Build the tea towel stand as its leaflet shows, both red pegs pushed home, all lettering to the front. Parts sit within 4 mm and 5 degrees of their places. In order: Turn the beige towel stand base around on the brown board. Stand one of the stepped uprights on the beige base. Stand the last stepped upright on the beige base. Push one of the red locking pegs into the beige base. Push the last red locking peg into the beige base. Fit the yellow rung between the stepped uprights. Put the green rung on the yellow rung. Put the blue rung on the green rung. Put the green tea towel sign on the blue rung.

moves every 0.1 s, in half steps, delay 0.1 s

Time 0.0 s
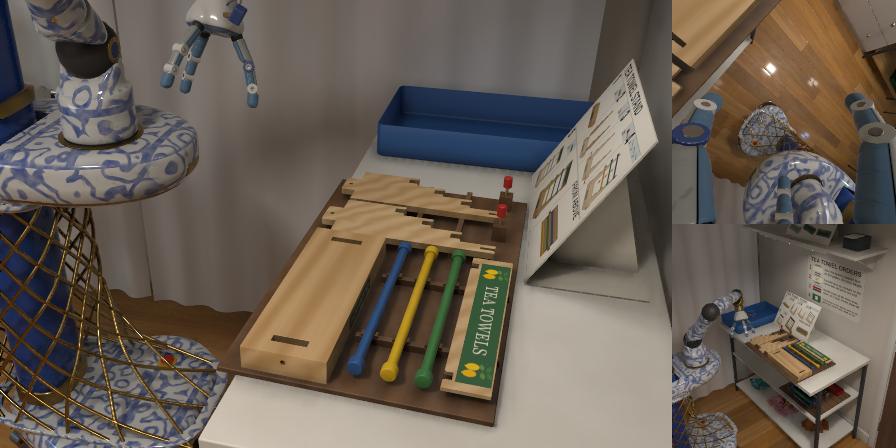C529 R448595538479591463402481507142t500418647i571541647m429541647e385530533

hold
B501497500
B505490499
B510481497
B514472496
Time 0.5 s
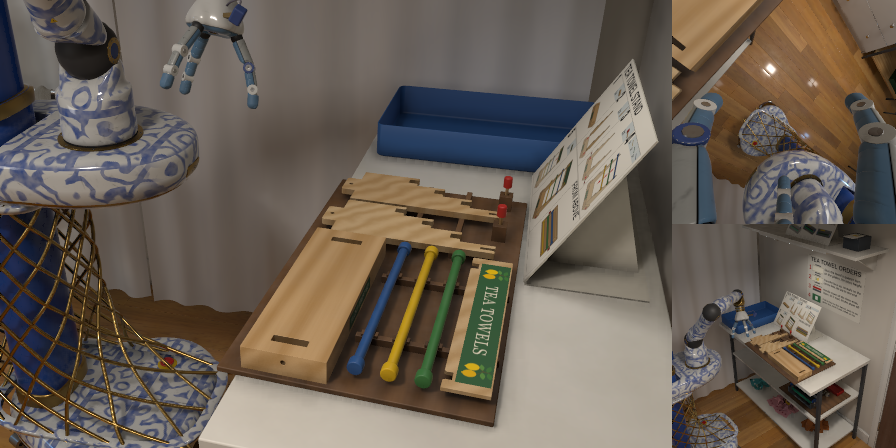C529 R449595533479591463402481507142t500418647i571541647m429541647e387530528

B518463496
B521455495
B524449493
B527445493
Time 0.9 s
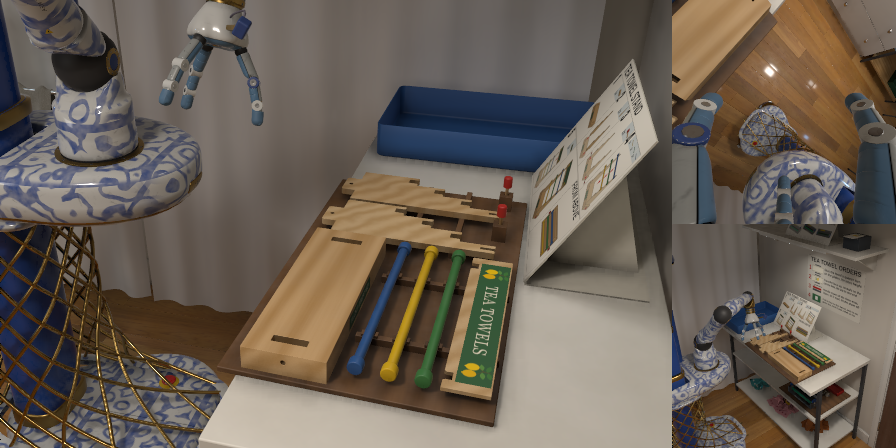C529 R453595511479591464402481509142t500418647i571541647m429541647e390530508

B529441493
B529439492
B529439492
B528441493
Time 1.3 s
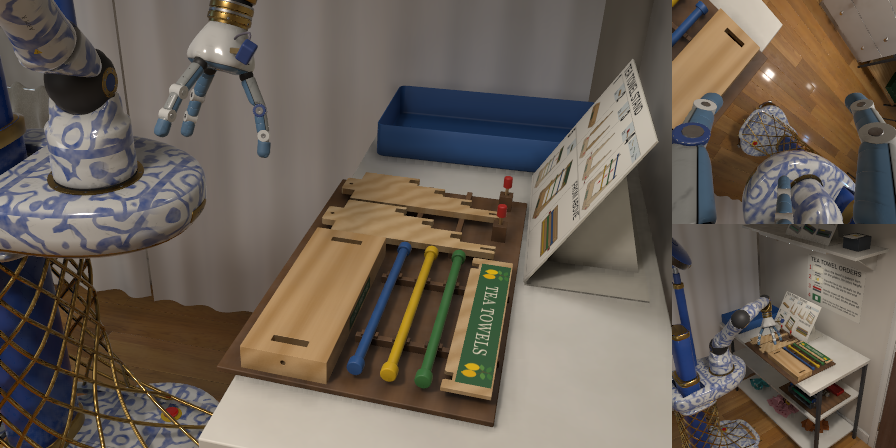C529 R458595481478591464403481511142t500418647i571541647m429541647e395530480

B527445493
B525450494
B521456495
B517464495
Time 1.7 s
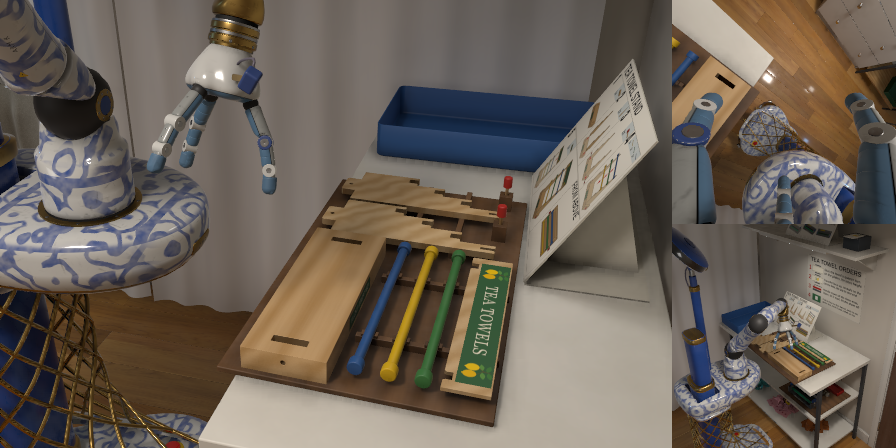C529 R463595456477591465403480513142t500418647i571541647m429541647e399530456

B514472496
B509481498
B504491499
hold
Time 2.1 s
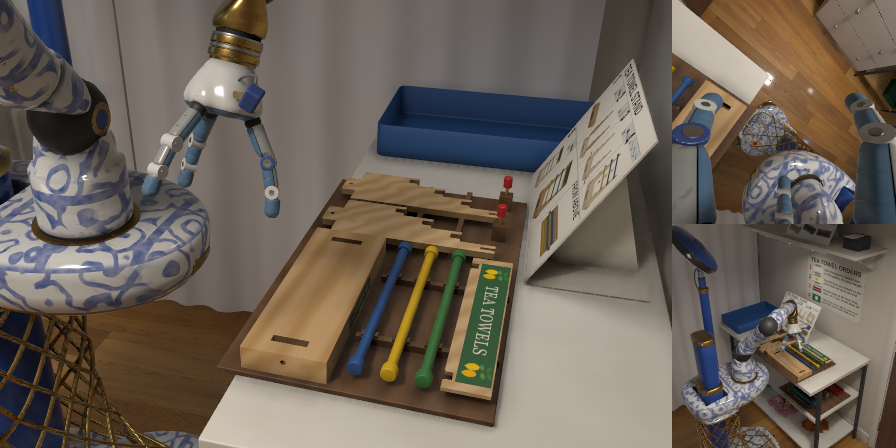C529 R464595446477591465403481514142t500418647i571541647m429541647e401530446

hold
hold
hold
hold
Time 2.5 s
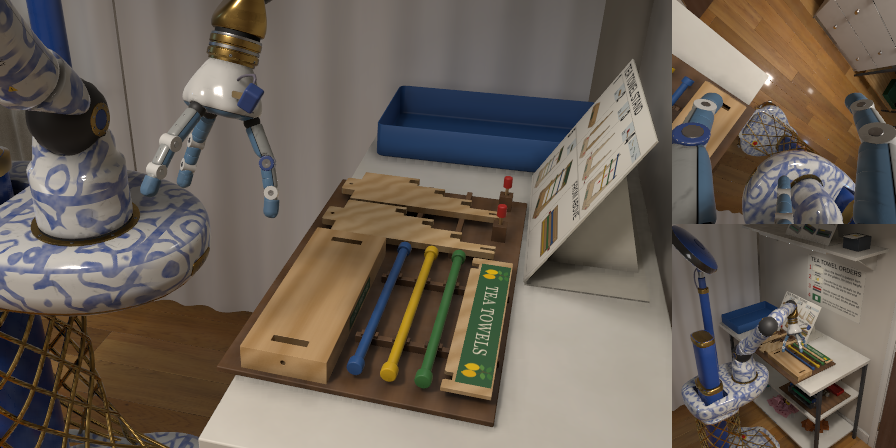C529 R464595446477591465403481514142t500418647i571541647m429541647e401530446

hold
R502502501500502500500
R504510508503506500500
R510522517503514500500
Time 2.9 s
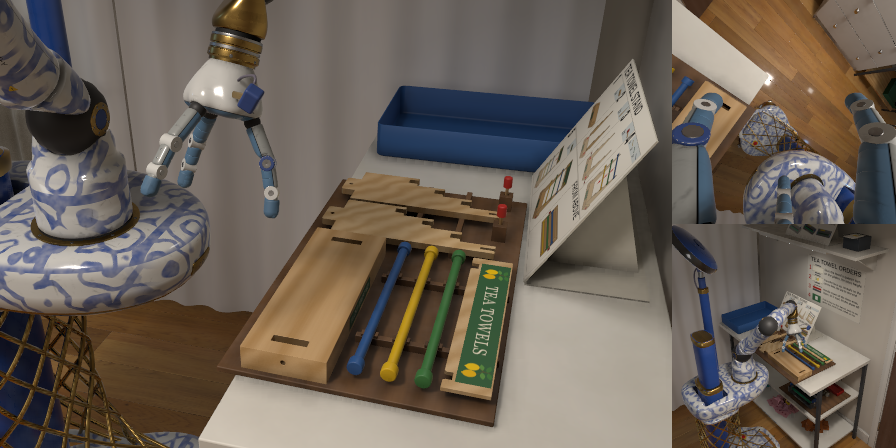C529 R464596447476591466403481516142t500418647i571541647m429541647e401530446

R515534526504524498500
R519544537506534499500
R521554546506544499500
R521560556503554500500
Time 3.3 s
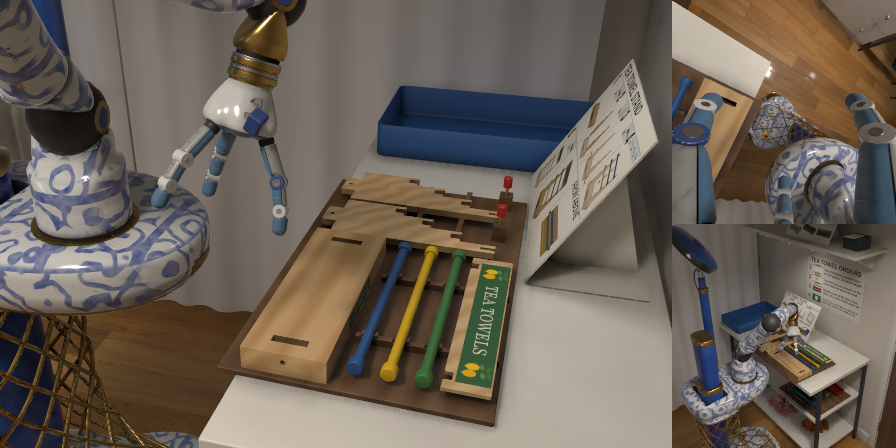C529 R468606455469592476410480538142t500418647i571541647m429541647e412529448

R519564562497564500500
R519564564493572502500e575496524
R518564566487582500500e573492536
R517562563480590500500e571490546
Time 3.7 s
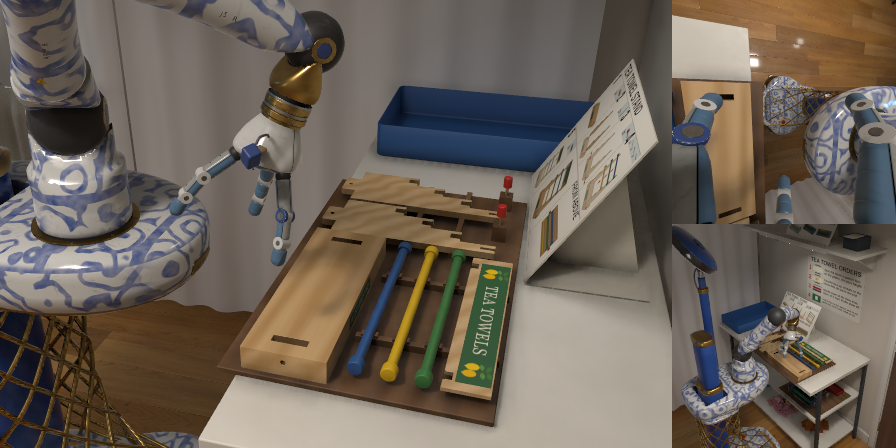C529 R472620469458590490443483580142t500418647i571541647m429541647e428528453

R518556559473596499500e566488555
R524550551467602497500e560486563
R529544542462604497500e551486569
R535536534459606491500e540486570
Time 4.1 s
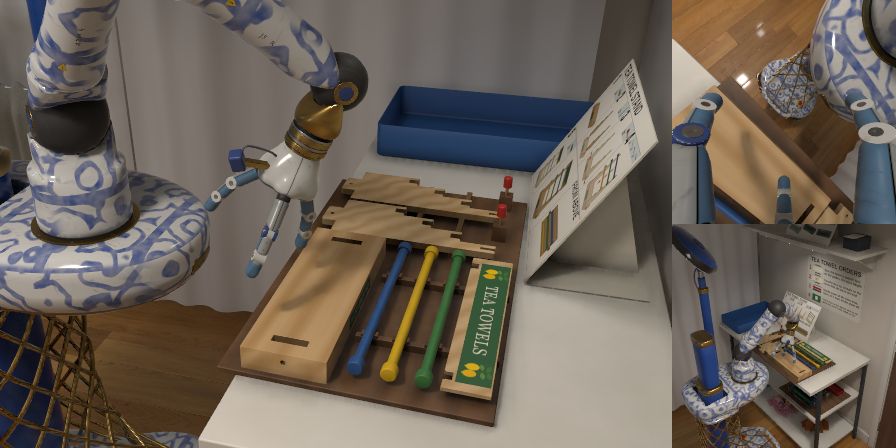C529 R476632481455589501514506599142t500418647i571541647m429541647e442526466

R542528527460606487500e528484572
R547520518460604483500e520484570
R553512510463600482500e512484567
R554502505469594479500e504486561
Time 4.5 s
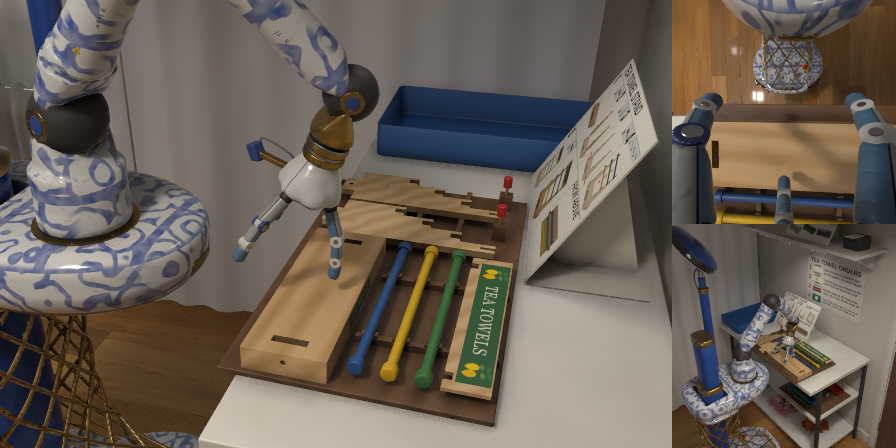C529 R487637486467594505580525554142t500418647i571541647m429541647e448523481

R554496501474584478500e497486553
R551490499480576477500e495488546
R548486496484566478500e491488538
R540484497489554482500e491490531
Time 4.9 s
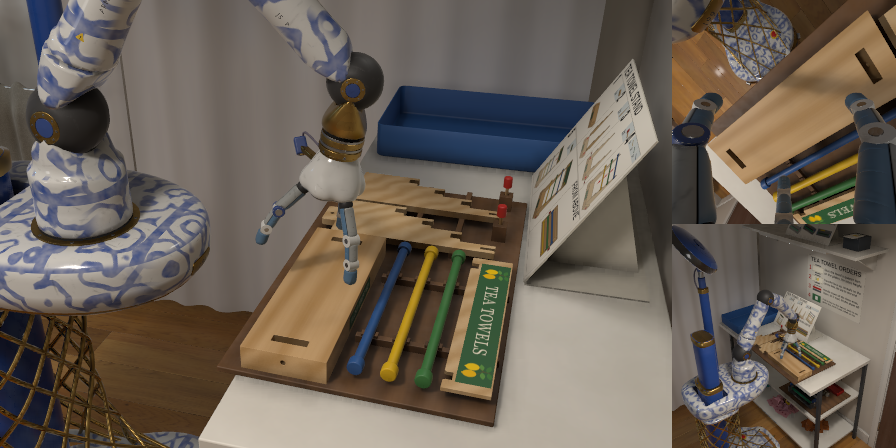C529 R499635486485599503599515496142t500418647i571541647m429541647e447520491

R532486497492542484500e492492524
R521490499496528489500e494496515
R511494498498514493500
hold
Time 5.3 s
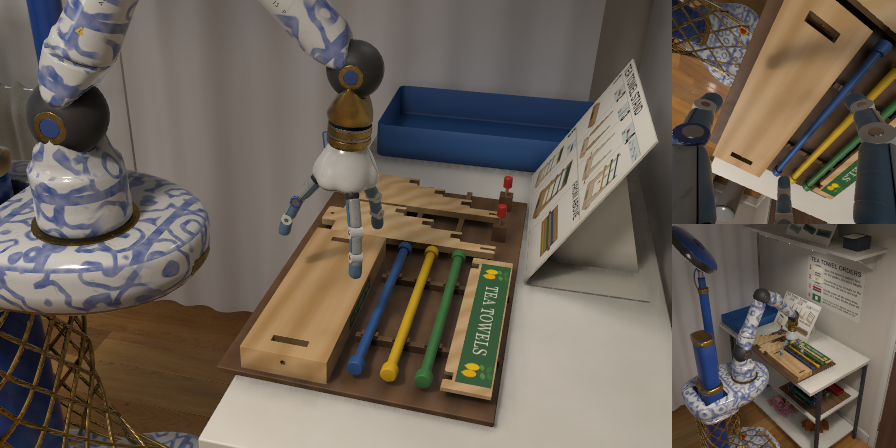C529 R504633485494600502596507473142t500418647i571541647m429541647e446519495

hold
R500500500
Rt500497499i503501499m497501499
Rt500489494i510506494m490506494
Rt500480487i518510488m482510488
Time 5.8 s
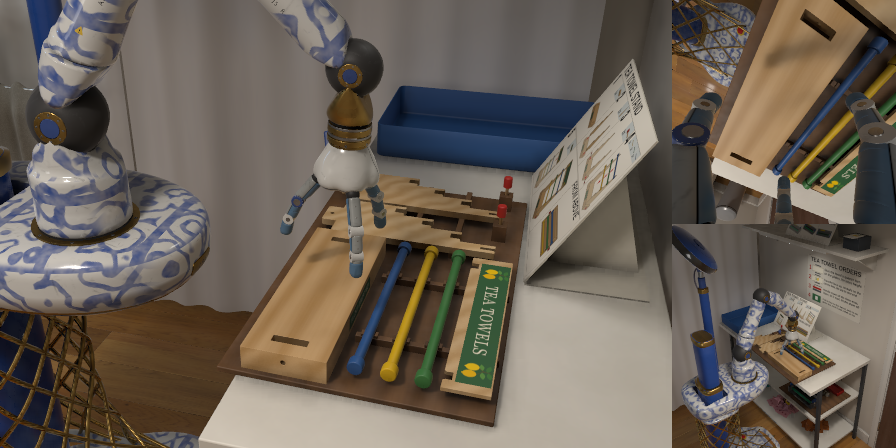C529 R504633485494600502596506473142t500414645i574542645m426542645e446519495

Rt500478483i521512484m479512484
Rt500483486i516509487m484509487
Rt500492492
hold
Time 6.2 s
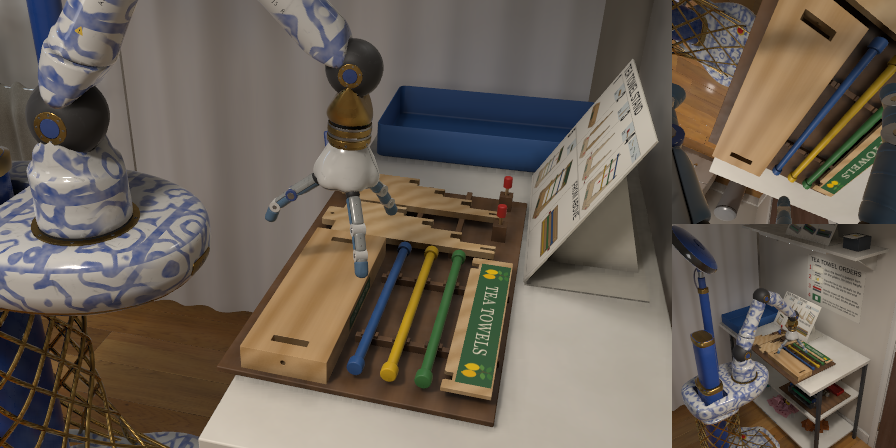C529 R504633485494600502596506473142t500391628i594554630m406554630e446519495

hold
R497514500
R497532500
R494552501
R493566502
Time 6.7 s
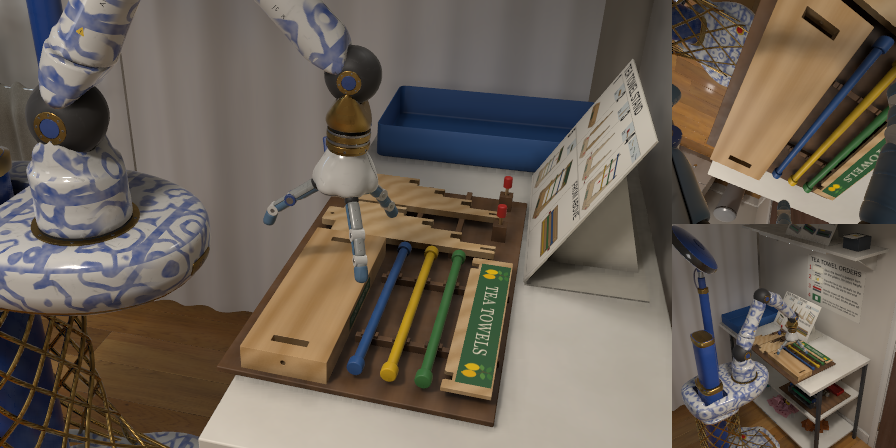C529 R504638485494600502596506473142t500392627i595555629m405555629e449521494

R493568502
R494560501
R494548501
R497536500
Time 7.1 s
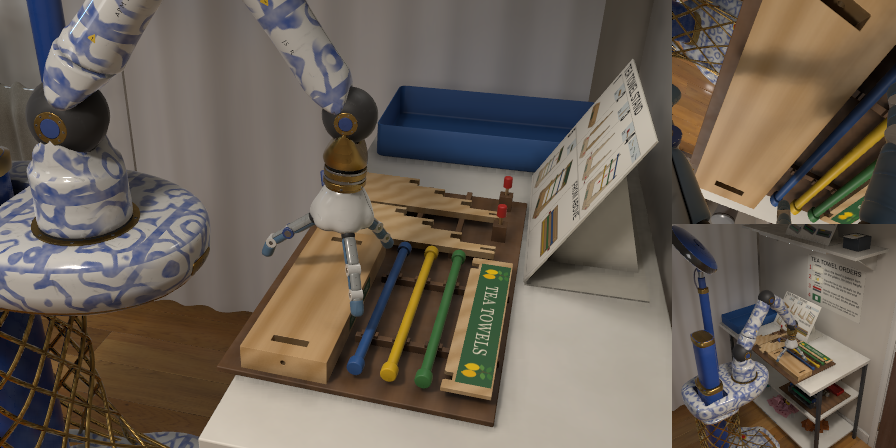C529 R503652486494600502596507473142t500392627i595555629m405555629e457526493

R497524500
R496516502
R496510502
R496504502
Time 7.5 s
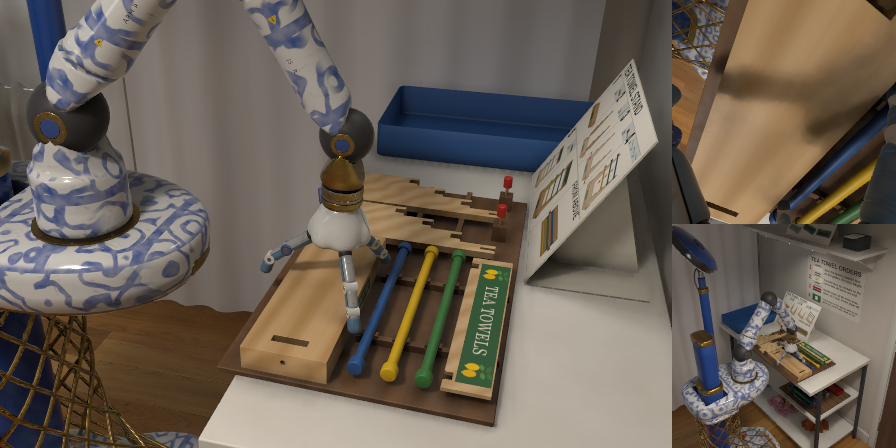C529 R502657486494600502596506473142t500392627i595555629m405555629e459528493

R497500500502500501500
hold
hold
hold
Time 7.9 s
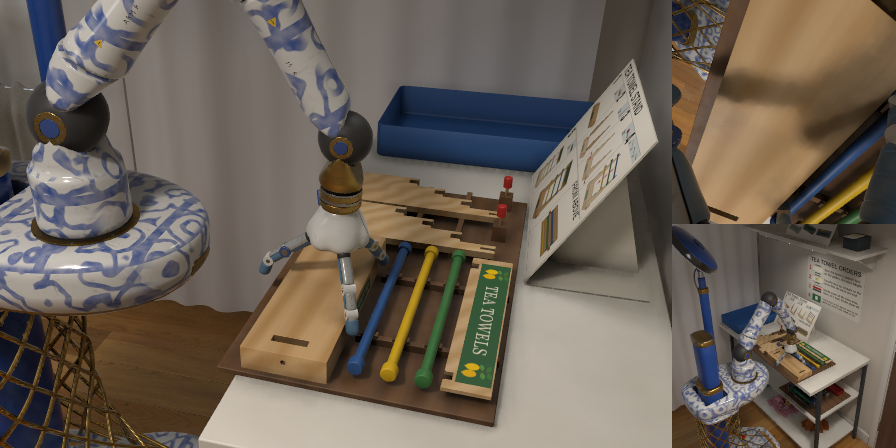C529 R502657486494600502596507473142t500392627i595555629m405555629e460528493

Rt500507507
Rt500519514
Rt500519514
Rt500513509
Rt500507504
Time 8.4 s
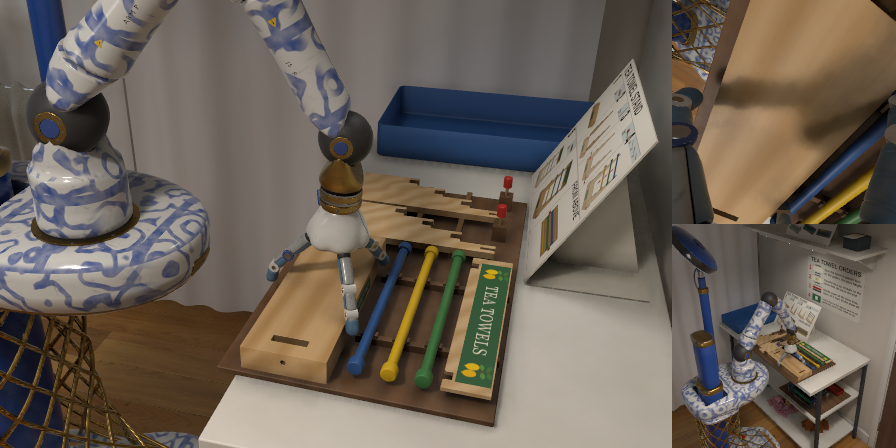C529 R502657486494600502596507473142t500409641i595555629m405555629e460528493

Rt500502501
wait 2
Rt500501500
hold
Rt500501501
Rt500502501
Rt500493497
Rt500505503
Rt500503501
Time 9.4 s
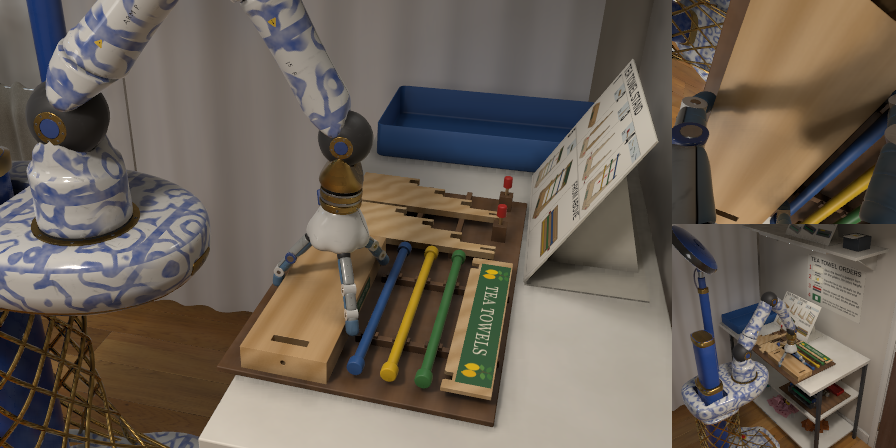C529 R502657486494600502596507473142t500411642i595555629m405555629e459528493

Rt500507504
Rt500504502
hold
Rt500499500
hold
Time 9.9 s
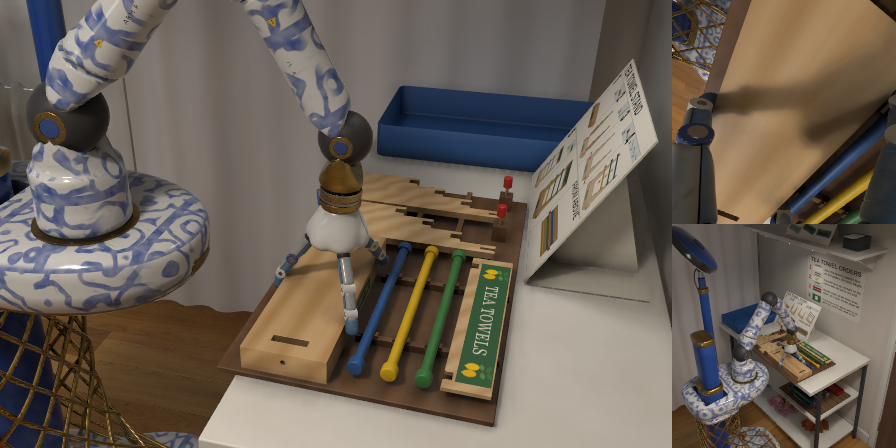C529 R502657486493600502596507473142t500415645i596555629m405555629e459528493

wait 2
R500500500498500499500t500494496i494497504m505497504
R503500500500500497500i489494507m511494507
R504498498498500496500i489494508m511494508
R505496496498500496500t500497497i498498502m501500501
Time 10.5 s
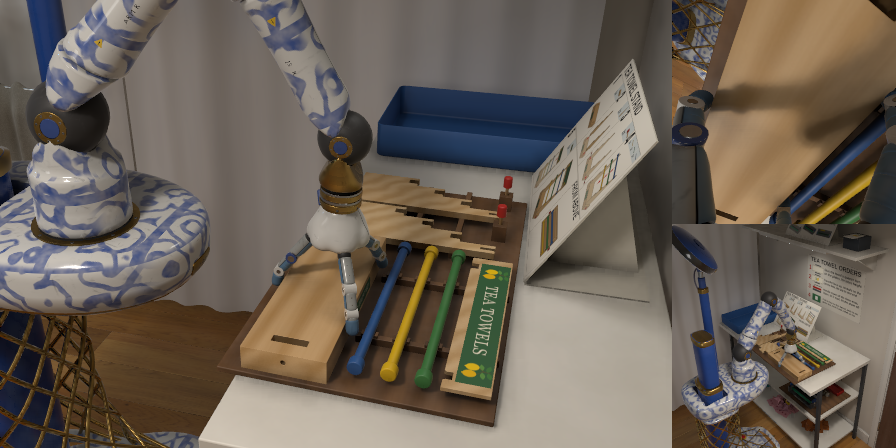C529 R502657486495600501596505473142t500410642i587551634m413550635e459528493

R504496498499500494500t500506502i491494507m508495506
R506496499499500494500t500495497i496497503m503498502
R506496499498500496500i497498502
R504498498498500496500t500492496
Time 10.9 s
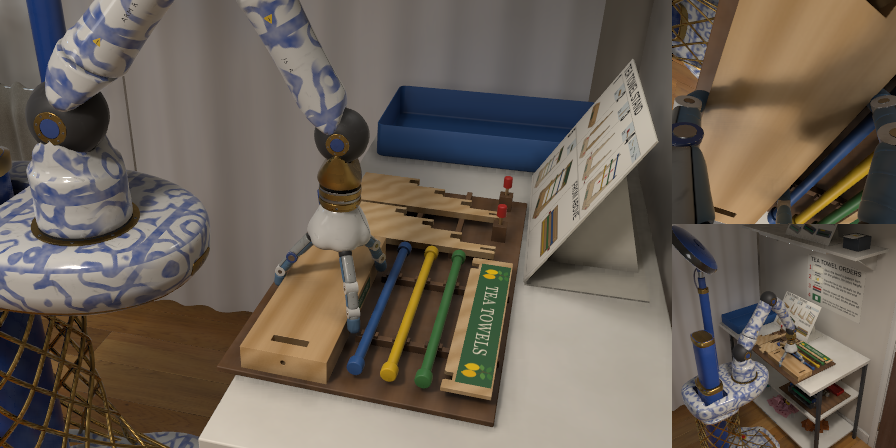C529 R504657486499600500596502473142t500407639i582547639m417548638e458527493

Rt500497498
hold
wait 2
Rt500503503i498499502m502499502
Rt500506504i496498503m504497504
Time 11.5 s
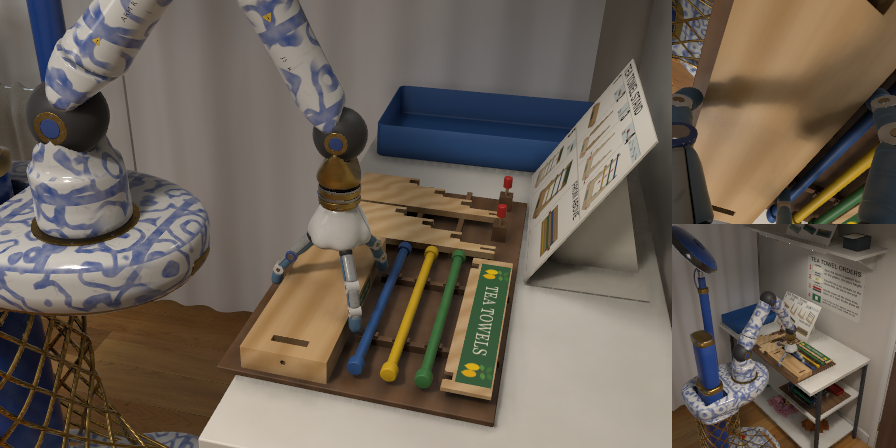C529 R504656485500600500596500473142t500404638i582547638m417548638e458527493

Rt500506504i496498503m505497503
Rt500506503i496497503m506497504
Rt500500499i496498503m505497504
Rt500499499i496498503m503498502
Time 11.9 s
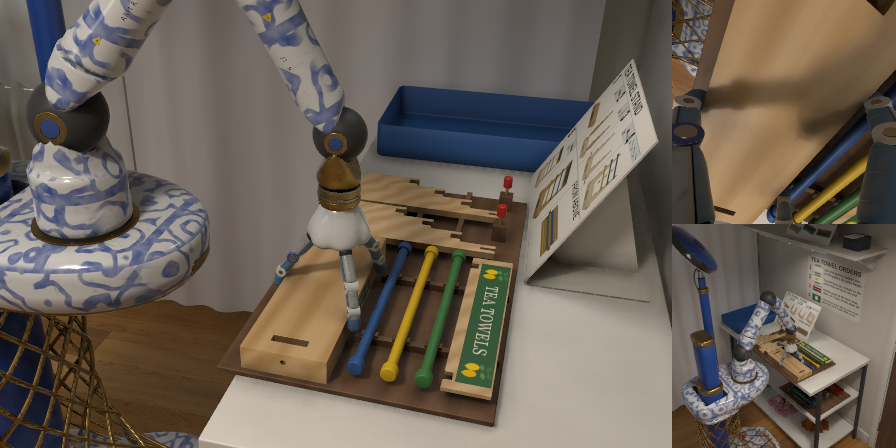C529 R504656486500600500596500473142t500409641i578546642m423545642e458527493

Ri496497503m498500499
R500500500i495497503m498501498
Ri495496503
hold
Ri496496503
hold
Ri496496502m499500500
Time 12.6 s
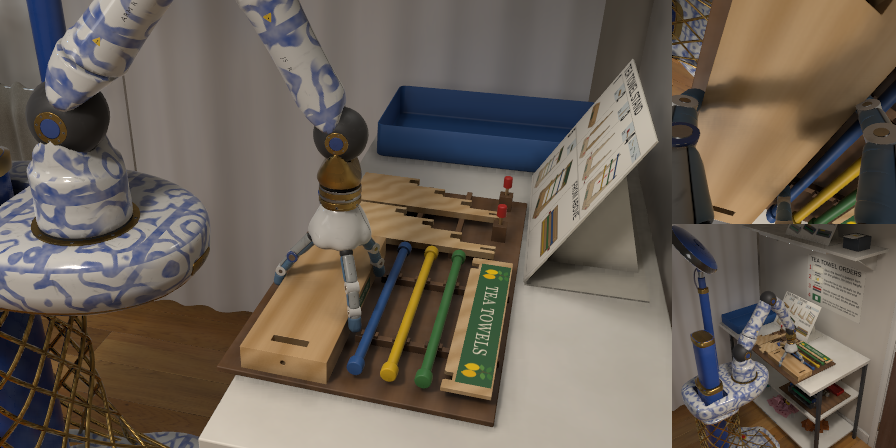C529 R504656486500600500596500473142t500407640i572543645m421546641e458527493

Ri495495502
hold
Ri498497501
Ri495495501
Ri494495501
Ri494494501
Ri494494501
Ri494493502
Rt500503502i497495502m503499501
Rt500513506i484487505m515491507
Rt500524509i469478505m529483510
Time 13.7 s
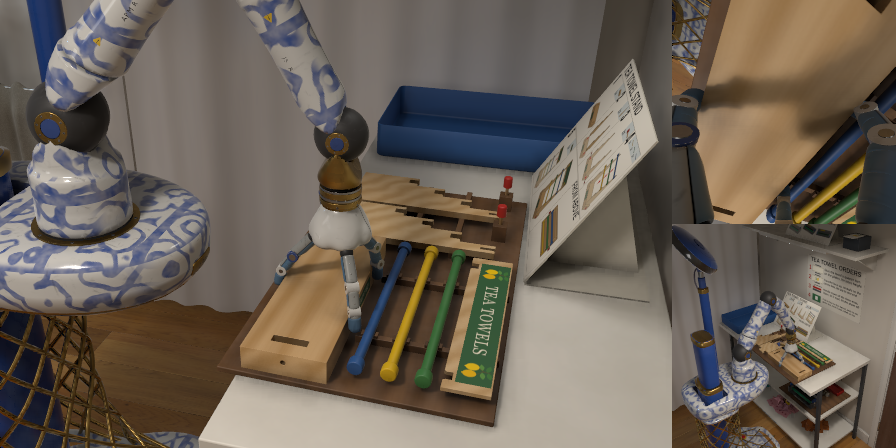C529 R504656486500600500596500472142t500408641i565542646m425544643e458527493

Rt500531509i459472501m537479508
Rt500531509i468471500m527480505
Rt500529509i480470500m515479503
Rt500529509i489467500m506478503
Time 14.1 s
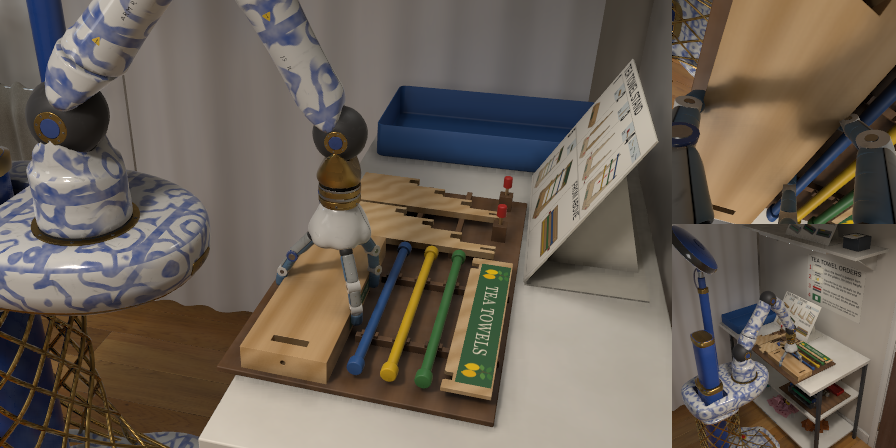C529 R504656486500600500596500473130t500409641i544540648m446541649e458527493

Rt500531509i491466500m504477502
Ri492466499m503477502
R497500500i494465499m501477501
R497496500t500534510i495465499m500477501
R497490500t500535510i496464499m498477501
R497482500i497464498m497478500
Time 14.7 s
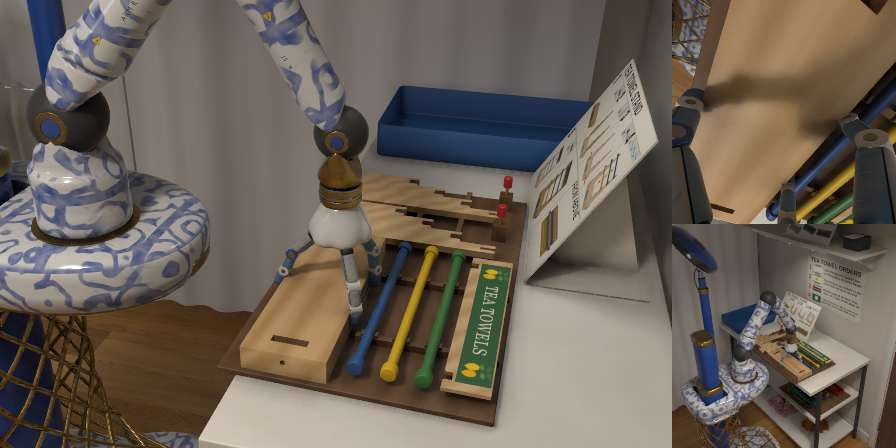C529 R504656486500600500596500473131t500406640i545538649m445539649e457526494

R500476500i499464498m495478500
R500478500
R500480500t500538511i498469498m494479499
R496494499t500539506i465483488m535484497
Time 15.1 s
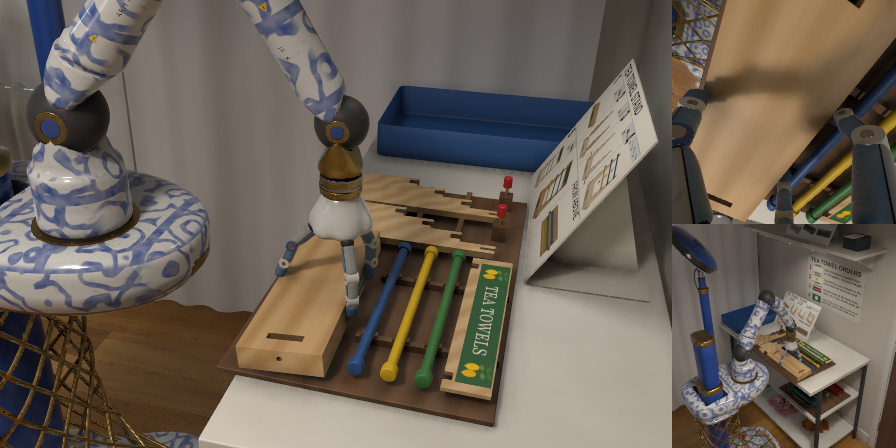C529 R504651486499600500596501473114t500422646i548519650m441526650e455524494

R496500499500500497500t500530500i464492488m538490496
Rt500523499m534491496
Rt500525495i477489489m528484486
Rt500529491i484491493m523483486
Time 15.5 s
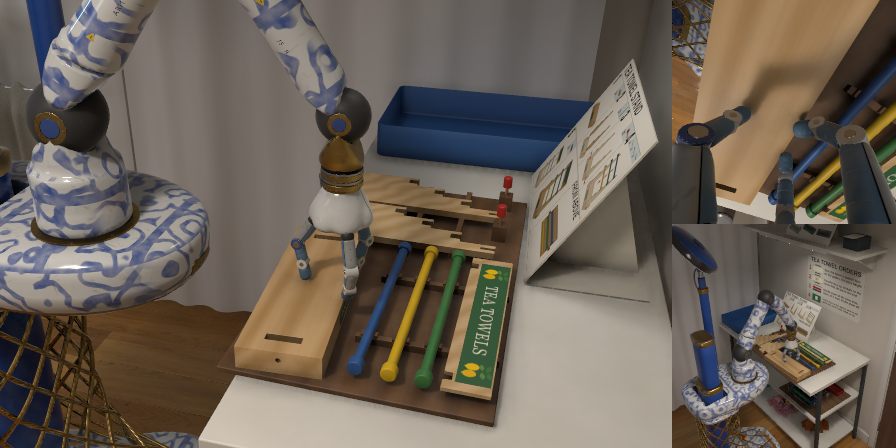C529 R504650485499600500596502473048t500454648i514507638m473521648e454524494

Rt500532488i481489492m525480483
R500506500t500523491i485492495m514490493
Rt500489506i516511513m484509510
Rt500490508i514511513m489506510
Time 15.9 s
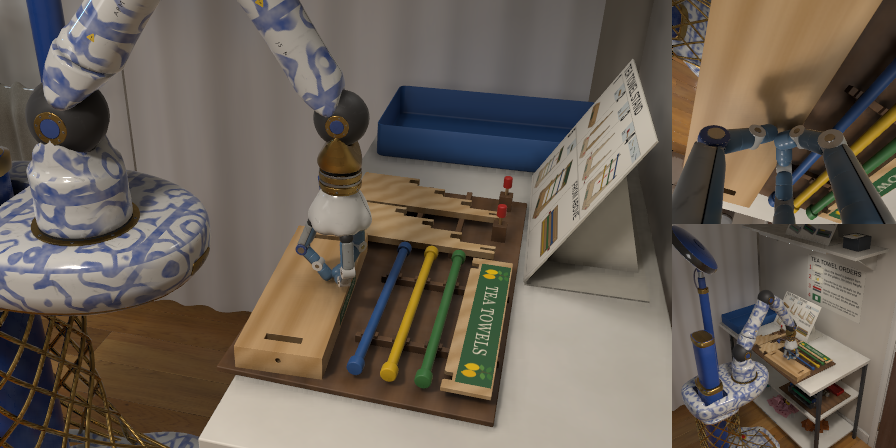C529 R504651485499600500596501473004t500484639i499497634m492505638e455524494

Rt500496505i509508510m493504507
R500500500t500489505i502501503m498501503
Rt500454502i499500502m501499502
Rt500456501i498499501m502499501
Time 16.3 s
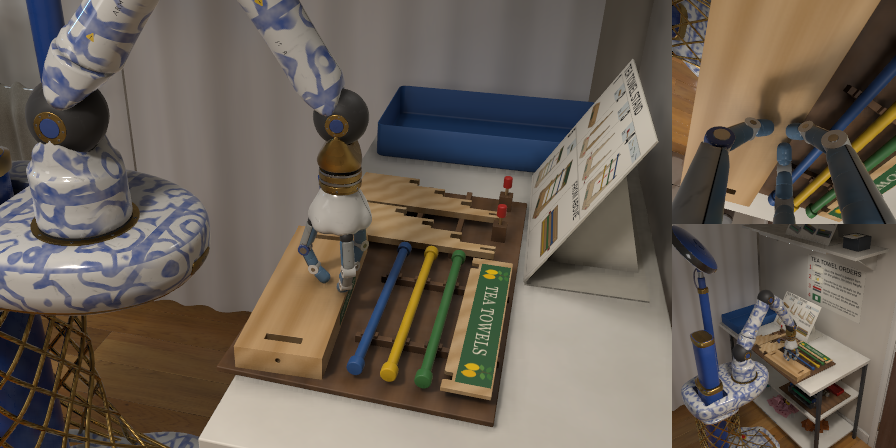C529 R504650485500600500596500473020t500476646i510505646m483510646e454524494

Rt500468500i497498500m503498500
Rt500494498i496498500m504497500
Rt500507499i496498500
Rt500509500m504498501
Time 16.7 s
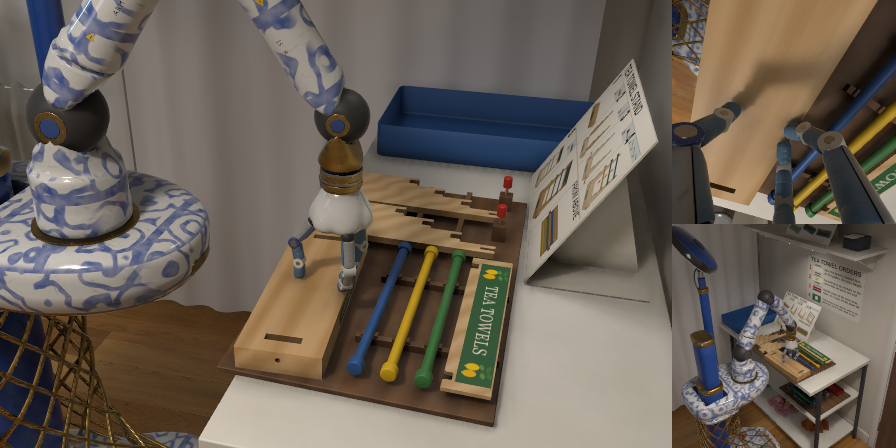C529 R504650485500600500596500473040t500441646i507504646m486508646e454524494

Rt500507500i497499500m504498500
Rt500506500m504498500
Rt500505500m504497500
Rt500505500m504498500
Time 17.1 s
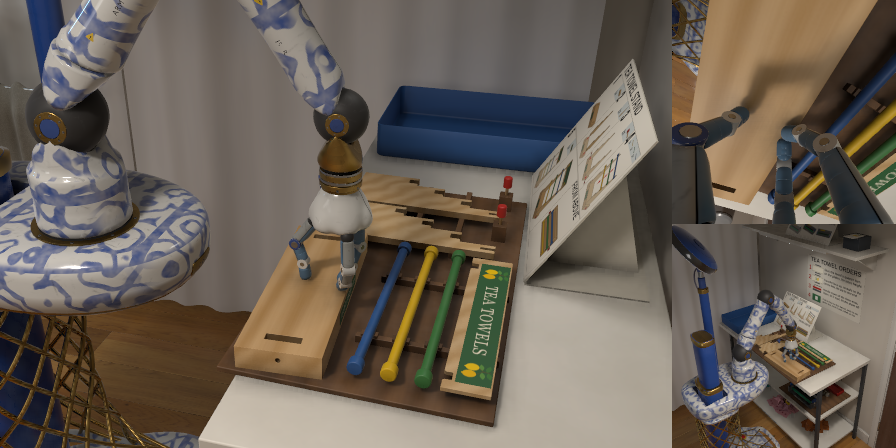C529 R504650485500600500596500473029t500450646i504502646m490506646e454524494

Rt500505500m504498500
Rt500505500m504497500
Rt500505500m504497500
Rt500505500i499500500m505497500
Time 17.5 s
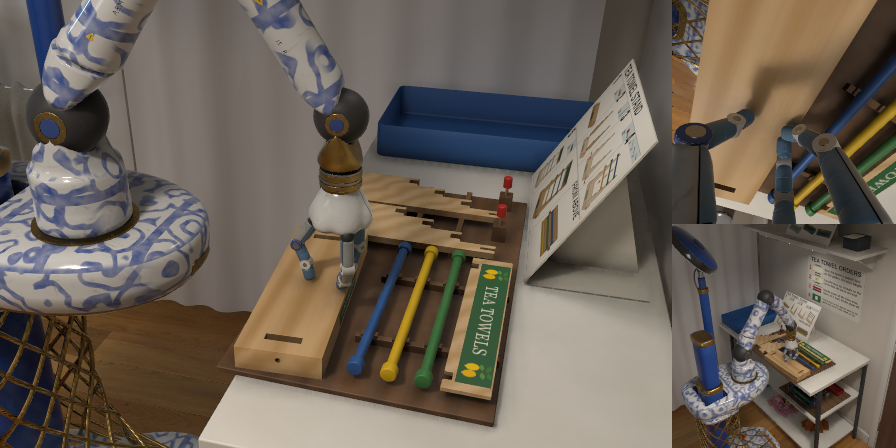C529 R504650485500600500596500473023t500456646i505502647m492505647e454524494

Rt500505500
Rt500505500
Rt500505500
Rt500505500
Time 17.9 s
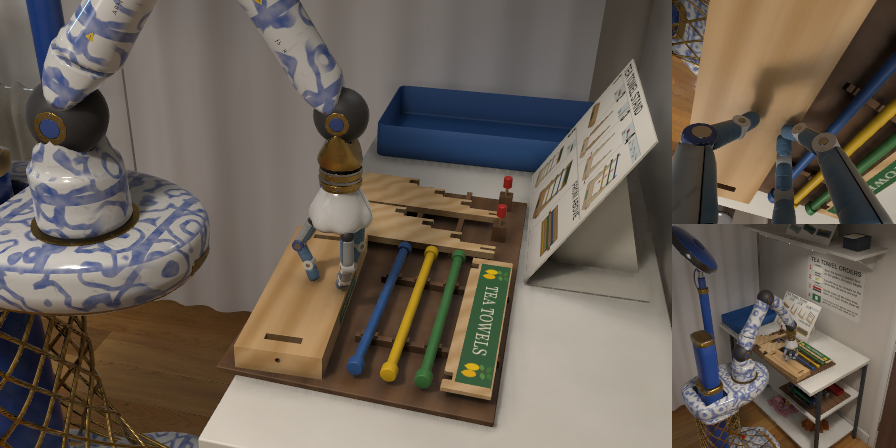C529 R504650485500600500596500473019t500462647i506501647m493504648e454524494

Rt500505500
Rt500505500
Rt500505500
Rt500505500
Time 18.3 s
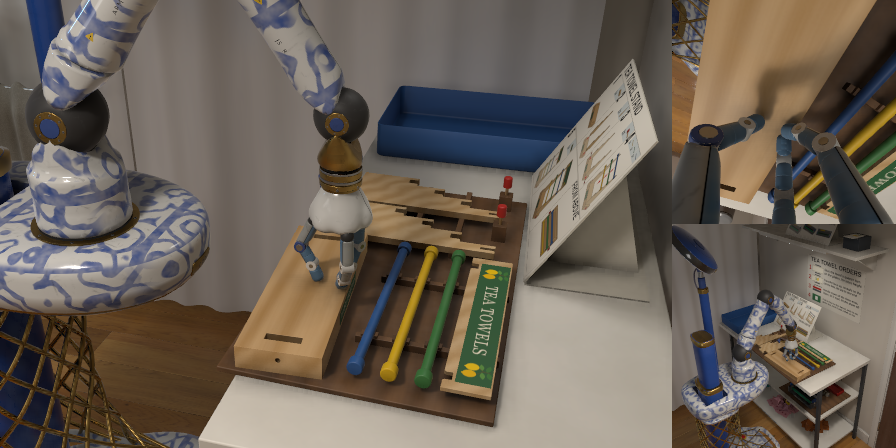C529 R504650485500600500596500473015t500468646i506501647m493504648e454524494

Rt500505500
Rt500505500
Rt500505500
Rt500505500
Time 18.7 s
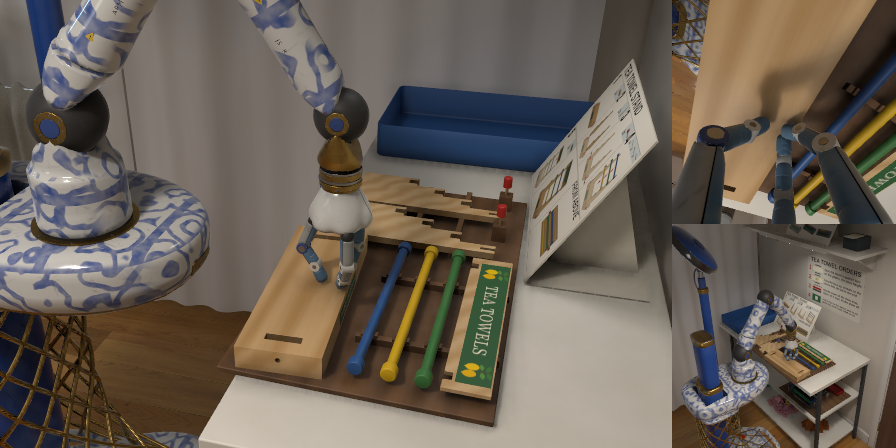C529 R504650485500600500596500473010t500474647i506501647m493504648e454524494

Rt500505500
Rt500505500
Rt500505500
Rt500505500
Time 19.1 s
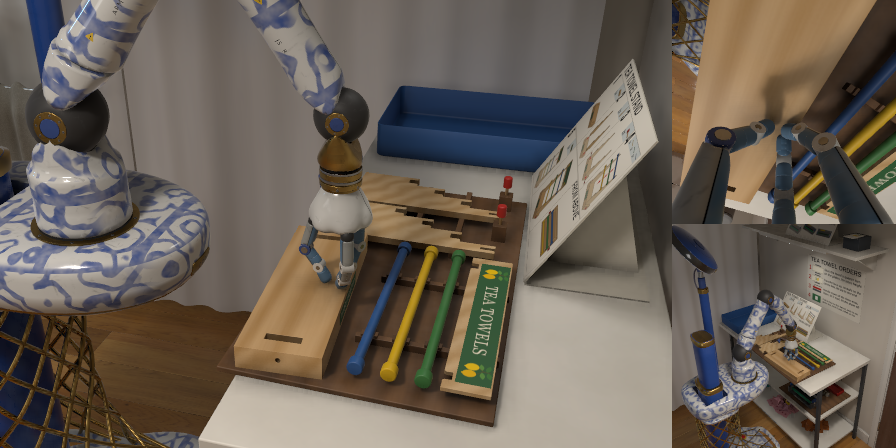C529 R504650485500600500596500473006t500481647i506501647m493504648e454524494

Rt500505500
Rt500505500
R498506503t500499500i509507499m491505499
R498502503t500492500i514510499m484509498
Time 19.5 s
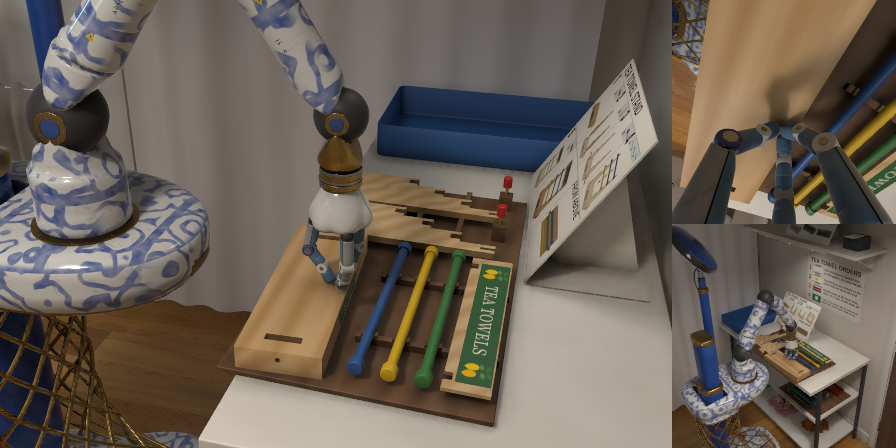C529 R504650485500600500596500473002t500487647i506501647m493504648e454524494

R494494501502498501500t500486500i517512500m477513497
R487484500500496500500t500480500i518511500m479512499
R482482501500494500500t500481500i517510501m485509501
R473486502500492500500t500483500i516509500m487507502
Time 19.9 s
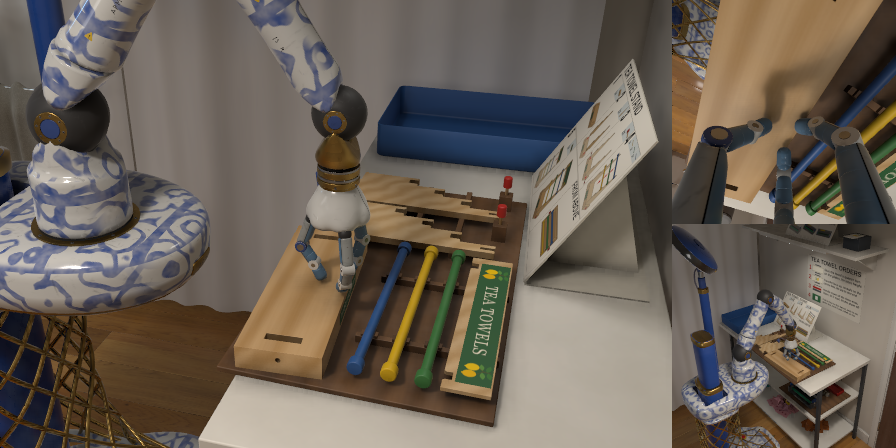C529 R502648486500600500597500475046t500469647i525514646m471517645e451522494

R474490501500492500500t500484500i516509500m487507501
R479494501500494500500t500484500i516509500m486508501
R487496500502496501500t500483500i516510500m485509500
R494500501t500482500i516510500m484509500
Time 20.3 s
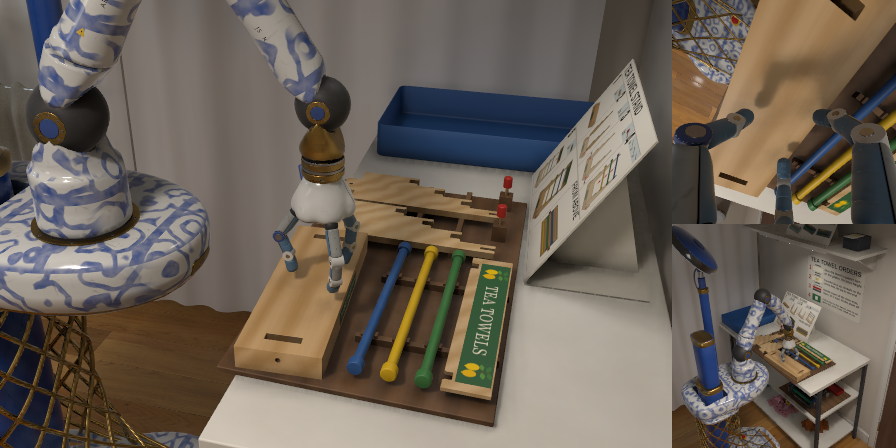C529 R497646486500600500598500480087t500448647i544525647m455525647e447520494

Rt500481500i516509500m484509500
R500500500t500481499i516509499m484509499
Rt500483499i516509499m484509499
Rt500485496i516509495m485509495
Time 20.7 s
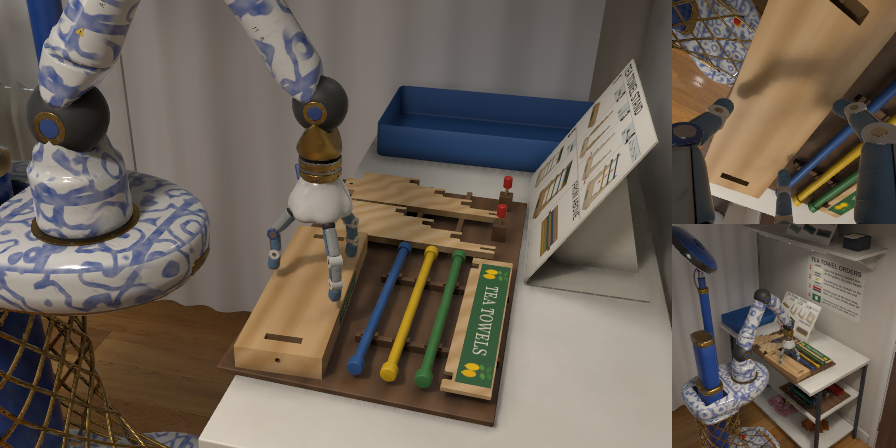C529 R497646486500600501598501480134t500424647i564537647m436537647e447520494

Rt500486493i515509492m485509492
Rt500485491i515509489m485509489
Rt500483488i517509488m483510488
Rt500483487i515508488m485509488
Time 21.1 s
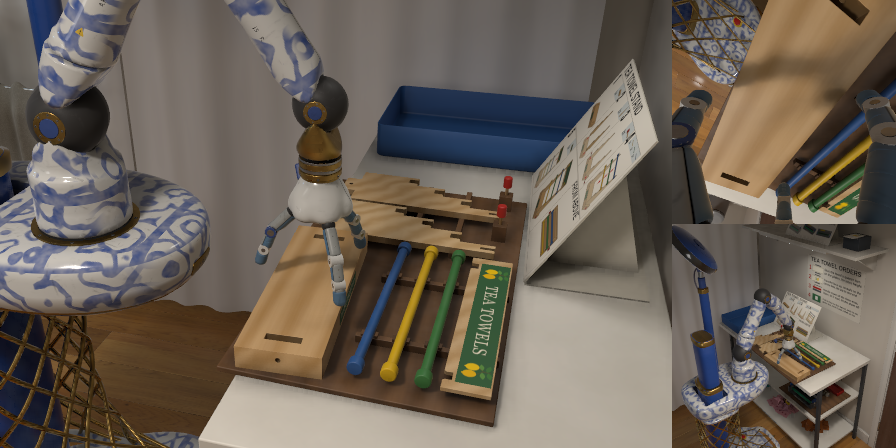C529 R497646486500600501598501480142t500405638i583548638m417548638e447520494

hold
Rt500495495
hold
hold
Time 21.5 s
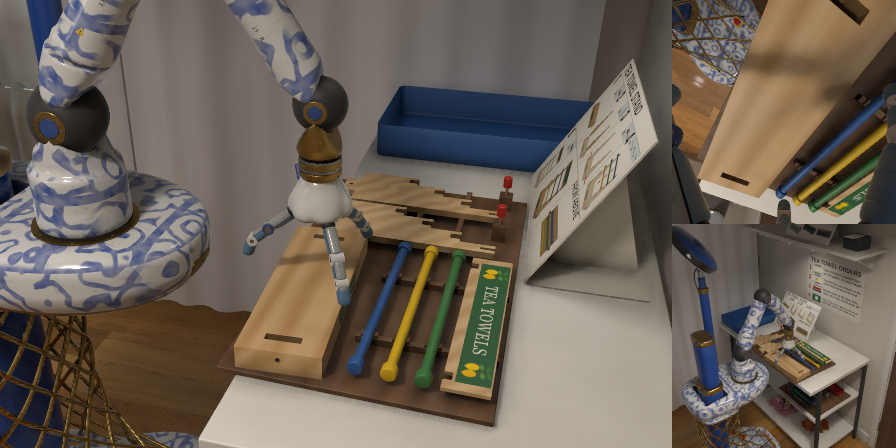C529 R497646486500600501598501480142t500391627i593554630m406555629e447520494

R500508500t500504503i495498503m505497503
R500518500t500505504i495497503
R501528498t500505504i495497503m505497503
R501534498498500499500t500505505i497498502m503498502
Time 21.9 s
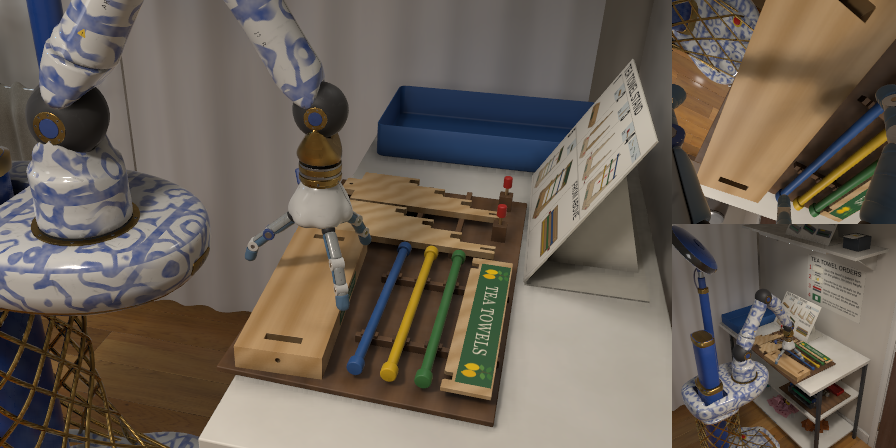C529 R497649486499600501598501480142t500396631i588551634m412551634e450521494

R501536498t500502501i497499502m503498502
R500530500t500506504i491495506m509495506
R500520500t500502501i499500500m501500500
R500512500i502501499m498501499
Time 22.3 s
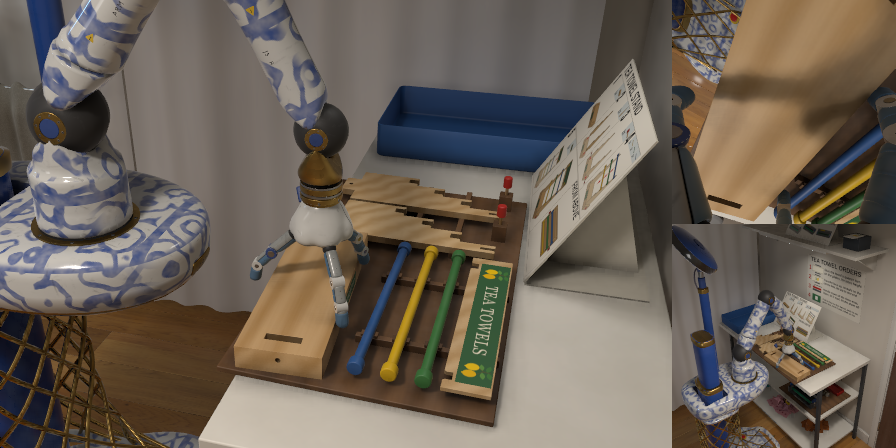C529 R497656485500600500598500480142t500401635i583549637m417548637e454524493

R500506500t500499500i505502497m496502497
hold
Ri501500499
hold
Rt500503503i498499502m502499503
Rt500509507i493496506m507496507
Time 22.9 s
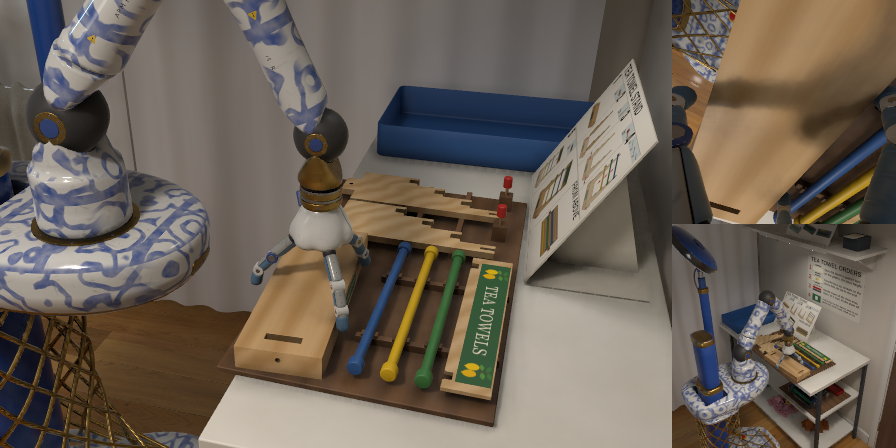C529 R497657486500600500598500480142t500400635i587550634m414550635e455525493

Rt500513509i490494509m510494509
Rt500513508i489493509m513492509
Rt500511506i488492508m514491507
R497502500t500498498i486491506m512491505
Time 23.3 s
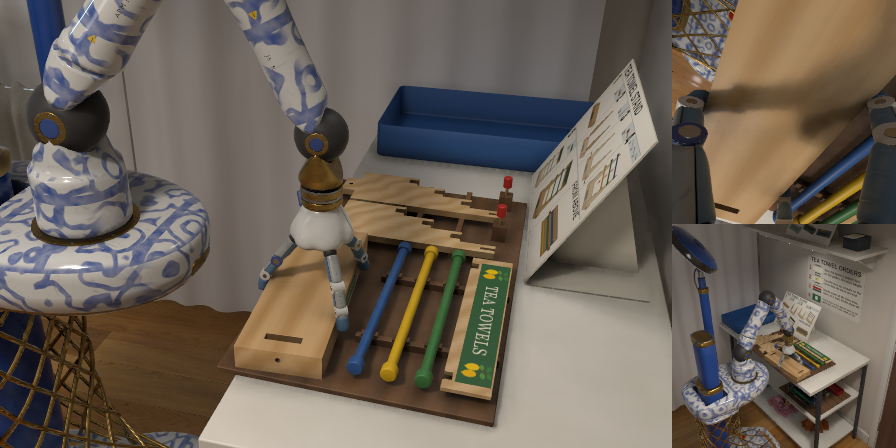C529 R498657485500600500598500480142t500411643i580548641m422547642e455525493

Rt500508502i486489506m513490506
Rt500520506i475482508m524482508
Rt500533509i469478507m533477507
Ri473477507m529476506
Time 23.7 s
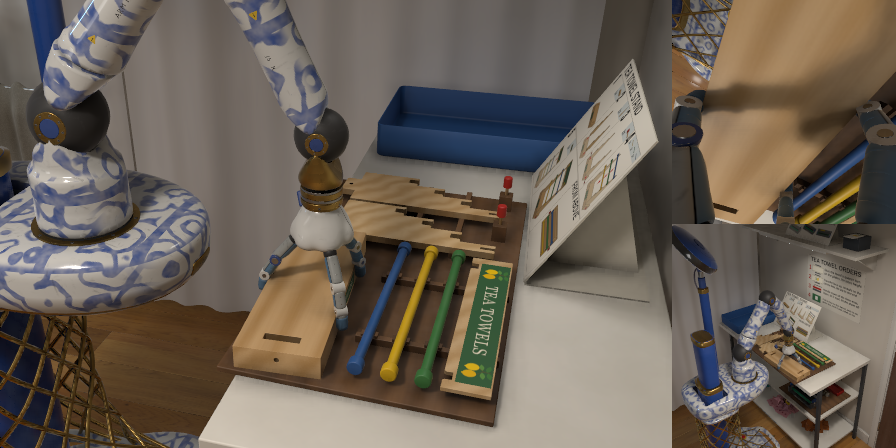C529 R498657485500600500598500480142t500411642i565544646m436544647e455525493

Rt500529508i482476505m520474504
R497504500500500503500i489474504m511472504
R497504500t500530508i492473503m509472503
Rt500527508i499477503m501475503
R497502500t500523508i508481501m493479501
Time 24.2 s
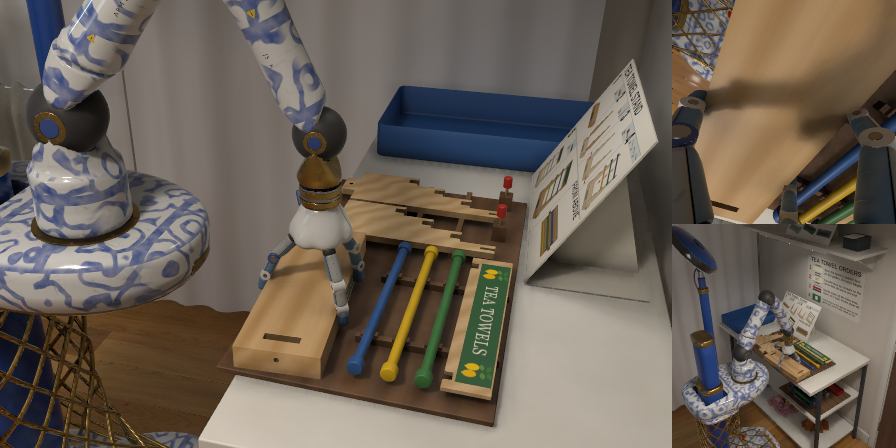C529 R498656485501600500598499480139t500410642i558543648m444543649e455524493

R497498500t500520507i511485500m489484500
R497492500t500517506i511488499m489487499
R497488500t500516506i511490499m489489499
R497486500t500515506
R500488500m494490500
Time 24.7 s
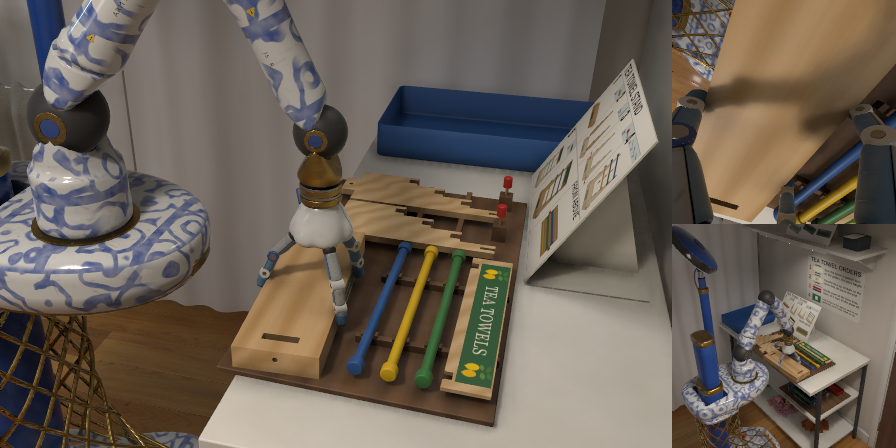C529 R497655485500600500598500480142t500409641i567543647m435542647e454524493

Rt500516506m497489500
R500492500t500520507i501488501m500487501
Rt500524508i499487502m503486502
Rt500522508
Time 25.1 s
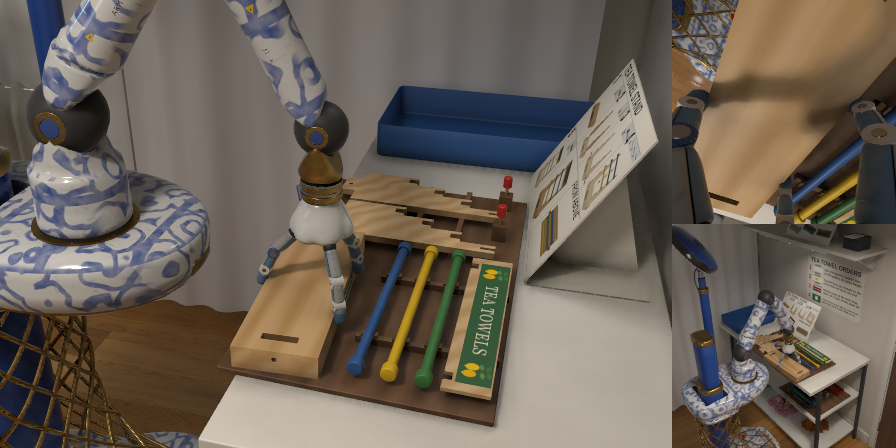C529 R497654485500600500598500480142t500409642i568542646m433541647e453523493

Rm501486502
hold
Rm502485502
Rt500524508i498486502
R499498502t500517507i496494502m505493503
R497500500t500506503i500497501m501496501
R498502499t500499500i501500500m499500500
R500504500t500498499i502500500m498500500
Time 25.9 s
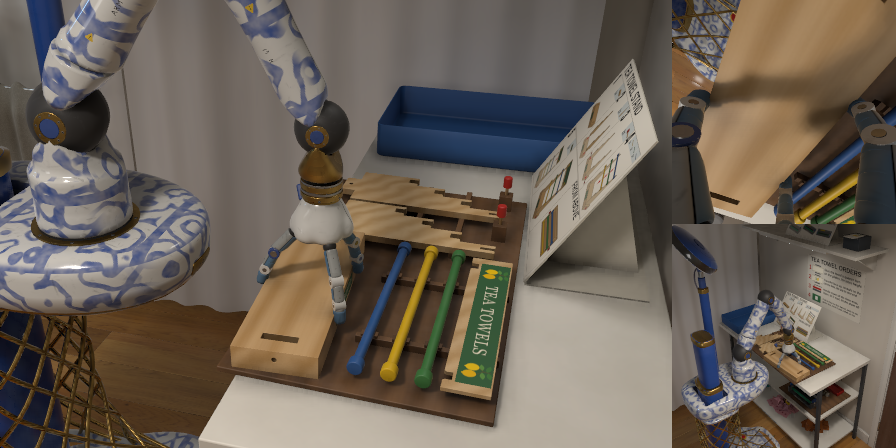C529 R497654485499600500598501480142t500409642i568543646m434542647e453524493

R500508500t500498499i502500500m498500500
R498510499i502500500m498500500
R498508499i501499500
R499508502
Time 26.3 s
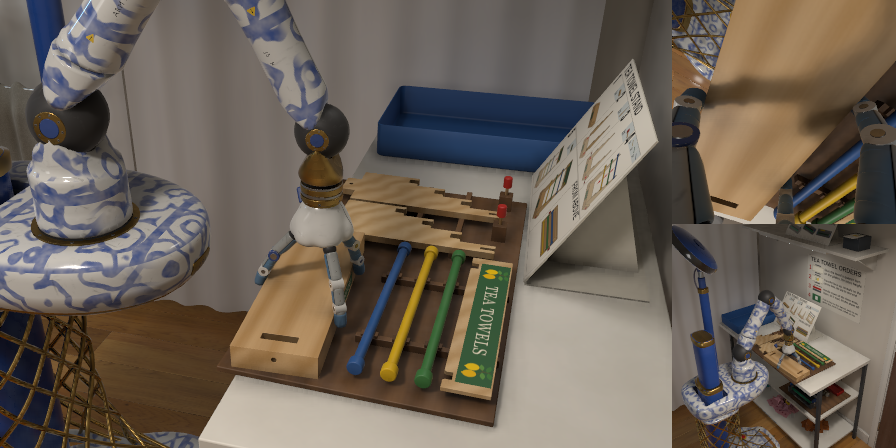C529 R497656485499600500598501480142t500405640i571544646m431543646e455524493

R499508502t500502501m500498501
R500508500
Rt500511505i500496501m500496501
Rt500514507i494493503m505493503
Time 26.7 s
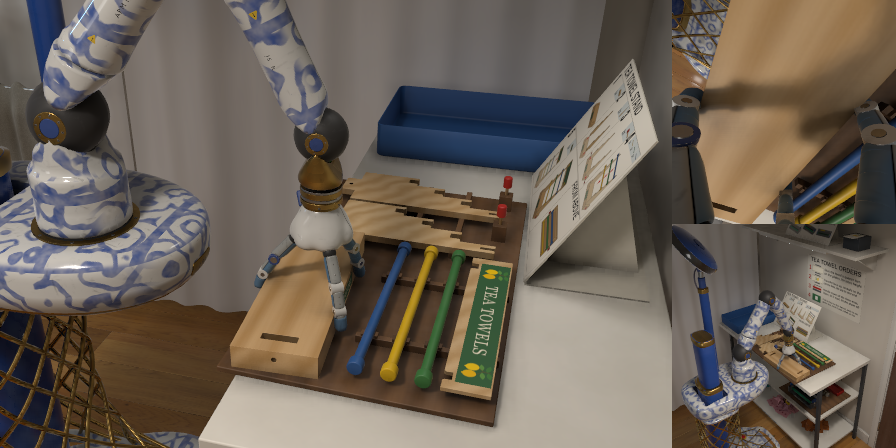C529 R497657485500600500598500480142t500405640i572545645m429544646e455525493

Rt500517508i489490505m511491504
R500504500t500520508i484488506m516488505
Rt500521508i484487506m516487505
Rt500503502i488488505m510489504
Rt500506503i494488504m505489504
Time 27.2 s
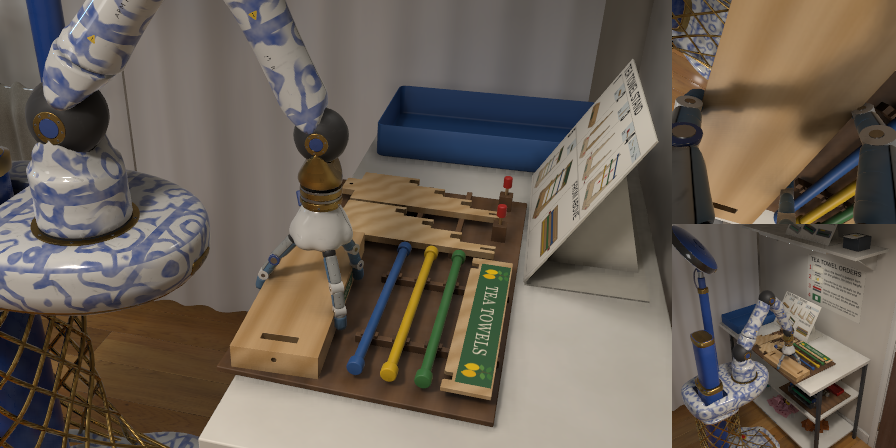C529 R497657486500600500598500480142t500408641i564544647m437543648e455525493

Rt500515508i497489503m502490503
Rt500523511i501491502m500491502
Ri502491501m499491501
Ri502490501m498491501
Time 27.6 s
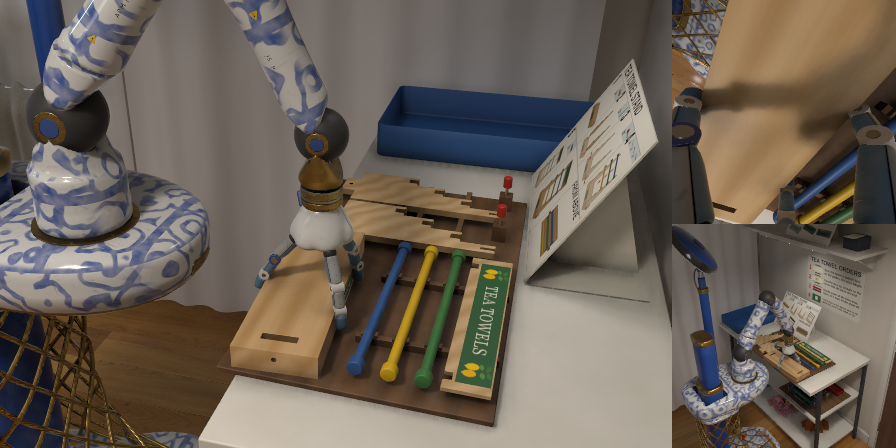C529 R497657485499600500598501480142t500405641i565543648m436542648e455525493

Rt500523510i502490501m497491501
Ri503490501
Ri504490500m496490500
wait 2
R500504500t500511506i500496501m500496501
Rt500499500i499500501m501500501
R500502500t500499499i500500501m500500501
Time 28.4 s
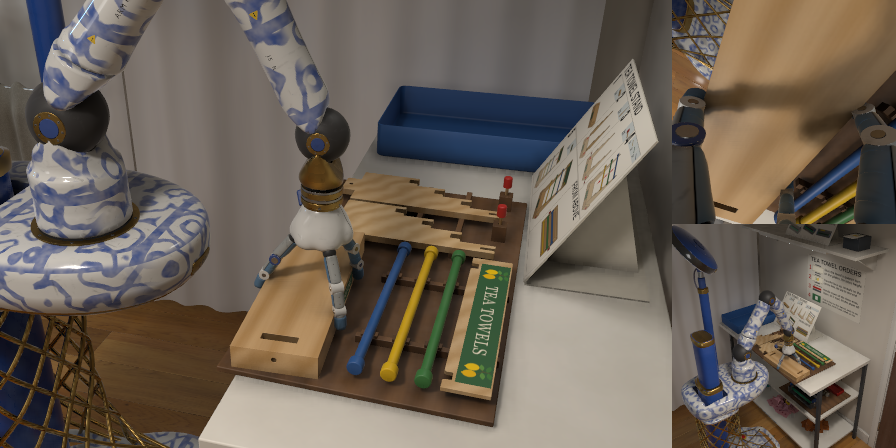C529 R497657486499600500598501480142t500404640i567546647m434545647e455525493

Rt500499499i501500500m499500500
R500500500t500499499i502500500m499500500
Rt500498498i502500499m498500499
R501500506t500497497i510502494m490502494
R500500513t500496495i517505488m482505488
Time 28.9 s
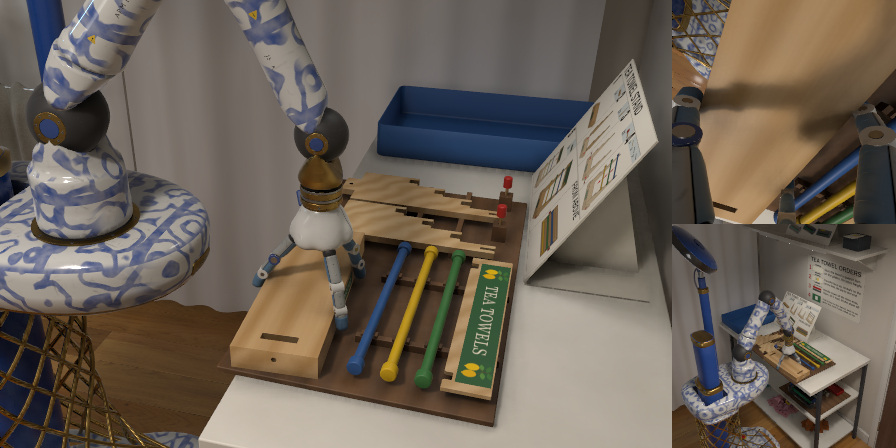C529 R497657486499600500598501480142t500402638i569547646m432546646e455525493

R503500522t500495494i520505486m480506486
R504500528t500498497i512503492m488504492
R503500532
R503500532
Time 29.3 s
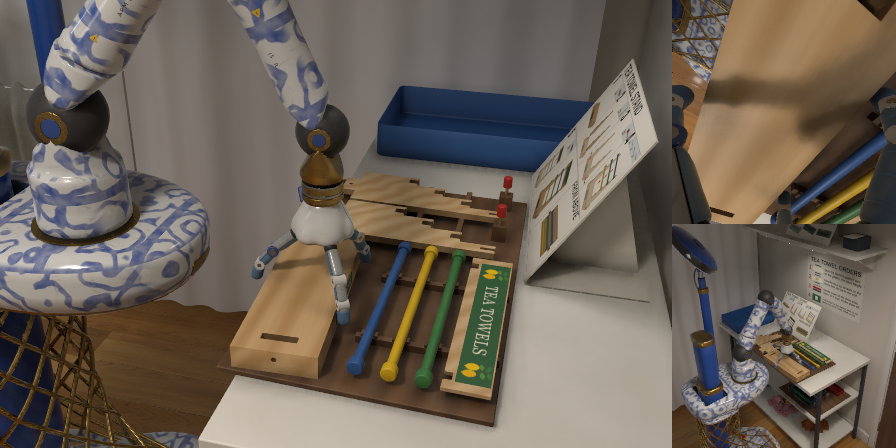C529 R498657491500600500598500480142t500398633i587550634m413551634e456525496

R503500525
R502502517
Rt500501500
hold
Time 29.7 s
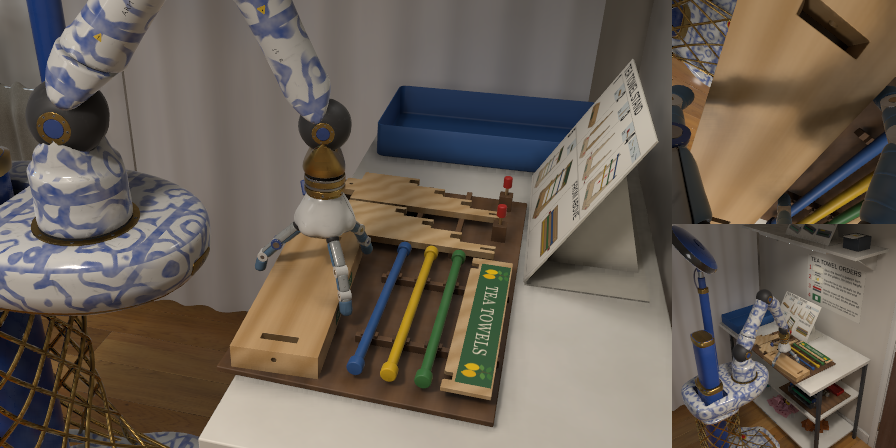C529 R498657496500600500598500480142t500398633i587551634m412551634e456525499

hold
hold
hold
R503498500 B499500500
R506498499 B497500500
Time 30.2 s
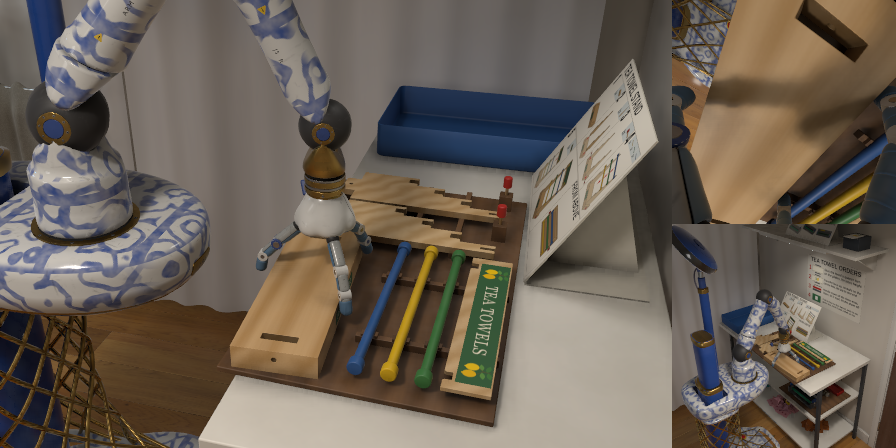C529 R498657496500600500598500480142t500399633i587551634m412551634e456525498

R510500497 B495500500
R514500495 B493500500
R516500495 B491500500
R519500494 B489500500
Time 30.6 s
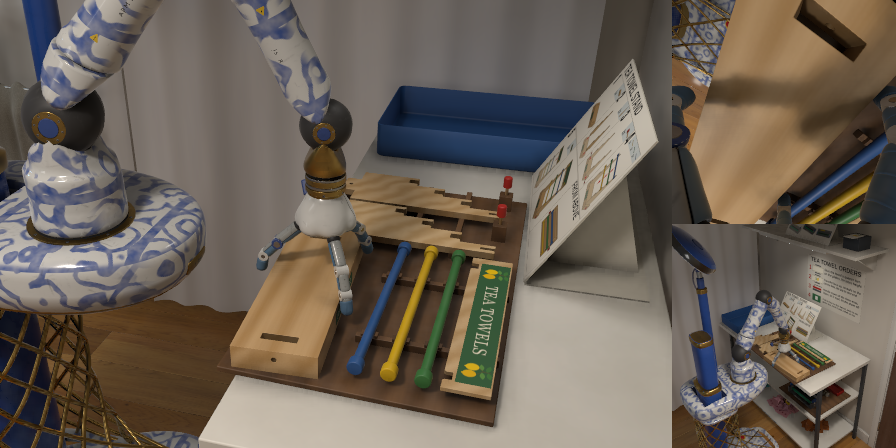C529 R498657496499600500598501480142t500399633i587551634m412551634e454526499

R525500494 B488500500
R526500492 B487500500
R529500492 B486500500
R529498492 B485500500
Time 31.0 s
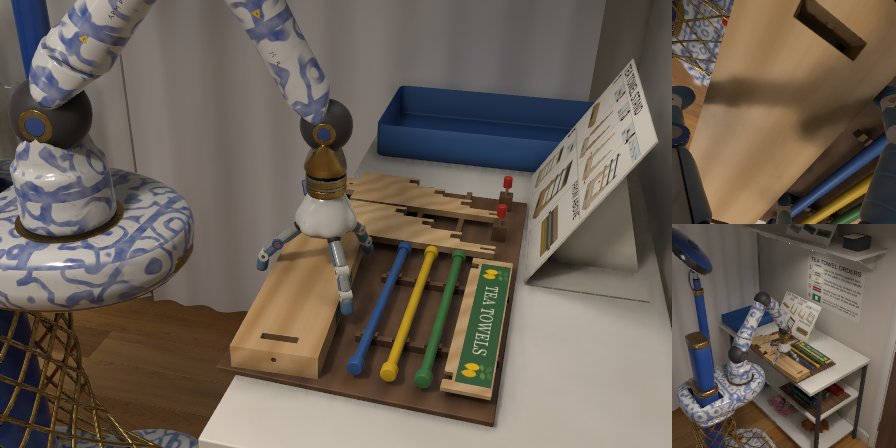C529 R499657496499600500598501480142t500399633i587551634m412551634e452528499

R530498493 B484500500
R530500493 B484500500
R530500490 B484500500
R530500490 B484500500
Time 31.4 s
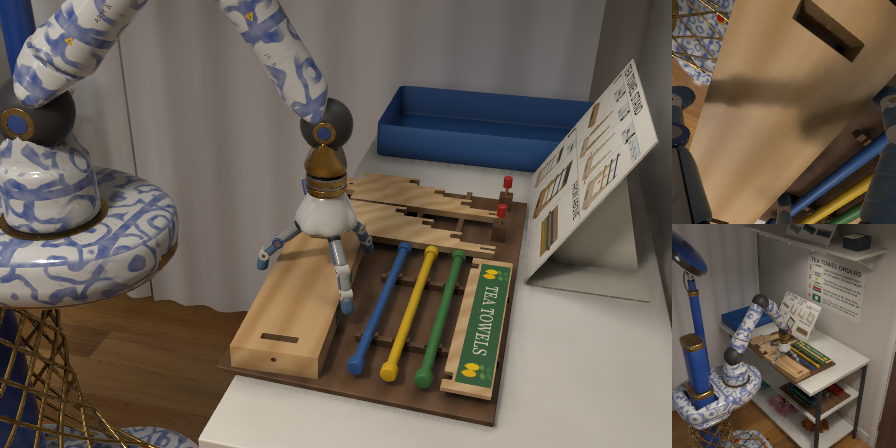C529 R499657496499600500598501480142t500399633i587551634m412551634e448531500

R529500492 B485500500
R528500493 B486500501
R525500494 B487500501
R522500494 B488500500
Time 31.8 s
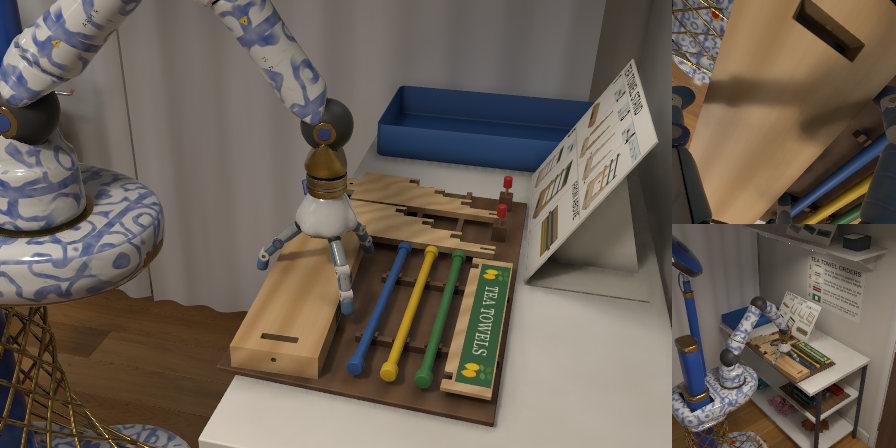C529 R499657496499600500598501480142t500399633i587551634m412551634e445534501

R518500493 B490500500
R514500495 B492500500
R512500497 B494500500
B496500500
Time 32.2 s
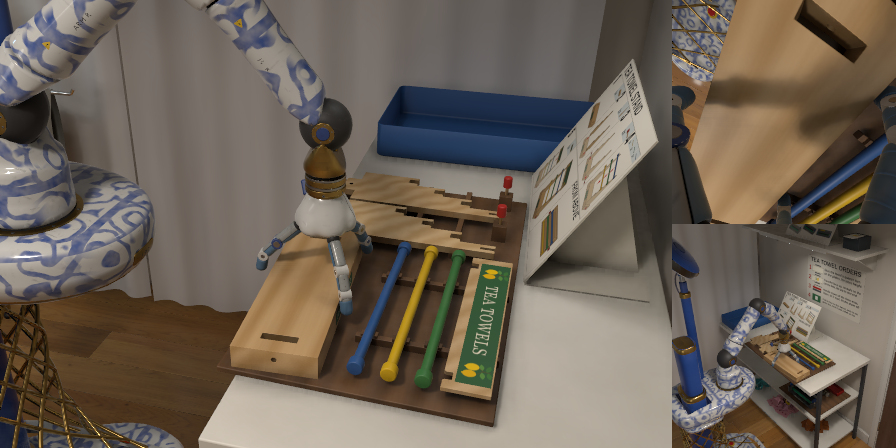C529 R499657496499600500598501480142t500399633i587551634m412551634e443535502

R504500498
hold
hold
hold
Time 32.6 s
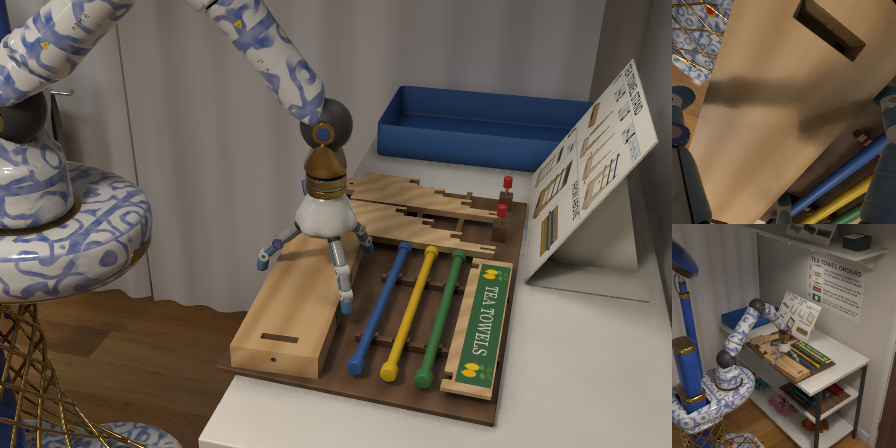C529 R499657496500600500598500480142t500399633i587551634m412551634e443535502

Rt500501502i497498503m503498502
Rt500507506i492495507m507495506
Rt500511508i490494508m510494508
Rt500513508i489493508m510494508
Rt500511507i489494507m510494507
Rt500499500i490493506m499500500
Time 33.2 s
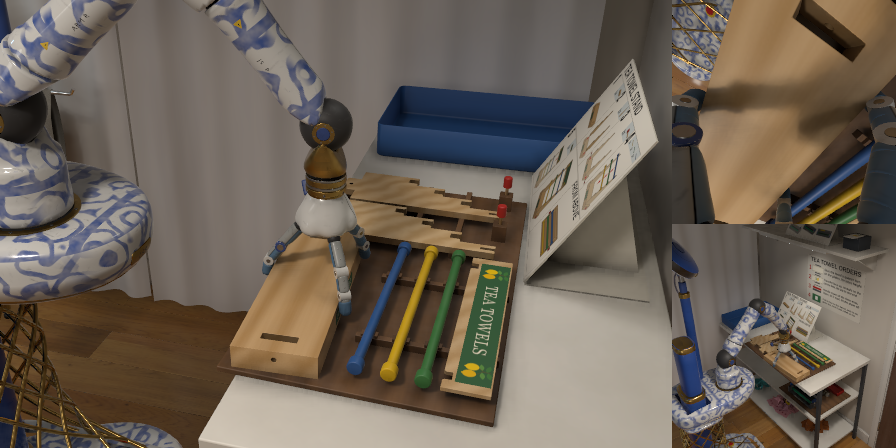C529 R499657496500600500598500480142t500410641i578546642m422546642e443535502

Rt500497497i490493504
Rt500501500i499497501m502498501
Rt500513505i488490505m517489507
Rt500523509i474482508m532481510
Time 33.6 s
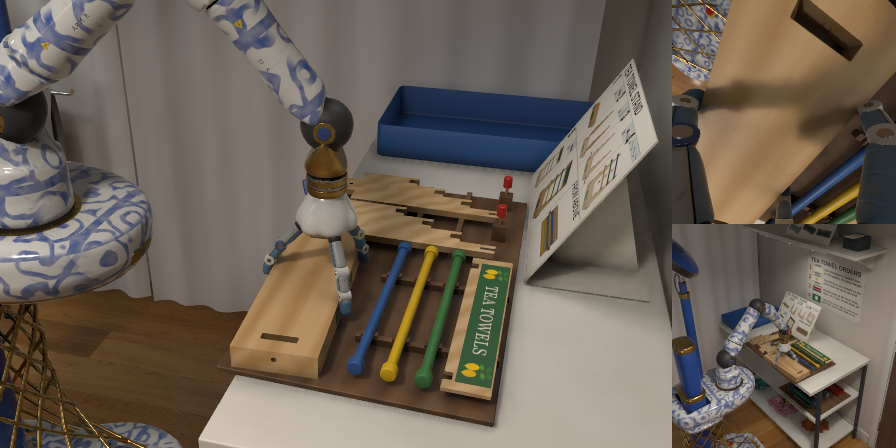C529 R499657496500600500598500480142t500408640i573545644m423545642e443535502

Rt500530509i463476507m540476508
Rt500530509i469476506m529477506
Ri480475504m517476504
Rt500529508i490473503m509474503
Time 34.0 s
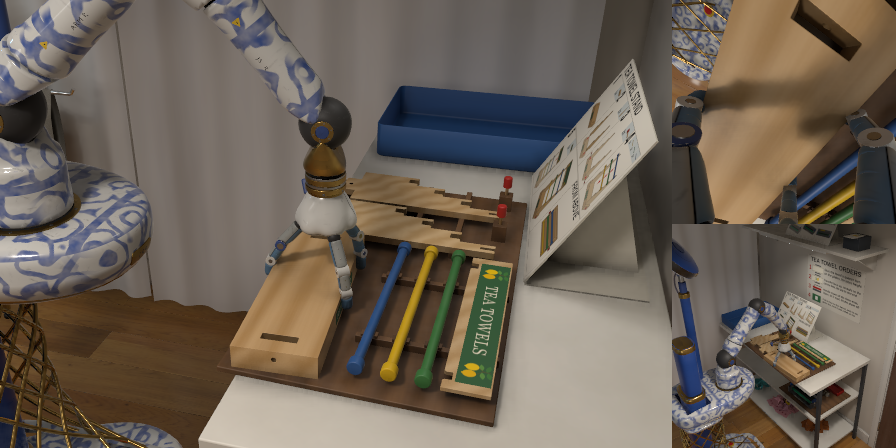C529 R499656496501600500598499480134t500411642i553543649m447542649e442535502

Ri492472502m507473502
Ri495472502m505473502
R493506500500506503500t500526509i503476502m496478502
R487506498500514503500t500522508i512481500m489482500
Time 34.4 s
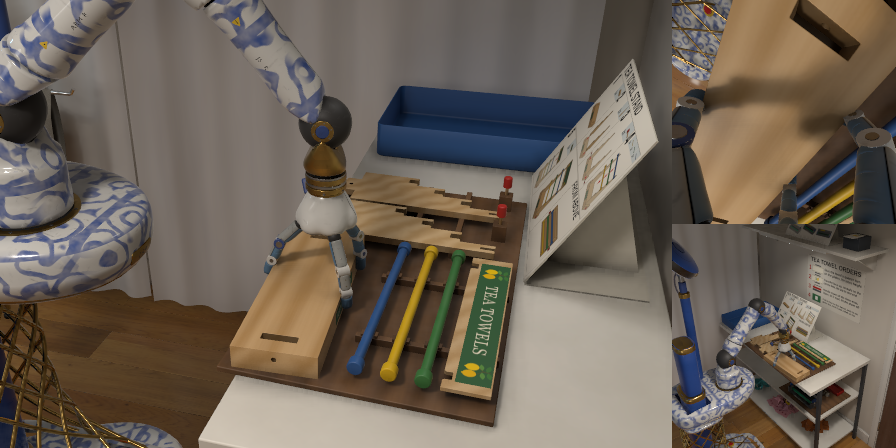C529 R499656496501600500598499479136t500408641i554541649m446542649e442535502

R480506497500522503500t500519507i513486499m486486499
R475506496500528503500t501518507i512489499m486488499
R474504495500532503500t501517507i509492499
R474504495502534501500t501517507
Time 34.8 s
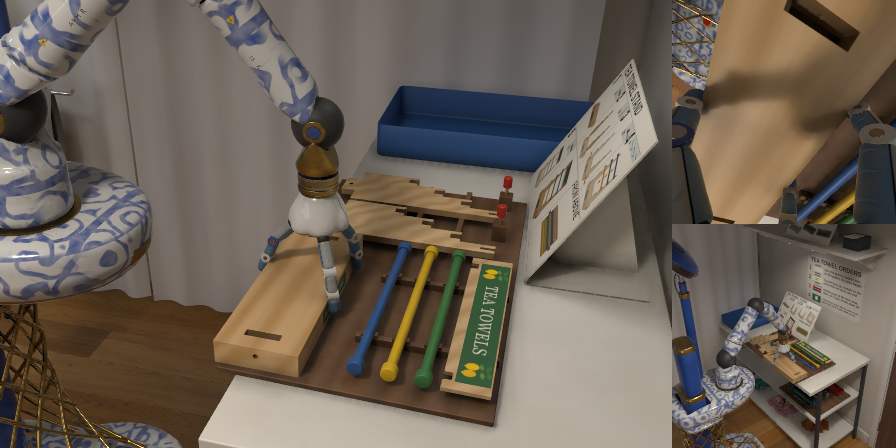C529 R495657495500600499593500463142t500407640i566539647m438546647e441533503

R478504493502536501500t501520508i500492501m496481501
R480504493502536501500t501524509i494491503m499477503
R482504491502536501500t501527509i490489503m501474502
R483502490502536501500t502527509i489489503m500473502
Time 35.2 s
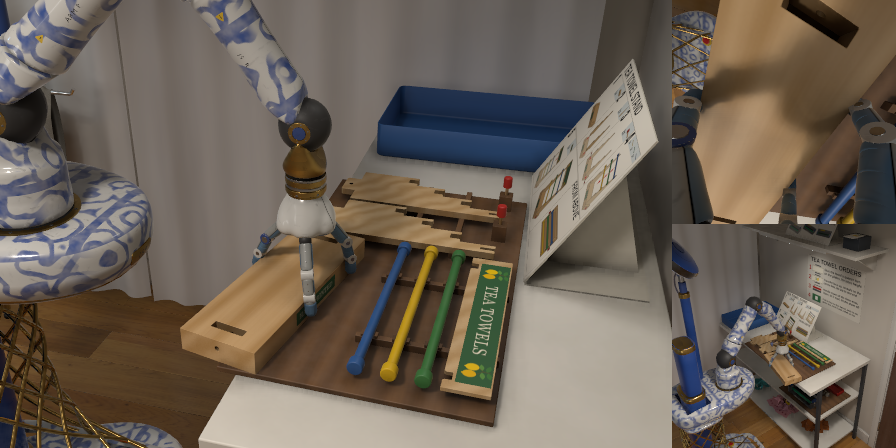C529 R491657494500600499584500445142t500408640i566538648m438545647e439532504

R486504489502538501500t502528509i490489503
R490502487502538501500t502528509i492489503m501475503
R491502488500536500500t502527509i495489502m500476503
R491502488499536502500t502526509i496489502m500478503
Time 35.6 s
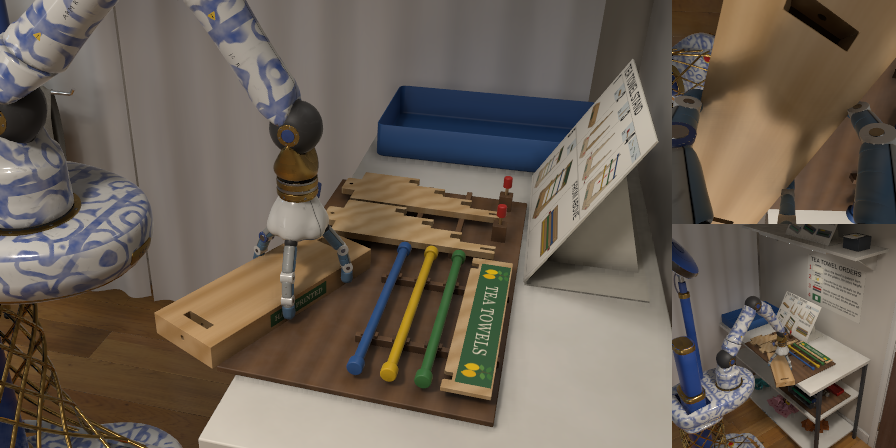C529 R488657492500600500569500428142t500408640i564538648m436544647e438531505

R491502488500536503500t502526509i497489502
R492502487502534501500t502526509i498489502
R493502490500530500500t502526509
R495502494500522500500t502527509i497488502
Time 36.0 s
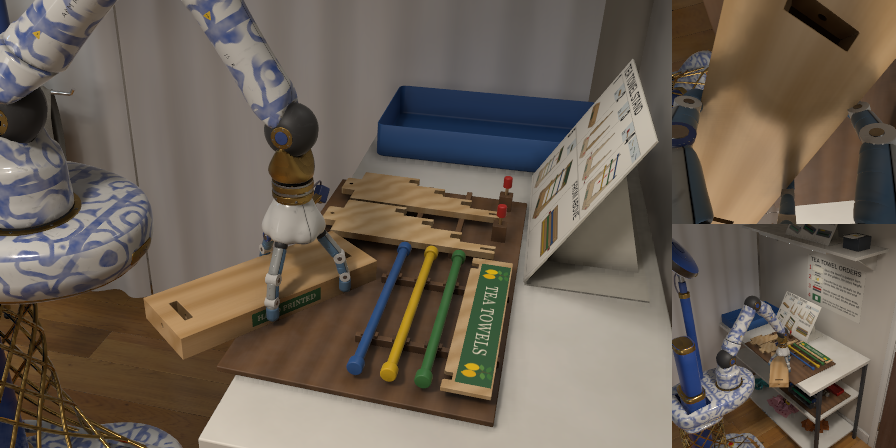C529 R487657489500600500553500415142t500408640i564539648m436544647e438530506

R498502496502514501500t502527509m501477503
Rt502528510i497487502
Rt502528509
Rt502528510
Rt502528510
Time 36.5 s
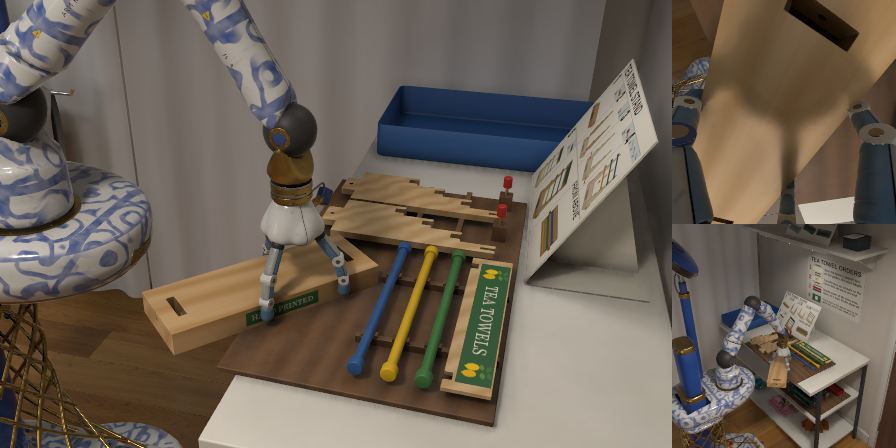C529 R487657489500600500550500413142t500408641i564539648m436544647e438531506

R497504498502512501500t502528510
R495504496502520501500t502529510i497486502m501476503
R494504495500528500500t502530510
R492504494500534500500t502530510i496486502m502475503
R489504492502538501500t502531510
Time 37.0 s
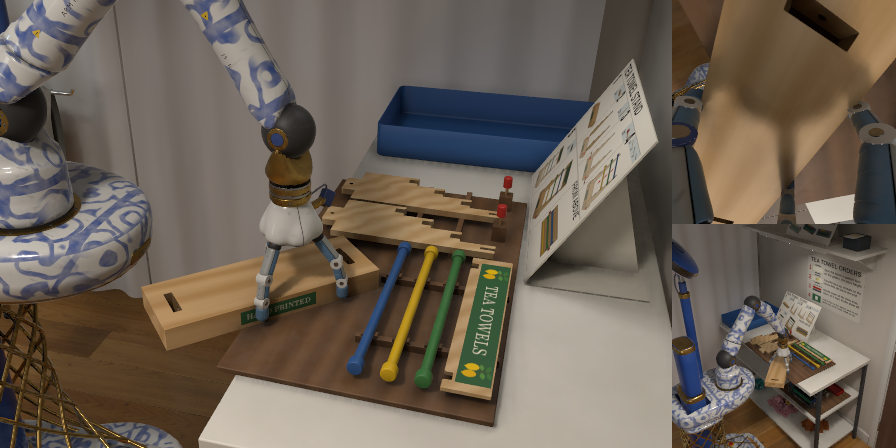C529 R486657488500600500538500408142t500408641i564538648m435544647e438530507

R489504492502538501500t502531510
R489504492499536502500t501531510
R489504492500536500500t501531509
R490504490500538500500t501531510
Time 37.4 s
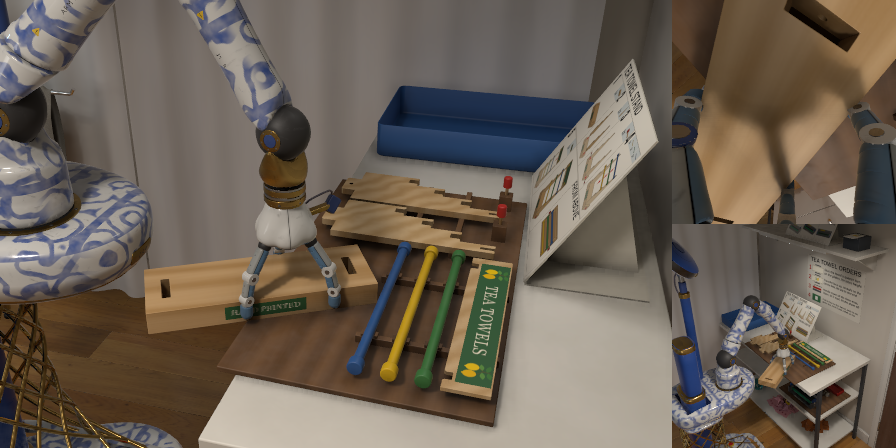C529 R484657487500600500515500401142t500408641i564538648m436544647e438530508

R493504490502538501500t501530510
R493504492502536501500t501530510i497486502
R495504496500536500500t501530510
R493504502500536500500t501530509
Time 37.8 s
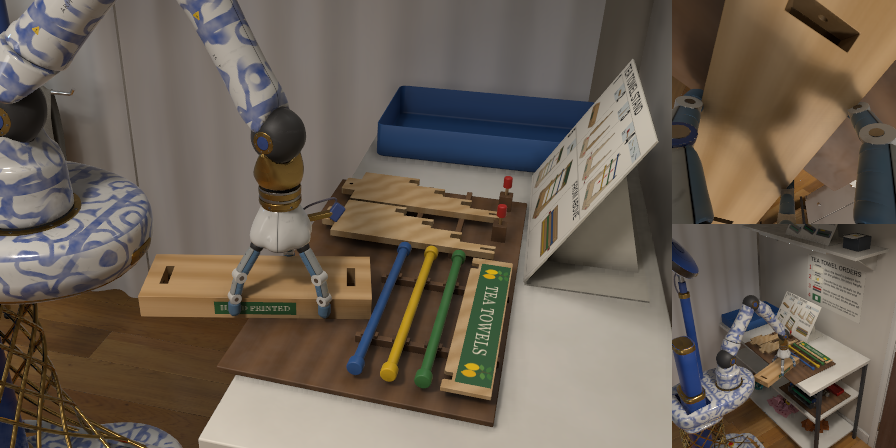C529 R483657485499600500490500401142t500408641i564539648m435544647e438530509

R496504509500536500500t501530509
R498504513500536500500t501530509
R498504516500536500500t501529509
R495504516502536501500t501528509i498486502
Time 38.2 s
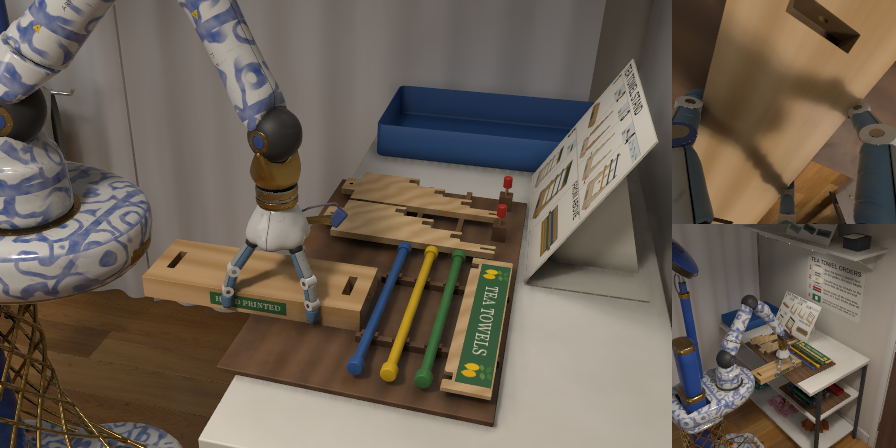C529 R482657486500600500466500406142t500409641i563540648m435544647e438530512

R495504516500536503500
R494504515499534502500
R492504511500536500500
R491504506500536500500
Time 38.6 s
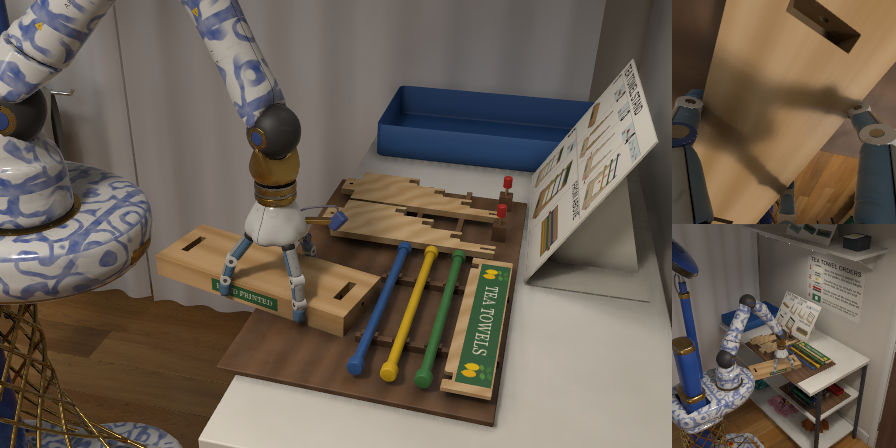C529 R480657489500600500444500417142t500409641i563540648m435544647e437530516

R492504504499536502500
R490504503500536503500
R492504501500536500500
R494504501500536500500
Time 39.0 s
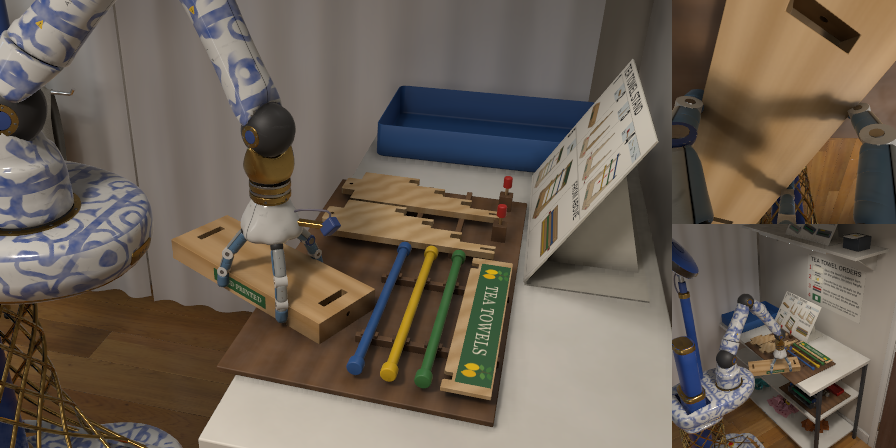C529 R479657490499600500426500433142t500408641i563540648m435544647e437530518

R494504501500536500500
R496504499499536502500
R494504498500536503500
R492504494500536500500
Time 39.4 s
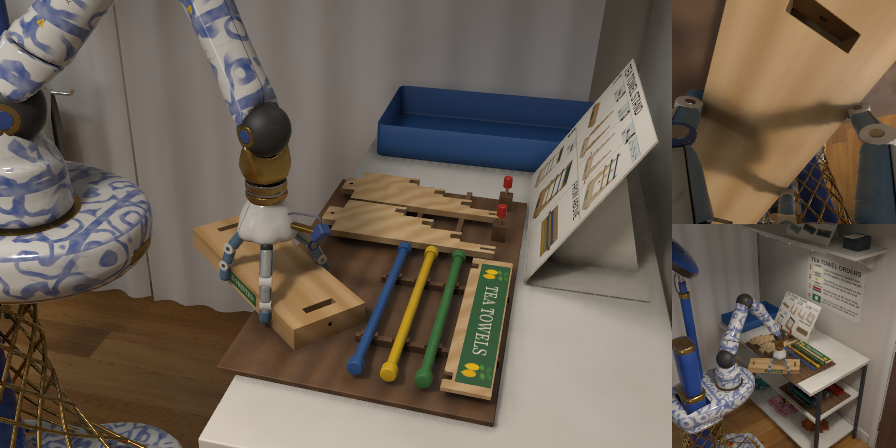C529 R478657489499600500412499453142t500408641i563539648m435544647e437531520

R491504488500536500500
R488504483500536500500
R487504480500536500500t501528510i499487502m503477503
R488504476500536500500
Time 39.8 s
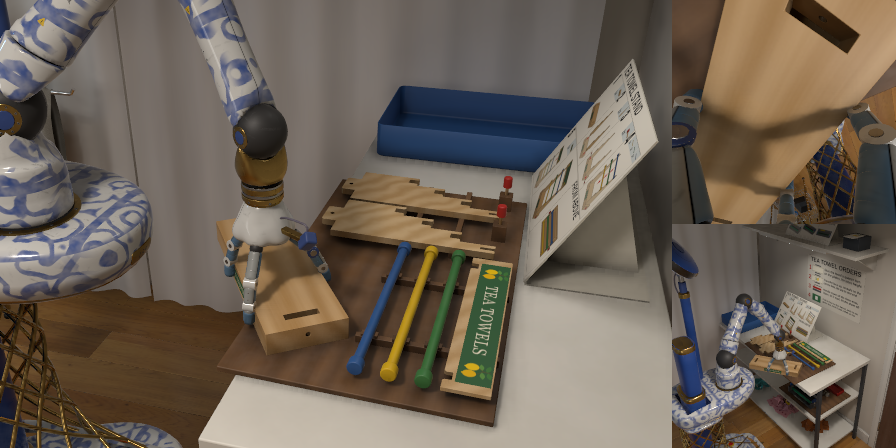C529 R476657487500600500403500475142t500408640i563539648m434543647e437531521

R494504475502536501500
R502504474500536500500t501531510i499486501m504477503
R511504476500536500500t501532510m505476503
R520504480500538500500
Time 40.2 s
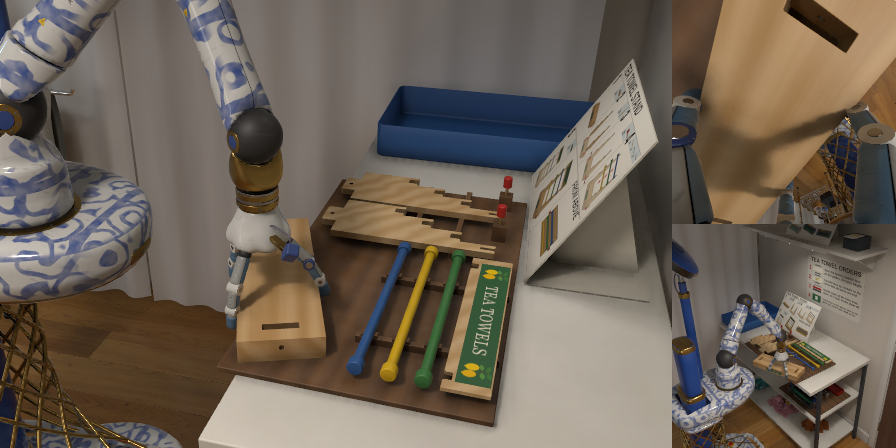C529 R475657483499600500400499498142t500407640i563538648m434543647e439533521

R529504482500538500500
R534504485501538498500
R537504488500536500500t501530510i499487502m503476503
R530504493500528500500
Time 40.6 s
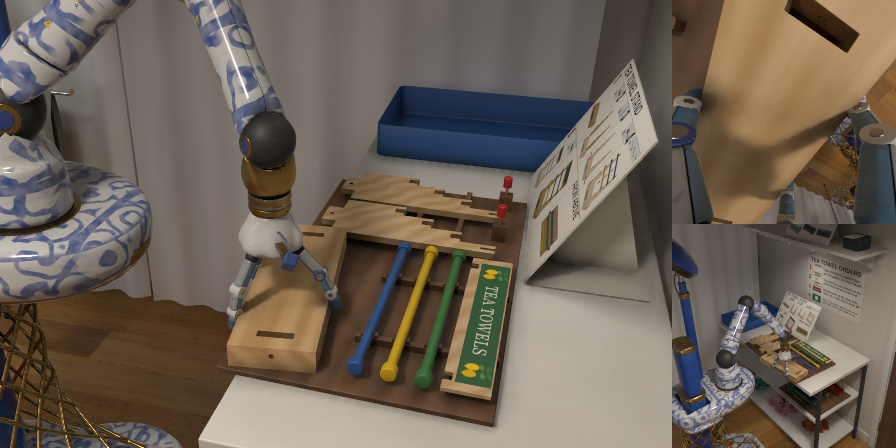C529 R481657480499600501402499522142t500408641i563539648m435544647e443537522

R522504497500522500500t501528510i499488502m502477503
hold
R505504496
Rt501530510i498487502m503475503
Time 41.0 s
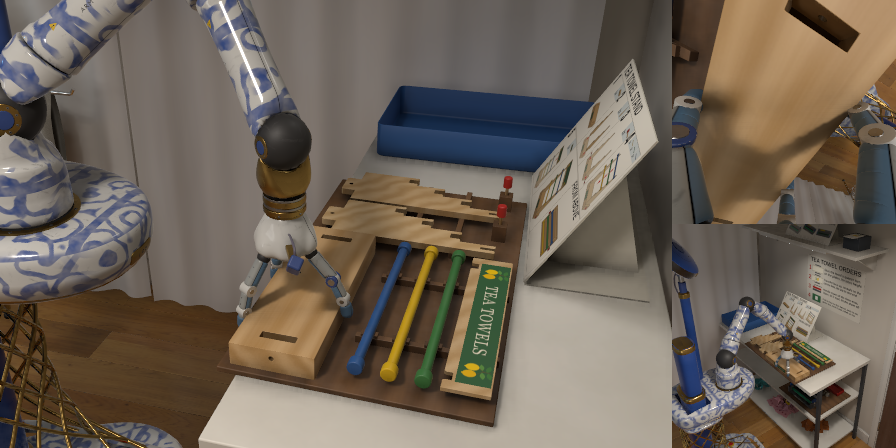C529 R485657479499600501405499531142t500408641i564539648m435544647e445539523

R504504498500506500500
Rt501521508i497491502m506486504
R502502497500504500500t500506503i499497501m501496502
R501502498t500499500i501500500m499500500
R498502499500502500500t500498499m499499500
R498500499500500500500t500498499i502500500m498499500
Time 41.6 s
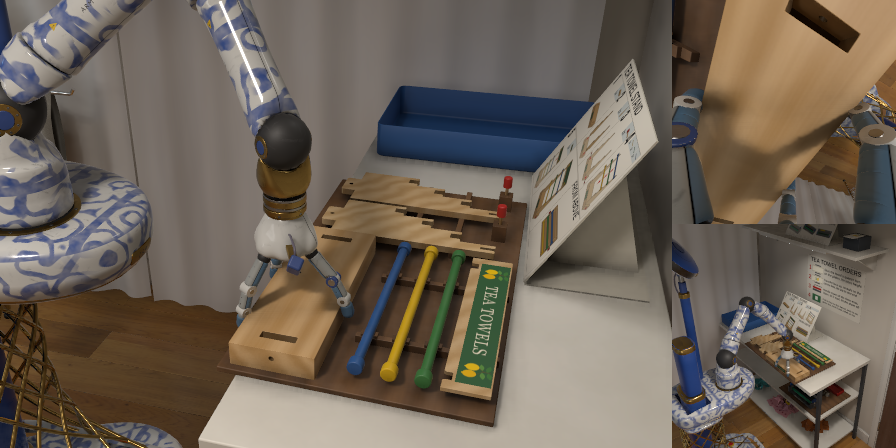C529 R485657479499600501405499531142t500405640i565541648m434547646e444538523

R501500498500498500500t500499499i503500500m497499500
R501496498t500498498i508503497m493500497
R500486500t500497497i515505492m487503493
R500472500t500494494i522509485m480505487
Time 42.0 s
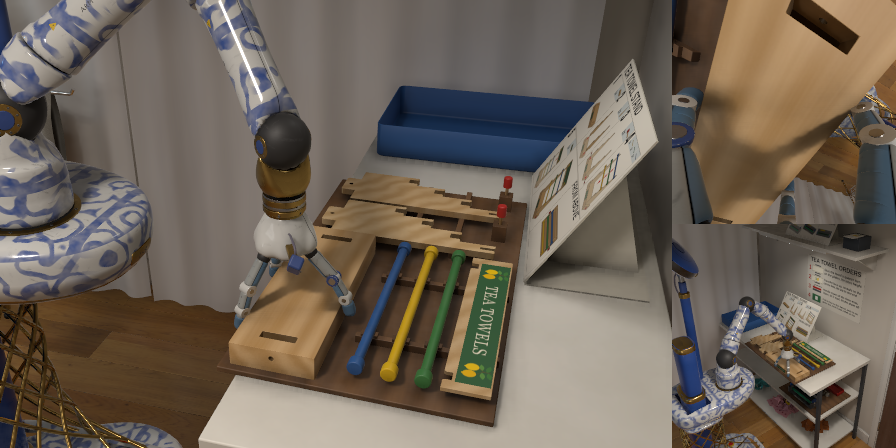C529 R485655479499600501405499530142t500403637i572544645m427547644e444538523

R500448503t500492493i519509486m480506486
R501428506t500495496i510506492m489503492
R503426512m496501497
R506438519m499501499
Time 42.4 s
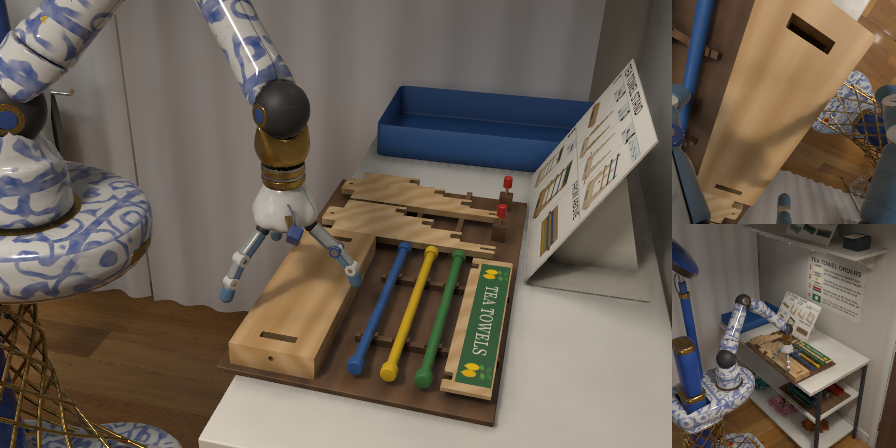C529 R485642480500600501405500530142t500396632i589552633m412551634e437531525

R507458520
R505476516t500501500
R503488510
hold
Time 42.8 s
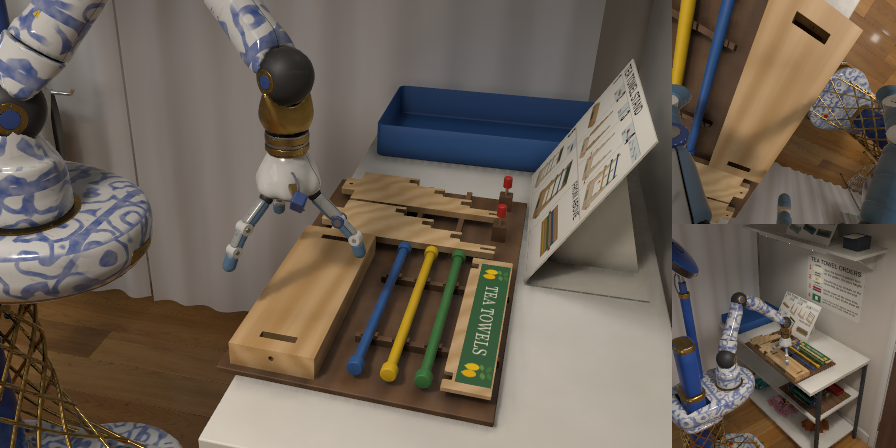C529 R486635484500600500405499530142t500397632i589552633m412551633e433529527

hold
hold
B503500500
B510500500
B520500500
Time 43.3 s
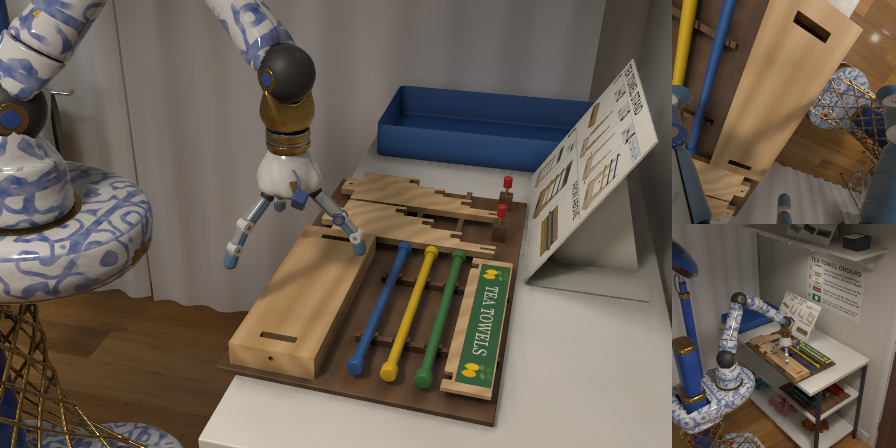C529 R488635484500600501405499530142t500397632i589552633m412551633e435529526

B529500500
B534500500
B536500501
B536500501
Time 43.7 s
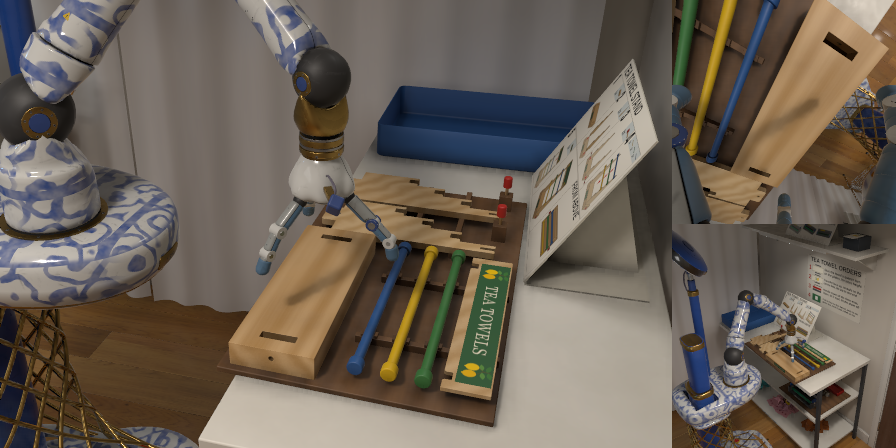C529 R501635480499600501405499530142t500397632i589552633m412551633e448529523

B532500500
B524500500
B515500500
hold
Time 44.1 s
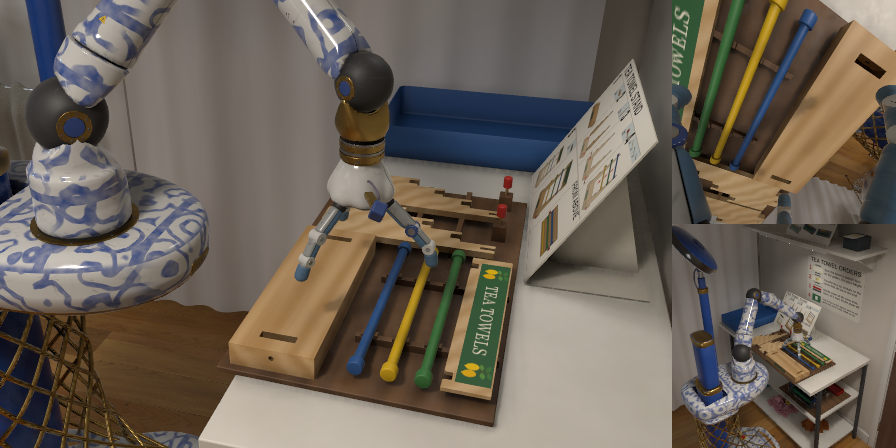C529 R512636477499600501405499530142t500397632i589552633m412551633e458529520

hold
hold
hold
hold
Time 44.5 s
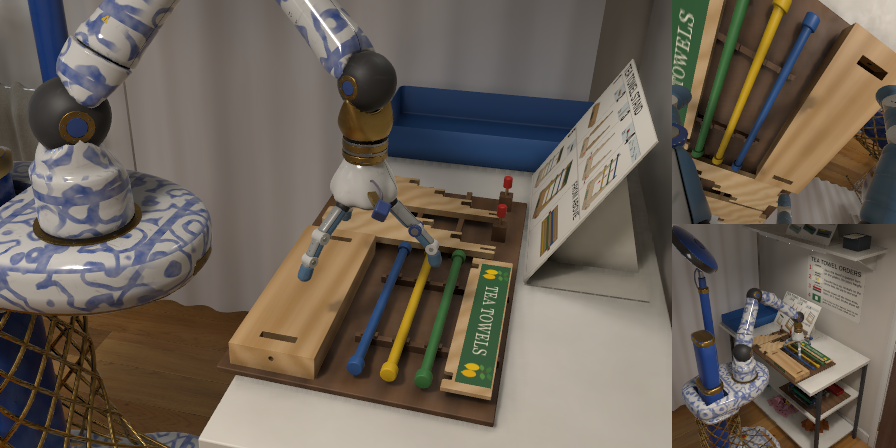C529 R512635477499600501405499530142t500397632i589552633m412551633e459529520

Rt500502502i499499501m501499501
Rt500508507i493496506m506496506
Rt500515511i487492510m512492510
Rt500519512i484490512m515491511
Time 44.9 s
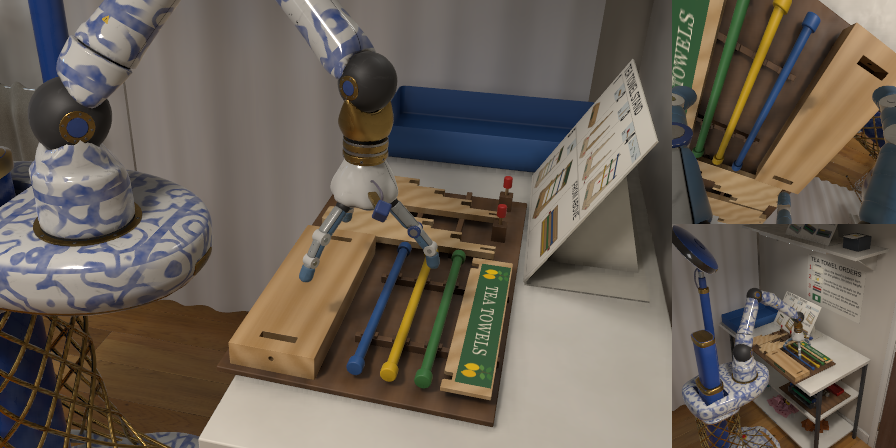C529 R512635477499600501405499530142t500405638i583549638m417548638e459529520

Rm512493508
Rt500507504
hold
hold
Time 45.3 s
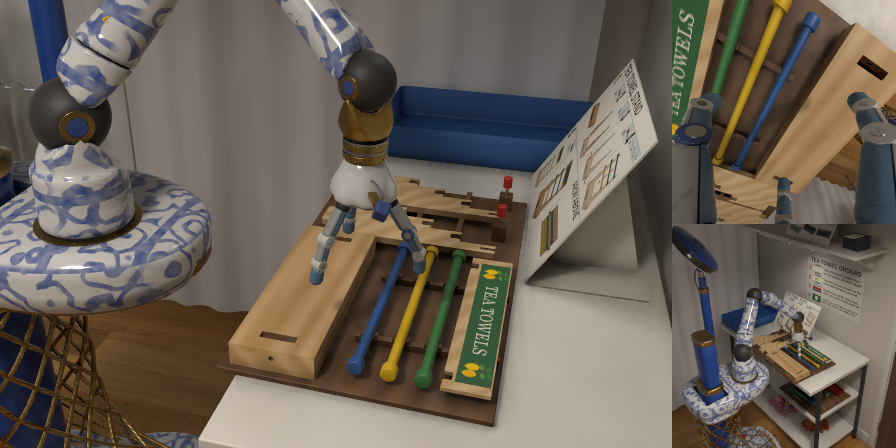C529 R512635477499600501405499530142t500418646i572541646m428541646e459529520

hold
R502502504500496500500
R511506516500482503500
R522512534500460507500e511506496
R532518554500440510500e513508490
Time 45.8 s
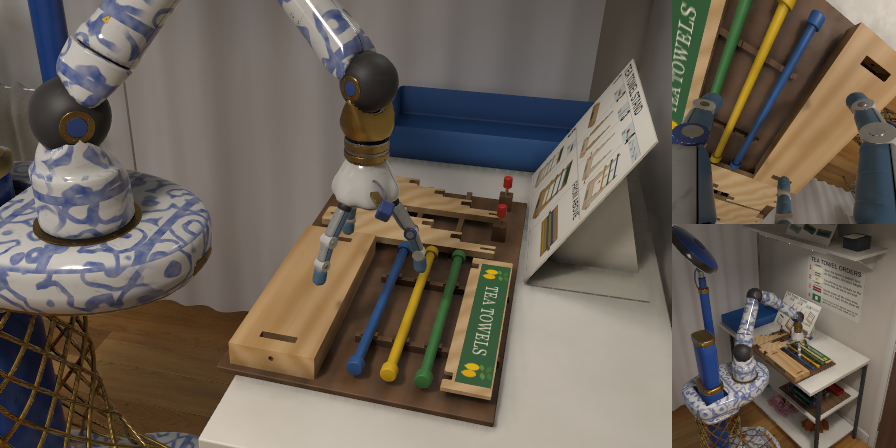C529 R513636480498600501402498521142t500418646i572541646m428541646e460530520

R540522573501422508500e516512489
R550522590502408507500e518514489
R557514603505402504500e521514489
R558506609507402500500e521514486
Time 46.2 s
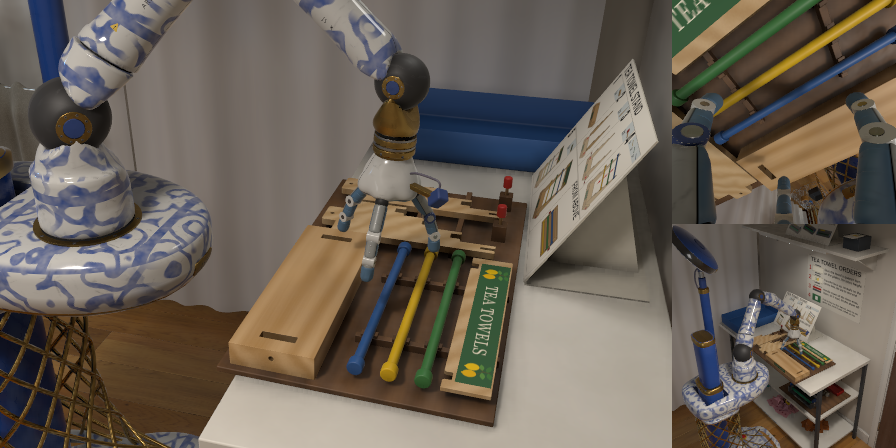C529 R523641497491600498409491460142t500418646i572541646m429541646e464533518

R557496611508406496500e516512485
R553488603508416493500e514510485
R545482589507430490500e511508486
R534482568507448490500e507504488
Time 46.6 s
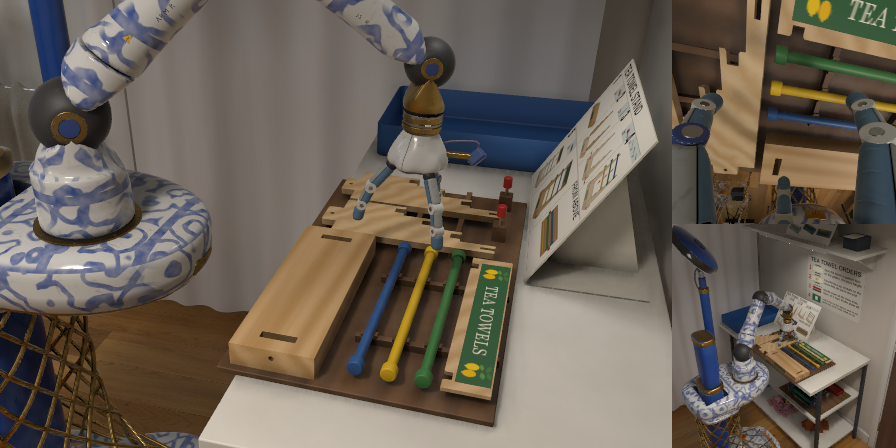C529 R535640519495600498454496412142t500418646i572541646m429541646e468536515

R521486541505468494500e504502491
R510492517502486497500
R502498504
hold
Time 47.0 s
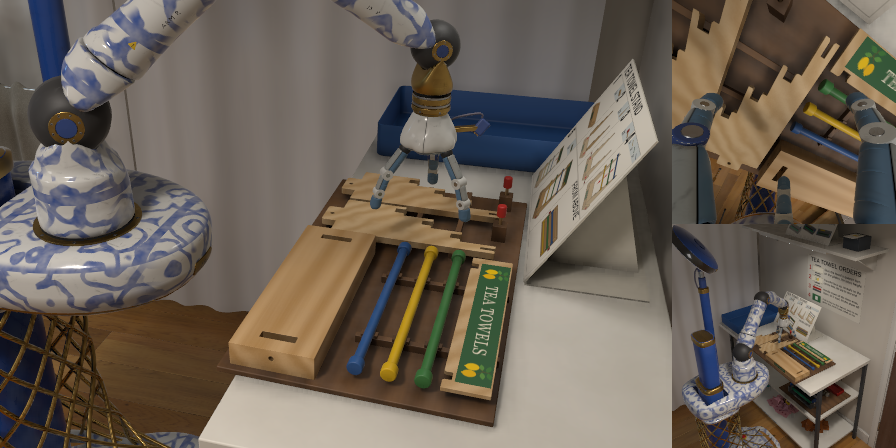C529 R539637527500600499473499404142t500418646i572541646m429541646e468536514

hold
Ri498499500m502499500
Ri495498501m505497501
Ri495497501m506497501
Ri494497501m506497501
Ri495497501m506497501
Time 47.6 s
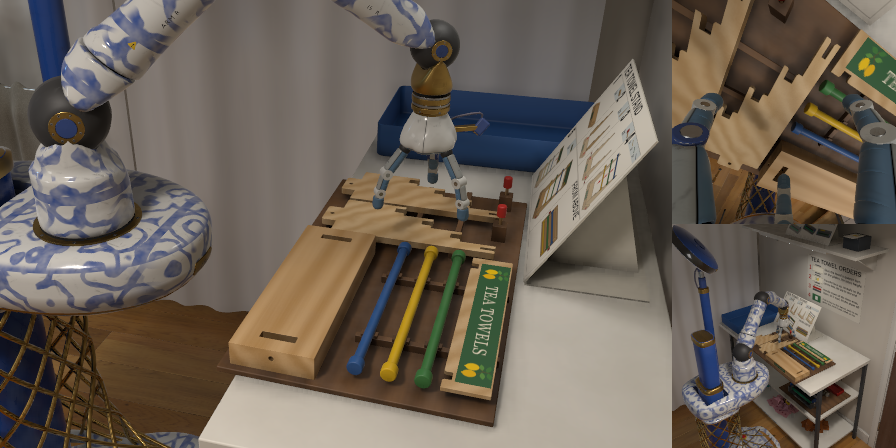C529 R539637527500600500473500404141t500418647i567539647m434538647e468536514

Ri495497500m506496500
Ri495497500m506497500
Ri495497500m506497500
Ri494497500m506497500
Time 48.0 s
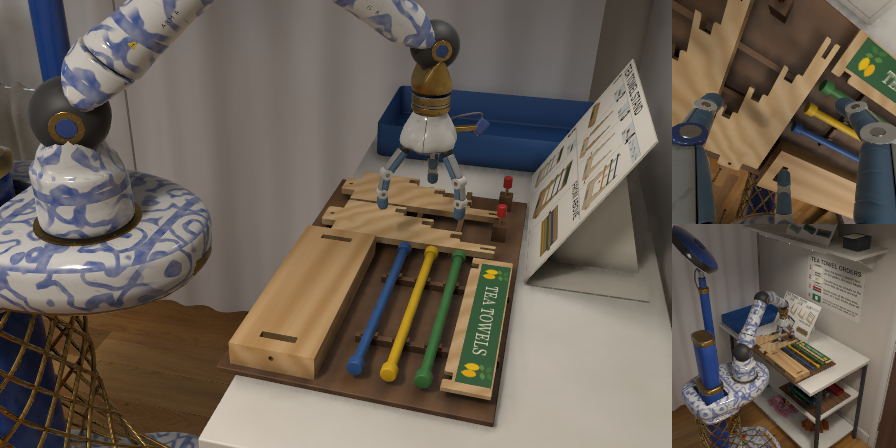C529 R539637527500600500472500404130t500418647i560535648m441534648e468536514

Ri494497500m506496500
Ri495497499m505497499
Ri495497499m504497499
R500502500t500499500
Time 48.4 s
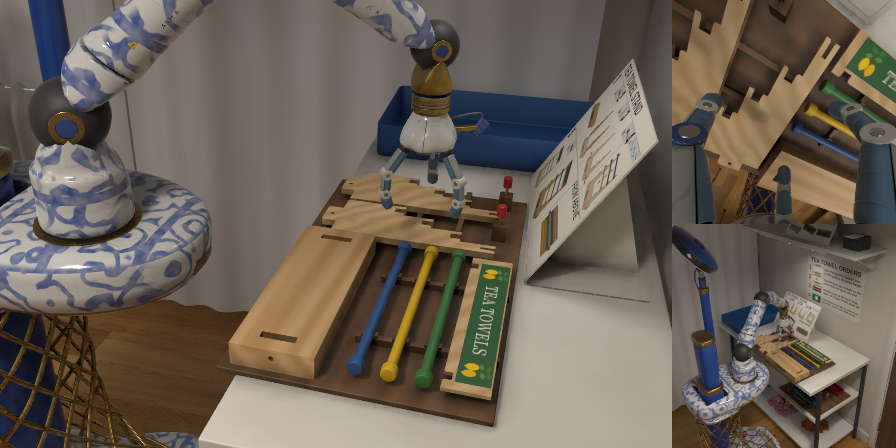C529 R539637527500600500472500404118t500418647i552530647m449530647e468536514

R498510499
R498522499501500498500t500499500i499499500
R498536499t500499500
R496548499t500499500
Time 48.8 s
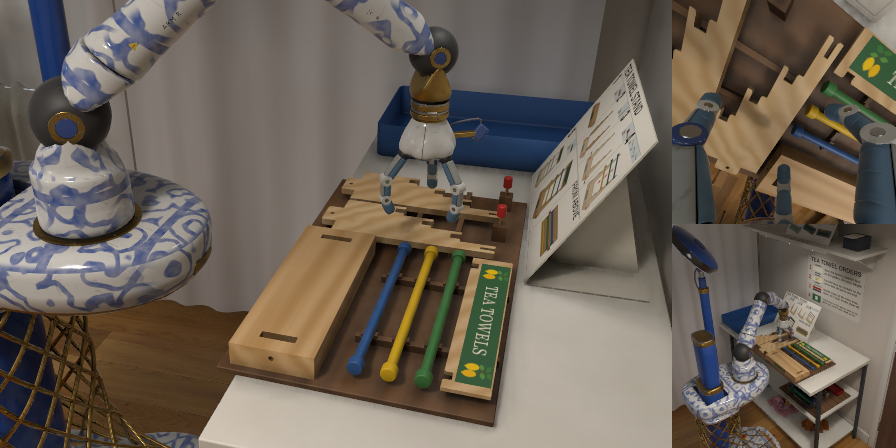C529 R538642527500600500472500404117t500417646i551529647m450529647e470537514

R497550500503500500500t500499500
R497544500
R498536499
R498530499
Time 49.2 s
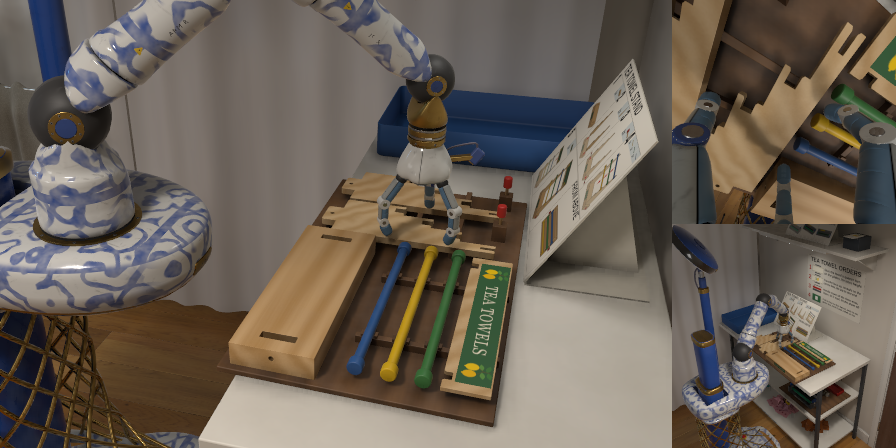C529 R538652527500600501472501404117t500416646i550529647m450529647e473541514

R500524500
R500518503
R502514507
R502510507
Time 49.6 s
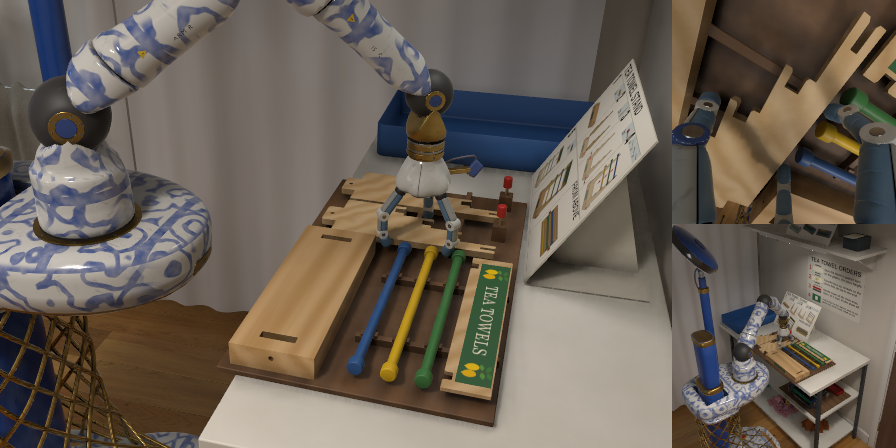C529 R538656528500600501472501404117t500416646i550529647m450529647e475544515

R501506506
R500504503
R500502503
hold
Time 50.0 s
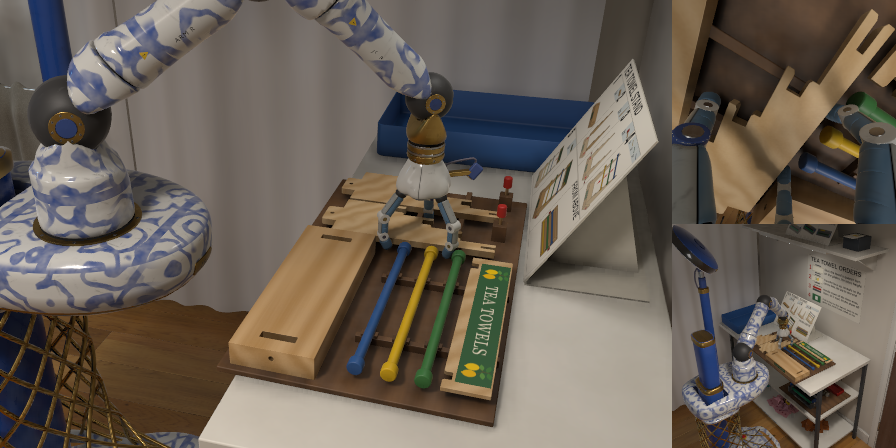C529 R538657528500600501472501404118t500416646i550529647m450529647e475544516

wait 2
Rt500500499
Rt500517506
Rt500518506
Rt500518505
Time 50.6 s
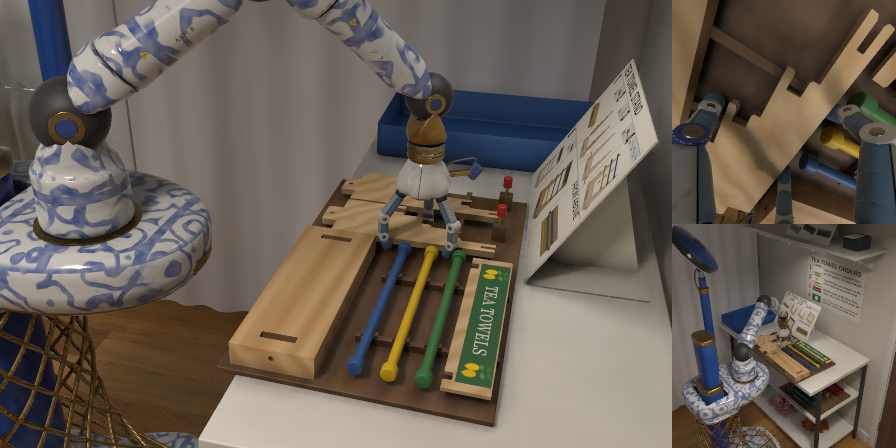C529 R538657529500600502472502404111t500427650i550530647m450530647e475544516

Rt500514503m500498500
Rt500518503i500497499m500496500
Rt500519503i500494499m501493500
Rt500519503i500491500m501490501
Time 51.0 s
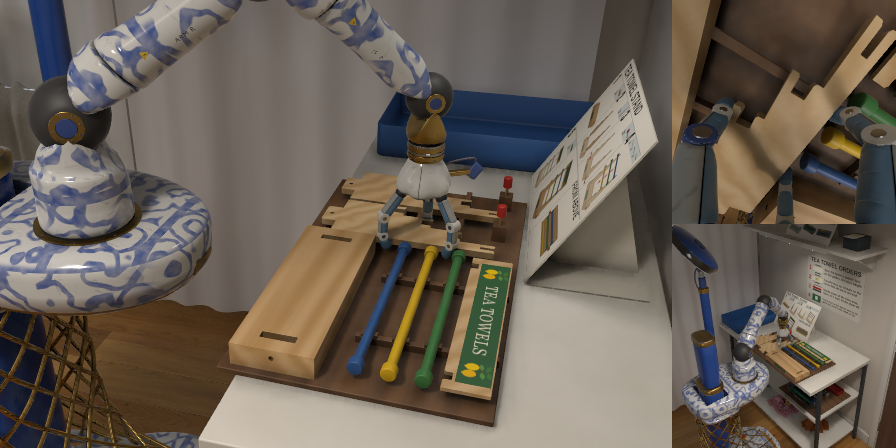C529 R538657529500600502472502404110t500432651i550533646m449532646e475544516

Rt500520503i499489500m502487501
Ri498488501m504486501
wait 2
R498488499
R496472499498498499500
R487446498502496494500
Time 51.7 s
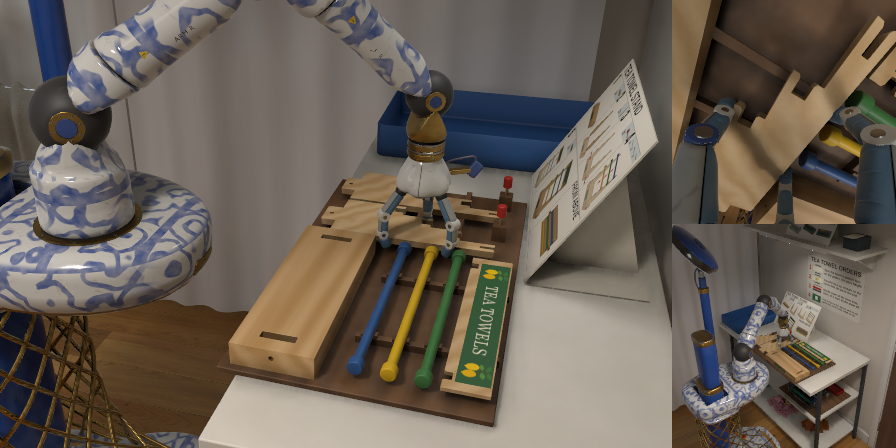C529 R538655528501600501473501404109t500431652i550532647m449532647e474543516

R477422497504492491500
R462404494508488486500
R452398494512484481500
R443400492514480478500
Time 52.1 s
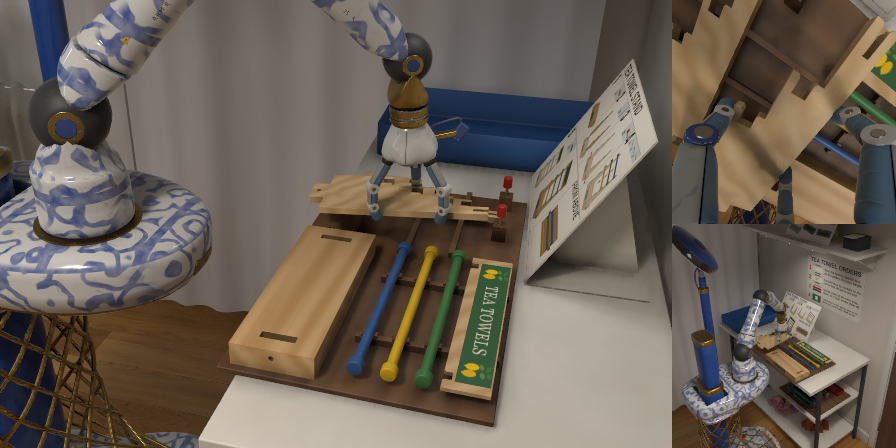C529 R531636528512599508482510402109t500431652i550532647m449532647e458526510

R442406491515478476500
R440410490517476475500
R440414490516474472500
R443420489519474469500
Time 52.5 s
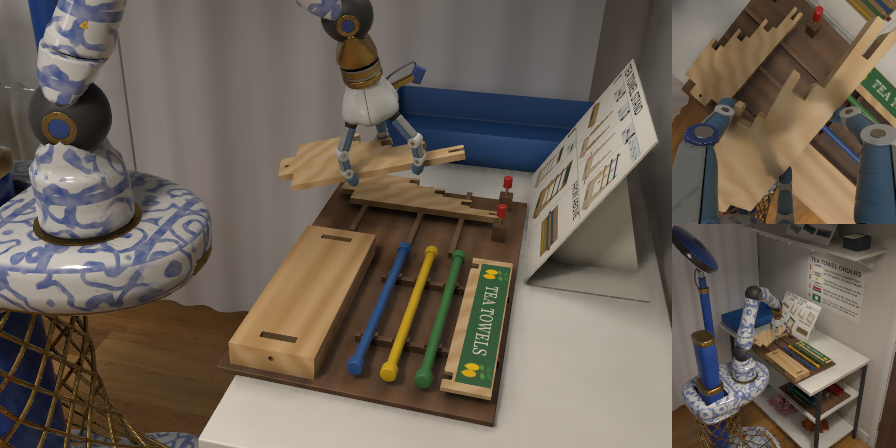C529 R518616526530593522503522403109t500432652i550532647m449532647e433513502

R444426488520472470500
R448432486521470469500
R454438488521468466500
R462446487523468463500
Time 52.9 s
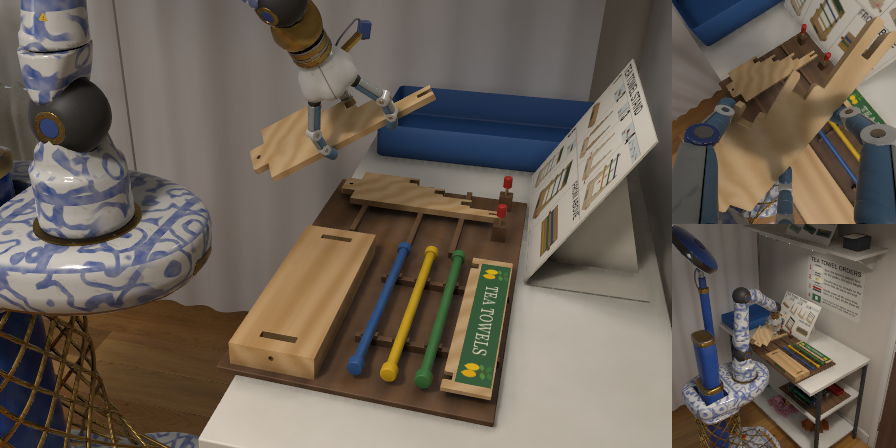C529 R507601524545579543531532410109t500432652i550532647m449532647e410509503

R470452487525466461500
R478462486525466461500
R485470486525466461500
R496482485526466459500
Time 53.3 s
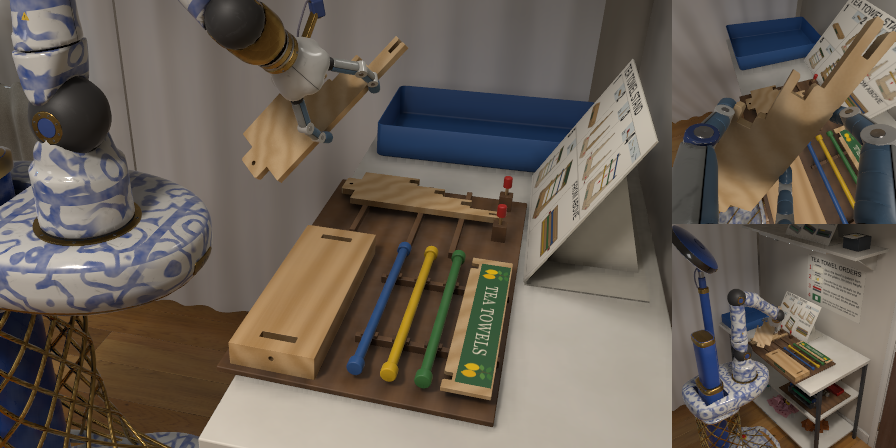C529 R502592522551555567561532427109t500432652i550532647m449532647e408509502

R505492484527466458500
R513502482524466458500
R519512484524466458500
R525526487526466459500
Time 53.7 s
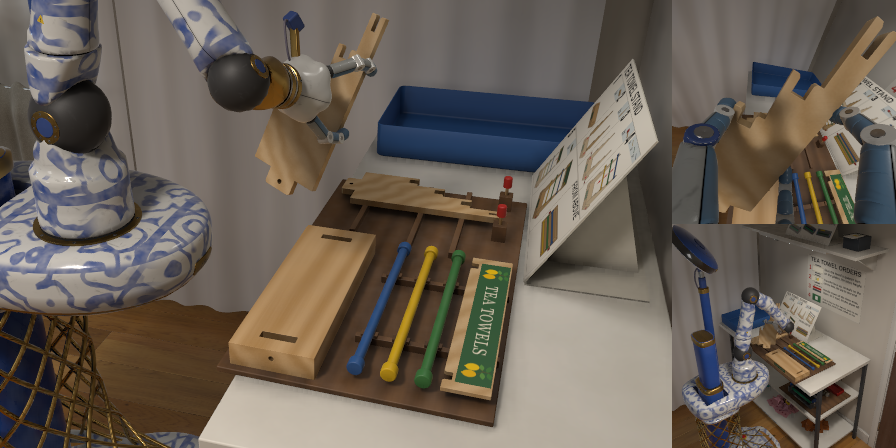C529 R504591519544525586585519451109t500431652i550532647m449532647e430513491

R531538486525468461500
R531550486520472467500
R527554491515478474500
R516546495509488484500
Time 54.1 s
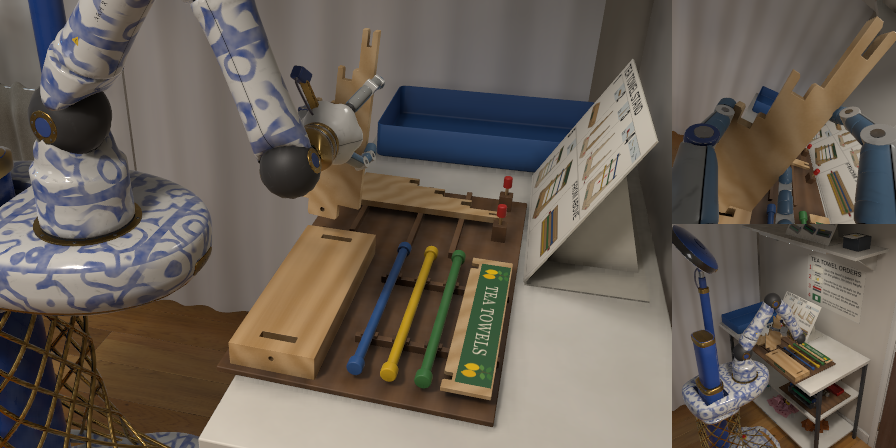C529 R510600517528502596596502472109t500431652i550532647m449532647e456529477

R508534499505496494500
R500516500
R500504500
hold
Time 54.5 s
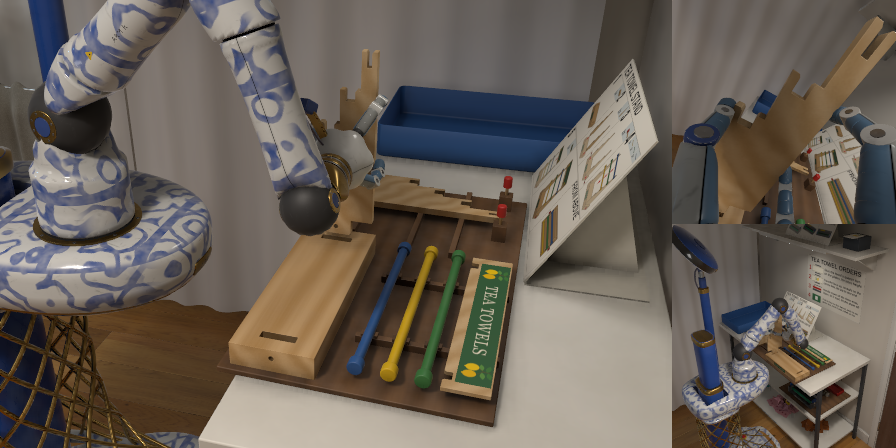C529 R511605516526499597597500474109t500431652i550532647m449532647e461534475

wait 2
R500500500
R499504502500498500500
R499506502
R499508502500498500500
R499510502
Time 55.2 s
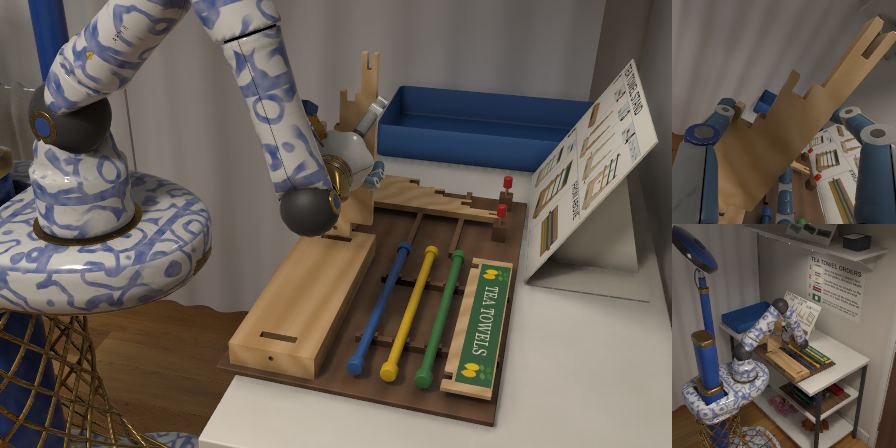C529 R511606517525499597597500475109t500431652i550532647m449532647e462535474

R500510500
R500508500
R500508500
R500510500
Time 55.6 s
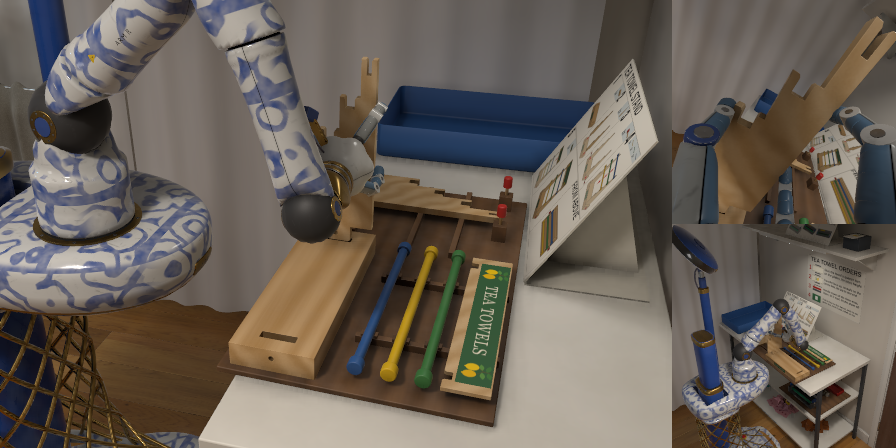C529 R511608517525499597597499475109t500431652i550532647m449532647e463536474

R500510500
R499510502
R499510502
R498510499
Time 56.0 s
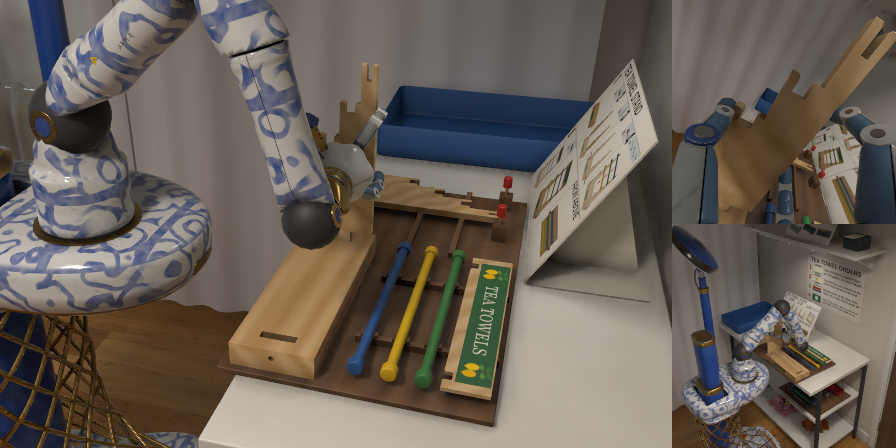C529 R511611517525499597597500475109t500431652i550532647m449532647e465538473

R498508499
R500508500
R500510500
R500510500
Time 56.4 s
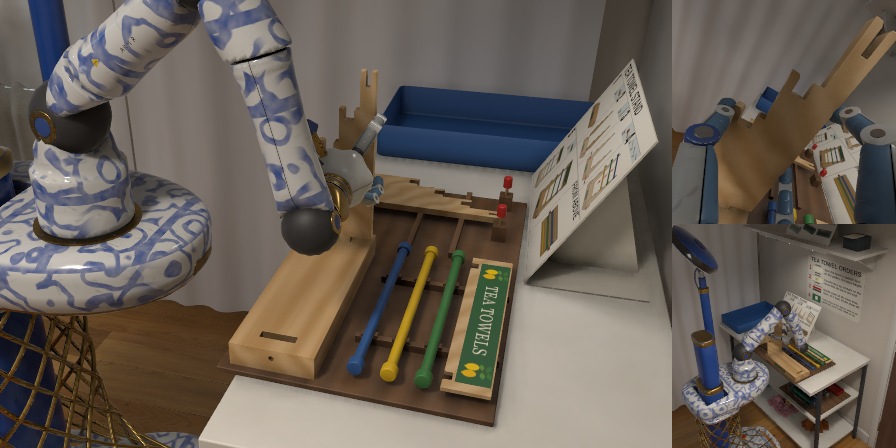C529 R511613517525499597597499475109t500431652i550532647m449532647e466539472

R500510500
R500508500
R500508500
R500506500
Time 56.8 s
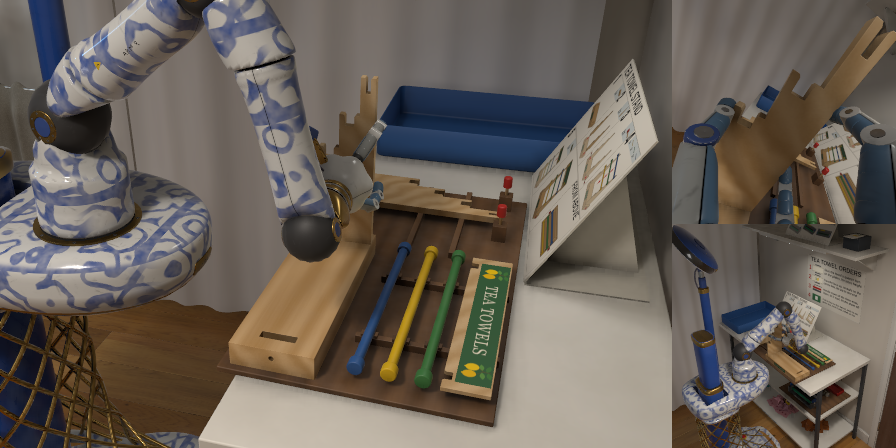C529 R511615517525499597597499475109t500431652i550532647m449532647e467541472

hold
R500498500
hold
hold
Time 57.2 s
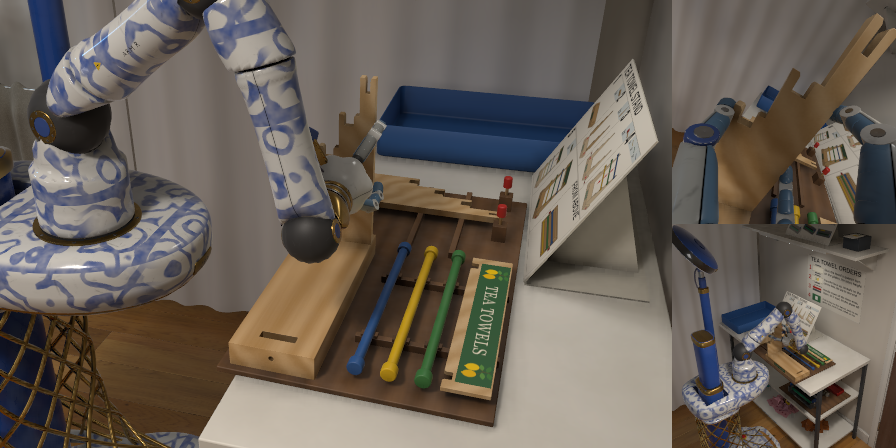C529 R511615517525499597597500475109t500431652i551532647m450532647e467541472

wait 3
Rt500510502i500498500m502495500
R497500500t500501500i500500501m500500501
Rt500499500i501500500m499500500
R500500500t500498500i502499500m498500500
Rt500498500i502500500m497500500
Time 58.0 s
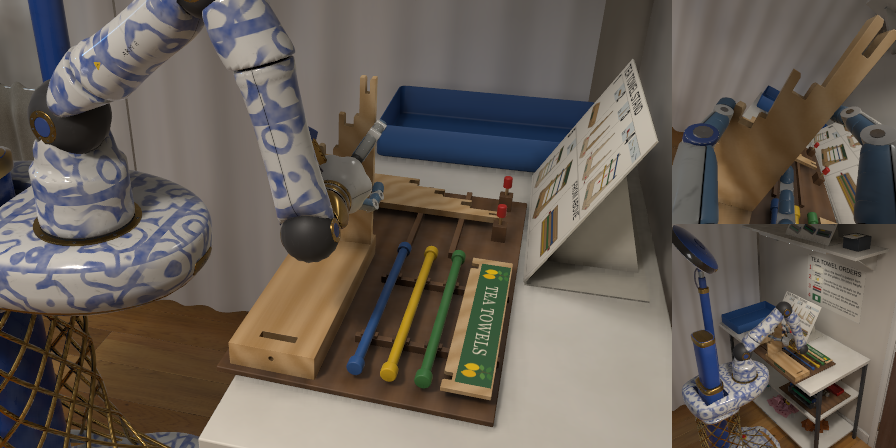C529 R510615517525499597597500475113t500429651i551534647m450534648e467541472

Rt500497500i504501500m496500500
Rt500492497i516506499m484506499
R498500499t500492496i521508498m479508498
R497500488t500493497i514506499
R494500475m494502499
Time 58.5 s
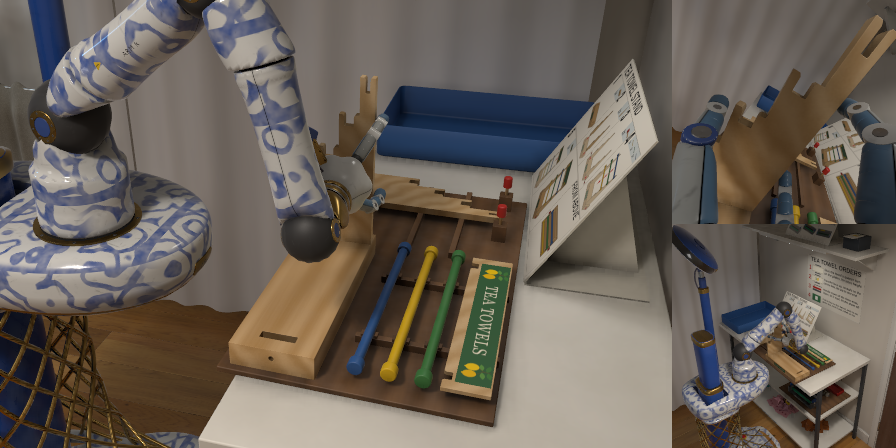C529 R510615517525499597597500475142t500421648i569541646m431541647e467541471

R491496458t500498499i500500501
R491492446499502504500
R500480437494508511500
R514464435488514519500
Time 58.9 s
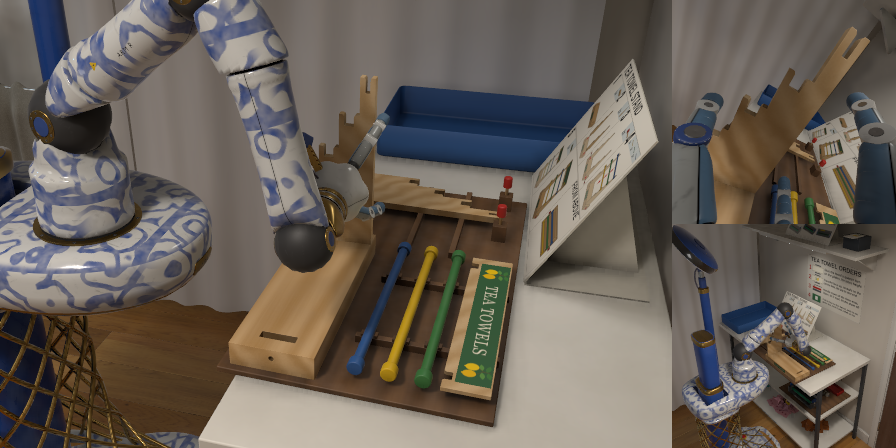C529 R509614507526501596596502474142t500418647i572542647m429541646e463539468

R527452438485522526500
R538446443483526532500
R545448454481528536500
R551454466478528536500
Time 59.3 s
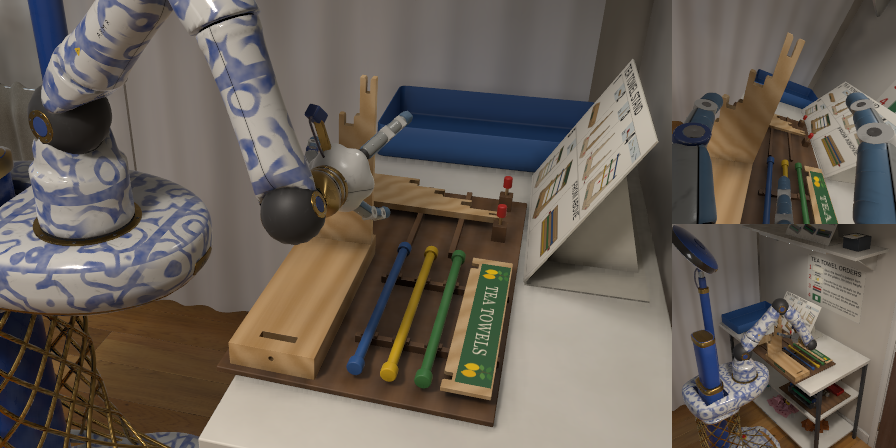C529 R516604493539519590589518458142t500418647i571541647m429541646e453528474

R557462481478530536500
R562470497477530537500
R564486518478532539500
R565500537478532536500
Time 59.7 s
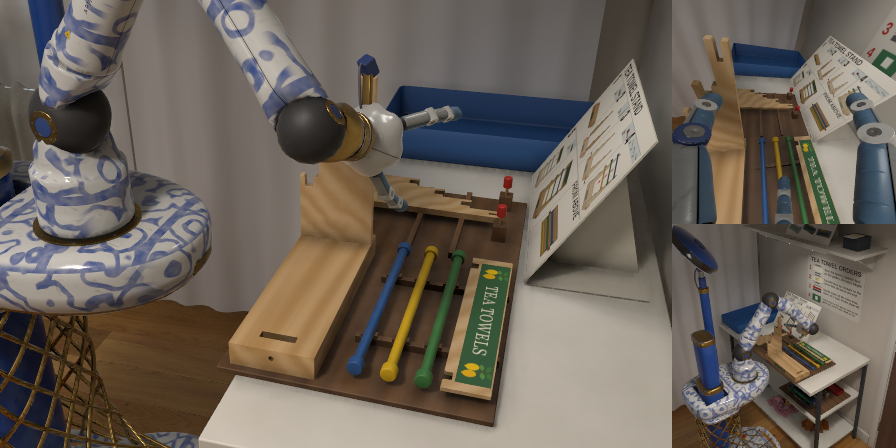C529 R529598490547546575570532436142t500418647i571541647m429541646e446520485

R563514553479530534500
R558522566477528533500
R549532577479528531500
R540536586480528530500
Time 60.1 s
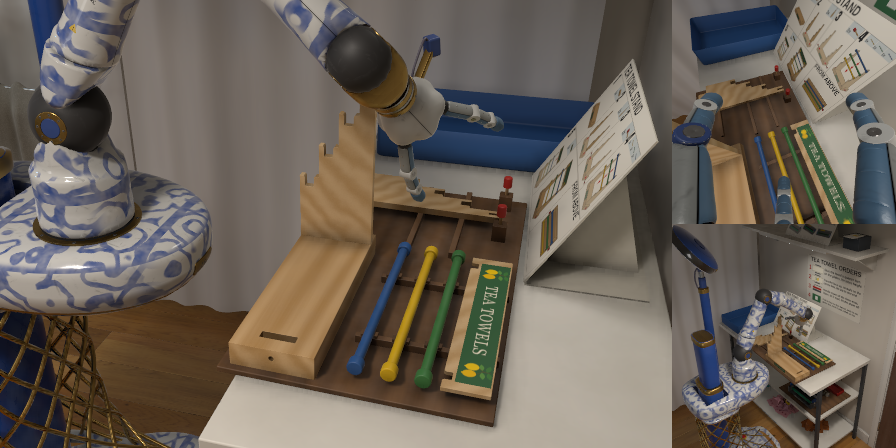C529 R542602501546568556545536419142t500418647i571541647m429541646e447519495

R531540591480526530500
R522542594480526530500e523514575
R513544595480526530500
R505544596480526530500
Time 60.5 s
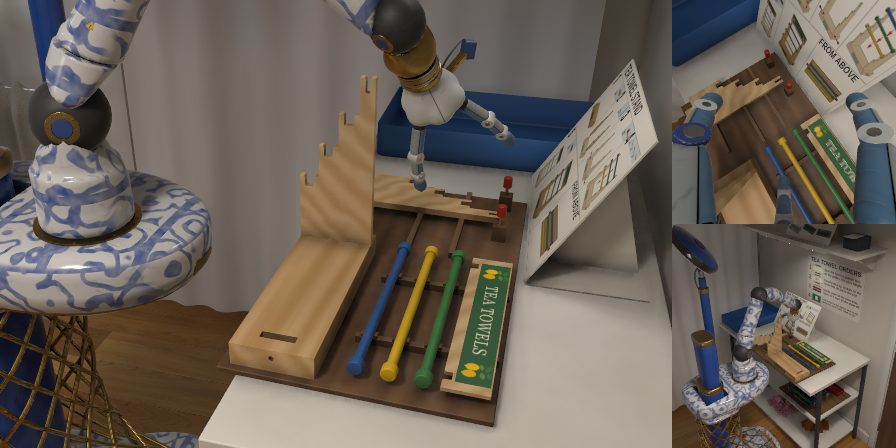C529 R548611520538585537520532407142t500418647i571541647m429541646e452522510

R496544595480526530500
R490546593481526531500
R487548590483526530500
R485552589481524528500
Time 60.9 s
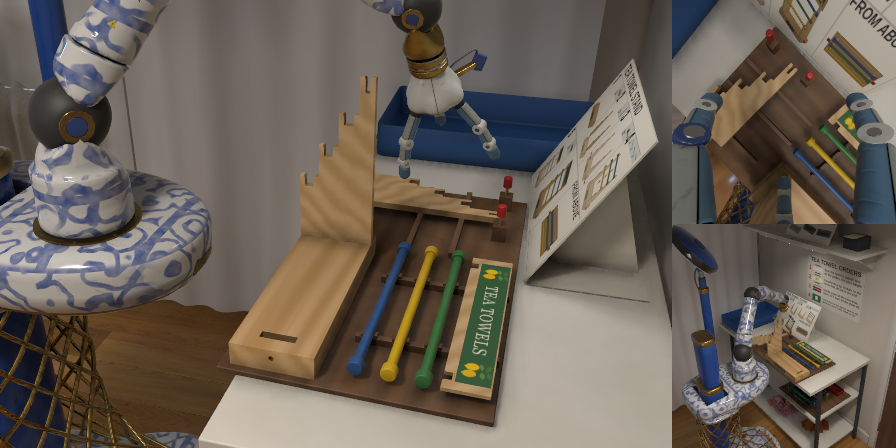C529 R546621540522596519495520402142t500418647i571541647m429541646e458531529

R480558586482522527500
R480566580485522526500
R481570561488518519500
R487570543492512514500
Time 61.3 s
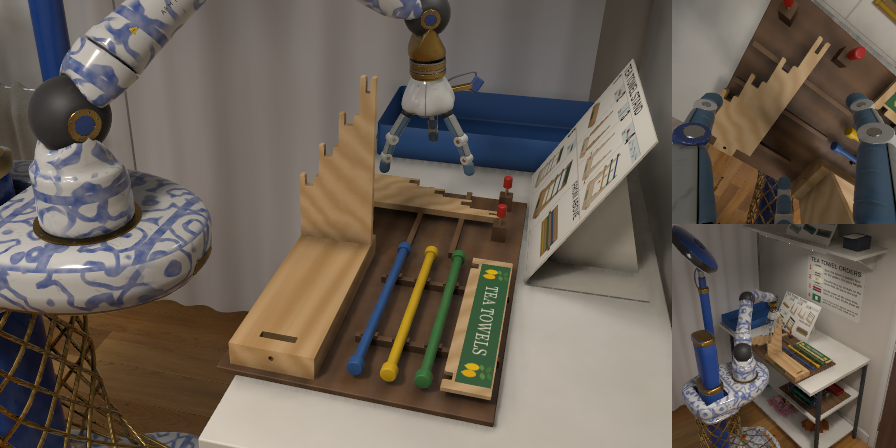C529 R542634557504600504476505403142t500418647i571541647m429541646e464546543

R492554524497506508500
R497536508
R499516502
R500504500500500500500
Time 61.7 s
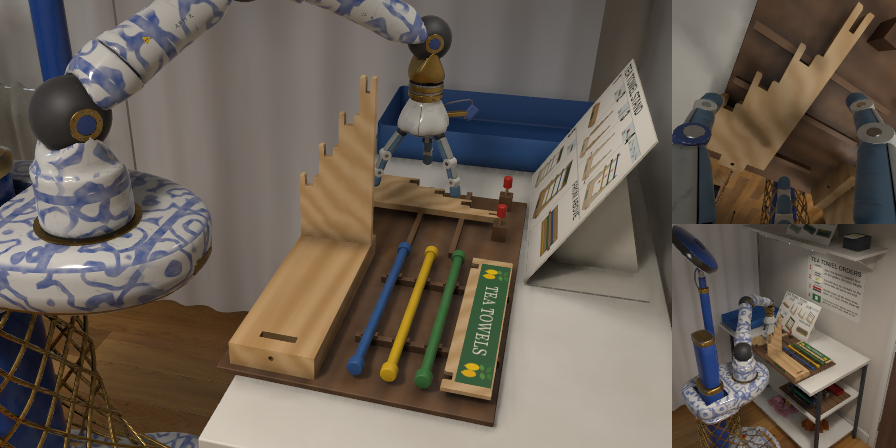C529 R540645561499600501472501404142t500418647i571541647m429541646e466551546

R500500500
hold
hold
R500508500t500505500i495497500m505497501
R498520499
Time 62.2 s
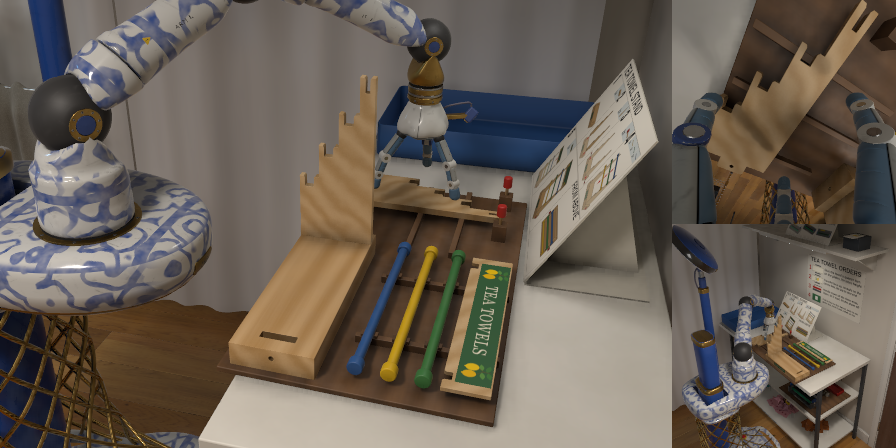C529 R540645561499600501472500404142t500418647i571541647m429541646e467552546

R498532499m504497500
R499538502t500503499i497498499m503498499
R499540502t500503500i497498500m503498500
R500536500t500503500i496498500m504498500
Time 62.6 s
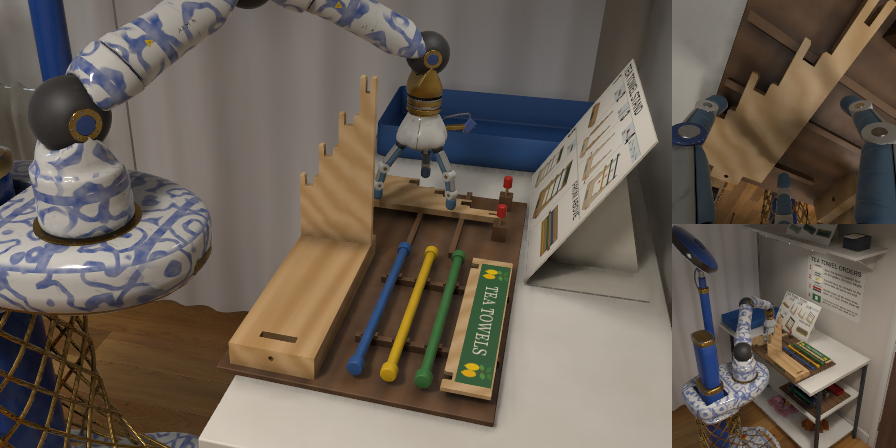C529 R540652562499600501472500404134t500425647i565537647m435537647e468555547

R500526500501500498500t500503500i496498500m504498500
R500516500t500503500i496498500m504498500
Rt500503500i496498500m504498500
R500502500t500503500i496498500m504498500
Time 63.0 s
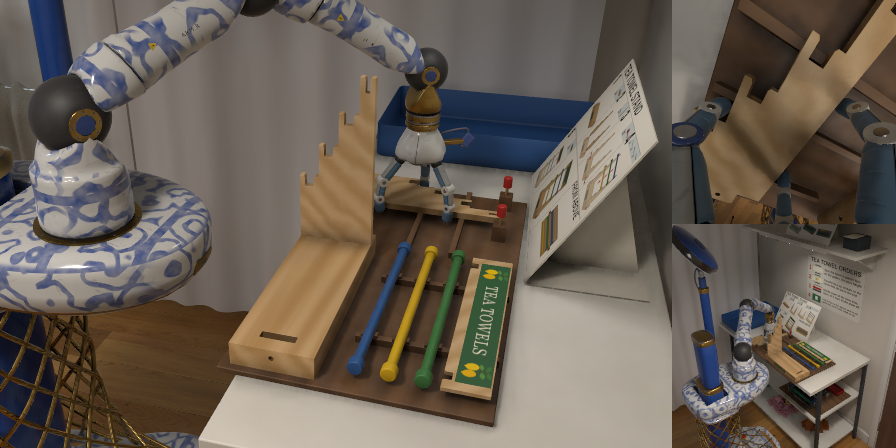C529 R540658561499600501472501404124t500429647i560535647m440535647e469557547

Rt500503500i496498500m504498500
Rt500501500i496498500m504498500
Rt500498500i496497500m504498500
Ri496497500m504497500
Ri496497500m504497500
Ri501500500m504497500
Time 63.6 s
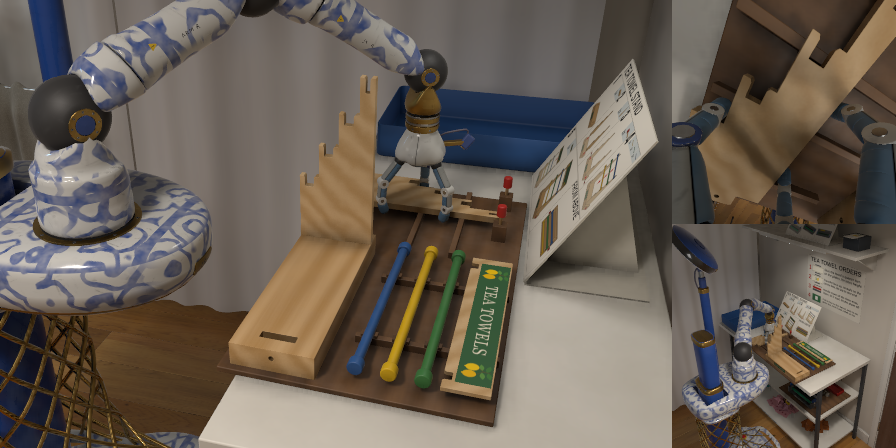C529 R540658561499600501472501404114t500428647i553531647m448531646e469557547

Rm504497500
Rm504497500
Rm504497500
Rm504497500
Rm504496500
Rm504496500
Rt500511501i494497501m505496501
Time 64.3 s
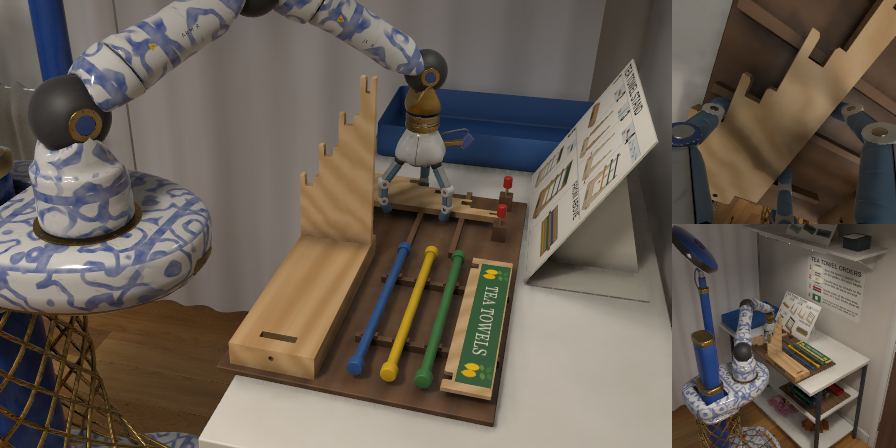C529 R540658561499600501472501404112t500427646i554531647m452529646e469557547

Rt500519501i485491500m513491499
Rt500525500i476486498m522485497
Rt500524500i479485498m522483496
R500496500t500525501i487484499m516482497
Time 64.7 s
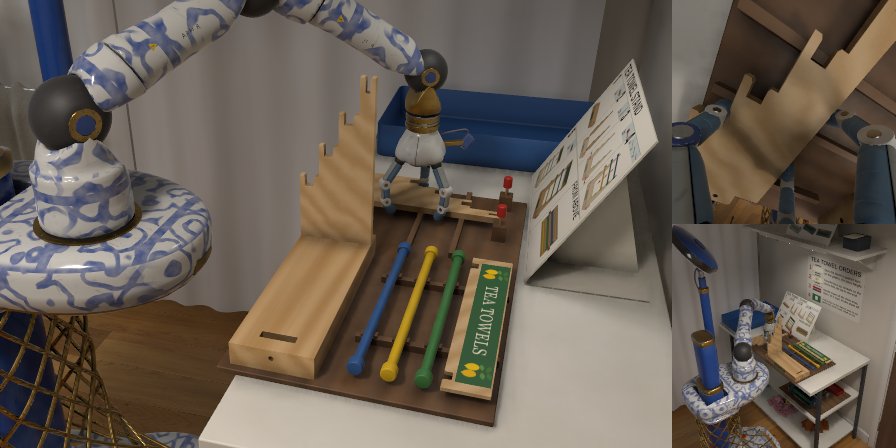C529 R540658562499600501472501404095t500431646i540530647m463529646e469557547

R500486500500498500500t500523501i494484499m509482498
R501470498501498498500t500524501i496484499m507481498
R503446492502496494500i496483499m506480498
R508424486503490490500
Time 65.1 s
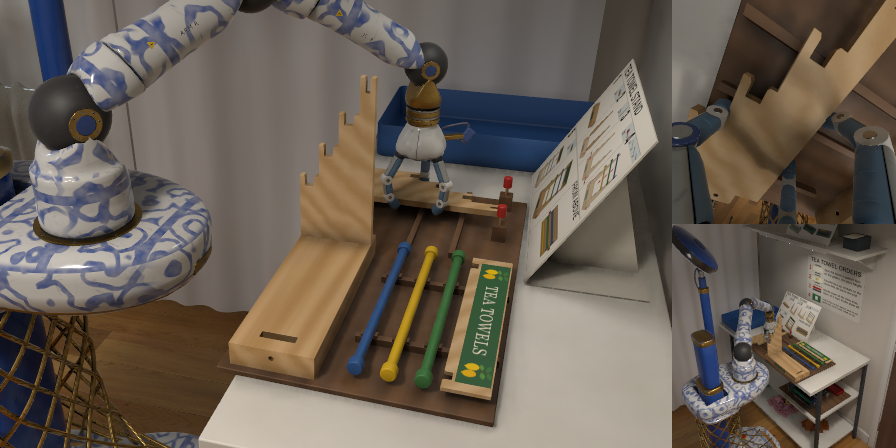C529 R540651561502600501474502403094t500430646i540529647m464529646e467553546

R518418473504482481500i497483499m504479497
R527424461509474472500e467432465
R536436452511470466500i499483499m503479497
R541448449512468464500
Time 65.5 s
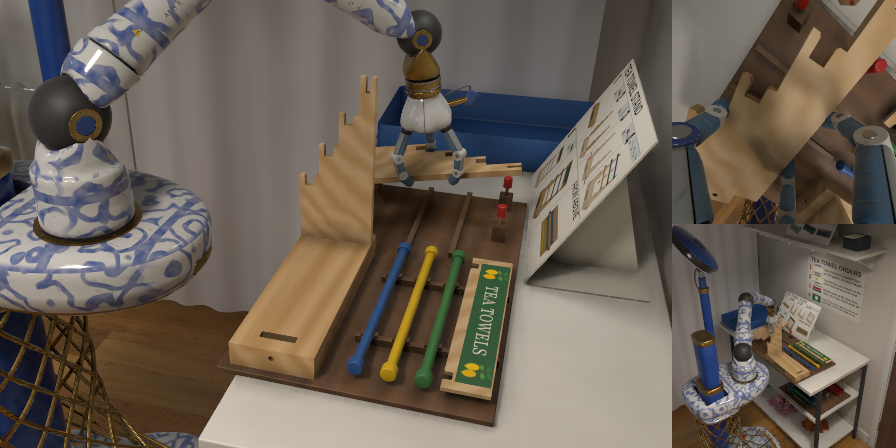C529 R547635554521597509493511401094t500430646i540528647m464528646e461539539

R549456442512470464500i500483499m502479498
R556458437514474465500
R556458432515476466500i502483499m501479498
R553456427517478465500
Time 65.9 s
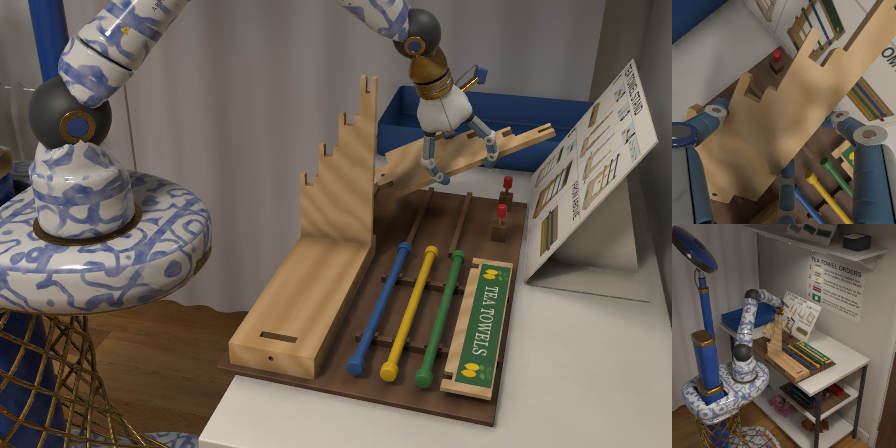C529 R559626541542587525518519403094t500429645i540528647m463527647e462531521

R543454417517480468500
R532454409517480470500
R511456403519480472500
R490458397518480473500
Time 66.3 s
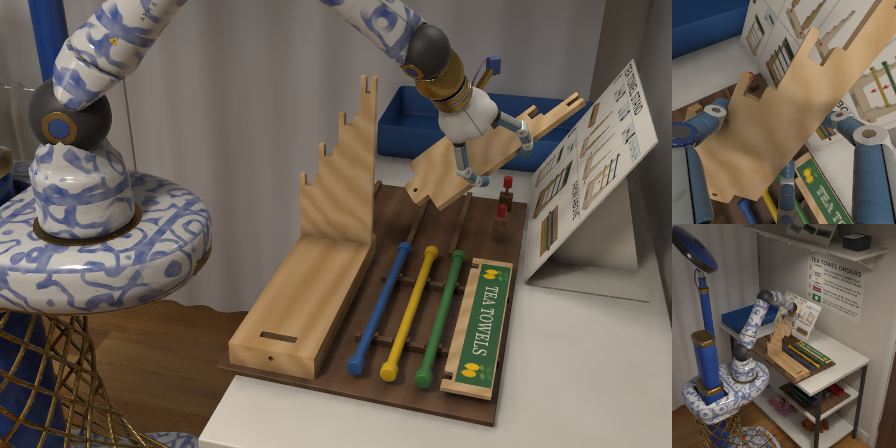C529 R566616522556572541537524410094t500429645i540527647m463527647e461528496

R467460397517480475500
R454466402517480478500
R442472404516482479500e463494437
R434476405514482481500
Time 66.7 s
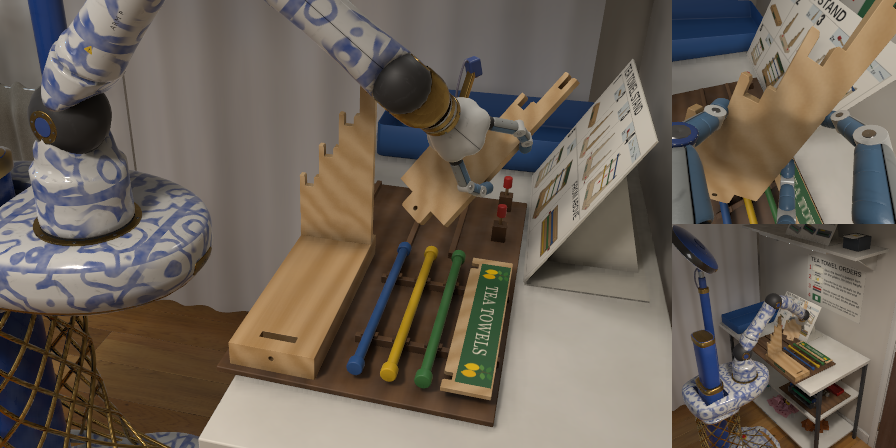C529 R557608501561557556553524418094t500429645i540527647m463527647e453526479

R428478410513482482500
R424480412515480484500
R421484415515478484500
R419486418515478484500
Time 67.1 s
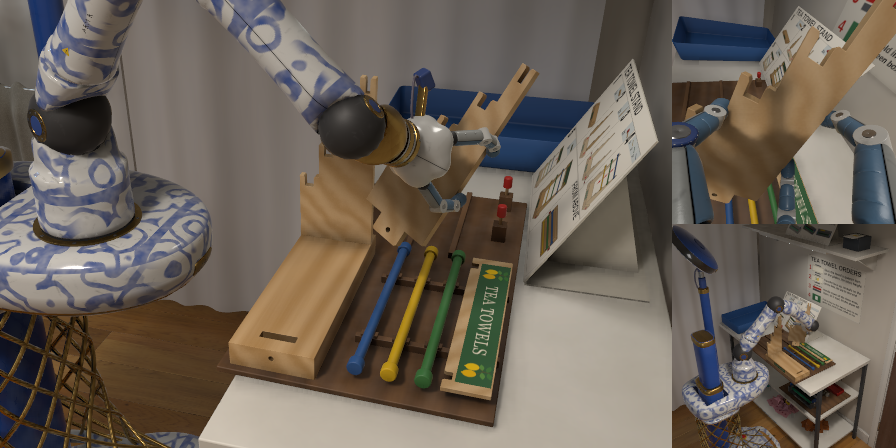C529 R540604482559543568566522428094t500429645i540527647m463527647e446526468

R415488423513478482500
R413492426514476481500
R412496431517474480500
R411500435519472479500
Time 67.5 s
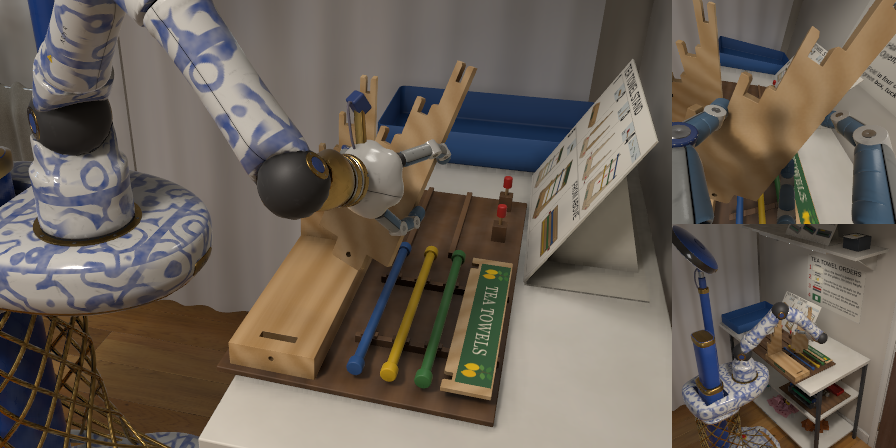C529 R522601466553528580580517442094t500429645i540527647m463527647e441531456

R410504440518470476500
R409510444518470476500
R415520450518470476500
R423530459517470478500e488572433
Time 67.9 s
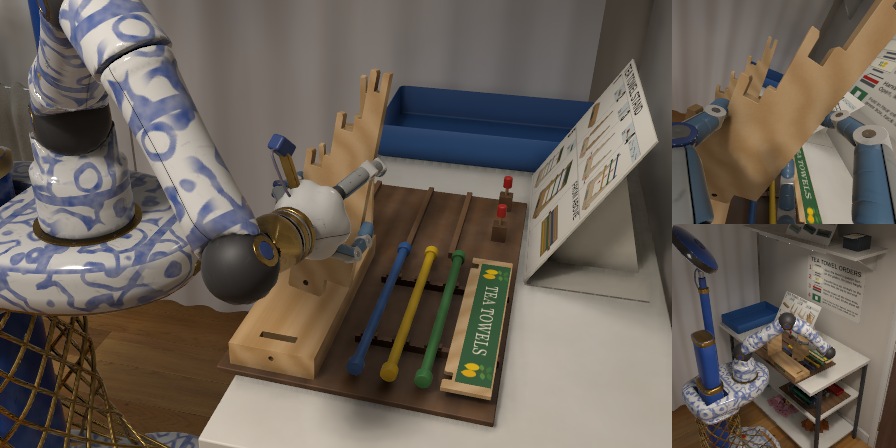C529 R502603454538510592592506461094t500429645i540527647m463527647e438542442

R442538471515476484500e483570440
R459540481510484490500e482562451
R477534490506490495500t499527502i502483499m502480497e487546468
R490522497e492528481
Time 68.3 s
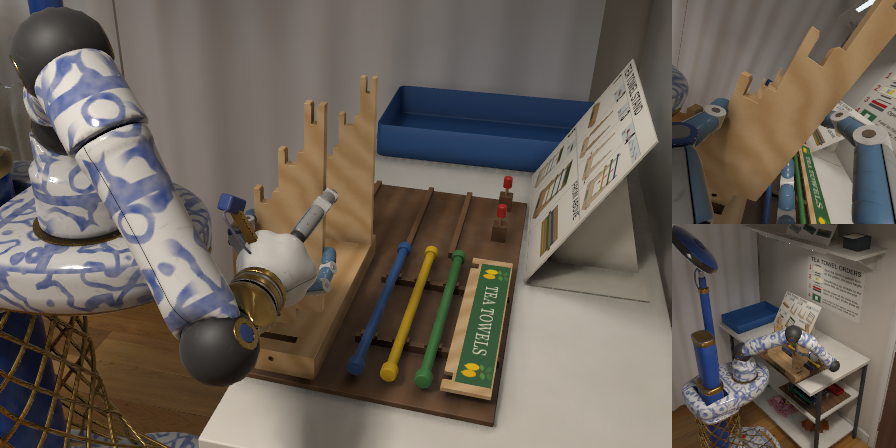C529 R492611450527499596596500473094t500429645i540527647m463527647e434555431

R497512500e496512492
Re498504496
hold
hold
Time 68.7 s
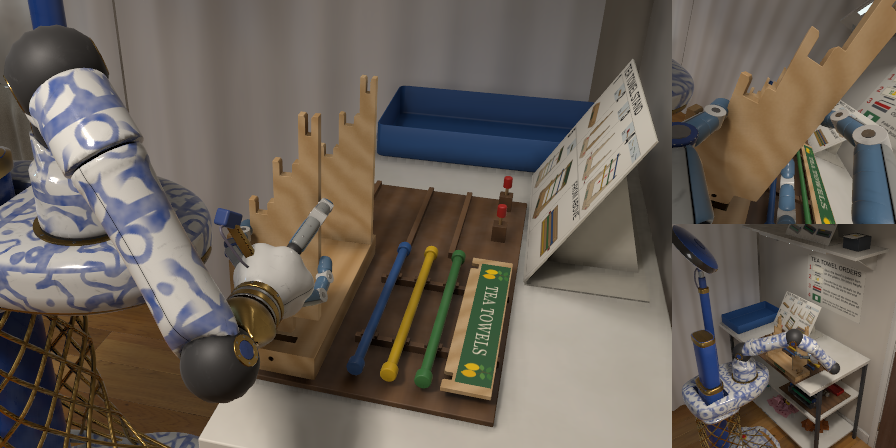C529 R492612450526499596596500474094t500429645i540527647m464527647e434556430

hold
R500500500
R500504500
R503506500498502499500
R503508500
R500510500500502500500
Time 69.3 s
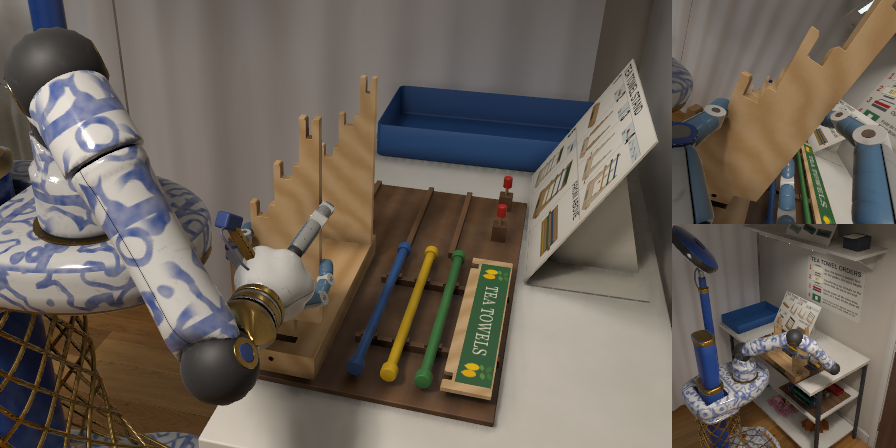C529 R493614450527500596596499473094t500429645i540527647m464527647e434557430

R500510500
R500510500499502502500
R500510500t499528502i502483498m502480497
R500510500500500500500
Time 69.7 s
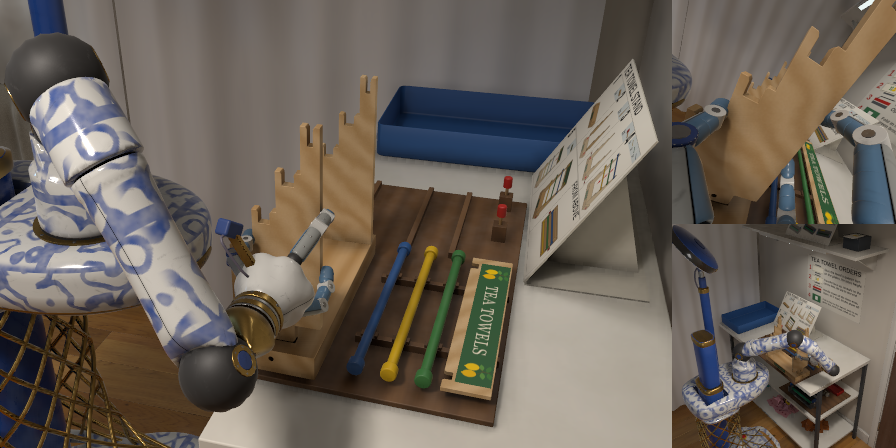C529 R493616450528500596596499472094t500429645i540527647m464527647e434558429

R500510500
R500510500
R500510500
R500510500
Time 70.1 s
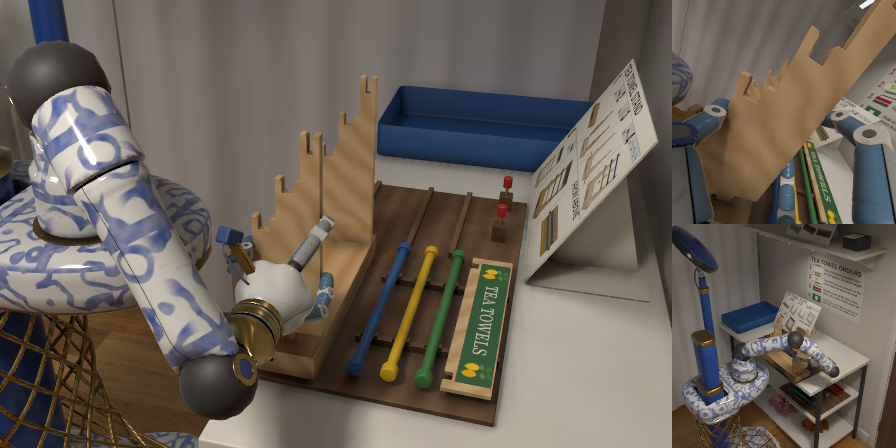C529 R493619449528500596596499472094t500429645i540527647m464527646e434560428

R500510500
R500510500
R500510500
R500510500
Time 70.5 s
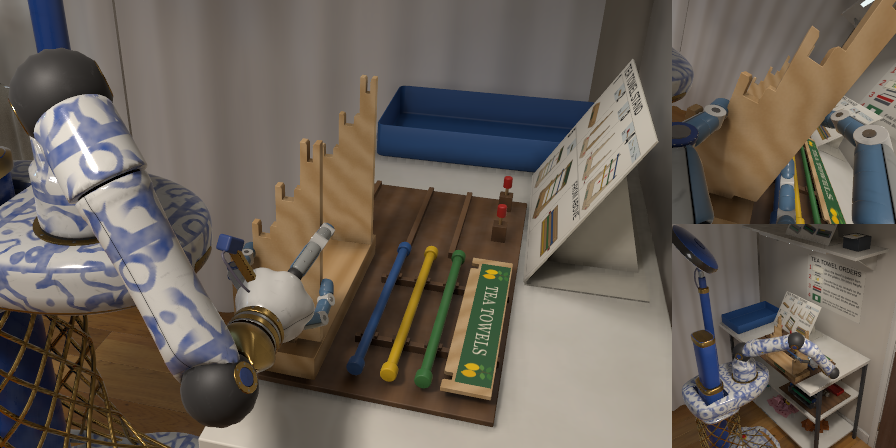C529 R493621449528500596596499472094t500429645i540527647m464527646e435562428

R500510500
R500510500
R500508500
R500506500
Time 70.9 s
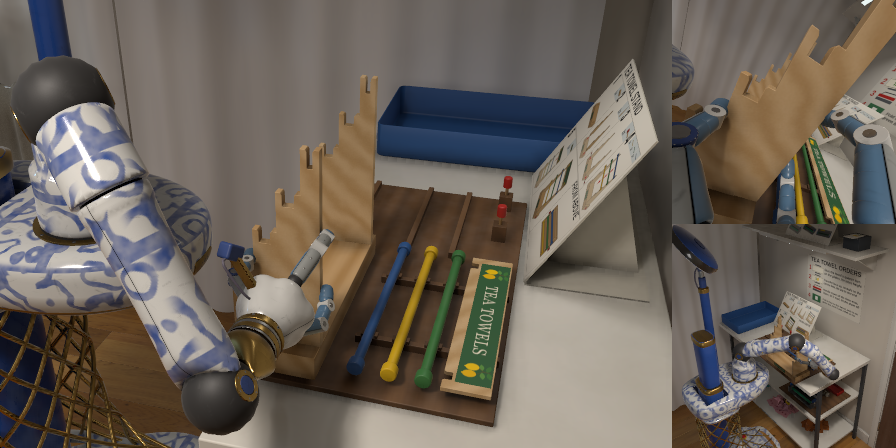C529 R493623449528500596596499472094t500429645i541527647m464527646e435563427

Rt500526502i487489498m512487497
R500498500
hold
Ri490487498m509484497
Ri493486498
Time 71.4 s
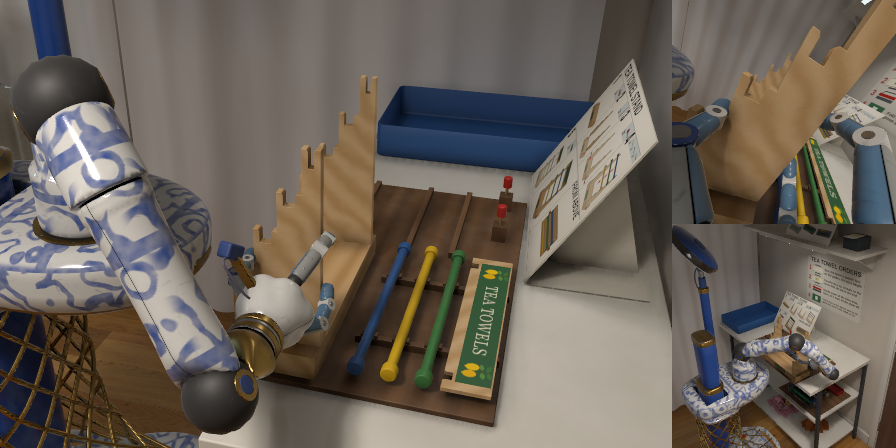C529 R492623450528500596596500472092t500429645i537529647m467528646e435563427

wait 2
R500502500t500513502i496494500m505493499
Rt500501500i500500501m500500501
R500500500t500499500i501500500m499500500
Rt500498500i501500500m498500500
Rt500499500i502501499m497500499
Rt500498500i503501500m497501500
Rt500497500i513504499m486504500
Rt500495501i519505500m477506501
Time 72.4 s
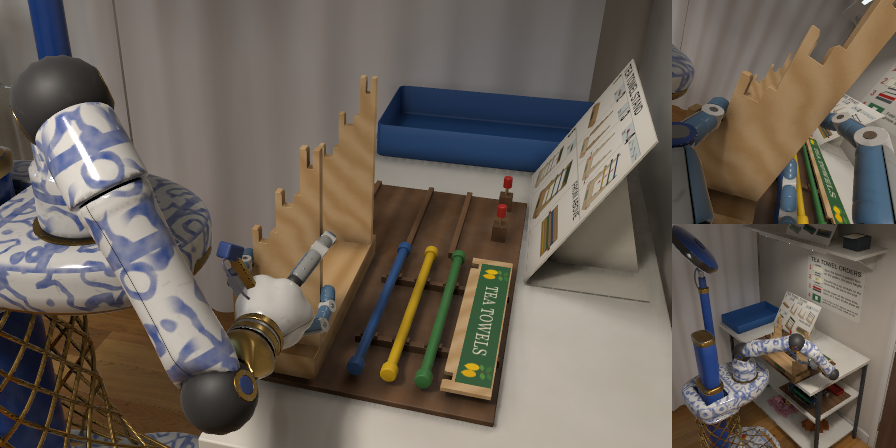C529 R492623450528500596596499472099t500425645i540530647m463530646e435563427

Rt500491501i521507500m476507500
R498500499t500495502i516505500m482505500
R498500493t500499500
R494500485t500503500
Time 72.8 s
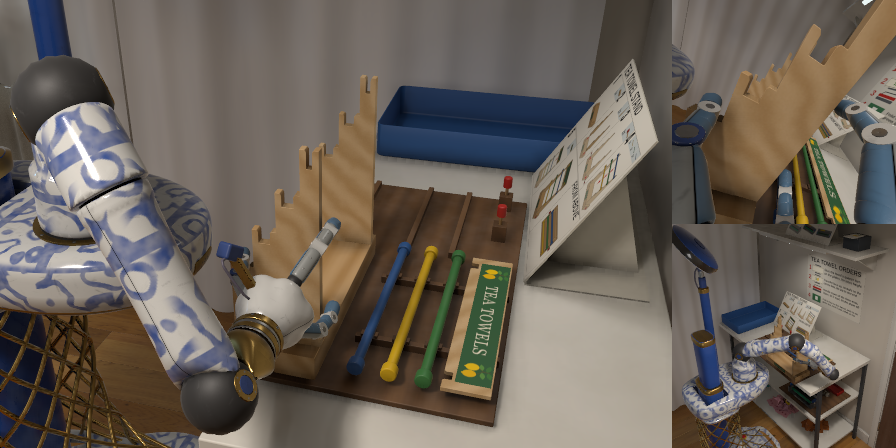C529 R492623449528500596596499472137t500417646i563537647m437538647e435563427

R492500474t500505500
R491500466t500505501
R492500471
R493498480t500502500
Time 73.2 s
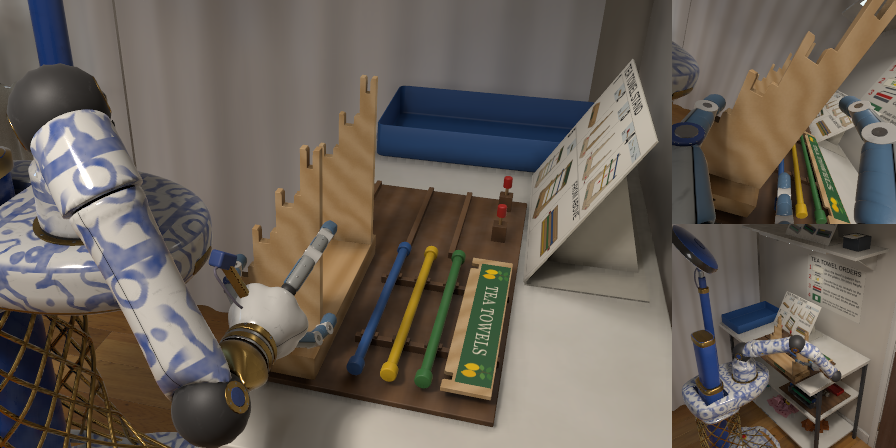C529 R491623443528500596596499472136t500423647i565538647m435538647e434566426

hold
hold
R500500500
hold
R501498498t500503500i499499500m502499500
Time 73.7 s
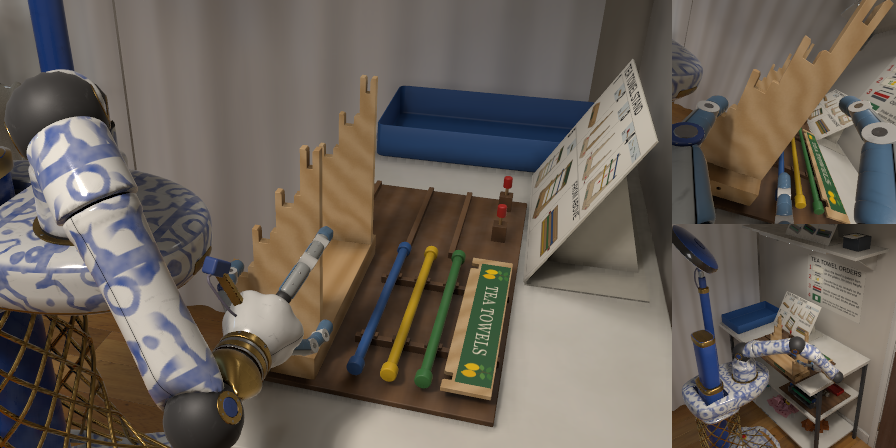C529 R490623441528500596596499472135t500424647i565538647m435538647e433567425

R509494494499500502500t500508500i494496500m507496500
R521488486498500503500t500511500i491494500m510494500e501506498
R541478476494504505500t500510500i491495500m509494500e503504500
R561470469486510509500t500507500i491495500m509494500e514494505
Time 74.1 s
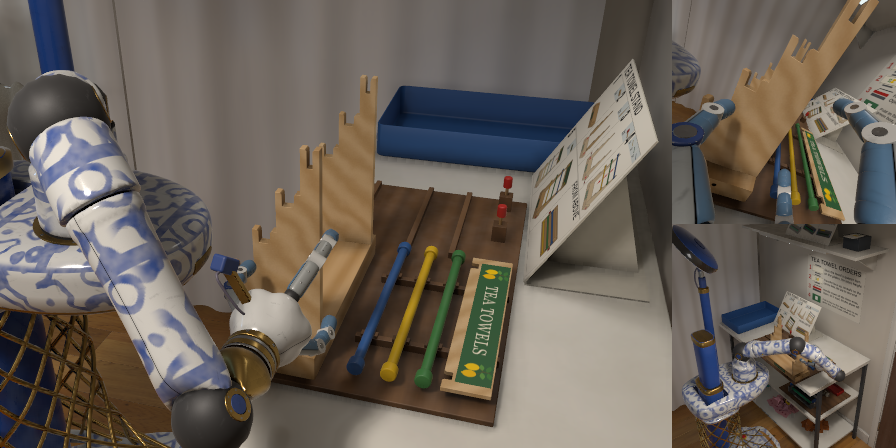C529 R495620438529503596596501471114t500435647i557532647m444533647e434568425

R581466469479514514500t500505500i491495500m510494500
R595464471475518516500t500505500i491495500m510494500
R599464479471520518500t500506500i491495500m510494500
R600464488470522520500t500507500i491495500m510494500
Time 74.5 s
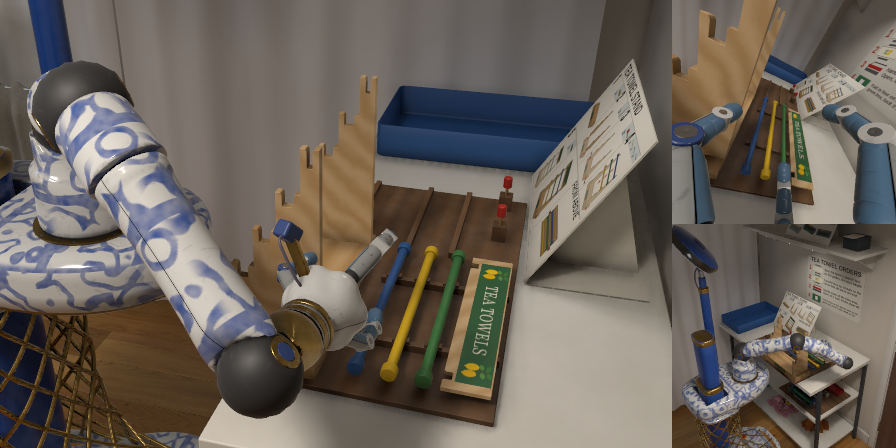C529 R514614432537524590592506460092t500442647i546527647m456526647e442563430

R597466498467526520500t500508500i490494500m510494500
R595468507467528520500t500508500i490494500m511494500
R593468520468528519500t500508500i490494500m511494500
R591468532468530516500t500510500i489494500m511494500
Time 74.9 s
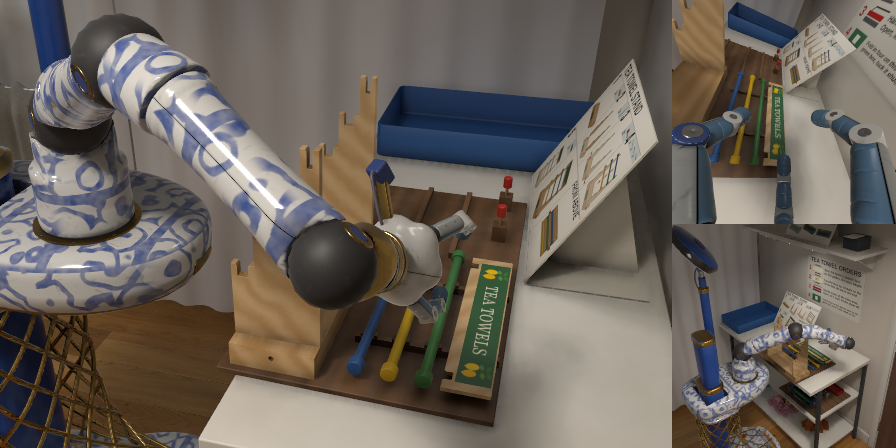C529 R535608433546549574582509443067t500452647i535520647m468518647e449552440

R584468548468532516500t500512500i489494500m511494500
R574468564470532513500t500512500i488493500m505497500
R562470580473532509500t500512500i494497500m505497500
R553472593477532507500t500513499i495497499m504498499
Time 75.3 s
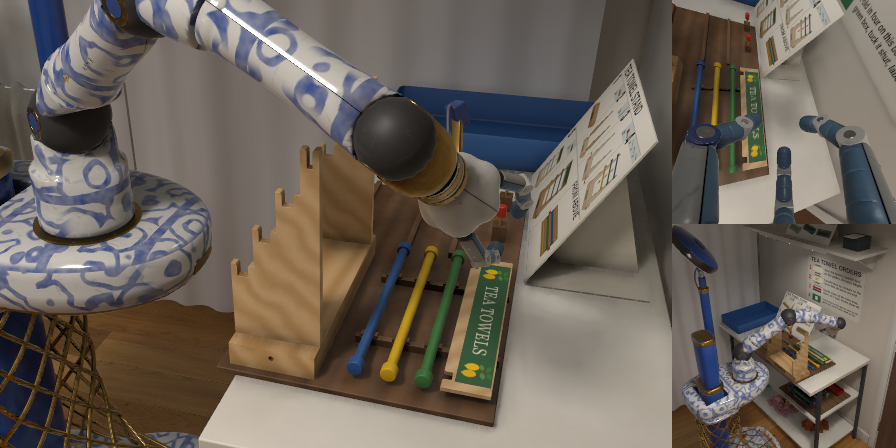C529 R552602446554567550566502425041t500467647i522513647m477513647e453537458

R546474602479530504500t500502499i496497498m504497498
R538476609482528501500t500506498i489493496m511493496
R530480613486528499500t500504500i499500500m500500501
R525482617490526497500t500503501i502502501m498501501
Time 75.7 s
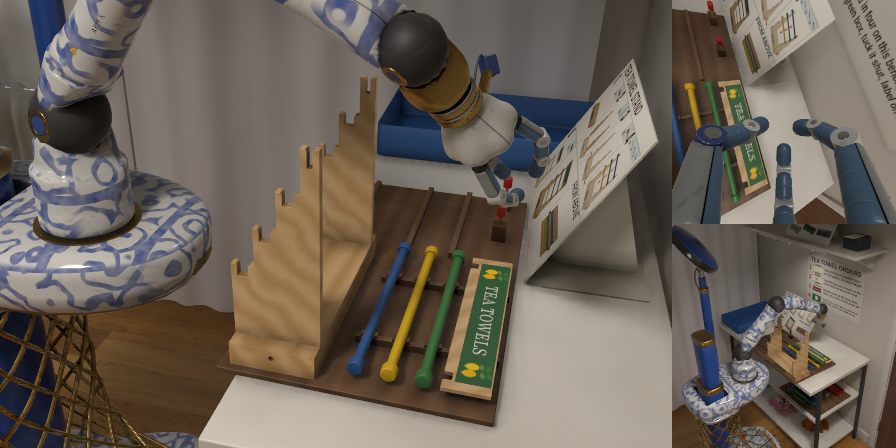C529 R561597468561573529549493413024t500475645i515509645m484509645e450525477

R522484620491522496500t500502501
R521486618495520494500
R519488620499518492500
R519492620503516490500
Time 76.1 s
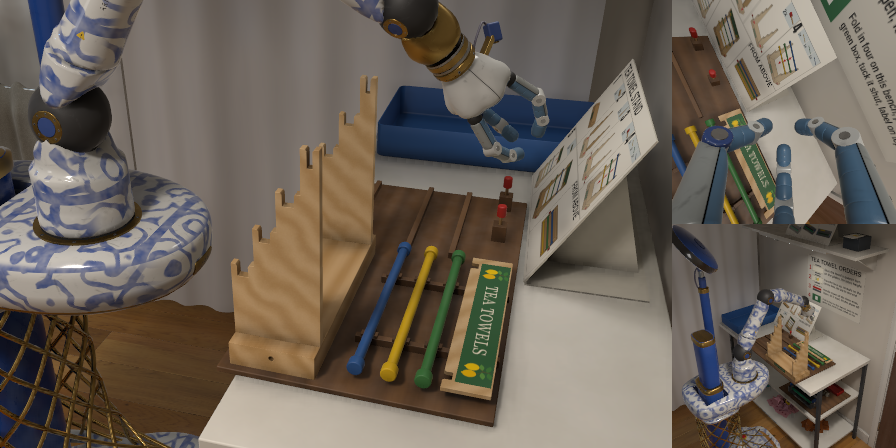C529 R566594494568572516535488407030t500477646i519512646m480511646e448520493

R518494619504512488500
R516500618507512488500
R513510618509512484500
R512522617512512481500
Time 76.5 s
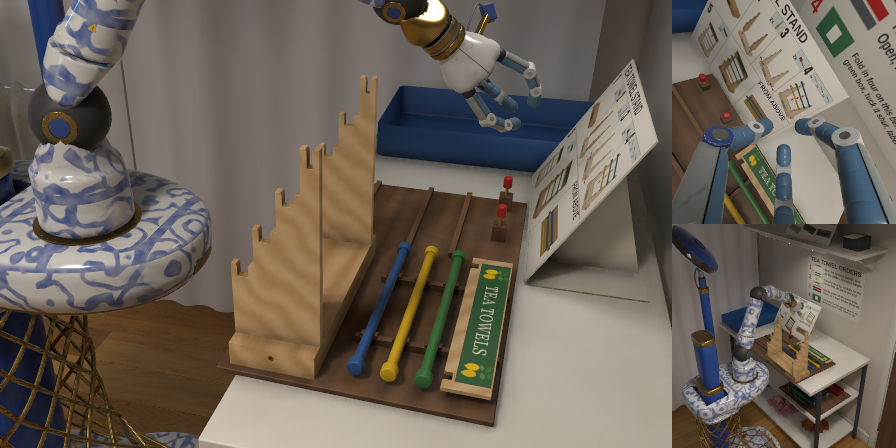C529 R570595520576564513525491404030t500477646i520512646m480511646e449520506

R508534612512512481500
R502546607511514478500
R494562598510516477500
R488576589509516479500
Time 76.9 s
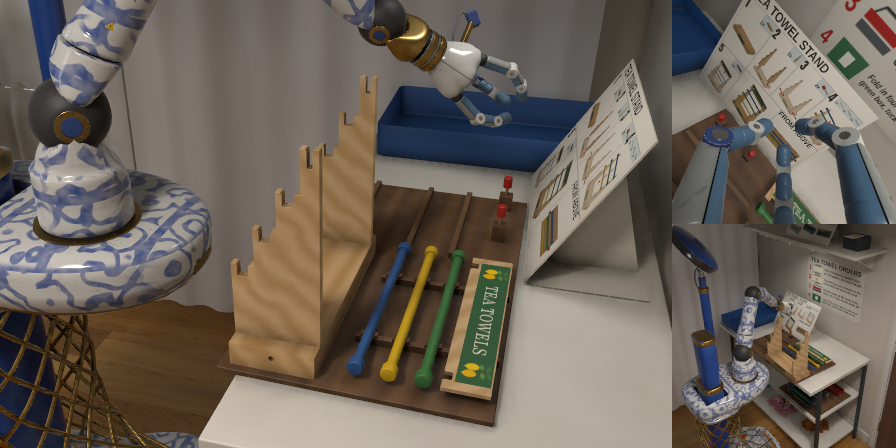C529 R571604543586551510513496401030t500477646i520512646m480511646e453524520

R486590578506518479500
R485598569504518481500
R487604558503518482500
R489606547502518484500
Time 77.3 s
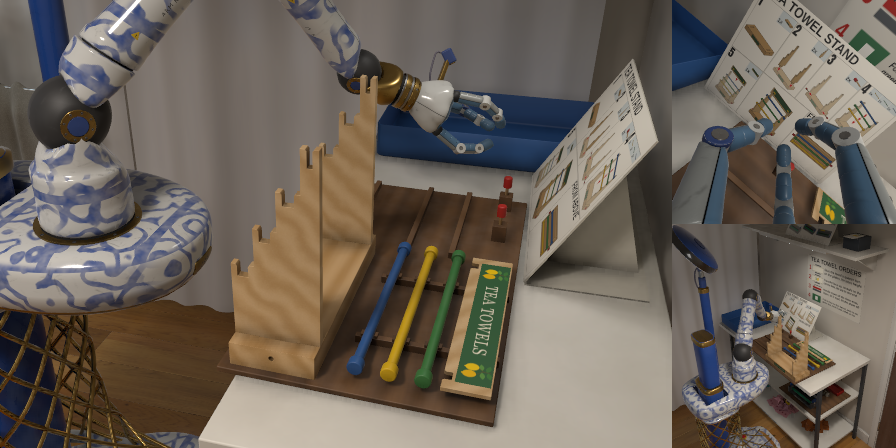C529 R568625558592539500500499400030t500477646i520512646m480511646e463538534

R496602535501514486500
R503588522500510490500
R507562510501506496500
R508538503
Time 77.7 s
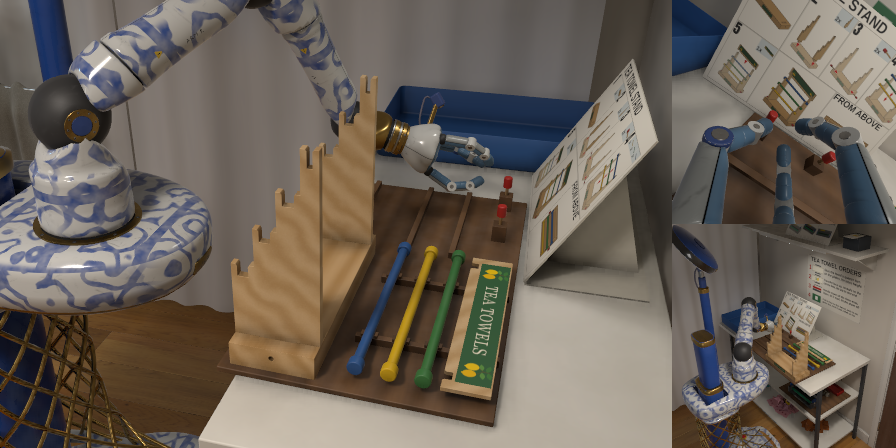C529 R569643563594532492491500400030t500477646i520512646m480511646e470556544

R504518501
hold
hold
hold
hold
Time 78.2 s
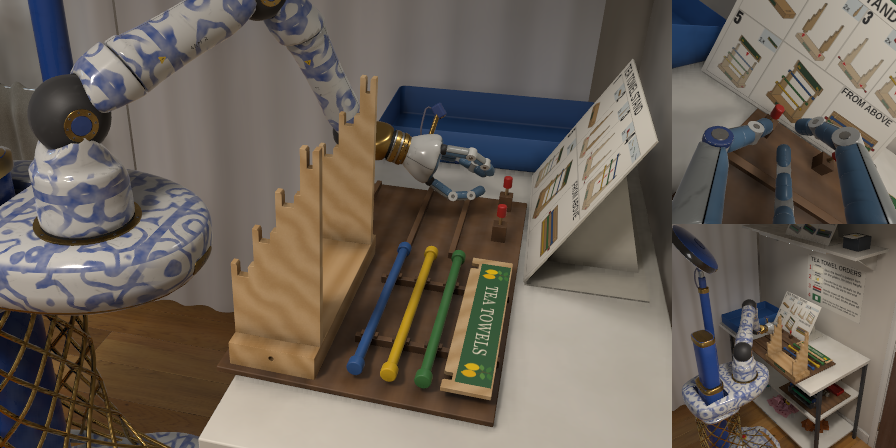C529 R569645563594532492491500400030t500477646i520512646m480511646e471558544

Rt500490500i496497501m505498501
hold
Rt500489501i496497501m505498501
Rt500488500i495497500m505497500
Rt500488500i495497500m505497500
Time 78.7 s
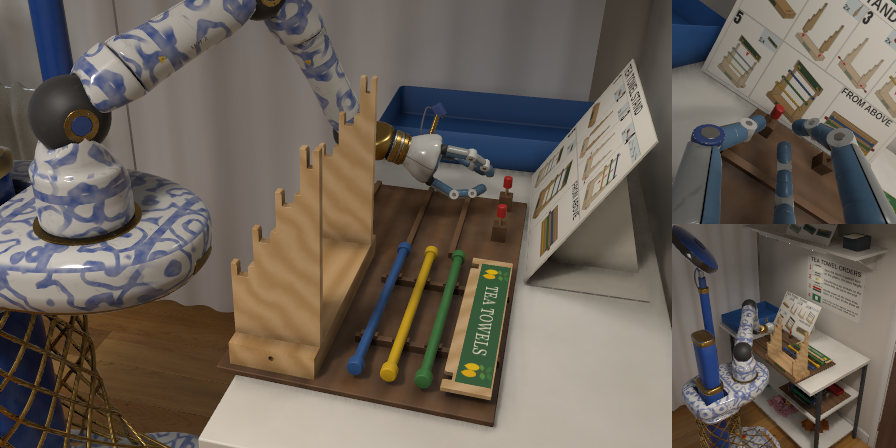C529 R569645563594532492491500400031t500465647i516509648m485509647e471558544

Rt500490499i495497500m505497500
Rt500494500i494497499m505497499
Ri495497499m505497499
Rt500499500
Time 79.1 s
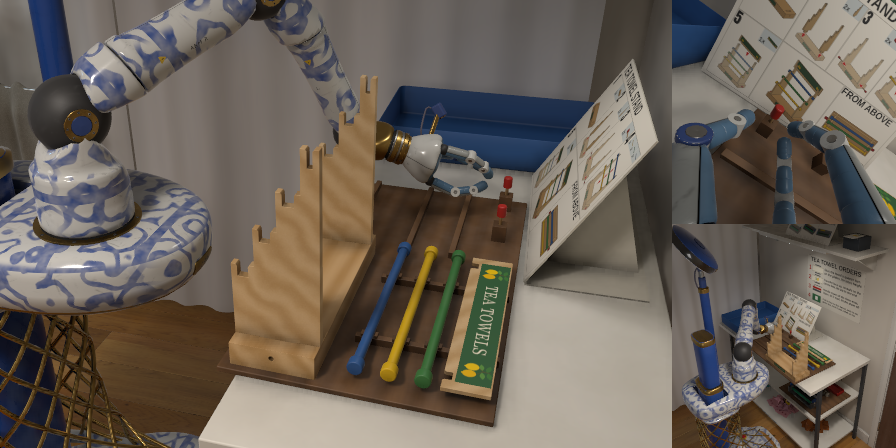C529 R569645563594532492491500400030t500454647i510506647m491506647e471558544

hold
hold
R507502498t500505500i496498500m504498500e498504506
R512504497
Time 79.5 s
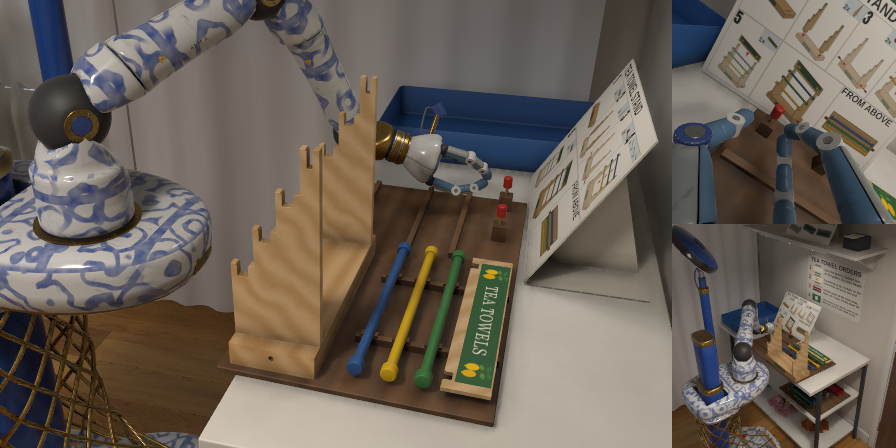C529 R570646563594532492491500400026t500454647i507504647m493504647e471558545

R522504497t500505500
R529504495t500505500
R529508495501500498500t500505500
R528508496t500505500
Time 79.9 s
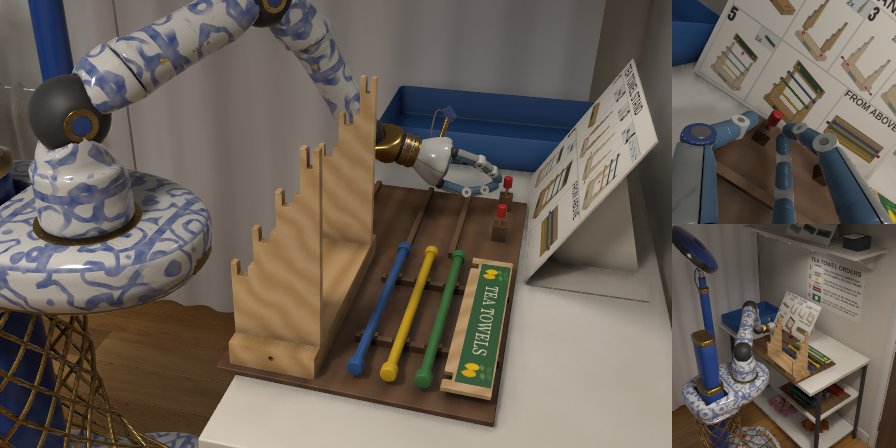C529 R575647562594532492491501400020t500461647i507503648m494503648e473562544

R525506497t500505500
R520506497t500505500
R514504498500500500500t500505500
R508502499t500505500
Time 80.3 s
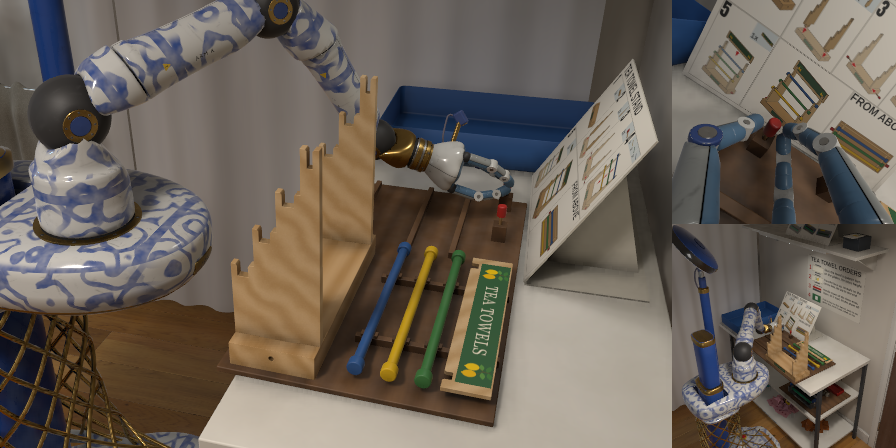C529 R580649562595531491491501400016t500467647i507503648m494503648e475565544

R504500501t500505500
R502498504t500505500
Rt500505500
R499500504t500505500
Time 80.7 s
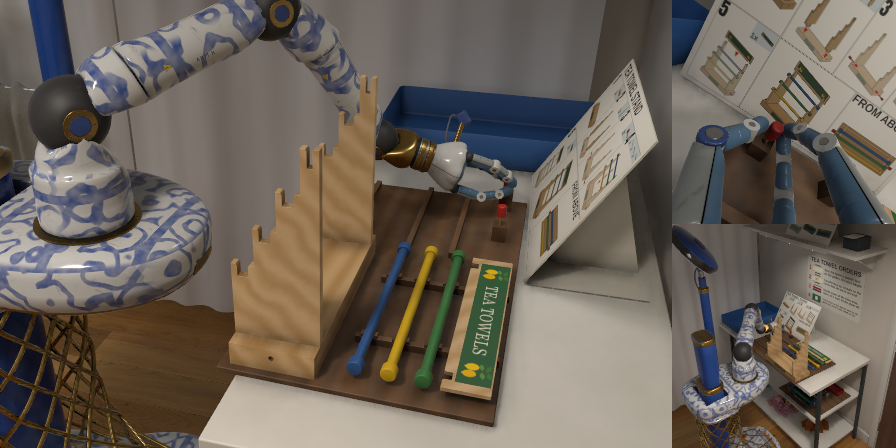C529 R581648562595531491491501400012t500473647i507503648m494503648e476566544

R499500504t500501500i495498498m504498498
Rt500505498i489495494m510494494
R500500503t500510495i483491489m516491489
Rt500513494i480490486m519490486
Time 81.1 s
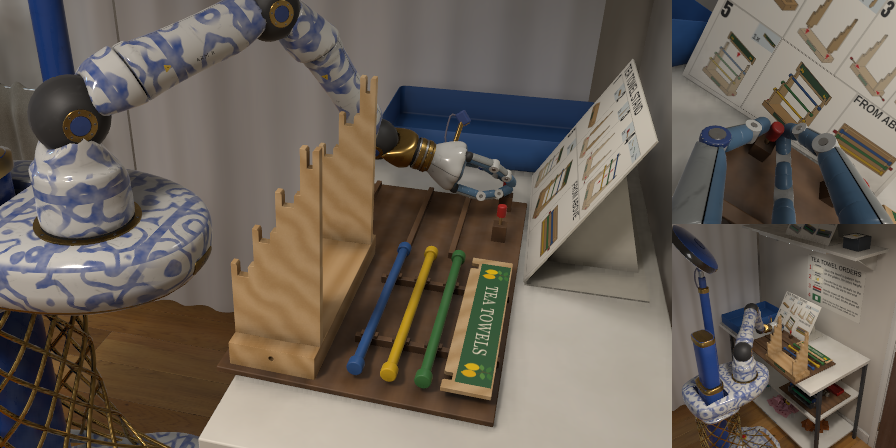C529 R581649563595531491491501400009t500475646i506502648m494502647e475566544

Rm519490487
hold
hold
R500494500
R500486500
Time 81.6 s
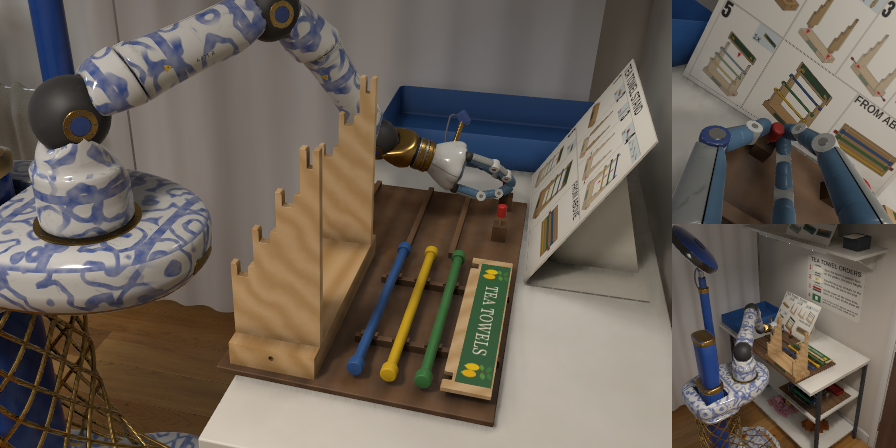C529 R581648563595531491491501400008t500475646i506502647m495502647e475566544

R498476499
R498470499
R500466500
R500468500
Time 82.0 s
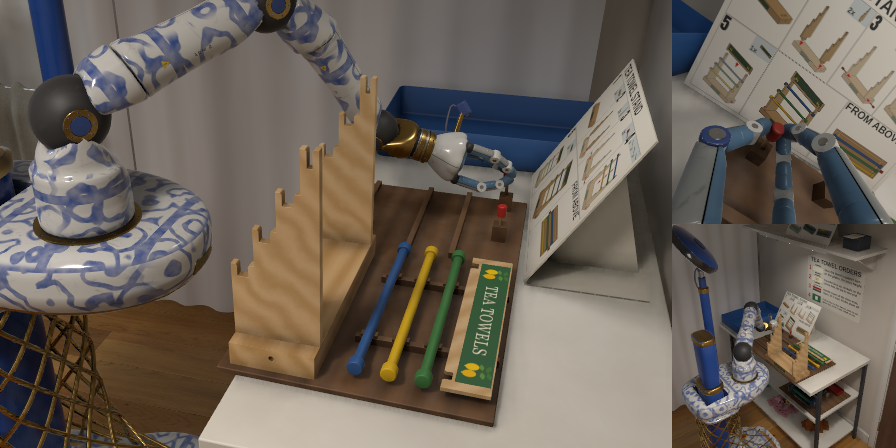C529 R581642563595531492491501400008t500475646i505501647m495502647e474561543

R500474500
R500484500
R500492500
hold
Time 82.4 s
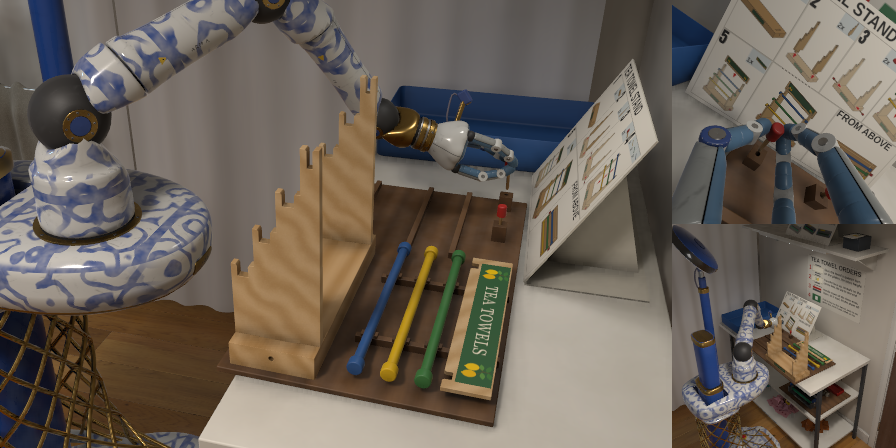C529 R581638563595531492491501400008t500475646i505502647m495502647e473558543

hold
hold
R494490498497500500500
R484478498496498502500
R468470496491494508500
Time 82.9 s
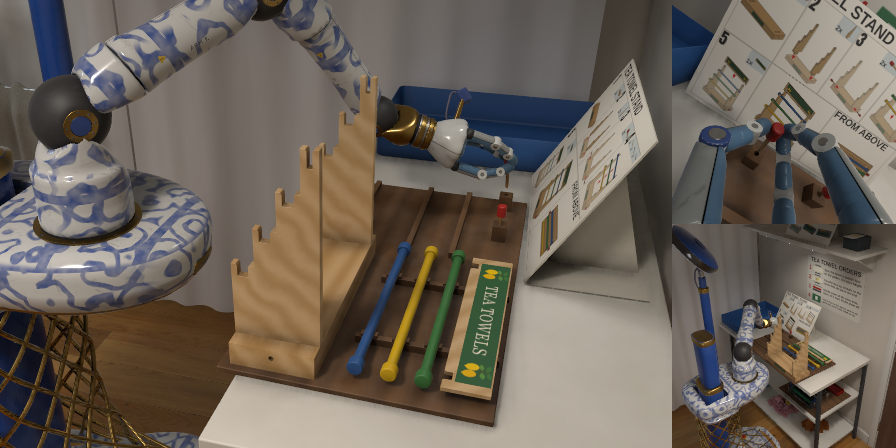C529 R579636563594532492492499400008t500475646i505502647m495502647e472556542

R453468492484492515500
R440472487474488521500
R430478482468484526500
R429484481465482529500
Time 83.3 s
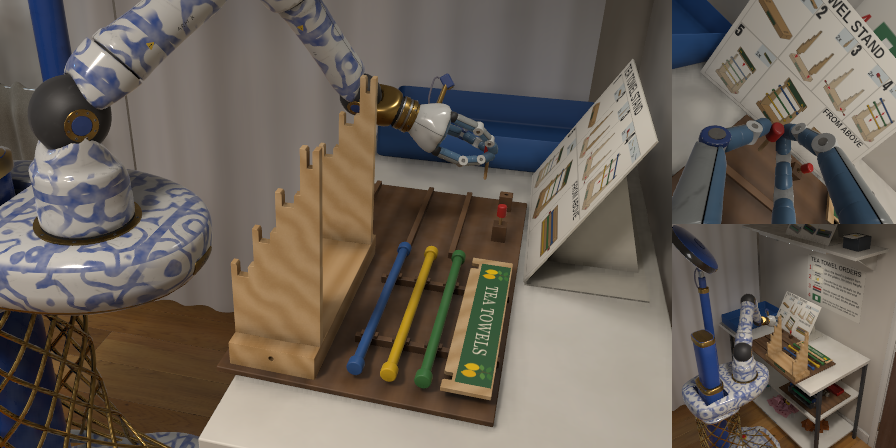C529 R566631561590543494502481402008t500475646i505501647m495502647e463542539

R428490483464482531500
R430498482463482532500
R433502482463482532500
R435504483461482531500
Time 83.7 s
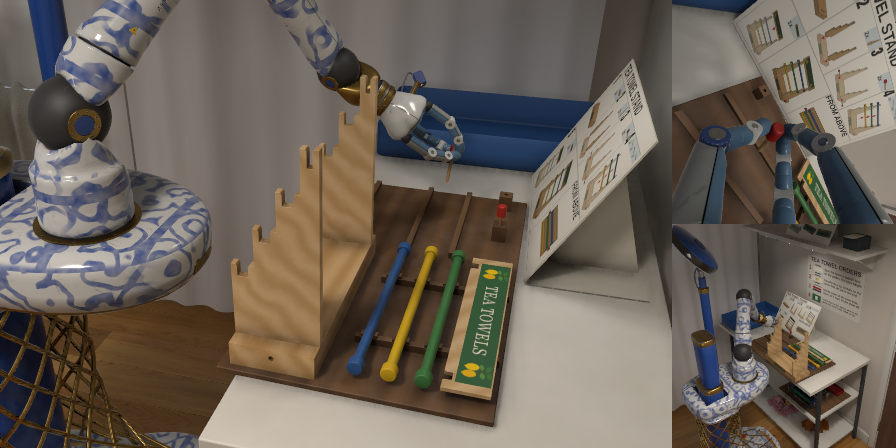C529 R551630557579560492523459412008t500475646i505501647m495502647e453531538

R435508483460482533500
R436512484460482533500
R439514484463482532500
R439520484462482534500
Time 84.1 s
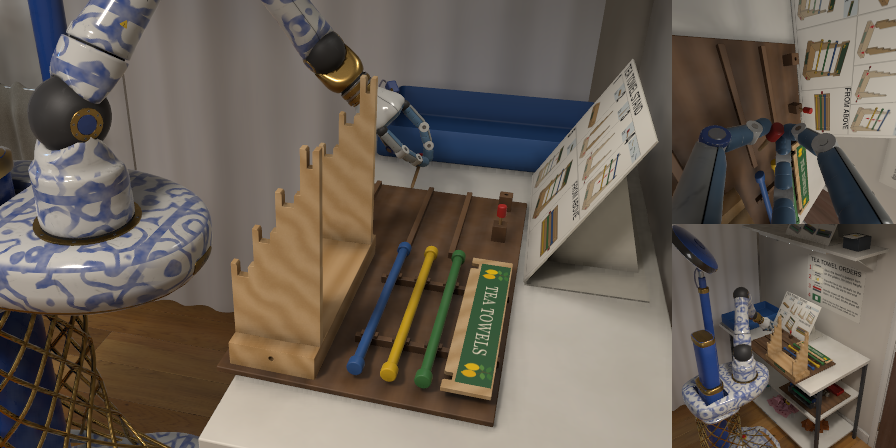C529 R537632554566573484545444431008t500475646i505501647m495502647e448527535

R438524486462482534500
R441528485462482534500
R441532485460480533500
R444540485463482532500
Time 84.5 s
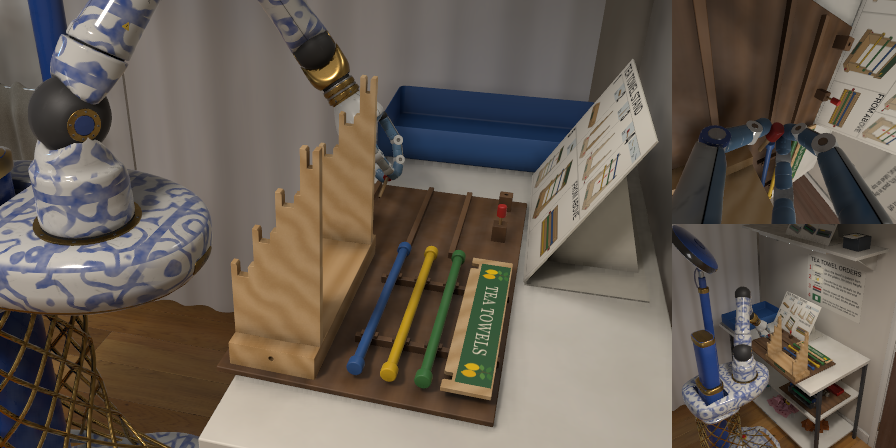C529 R524638550552580470567440456008t500475646i505501647m495502647e449527534

R446548485465484529500
R455556483471486525500e520530530
R465558483478490519500
R480546487487494510500
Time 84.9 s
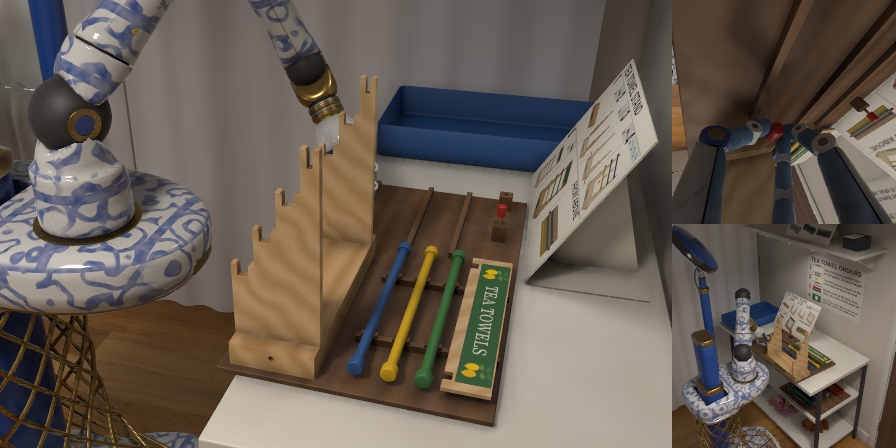C529 R514650546541581458581446477008t500475646i505501647m495502647e453533540

R490530490494498505500
R496516495
hold
hold
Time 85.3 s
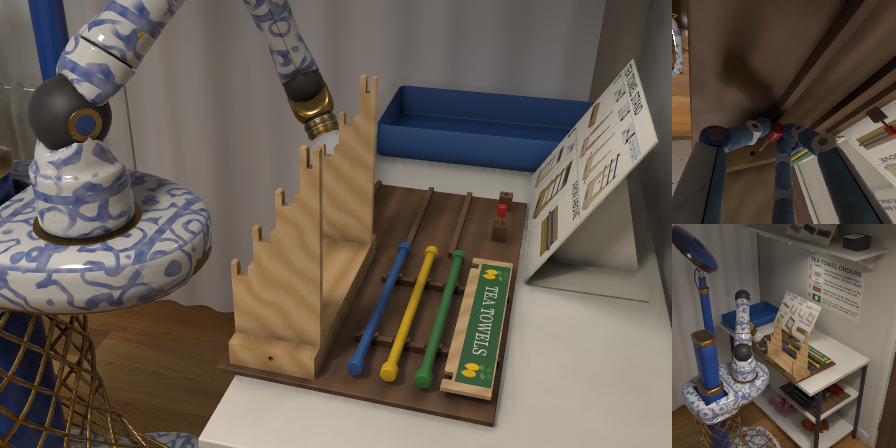C529 R512654545540580456582447479008t500475646i505501647m495502647e455536541

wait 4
R497500498
R495500494
R493500492
R493502492502498501500
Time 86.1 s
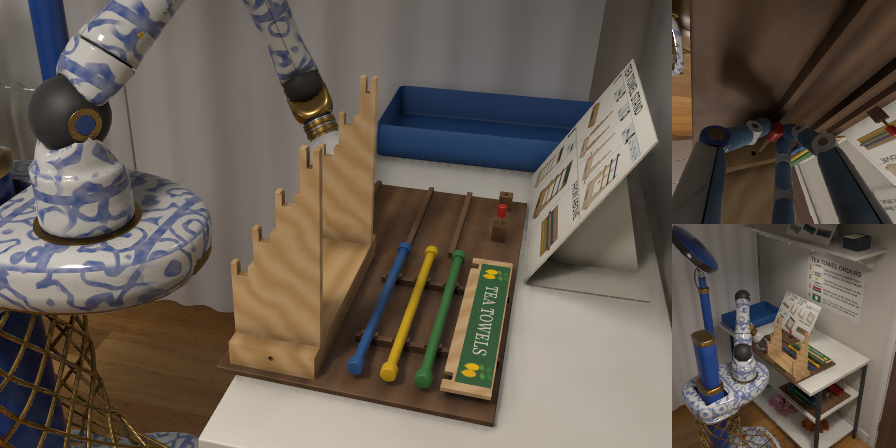C529 R512654544540580456582447479008t500475646i505501647m495502647e455535541

R492502491500498503500
R493500490
R497502490
R501504488
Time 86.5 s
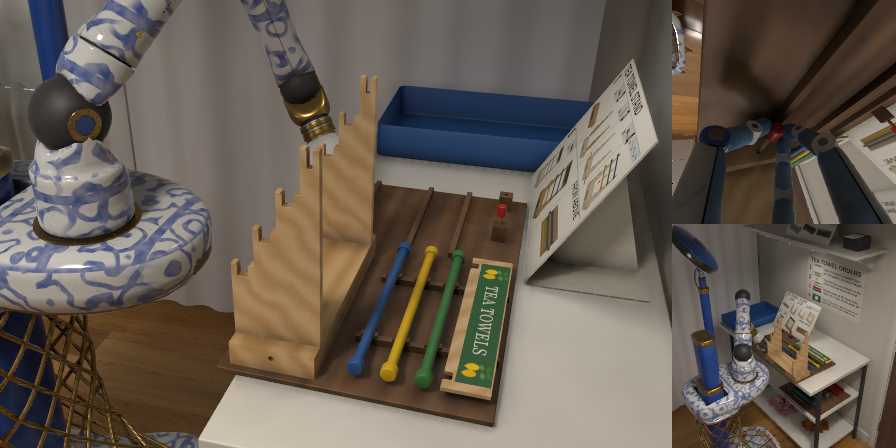C529 R510655542539581457583448479008t500475646i505501647m495502647e455535540

R500502487
R498500489
R497498490
R496498489
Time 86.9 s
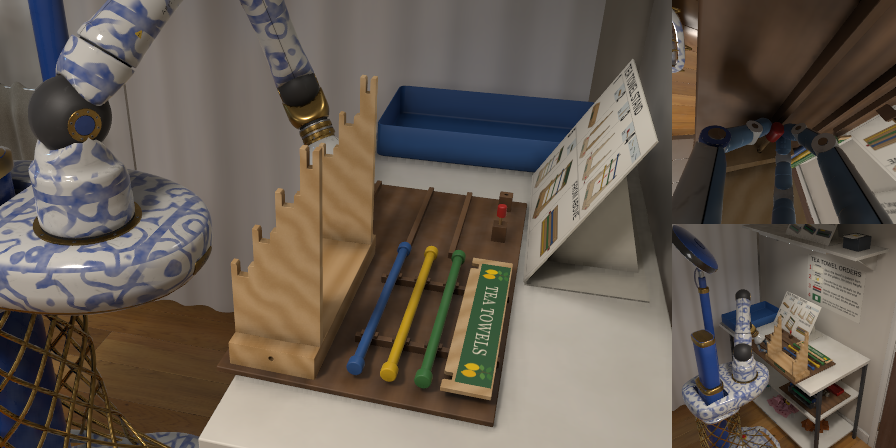C529 R510655540539581457583448479008t500475646i505501647m495502647e455534539

R497500488
R497500488
R496500489
R496500489
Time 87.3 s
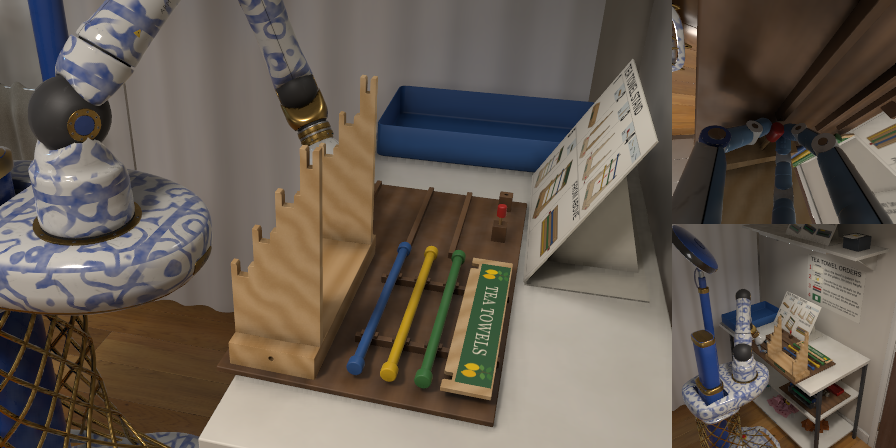C529 R509655538539581457583448479008t500475646i505501647m495502647e454533539

R496500489
R498500489
R498500489
R496500489
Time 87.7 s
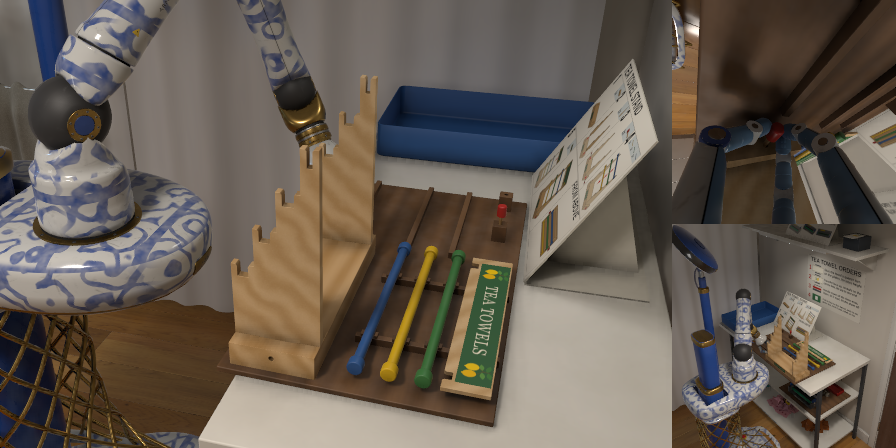C529 R509655535539581457583448479008t500475646i505502647m495502647e454533538

R496498489
hold
R500500497
hold
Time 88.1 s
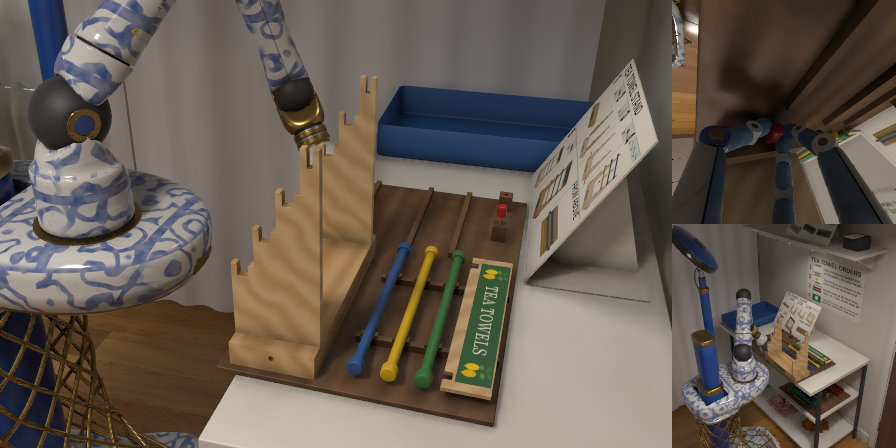C529 R508655533539581457583448479008t500475646i505502647m495502647e454532537

hold
Rt500501499i491497495m509496495
Rt500492501i502503500m498502500
Rt500492500
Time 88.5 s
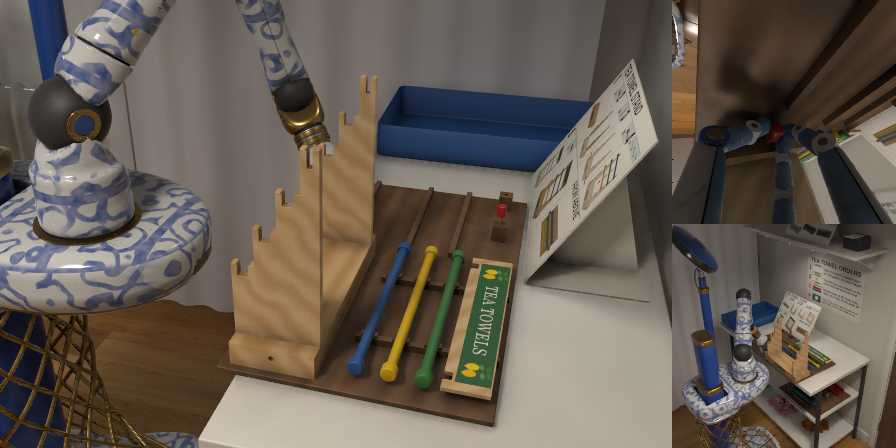C529 R508655533539581456583448479011t500473646i506502647m494503647e454532537

Rt500492500
Rt500491500
Rt500489501i499500499
Rt500488501
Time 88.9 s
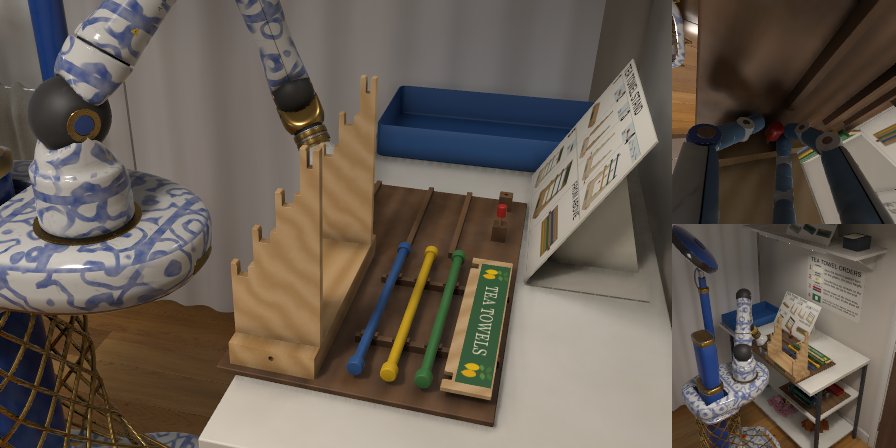C529 R508655533539581457583448479019t500465645i508504647m493504647e454532537

Rt500486502
Rt500484502
hold
Rt500484502
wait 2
R504502505t500484502
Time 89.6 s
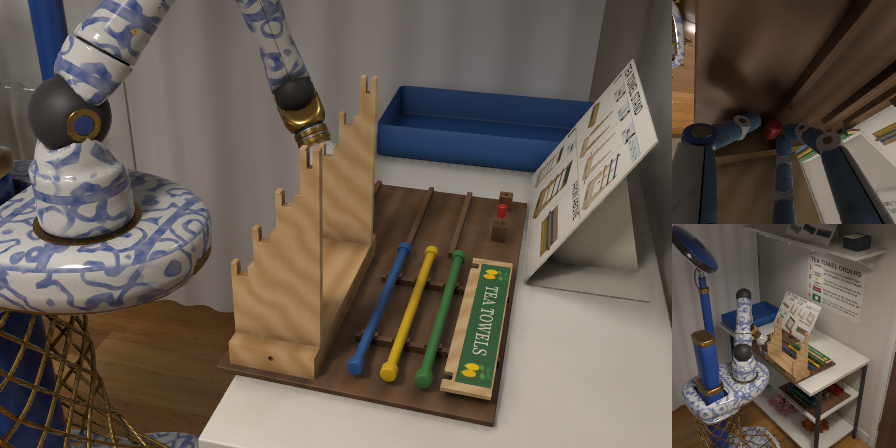C529 R508655533539581457583448479021t500462646i507504647m492504647e454532537

R514498511
R523496520t500485501
R529494522t500486500
R528494513
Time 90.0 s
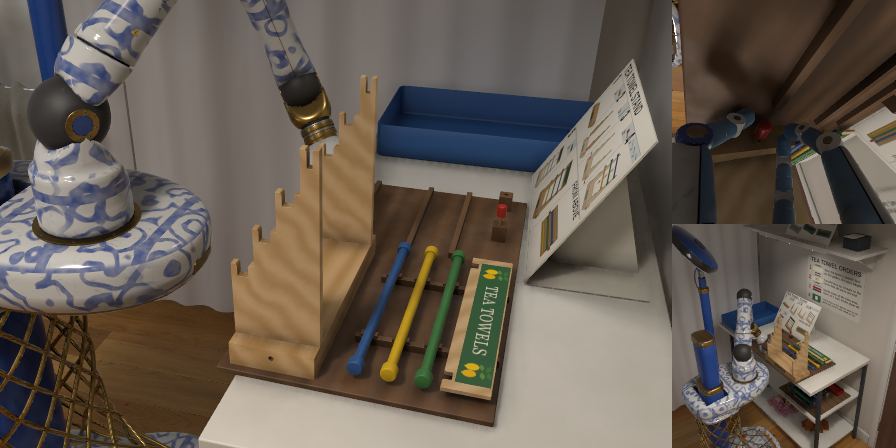C529 R512653536539581456584449480028t500451647i507504647m492504647e455533536

R522494504t500494499
R512496497t500503499
R502498491t500511499
R497498488t500508500
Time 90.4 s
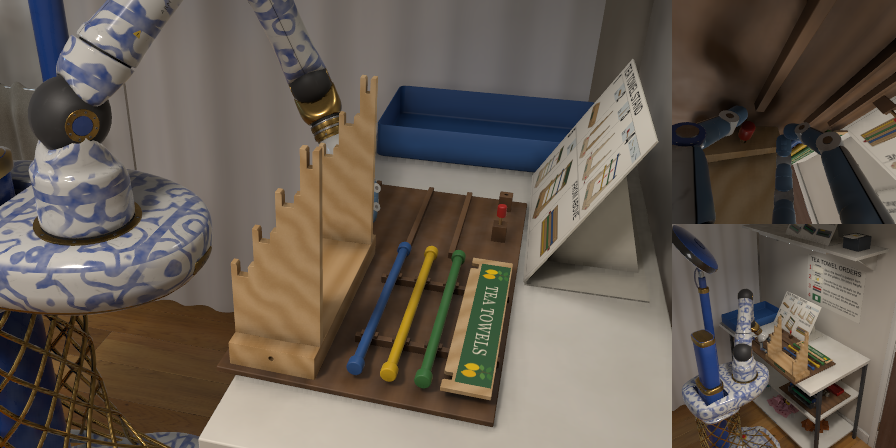C529 R515652536539581457583449479029t500450646i507504647m492504647e456533536

R495500486
R497500488t500500501
R498498489
R497500490
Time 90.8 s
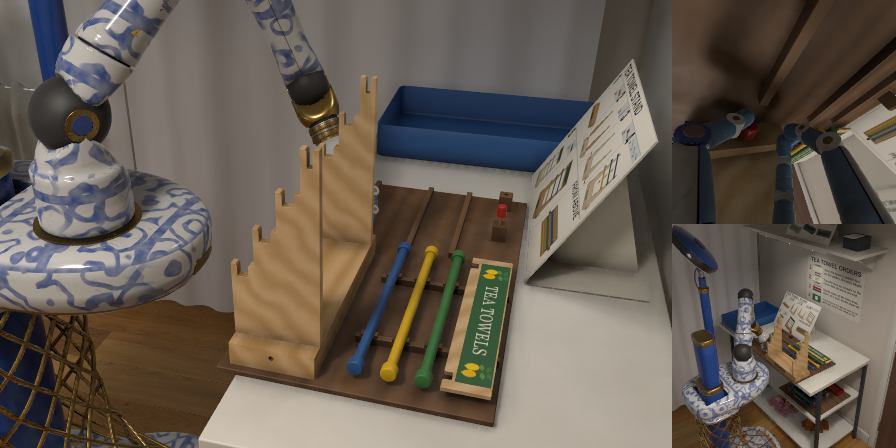C529 R514652534540581457583448479026t500454646i507504647m492504647e455532535

R498500493
Rt500499500
hold
Rt500501500
hold
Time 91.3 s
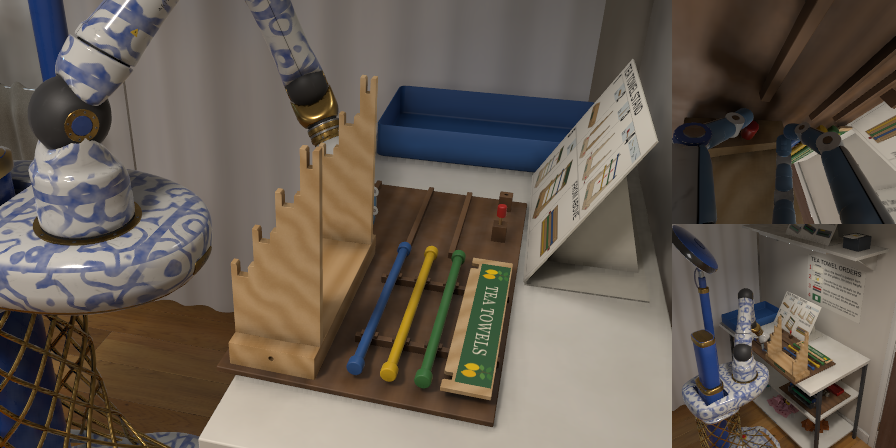C529 R514652533539581457583448479027t500453647i507504647m492504647e455532535

R500498500t500502500
R504492505501502498500t500503500
R509482512504504495500t500503499
R518474516514508488500
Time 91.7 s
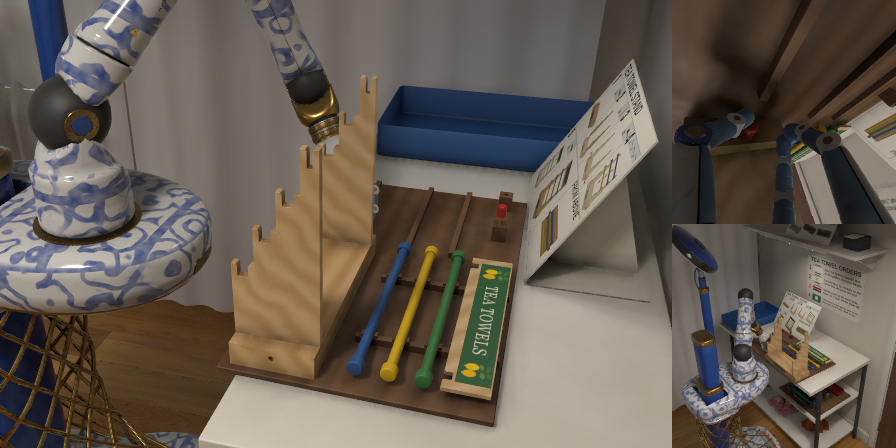C529 R515650534540581457582447477025t500455646i507504647m492504647e455531534

R528468516522512481500t500499500e476480495
R534466511528518473500t500497501e474480495
R538466509534520468500
R540472503537522465500
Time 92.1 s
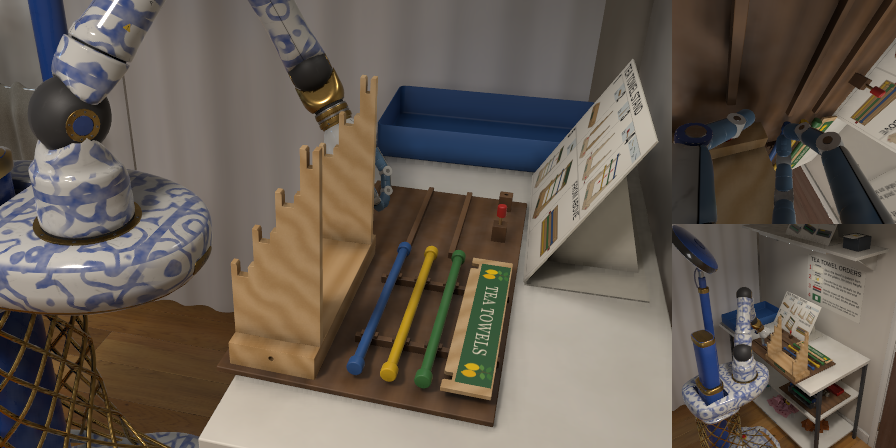C529 R523643537550580468567440456026t500453647i507504647m492504647e450527532

R539476502538524463500
R539482502538524463500
R540484500539522465500
R540488497539522465500
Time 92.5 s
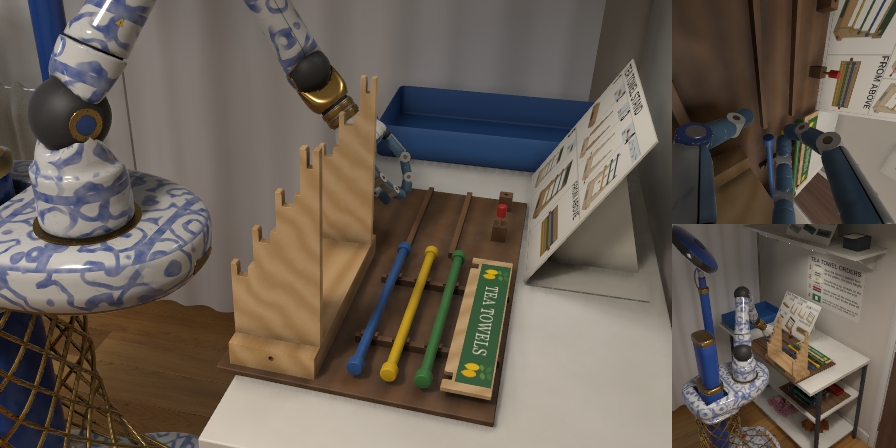C529 R532639538566573479541443429027t500453647i507504647m492504647e447526534

R538492499538524463500
R540494500538524463500
R542498501539522462500
R543502500539522462500
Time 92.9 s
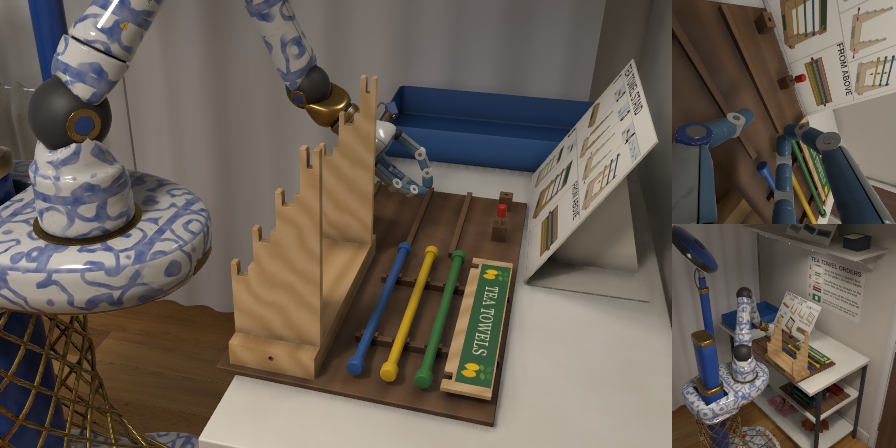C529 R541637537580559484513459410027t500453647i507504647m492504647e453529532

R546506499538522463500
R550512497538522463500
R552518497537522465500
R554528495531520469500
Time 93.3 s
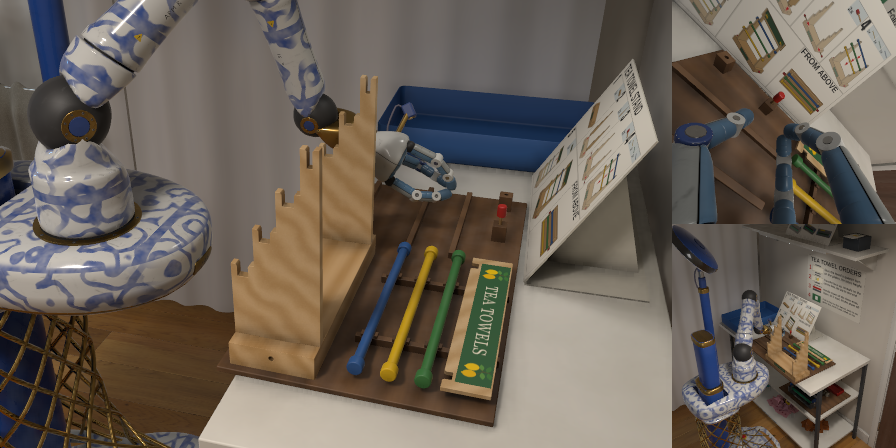C529 R552639537590541483488486402027t500453647i507504647m492504647e464539533

R550532493525516474500
R540530493515508484500
R526522495506502492500
R512512497
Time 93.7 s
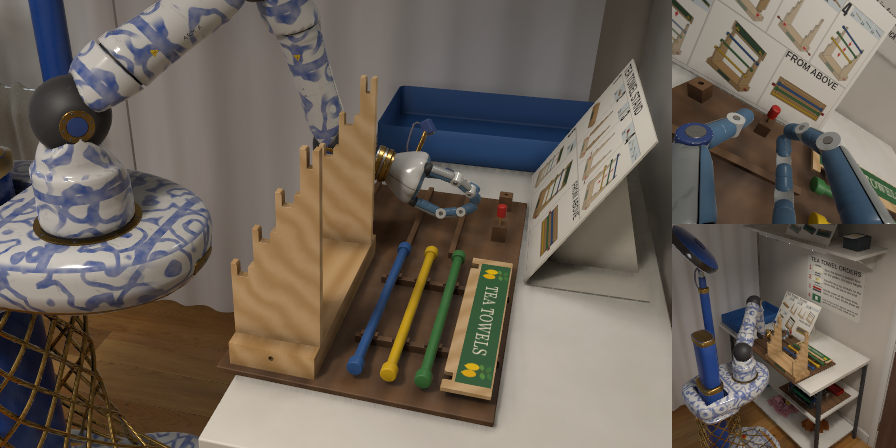C529 R561645535593532481480500402027t500453647i507504647m492504647e473550534

R503504500500500500500
hold
hold
hold
R507502498t500503500i497499500m504498500
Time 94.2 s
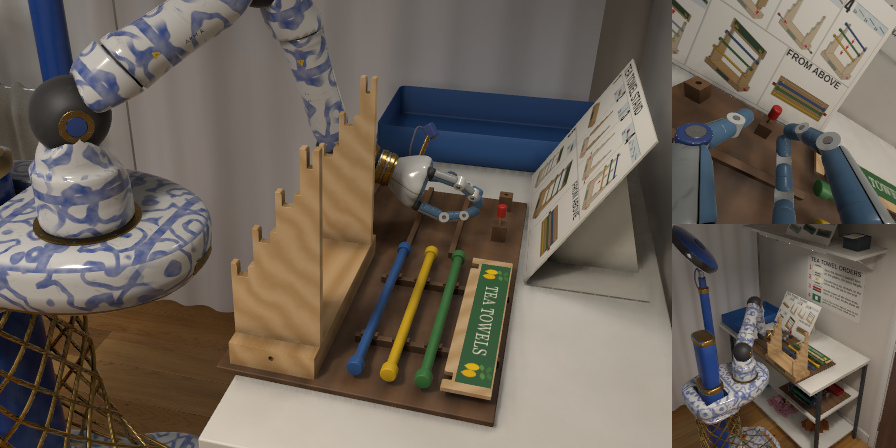C529 R561645535593532481480500402027t500453647i507504647m492504647e473551534

R512504497t500505500i496498500
R521506496m504498499
R526506495t500505499
R526508495t500505500
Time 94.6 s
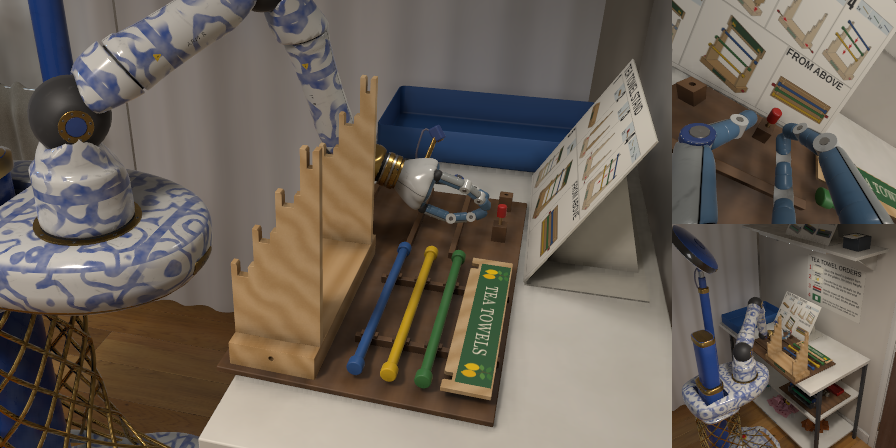C529 R565646534593532480479500402021t500458647i507503648m493503648e475553533

R524508495t500505500
R524506495t500505500
R519506494t500505500
R514504495t500505500
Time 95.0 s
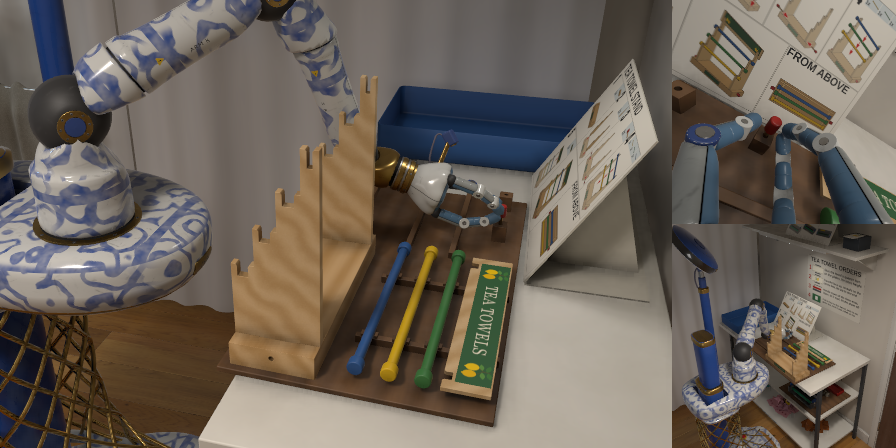C529 R570648533593532481479500402017t500465647i506502648m493503648e477556533

R508502499t500505500
R504500501t500505500
R500500503t500505500
R499500504t500505500
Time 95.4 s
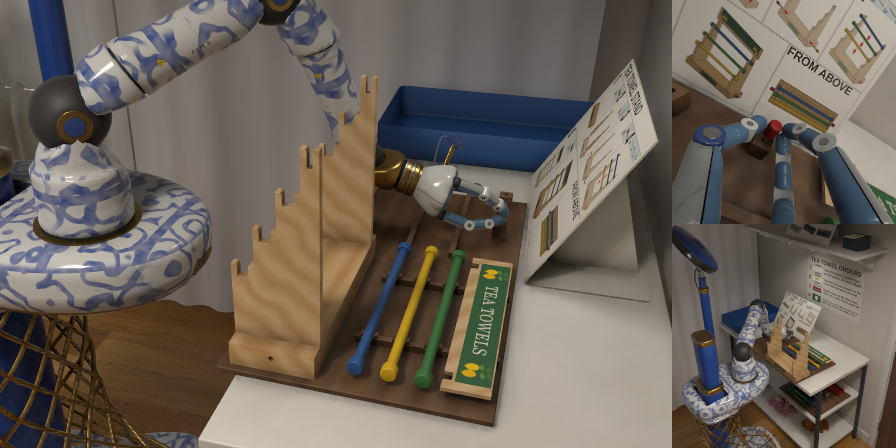C529 R572649533593532481480500402013t500471647i506502648m493503648e477557532

R501500506t500505500
Rt500501500i496499498m504499498
R500500503t500505498i490495494m510495494
Rt500510496i484492490m516492490
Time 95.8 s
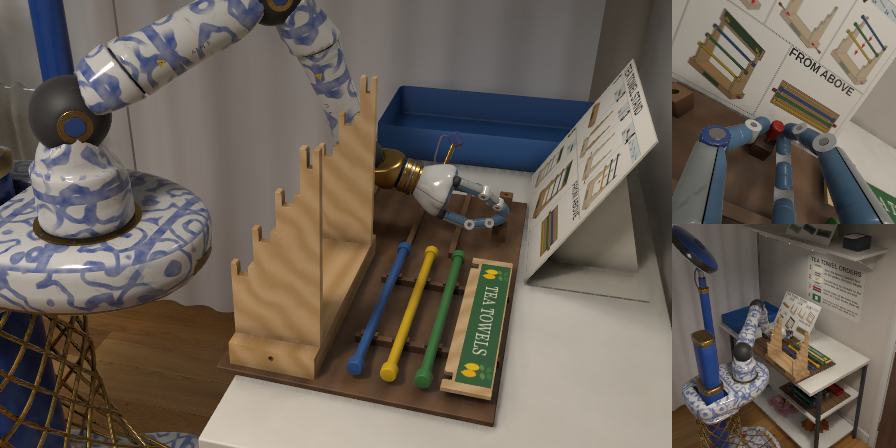C529 R572649534593532481480500402011t500473647i506502648m494503648e477557533

Rt500513495i481490487m520490487
Rm519490487
Rt500512495i481491487m519490487
hold
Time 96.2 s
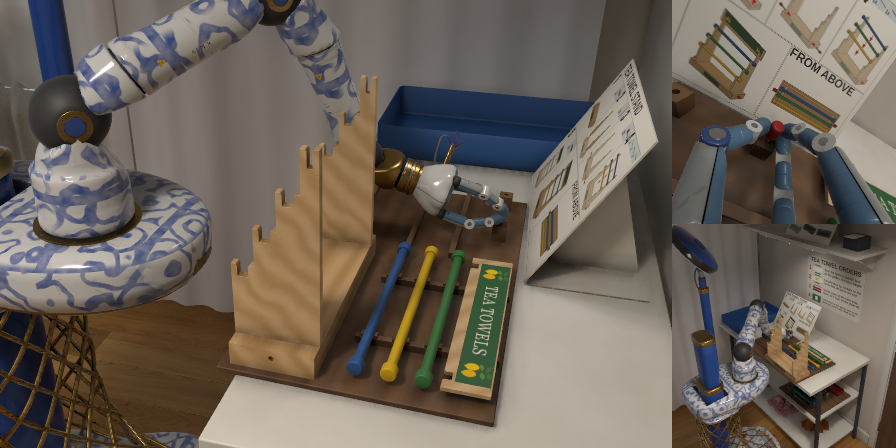C529 R572649534593532481480500402008t500475646i506501647m495502647e477557533

hold
R500492500
R500486500
R500478500
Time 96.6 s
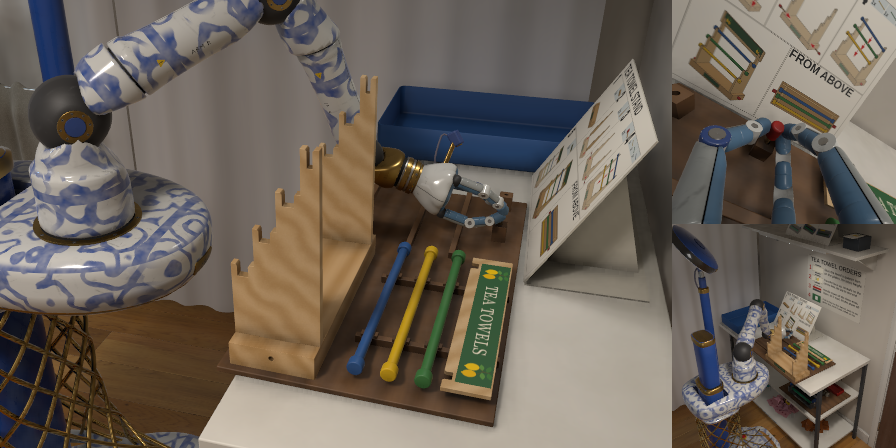C529 R572647534593532481480500402008t500475646i506501647m495502647e477556533

R500470500
R500466500
R500466500
R500474500
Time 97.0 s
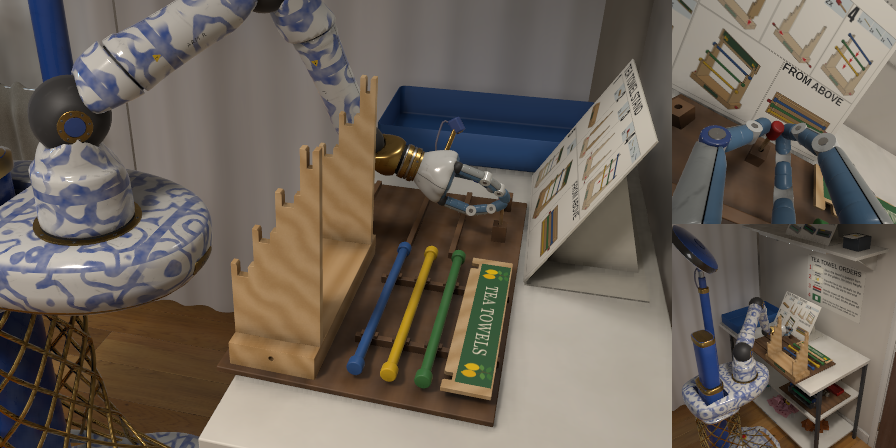C529 R572641535593532481480500402008t500475646i505501647m495502647e474551532

R500482500
hold
hold
hold
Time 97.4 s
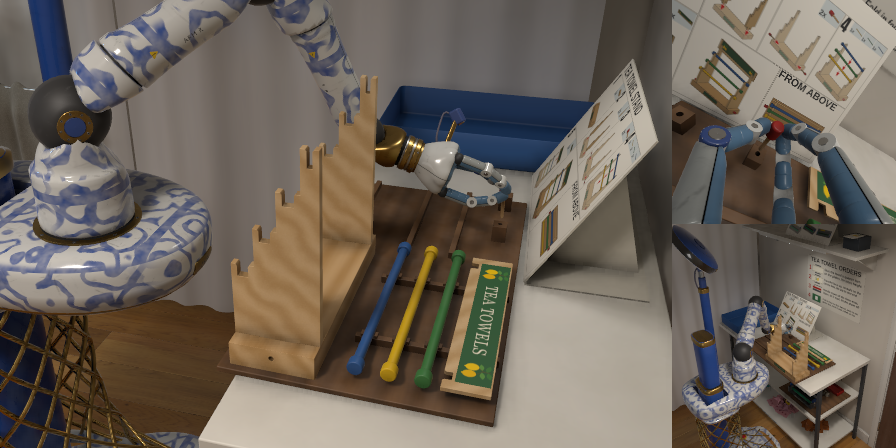C529 R572638535593532481480500402008t500475646i505501647m495502647e473549531

R496488502502502501500
R492476504504504501500
R494468508509510504500
R502466511516518509500
R509466514526526515500
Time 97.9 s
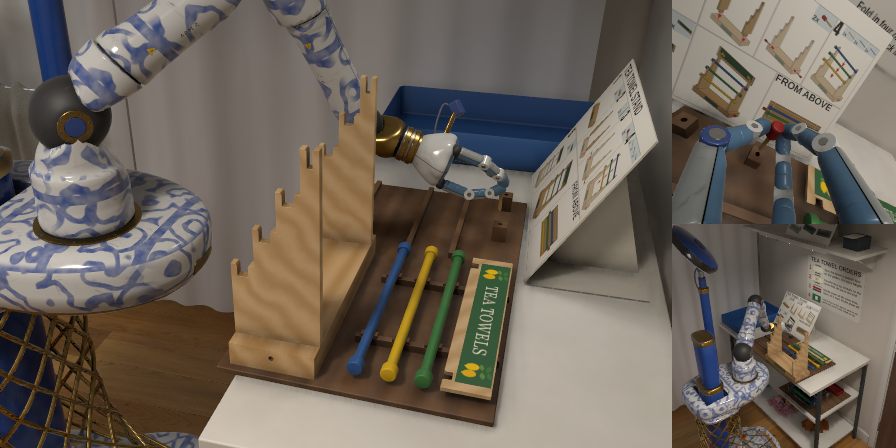C529 R571633536591535477474505403008t500475646i505501647m495502647e470544531

R514470511535530517500
R518474503541532519500
R516478492544532518500
R514478475545532517500
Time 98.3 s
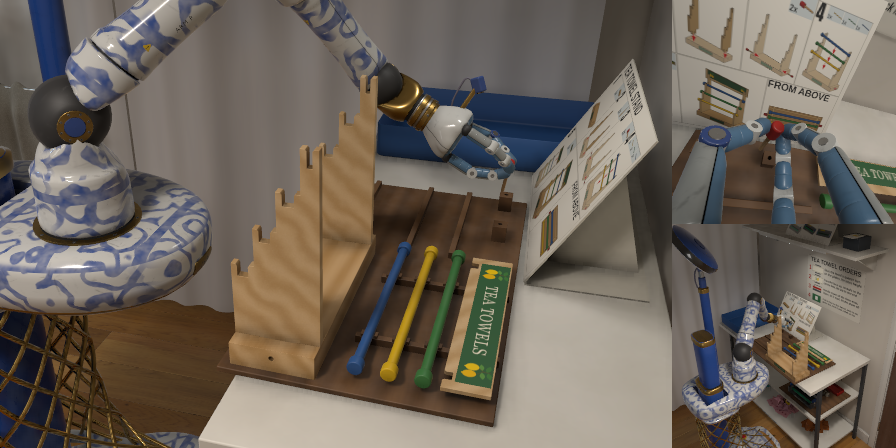C529 R574628537579553470452525416008t500475646i505501647m495502647e469541527

R510476457545530514500
R503476442547526511500
R497476428547522508500
R491476413544518505500
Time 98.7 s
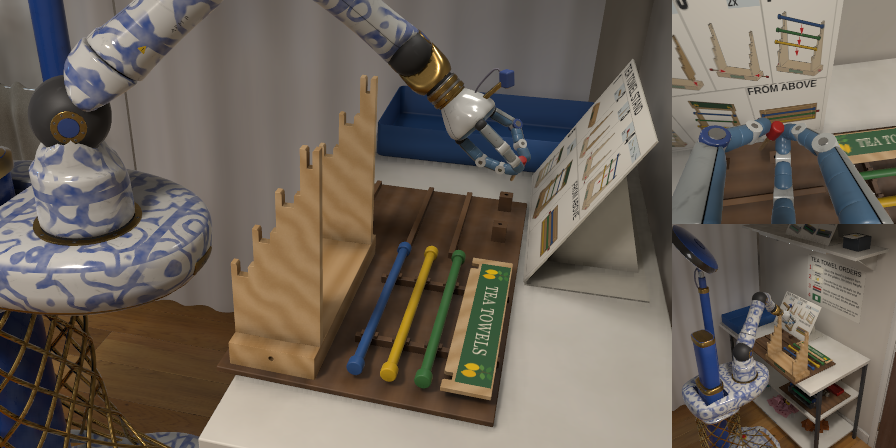C529 R575623527568569476433545440008t500475646i505501647m495502647e468536513

R485478404542516504500
R481480396538516503500
R478484390535514504500
R475490388530510503500
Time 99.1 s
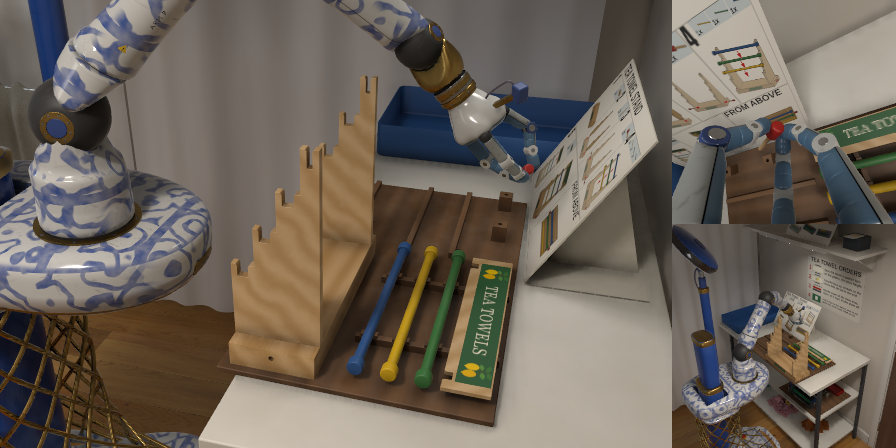C529 R572618507564576489426558464008t500475646i505501647m495502647e462529494

R471494385528508503500
R466500386522506504500
R463506384518504503500
R459512386514502505500
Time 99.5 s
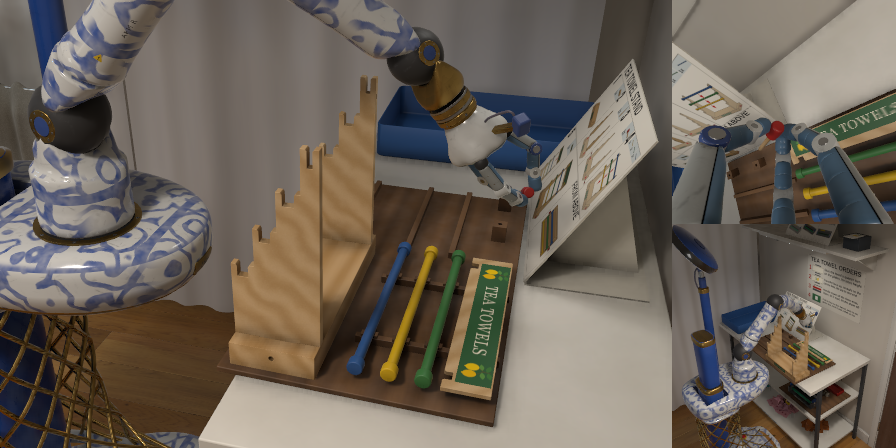C529 R566617483563578499424561480008t500475646i505501647m495502647e454529472

R457516387512502507500
R452520391510500507500
R447522395508500509500
R438526400507502510500
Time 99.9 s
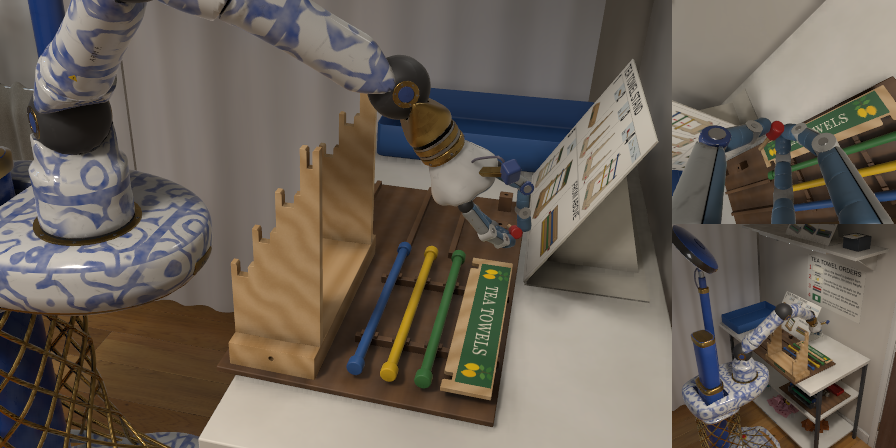C529 R556620458559580505421559485008t500475646i505501647m495502647e444535452

R431528405506502512500
R423530416506502512500
R417532424508504513500
R408532436509506514500
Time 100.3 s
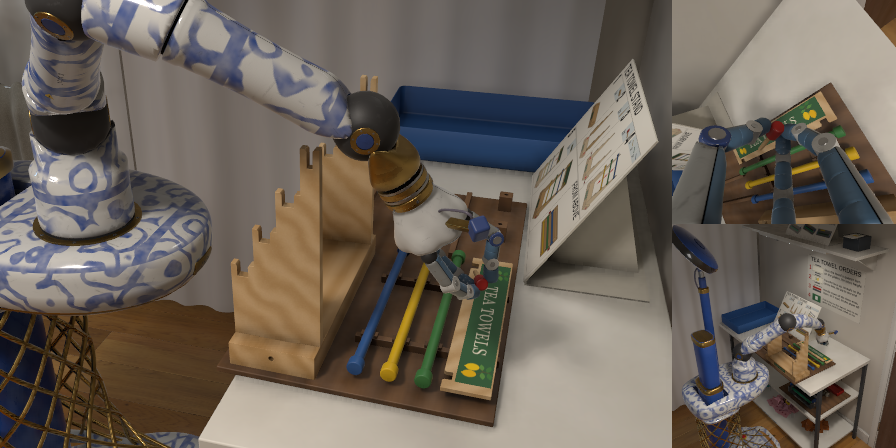C529 R540627438553585507416553490008t500475646i505501647m495502647e431541440

R401532448511508516500e430522460
R395532460512510517500e425520466
R390532469515512516500e429510481
R392530481515512516500
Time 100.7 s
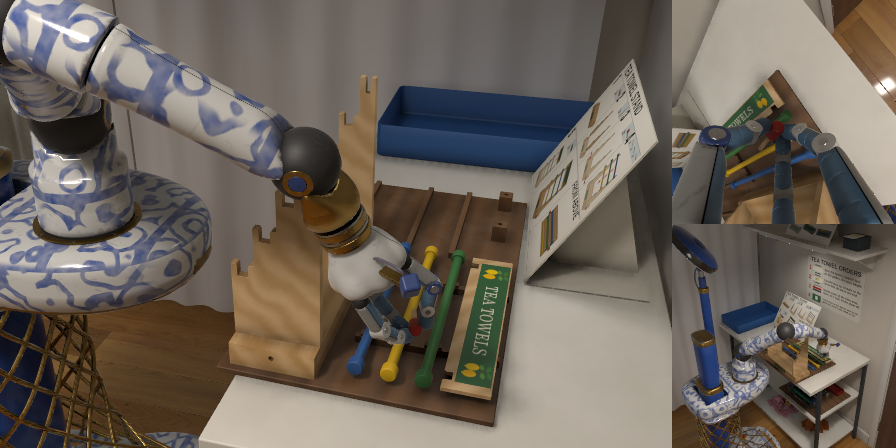C529 R517634428544589512410544500008t500475646i505501647m495502647e415544434

R390530489517512518500e430510490
R389534494517514518500e427518487
R390538499518516516500e432514494
R398542508518514516500
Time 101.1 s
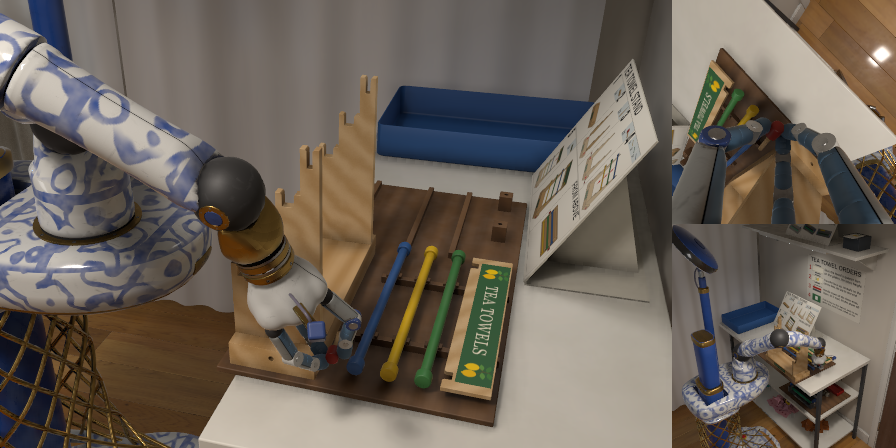C529 R493641426535592518407533514008t500475646i505501647m495502647e399546432

R409548511516512515500
R432548514512510511500
R458542513507506508500
R480532510505504504500
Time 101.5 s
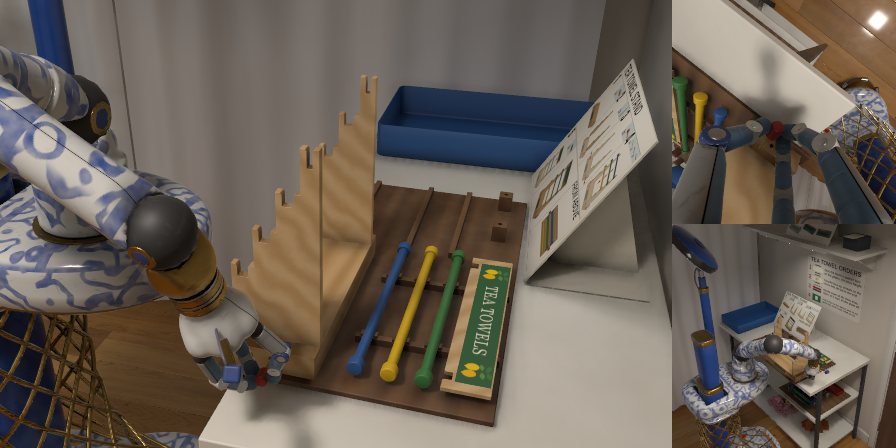C529 R476651428530592525406524525008t500475646i505501647m495502647e392548432

R492522507503502502500
hold
hold
hold
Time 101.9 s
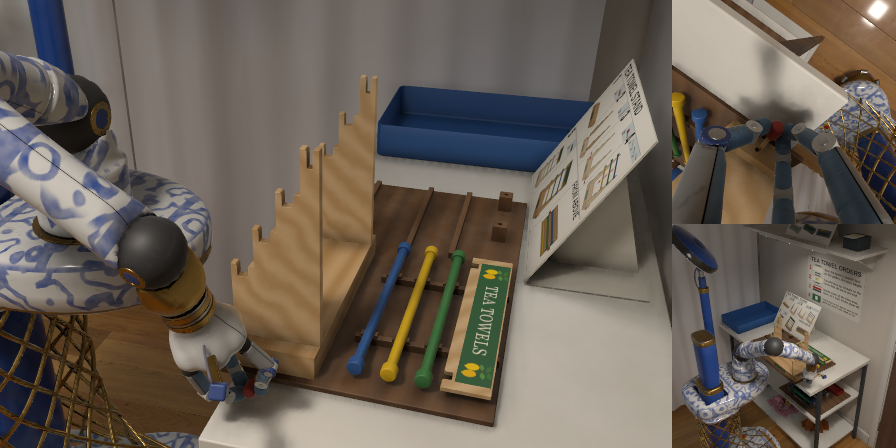C529 R474655429529592526406522527008t500475646i505501647m495502647e392550431

hold
R500500500
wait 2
R502500501
R504502505497500500500
R506504509496500499500
R506504509
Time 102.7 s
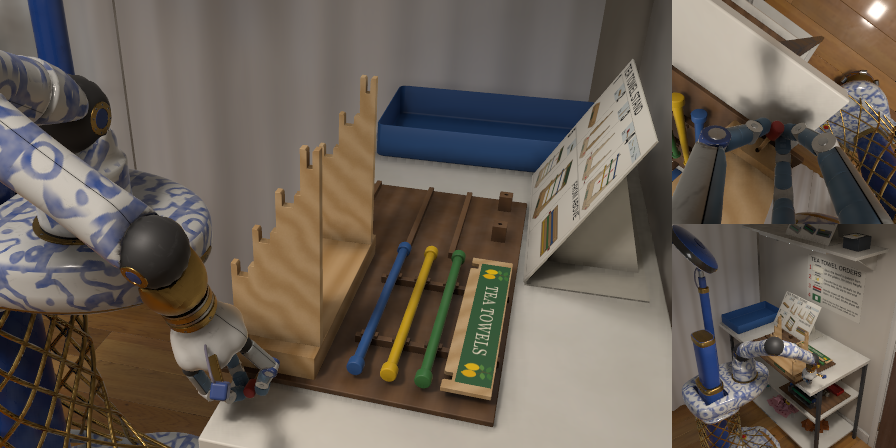C529 R474655430528593525406522526008t500475646i505501647m495502647e394549431

R503504510
R503502510
R503500512
R503500512
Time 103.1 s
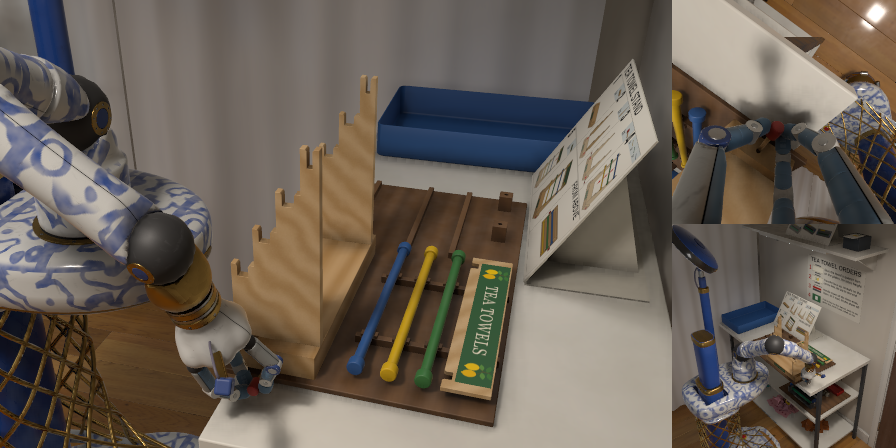C529 R475656432529593524406522526008t500475646i505501647m495502647e395548431

R503500510
R503500510
R502500511
R502500511
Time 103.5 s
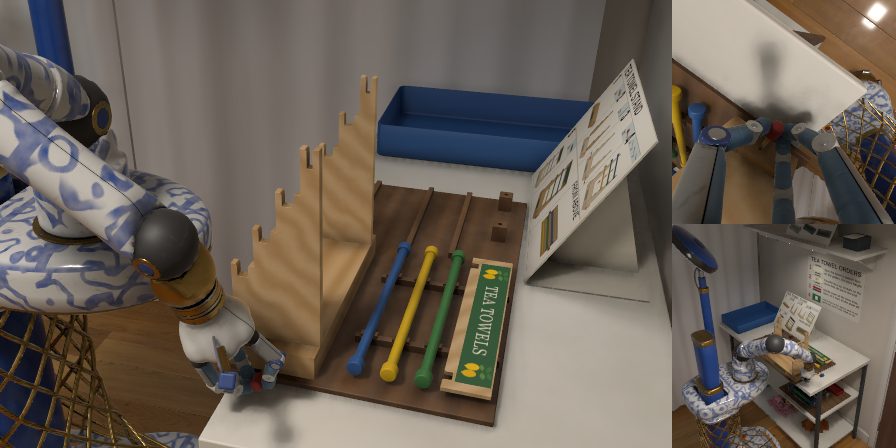C529 R476656435529593524406522526008t500475646i505501647m495502647e396547432

R504498511
R504500511
R503500512
R502500511
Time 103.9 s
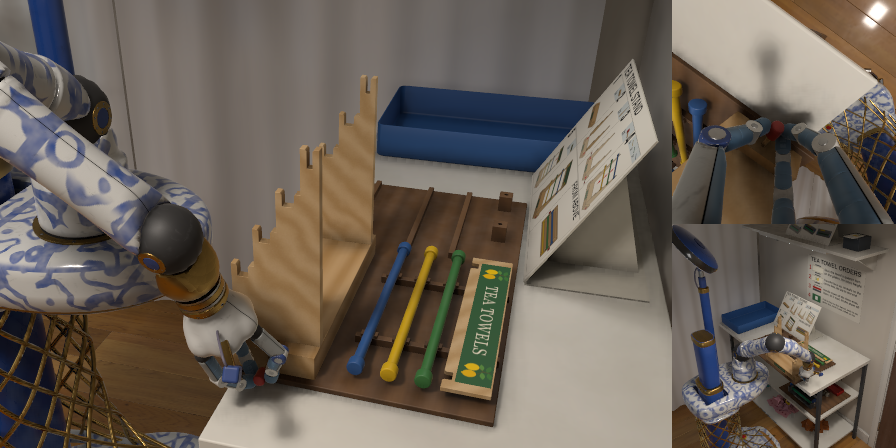C529 R477656437529593524406522526008t500475646i505502647m495502647e397546432

R503500510
R504500511
R503498510
hold
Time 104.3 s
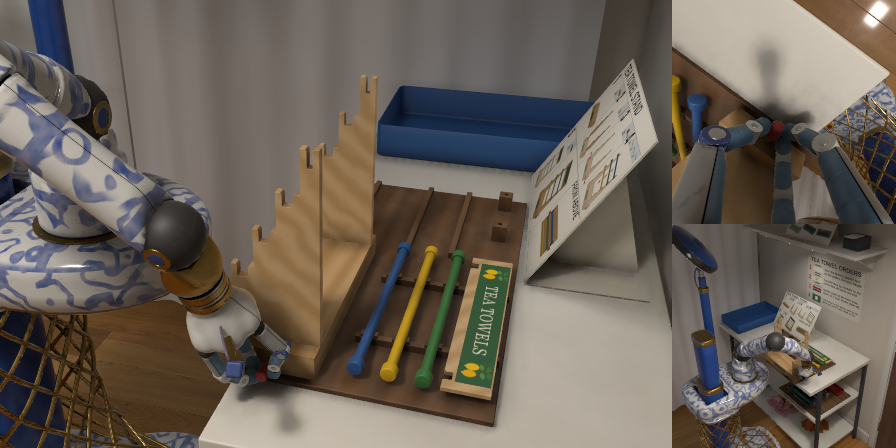C529 R477656439529593524406522526008t500475646i505502647m495502647e398545433

hold
R500500500
hold
Rt500492501i502503500m498503500
Rt500492500
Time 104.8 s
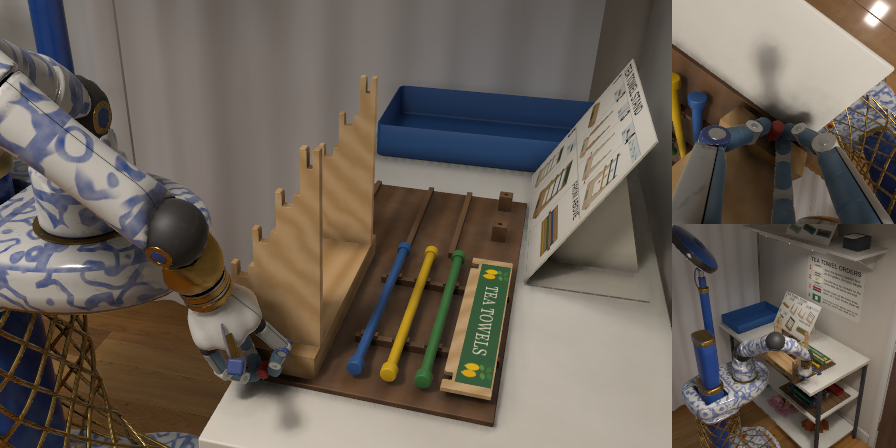C529 R477656440529593524406522526008t500475646i506502647m495502647e398545433

Rt500493500m498502500
R500500500t500492500m500501499
Rt500490500
Rt500490500
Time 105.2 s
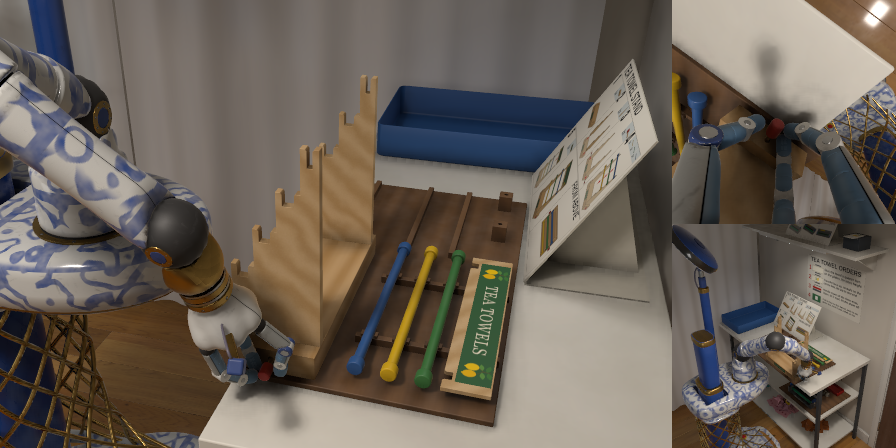C529 R477656440529593524406522526019t500464646i508504647m493504647e398545433

Rt500492500
Ri499500499
Rm501501500
hold
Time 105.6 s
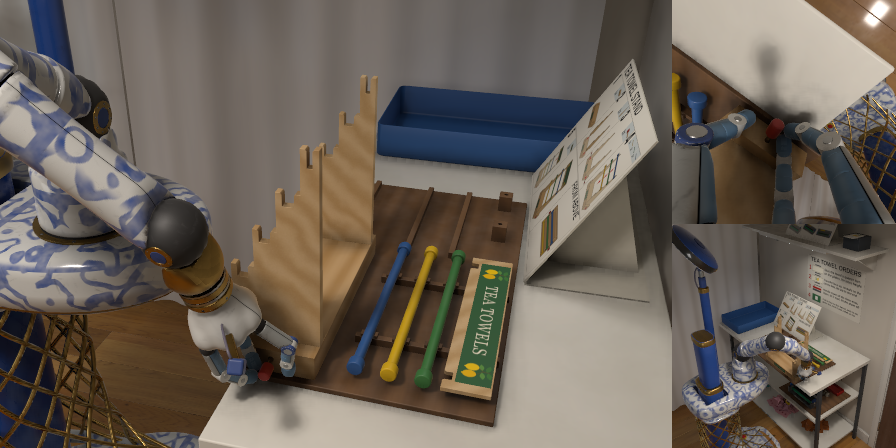C529 R477656440529593525406522526026t500455646i508504647m493504646e398545433

hold
R494502498m500500501
R488502493m500499500
R480504487t500499500
R475504483
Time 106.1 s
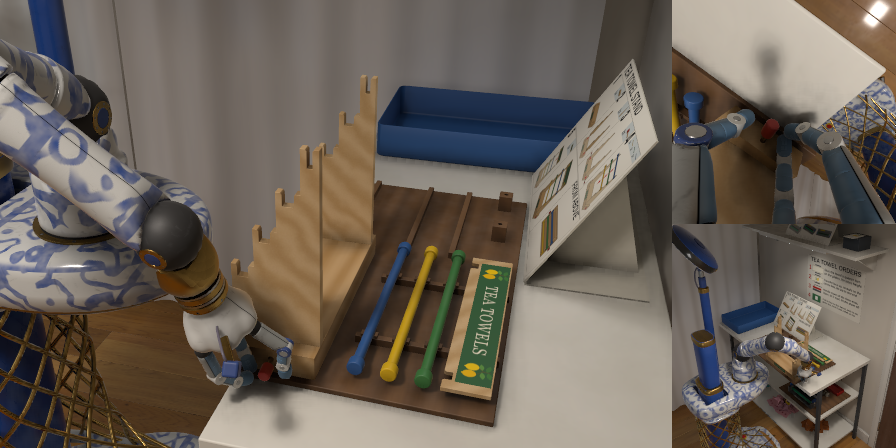C529 R475656438529593524406523526026t500454646i508504647m493504647e395546433

R472506487
R474506491
R480506497
R485504504
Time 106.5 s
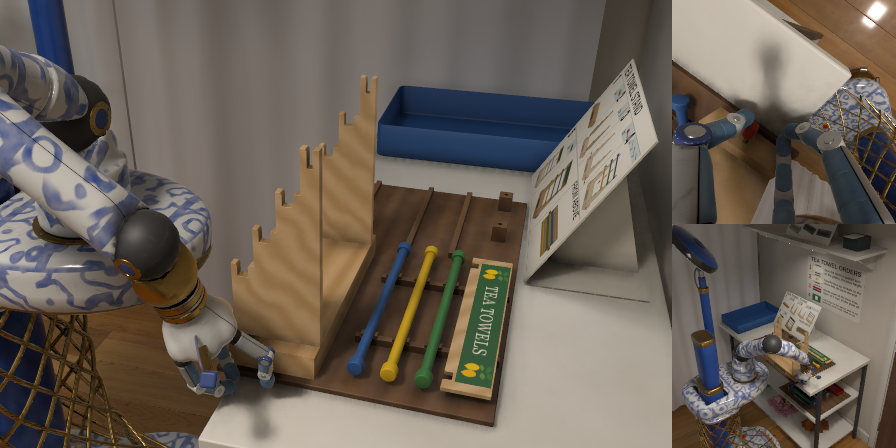C529 R469658436529592524406523526026t500454646i508504647m493504647e391547433

R491502508
R499500512
R503500512
R505500514
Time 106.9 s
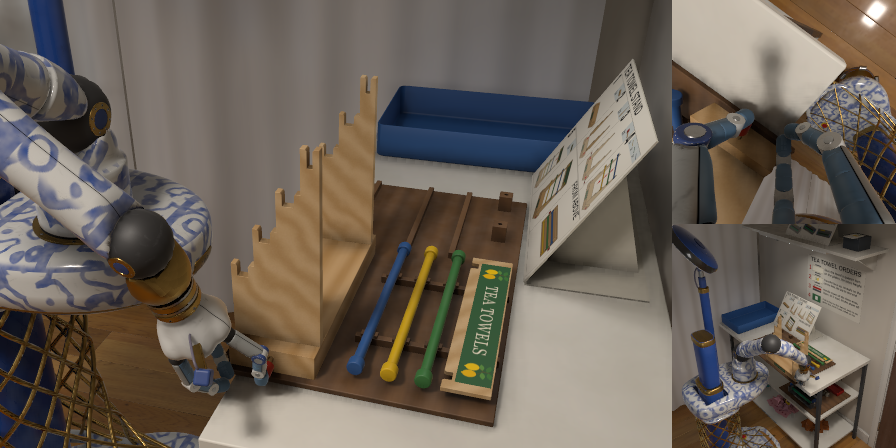C529 R469658438529593524406522526026t500454646i508504647m493504647e391546434

R504500515
R503500512
R503498510
R502498507
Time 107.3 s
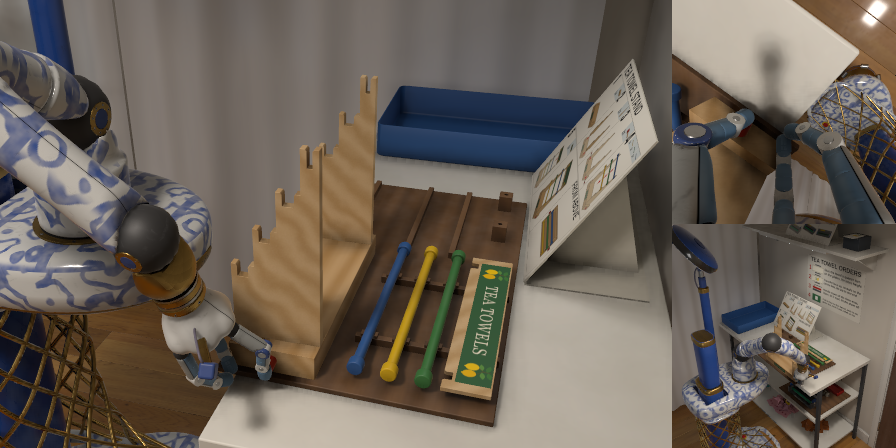C529 R469658441529593524406522526026t500454646i508504647m493504647e392545434

R502500504
Rt500499501
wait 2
R502494497t500519499i519511500m480512500
R507488490t500522499
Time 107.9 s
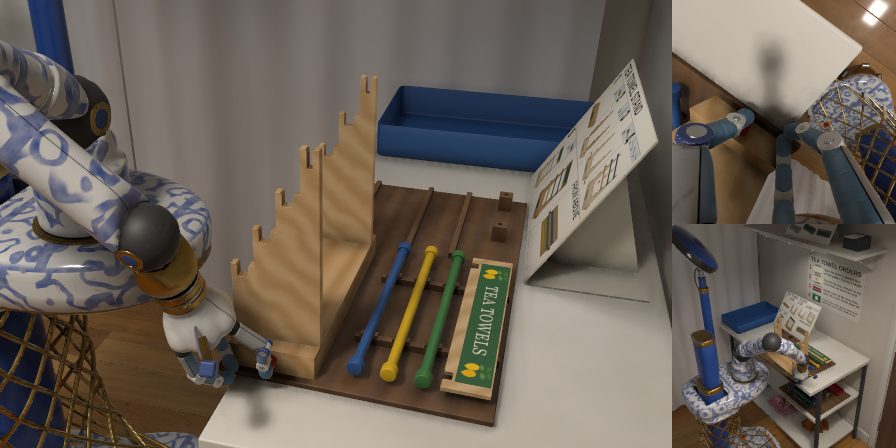C529 R469658441529593524406522526027t500454647i508505646m492504647e392545434

R519478479499498502500t500521498
R536468472500496503500t500504500m485506501
R564458466500494503500t500496500m490502500
R586452460498494503500t500494501m498500500
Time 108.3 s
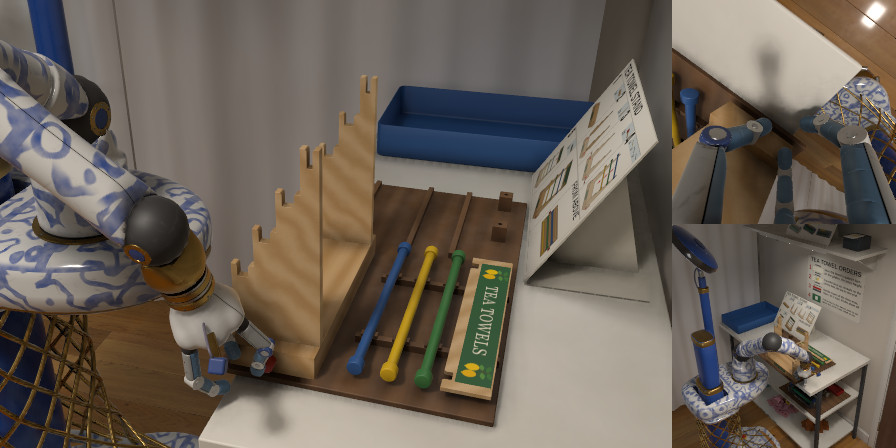C529 R475652436527593525405521524042t500475646i526515647m473516647e396546433

R599450465498494503500t500496500m501499500
R608452474498494503500
R610454481499494502500
R613454490499494502500m501500500
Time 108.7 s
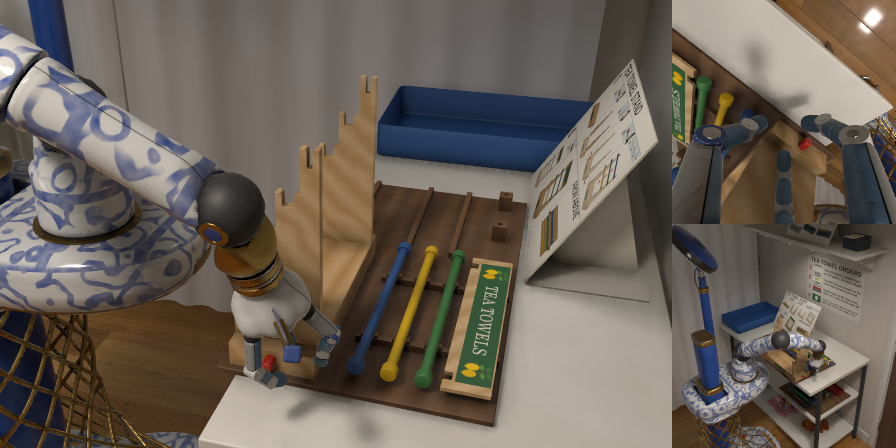C529 R497642429524594525404519519046t500469646i527515647m472516647e413549430

R611456509497498500500
R605460530494500498500e579510512
R591468556492502497500e561498519
R572476580492506494500
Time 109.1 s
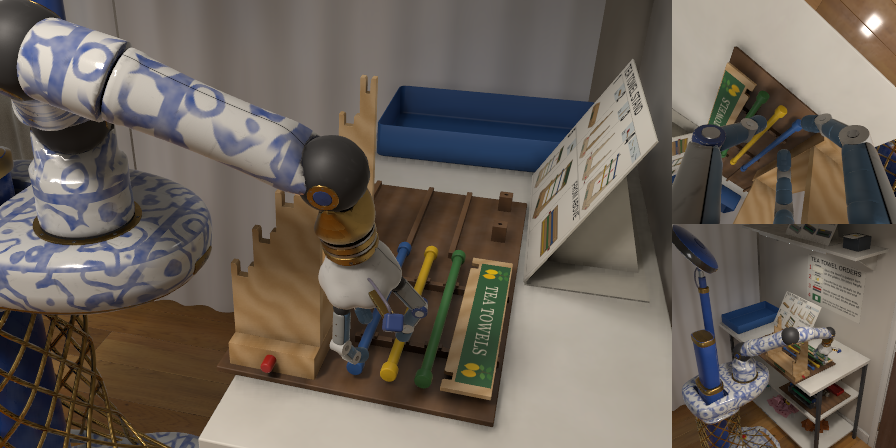C529 R520633433522594524403519517046t500469646i527515647m473516647e431551432

R552482600490510493500
R535490612488512493500
R517502616483512492500
R506512615480512493500
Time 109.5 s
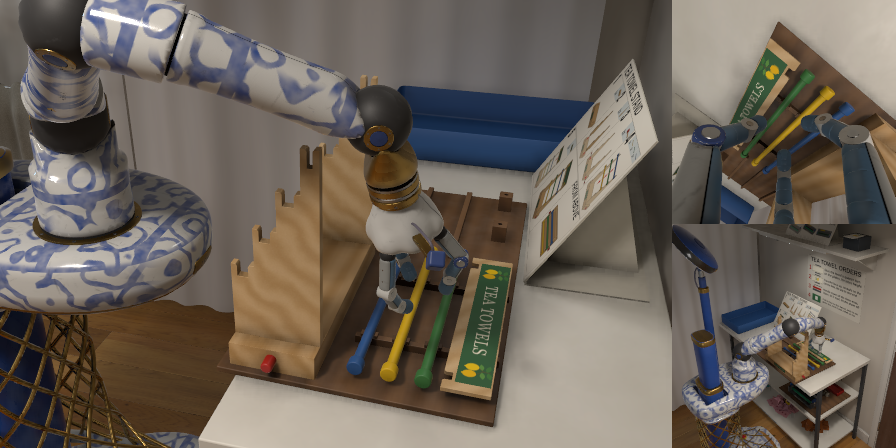C529 R531630455528595515406524522046t500469646i527515647m473516647e439540444

R494524604476512495500
R490538586475512496500
R490550560480508497500
R492558534487506498500
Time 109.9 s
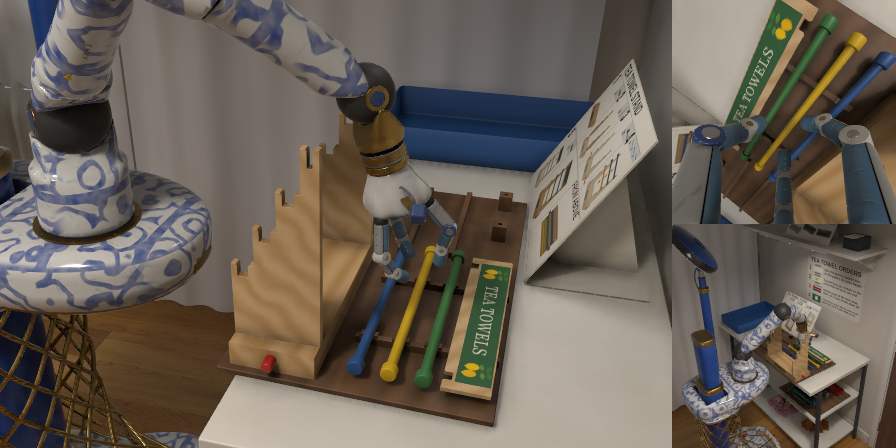C529 R531637476532595496409532525046t500469646i527515647m473516647e448529464

R494550515
R496534505497502500500
R497516500
R500504500
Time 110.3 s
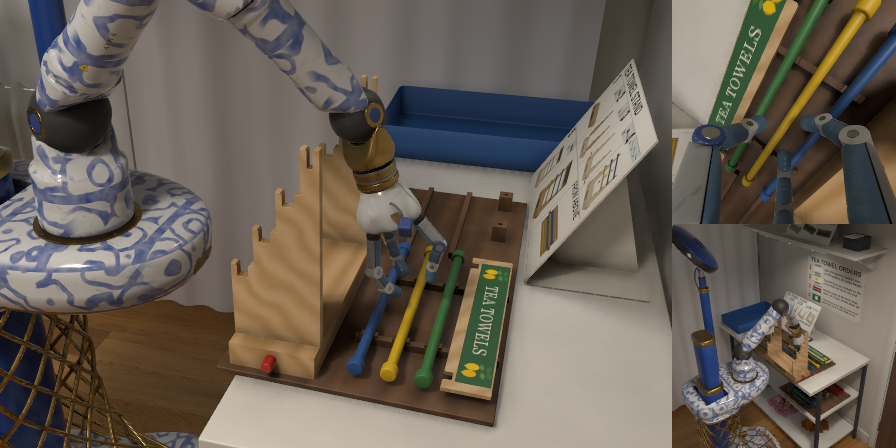C529 R529646479532594491409533526046t500469646i527515647m473516647e453531468

hold
hold
hold
R500508500t500504500i496498500m504498500
R502516501
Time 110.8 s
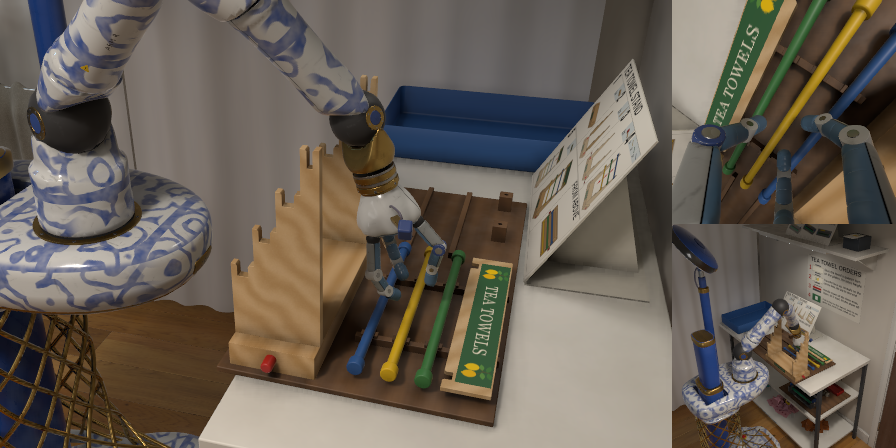C529 R529647478532594491409533526044t500470646i526515647m474515647e454531468

R502524504t500504500i496498500m504498500
R500530503500500497500t500504500i496497500m504497500
R499532502t500504500i496497500m504497500
R500528500t500504500i496497500m504497500
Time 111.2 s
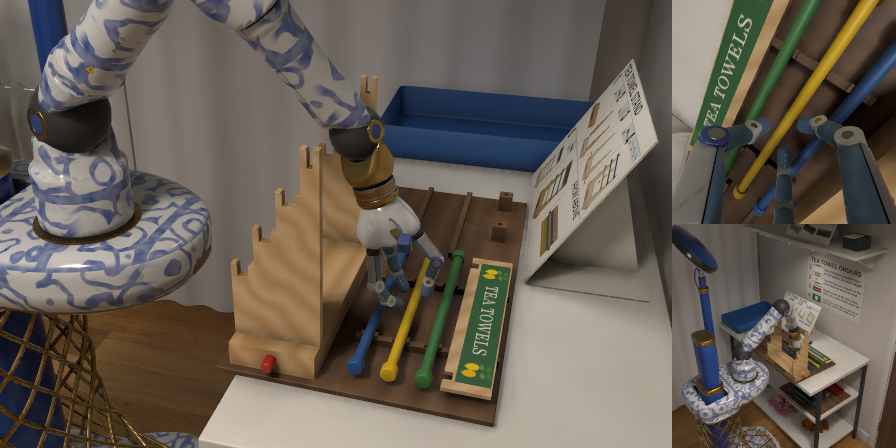C529 R530653479533594491409534526033t500476646i521512647m479512647e458533469

R500520500t500504500i495498500m504498500
R500512500t500504500i495498500m504498500
R500506500t500504500i495498500m504498500
Rt500504500i496497500m504498500
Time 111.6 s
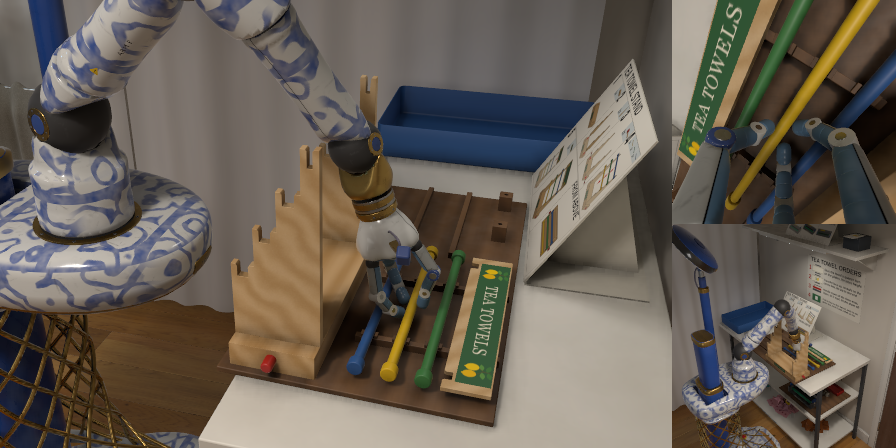C529 R530657479533594491410534526022t500480646i516509647m483510647e460535470

Rt500499500i496497500m504498500
Ri495497500m505497500
Ri495496500m505497500
Ri499499500m505497500
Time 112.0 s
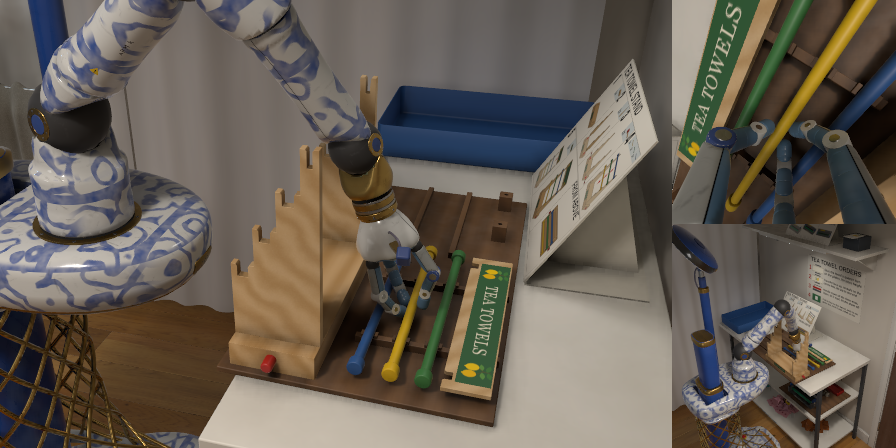C529 R530657479533594491410534526016t500479647i511507647m488507647e460535470

Ri501500499m505497500
Rt500502499i496497498m502498498
Rt500506498i491494496m505496496
Rt500509496i488493494m508494494
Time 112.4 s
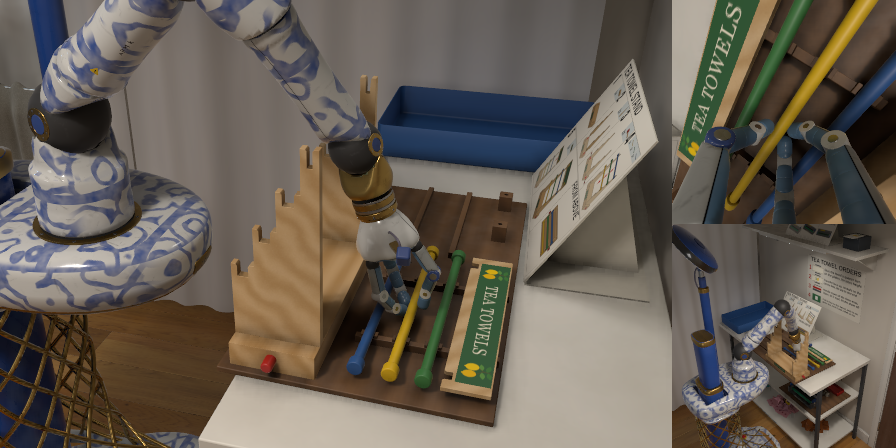C529 R530657479533594491410534526012t500479647i508506646m492506646e460535470

Rt500510496m508494495
Rt500510496i494494496
R500496500m506494496
R500486500i495493496
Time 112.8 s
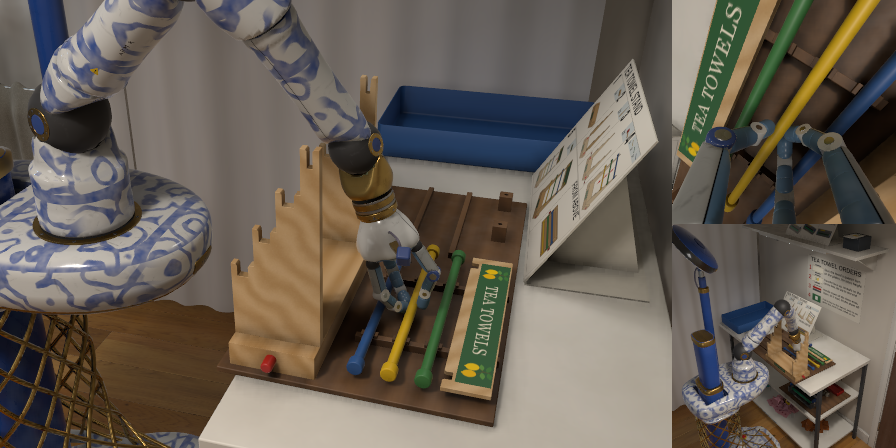C529 R530656479533594491410534526009t500480646i506505645m493505645e460535470

R500470500m506493496
R500442500500500503500
R503414500
R503392500502500504500
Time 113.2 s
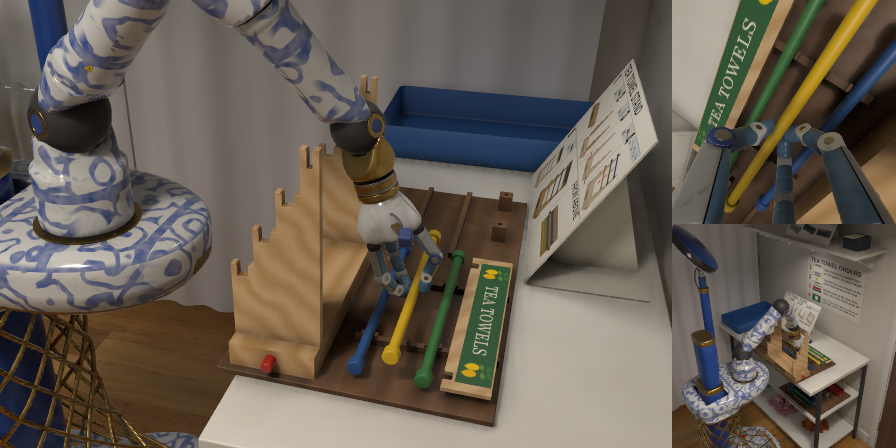C529 R530644479532594491409533526008t500480646i506505645m493505645e453530468

R503380502501498506500i496492496m504493496
R502374504501498508500
R502374504503500510500
R498374506503500510500
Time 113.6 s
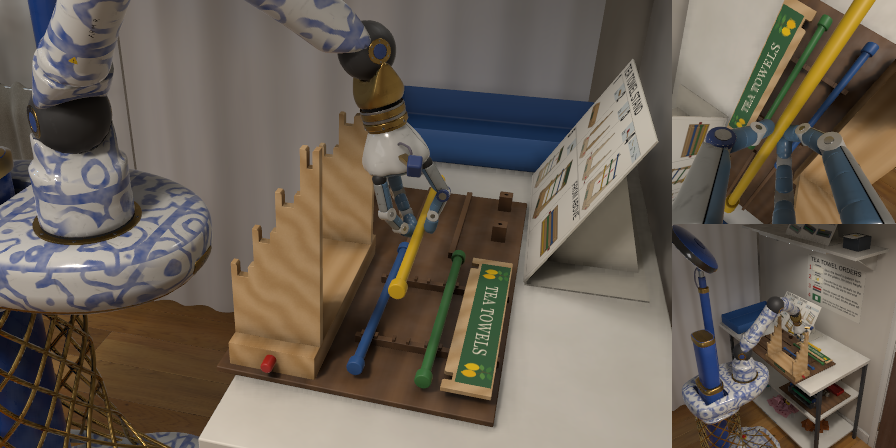C529 R530618479528596492408529526008t500479647i506504645m493504645e441523469

R494374508503500510500
R486374512504500511500
R475378516503498512500i497493497m503493497e476490509
R457388523502498511500e470494493
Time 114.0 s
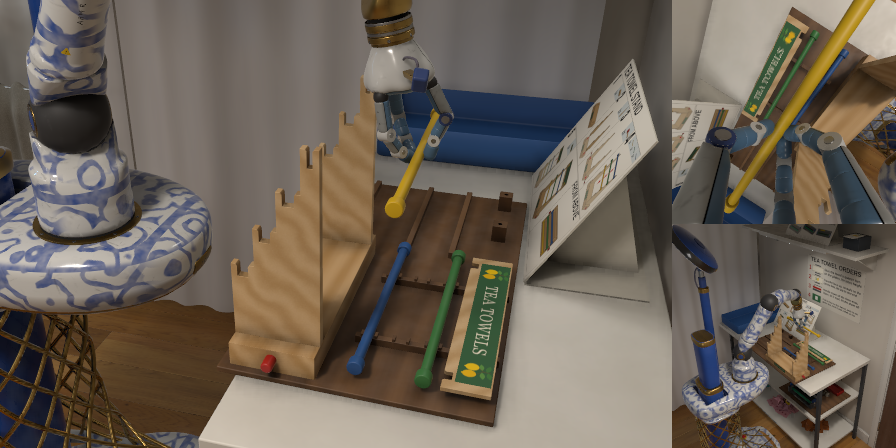C529 R527591482521598494406522525008t500479647i506504645m493504645e434518473

R439400527503500510500e461498478
R417424530503500510500e450500467
R401450531501500508500e445508451
R392482526e435514443
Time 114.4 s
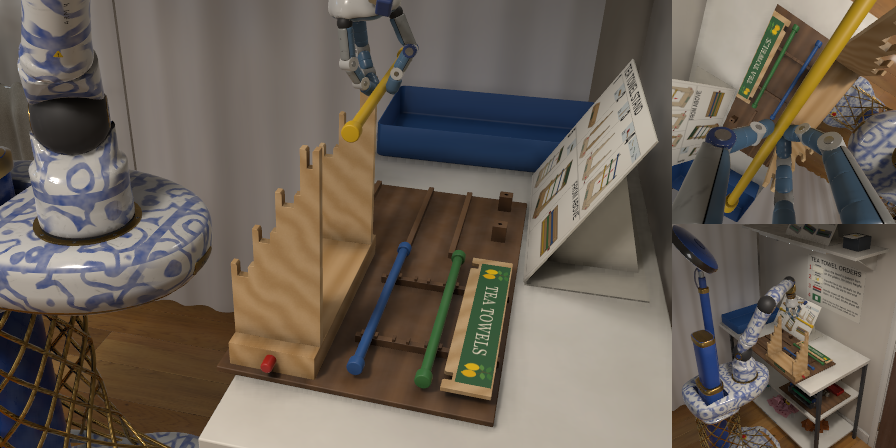C529 R510574489516599495405517525009t500479647i506504645m493504645e423518466

R388512518t500511495i498492497m502493497e426516449
R391546508e423522452
R400570497501500506500e430528450
R417590487e442532454
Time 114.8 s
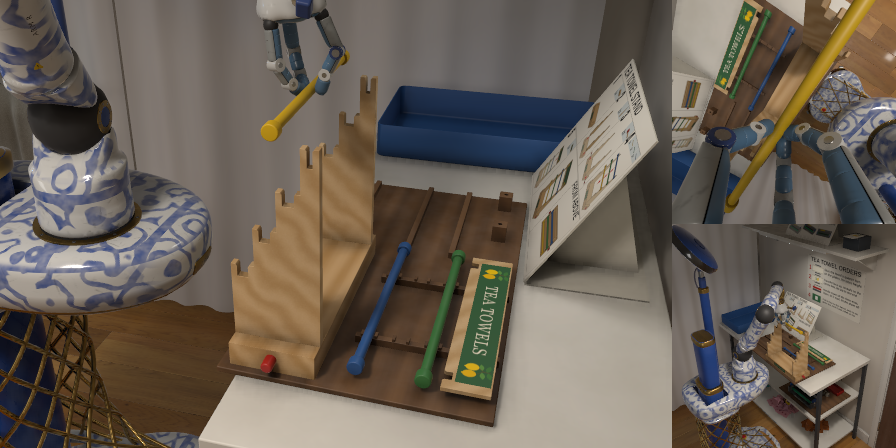C529 R487582491516599495405517525009t500479647i506504645m493504645e406523455

R434602485e453530462
R456606495e479518479
R482602504502500501500e505502496
R505598506e530488510
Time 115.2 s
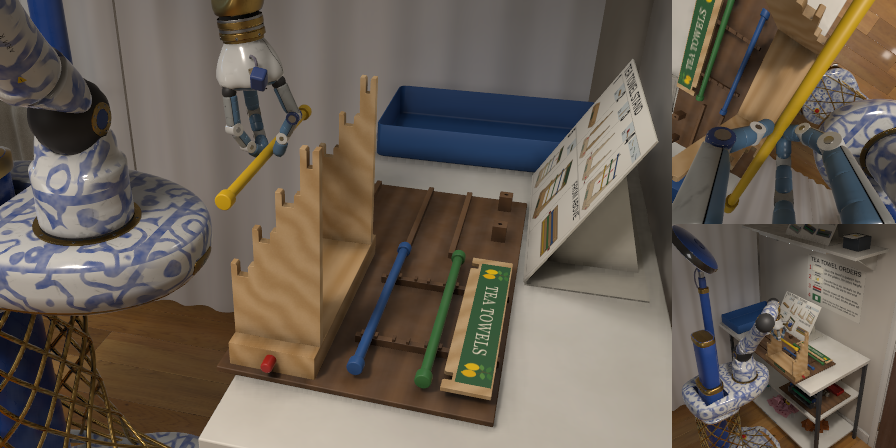C529 R477605490514599495405515526009t500479647i506504645m493504645e401526451

R516588505
R516564502
R510538500
R506518499
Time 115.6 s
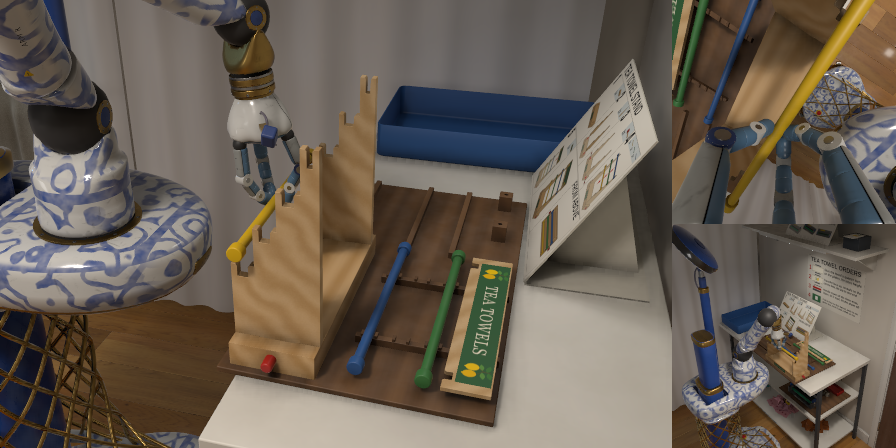C529 R480620490514599496404514526009t500479647i506504645m493504645e409524454

hold
hold
hold
hold
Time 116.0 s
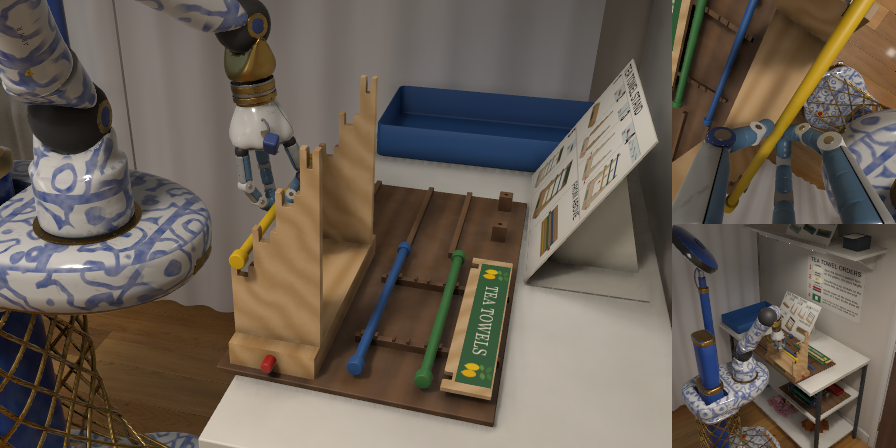C529 R481621490514599496405515526009t500479647i506504645m493504645e410524454

R502502501
R502508501
R502514501498502499500
R502518501
R502520501
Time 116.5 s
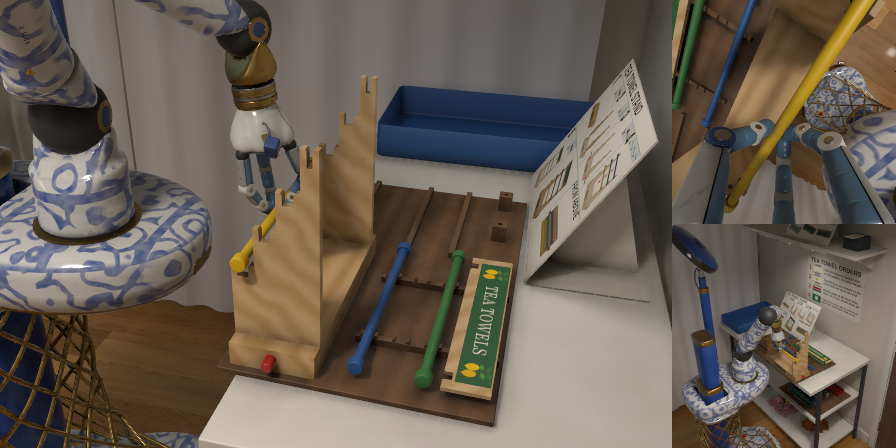C529 R481623490515599495405515526009t500479647i506504645m493504645e412523456

R502520501
R500516500
R500510500
hold
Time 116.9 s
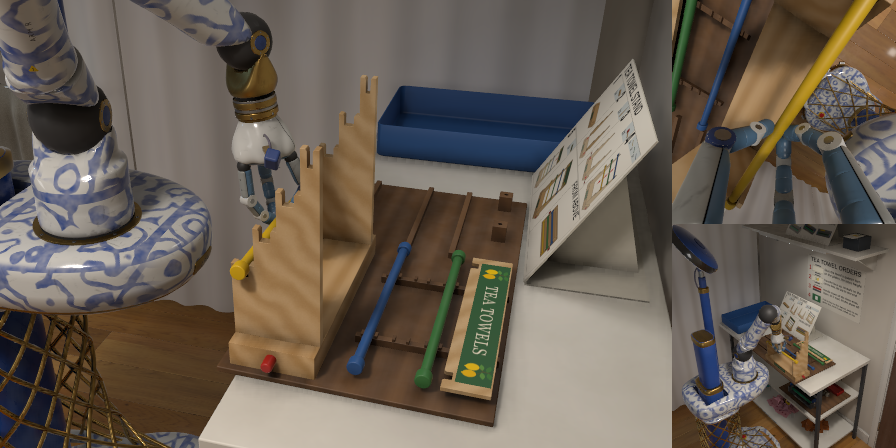C529 R481627491515599495405515526009t500479647i506504645m493504645e414522457

hold
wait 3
R500502500t500506498i499496499m501497499
Rt500501500i499500500m501500500
Rt500499500i501500500m499500500
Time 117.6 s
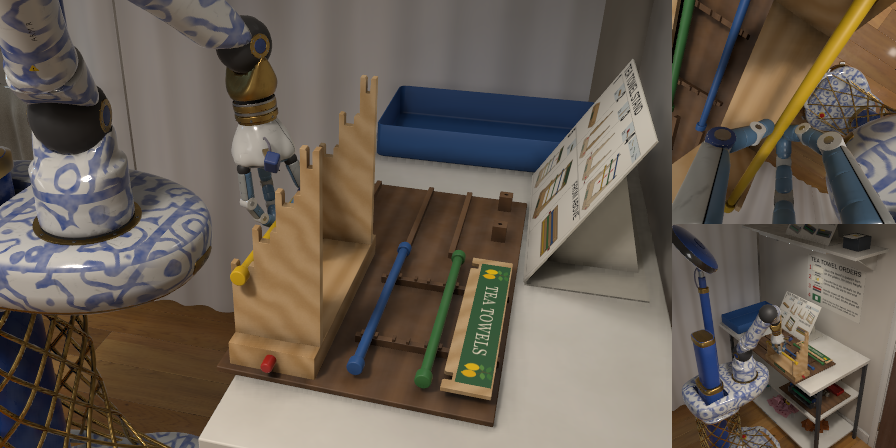C529 R481628491515599495405516526011t500478647i507505646m492505645e414522457

R500500500t500498500i502501500m498501500
R500488500i503501500m497501500
R497474500t500498500i503501500m497501500
R497454500t500492499i513507500m487507500
R502440501t500488500i518510501m484509501
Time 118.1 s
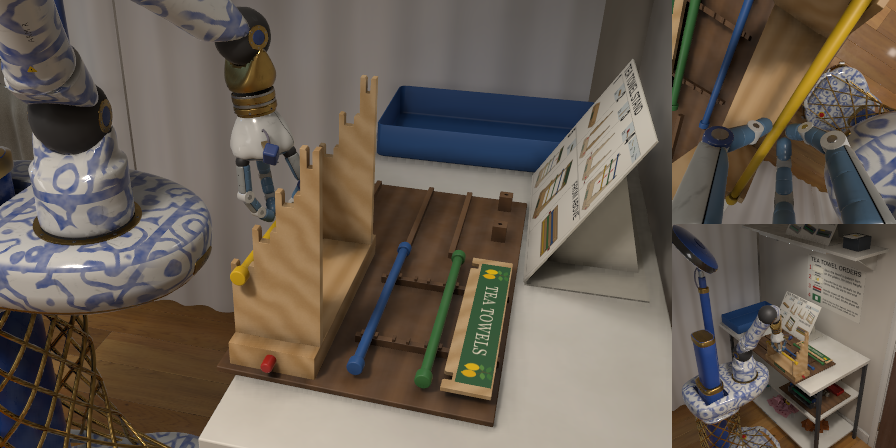C529 R481622491515599495405516526020t500474647i511507645m488507645e411523455

R513446500498500499500t500492500m486508501
R529460495500500497500t500498500
R557478491498500496500t500502500
R579496485498500493500t500503500
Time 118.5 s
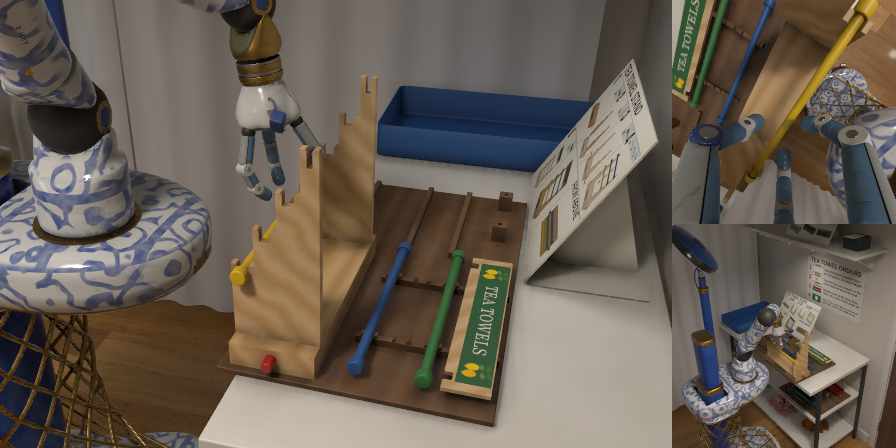C529 R487613490517598494405518526046t500467647i526516647m474515646e411523455

R597512481499500492500
R607524475498500489500
R608534474497500488500
R606540473497500488500
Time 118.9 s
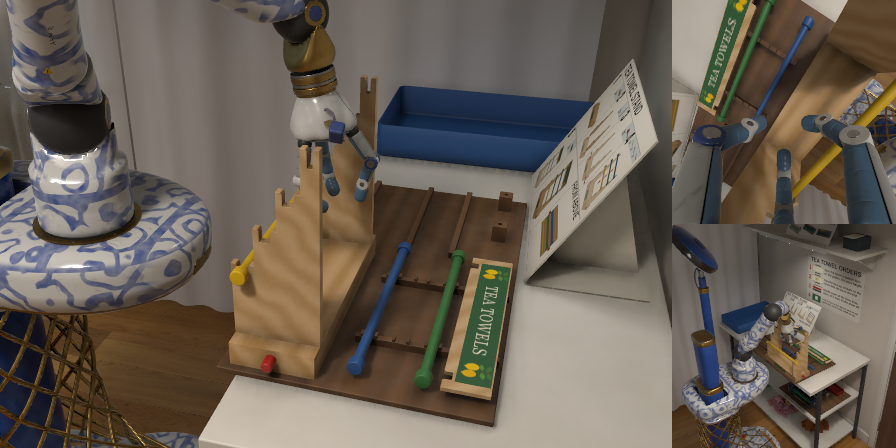C529 R510618485522597493406523526046t500469647i527516647m474515646e428525456

R603546473498500486500
R599554472498500486500
R591564473497500488500e572554484
R581574473497500488500e568556486
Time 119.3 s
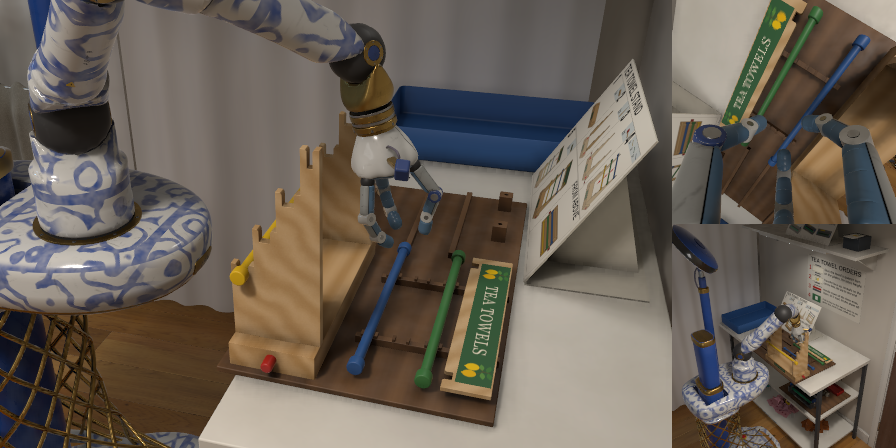C529 R531629479529595492408530526046t500469647i527516647m474515646e446535453

R559576479497500490500e554548491
R537570488498500493500e544540495
R519552494498500493500e527528498
R507534498e514516498
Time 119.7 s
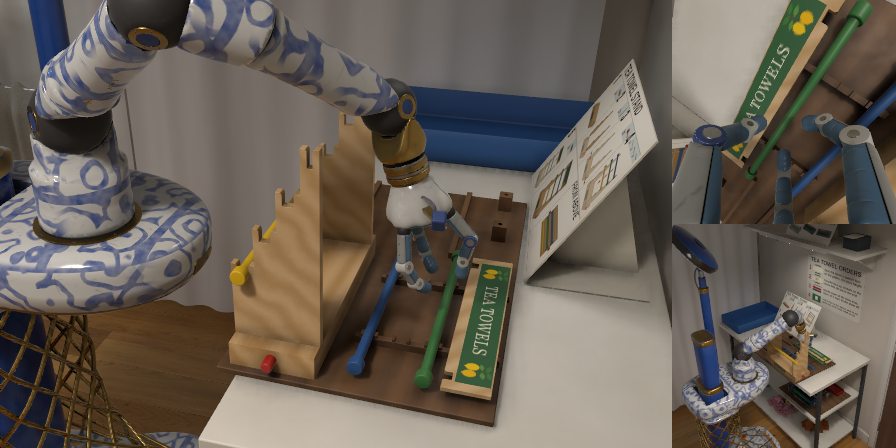C529 R540644475533594491410535526046t500469647i527516647m474515646e455545451

R502518501e507506500
R500506500
hold
hold
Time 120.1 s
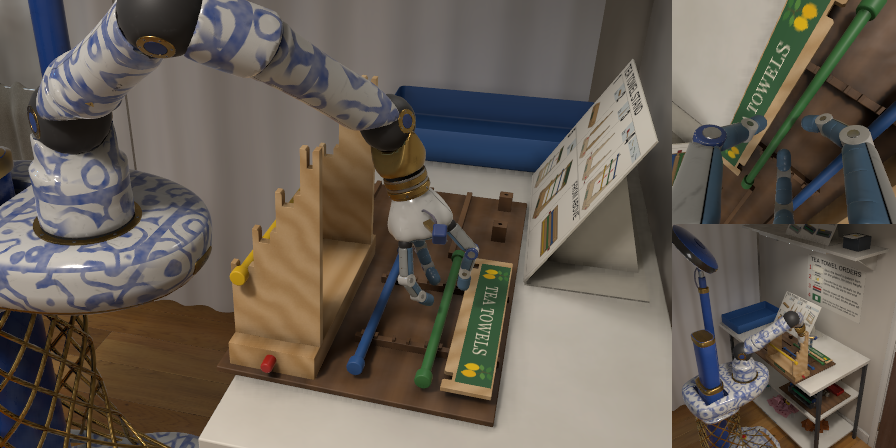C529 R541646475534593491410536525046t500469647i527516647m474515646e456546451

hold
R500506500t500503500i498498500m502499500
R500516500t500505500i496497500m504498500
R499526502502502501500t500506500
R497532500t500505500i496498500m504498500
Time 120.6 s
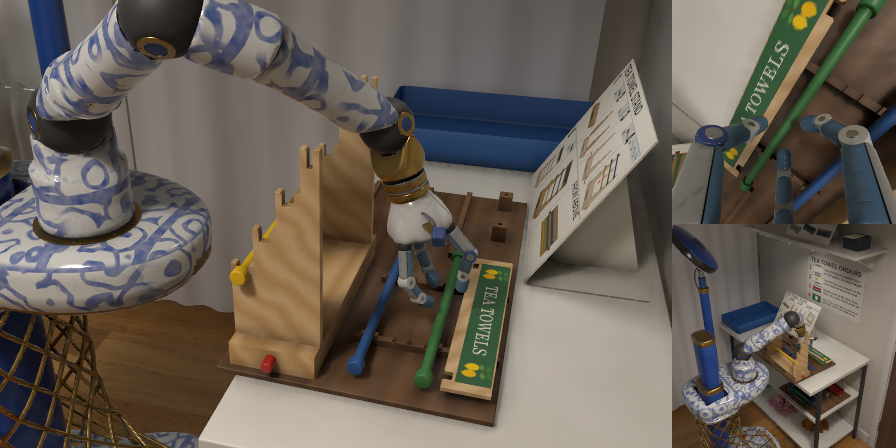C529 R541649475534593491410536526040t500473647i524514647m476514646e458547451

R497532500t500505500i496498500m504498500
R499528502t500505500i496498500
R500520500t500505500i496498500m504498500
R500512500t500505500i496498500m504498500
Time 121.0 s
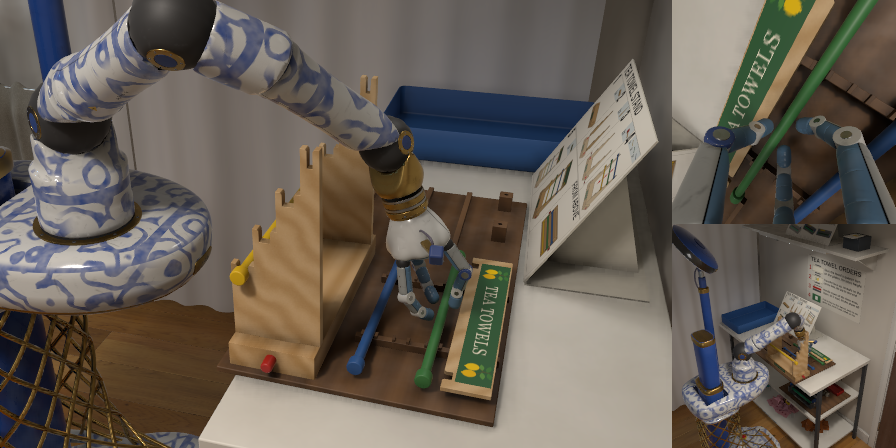C529 R540655476534594491410535526029t500479647i520512647m480512646e460550451

Rt500505500i496497500m504498500
Rt500500499i496497500m504498500
Rt500500499i495497500m504498500
Ri495497500m504498500
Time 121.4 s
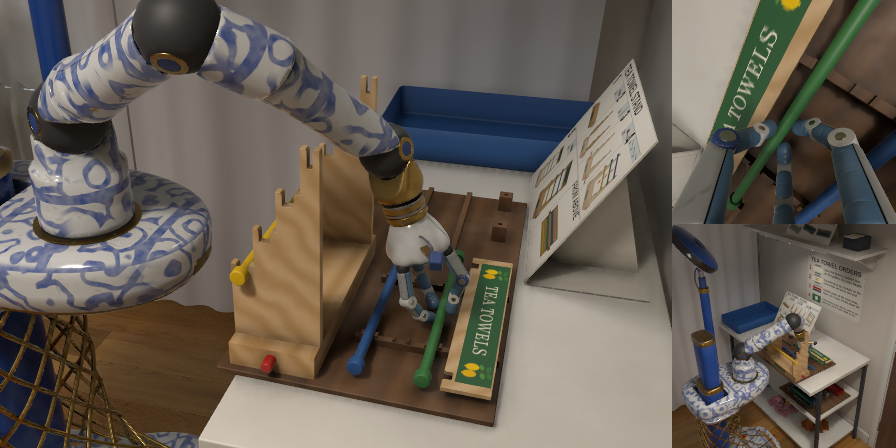C529 R540656476534594491410535526021t500481647i516509647m484509646e460550451

R500500500i495497500m504497500
Ri495497499m504497500
Ri494496499m504497500
Rt500501500i499499499m504497500
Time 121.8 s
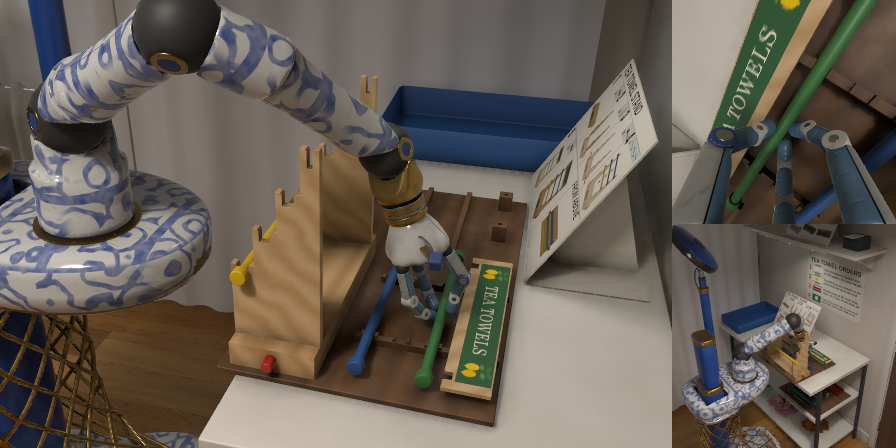C529 R540656476534594491410535526015t500480647i511507647m488507647e460550451

Rm505496500
Rm505496499
Rm506496499
Rt500505498i496497498m504496497
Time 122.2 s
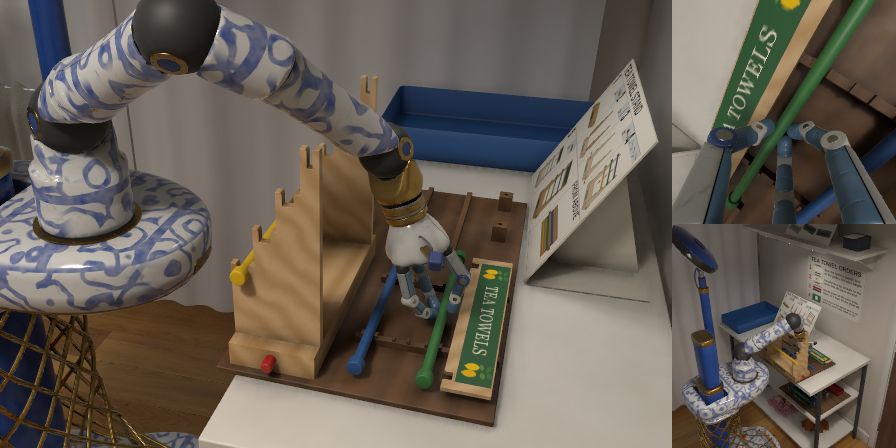C529 R540656476534594491410535526013t500479648i510507647m492506648e460550451

Rt500509497i492495496m508494495
Rt500511495i489493494m510492492
hold
hold
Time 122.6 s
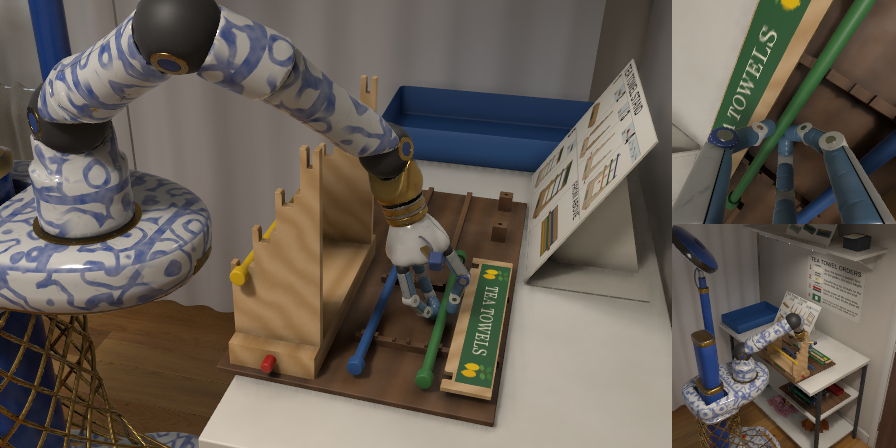C529 R540656476534594491410535526008t500480647i507505645m495505646e460550451

R500486500
R499468502
R496440502
R494414501
R488394503e452452504
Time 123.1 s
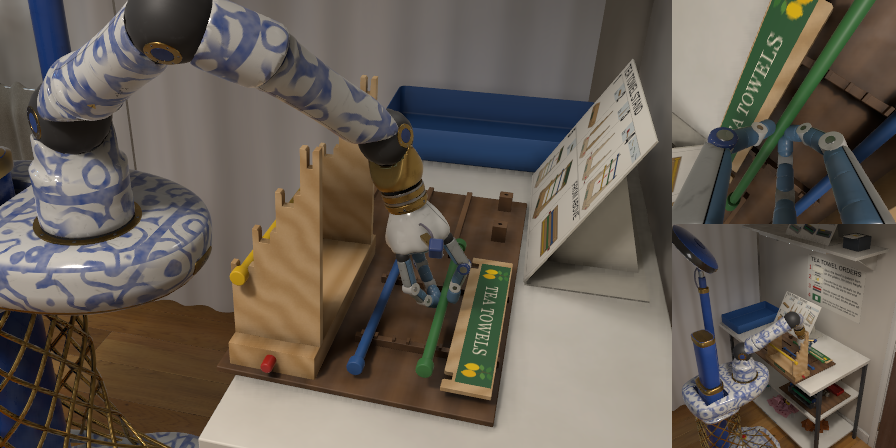C529 R540647476534594491410535526008t500480647i507505645m495505646e455543452

R484382505e446450505
R480378507e444450511
R474378511500500503500e445452516
R470378513e444456518
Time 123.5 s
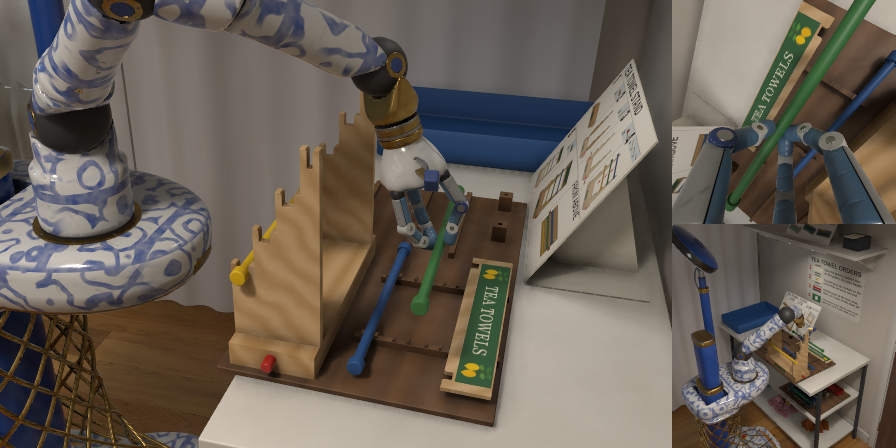C529 R536621477534593491410536526008t500480647i507505645m495505646e443532455

R466378512500498503500
R462380514
R455384516500500503500
R447390520
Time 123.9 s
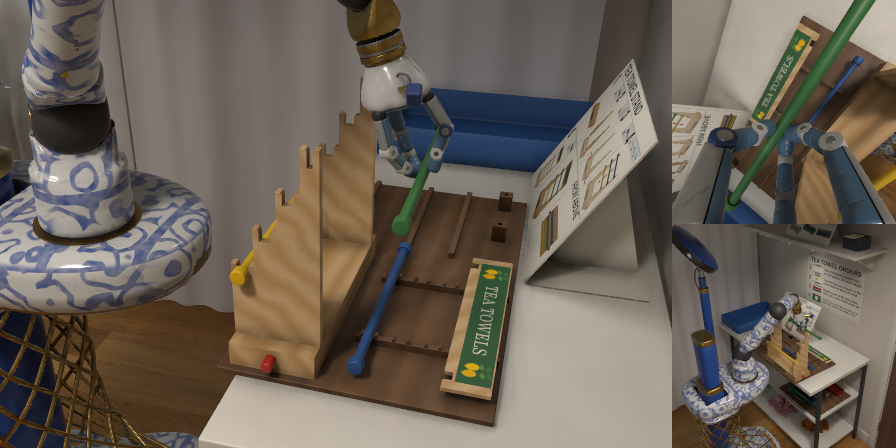C529 R528595480534594491410535526008t500480647i507505645m495505646e429523460

R436396522e438476519
R422414524500500503500
R412436524
R403468522
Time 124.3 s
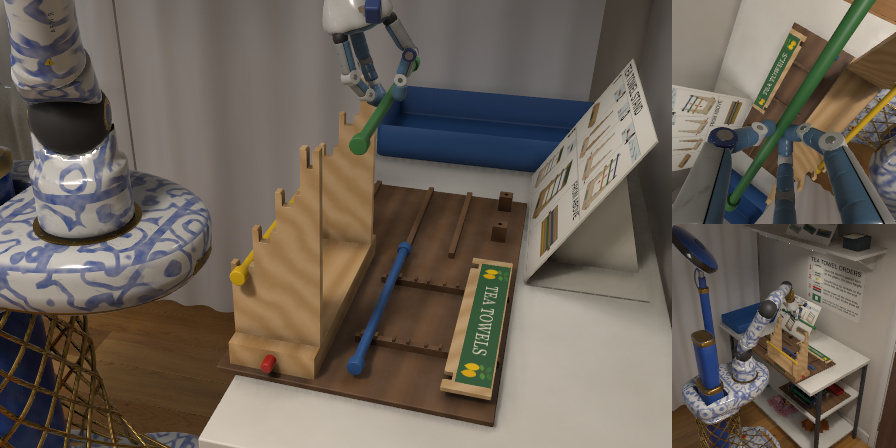C529 R513575485534594491410535526008t500480647i507505645m495505646e414519462

R398502518502500504500
R400538512
R411564508
R439584504
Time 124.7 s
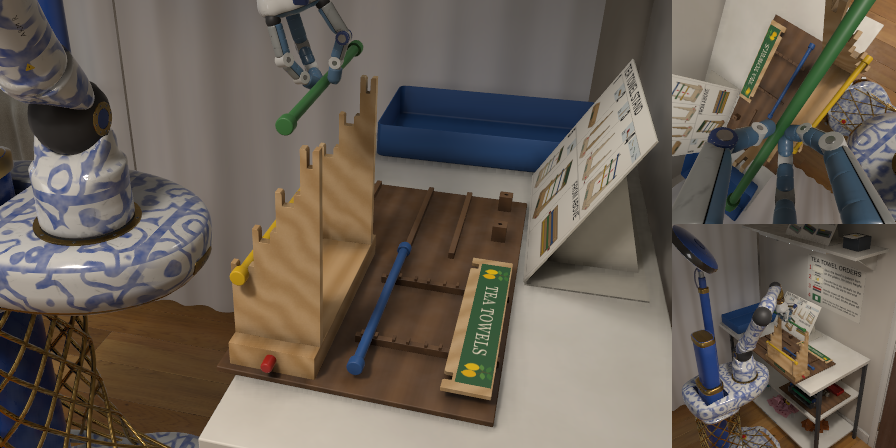C529 R492578489533594491410534526008t500480647i507505645m495505646e399524454

R468596499e483510490
R494598498
R507590498
R511568496
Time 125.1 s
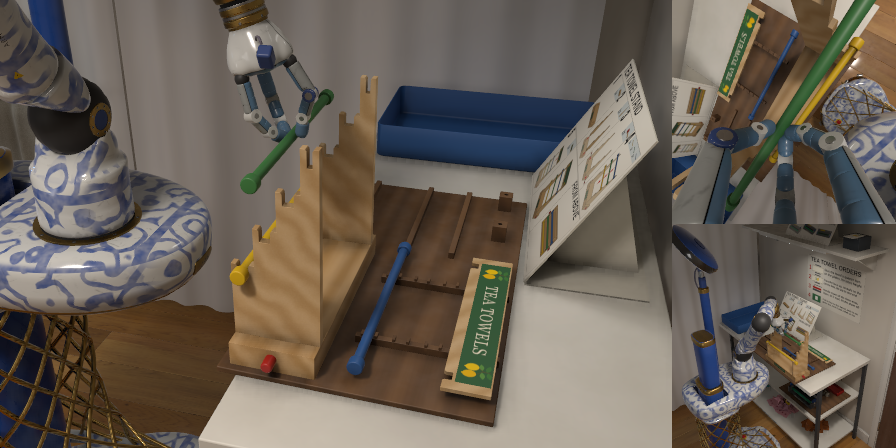C529 R486598489532594491409533526008t500480647i507505645m495505646e399524454

R508540496
R503518500
hold
hold
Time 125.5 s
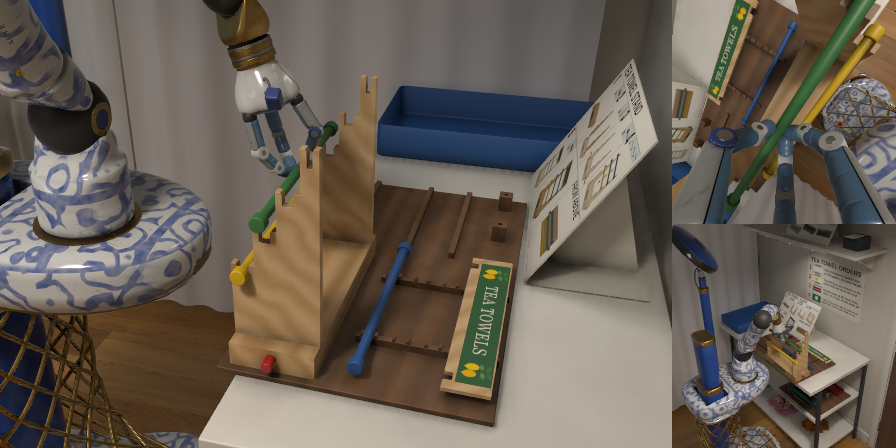C529 R488606489532594492409533526008t500480647i507505645m495505646e401524454

hold
hold
R501502498498500499500
R502508497
R504514498497500500500
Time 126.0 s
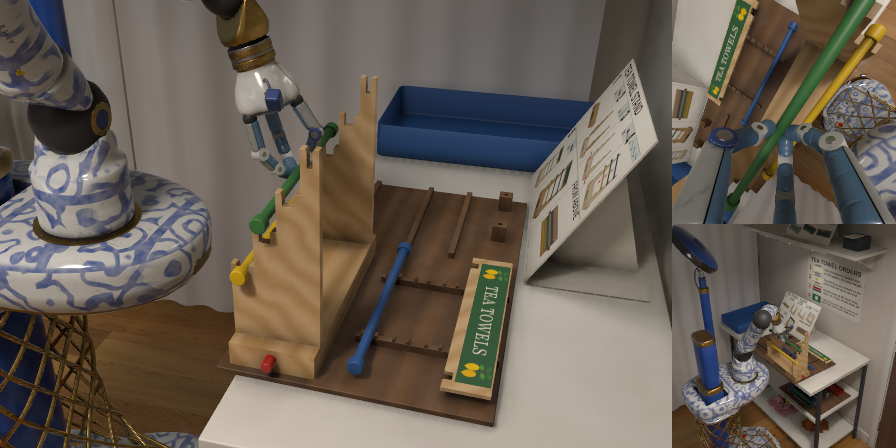C529 R488607488532594491409534526008t500480647i507505645m495505646e401523455

R503518500497500500500
R502522501498500499500
R500522500e506490515
R498516499
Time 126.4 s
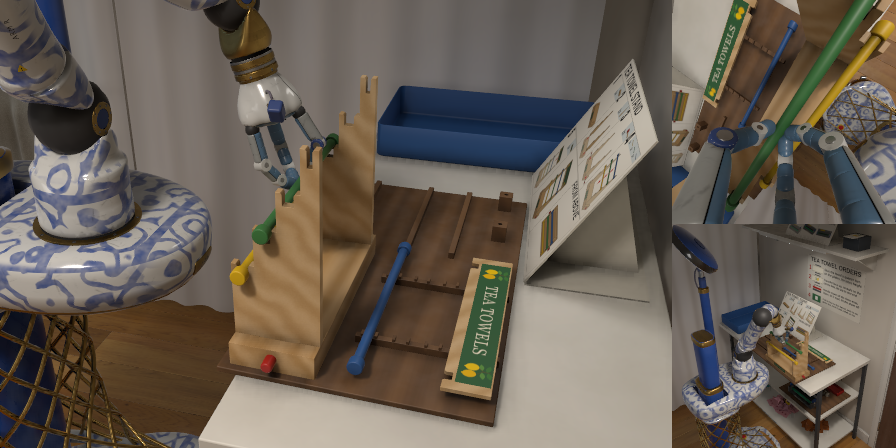C529 R489612488533594490409534525008t500480647i507505645m495505646e403521458

R500510500
hold
hold
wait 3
R500502500t500508496i495496496m506494495
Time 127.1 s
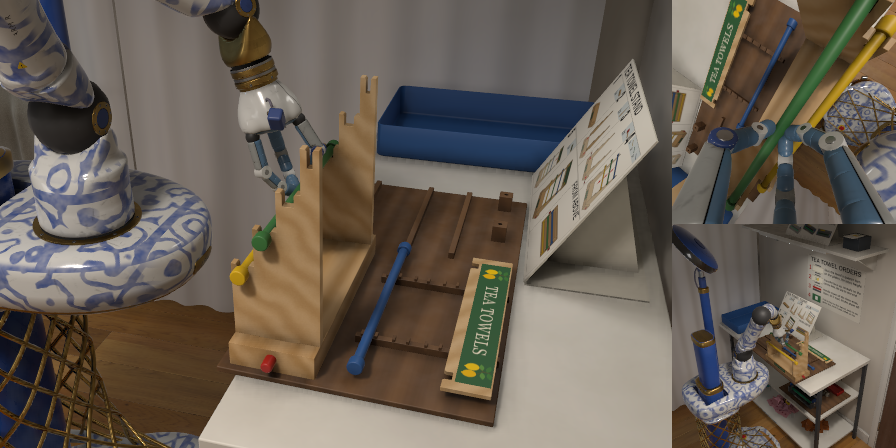C529 R489613488533594490409534525008t500480647i507505645m495505646e404521458

Rt500500498i505501499m495501498
Rt500492499i516508501m483508500
R498498499t500489500i519510502m479510501
R496488499t500490501i517509502m481509502
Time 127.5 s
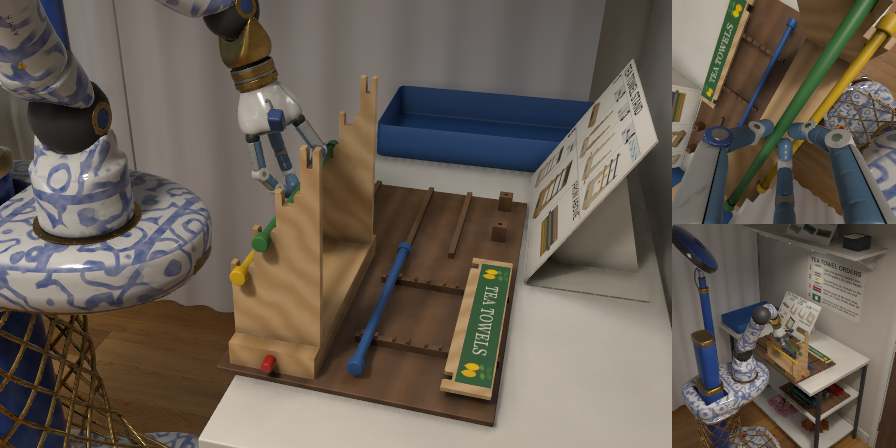C529 R489613488533594490409534525030t500474646i519511646m482511646e403521458

R493476502t500495501i509505501m490505501
R491460506i503502500m497502500
R491448506
R503456500
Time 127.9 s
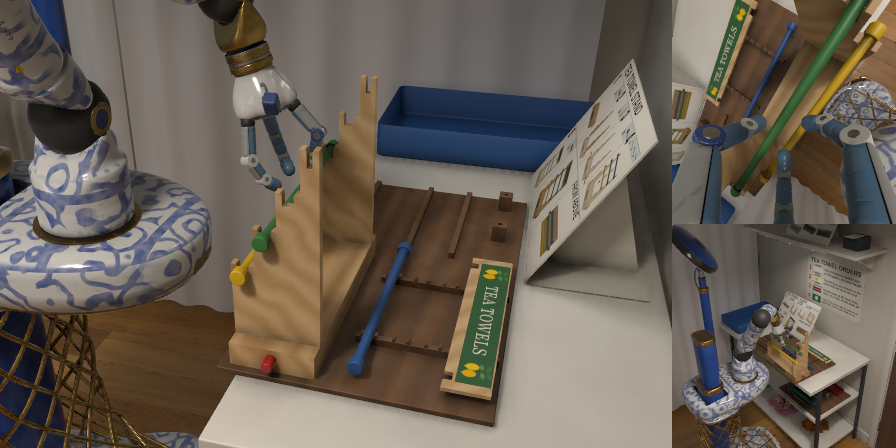C529 R487605489533594490410535525047t500469647i527516646m473516646e399523455

R519472494
R543492490
R565506484
R586524480
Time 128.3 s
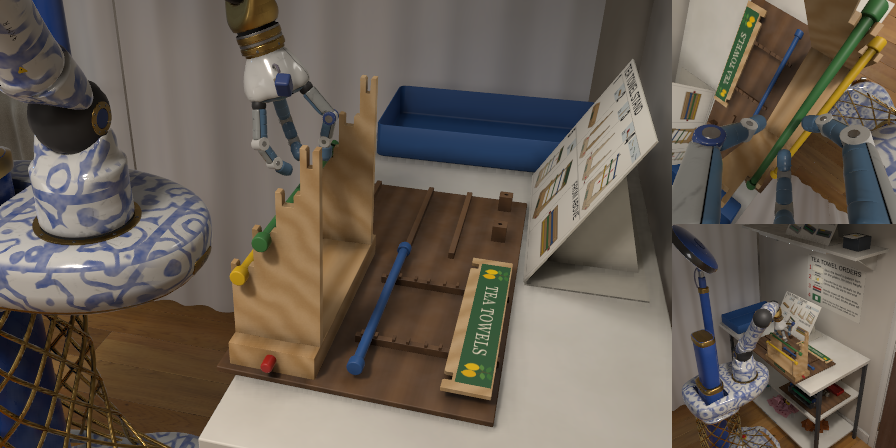C529 R495603487532594490409534525046t500469647i527516646m473516646e406522457

R598538476500500500500
R598550476
R590558478501500498500
R568568484
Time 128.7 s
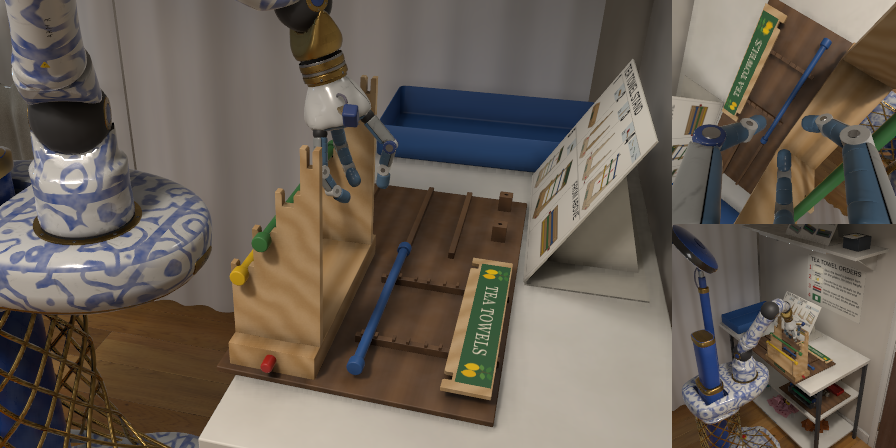C529 R516613482531595491409532525046t500469647i527516646m473516646e427523459

R546576489501500498500
R518588499
R496598505
R485596506
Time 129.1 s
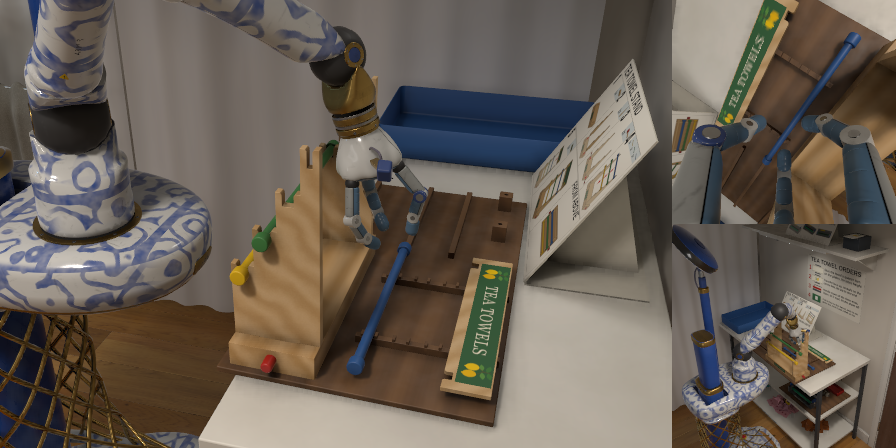C529 R521632481530595492409532526046t500469647i527516646m473516646e440529457

R485582506
R490558503
R496534502500500500500
R497516500
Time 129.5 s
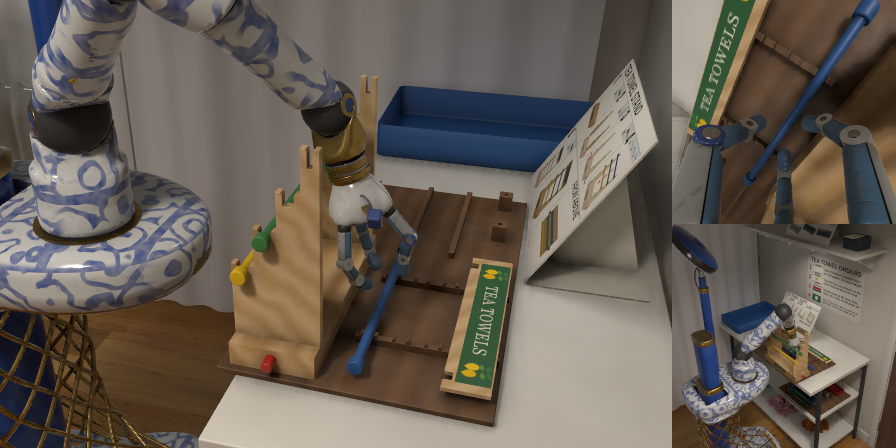C529 R519645481531595492409532526046t500469647i527516646m473516646e446533457

hold
R499500502
hold
hold
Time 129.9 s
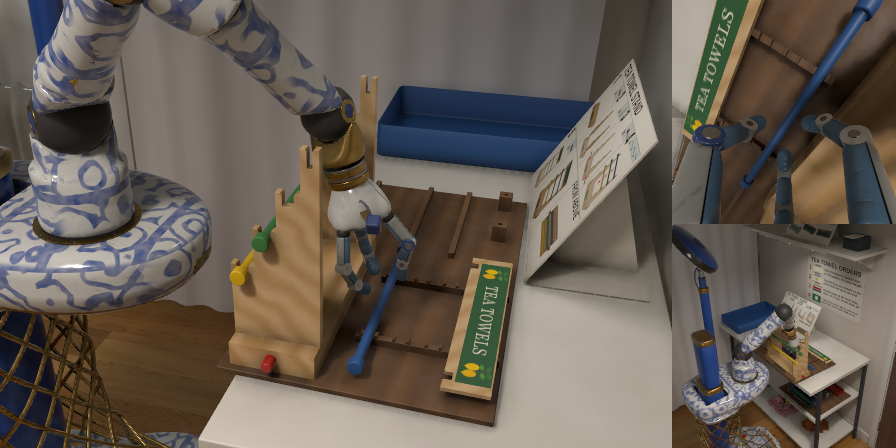C529 R519646482531595492409532526046t500469647i527516646m473516646e447533457

hold
R500506500t500506499i496497500m503498500
R500516500e507512490
R499526502t500505500m503498500
R499532502t500504500i496498500m503498500
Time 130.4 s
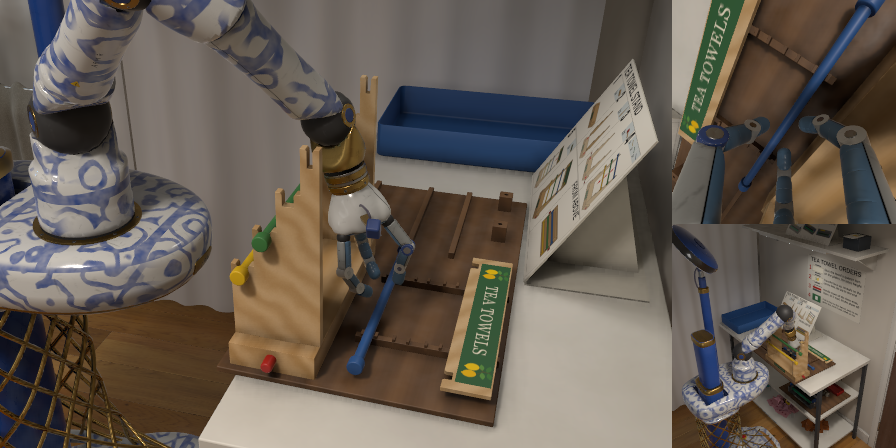C529 R519649482531595492409532526038t500474646i523513646m476514646e448535456

R500532503502500501500t500504500i496498500m503498500
R499528502t500505500i496498500m503498500
R498520499t500504500i496498500m504498500
R500512500t500504500i496498500m504498500
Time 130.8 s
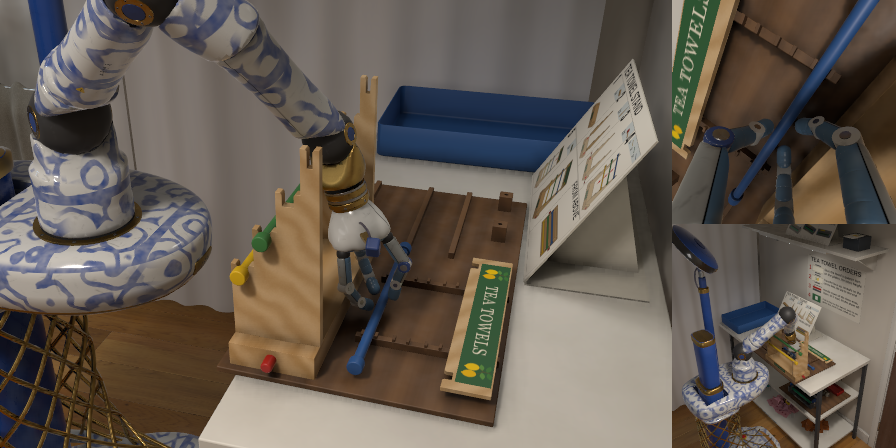C529 R519656482530595492409531526028t500479646i519511646m480512646e452539455

Rt500504500i496498500m504498500
Rt500499500i496498500m504498500
Ri496497500m504498500
Ri496497500m504498500
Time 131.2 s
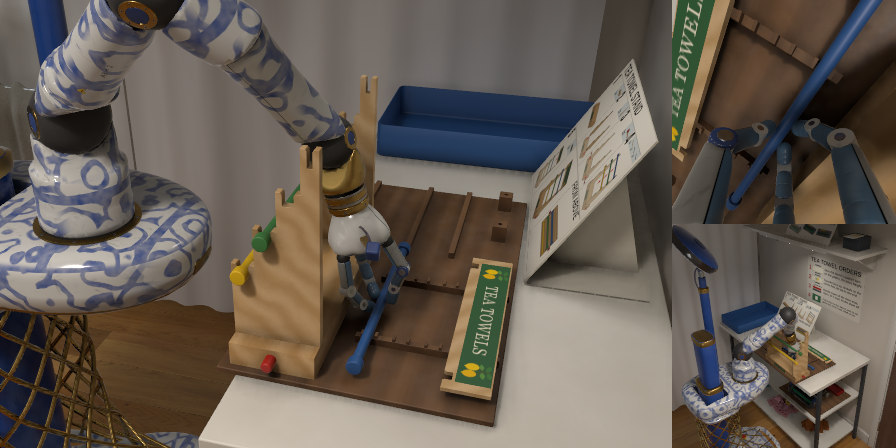C529 R519656482530595492409531526021t500480647i515509647m484510646e453539455

Ri496497500m504498500
Ri496497500m504497500
Ri495497500m504497500
Ri495497499m504497500
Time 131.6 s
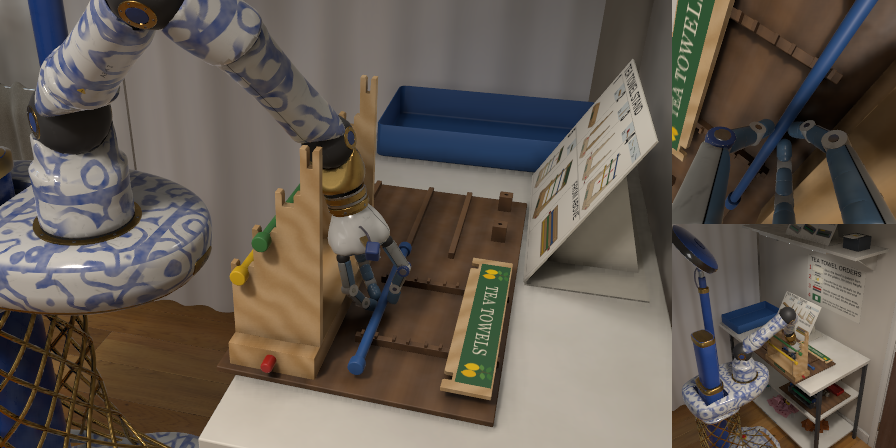C529 R519656482530595492409531526016t500479647i511507647m489507647e453539455

Ri495496499m504497500
Ri495496499m499500500
Ri495496500
Rt500504499i496497497m505497497
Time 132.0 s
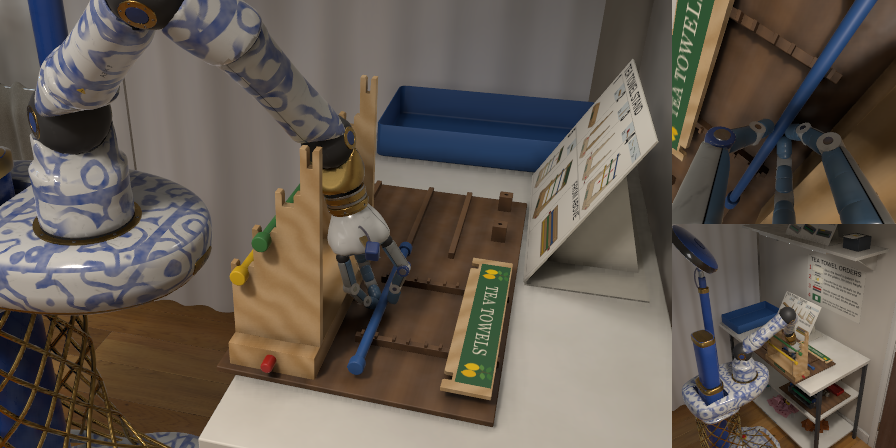C529 R519656482530595492409531526013t500478647i507506648m490506647e453539455

Rt500507497i493494494m510494495
Rt500509496i490492491m512492493
Ri491493493
Ri491493494
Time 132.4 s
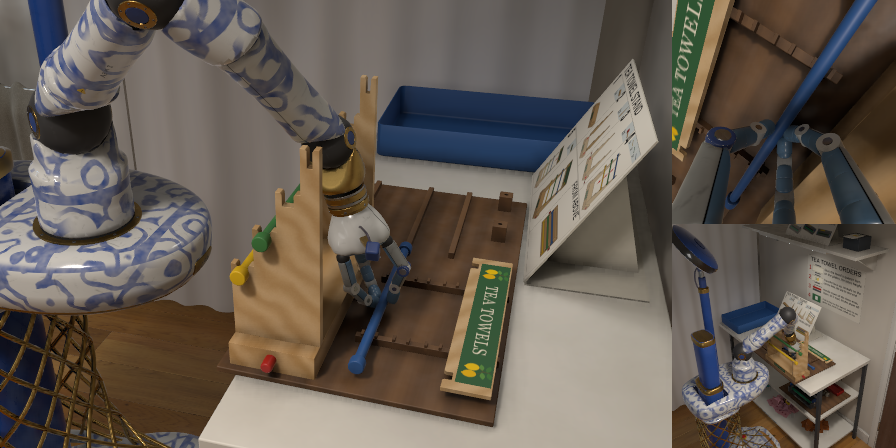C529 R519656482530595492409531526008t500480646i505505646m493505645e453539455

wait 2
R500486500
R500468500
R501440498t500509497
R504414498e451460508
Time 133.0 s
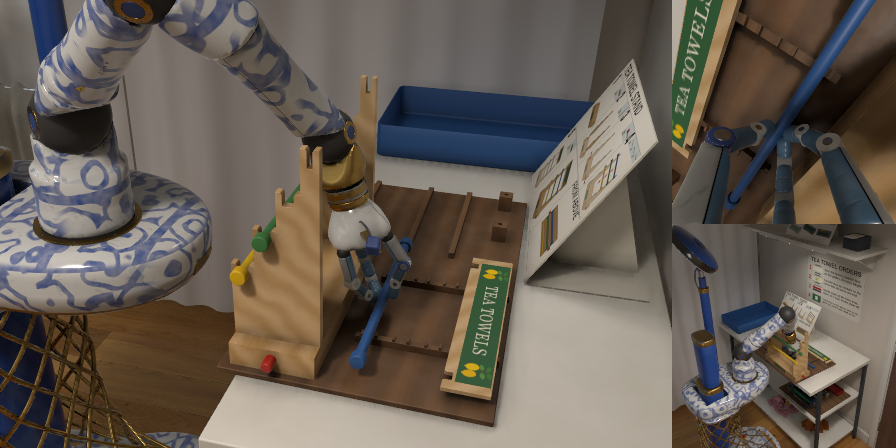C529 R519651482530595492409531526008t500480646i505505646m493505645e448535456

R506392499498500499500e441458508
R508380499e438462509
R511376498
R510374500501500498500
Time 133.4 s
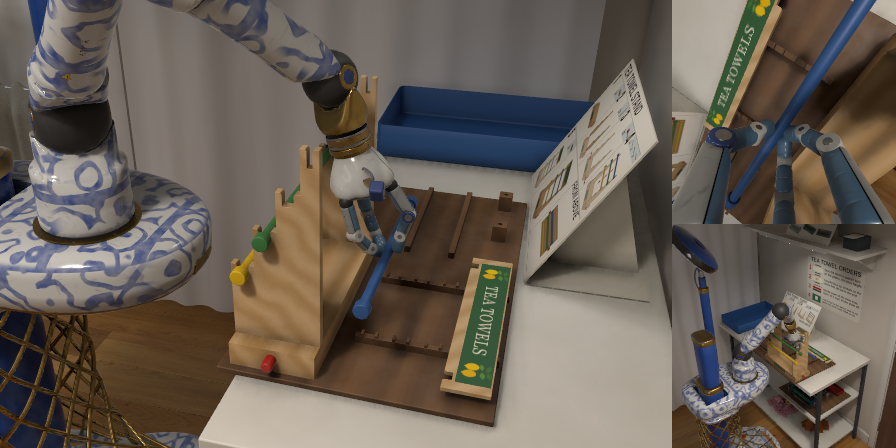C529 R520627482531595491409533526008t500480647i505505646m493505645e436526458

R507374500m509494495
R504374501
R499374504500500500500e464484511
R490376507e464486511
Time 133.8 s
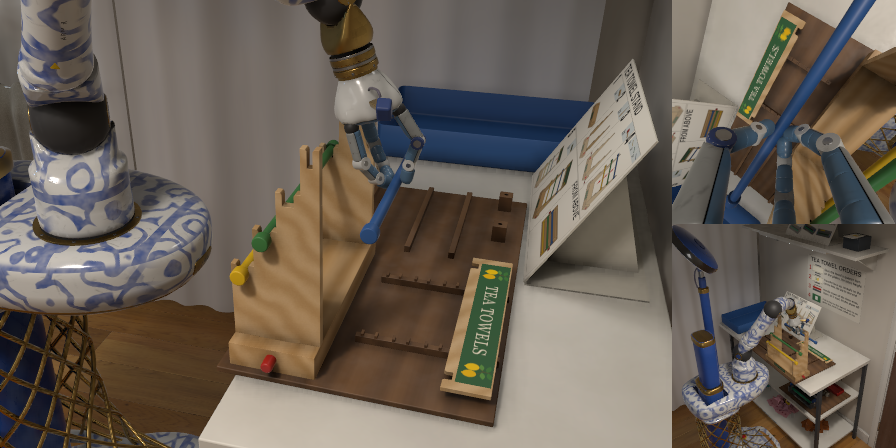C529 R521600482533594492409534526008t500480647i505505646m493505645e426521462

R473384512498500499500e459484514
R457398517e452484514
R435424523
R419452527
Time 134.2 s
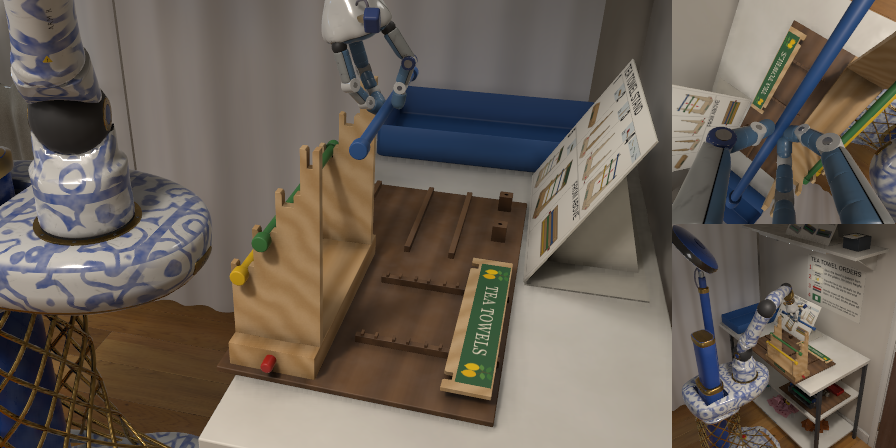C529 R514577485534594491410535525008t500479647i505504646m493505645e414518464

R410484522
R412510516
R438532503
R466548489
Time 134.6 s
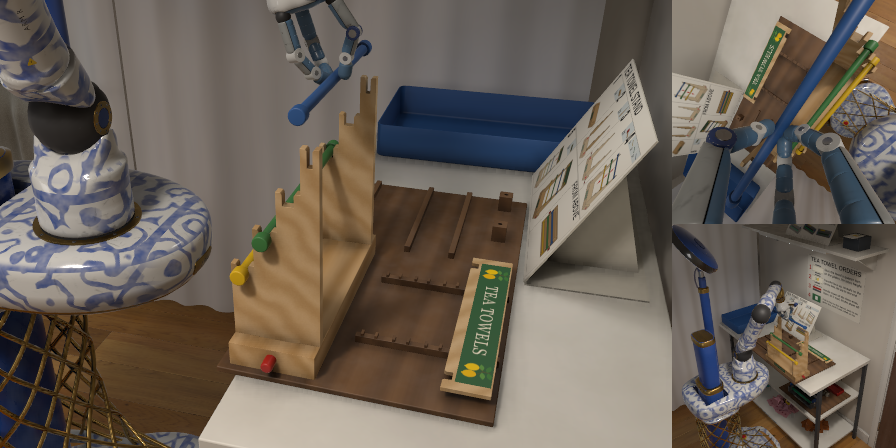C529 R496575490534593491410536525008t500480647i505505646m493505645e402521458

R492564484e491508488
R508572483500498500500e504500498
R511560488e509498502
R509540494
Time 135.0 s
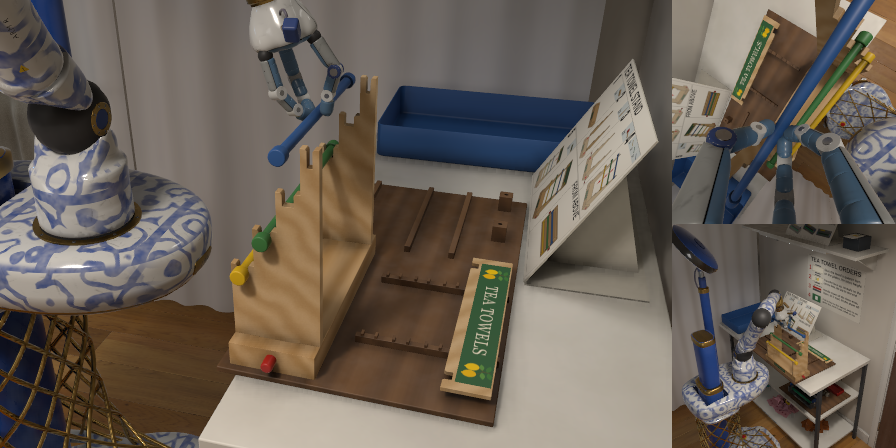C529 R495589487534594491410535524008t500479647i505504646m493505645e402522456

R504518498
hold
hold
hold
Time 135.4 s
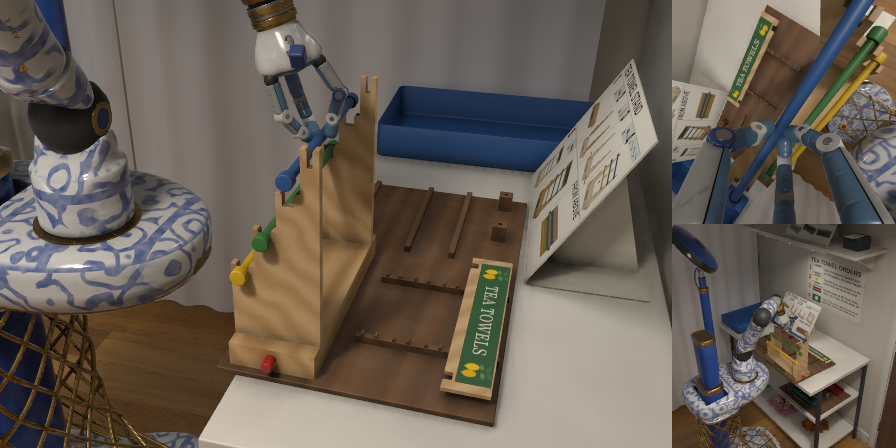C529 R496592486534594491410535524008t500479647i505504646m493505645e402522457

R500500500
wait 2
R501504498
R501508498503502500500
R501514498
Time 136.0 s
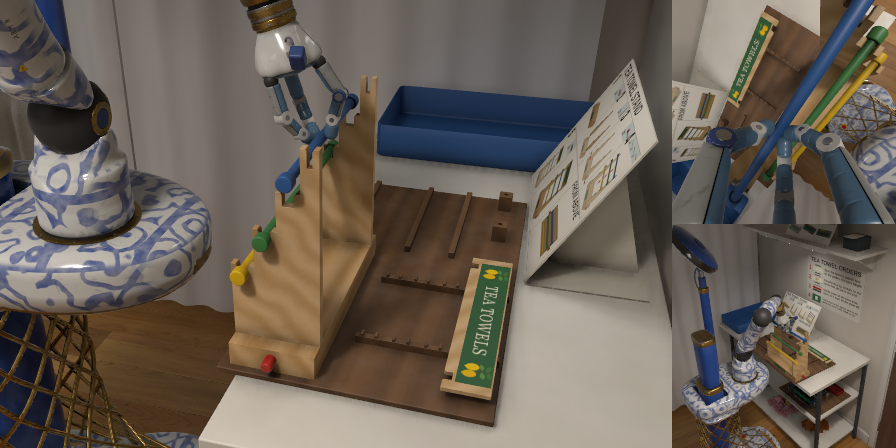C529 R496593486534594491410535525008t500479647i505504646m493505645e402522456

R500520500503502500500
R500524500501502498500
R500522500
R500516500
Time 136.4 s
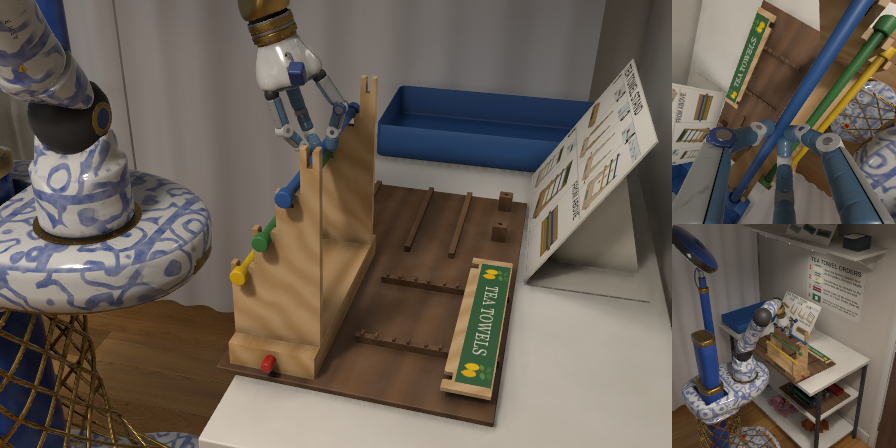C529 R496598486534594492410535527008t500479647i505504646m493505645e403522457

R500510500
R500506500
hold
hold
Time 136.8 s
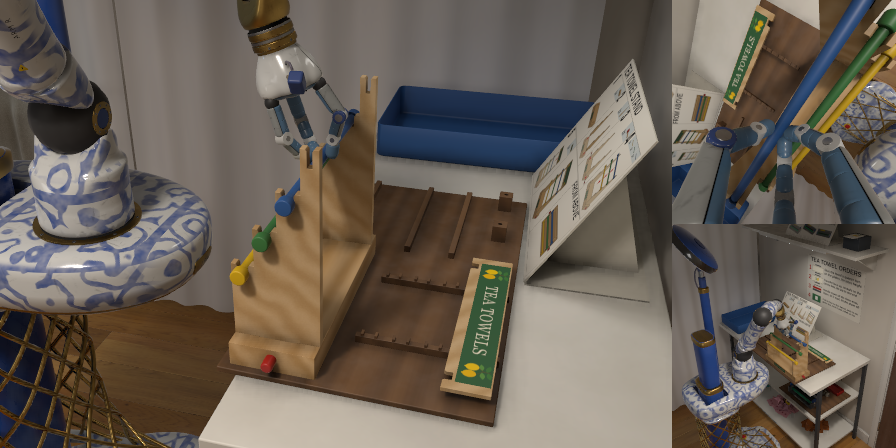C529 R496600486535593492410536527008t500479647i505504646m493505645e403522457

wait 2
Rt500504498i496496497m504497497
R500502500t500486501i517508503m484509503
Rt500465501i539521503m464520504
R500498500t500460500i543524502m459523503
R497488500i535520498m465520498
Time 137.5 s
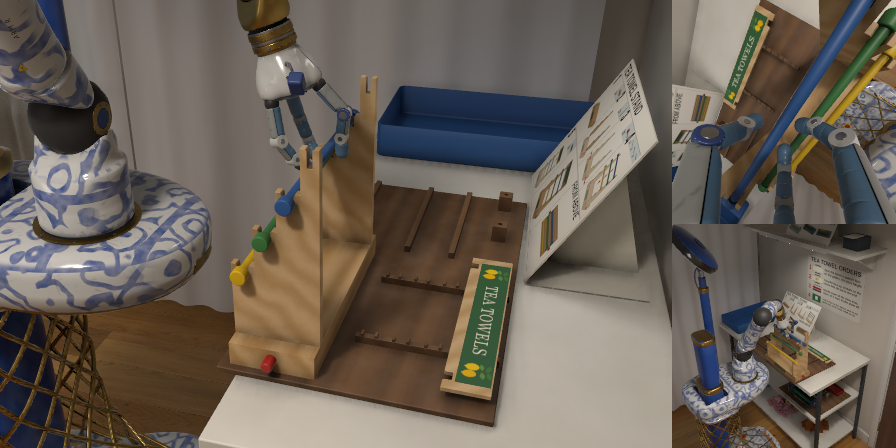C529 R496600486535593492410535527072t500449648i536521650m465520650e403522457

R492474501m480511497
R488456503
R488444503500500503500
R500452500
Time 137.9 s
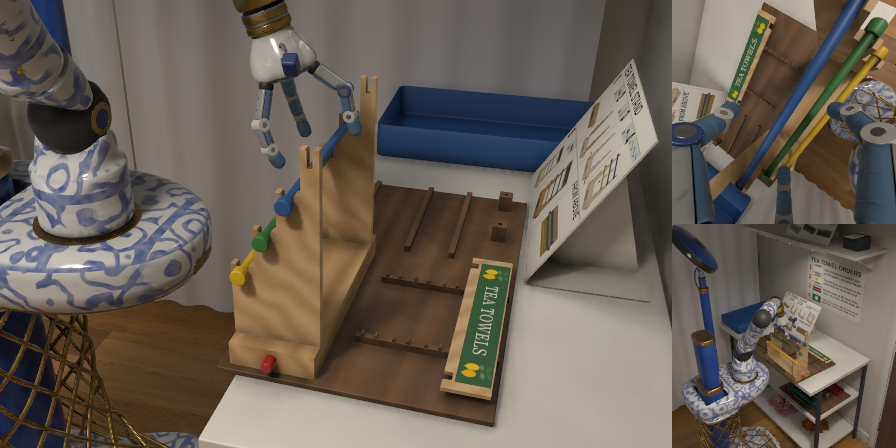C529 R494591486534594492410535527109t500437647i554531647m446531647e400523455

R516466495501500506500e514492511
R542486491501500508500
R565504487502500511500
R587526481503500512500
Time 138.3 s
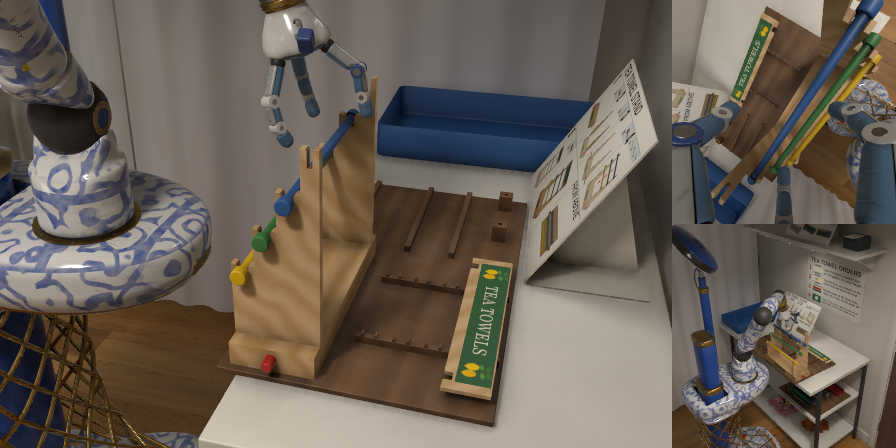C529 R502588485528596493408529527110t500437647i554531647m446531647e409521458

R598540476505500514500
R602550474503500512500
R599558475503500512500
R594566476502500511500
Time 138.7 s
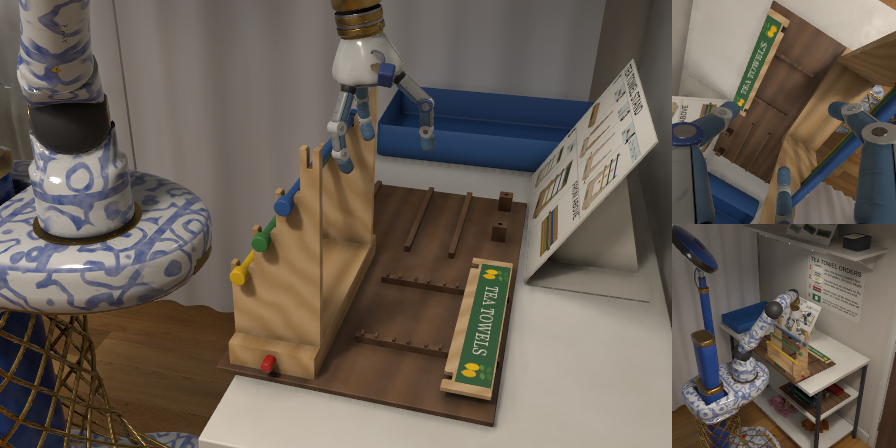C529 R523598479517599497405517528110t500437647i555531647m446531647e435526458

R590574478502500511500
R584580478502500511500e604582486
R581584479502500511500
R576590480501500508500
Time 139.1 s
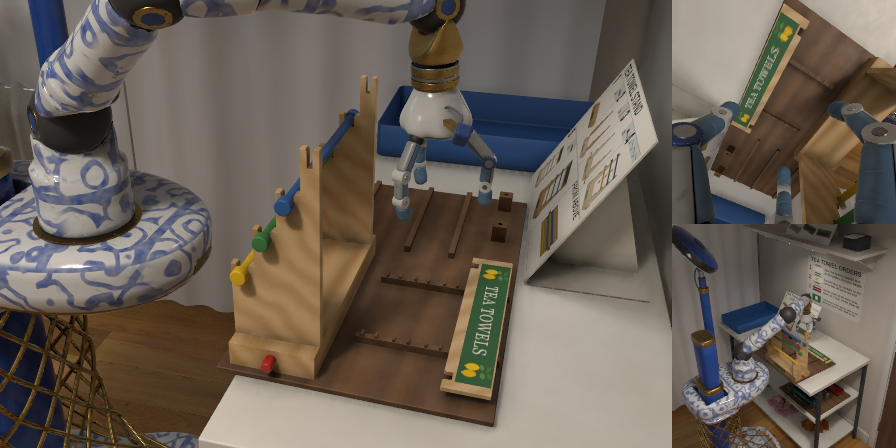C529 R541615474506600500404506528110t500437647i555531647m446531647e459544455

R568594484501500506500
R551590486501500506500
R534580491
R518558496
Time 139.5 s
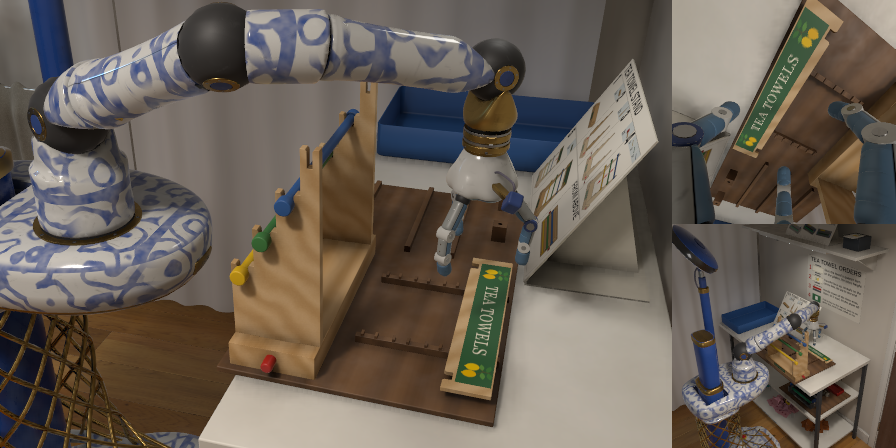C529 R552634471501600501404500528110t500437647i555531647m446531647e472560458

R507536498498500499500
R501518498
hold
hold
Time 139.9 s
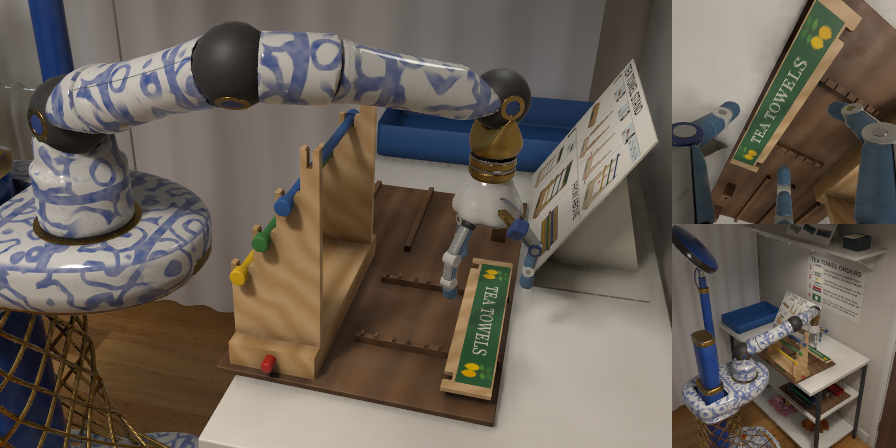C529 R553639471501600500404501528110t500437647i555531647m446531647e473562458

hold
hold
Re500484513
Re502470527
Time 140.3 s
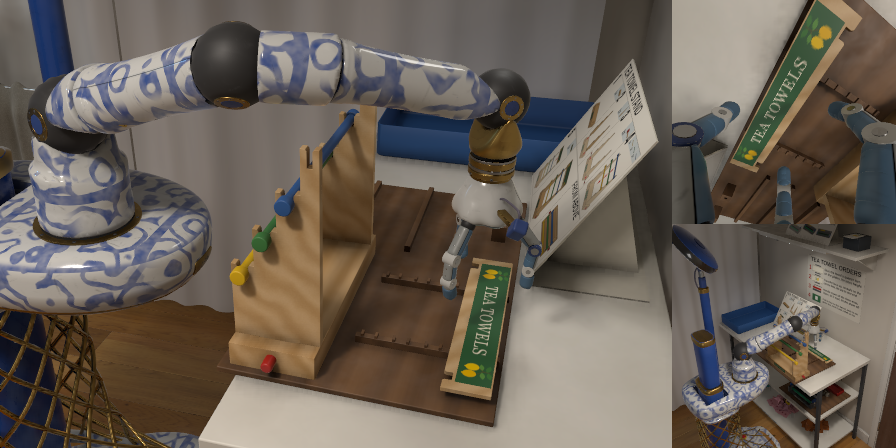C529 R553639471501600500404501528110t500437647i555531647m446531647e473561459

Re503466535
Re504468538
Re504470538
Re505474539
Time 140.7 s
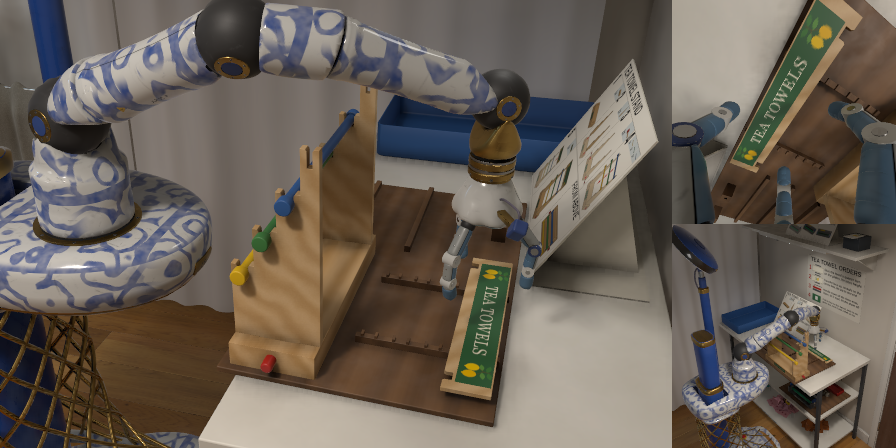C529 R553639471501600500404501528110t500437647i555531647m446531647e474554467

Re505480534
hold
hold
R498500499
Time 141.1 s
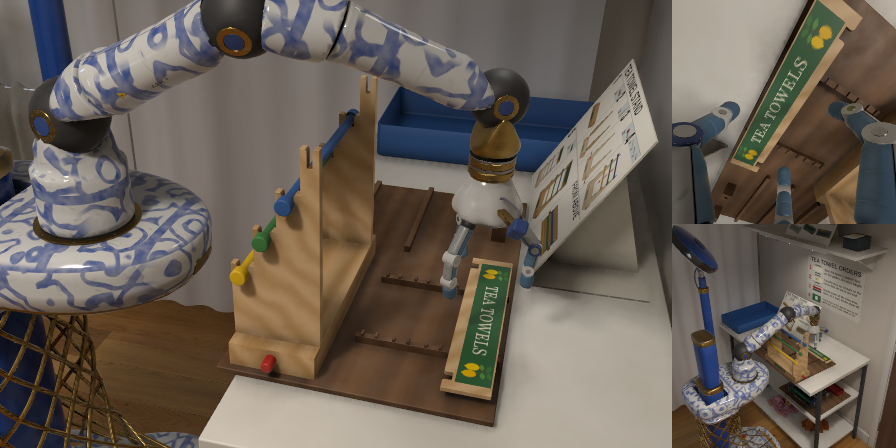C529 R553638471501600500404501528110t500437647i555531647m446531647e475552471

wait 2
R500514500
R499532502e504516488
R498552503e507530475
R496562502e505532476
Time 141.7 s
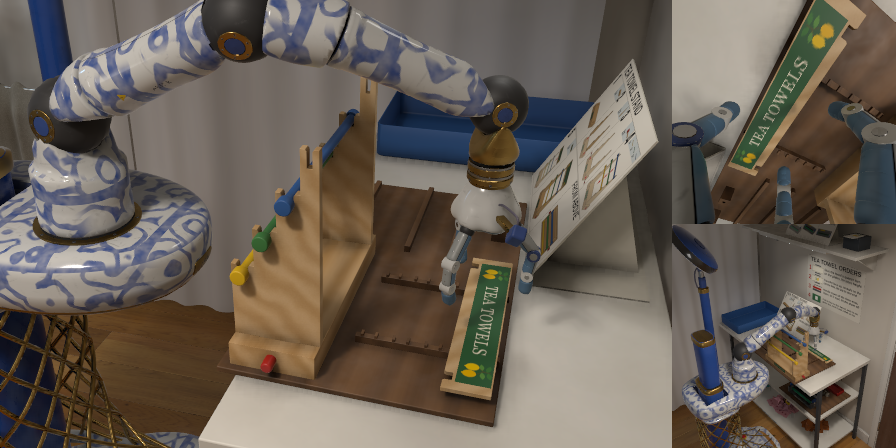C529 R553643471501600500404501528110t500437647i555531647m446531647e476555468

R499558502
R499546502
R502532501
R504522498
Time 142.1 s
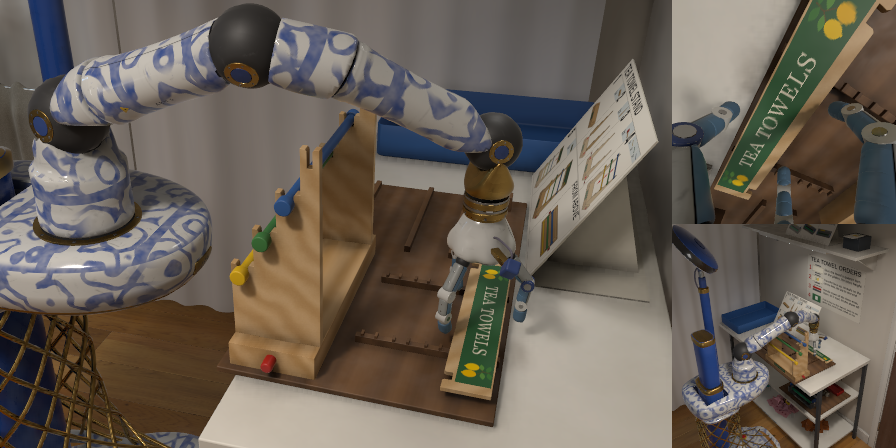C529 R552655472501600500404501528110t500437647i555531647m446531647e478560467

R506514499
R504508498
hold
hold
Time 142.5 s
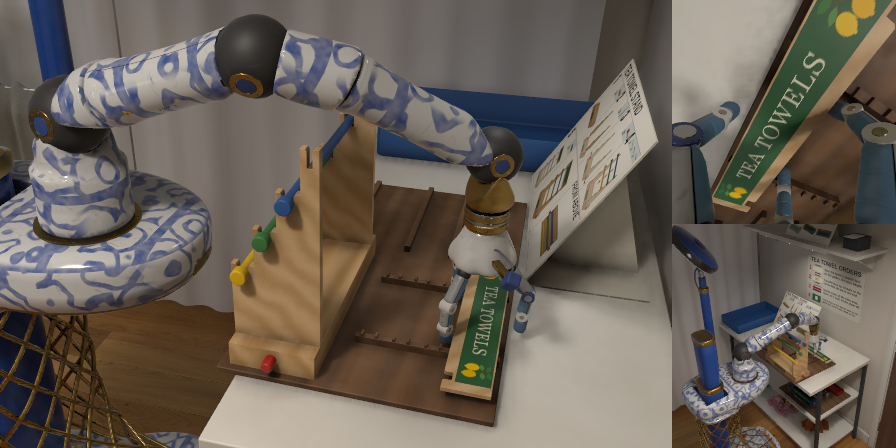C529 R554658471501600500404501528110t500437647i555531647m446531647e479562467

hold
Rt500515501
hold
Rt500515501
Rt500513499
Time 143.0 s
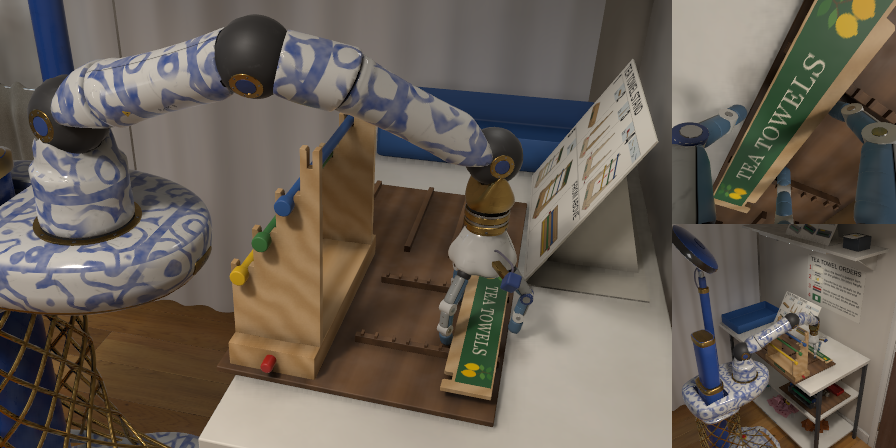C529 R554658471501600500404501528101t500450648i555531647m445531647e478562467

Rt500511499
Rt500513499
Rt500514498
Rt500515497
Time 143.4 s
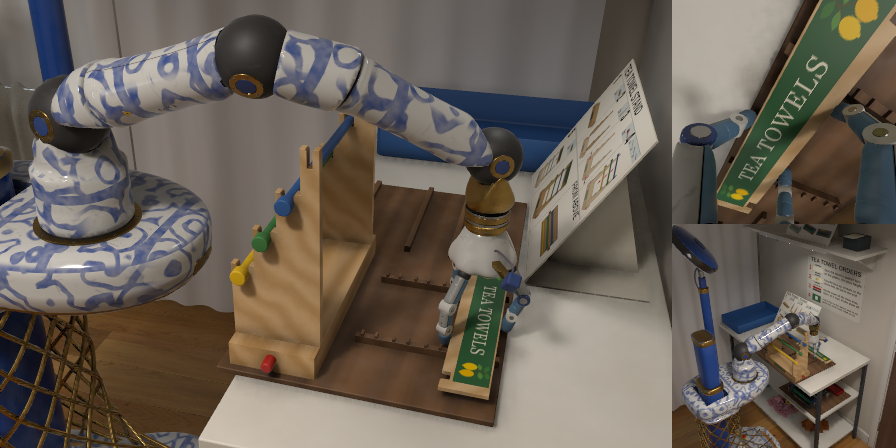C529 R554658471501600500404501528098t500458648i555534646m445534647e478562467

Rt500514497
Rt500514497m501496500
hold
hold
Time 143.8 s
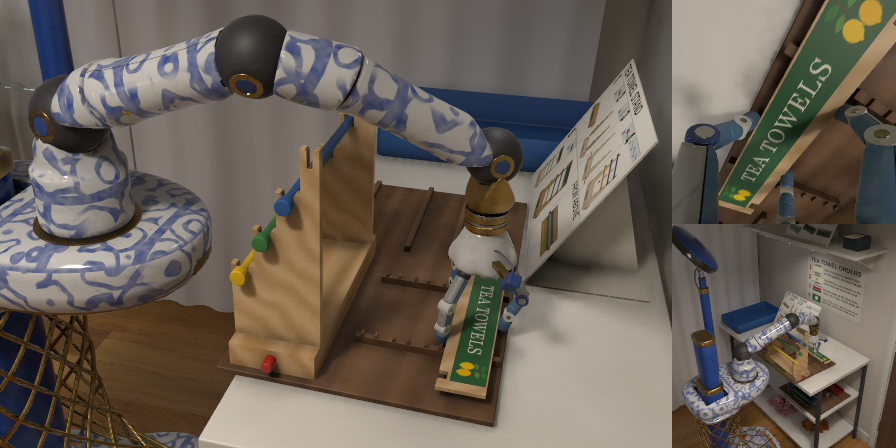C529 R554658471501600500404501528098t500462648i555537646m445537646e478562467

R500486500
R502470501500500497500
R504446501497500490500
R506424502495498484500
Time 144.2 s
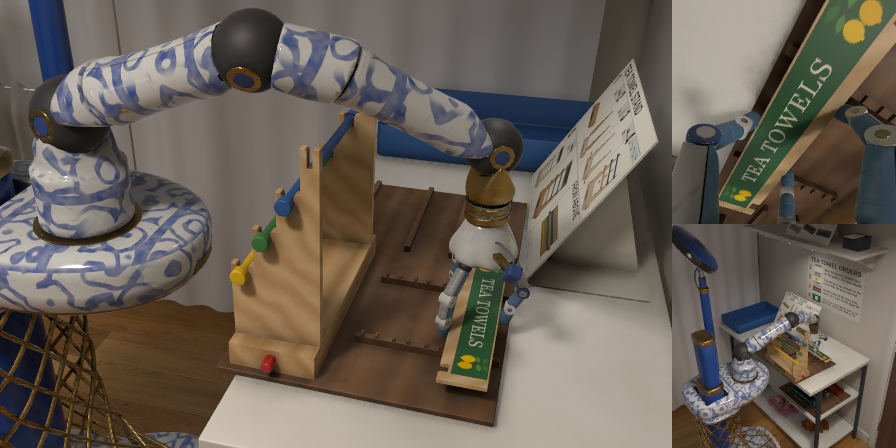C529 R554652471504600499404504528098t500462648i555537646m445537646e476558467

R510408503492500474500
R512402504491500466500
R510404503490500460500
R510408503488500456500
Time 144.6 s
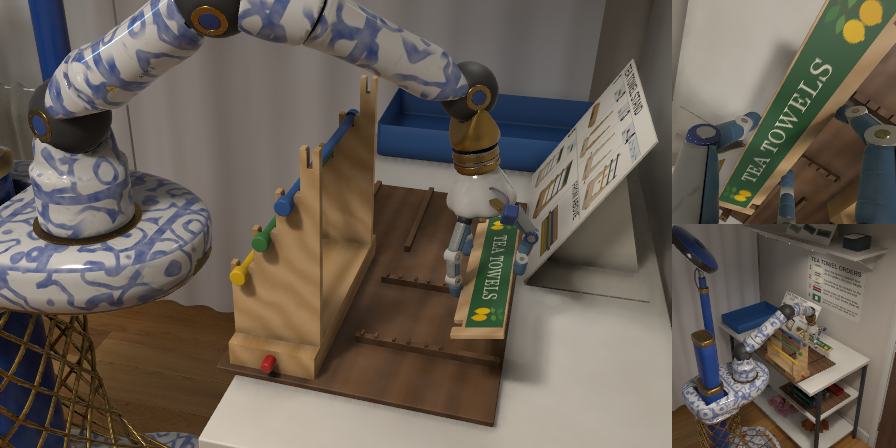C529 R557631472529596492408530526098t500462648i555537646m445537646e465540469

R509412502488500453500
R506416502486500452500
R504420501486500452500
R502426501487500455500
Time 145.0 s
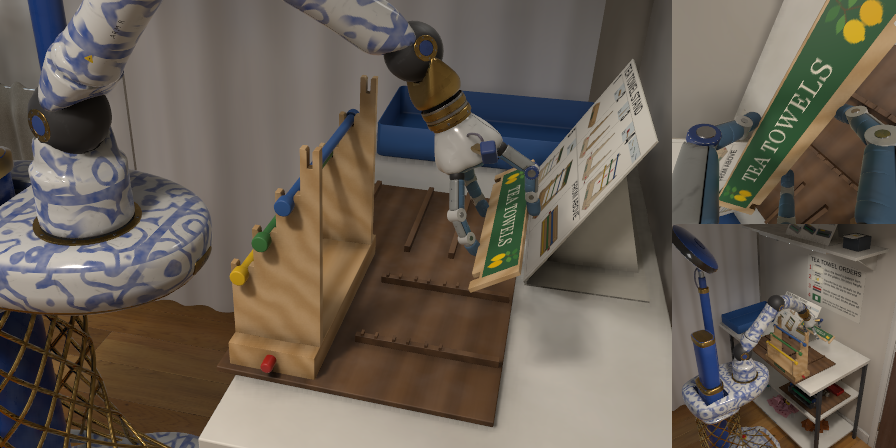C529 R560612472560578483425562522098t500462648i555537646m445538646e451524480

R500444500489500464500
R496464499494500478500
R494478498496500485500e484488518
R498474499495500484500e480494477
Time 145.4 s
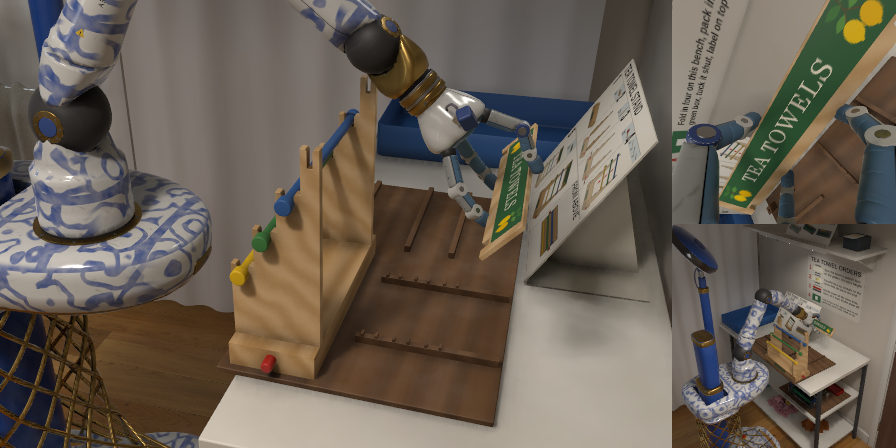C529 R559603472574564480438577517098t500462648i555537646m445538646e445518492

R501468498494500481500
R498462499492502474500
R497442498489500462500
R494426495487498450500
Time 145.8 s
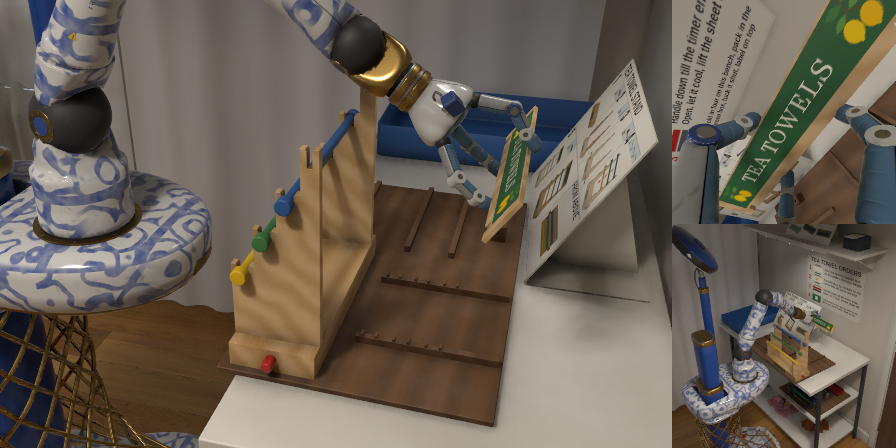C529 R559594471585547476454588513098t500462648i555537646m445538646e439517484

R490422497487498448500
R488426499487498450500
R487434498488500456500
R486448495491500466500
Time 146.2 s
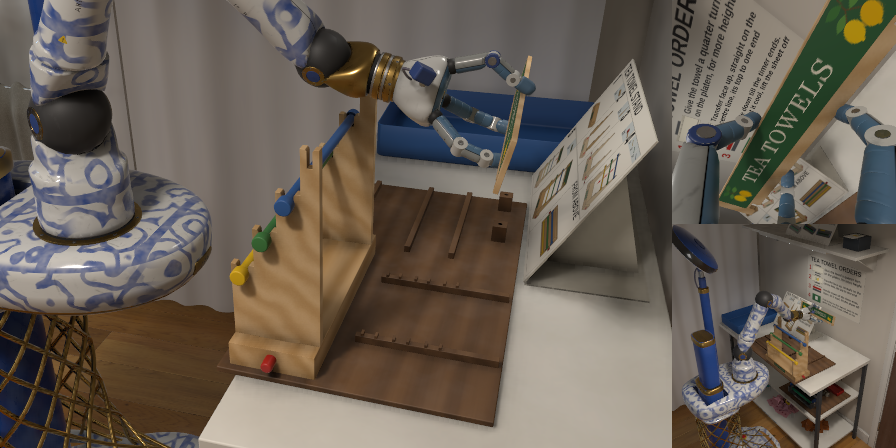C529 R556577470596513473488599504098t500462648i555537646m445538646e435516481

R490466497494500478500
R494480495495500486500
hold
hold
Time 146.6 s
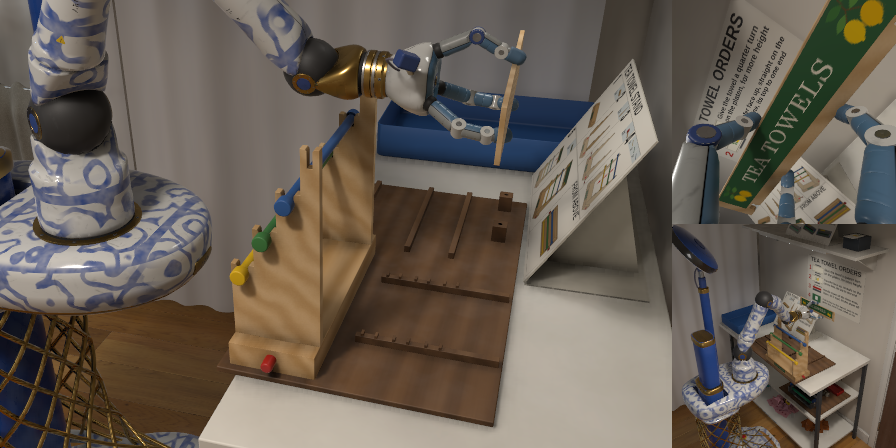C529 R555572470596501473499600500098t500462648i555537646m445538646e435516480

R500500500
hold
B497500500
B488500500
B475500500
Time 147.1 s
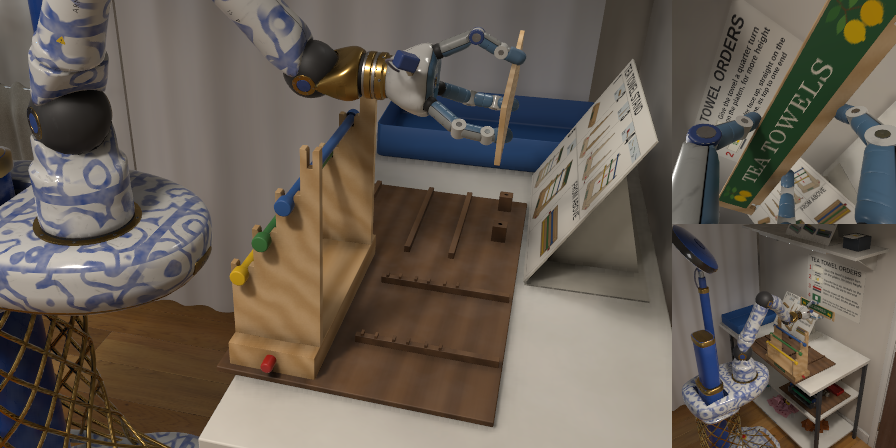C529 R554572470596501473499600500098t500462648i555537646m445538646e433516481

B462500500
B452500500
B445500500
B441500500
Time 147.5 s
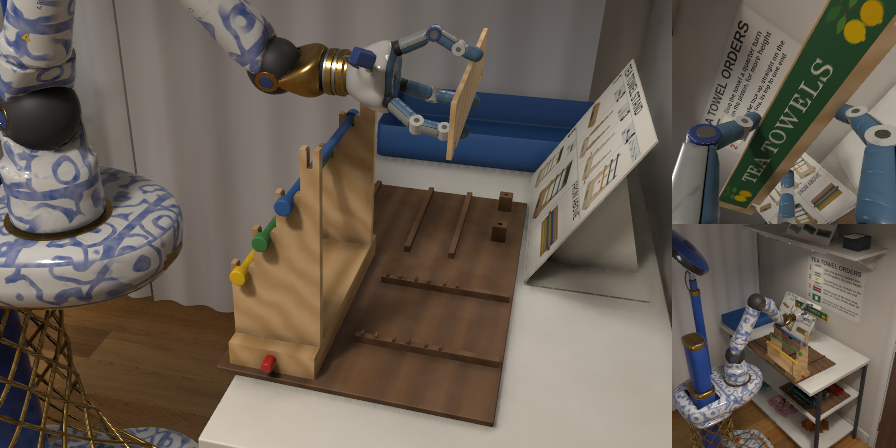C529 R537572475596501473499600500098t500462648i555537646m445538646e414516486

B440500500
B443500501
B449500501
B459500500
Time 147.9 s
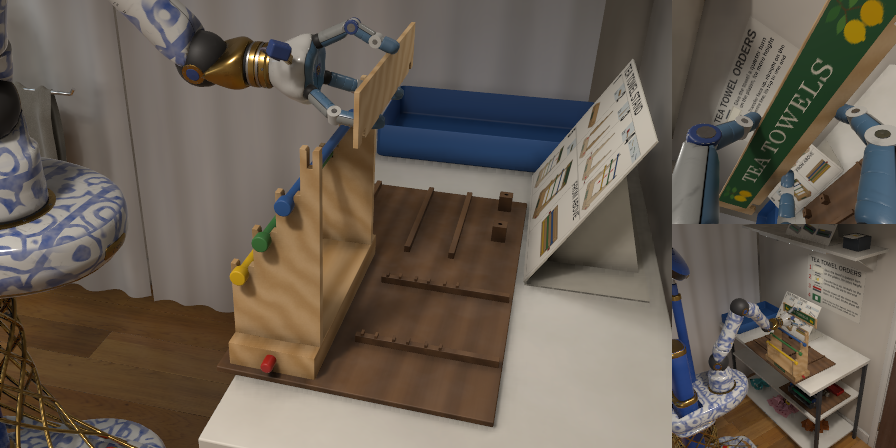C529 R513572482596501474499600500098t500462648i555537646m445538646e390516492

B472500500
B486500500
hold
hold
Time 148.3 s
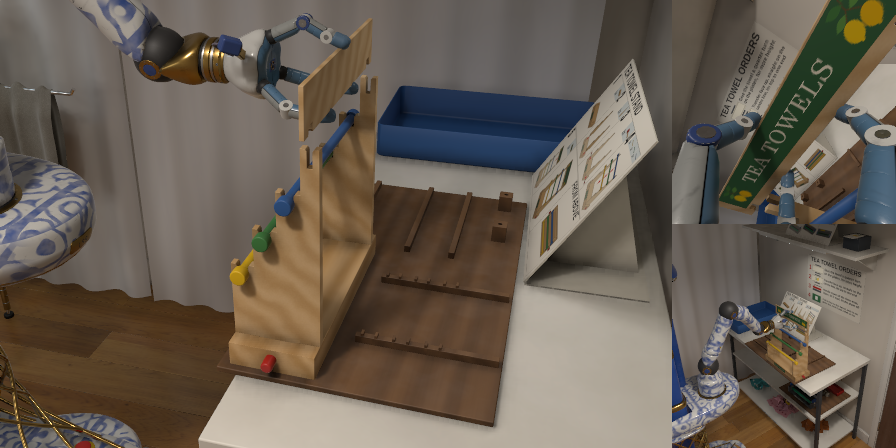C529 R503572484596501473499600500098t500462648i555537646m445538646e383516495

hold
hold
hold
hold
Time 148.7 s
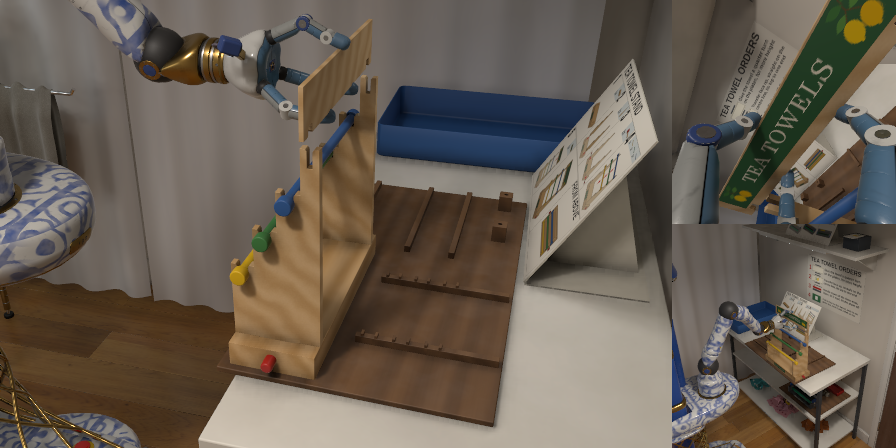C529 R503572484596501473499600500098t500462648i555537646m445538646e383516494

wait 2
R501500498
R502504497
R502506497
R505506496501502498500
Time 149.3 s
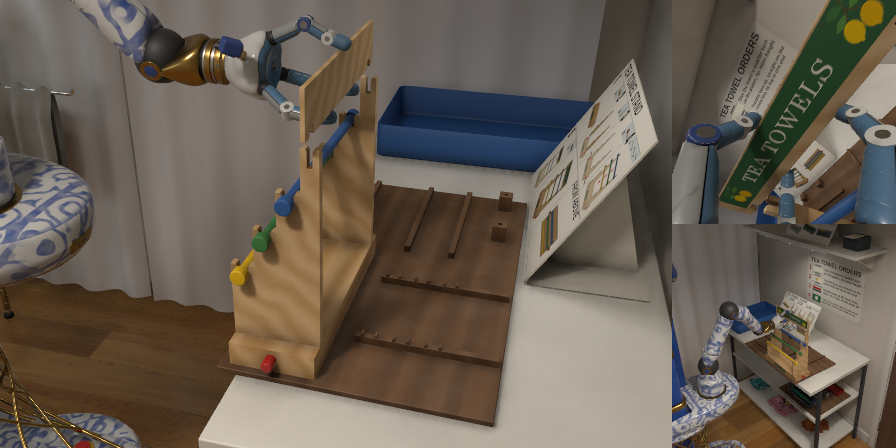C529 R503573484596501473499600500098t500462648i555537646m445538646e384517494

R505508496
R502510497
R501510498
R500510500
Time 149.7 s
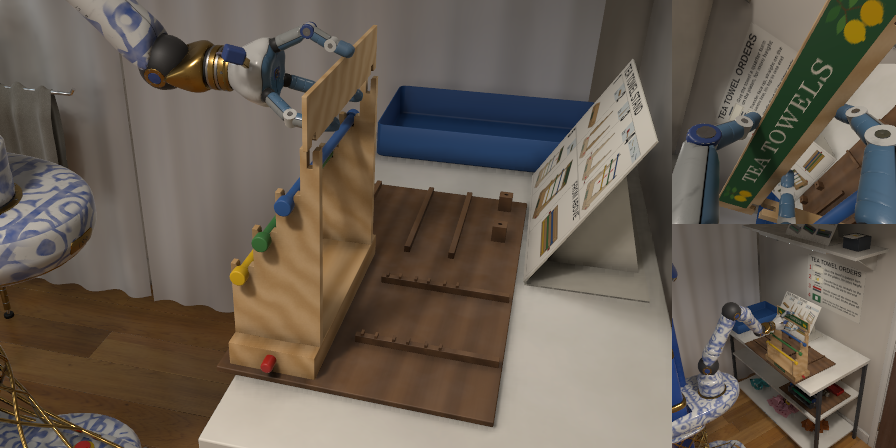C529 R504575483596501473500600501098t500462648i555537646m445538646e386518492

R500510500
R500510500
R500510500
R500510500
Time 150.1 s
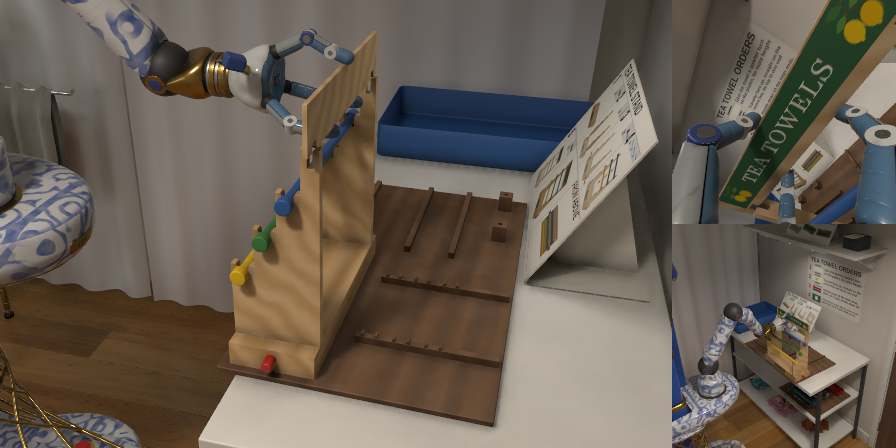C529 R504577483596501473500600501098t500462648i555537646m445538646e387519491

R500510500
R500510500
R500512500
R500512500
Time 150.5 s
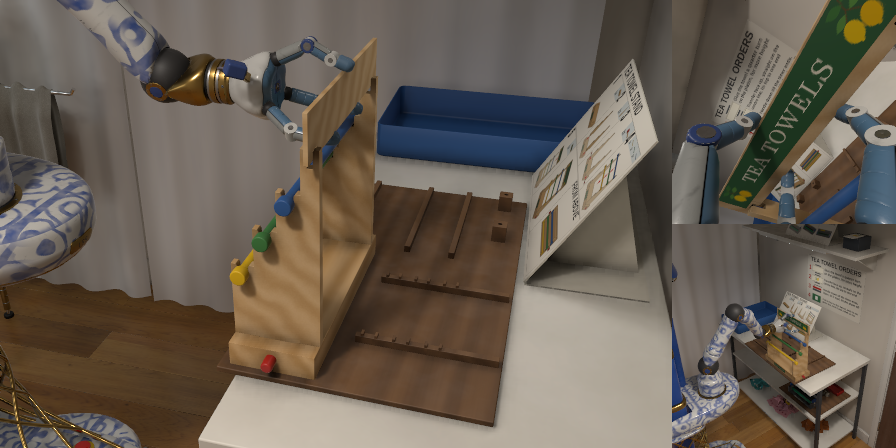C529 R504579483596501473500600501098t500462648i555537646m445538646e389520489

R500510500
R500510500
R501510498
R501510498
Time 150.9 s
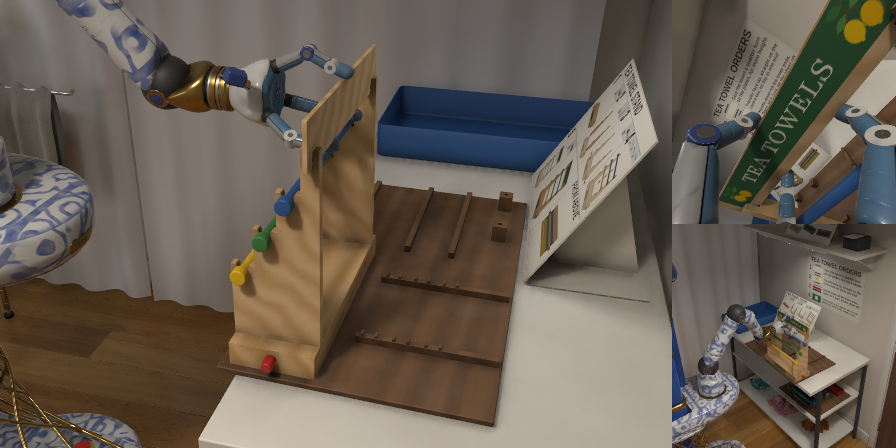C529 R504582483596501473500600501098t500462648i555537646m445538646e391522488

R500510500
R500510500
R500510500
R500510500
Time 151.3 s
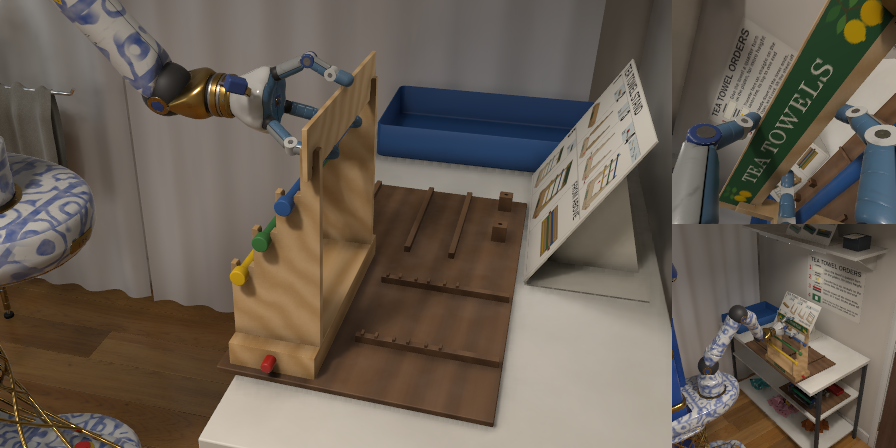C529 R504584483596501473500600501098t500462648i555537646m445538646e392523487

R500506500
R500500500
R500498500500500500500
hold
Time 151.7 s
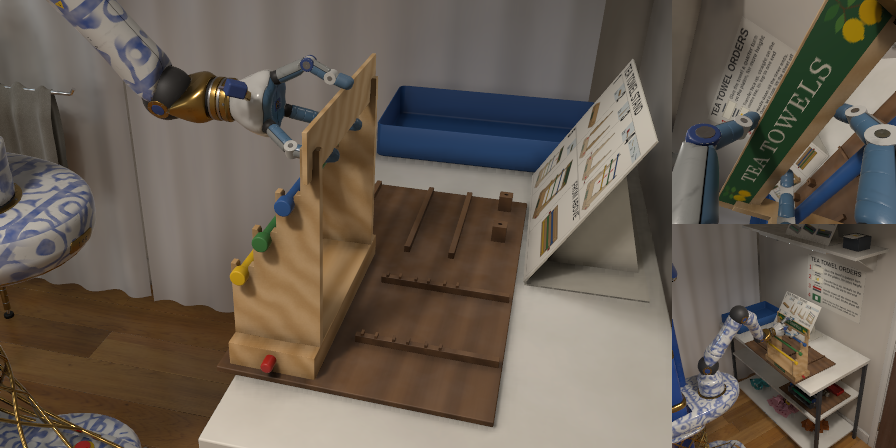C529 R504585483596500473500600501098t500462648i555537646m445537646e392523487

hold
R500500500
hold
Rt500501499i499496501m501496501
R500502500i500498500m500497500
Rt500501500i500501500m500501500
R500502500t500501500i501501500m499501500
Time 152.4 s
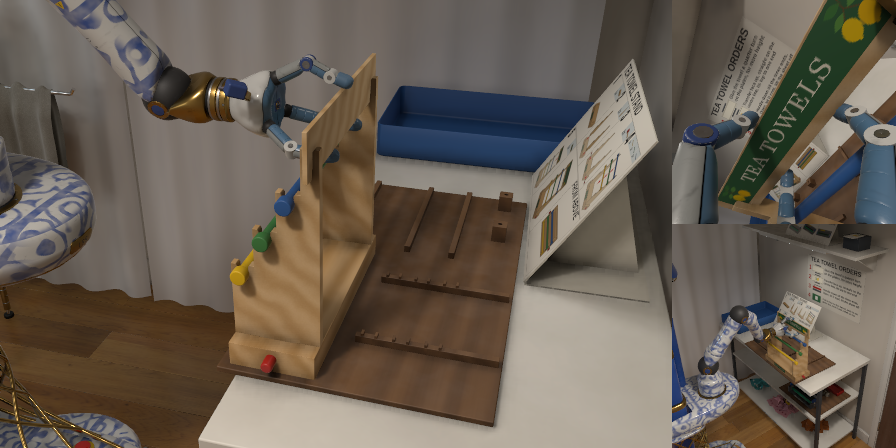C529 R504585483596500472500600501100t500459648i555537646m445538646e393523486

Rt500500501i502501500m498501500
Rt500499500i503501500m497501500
Rt500498500i504502500m496502500
R493500502t500488498i508503500m492502500
R481500506t500476497i511503500m490502500
R459496511t500479498i507500500m493500500
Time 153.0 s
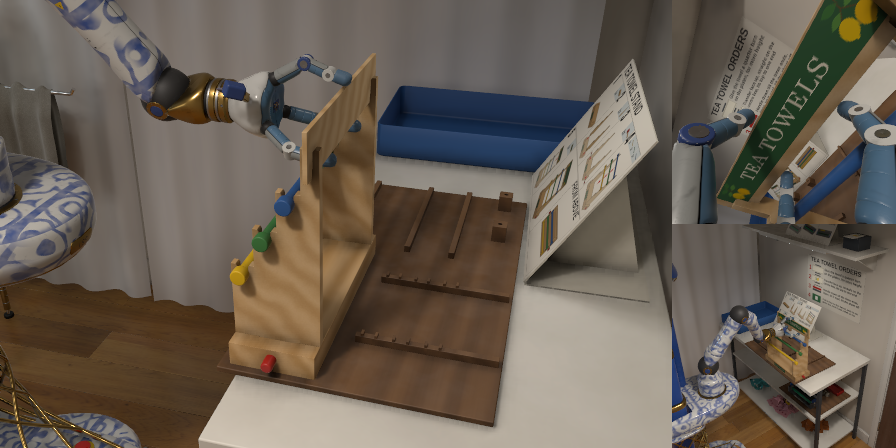C529 R502585484596500473500600501121t500446647i564541646m437540646e392523487

R440494517t500488499i502498500m498498500
R430486520t500498500i498497500m502497500
R429478521i497497500m503497500
R442474517t500501501i497498500m503498500
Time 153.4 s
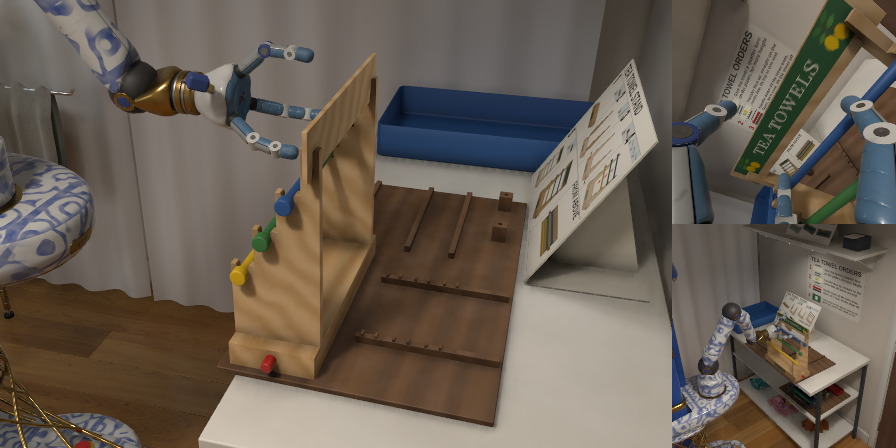C529 R488583488596500473500600501127t500435646i565538646m436537646e382516495

R462476511i496498500m503498500
R479486504i496498500m504498500
Ri496498500m504498500
R500498500i497498500m504498500
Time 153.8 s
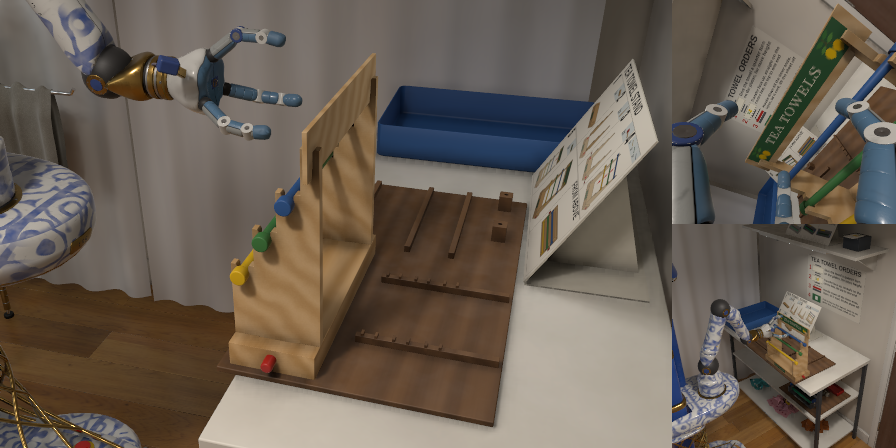C529 R482579490596500473500600501120t500435647i560535647m440535646e376513501

Ri496498500m504498500
Ri497498500
hold
hold
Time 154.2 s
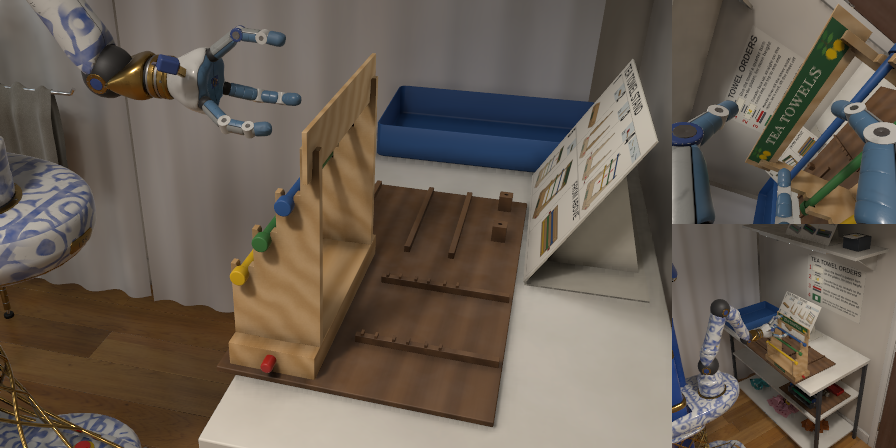C529 R483579490596500473500600501115t500435647i557533646m444533646e376513501

hold
hold
hold
hold
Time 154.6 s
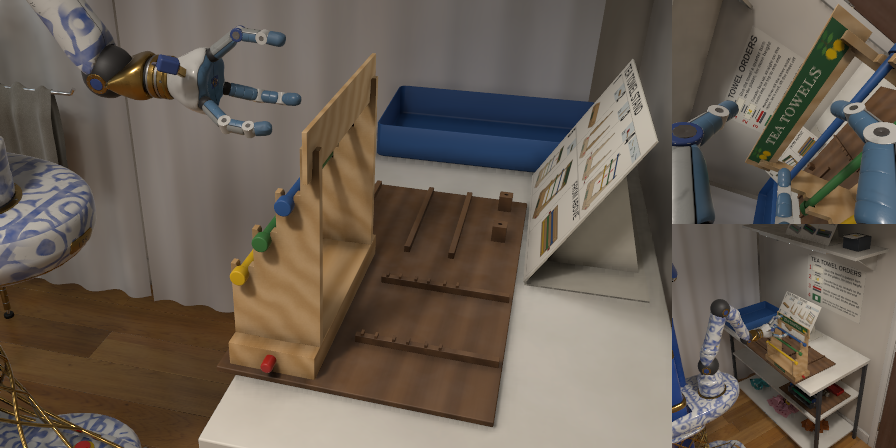C529 R483579490596500473500600501114t500435647i557533646m444533646e376513501

done
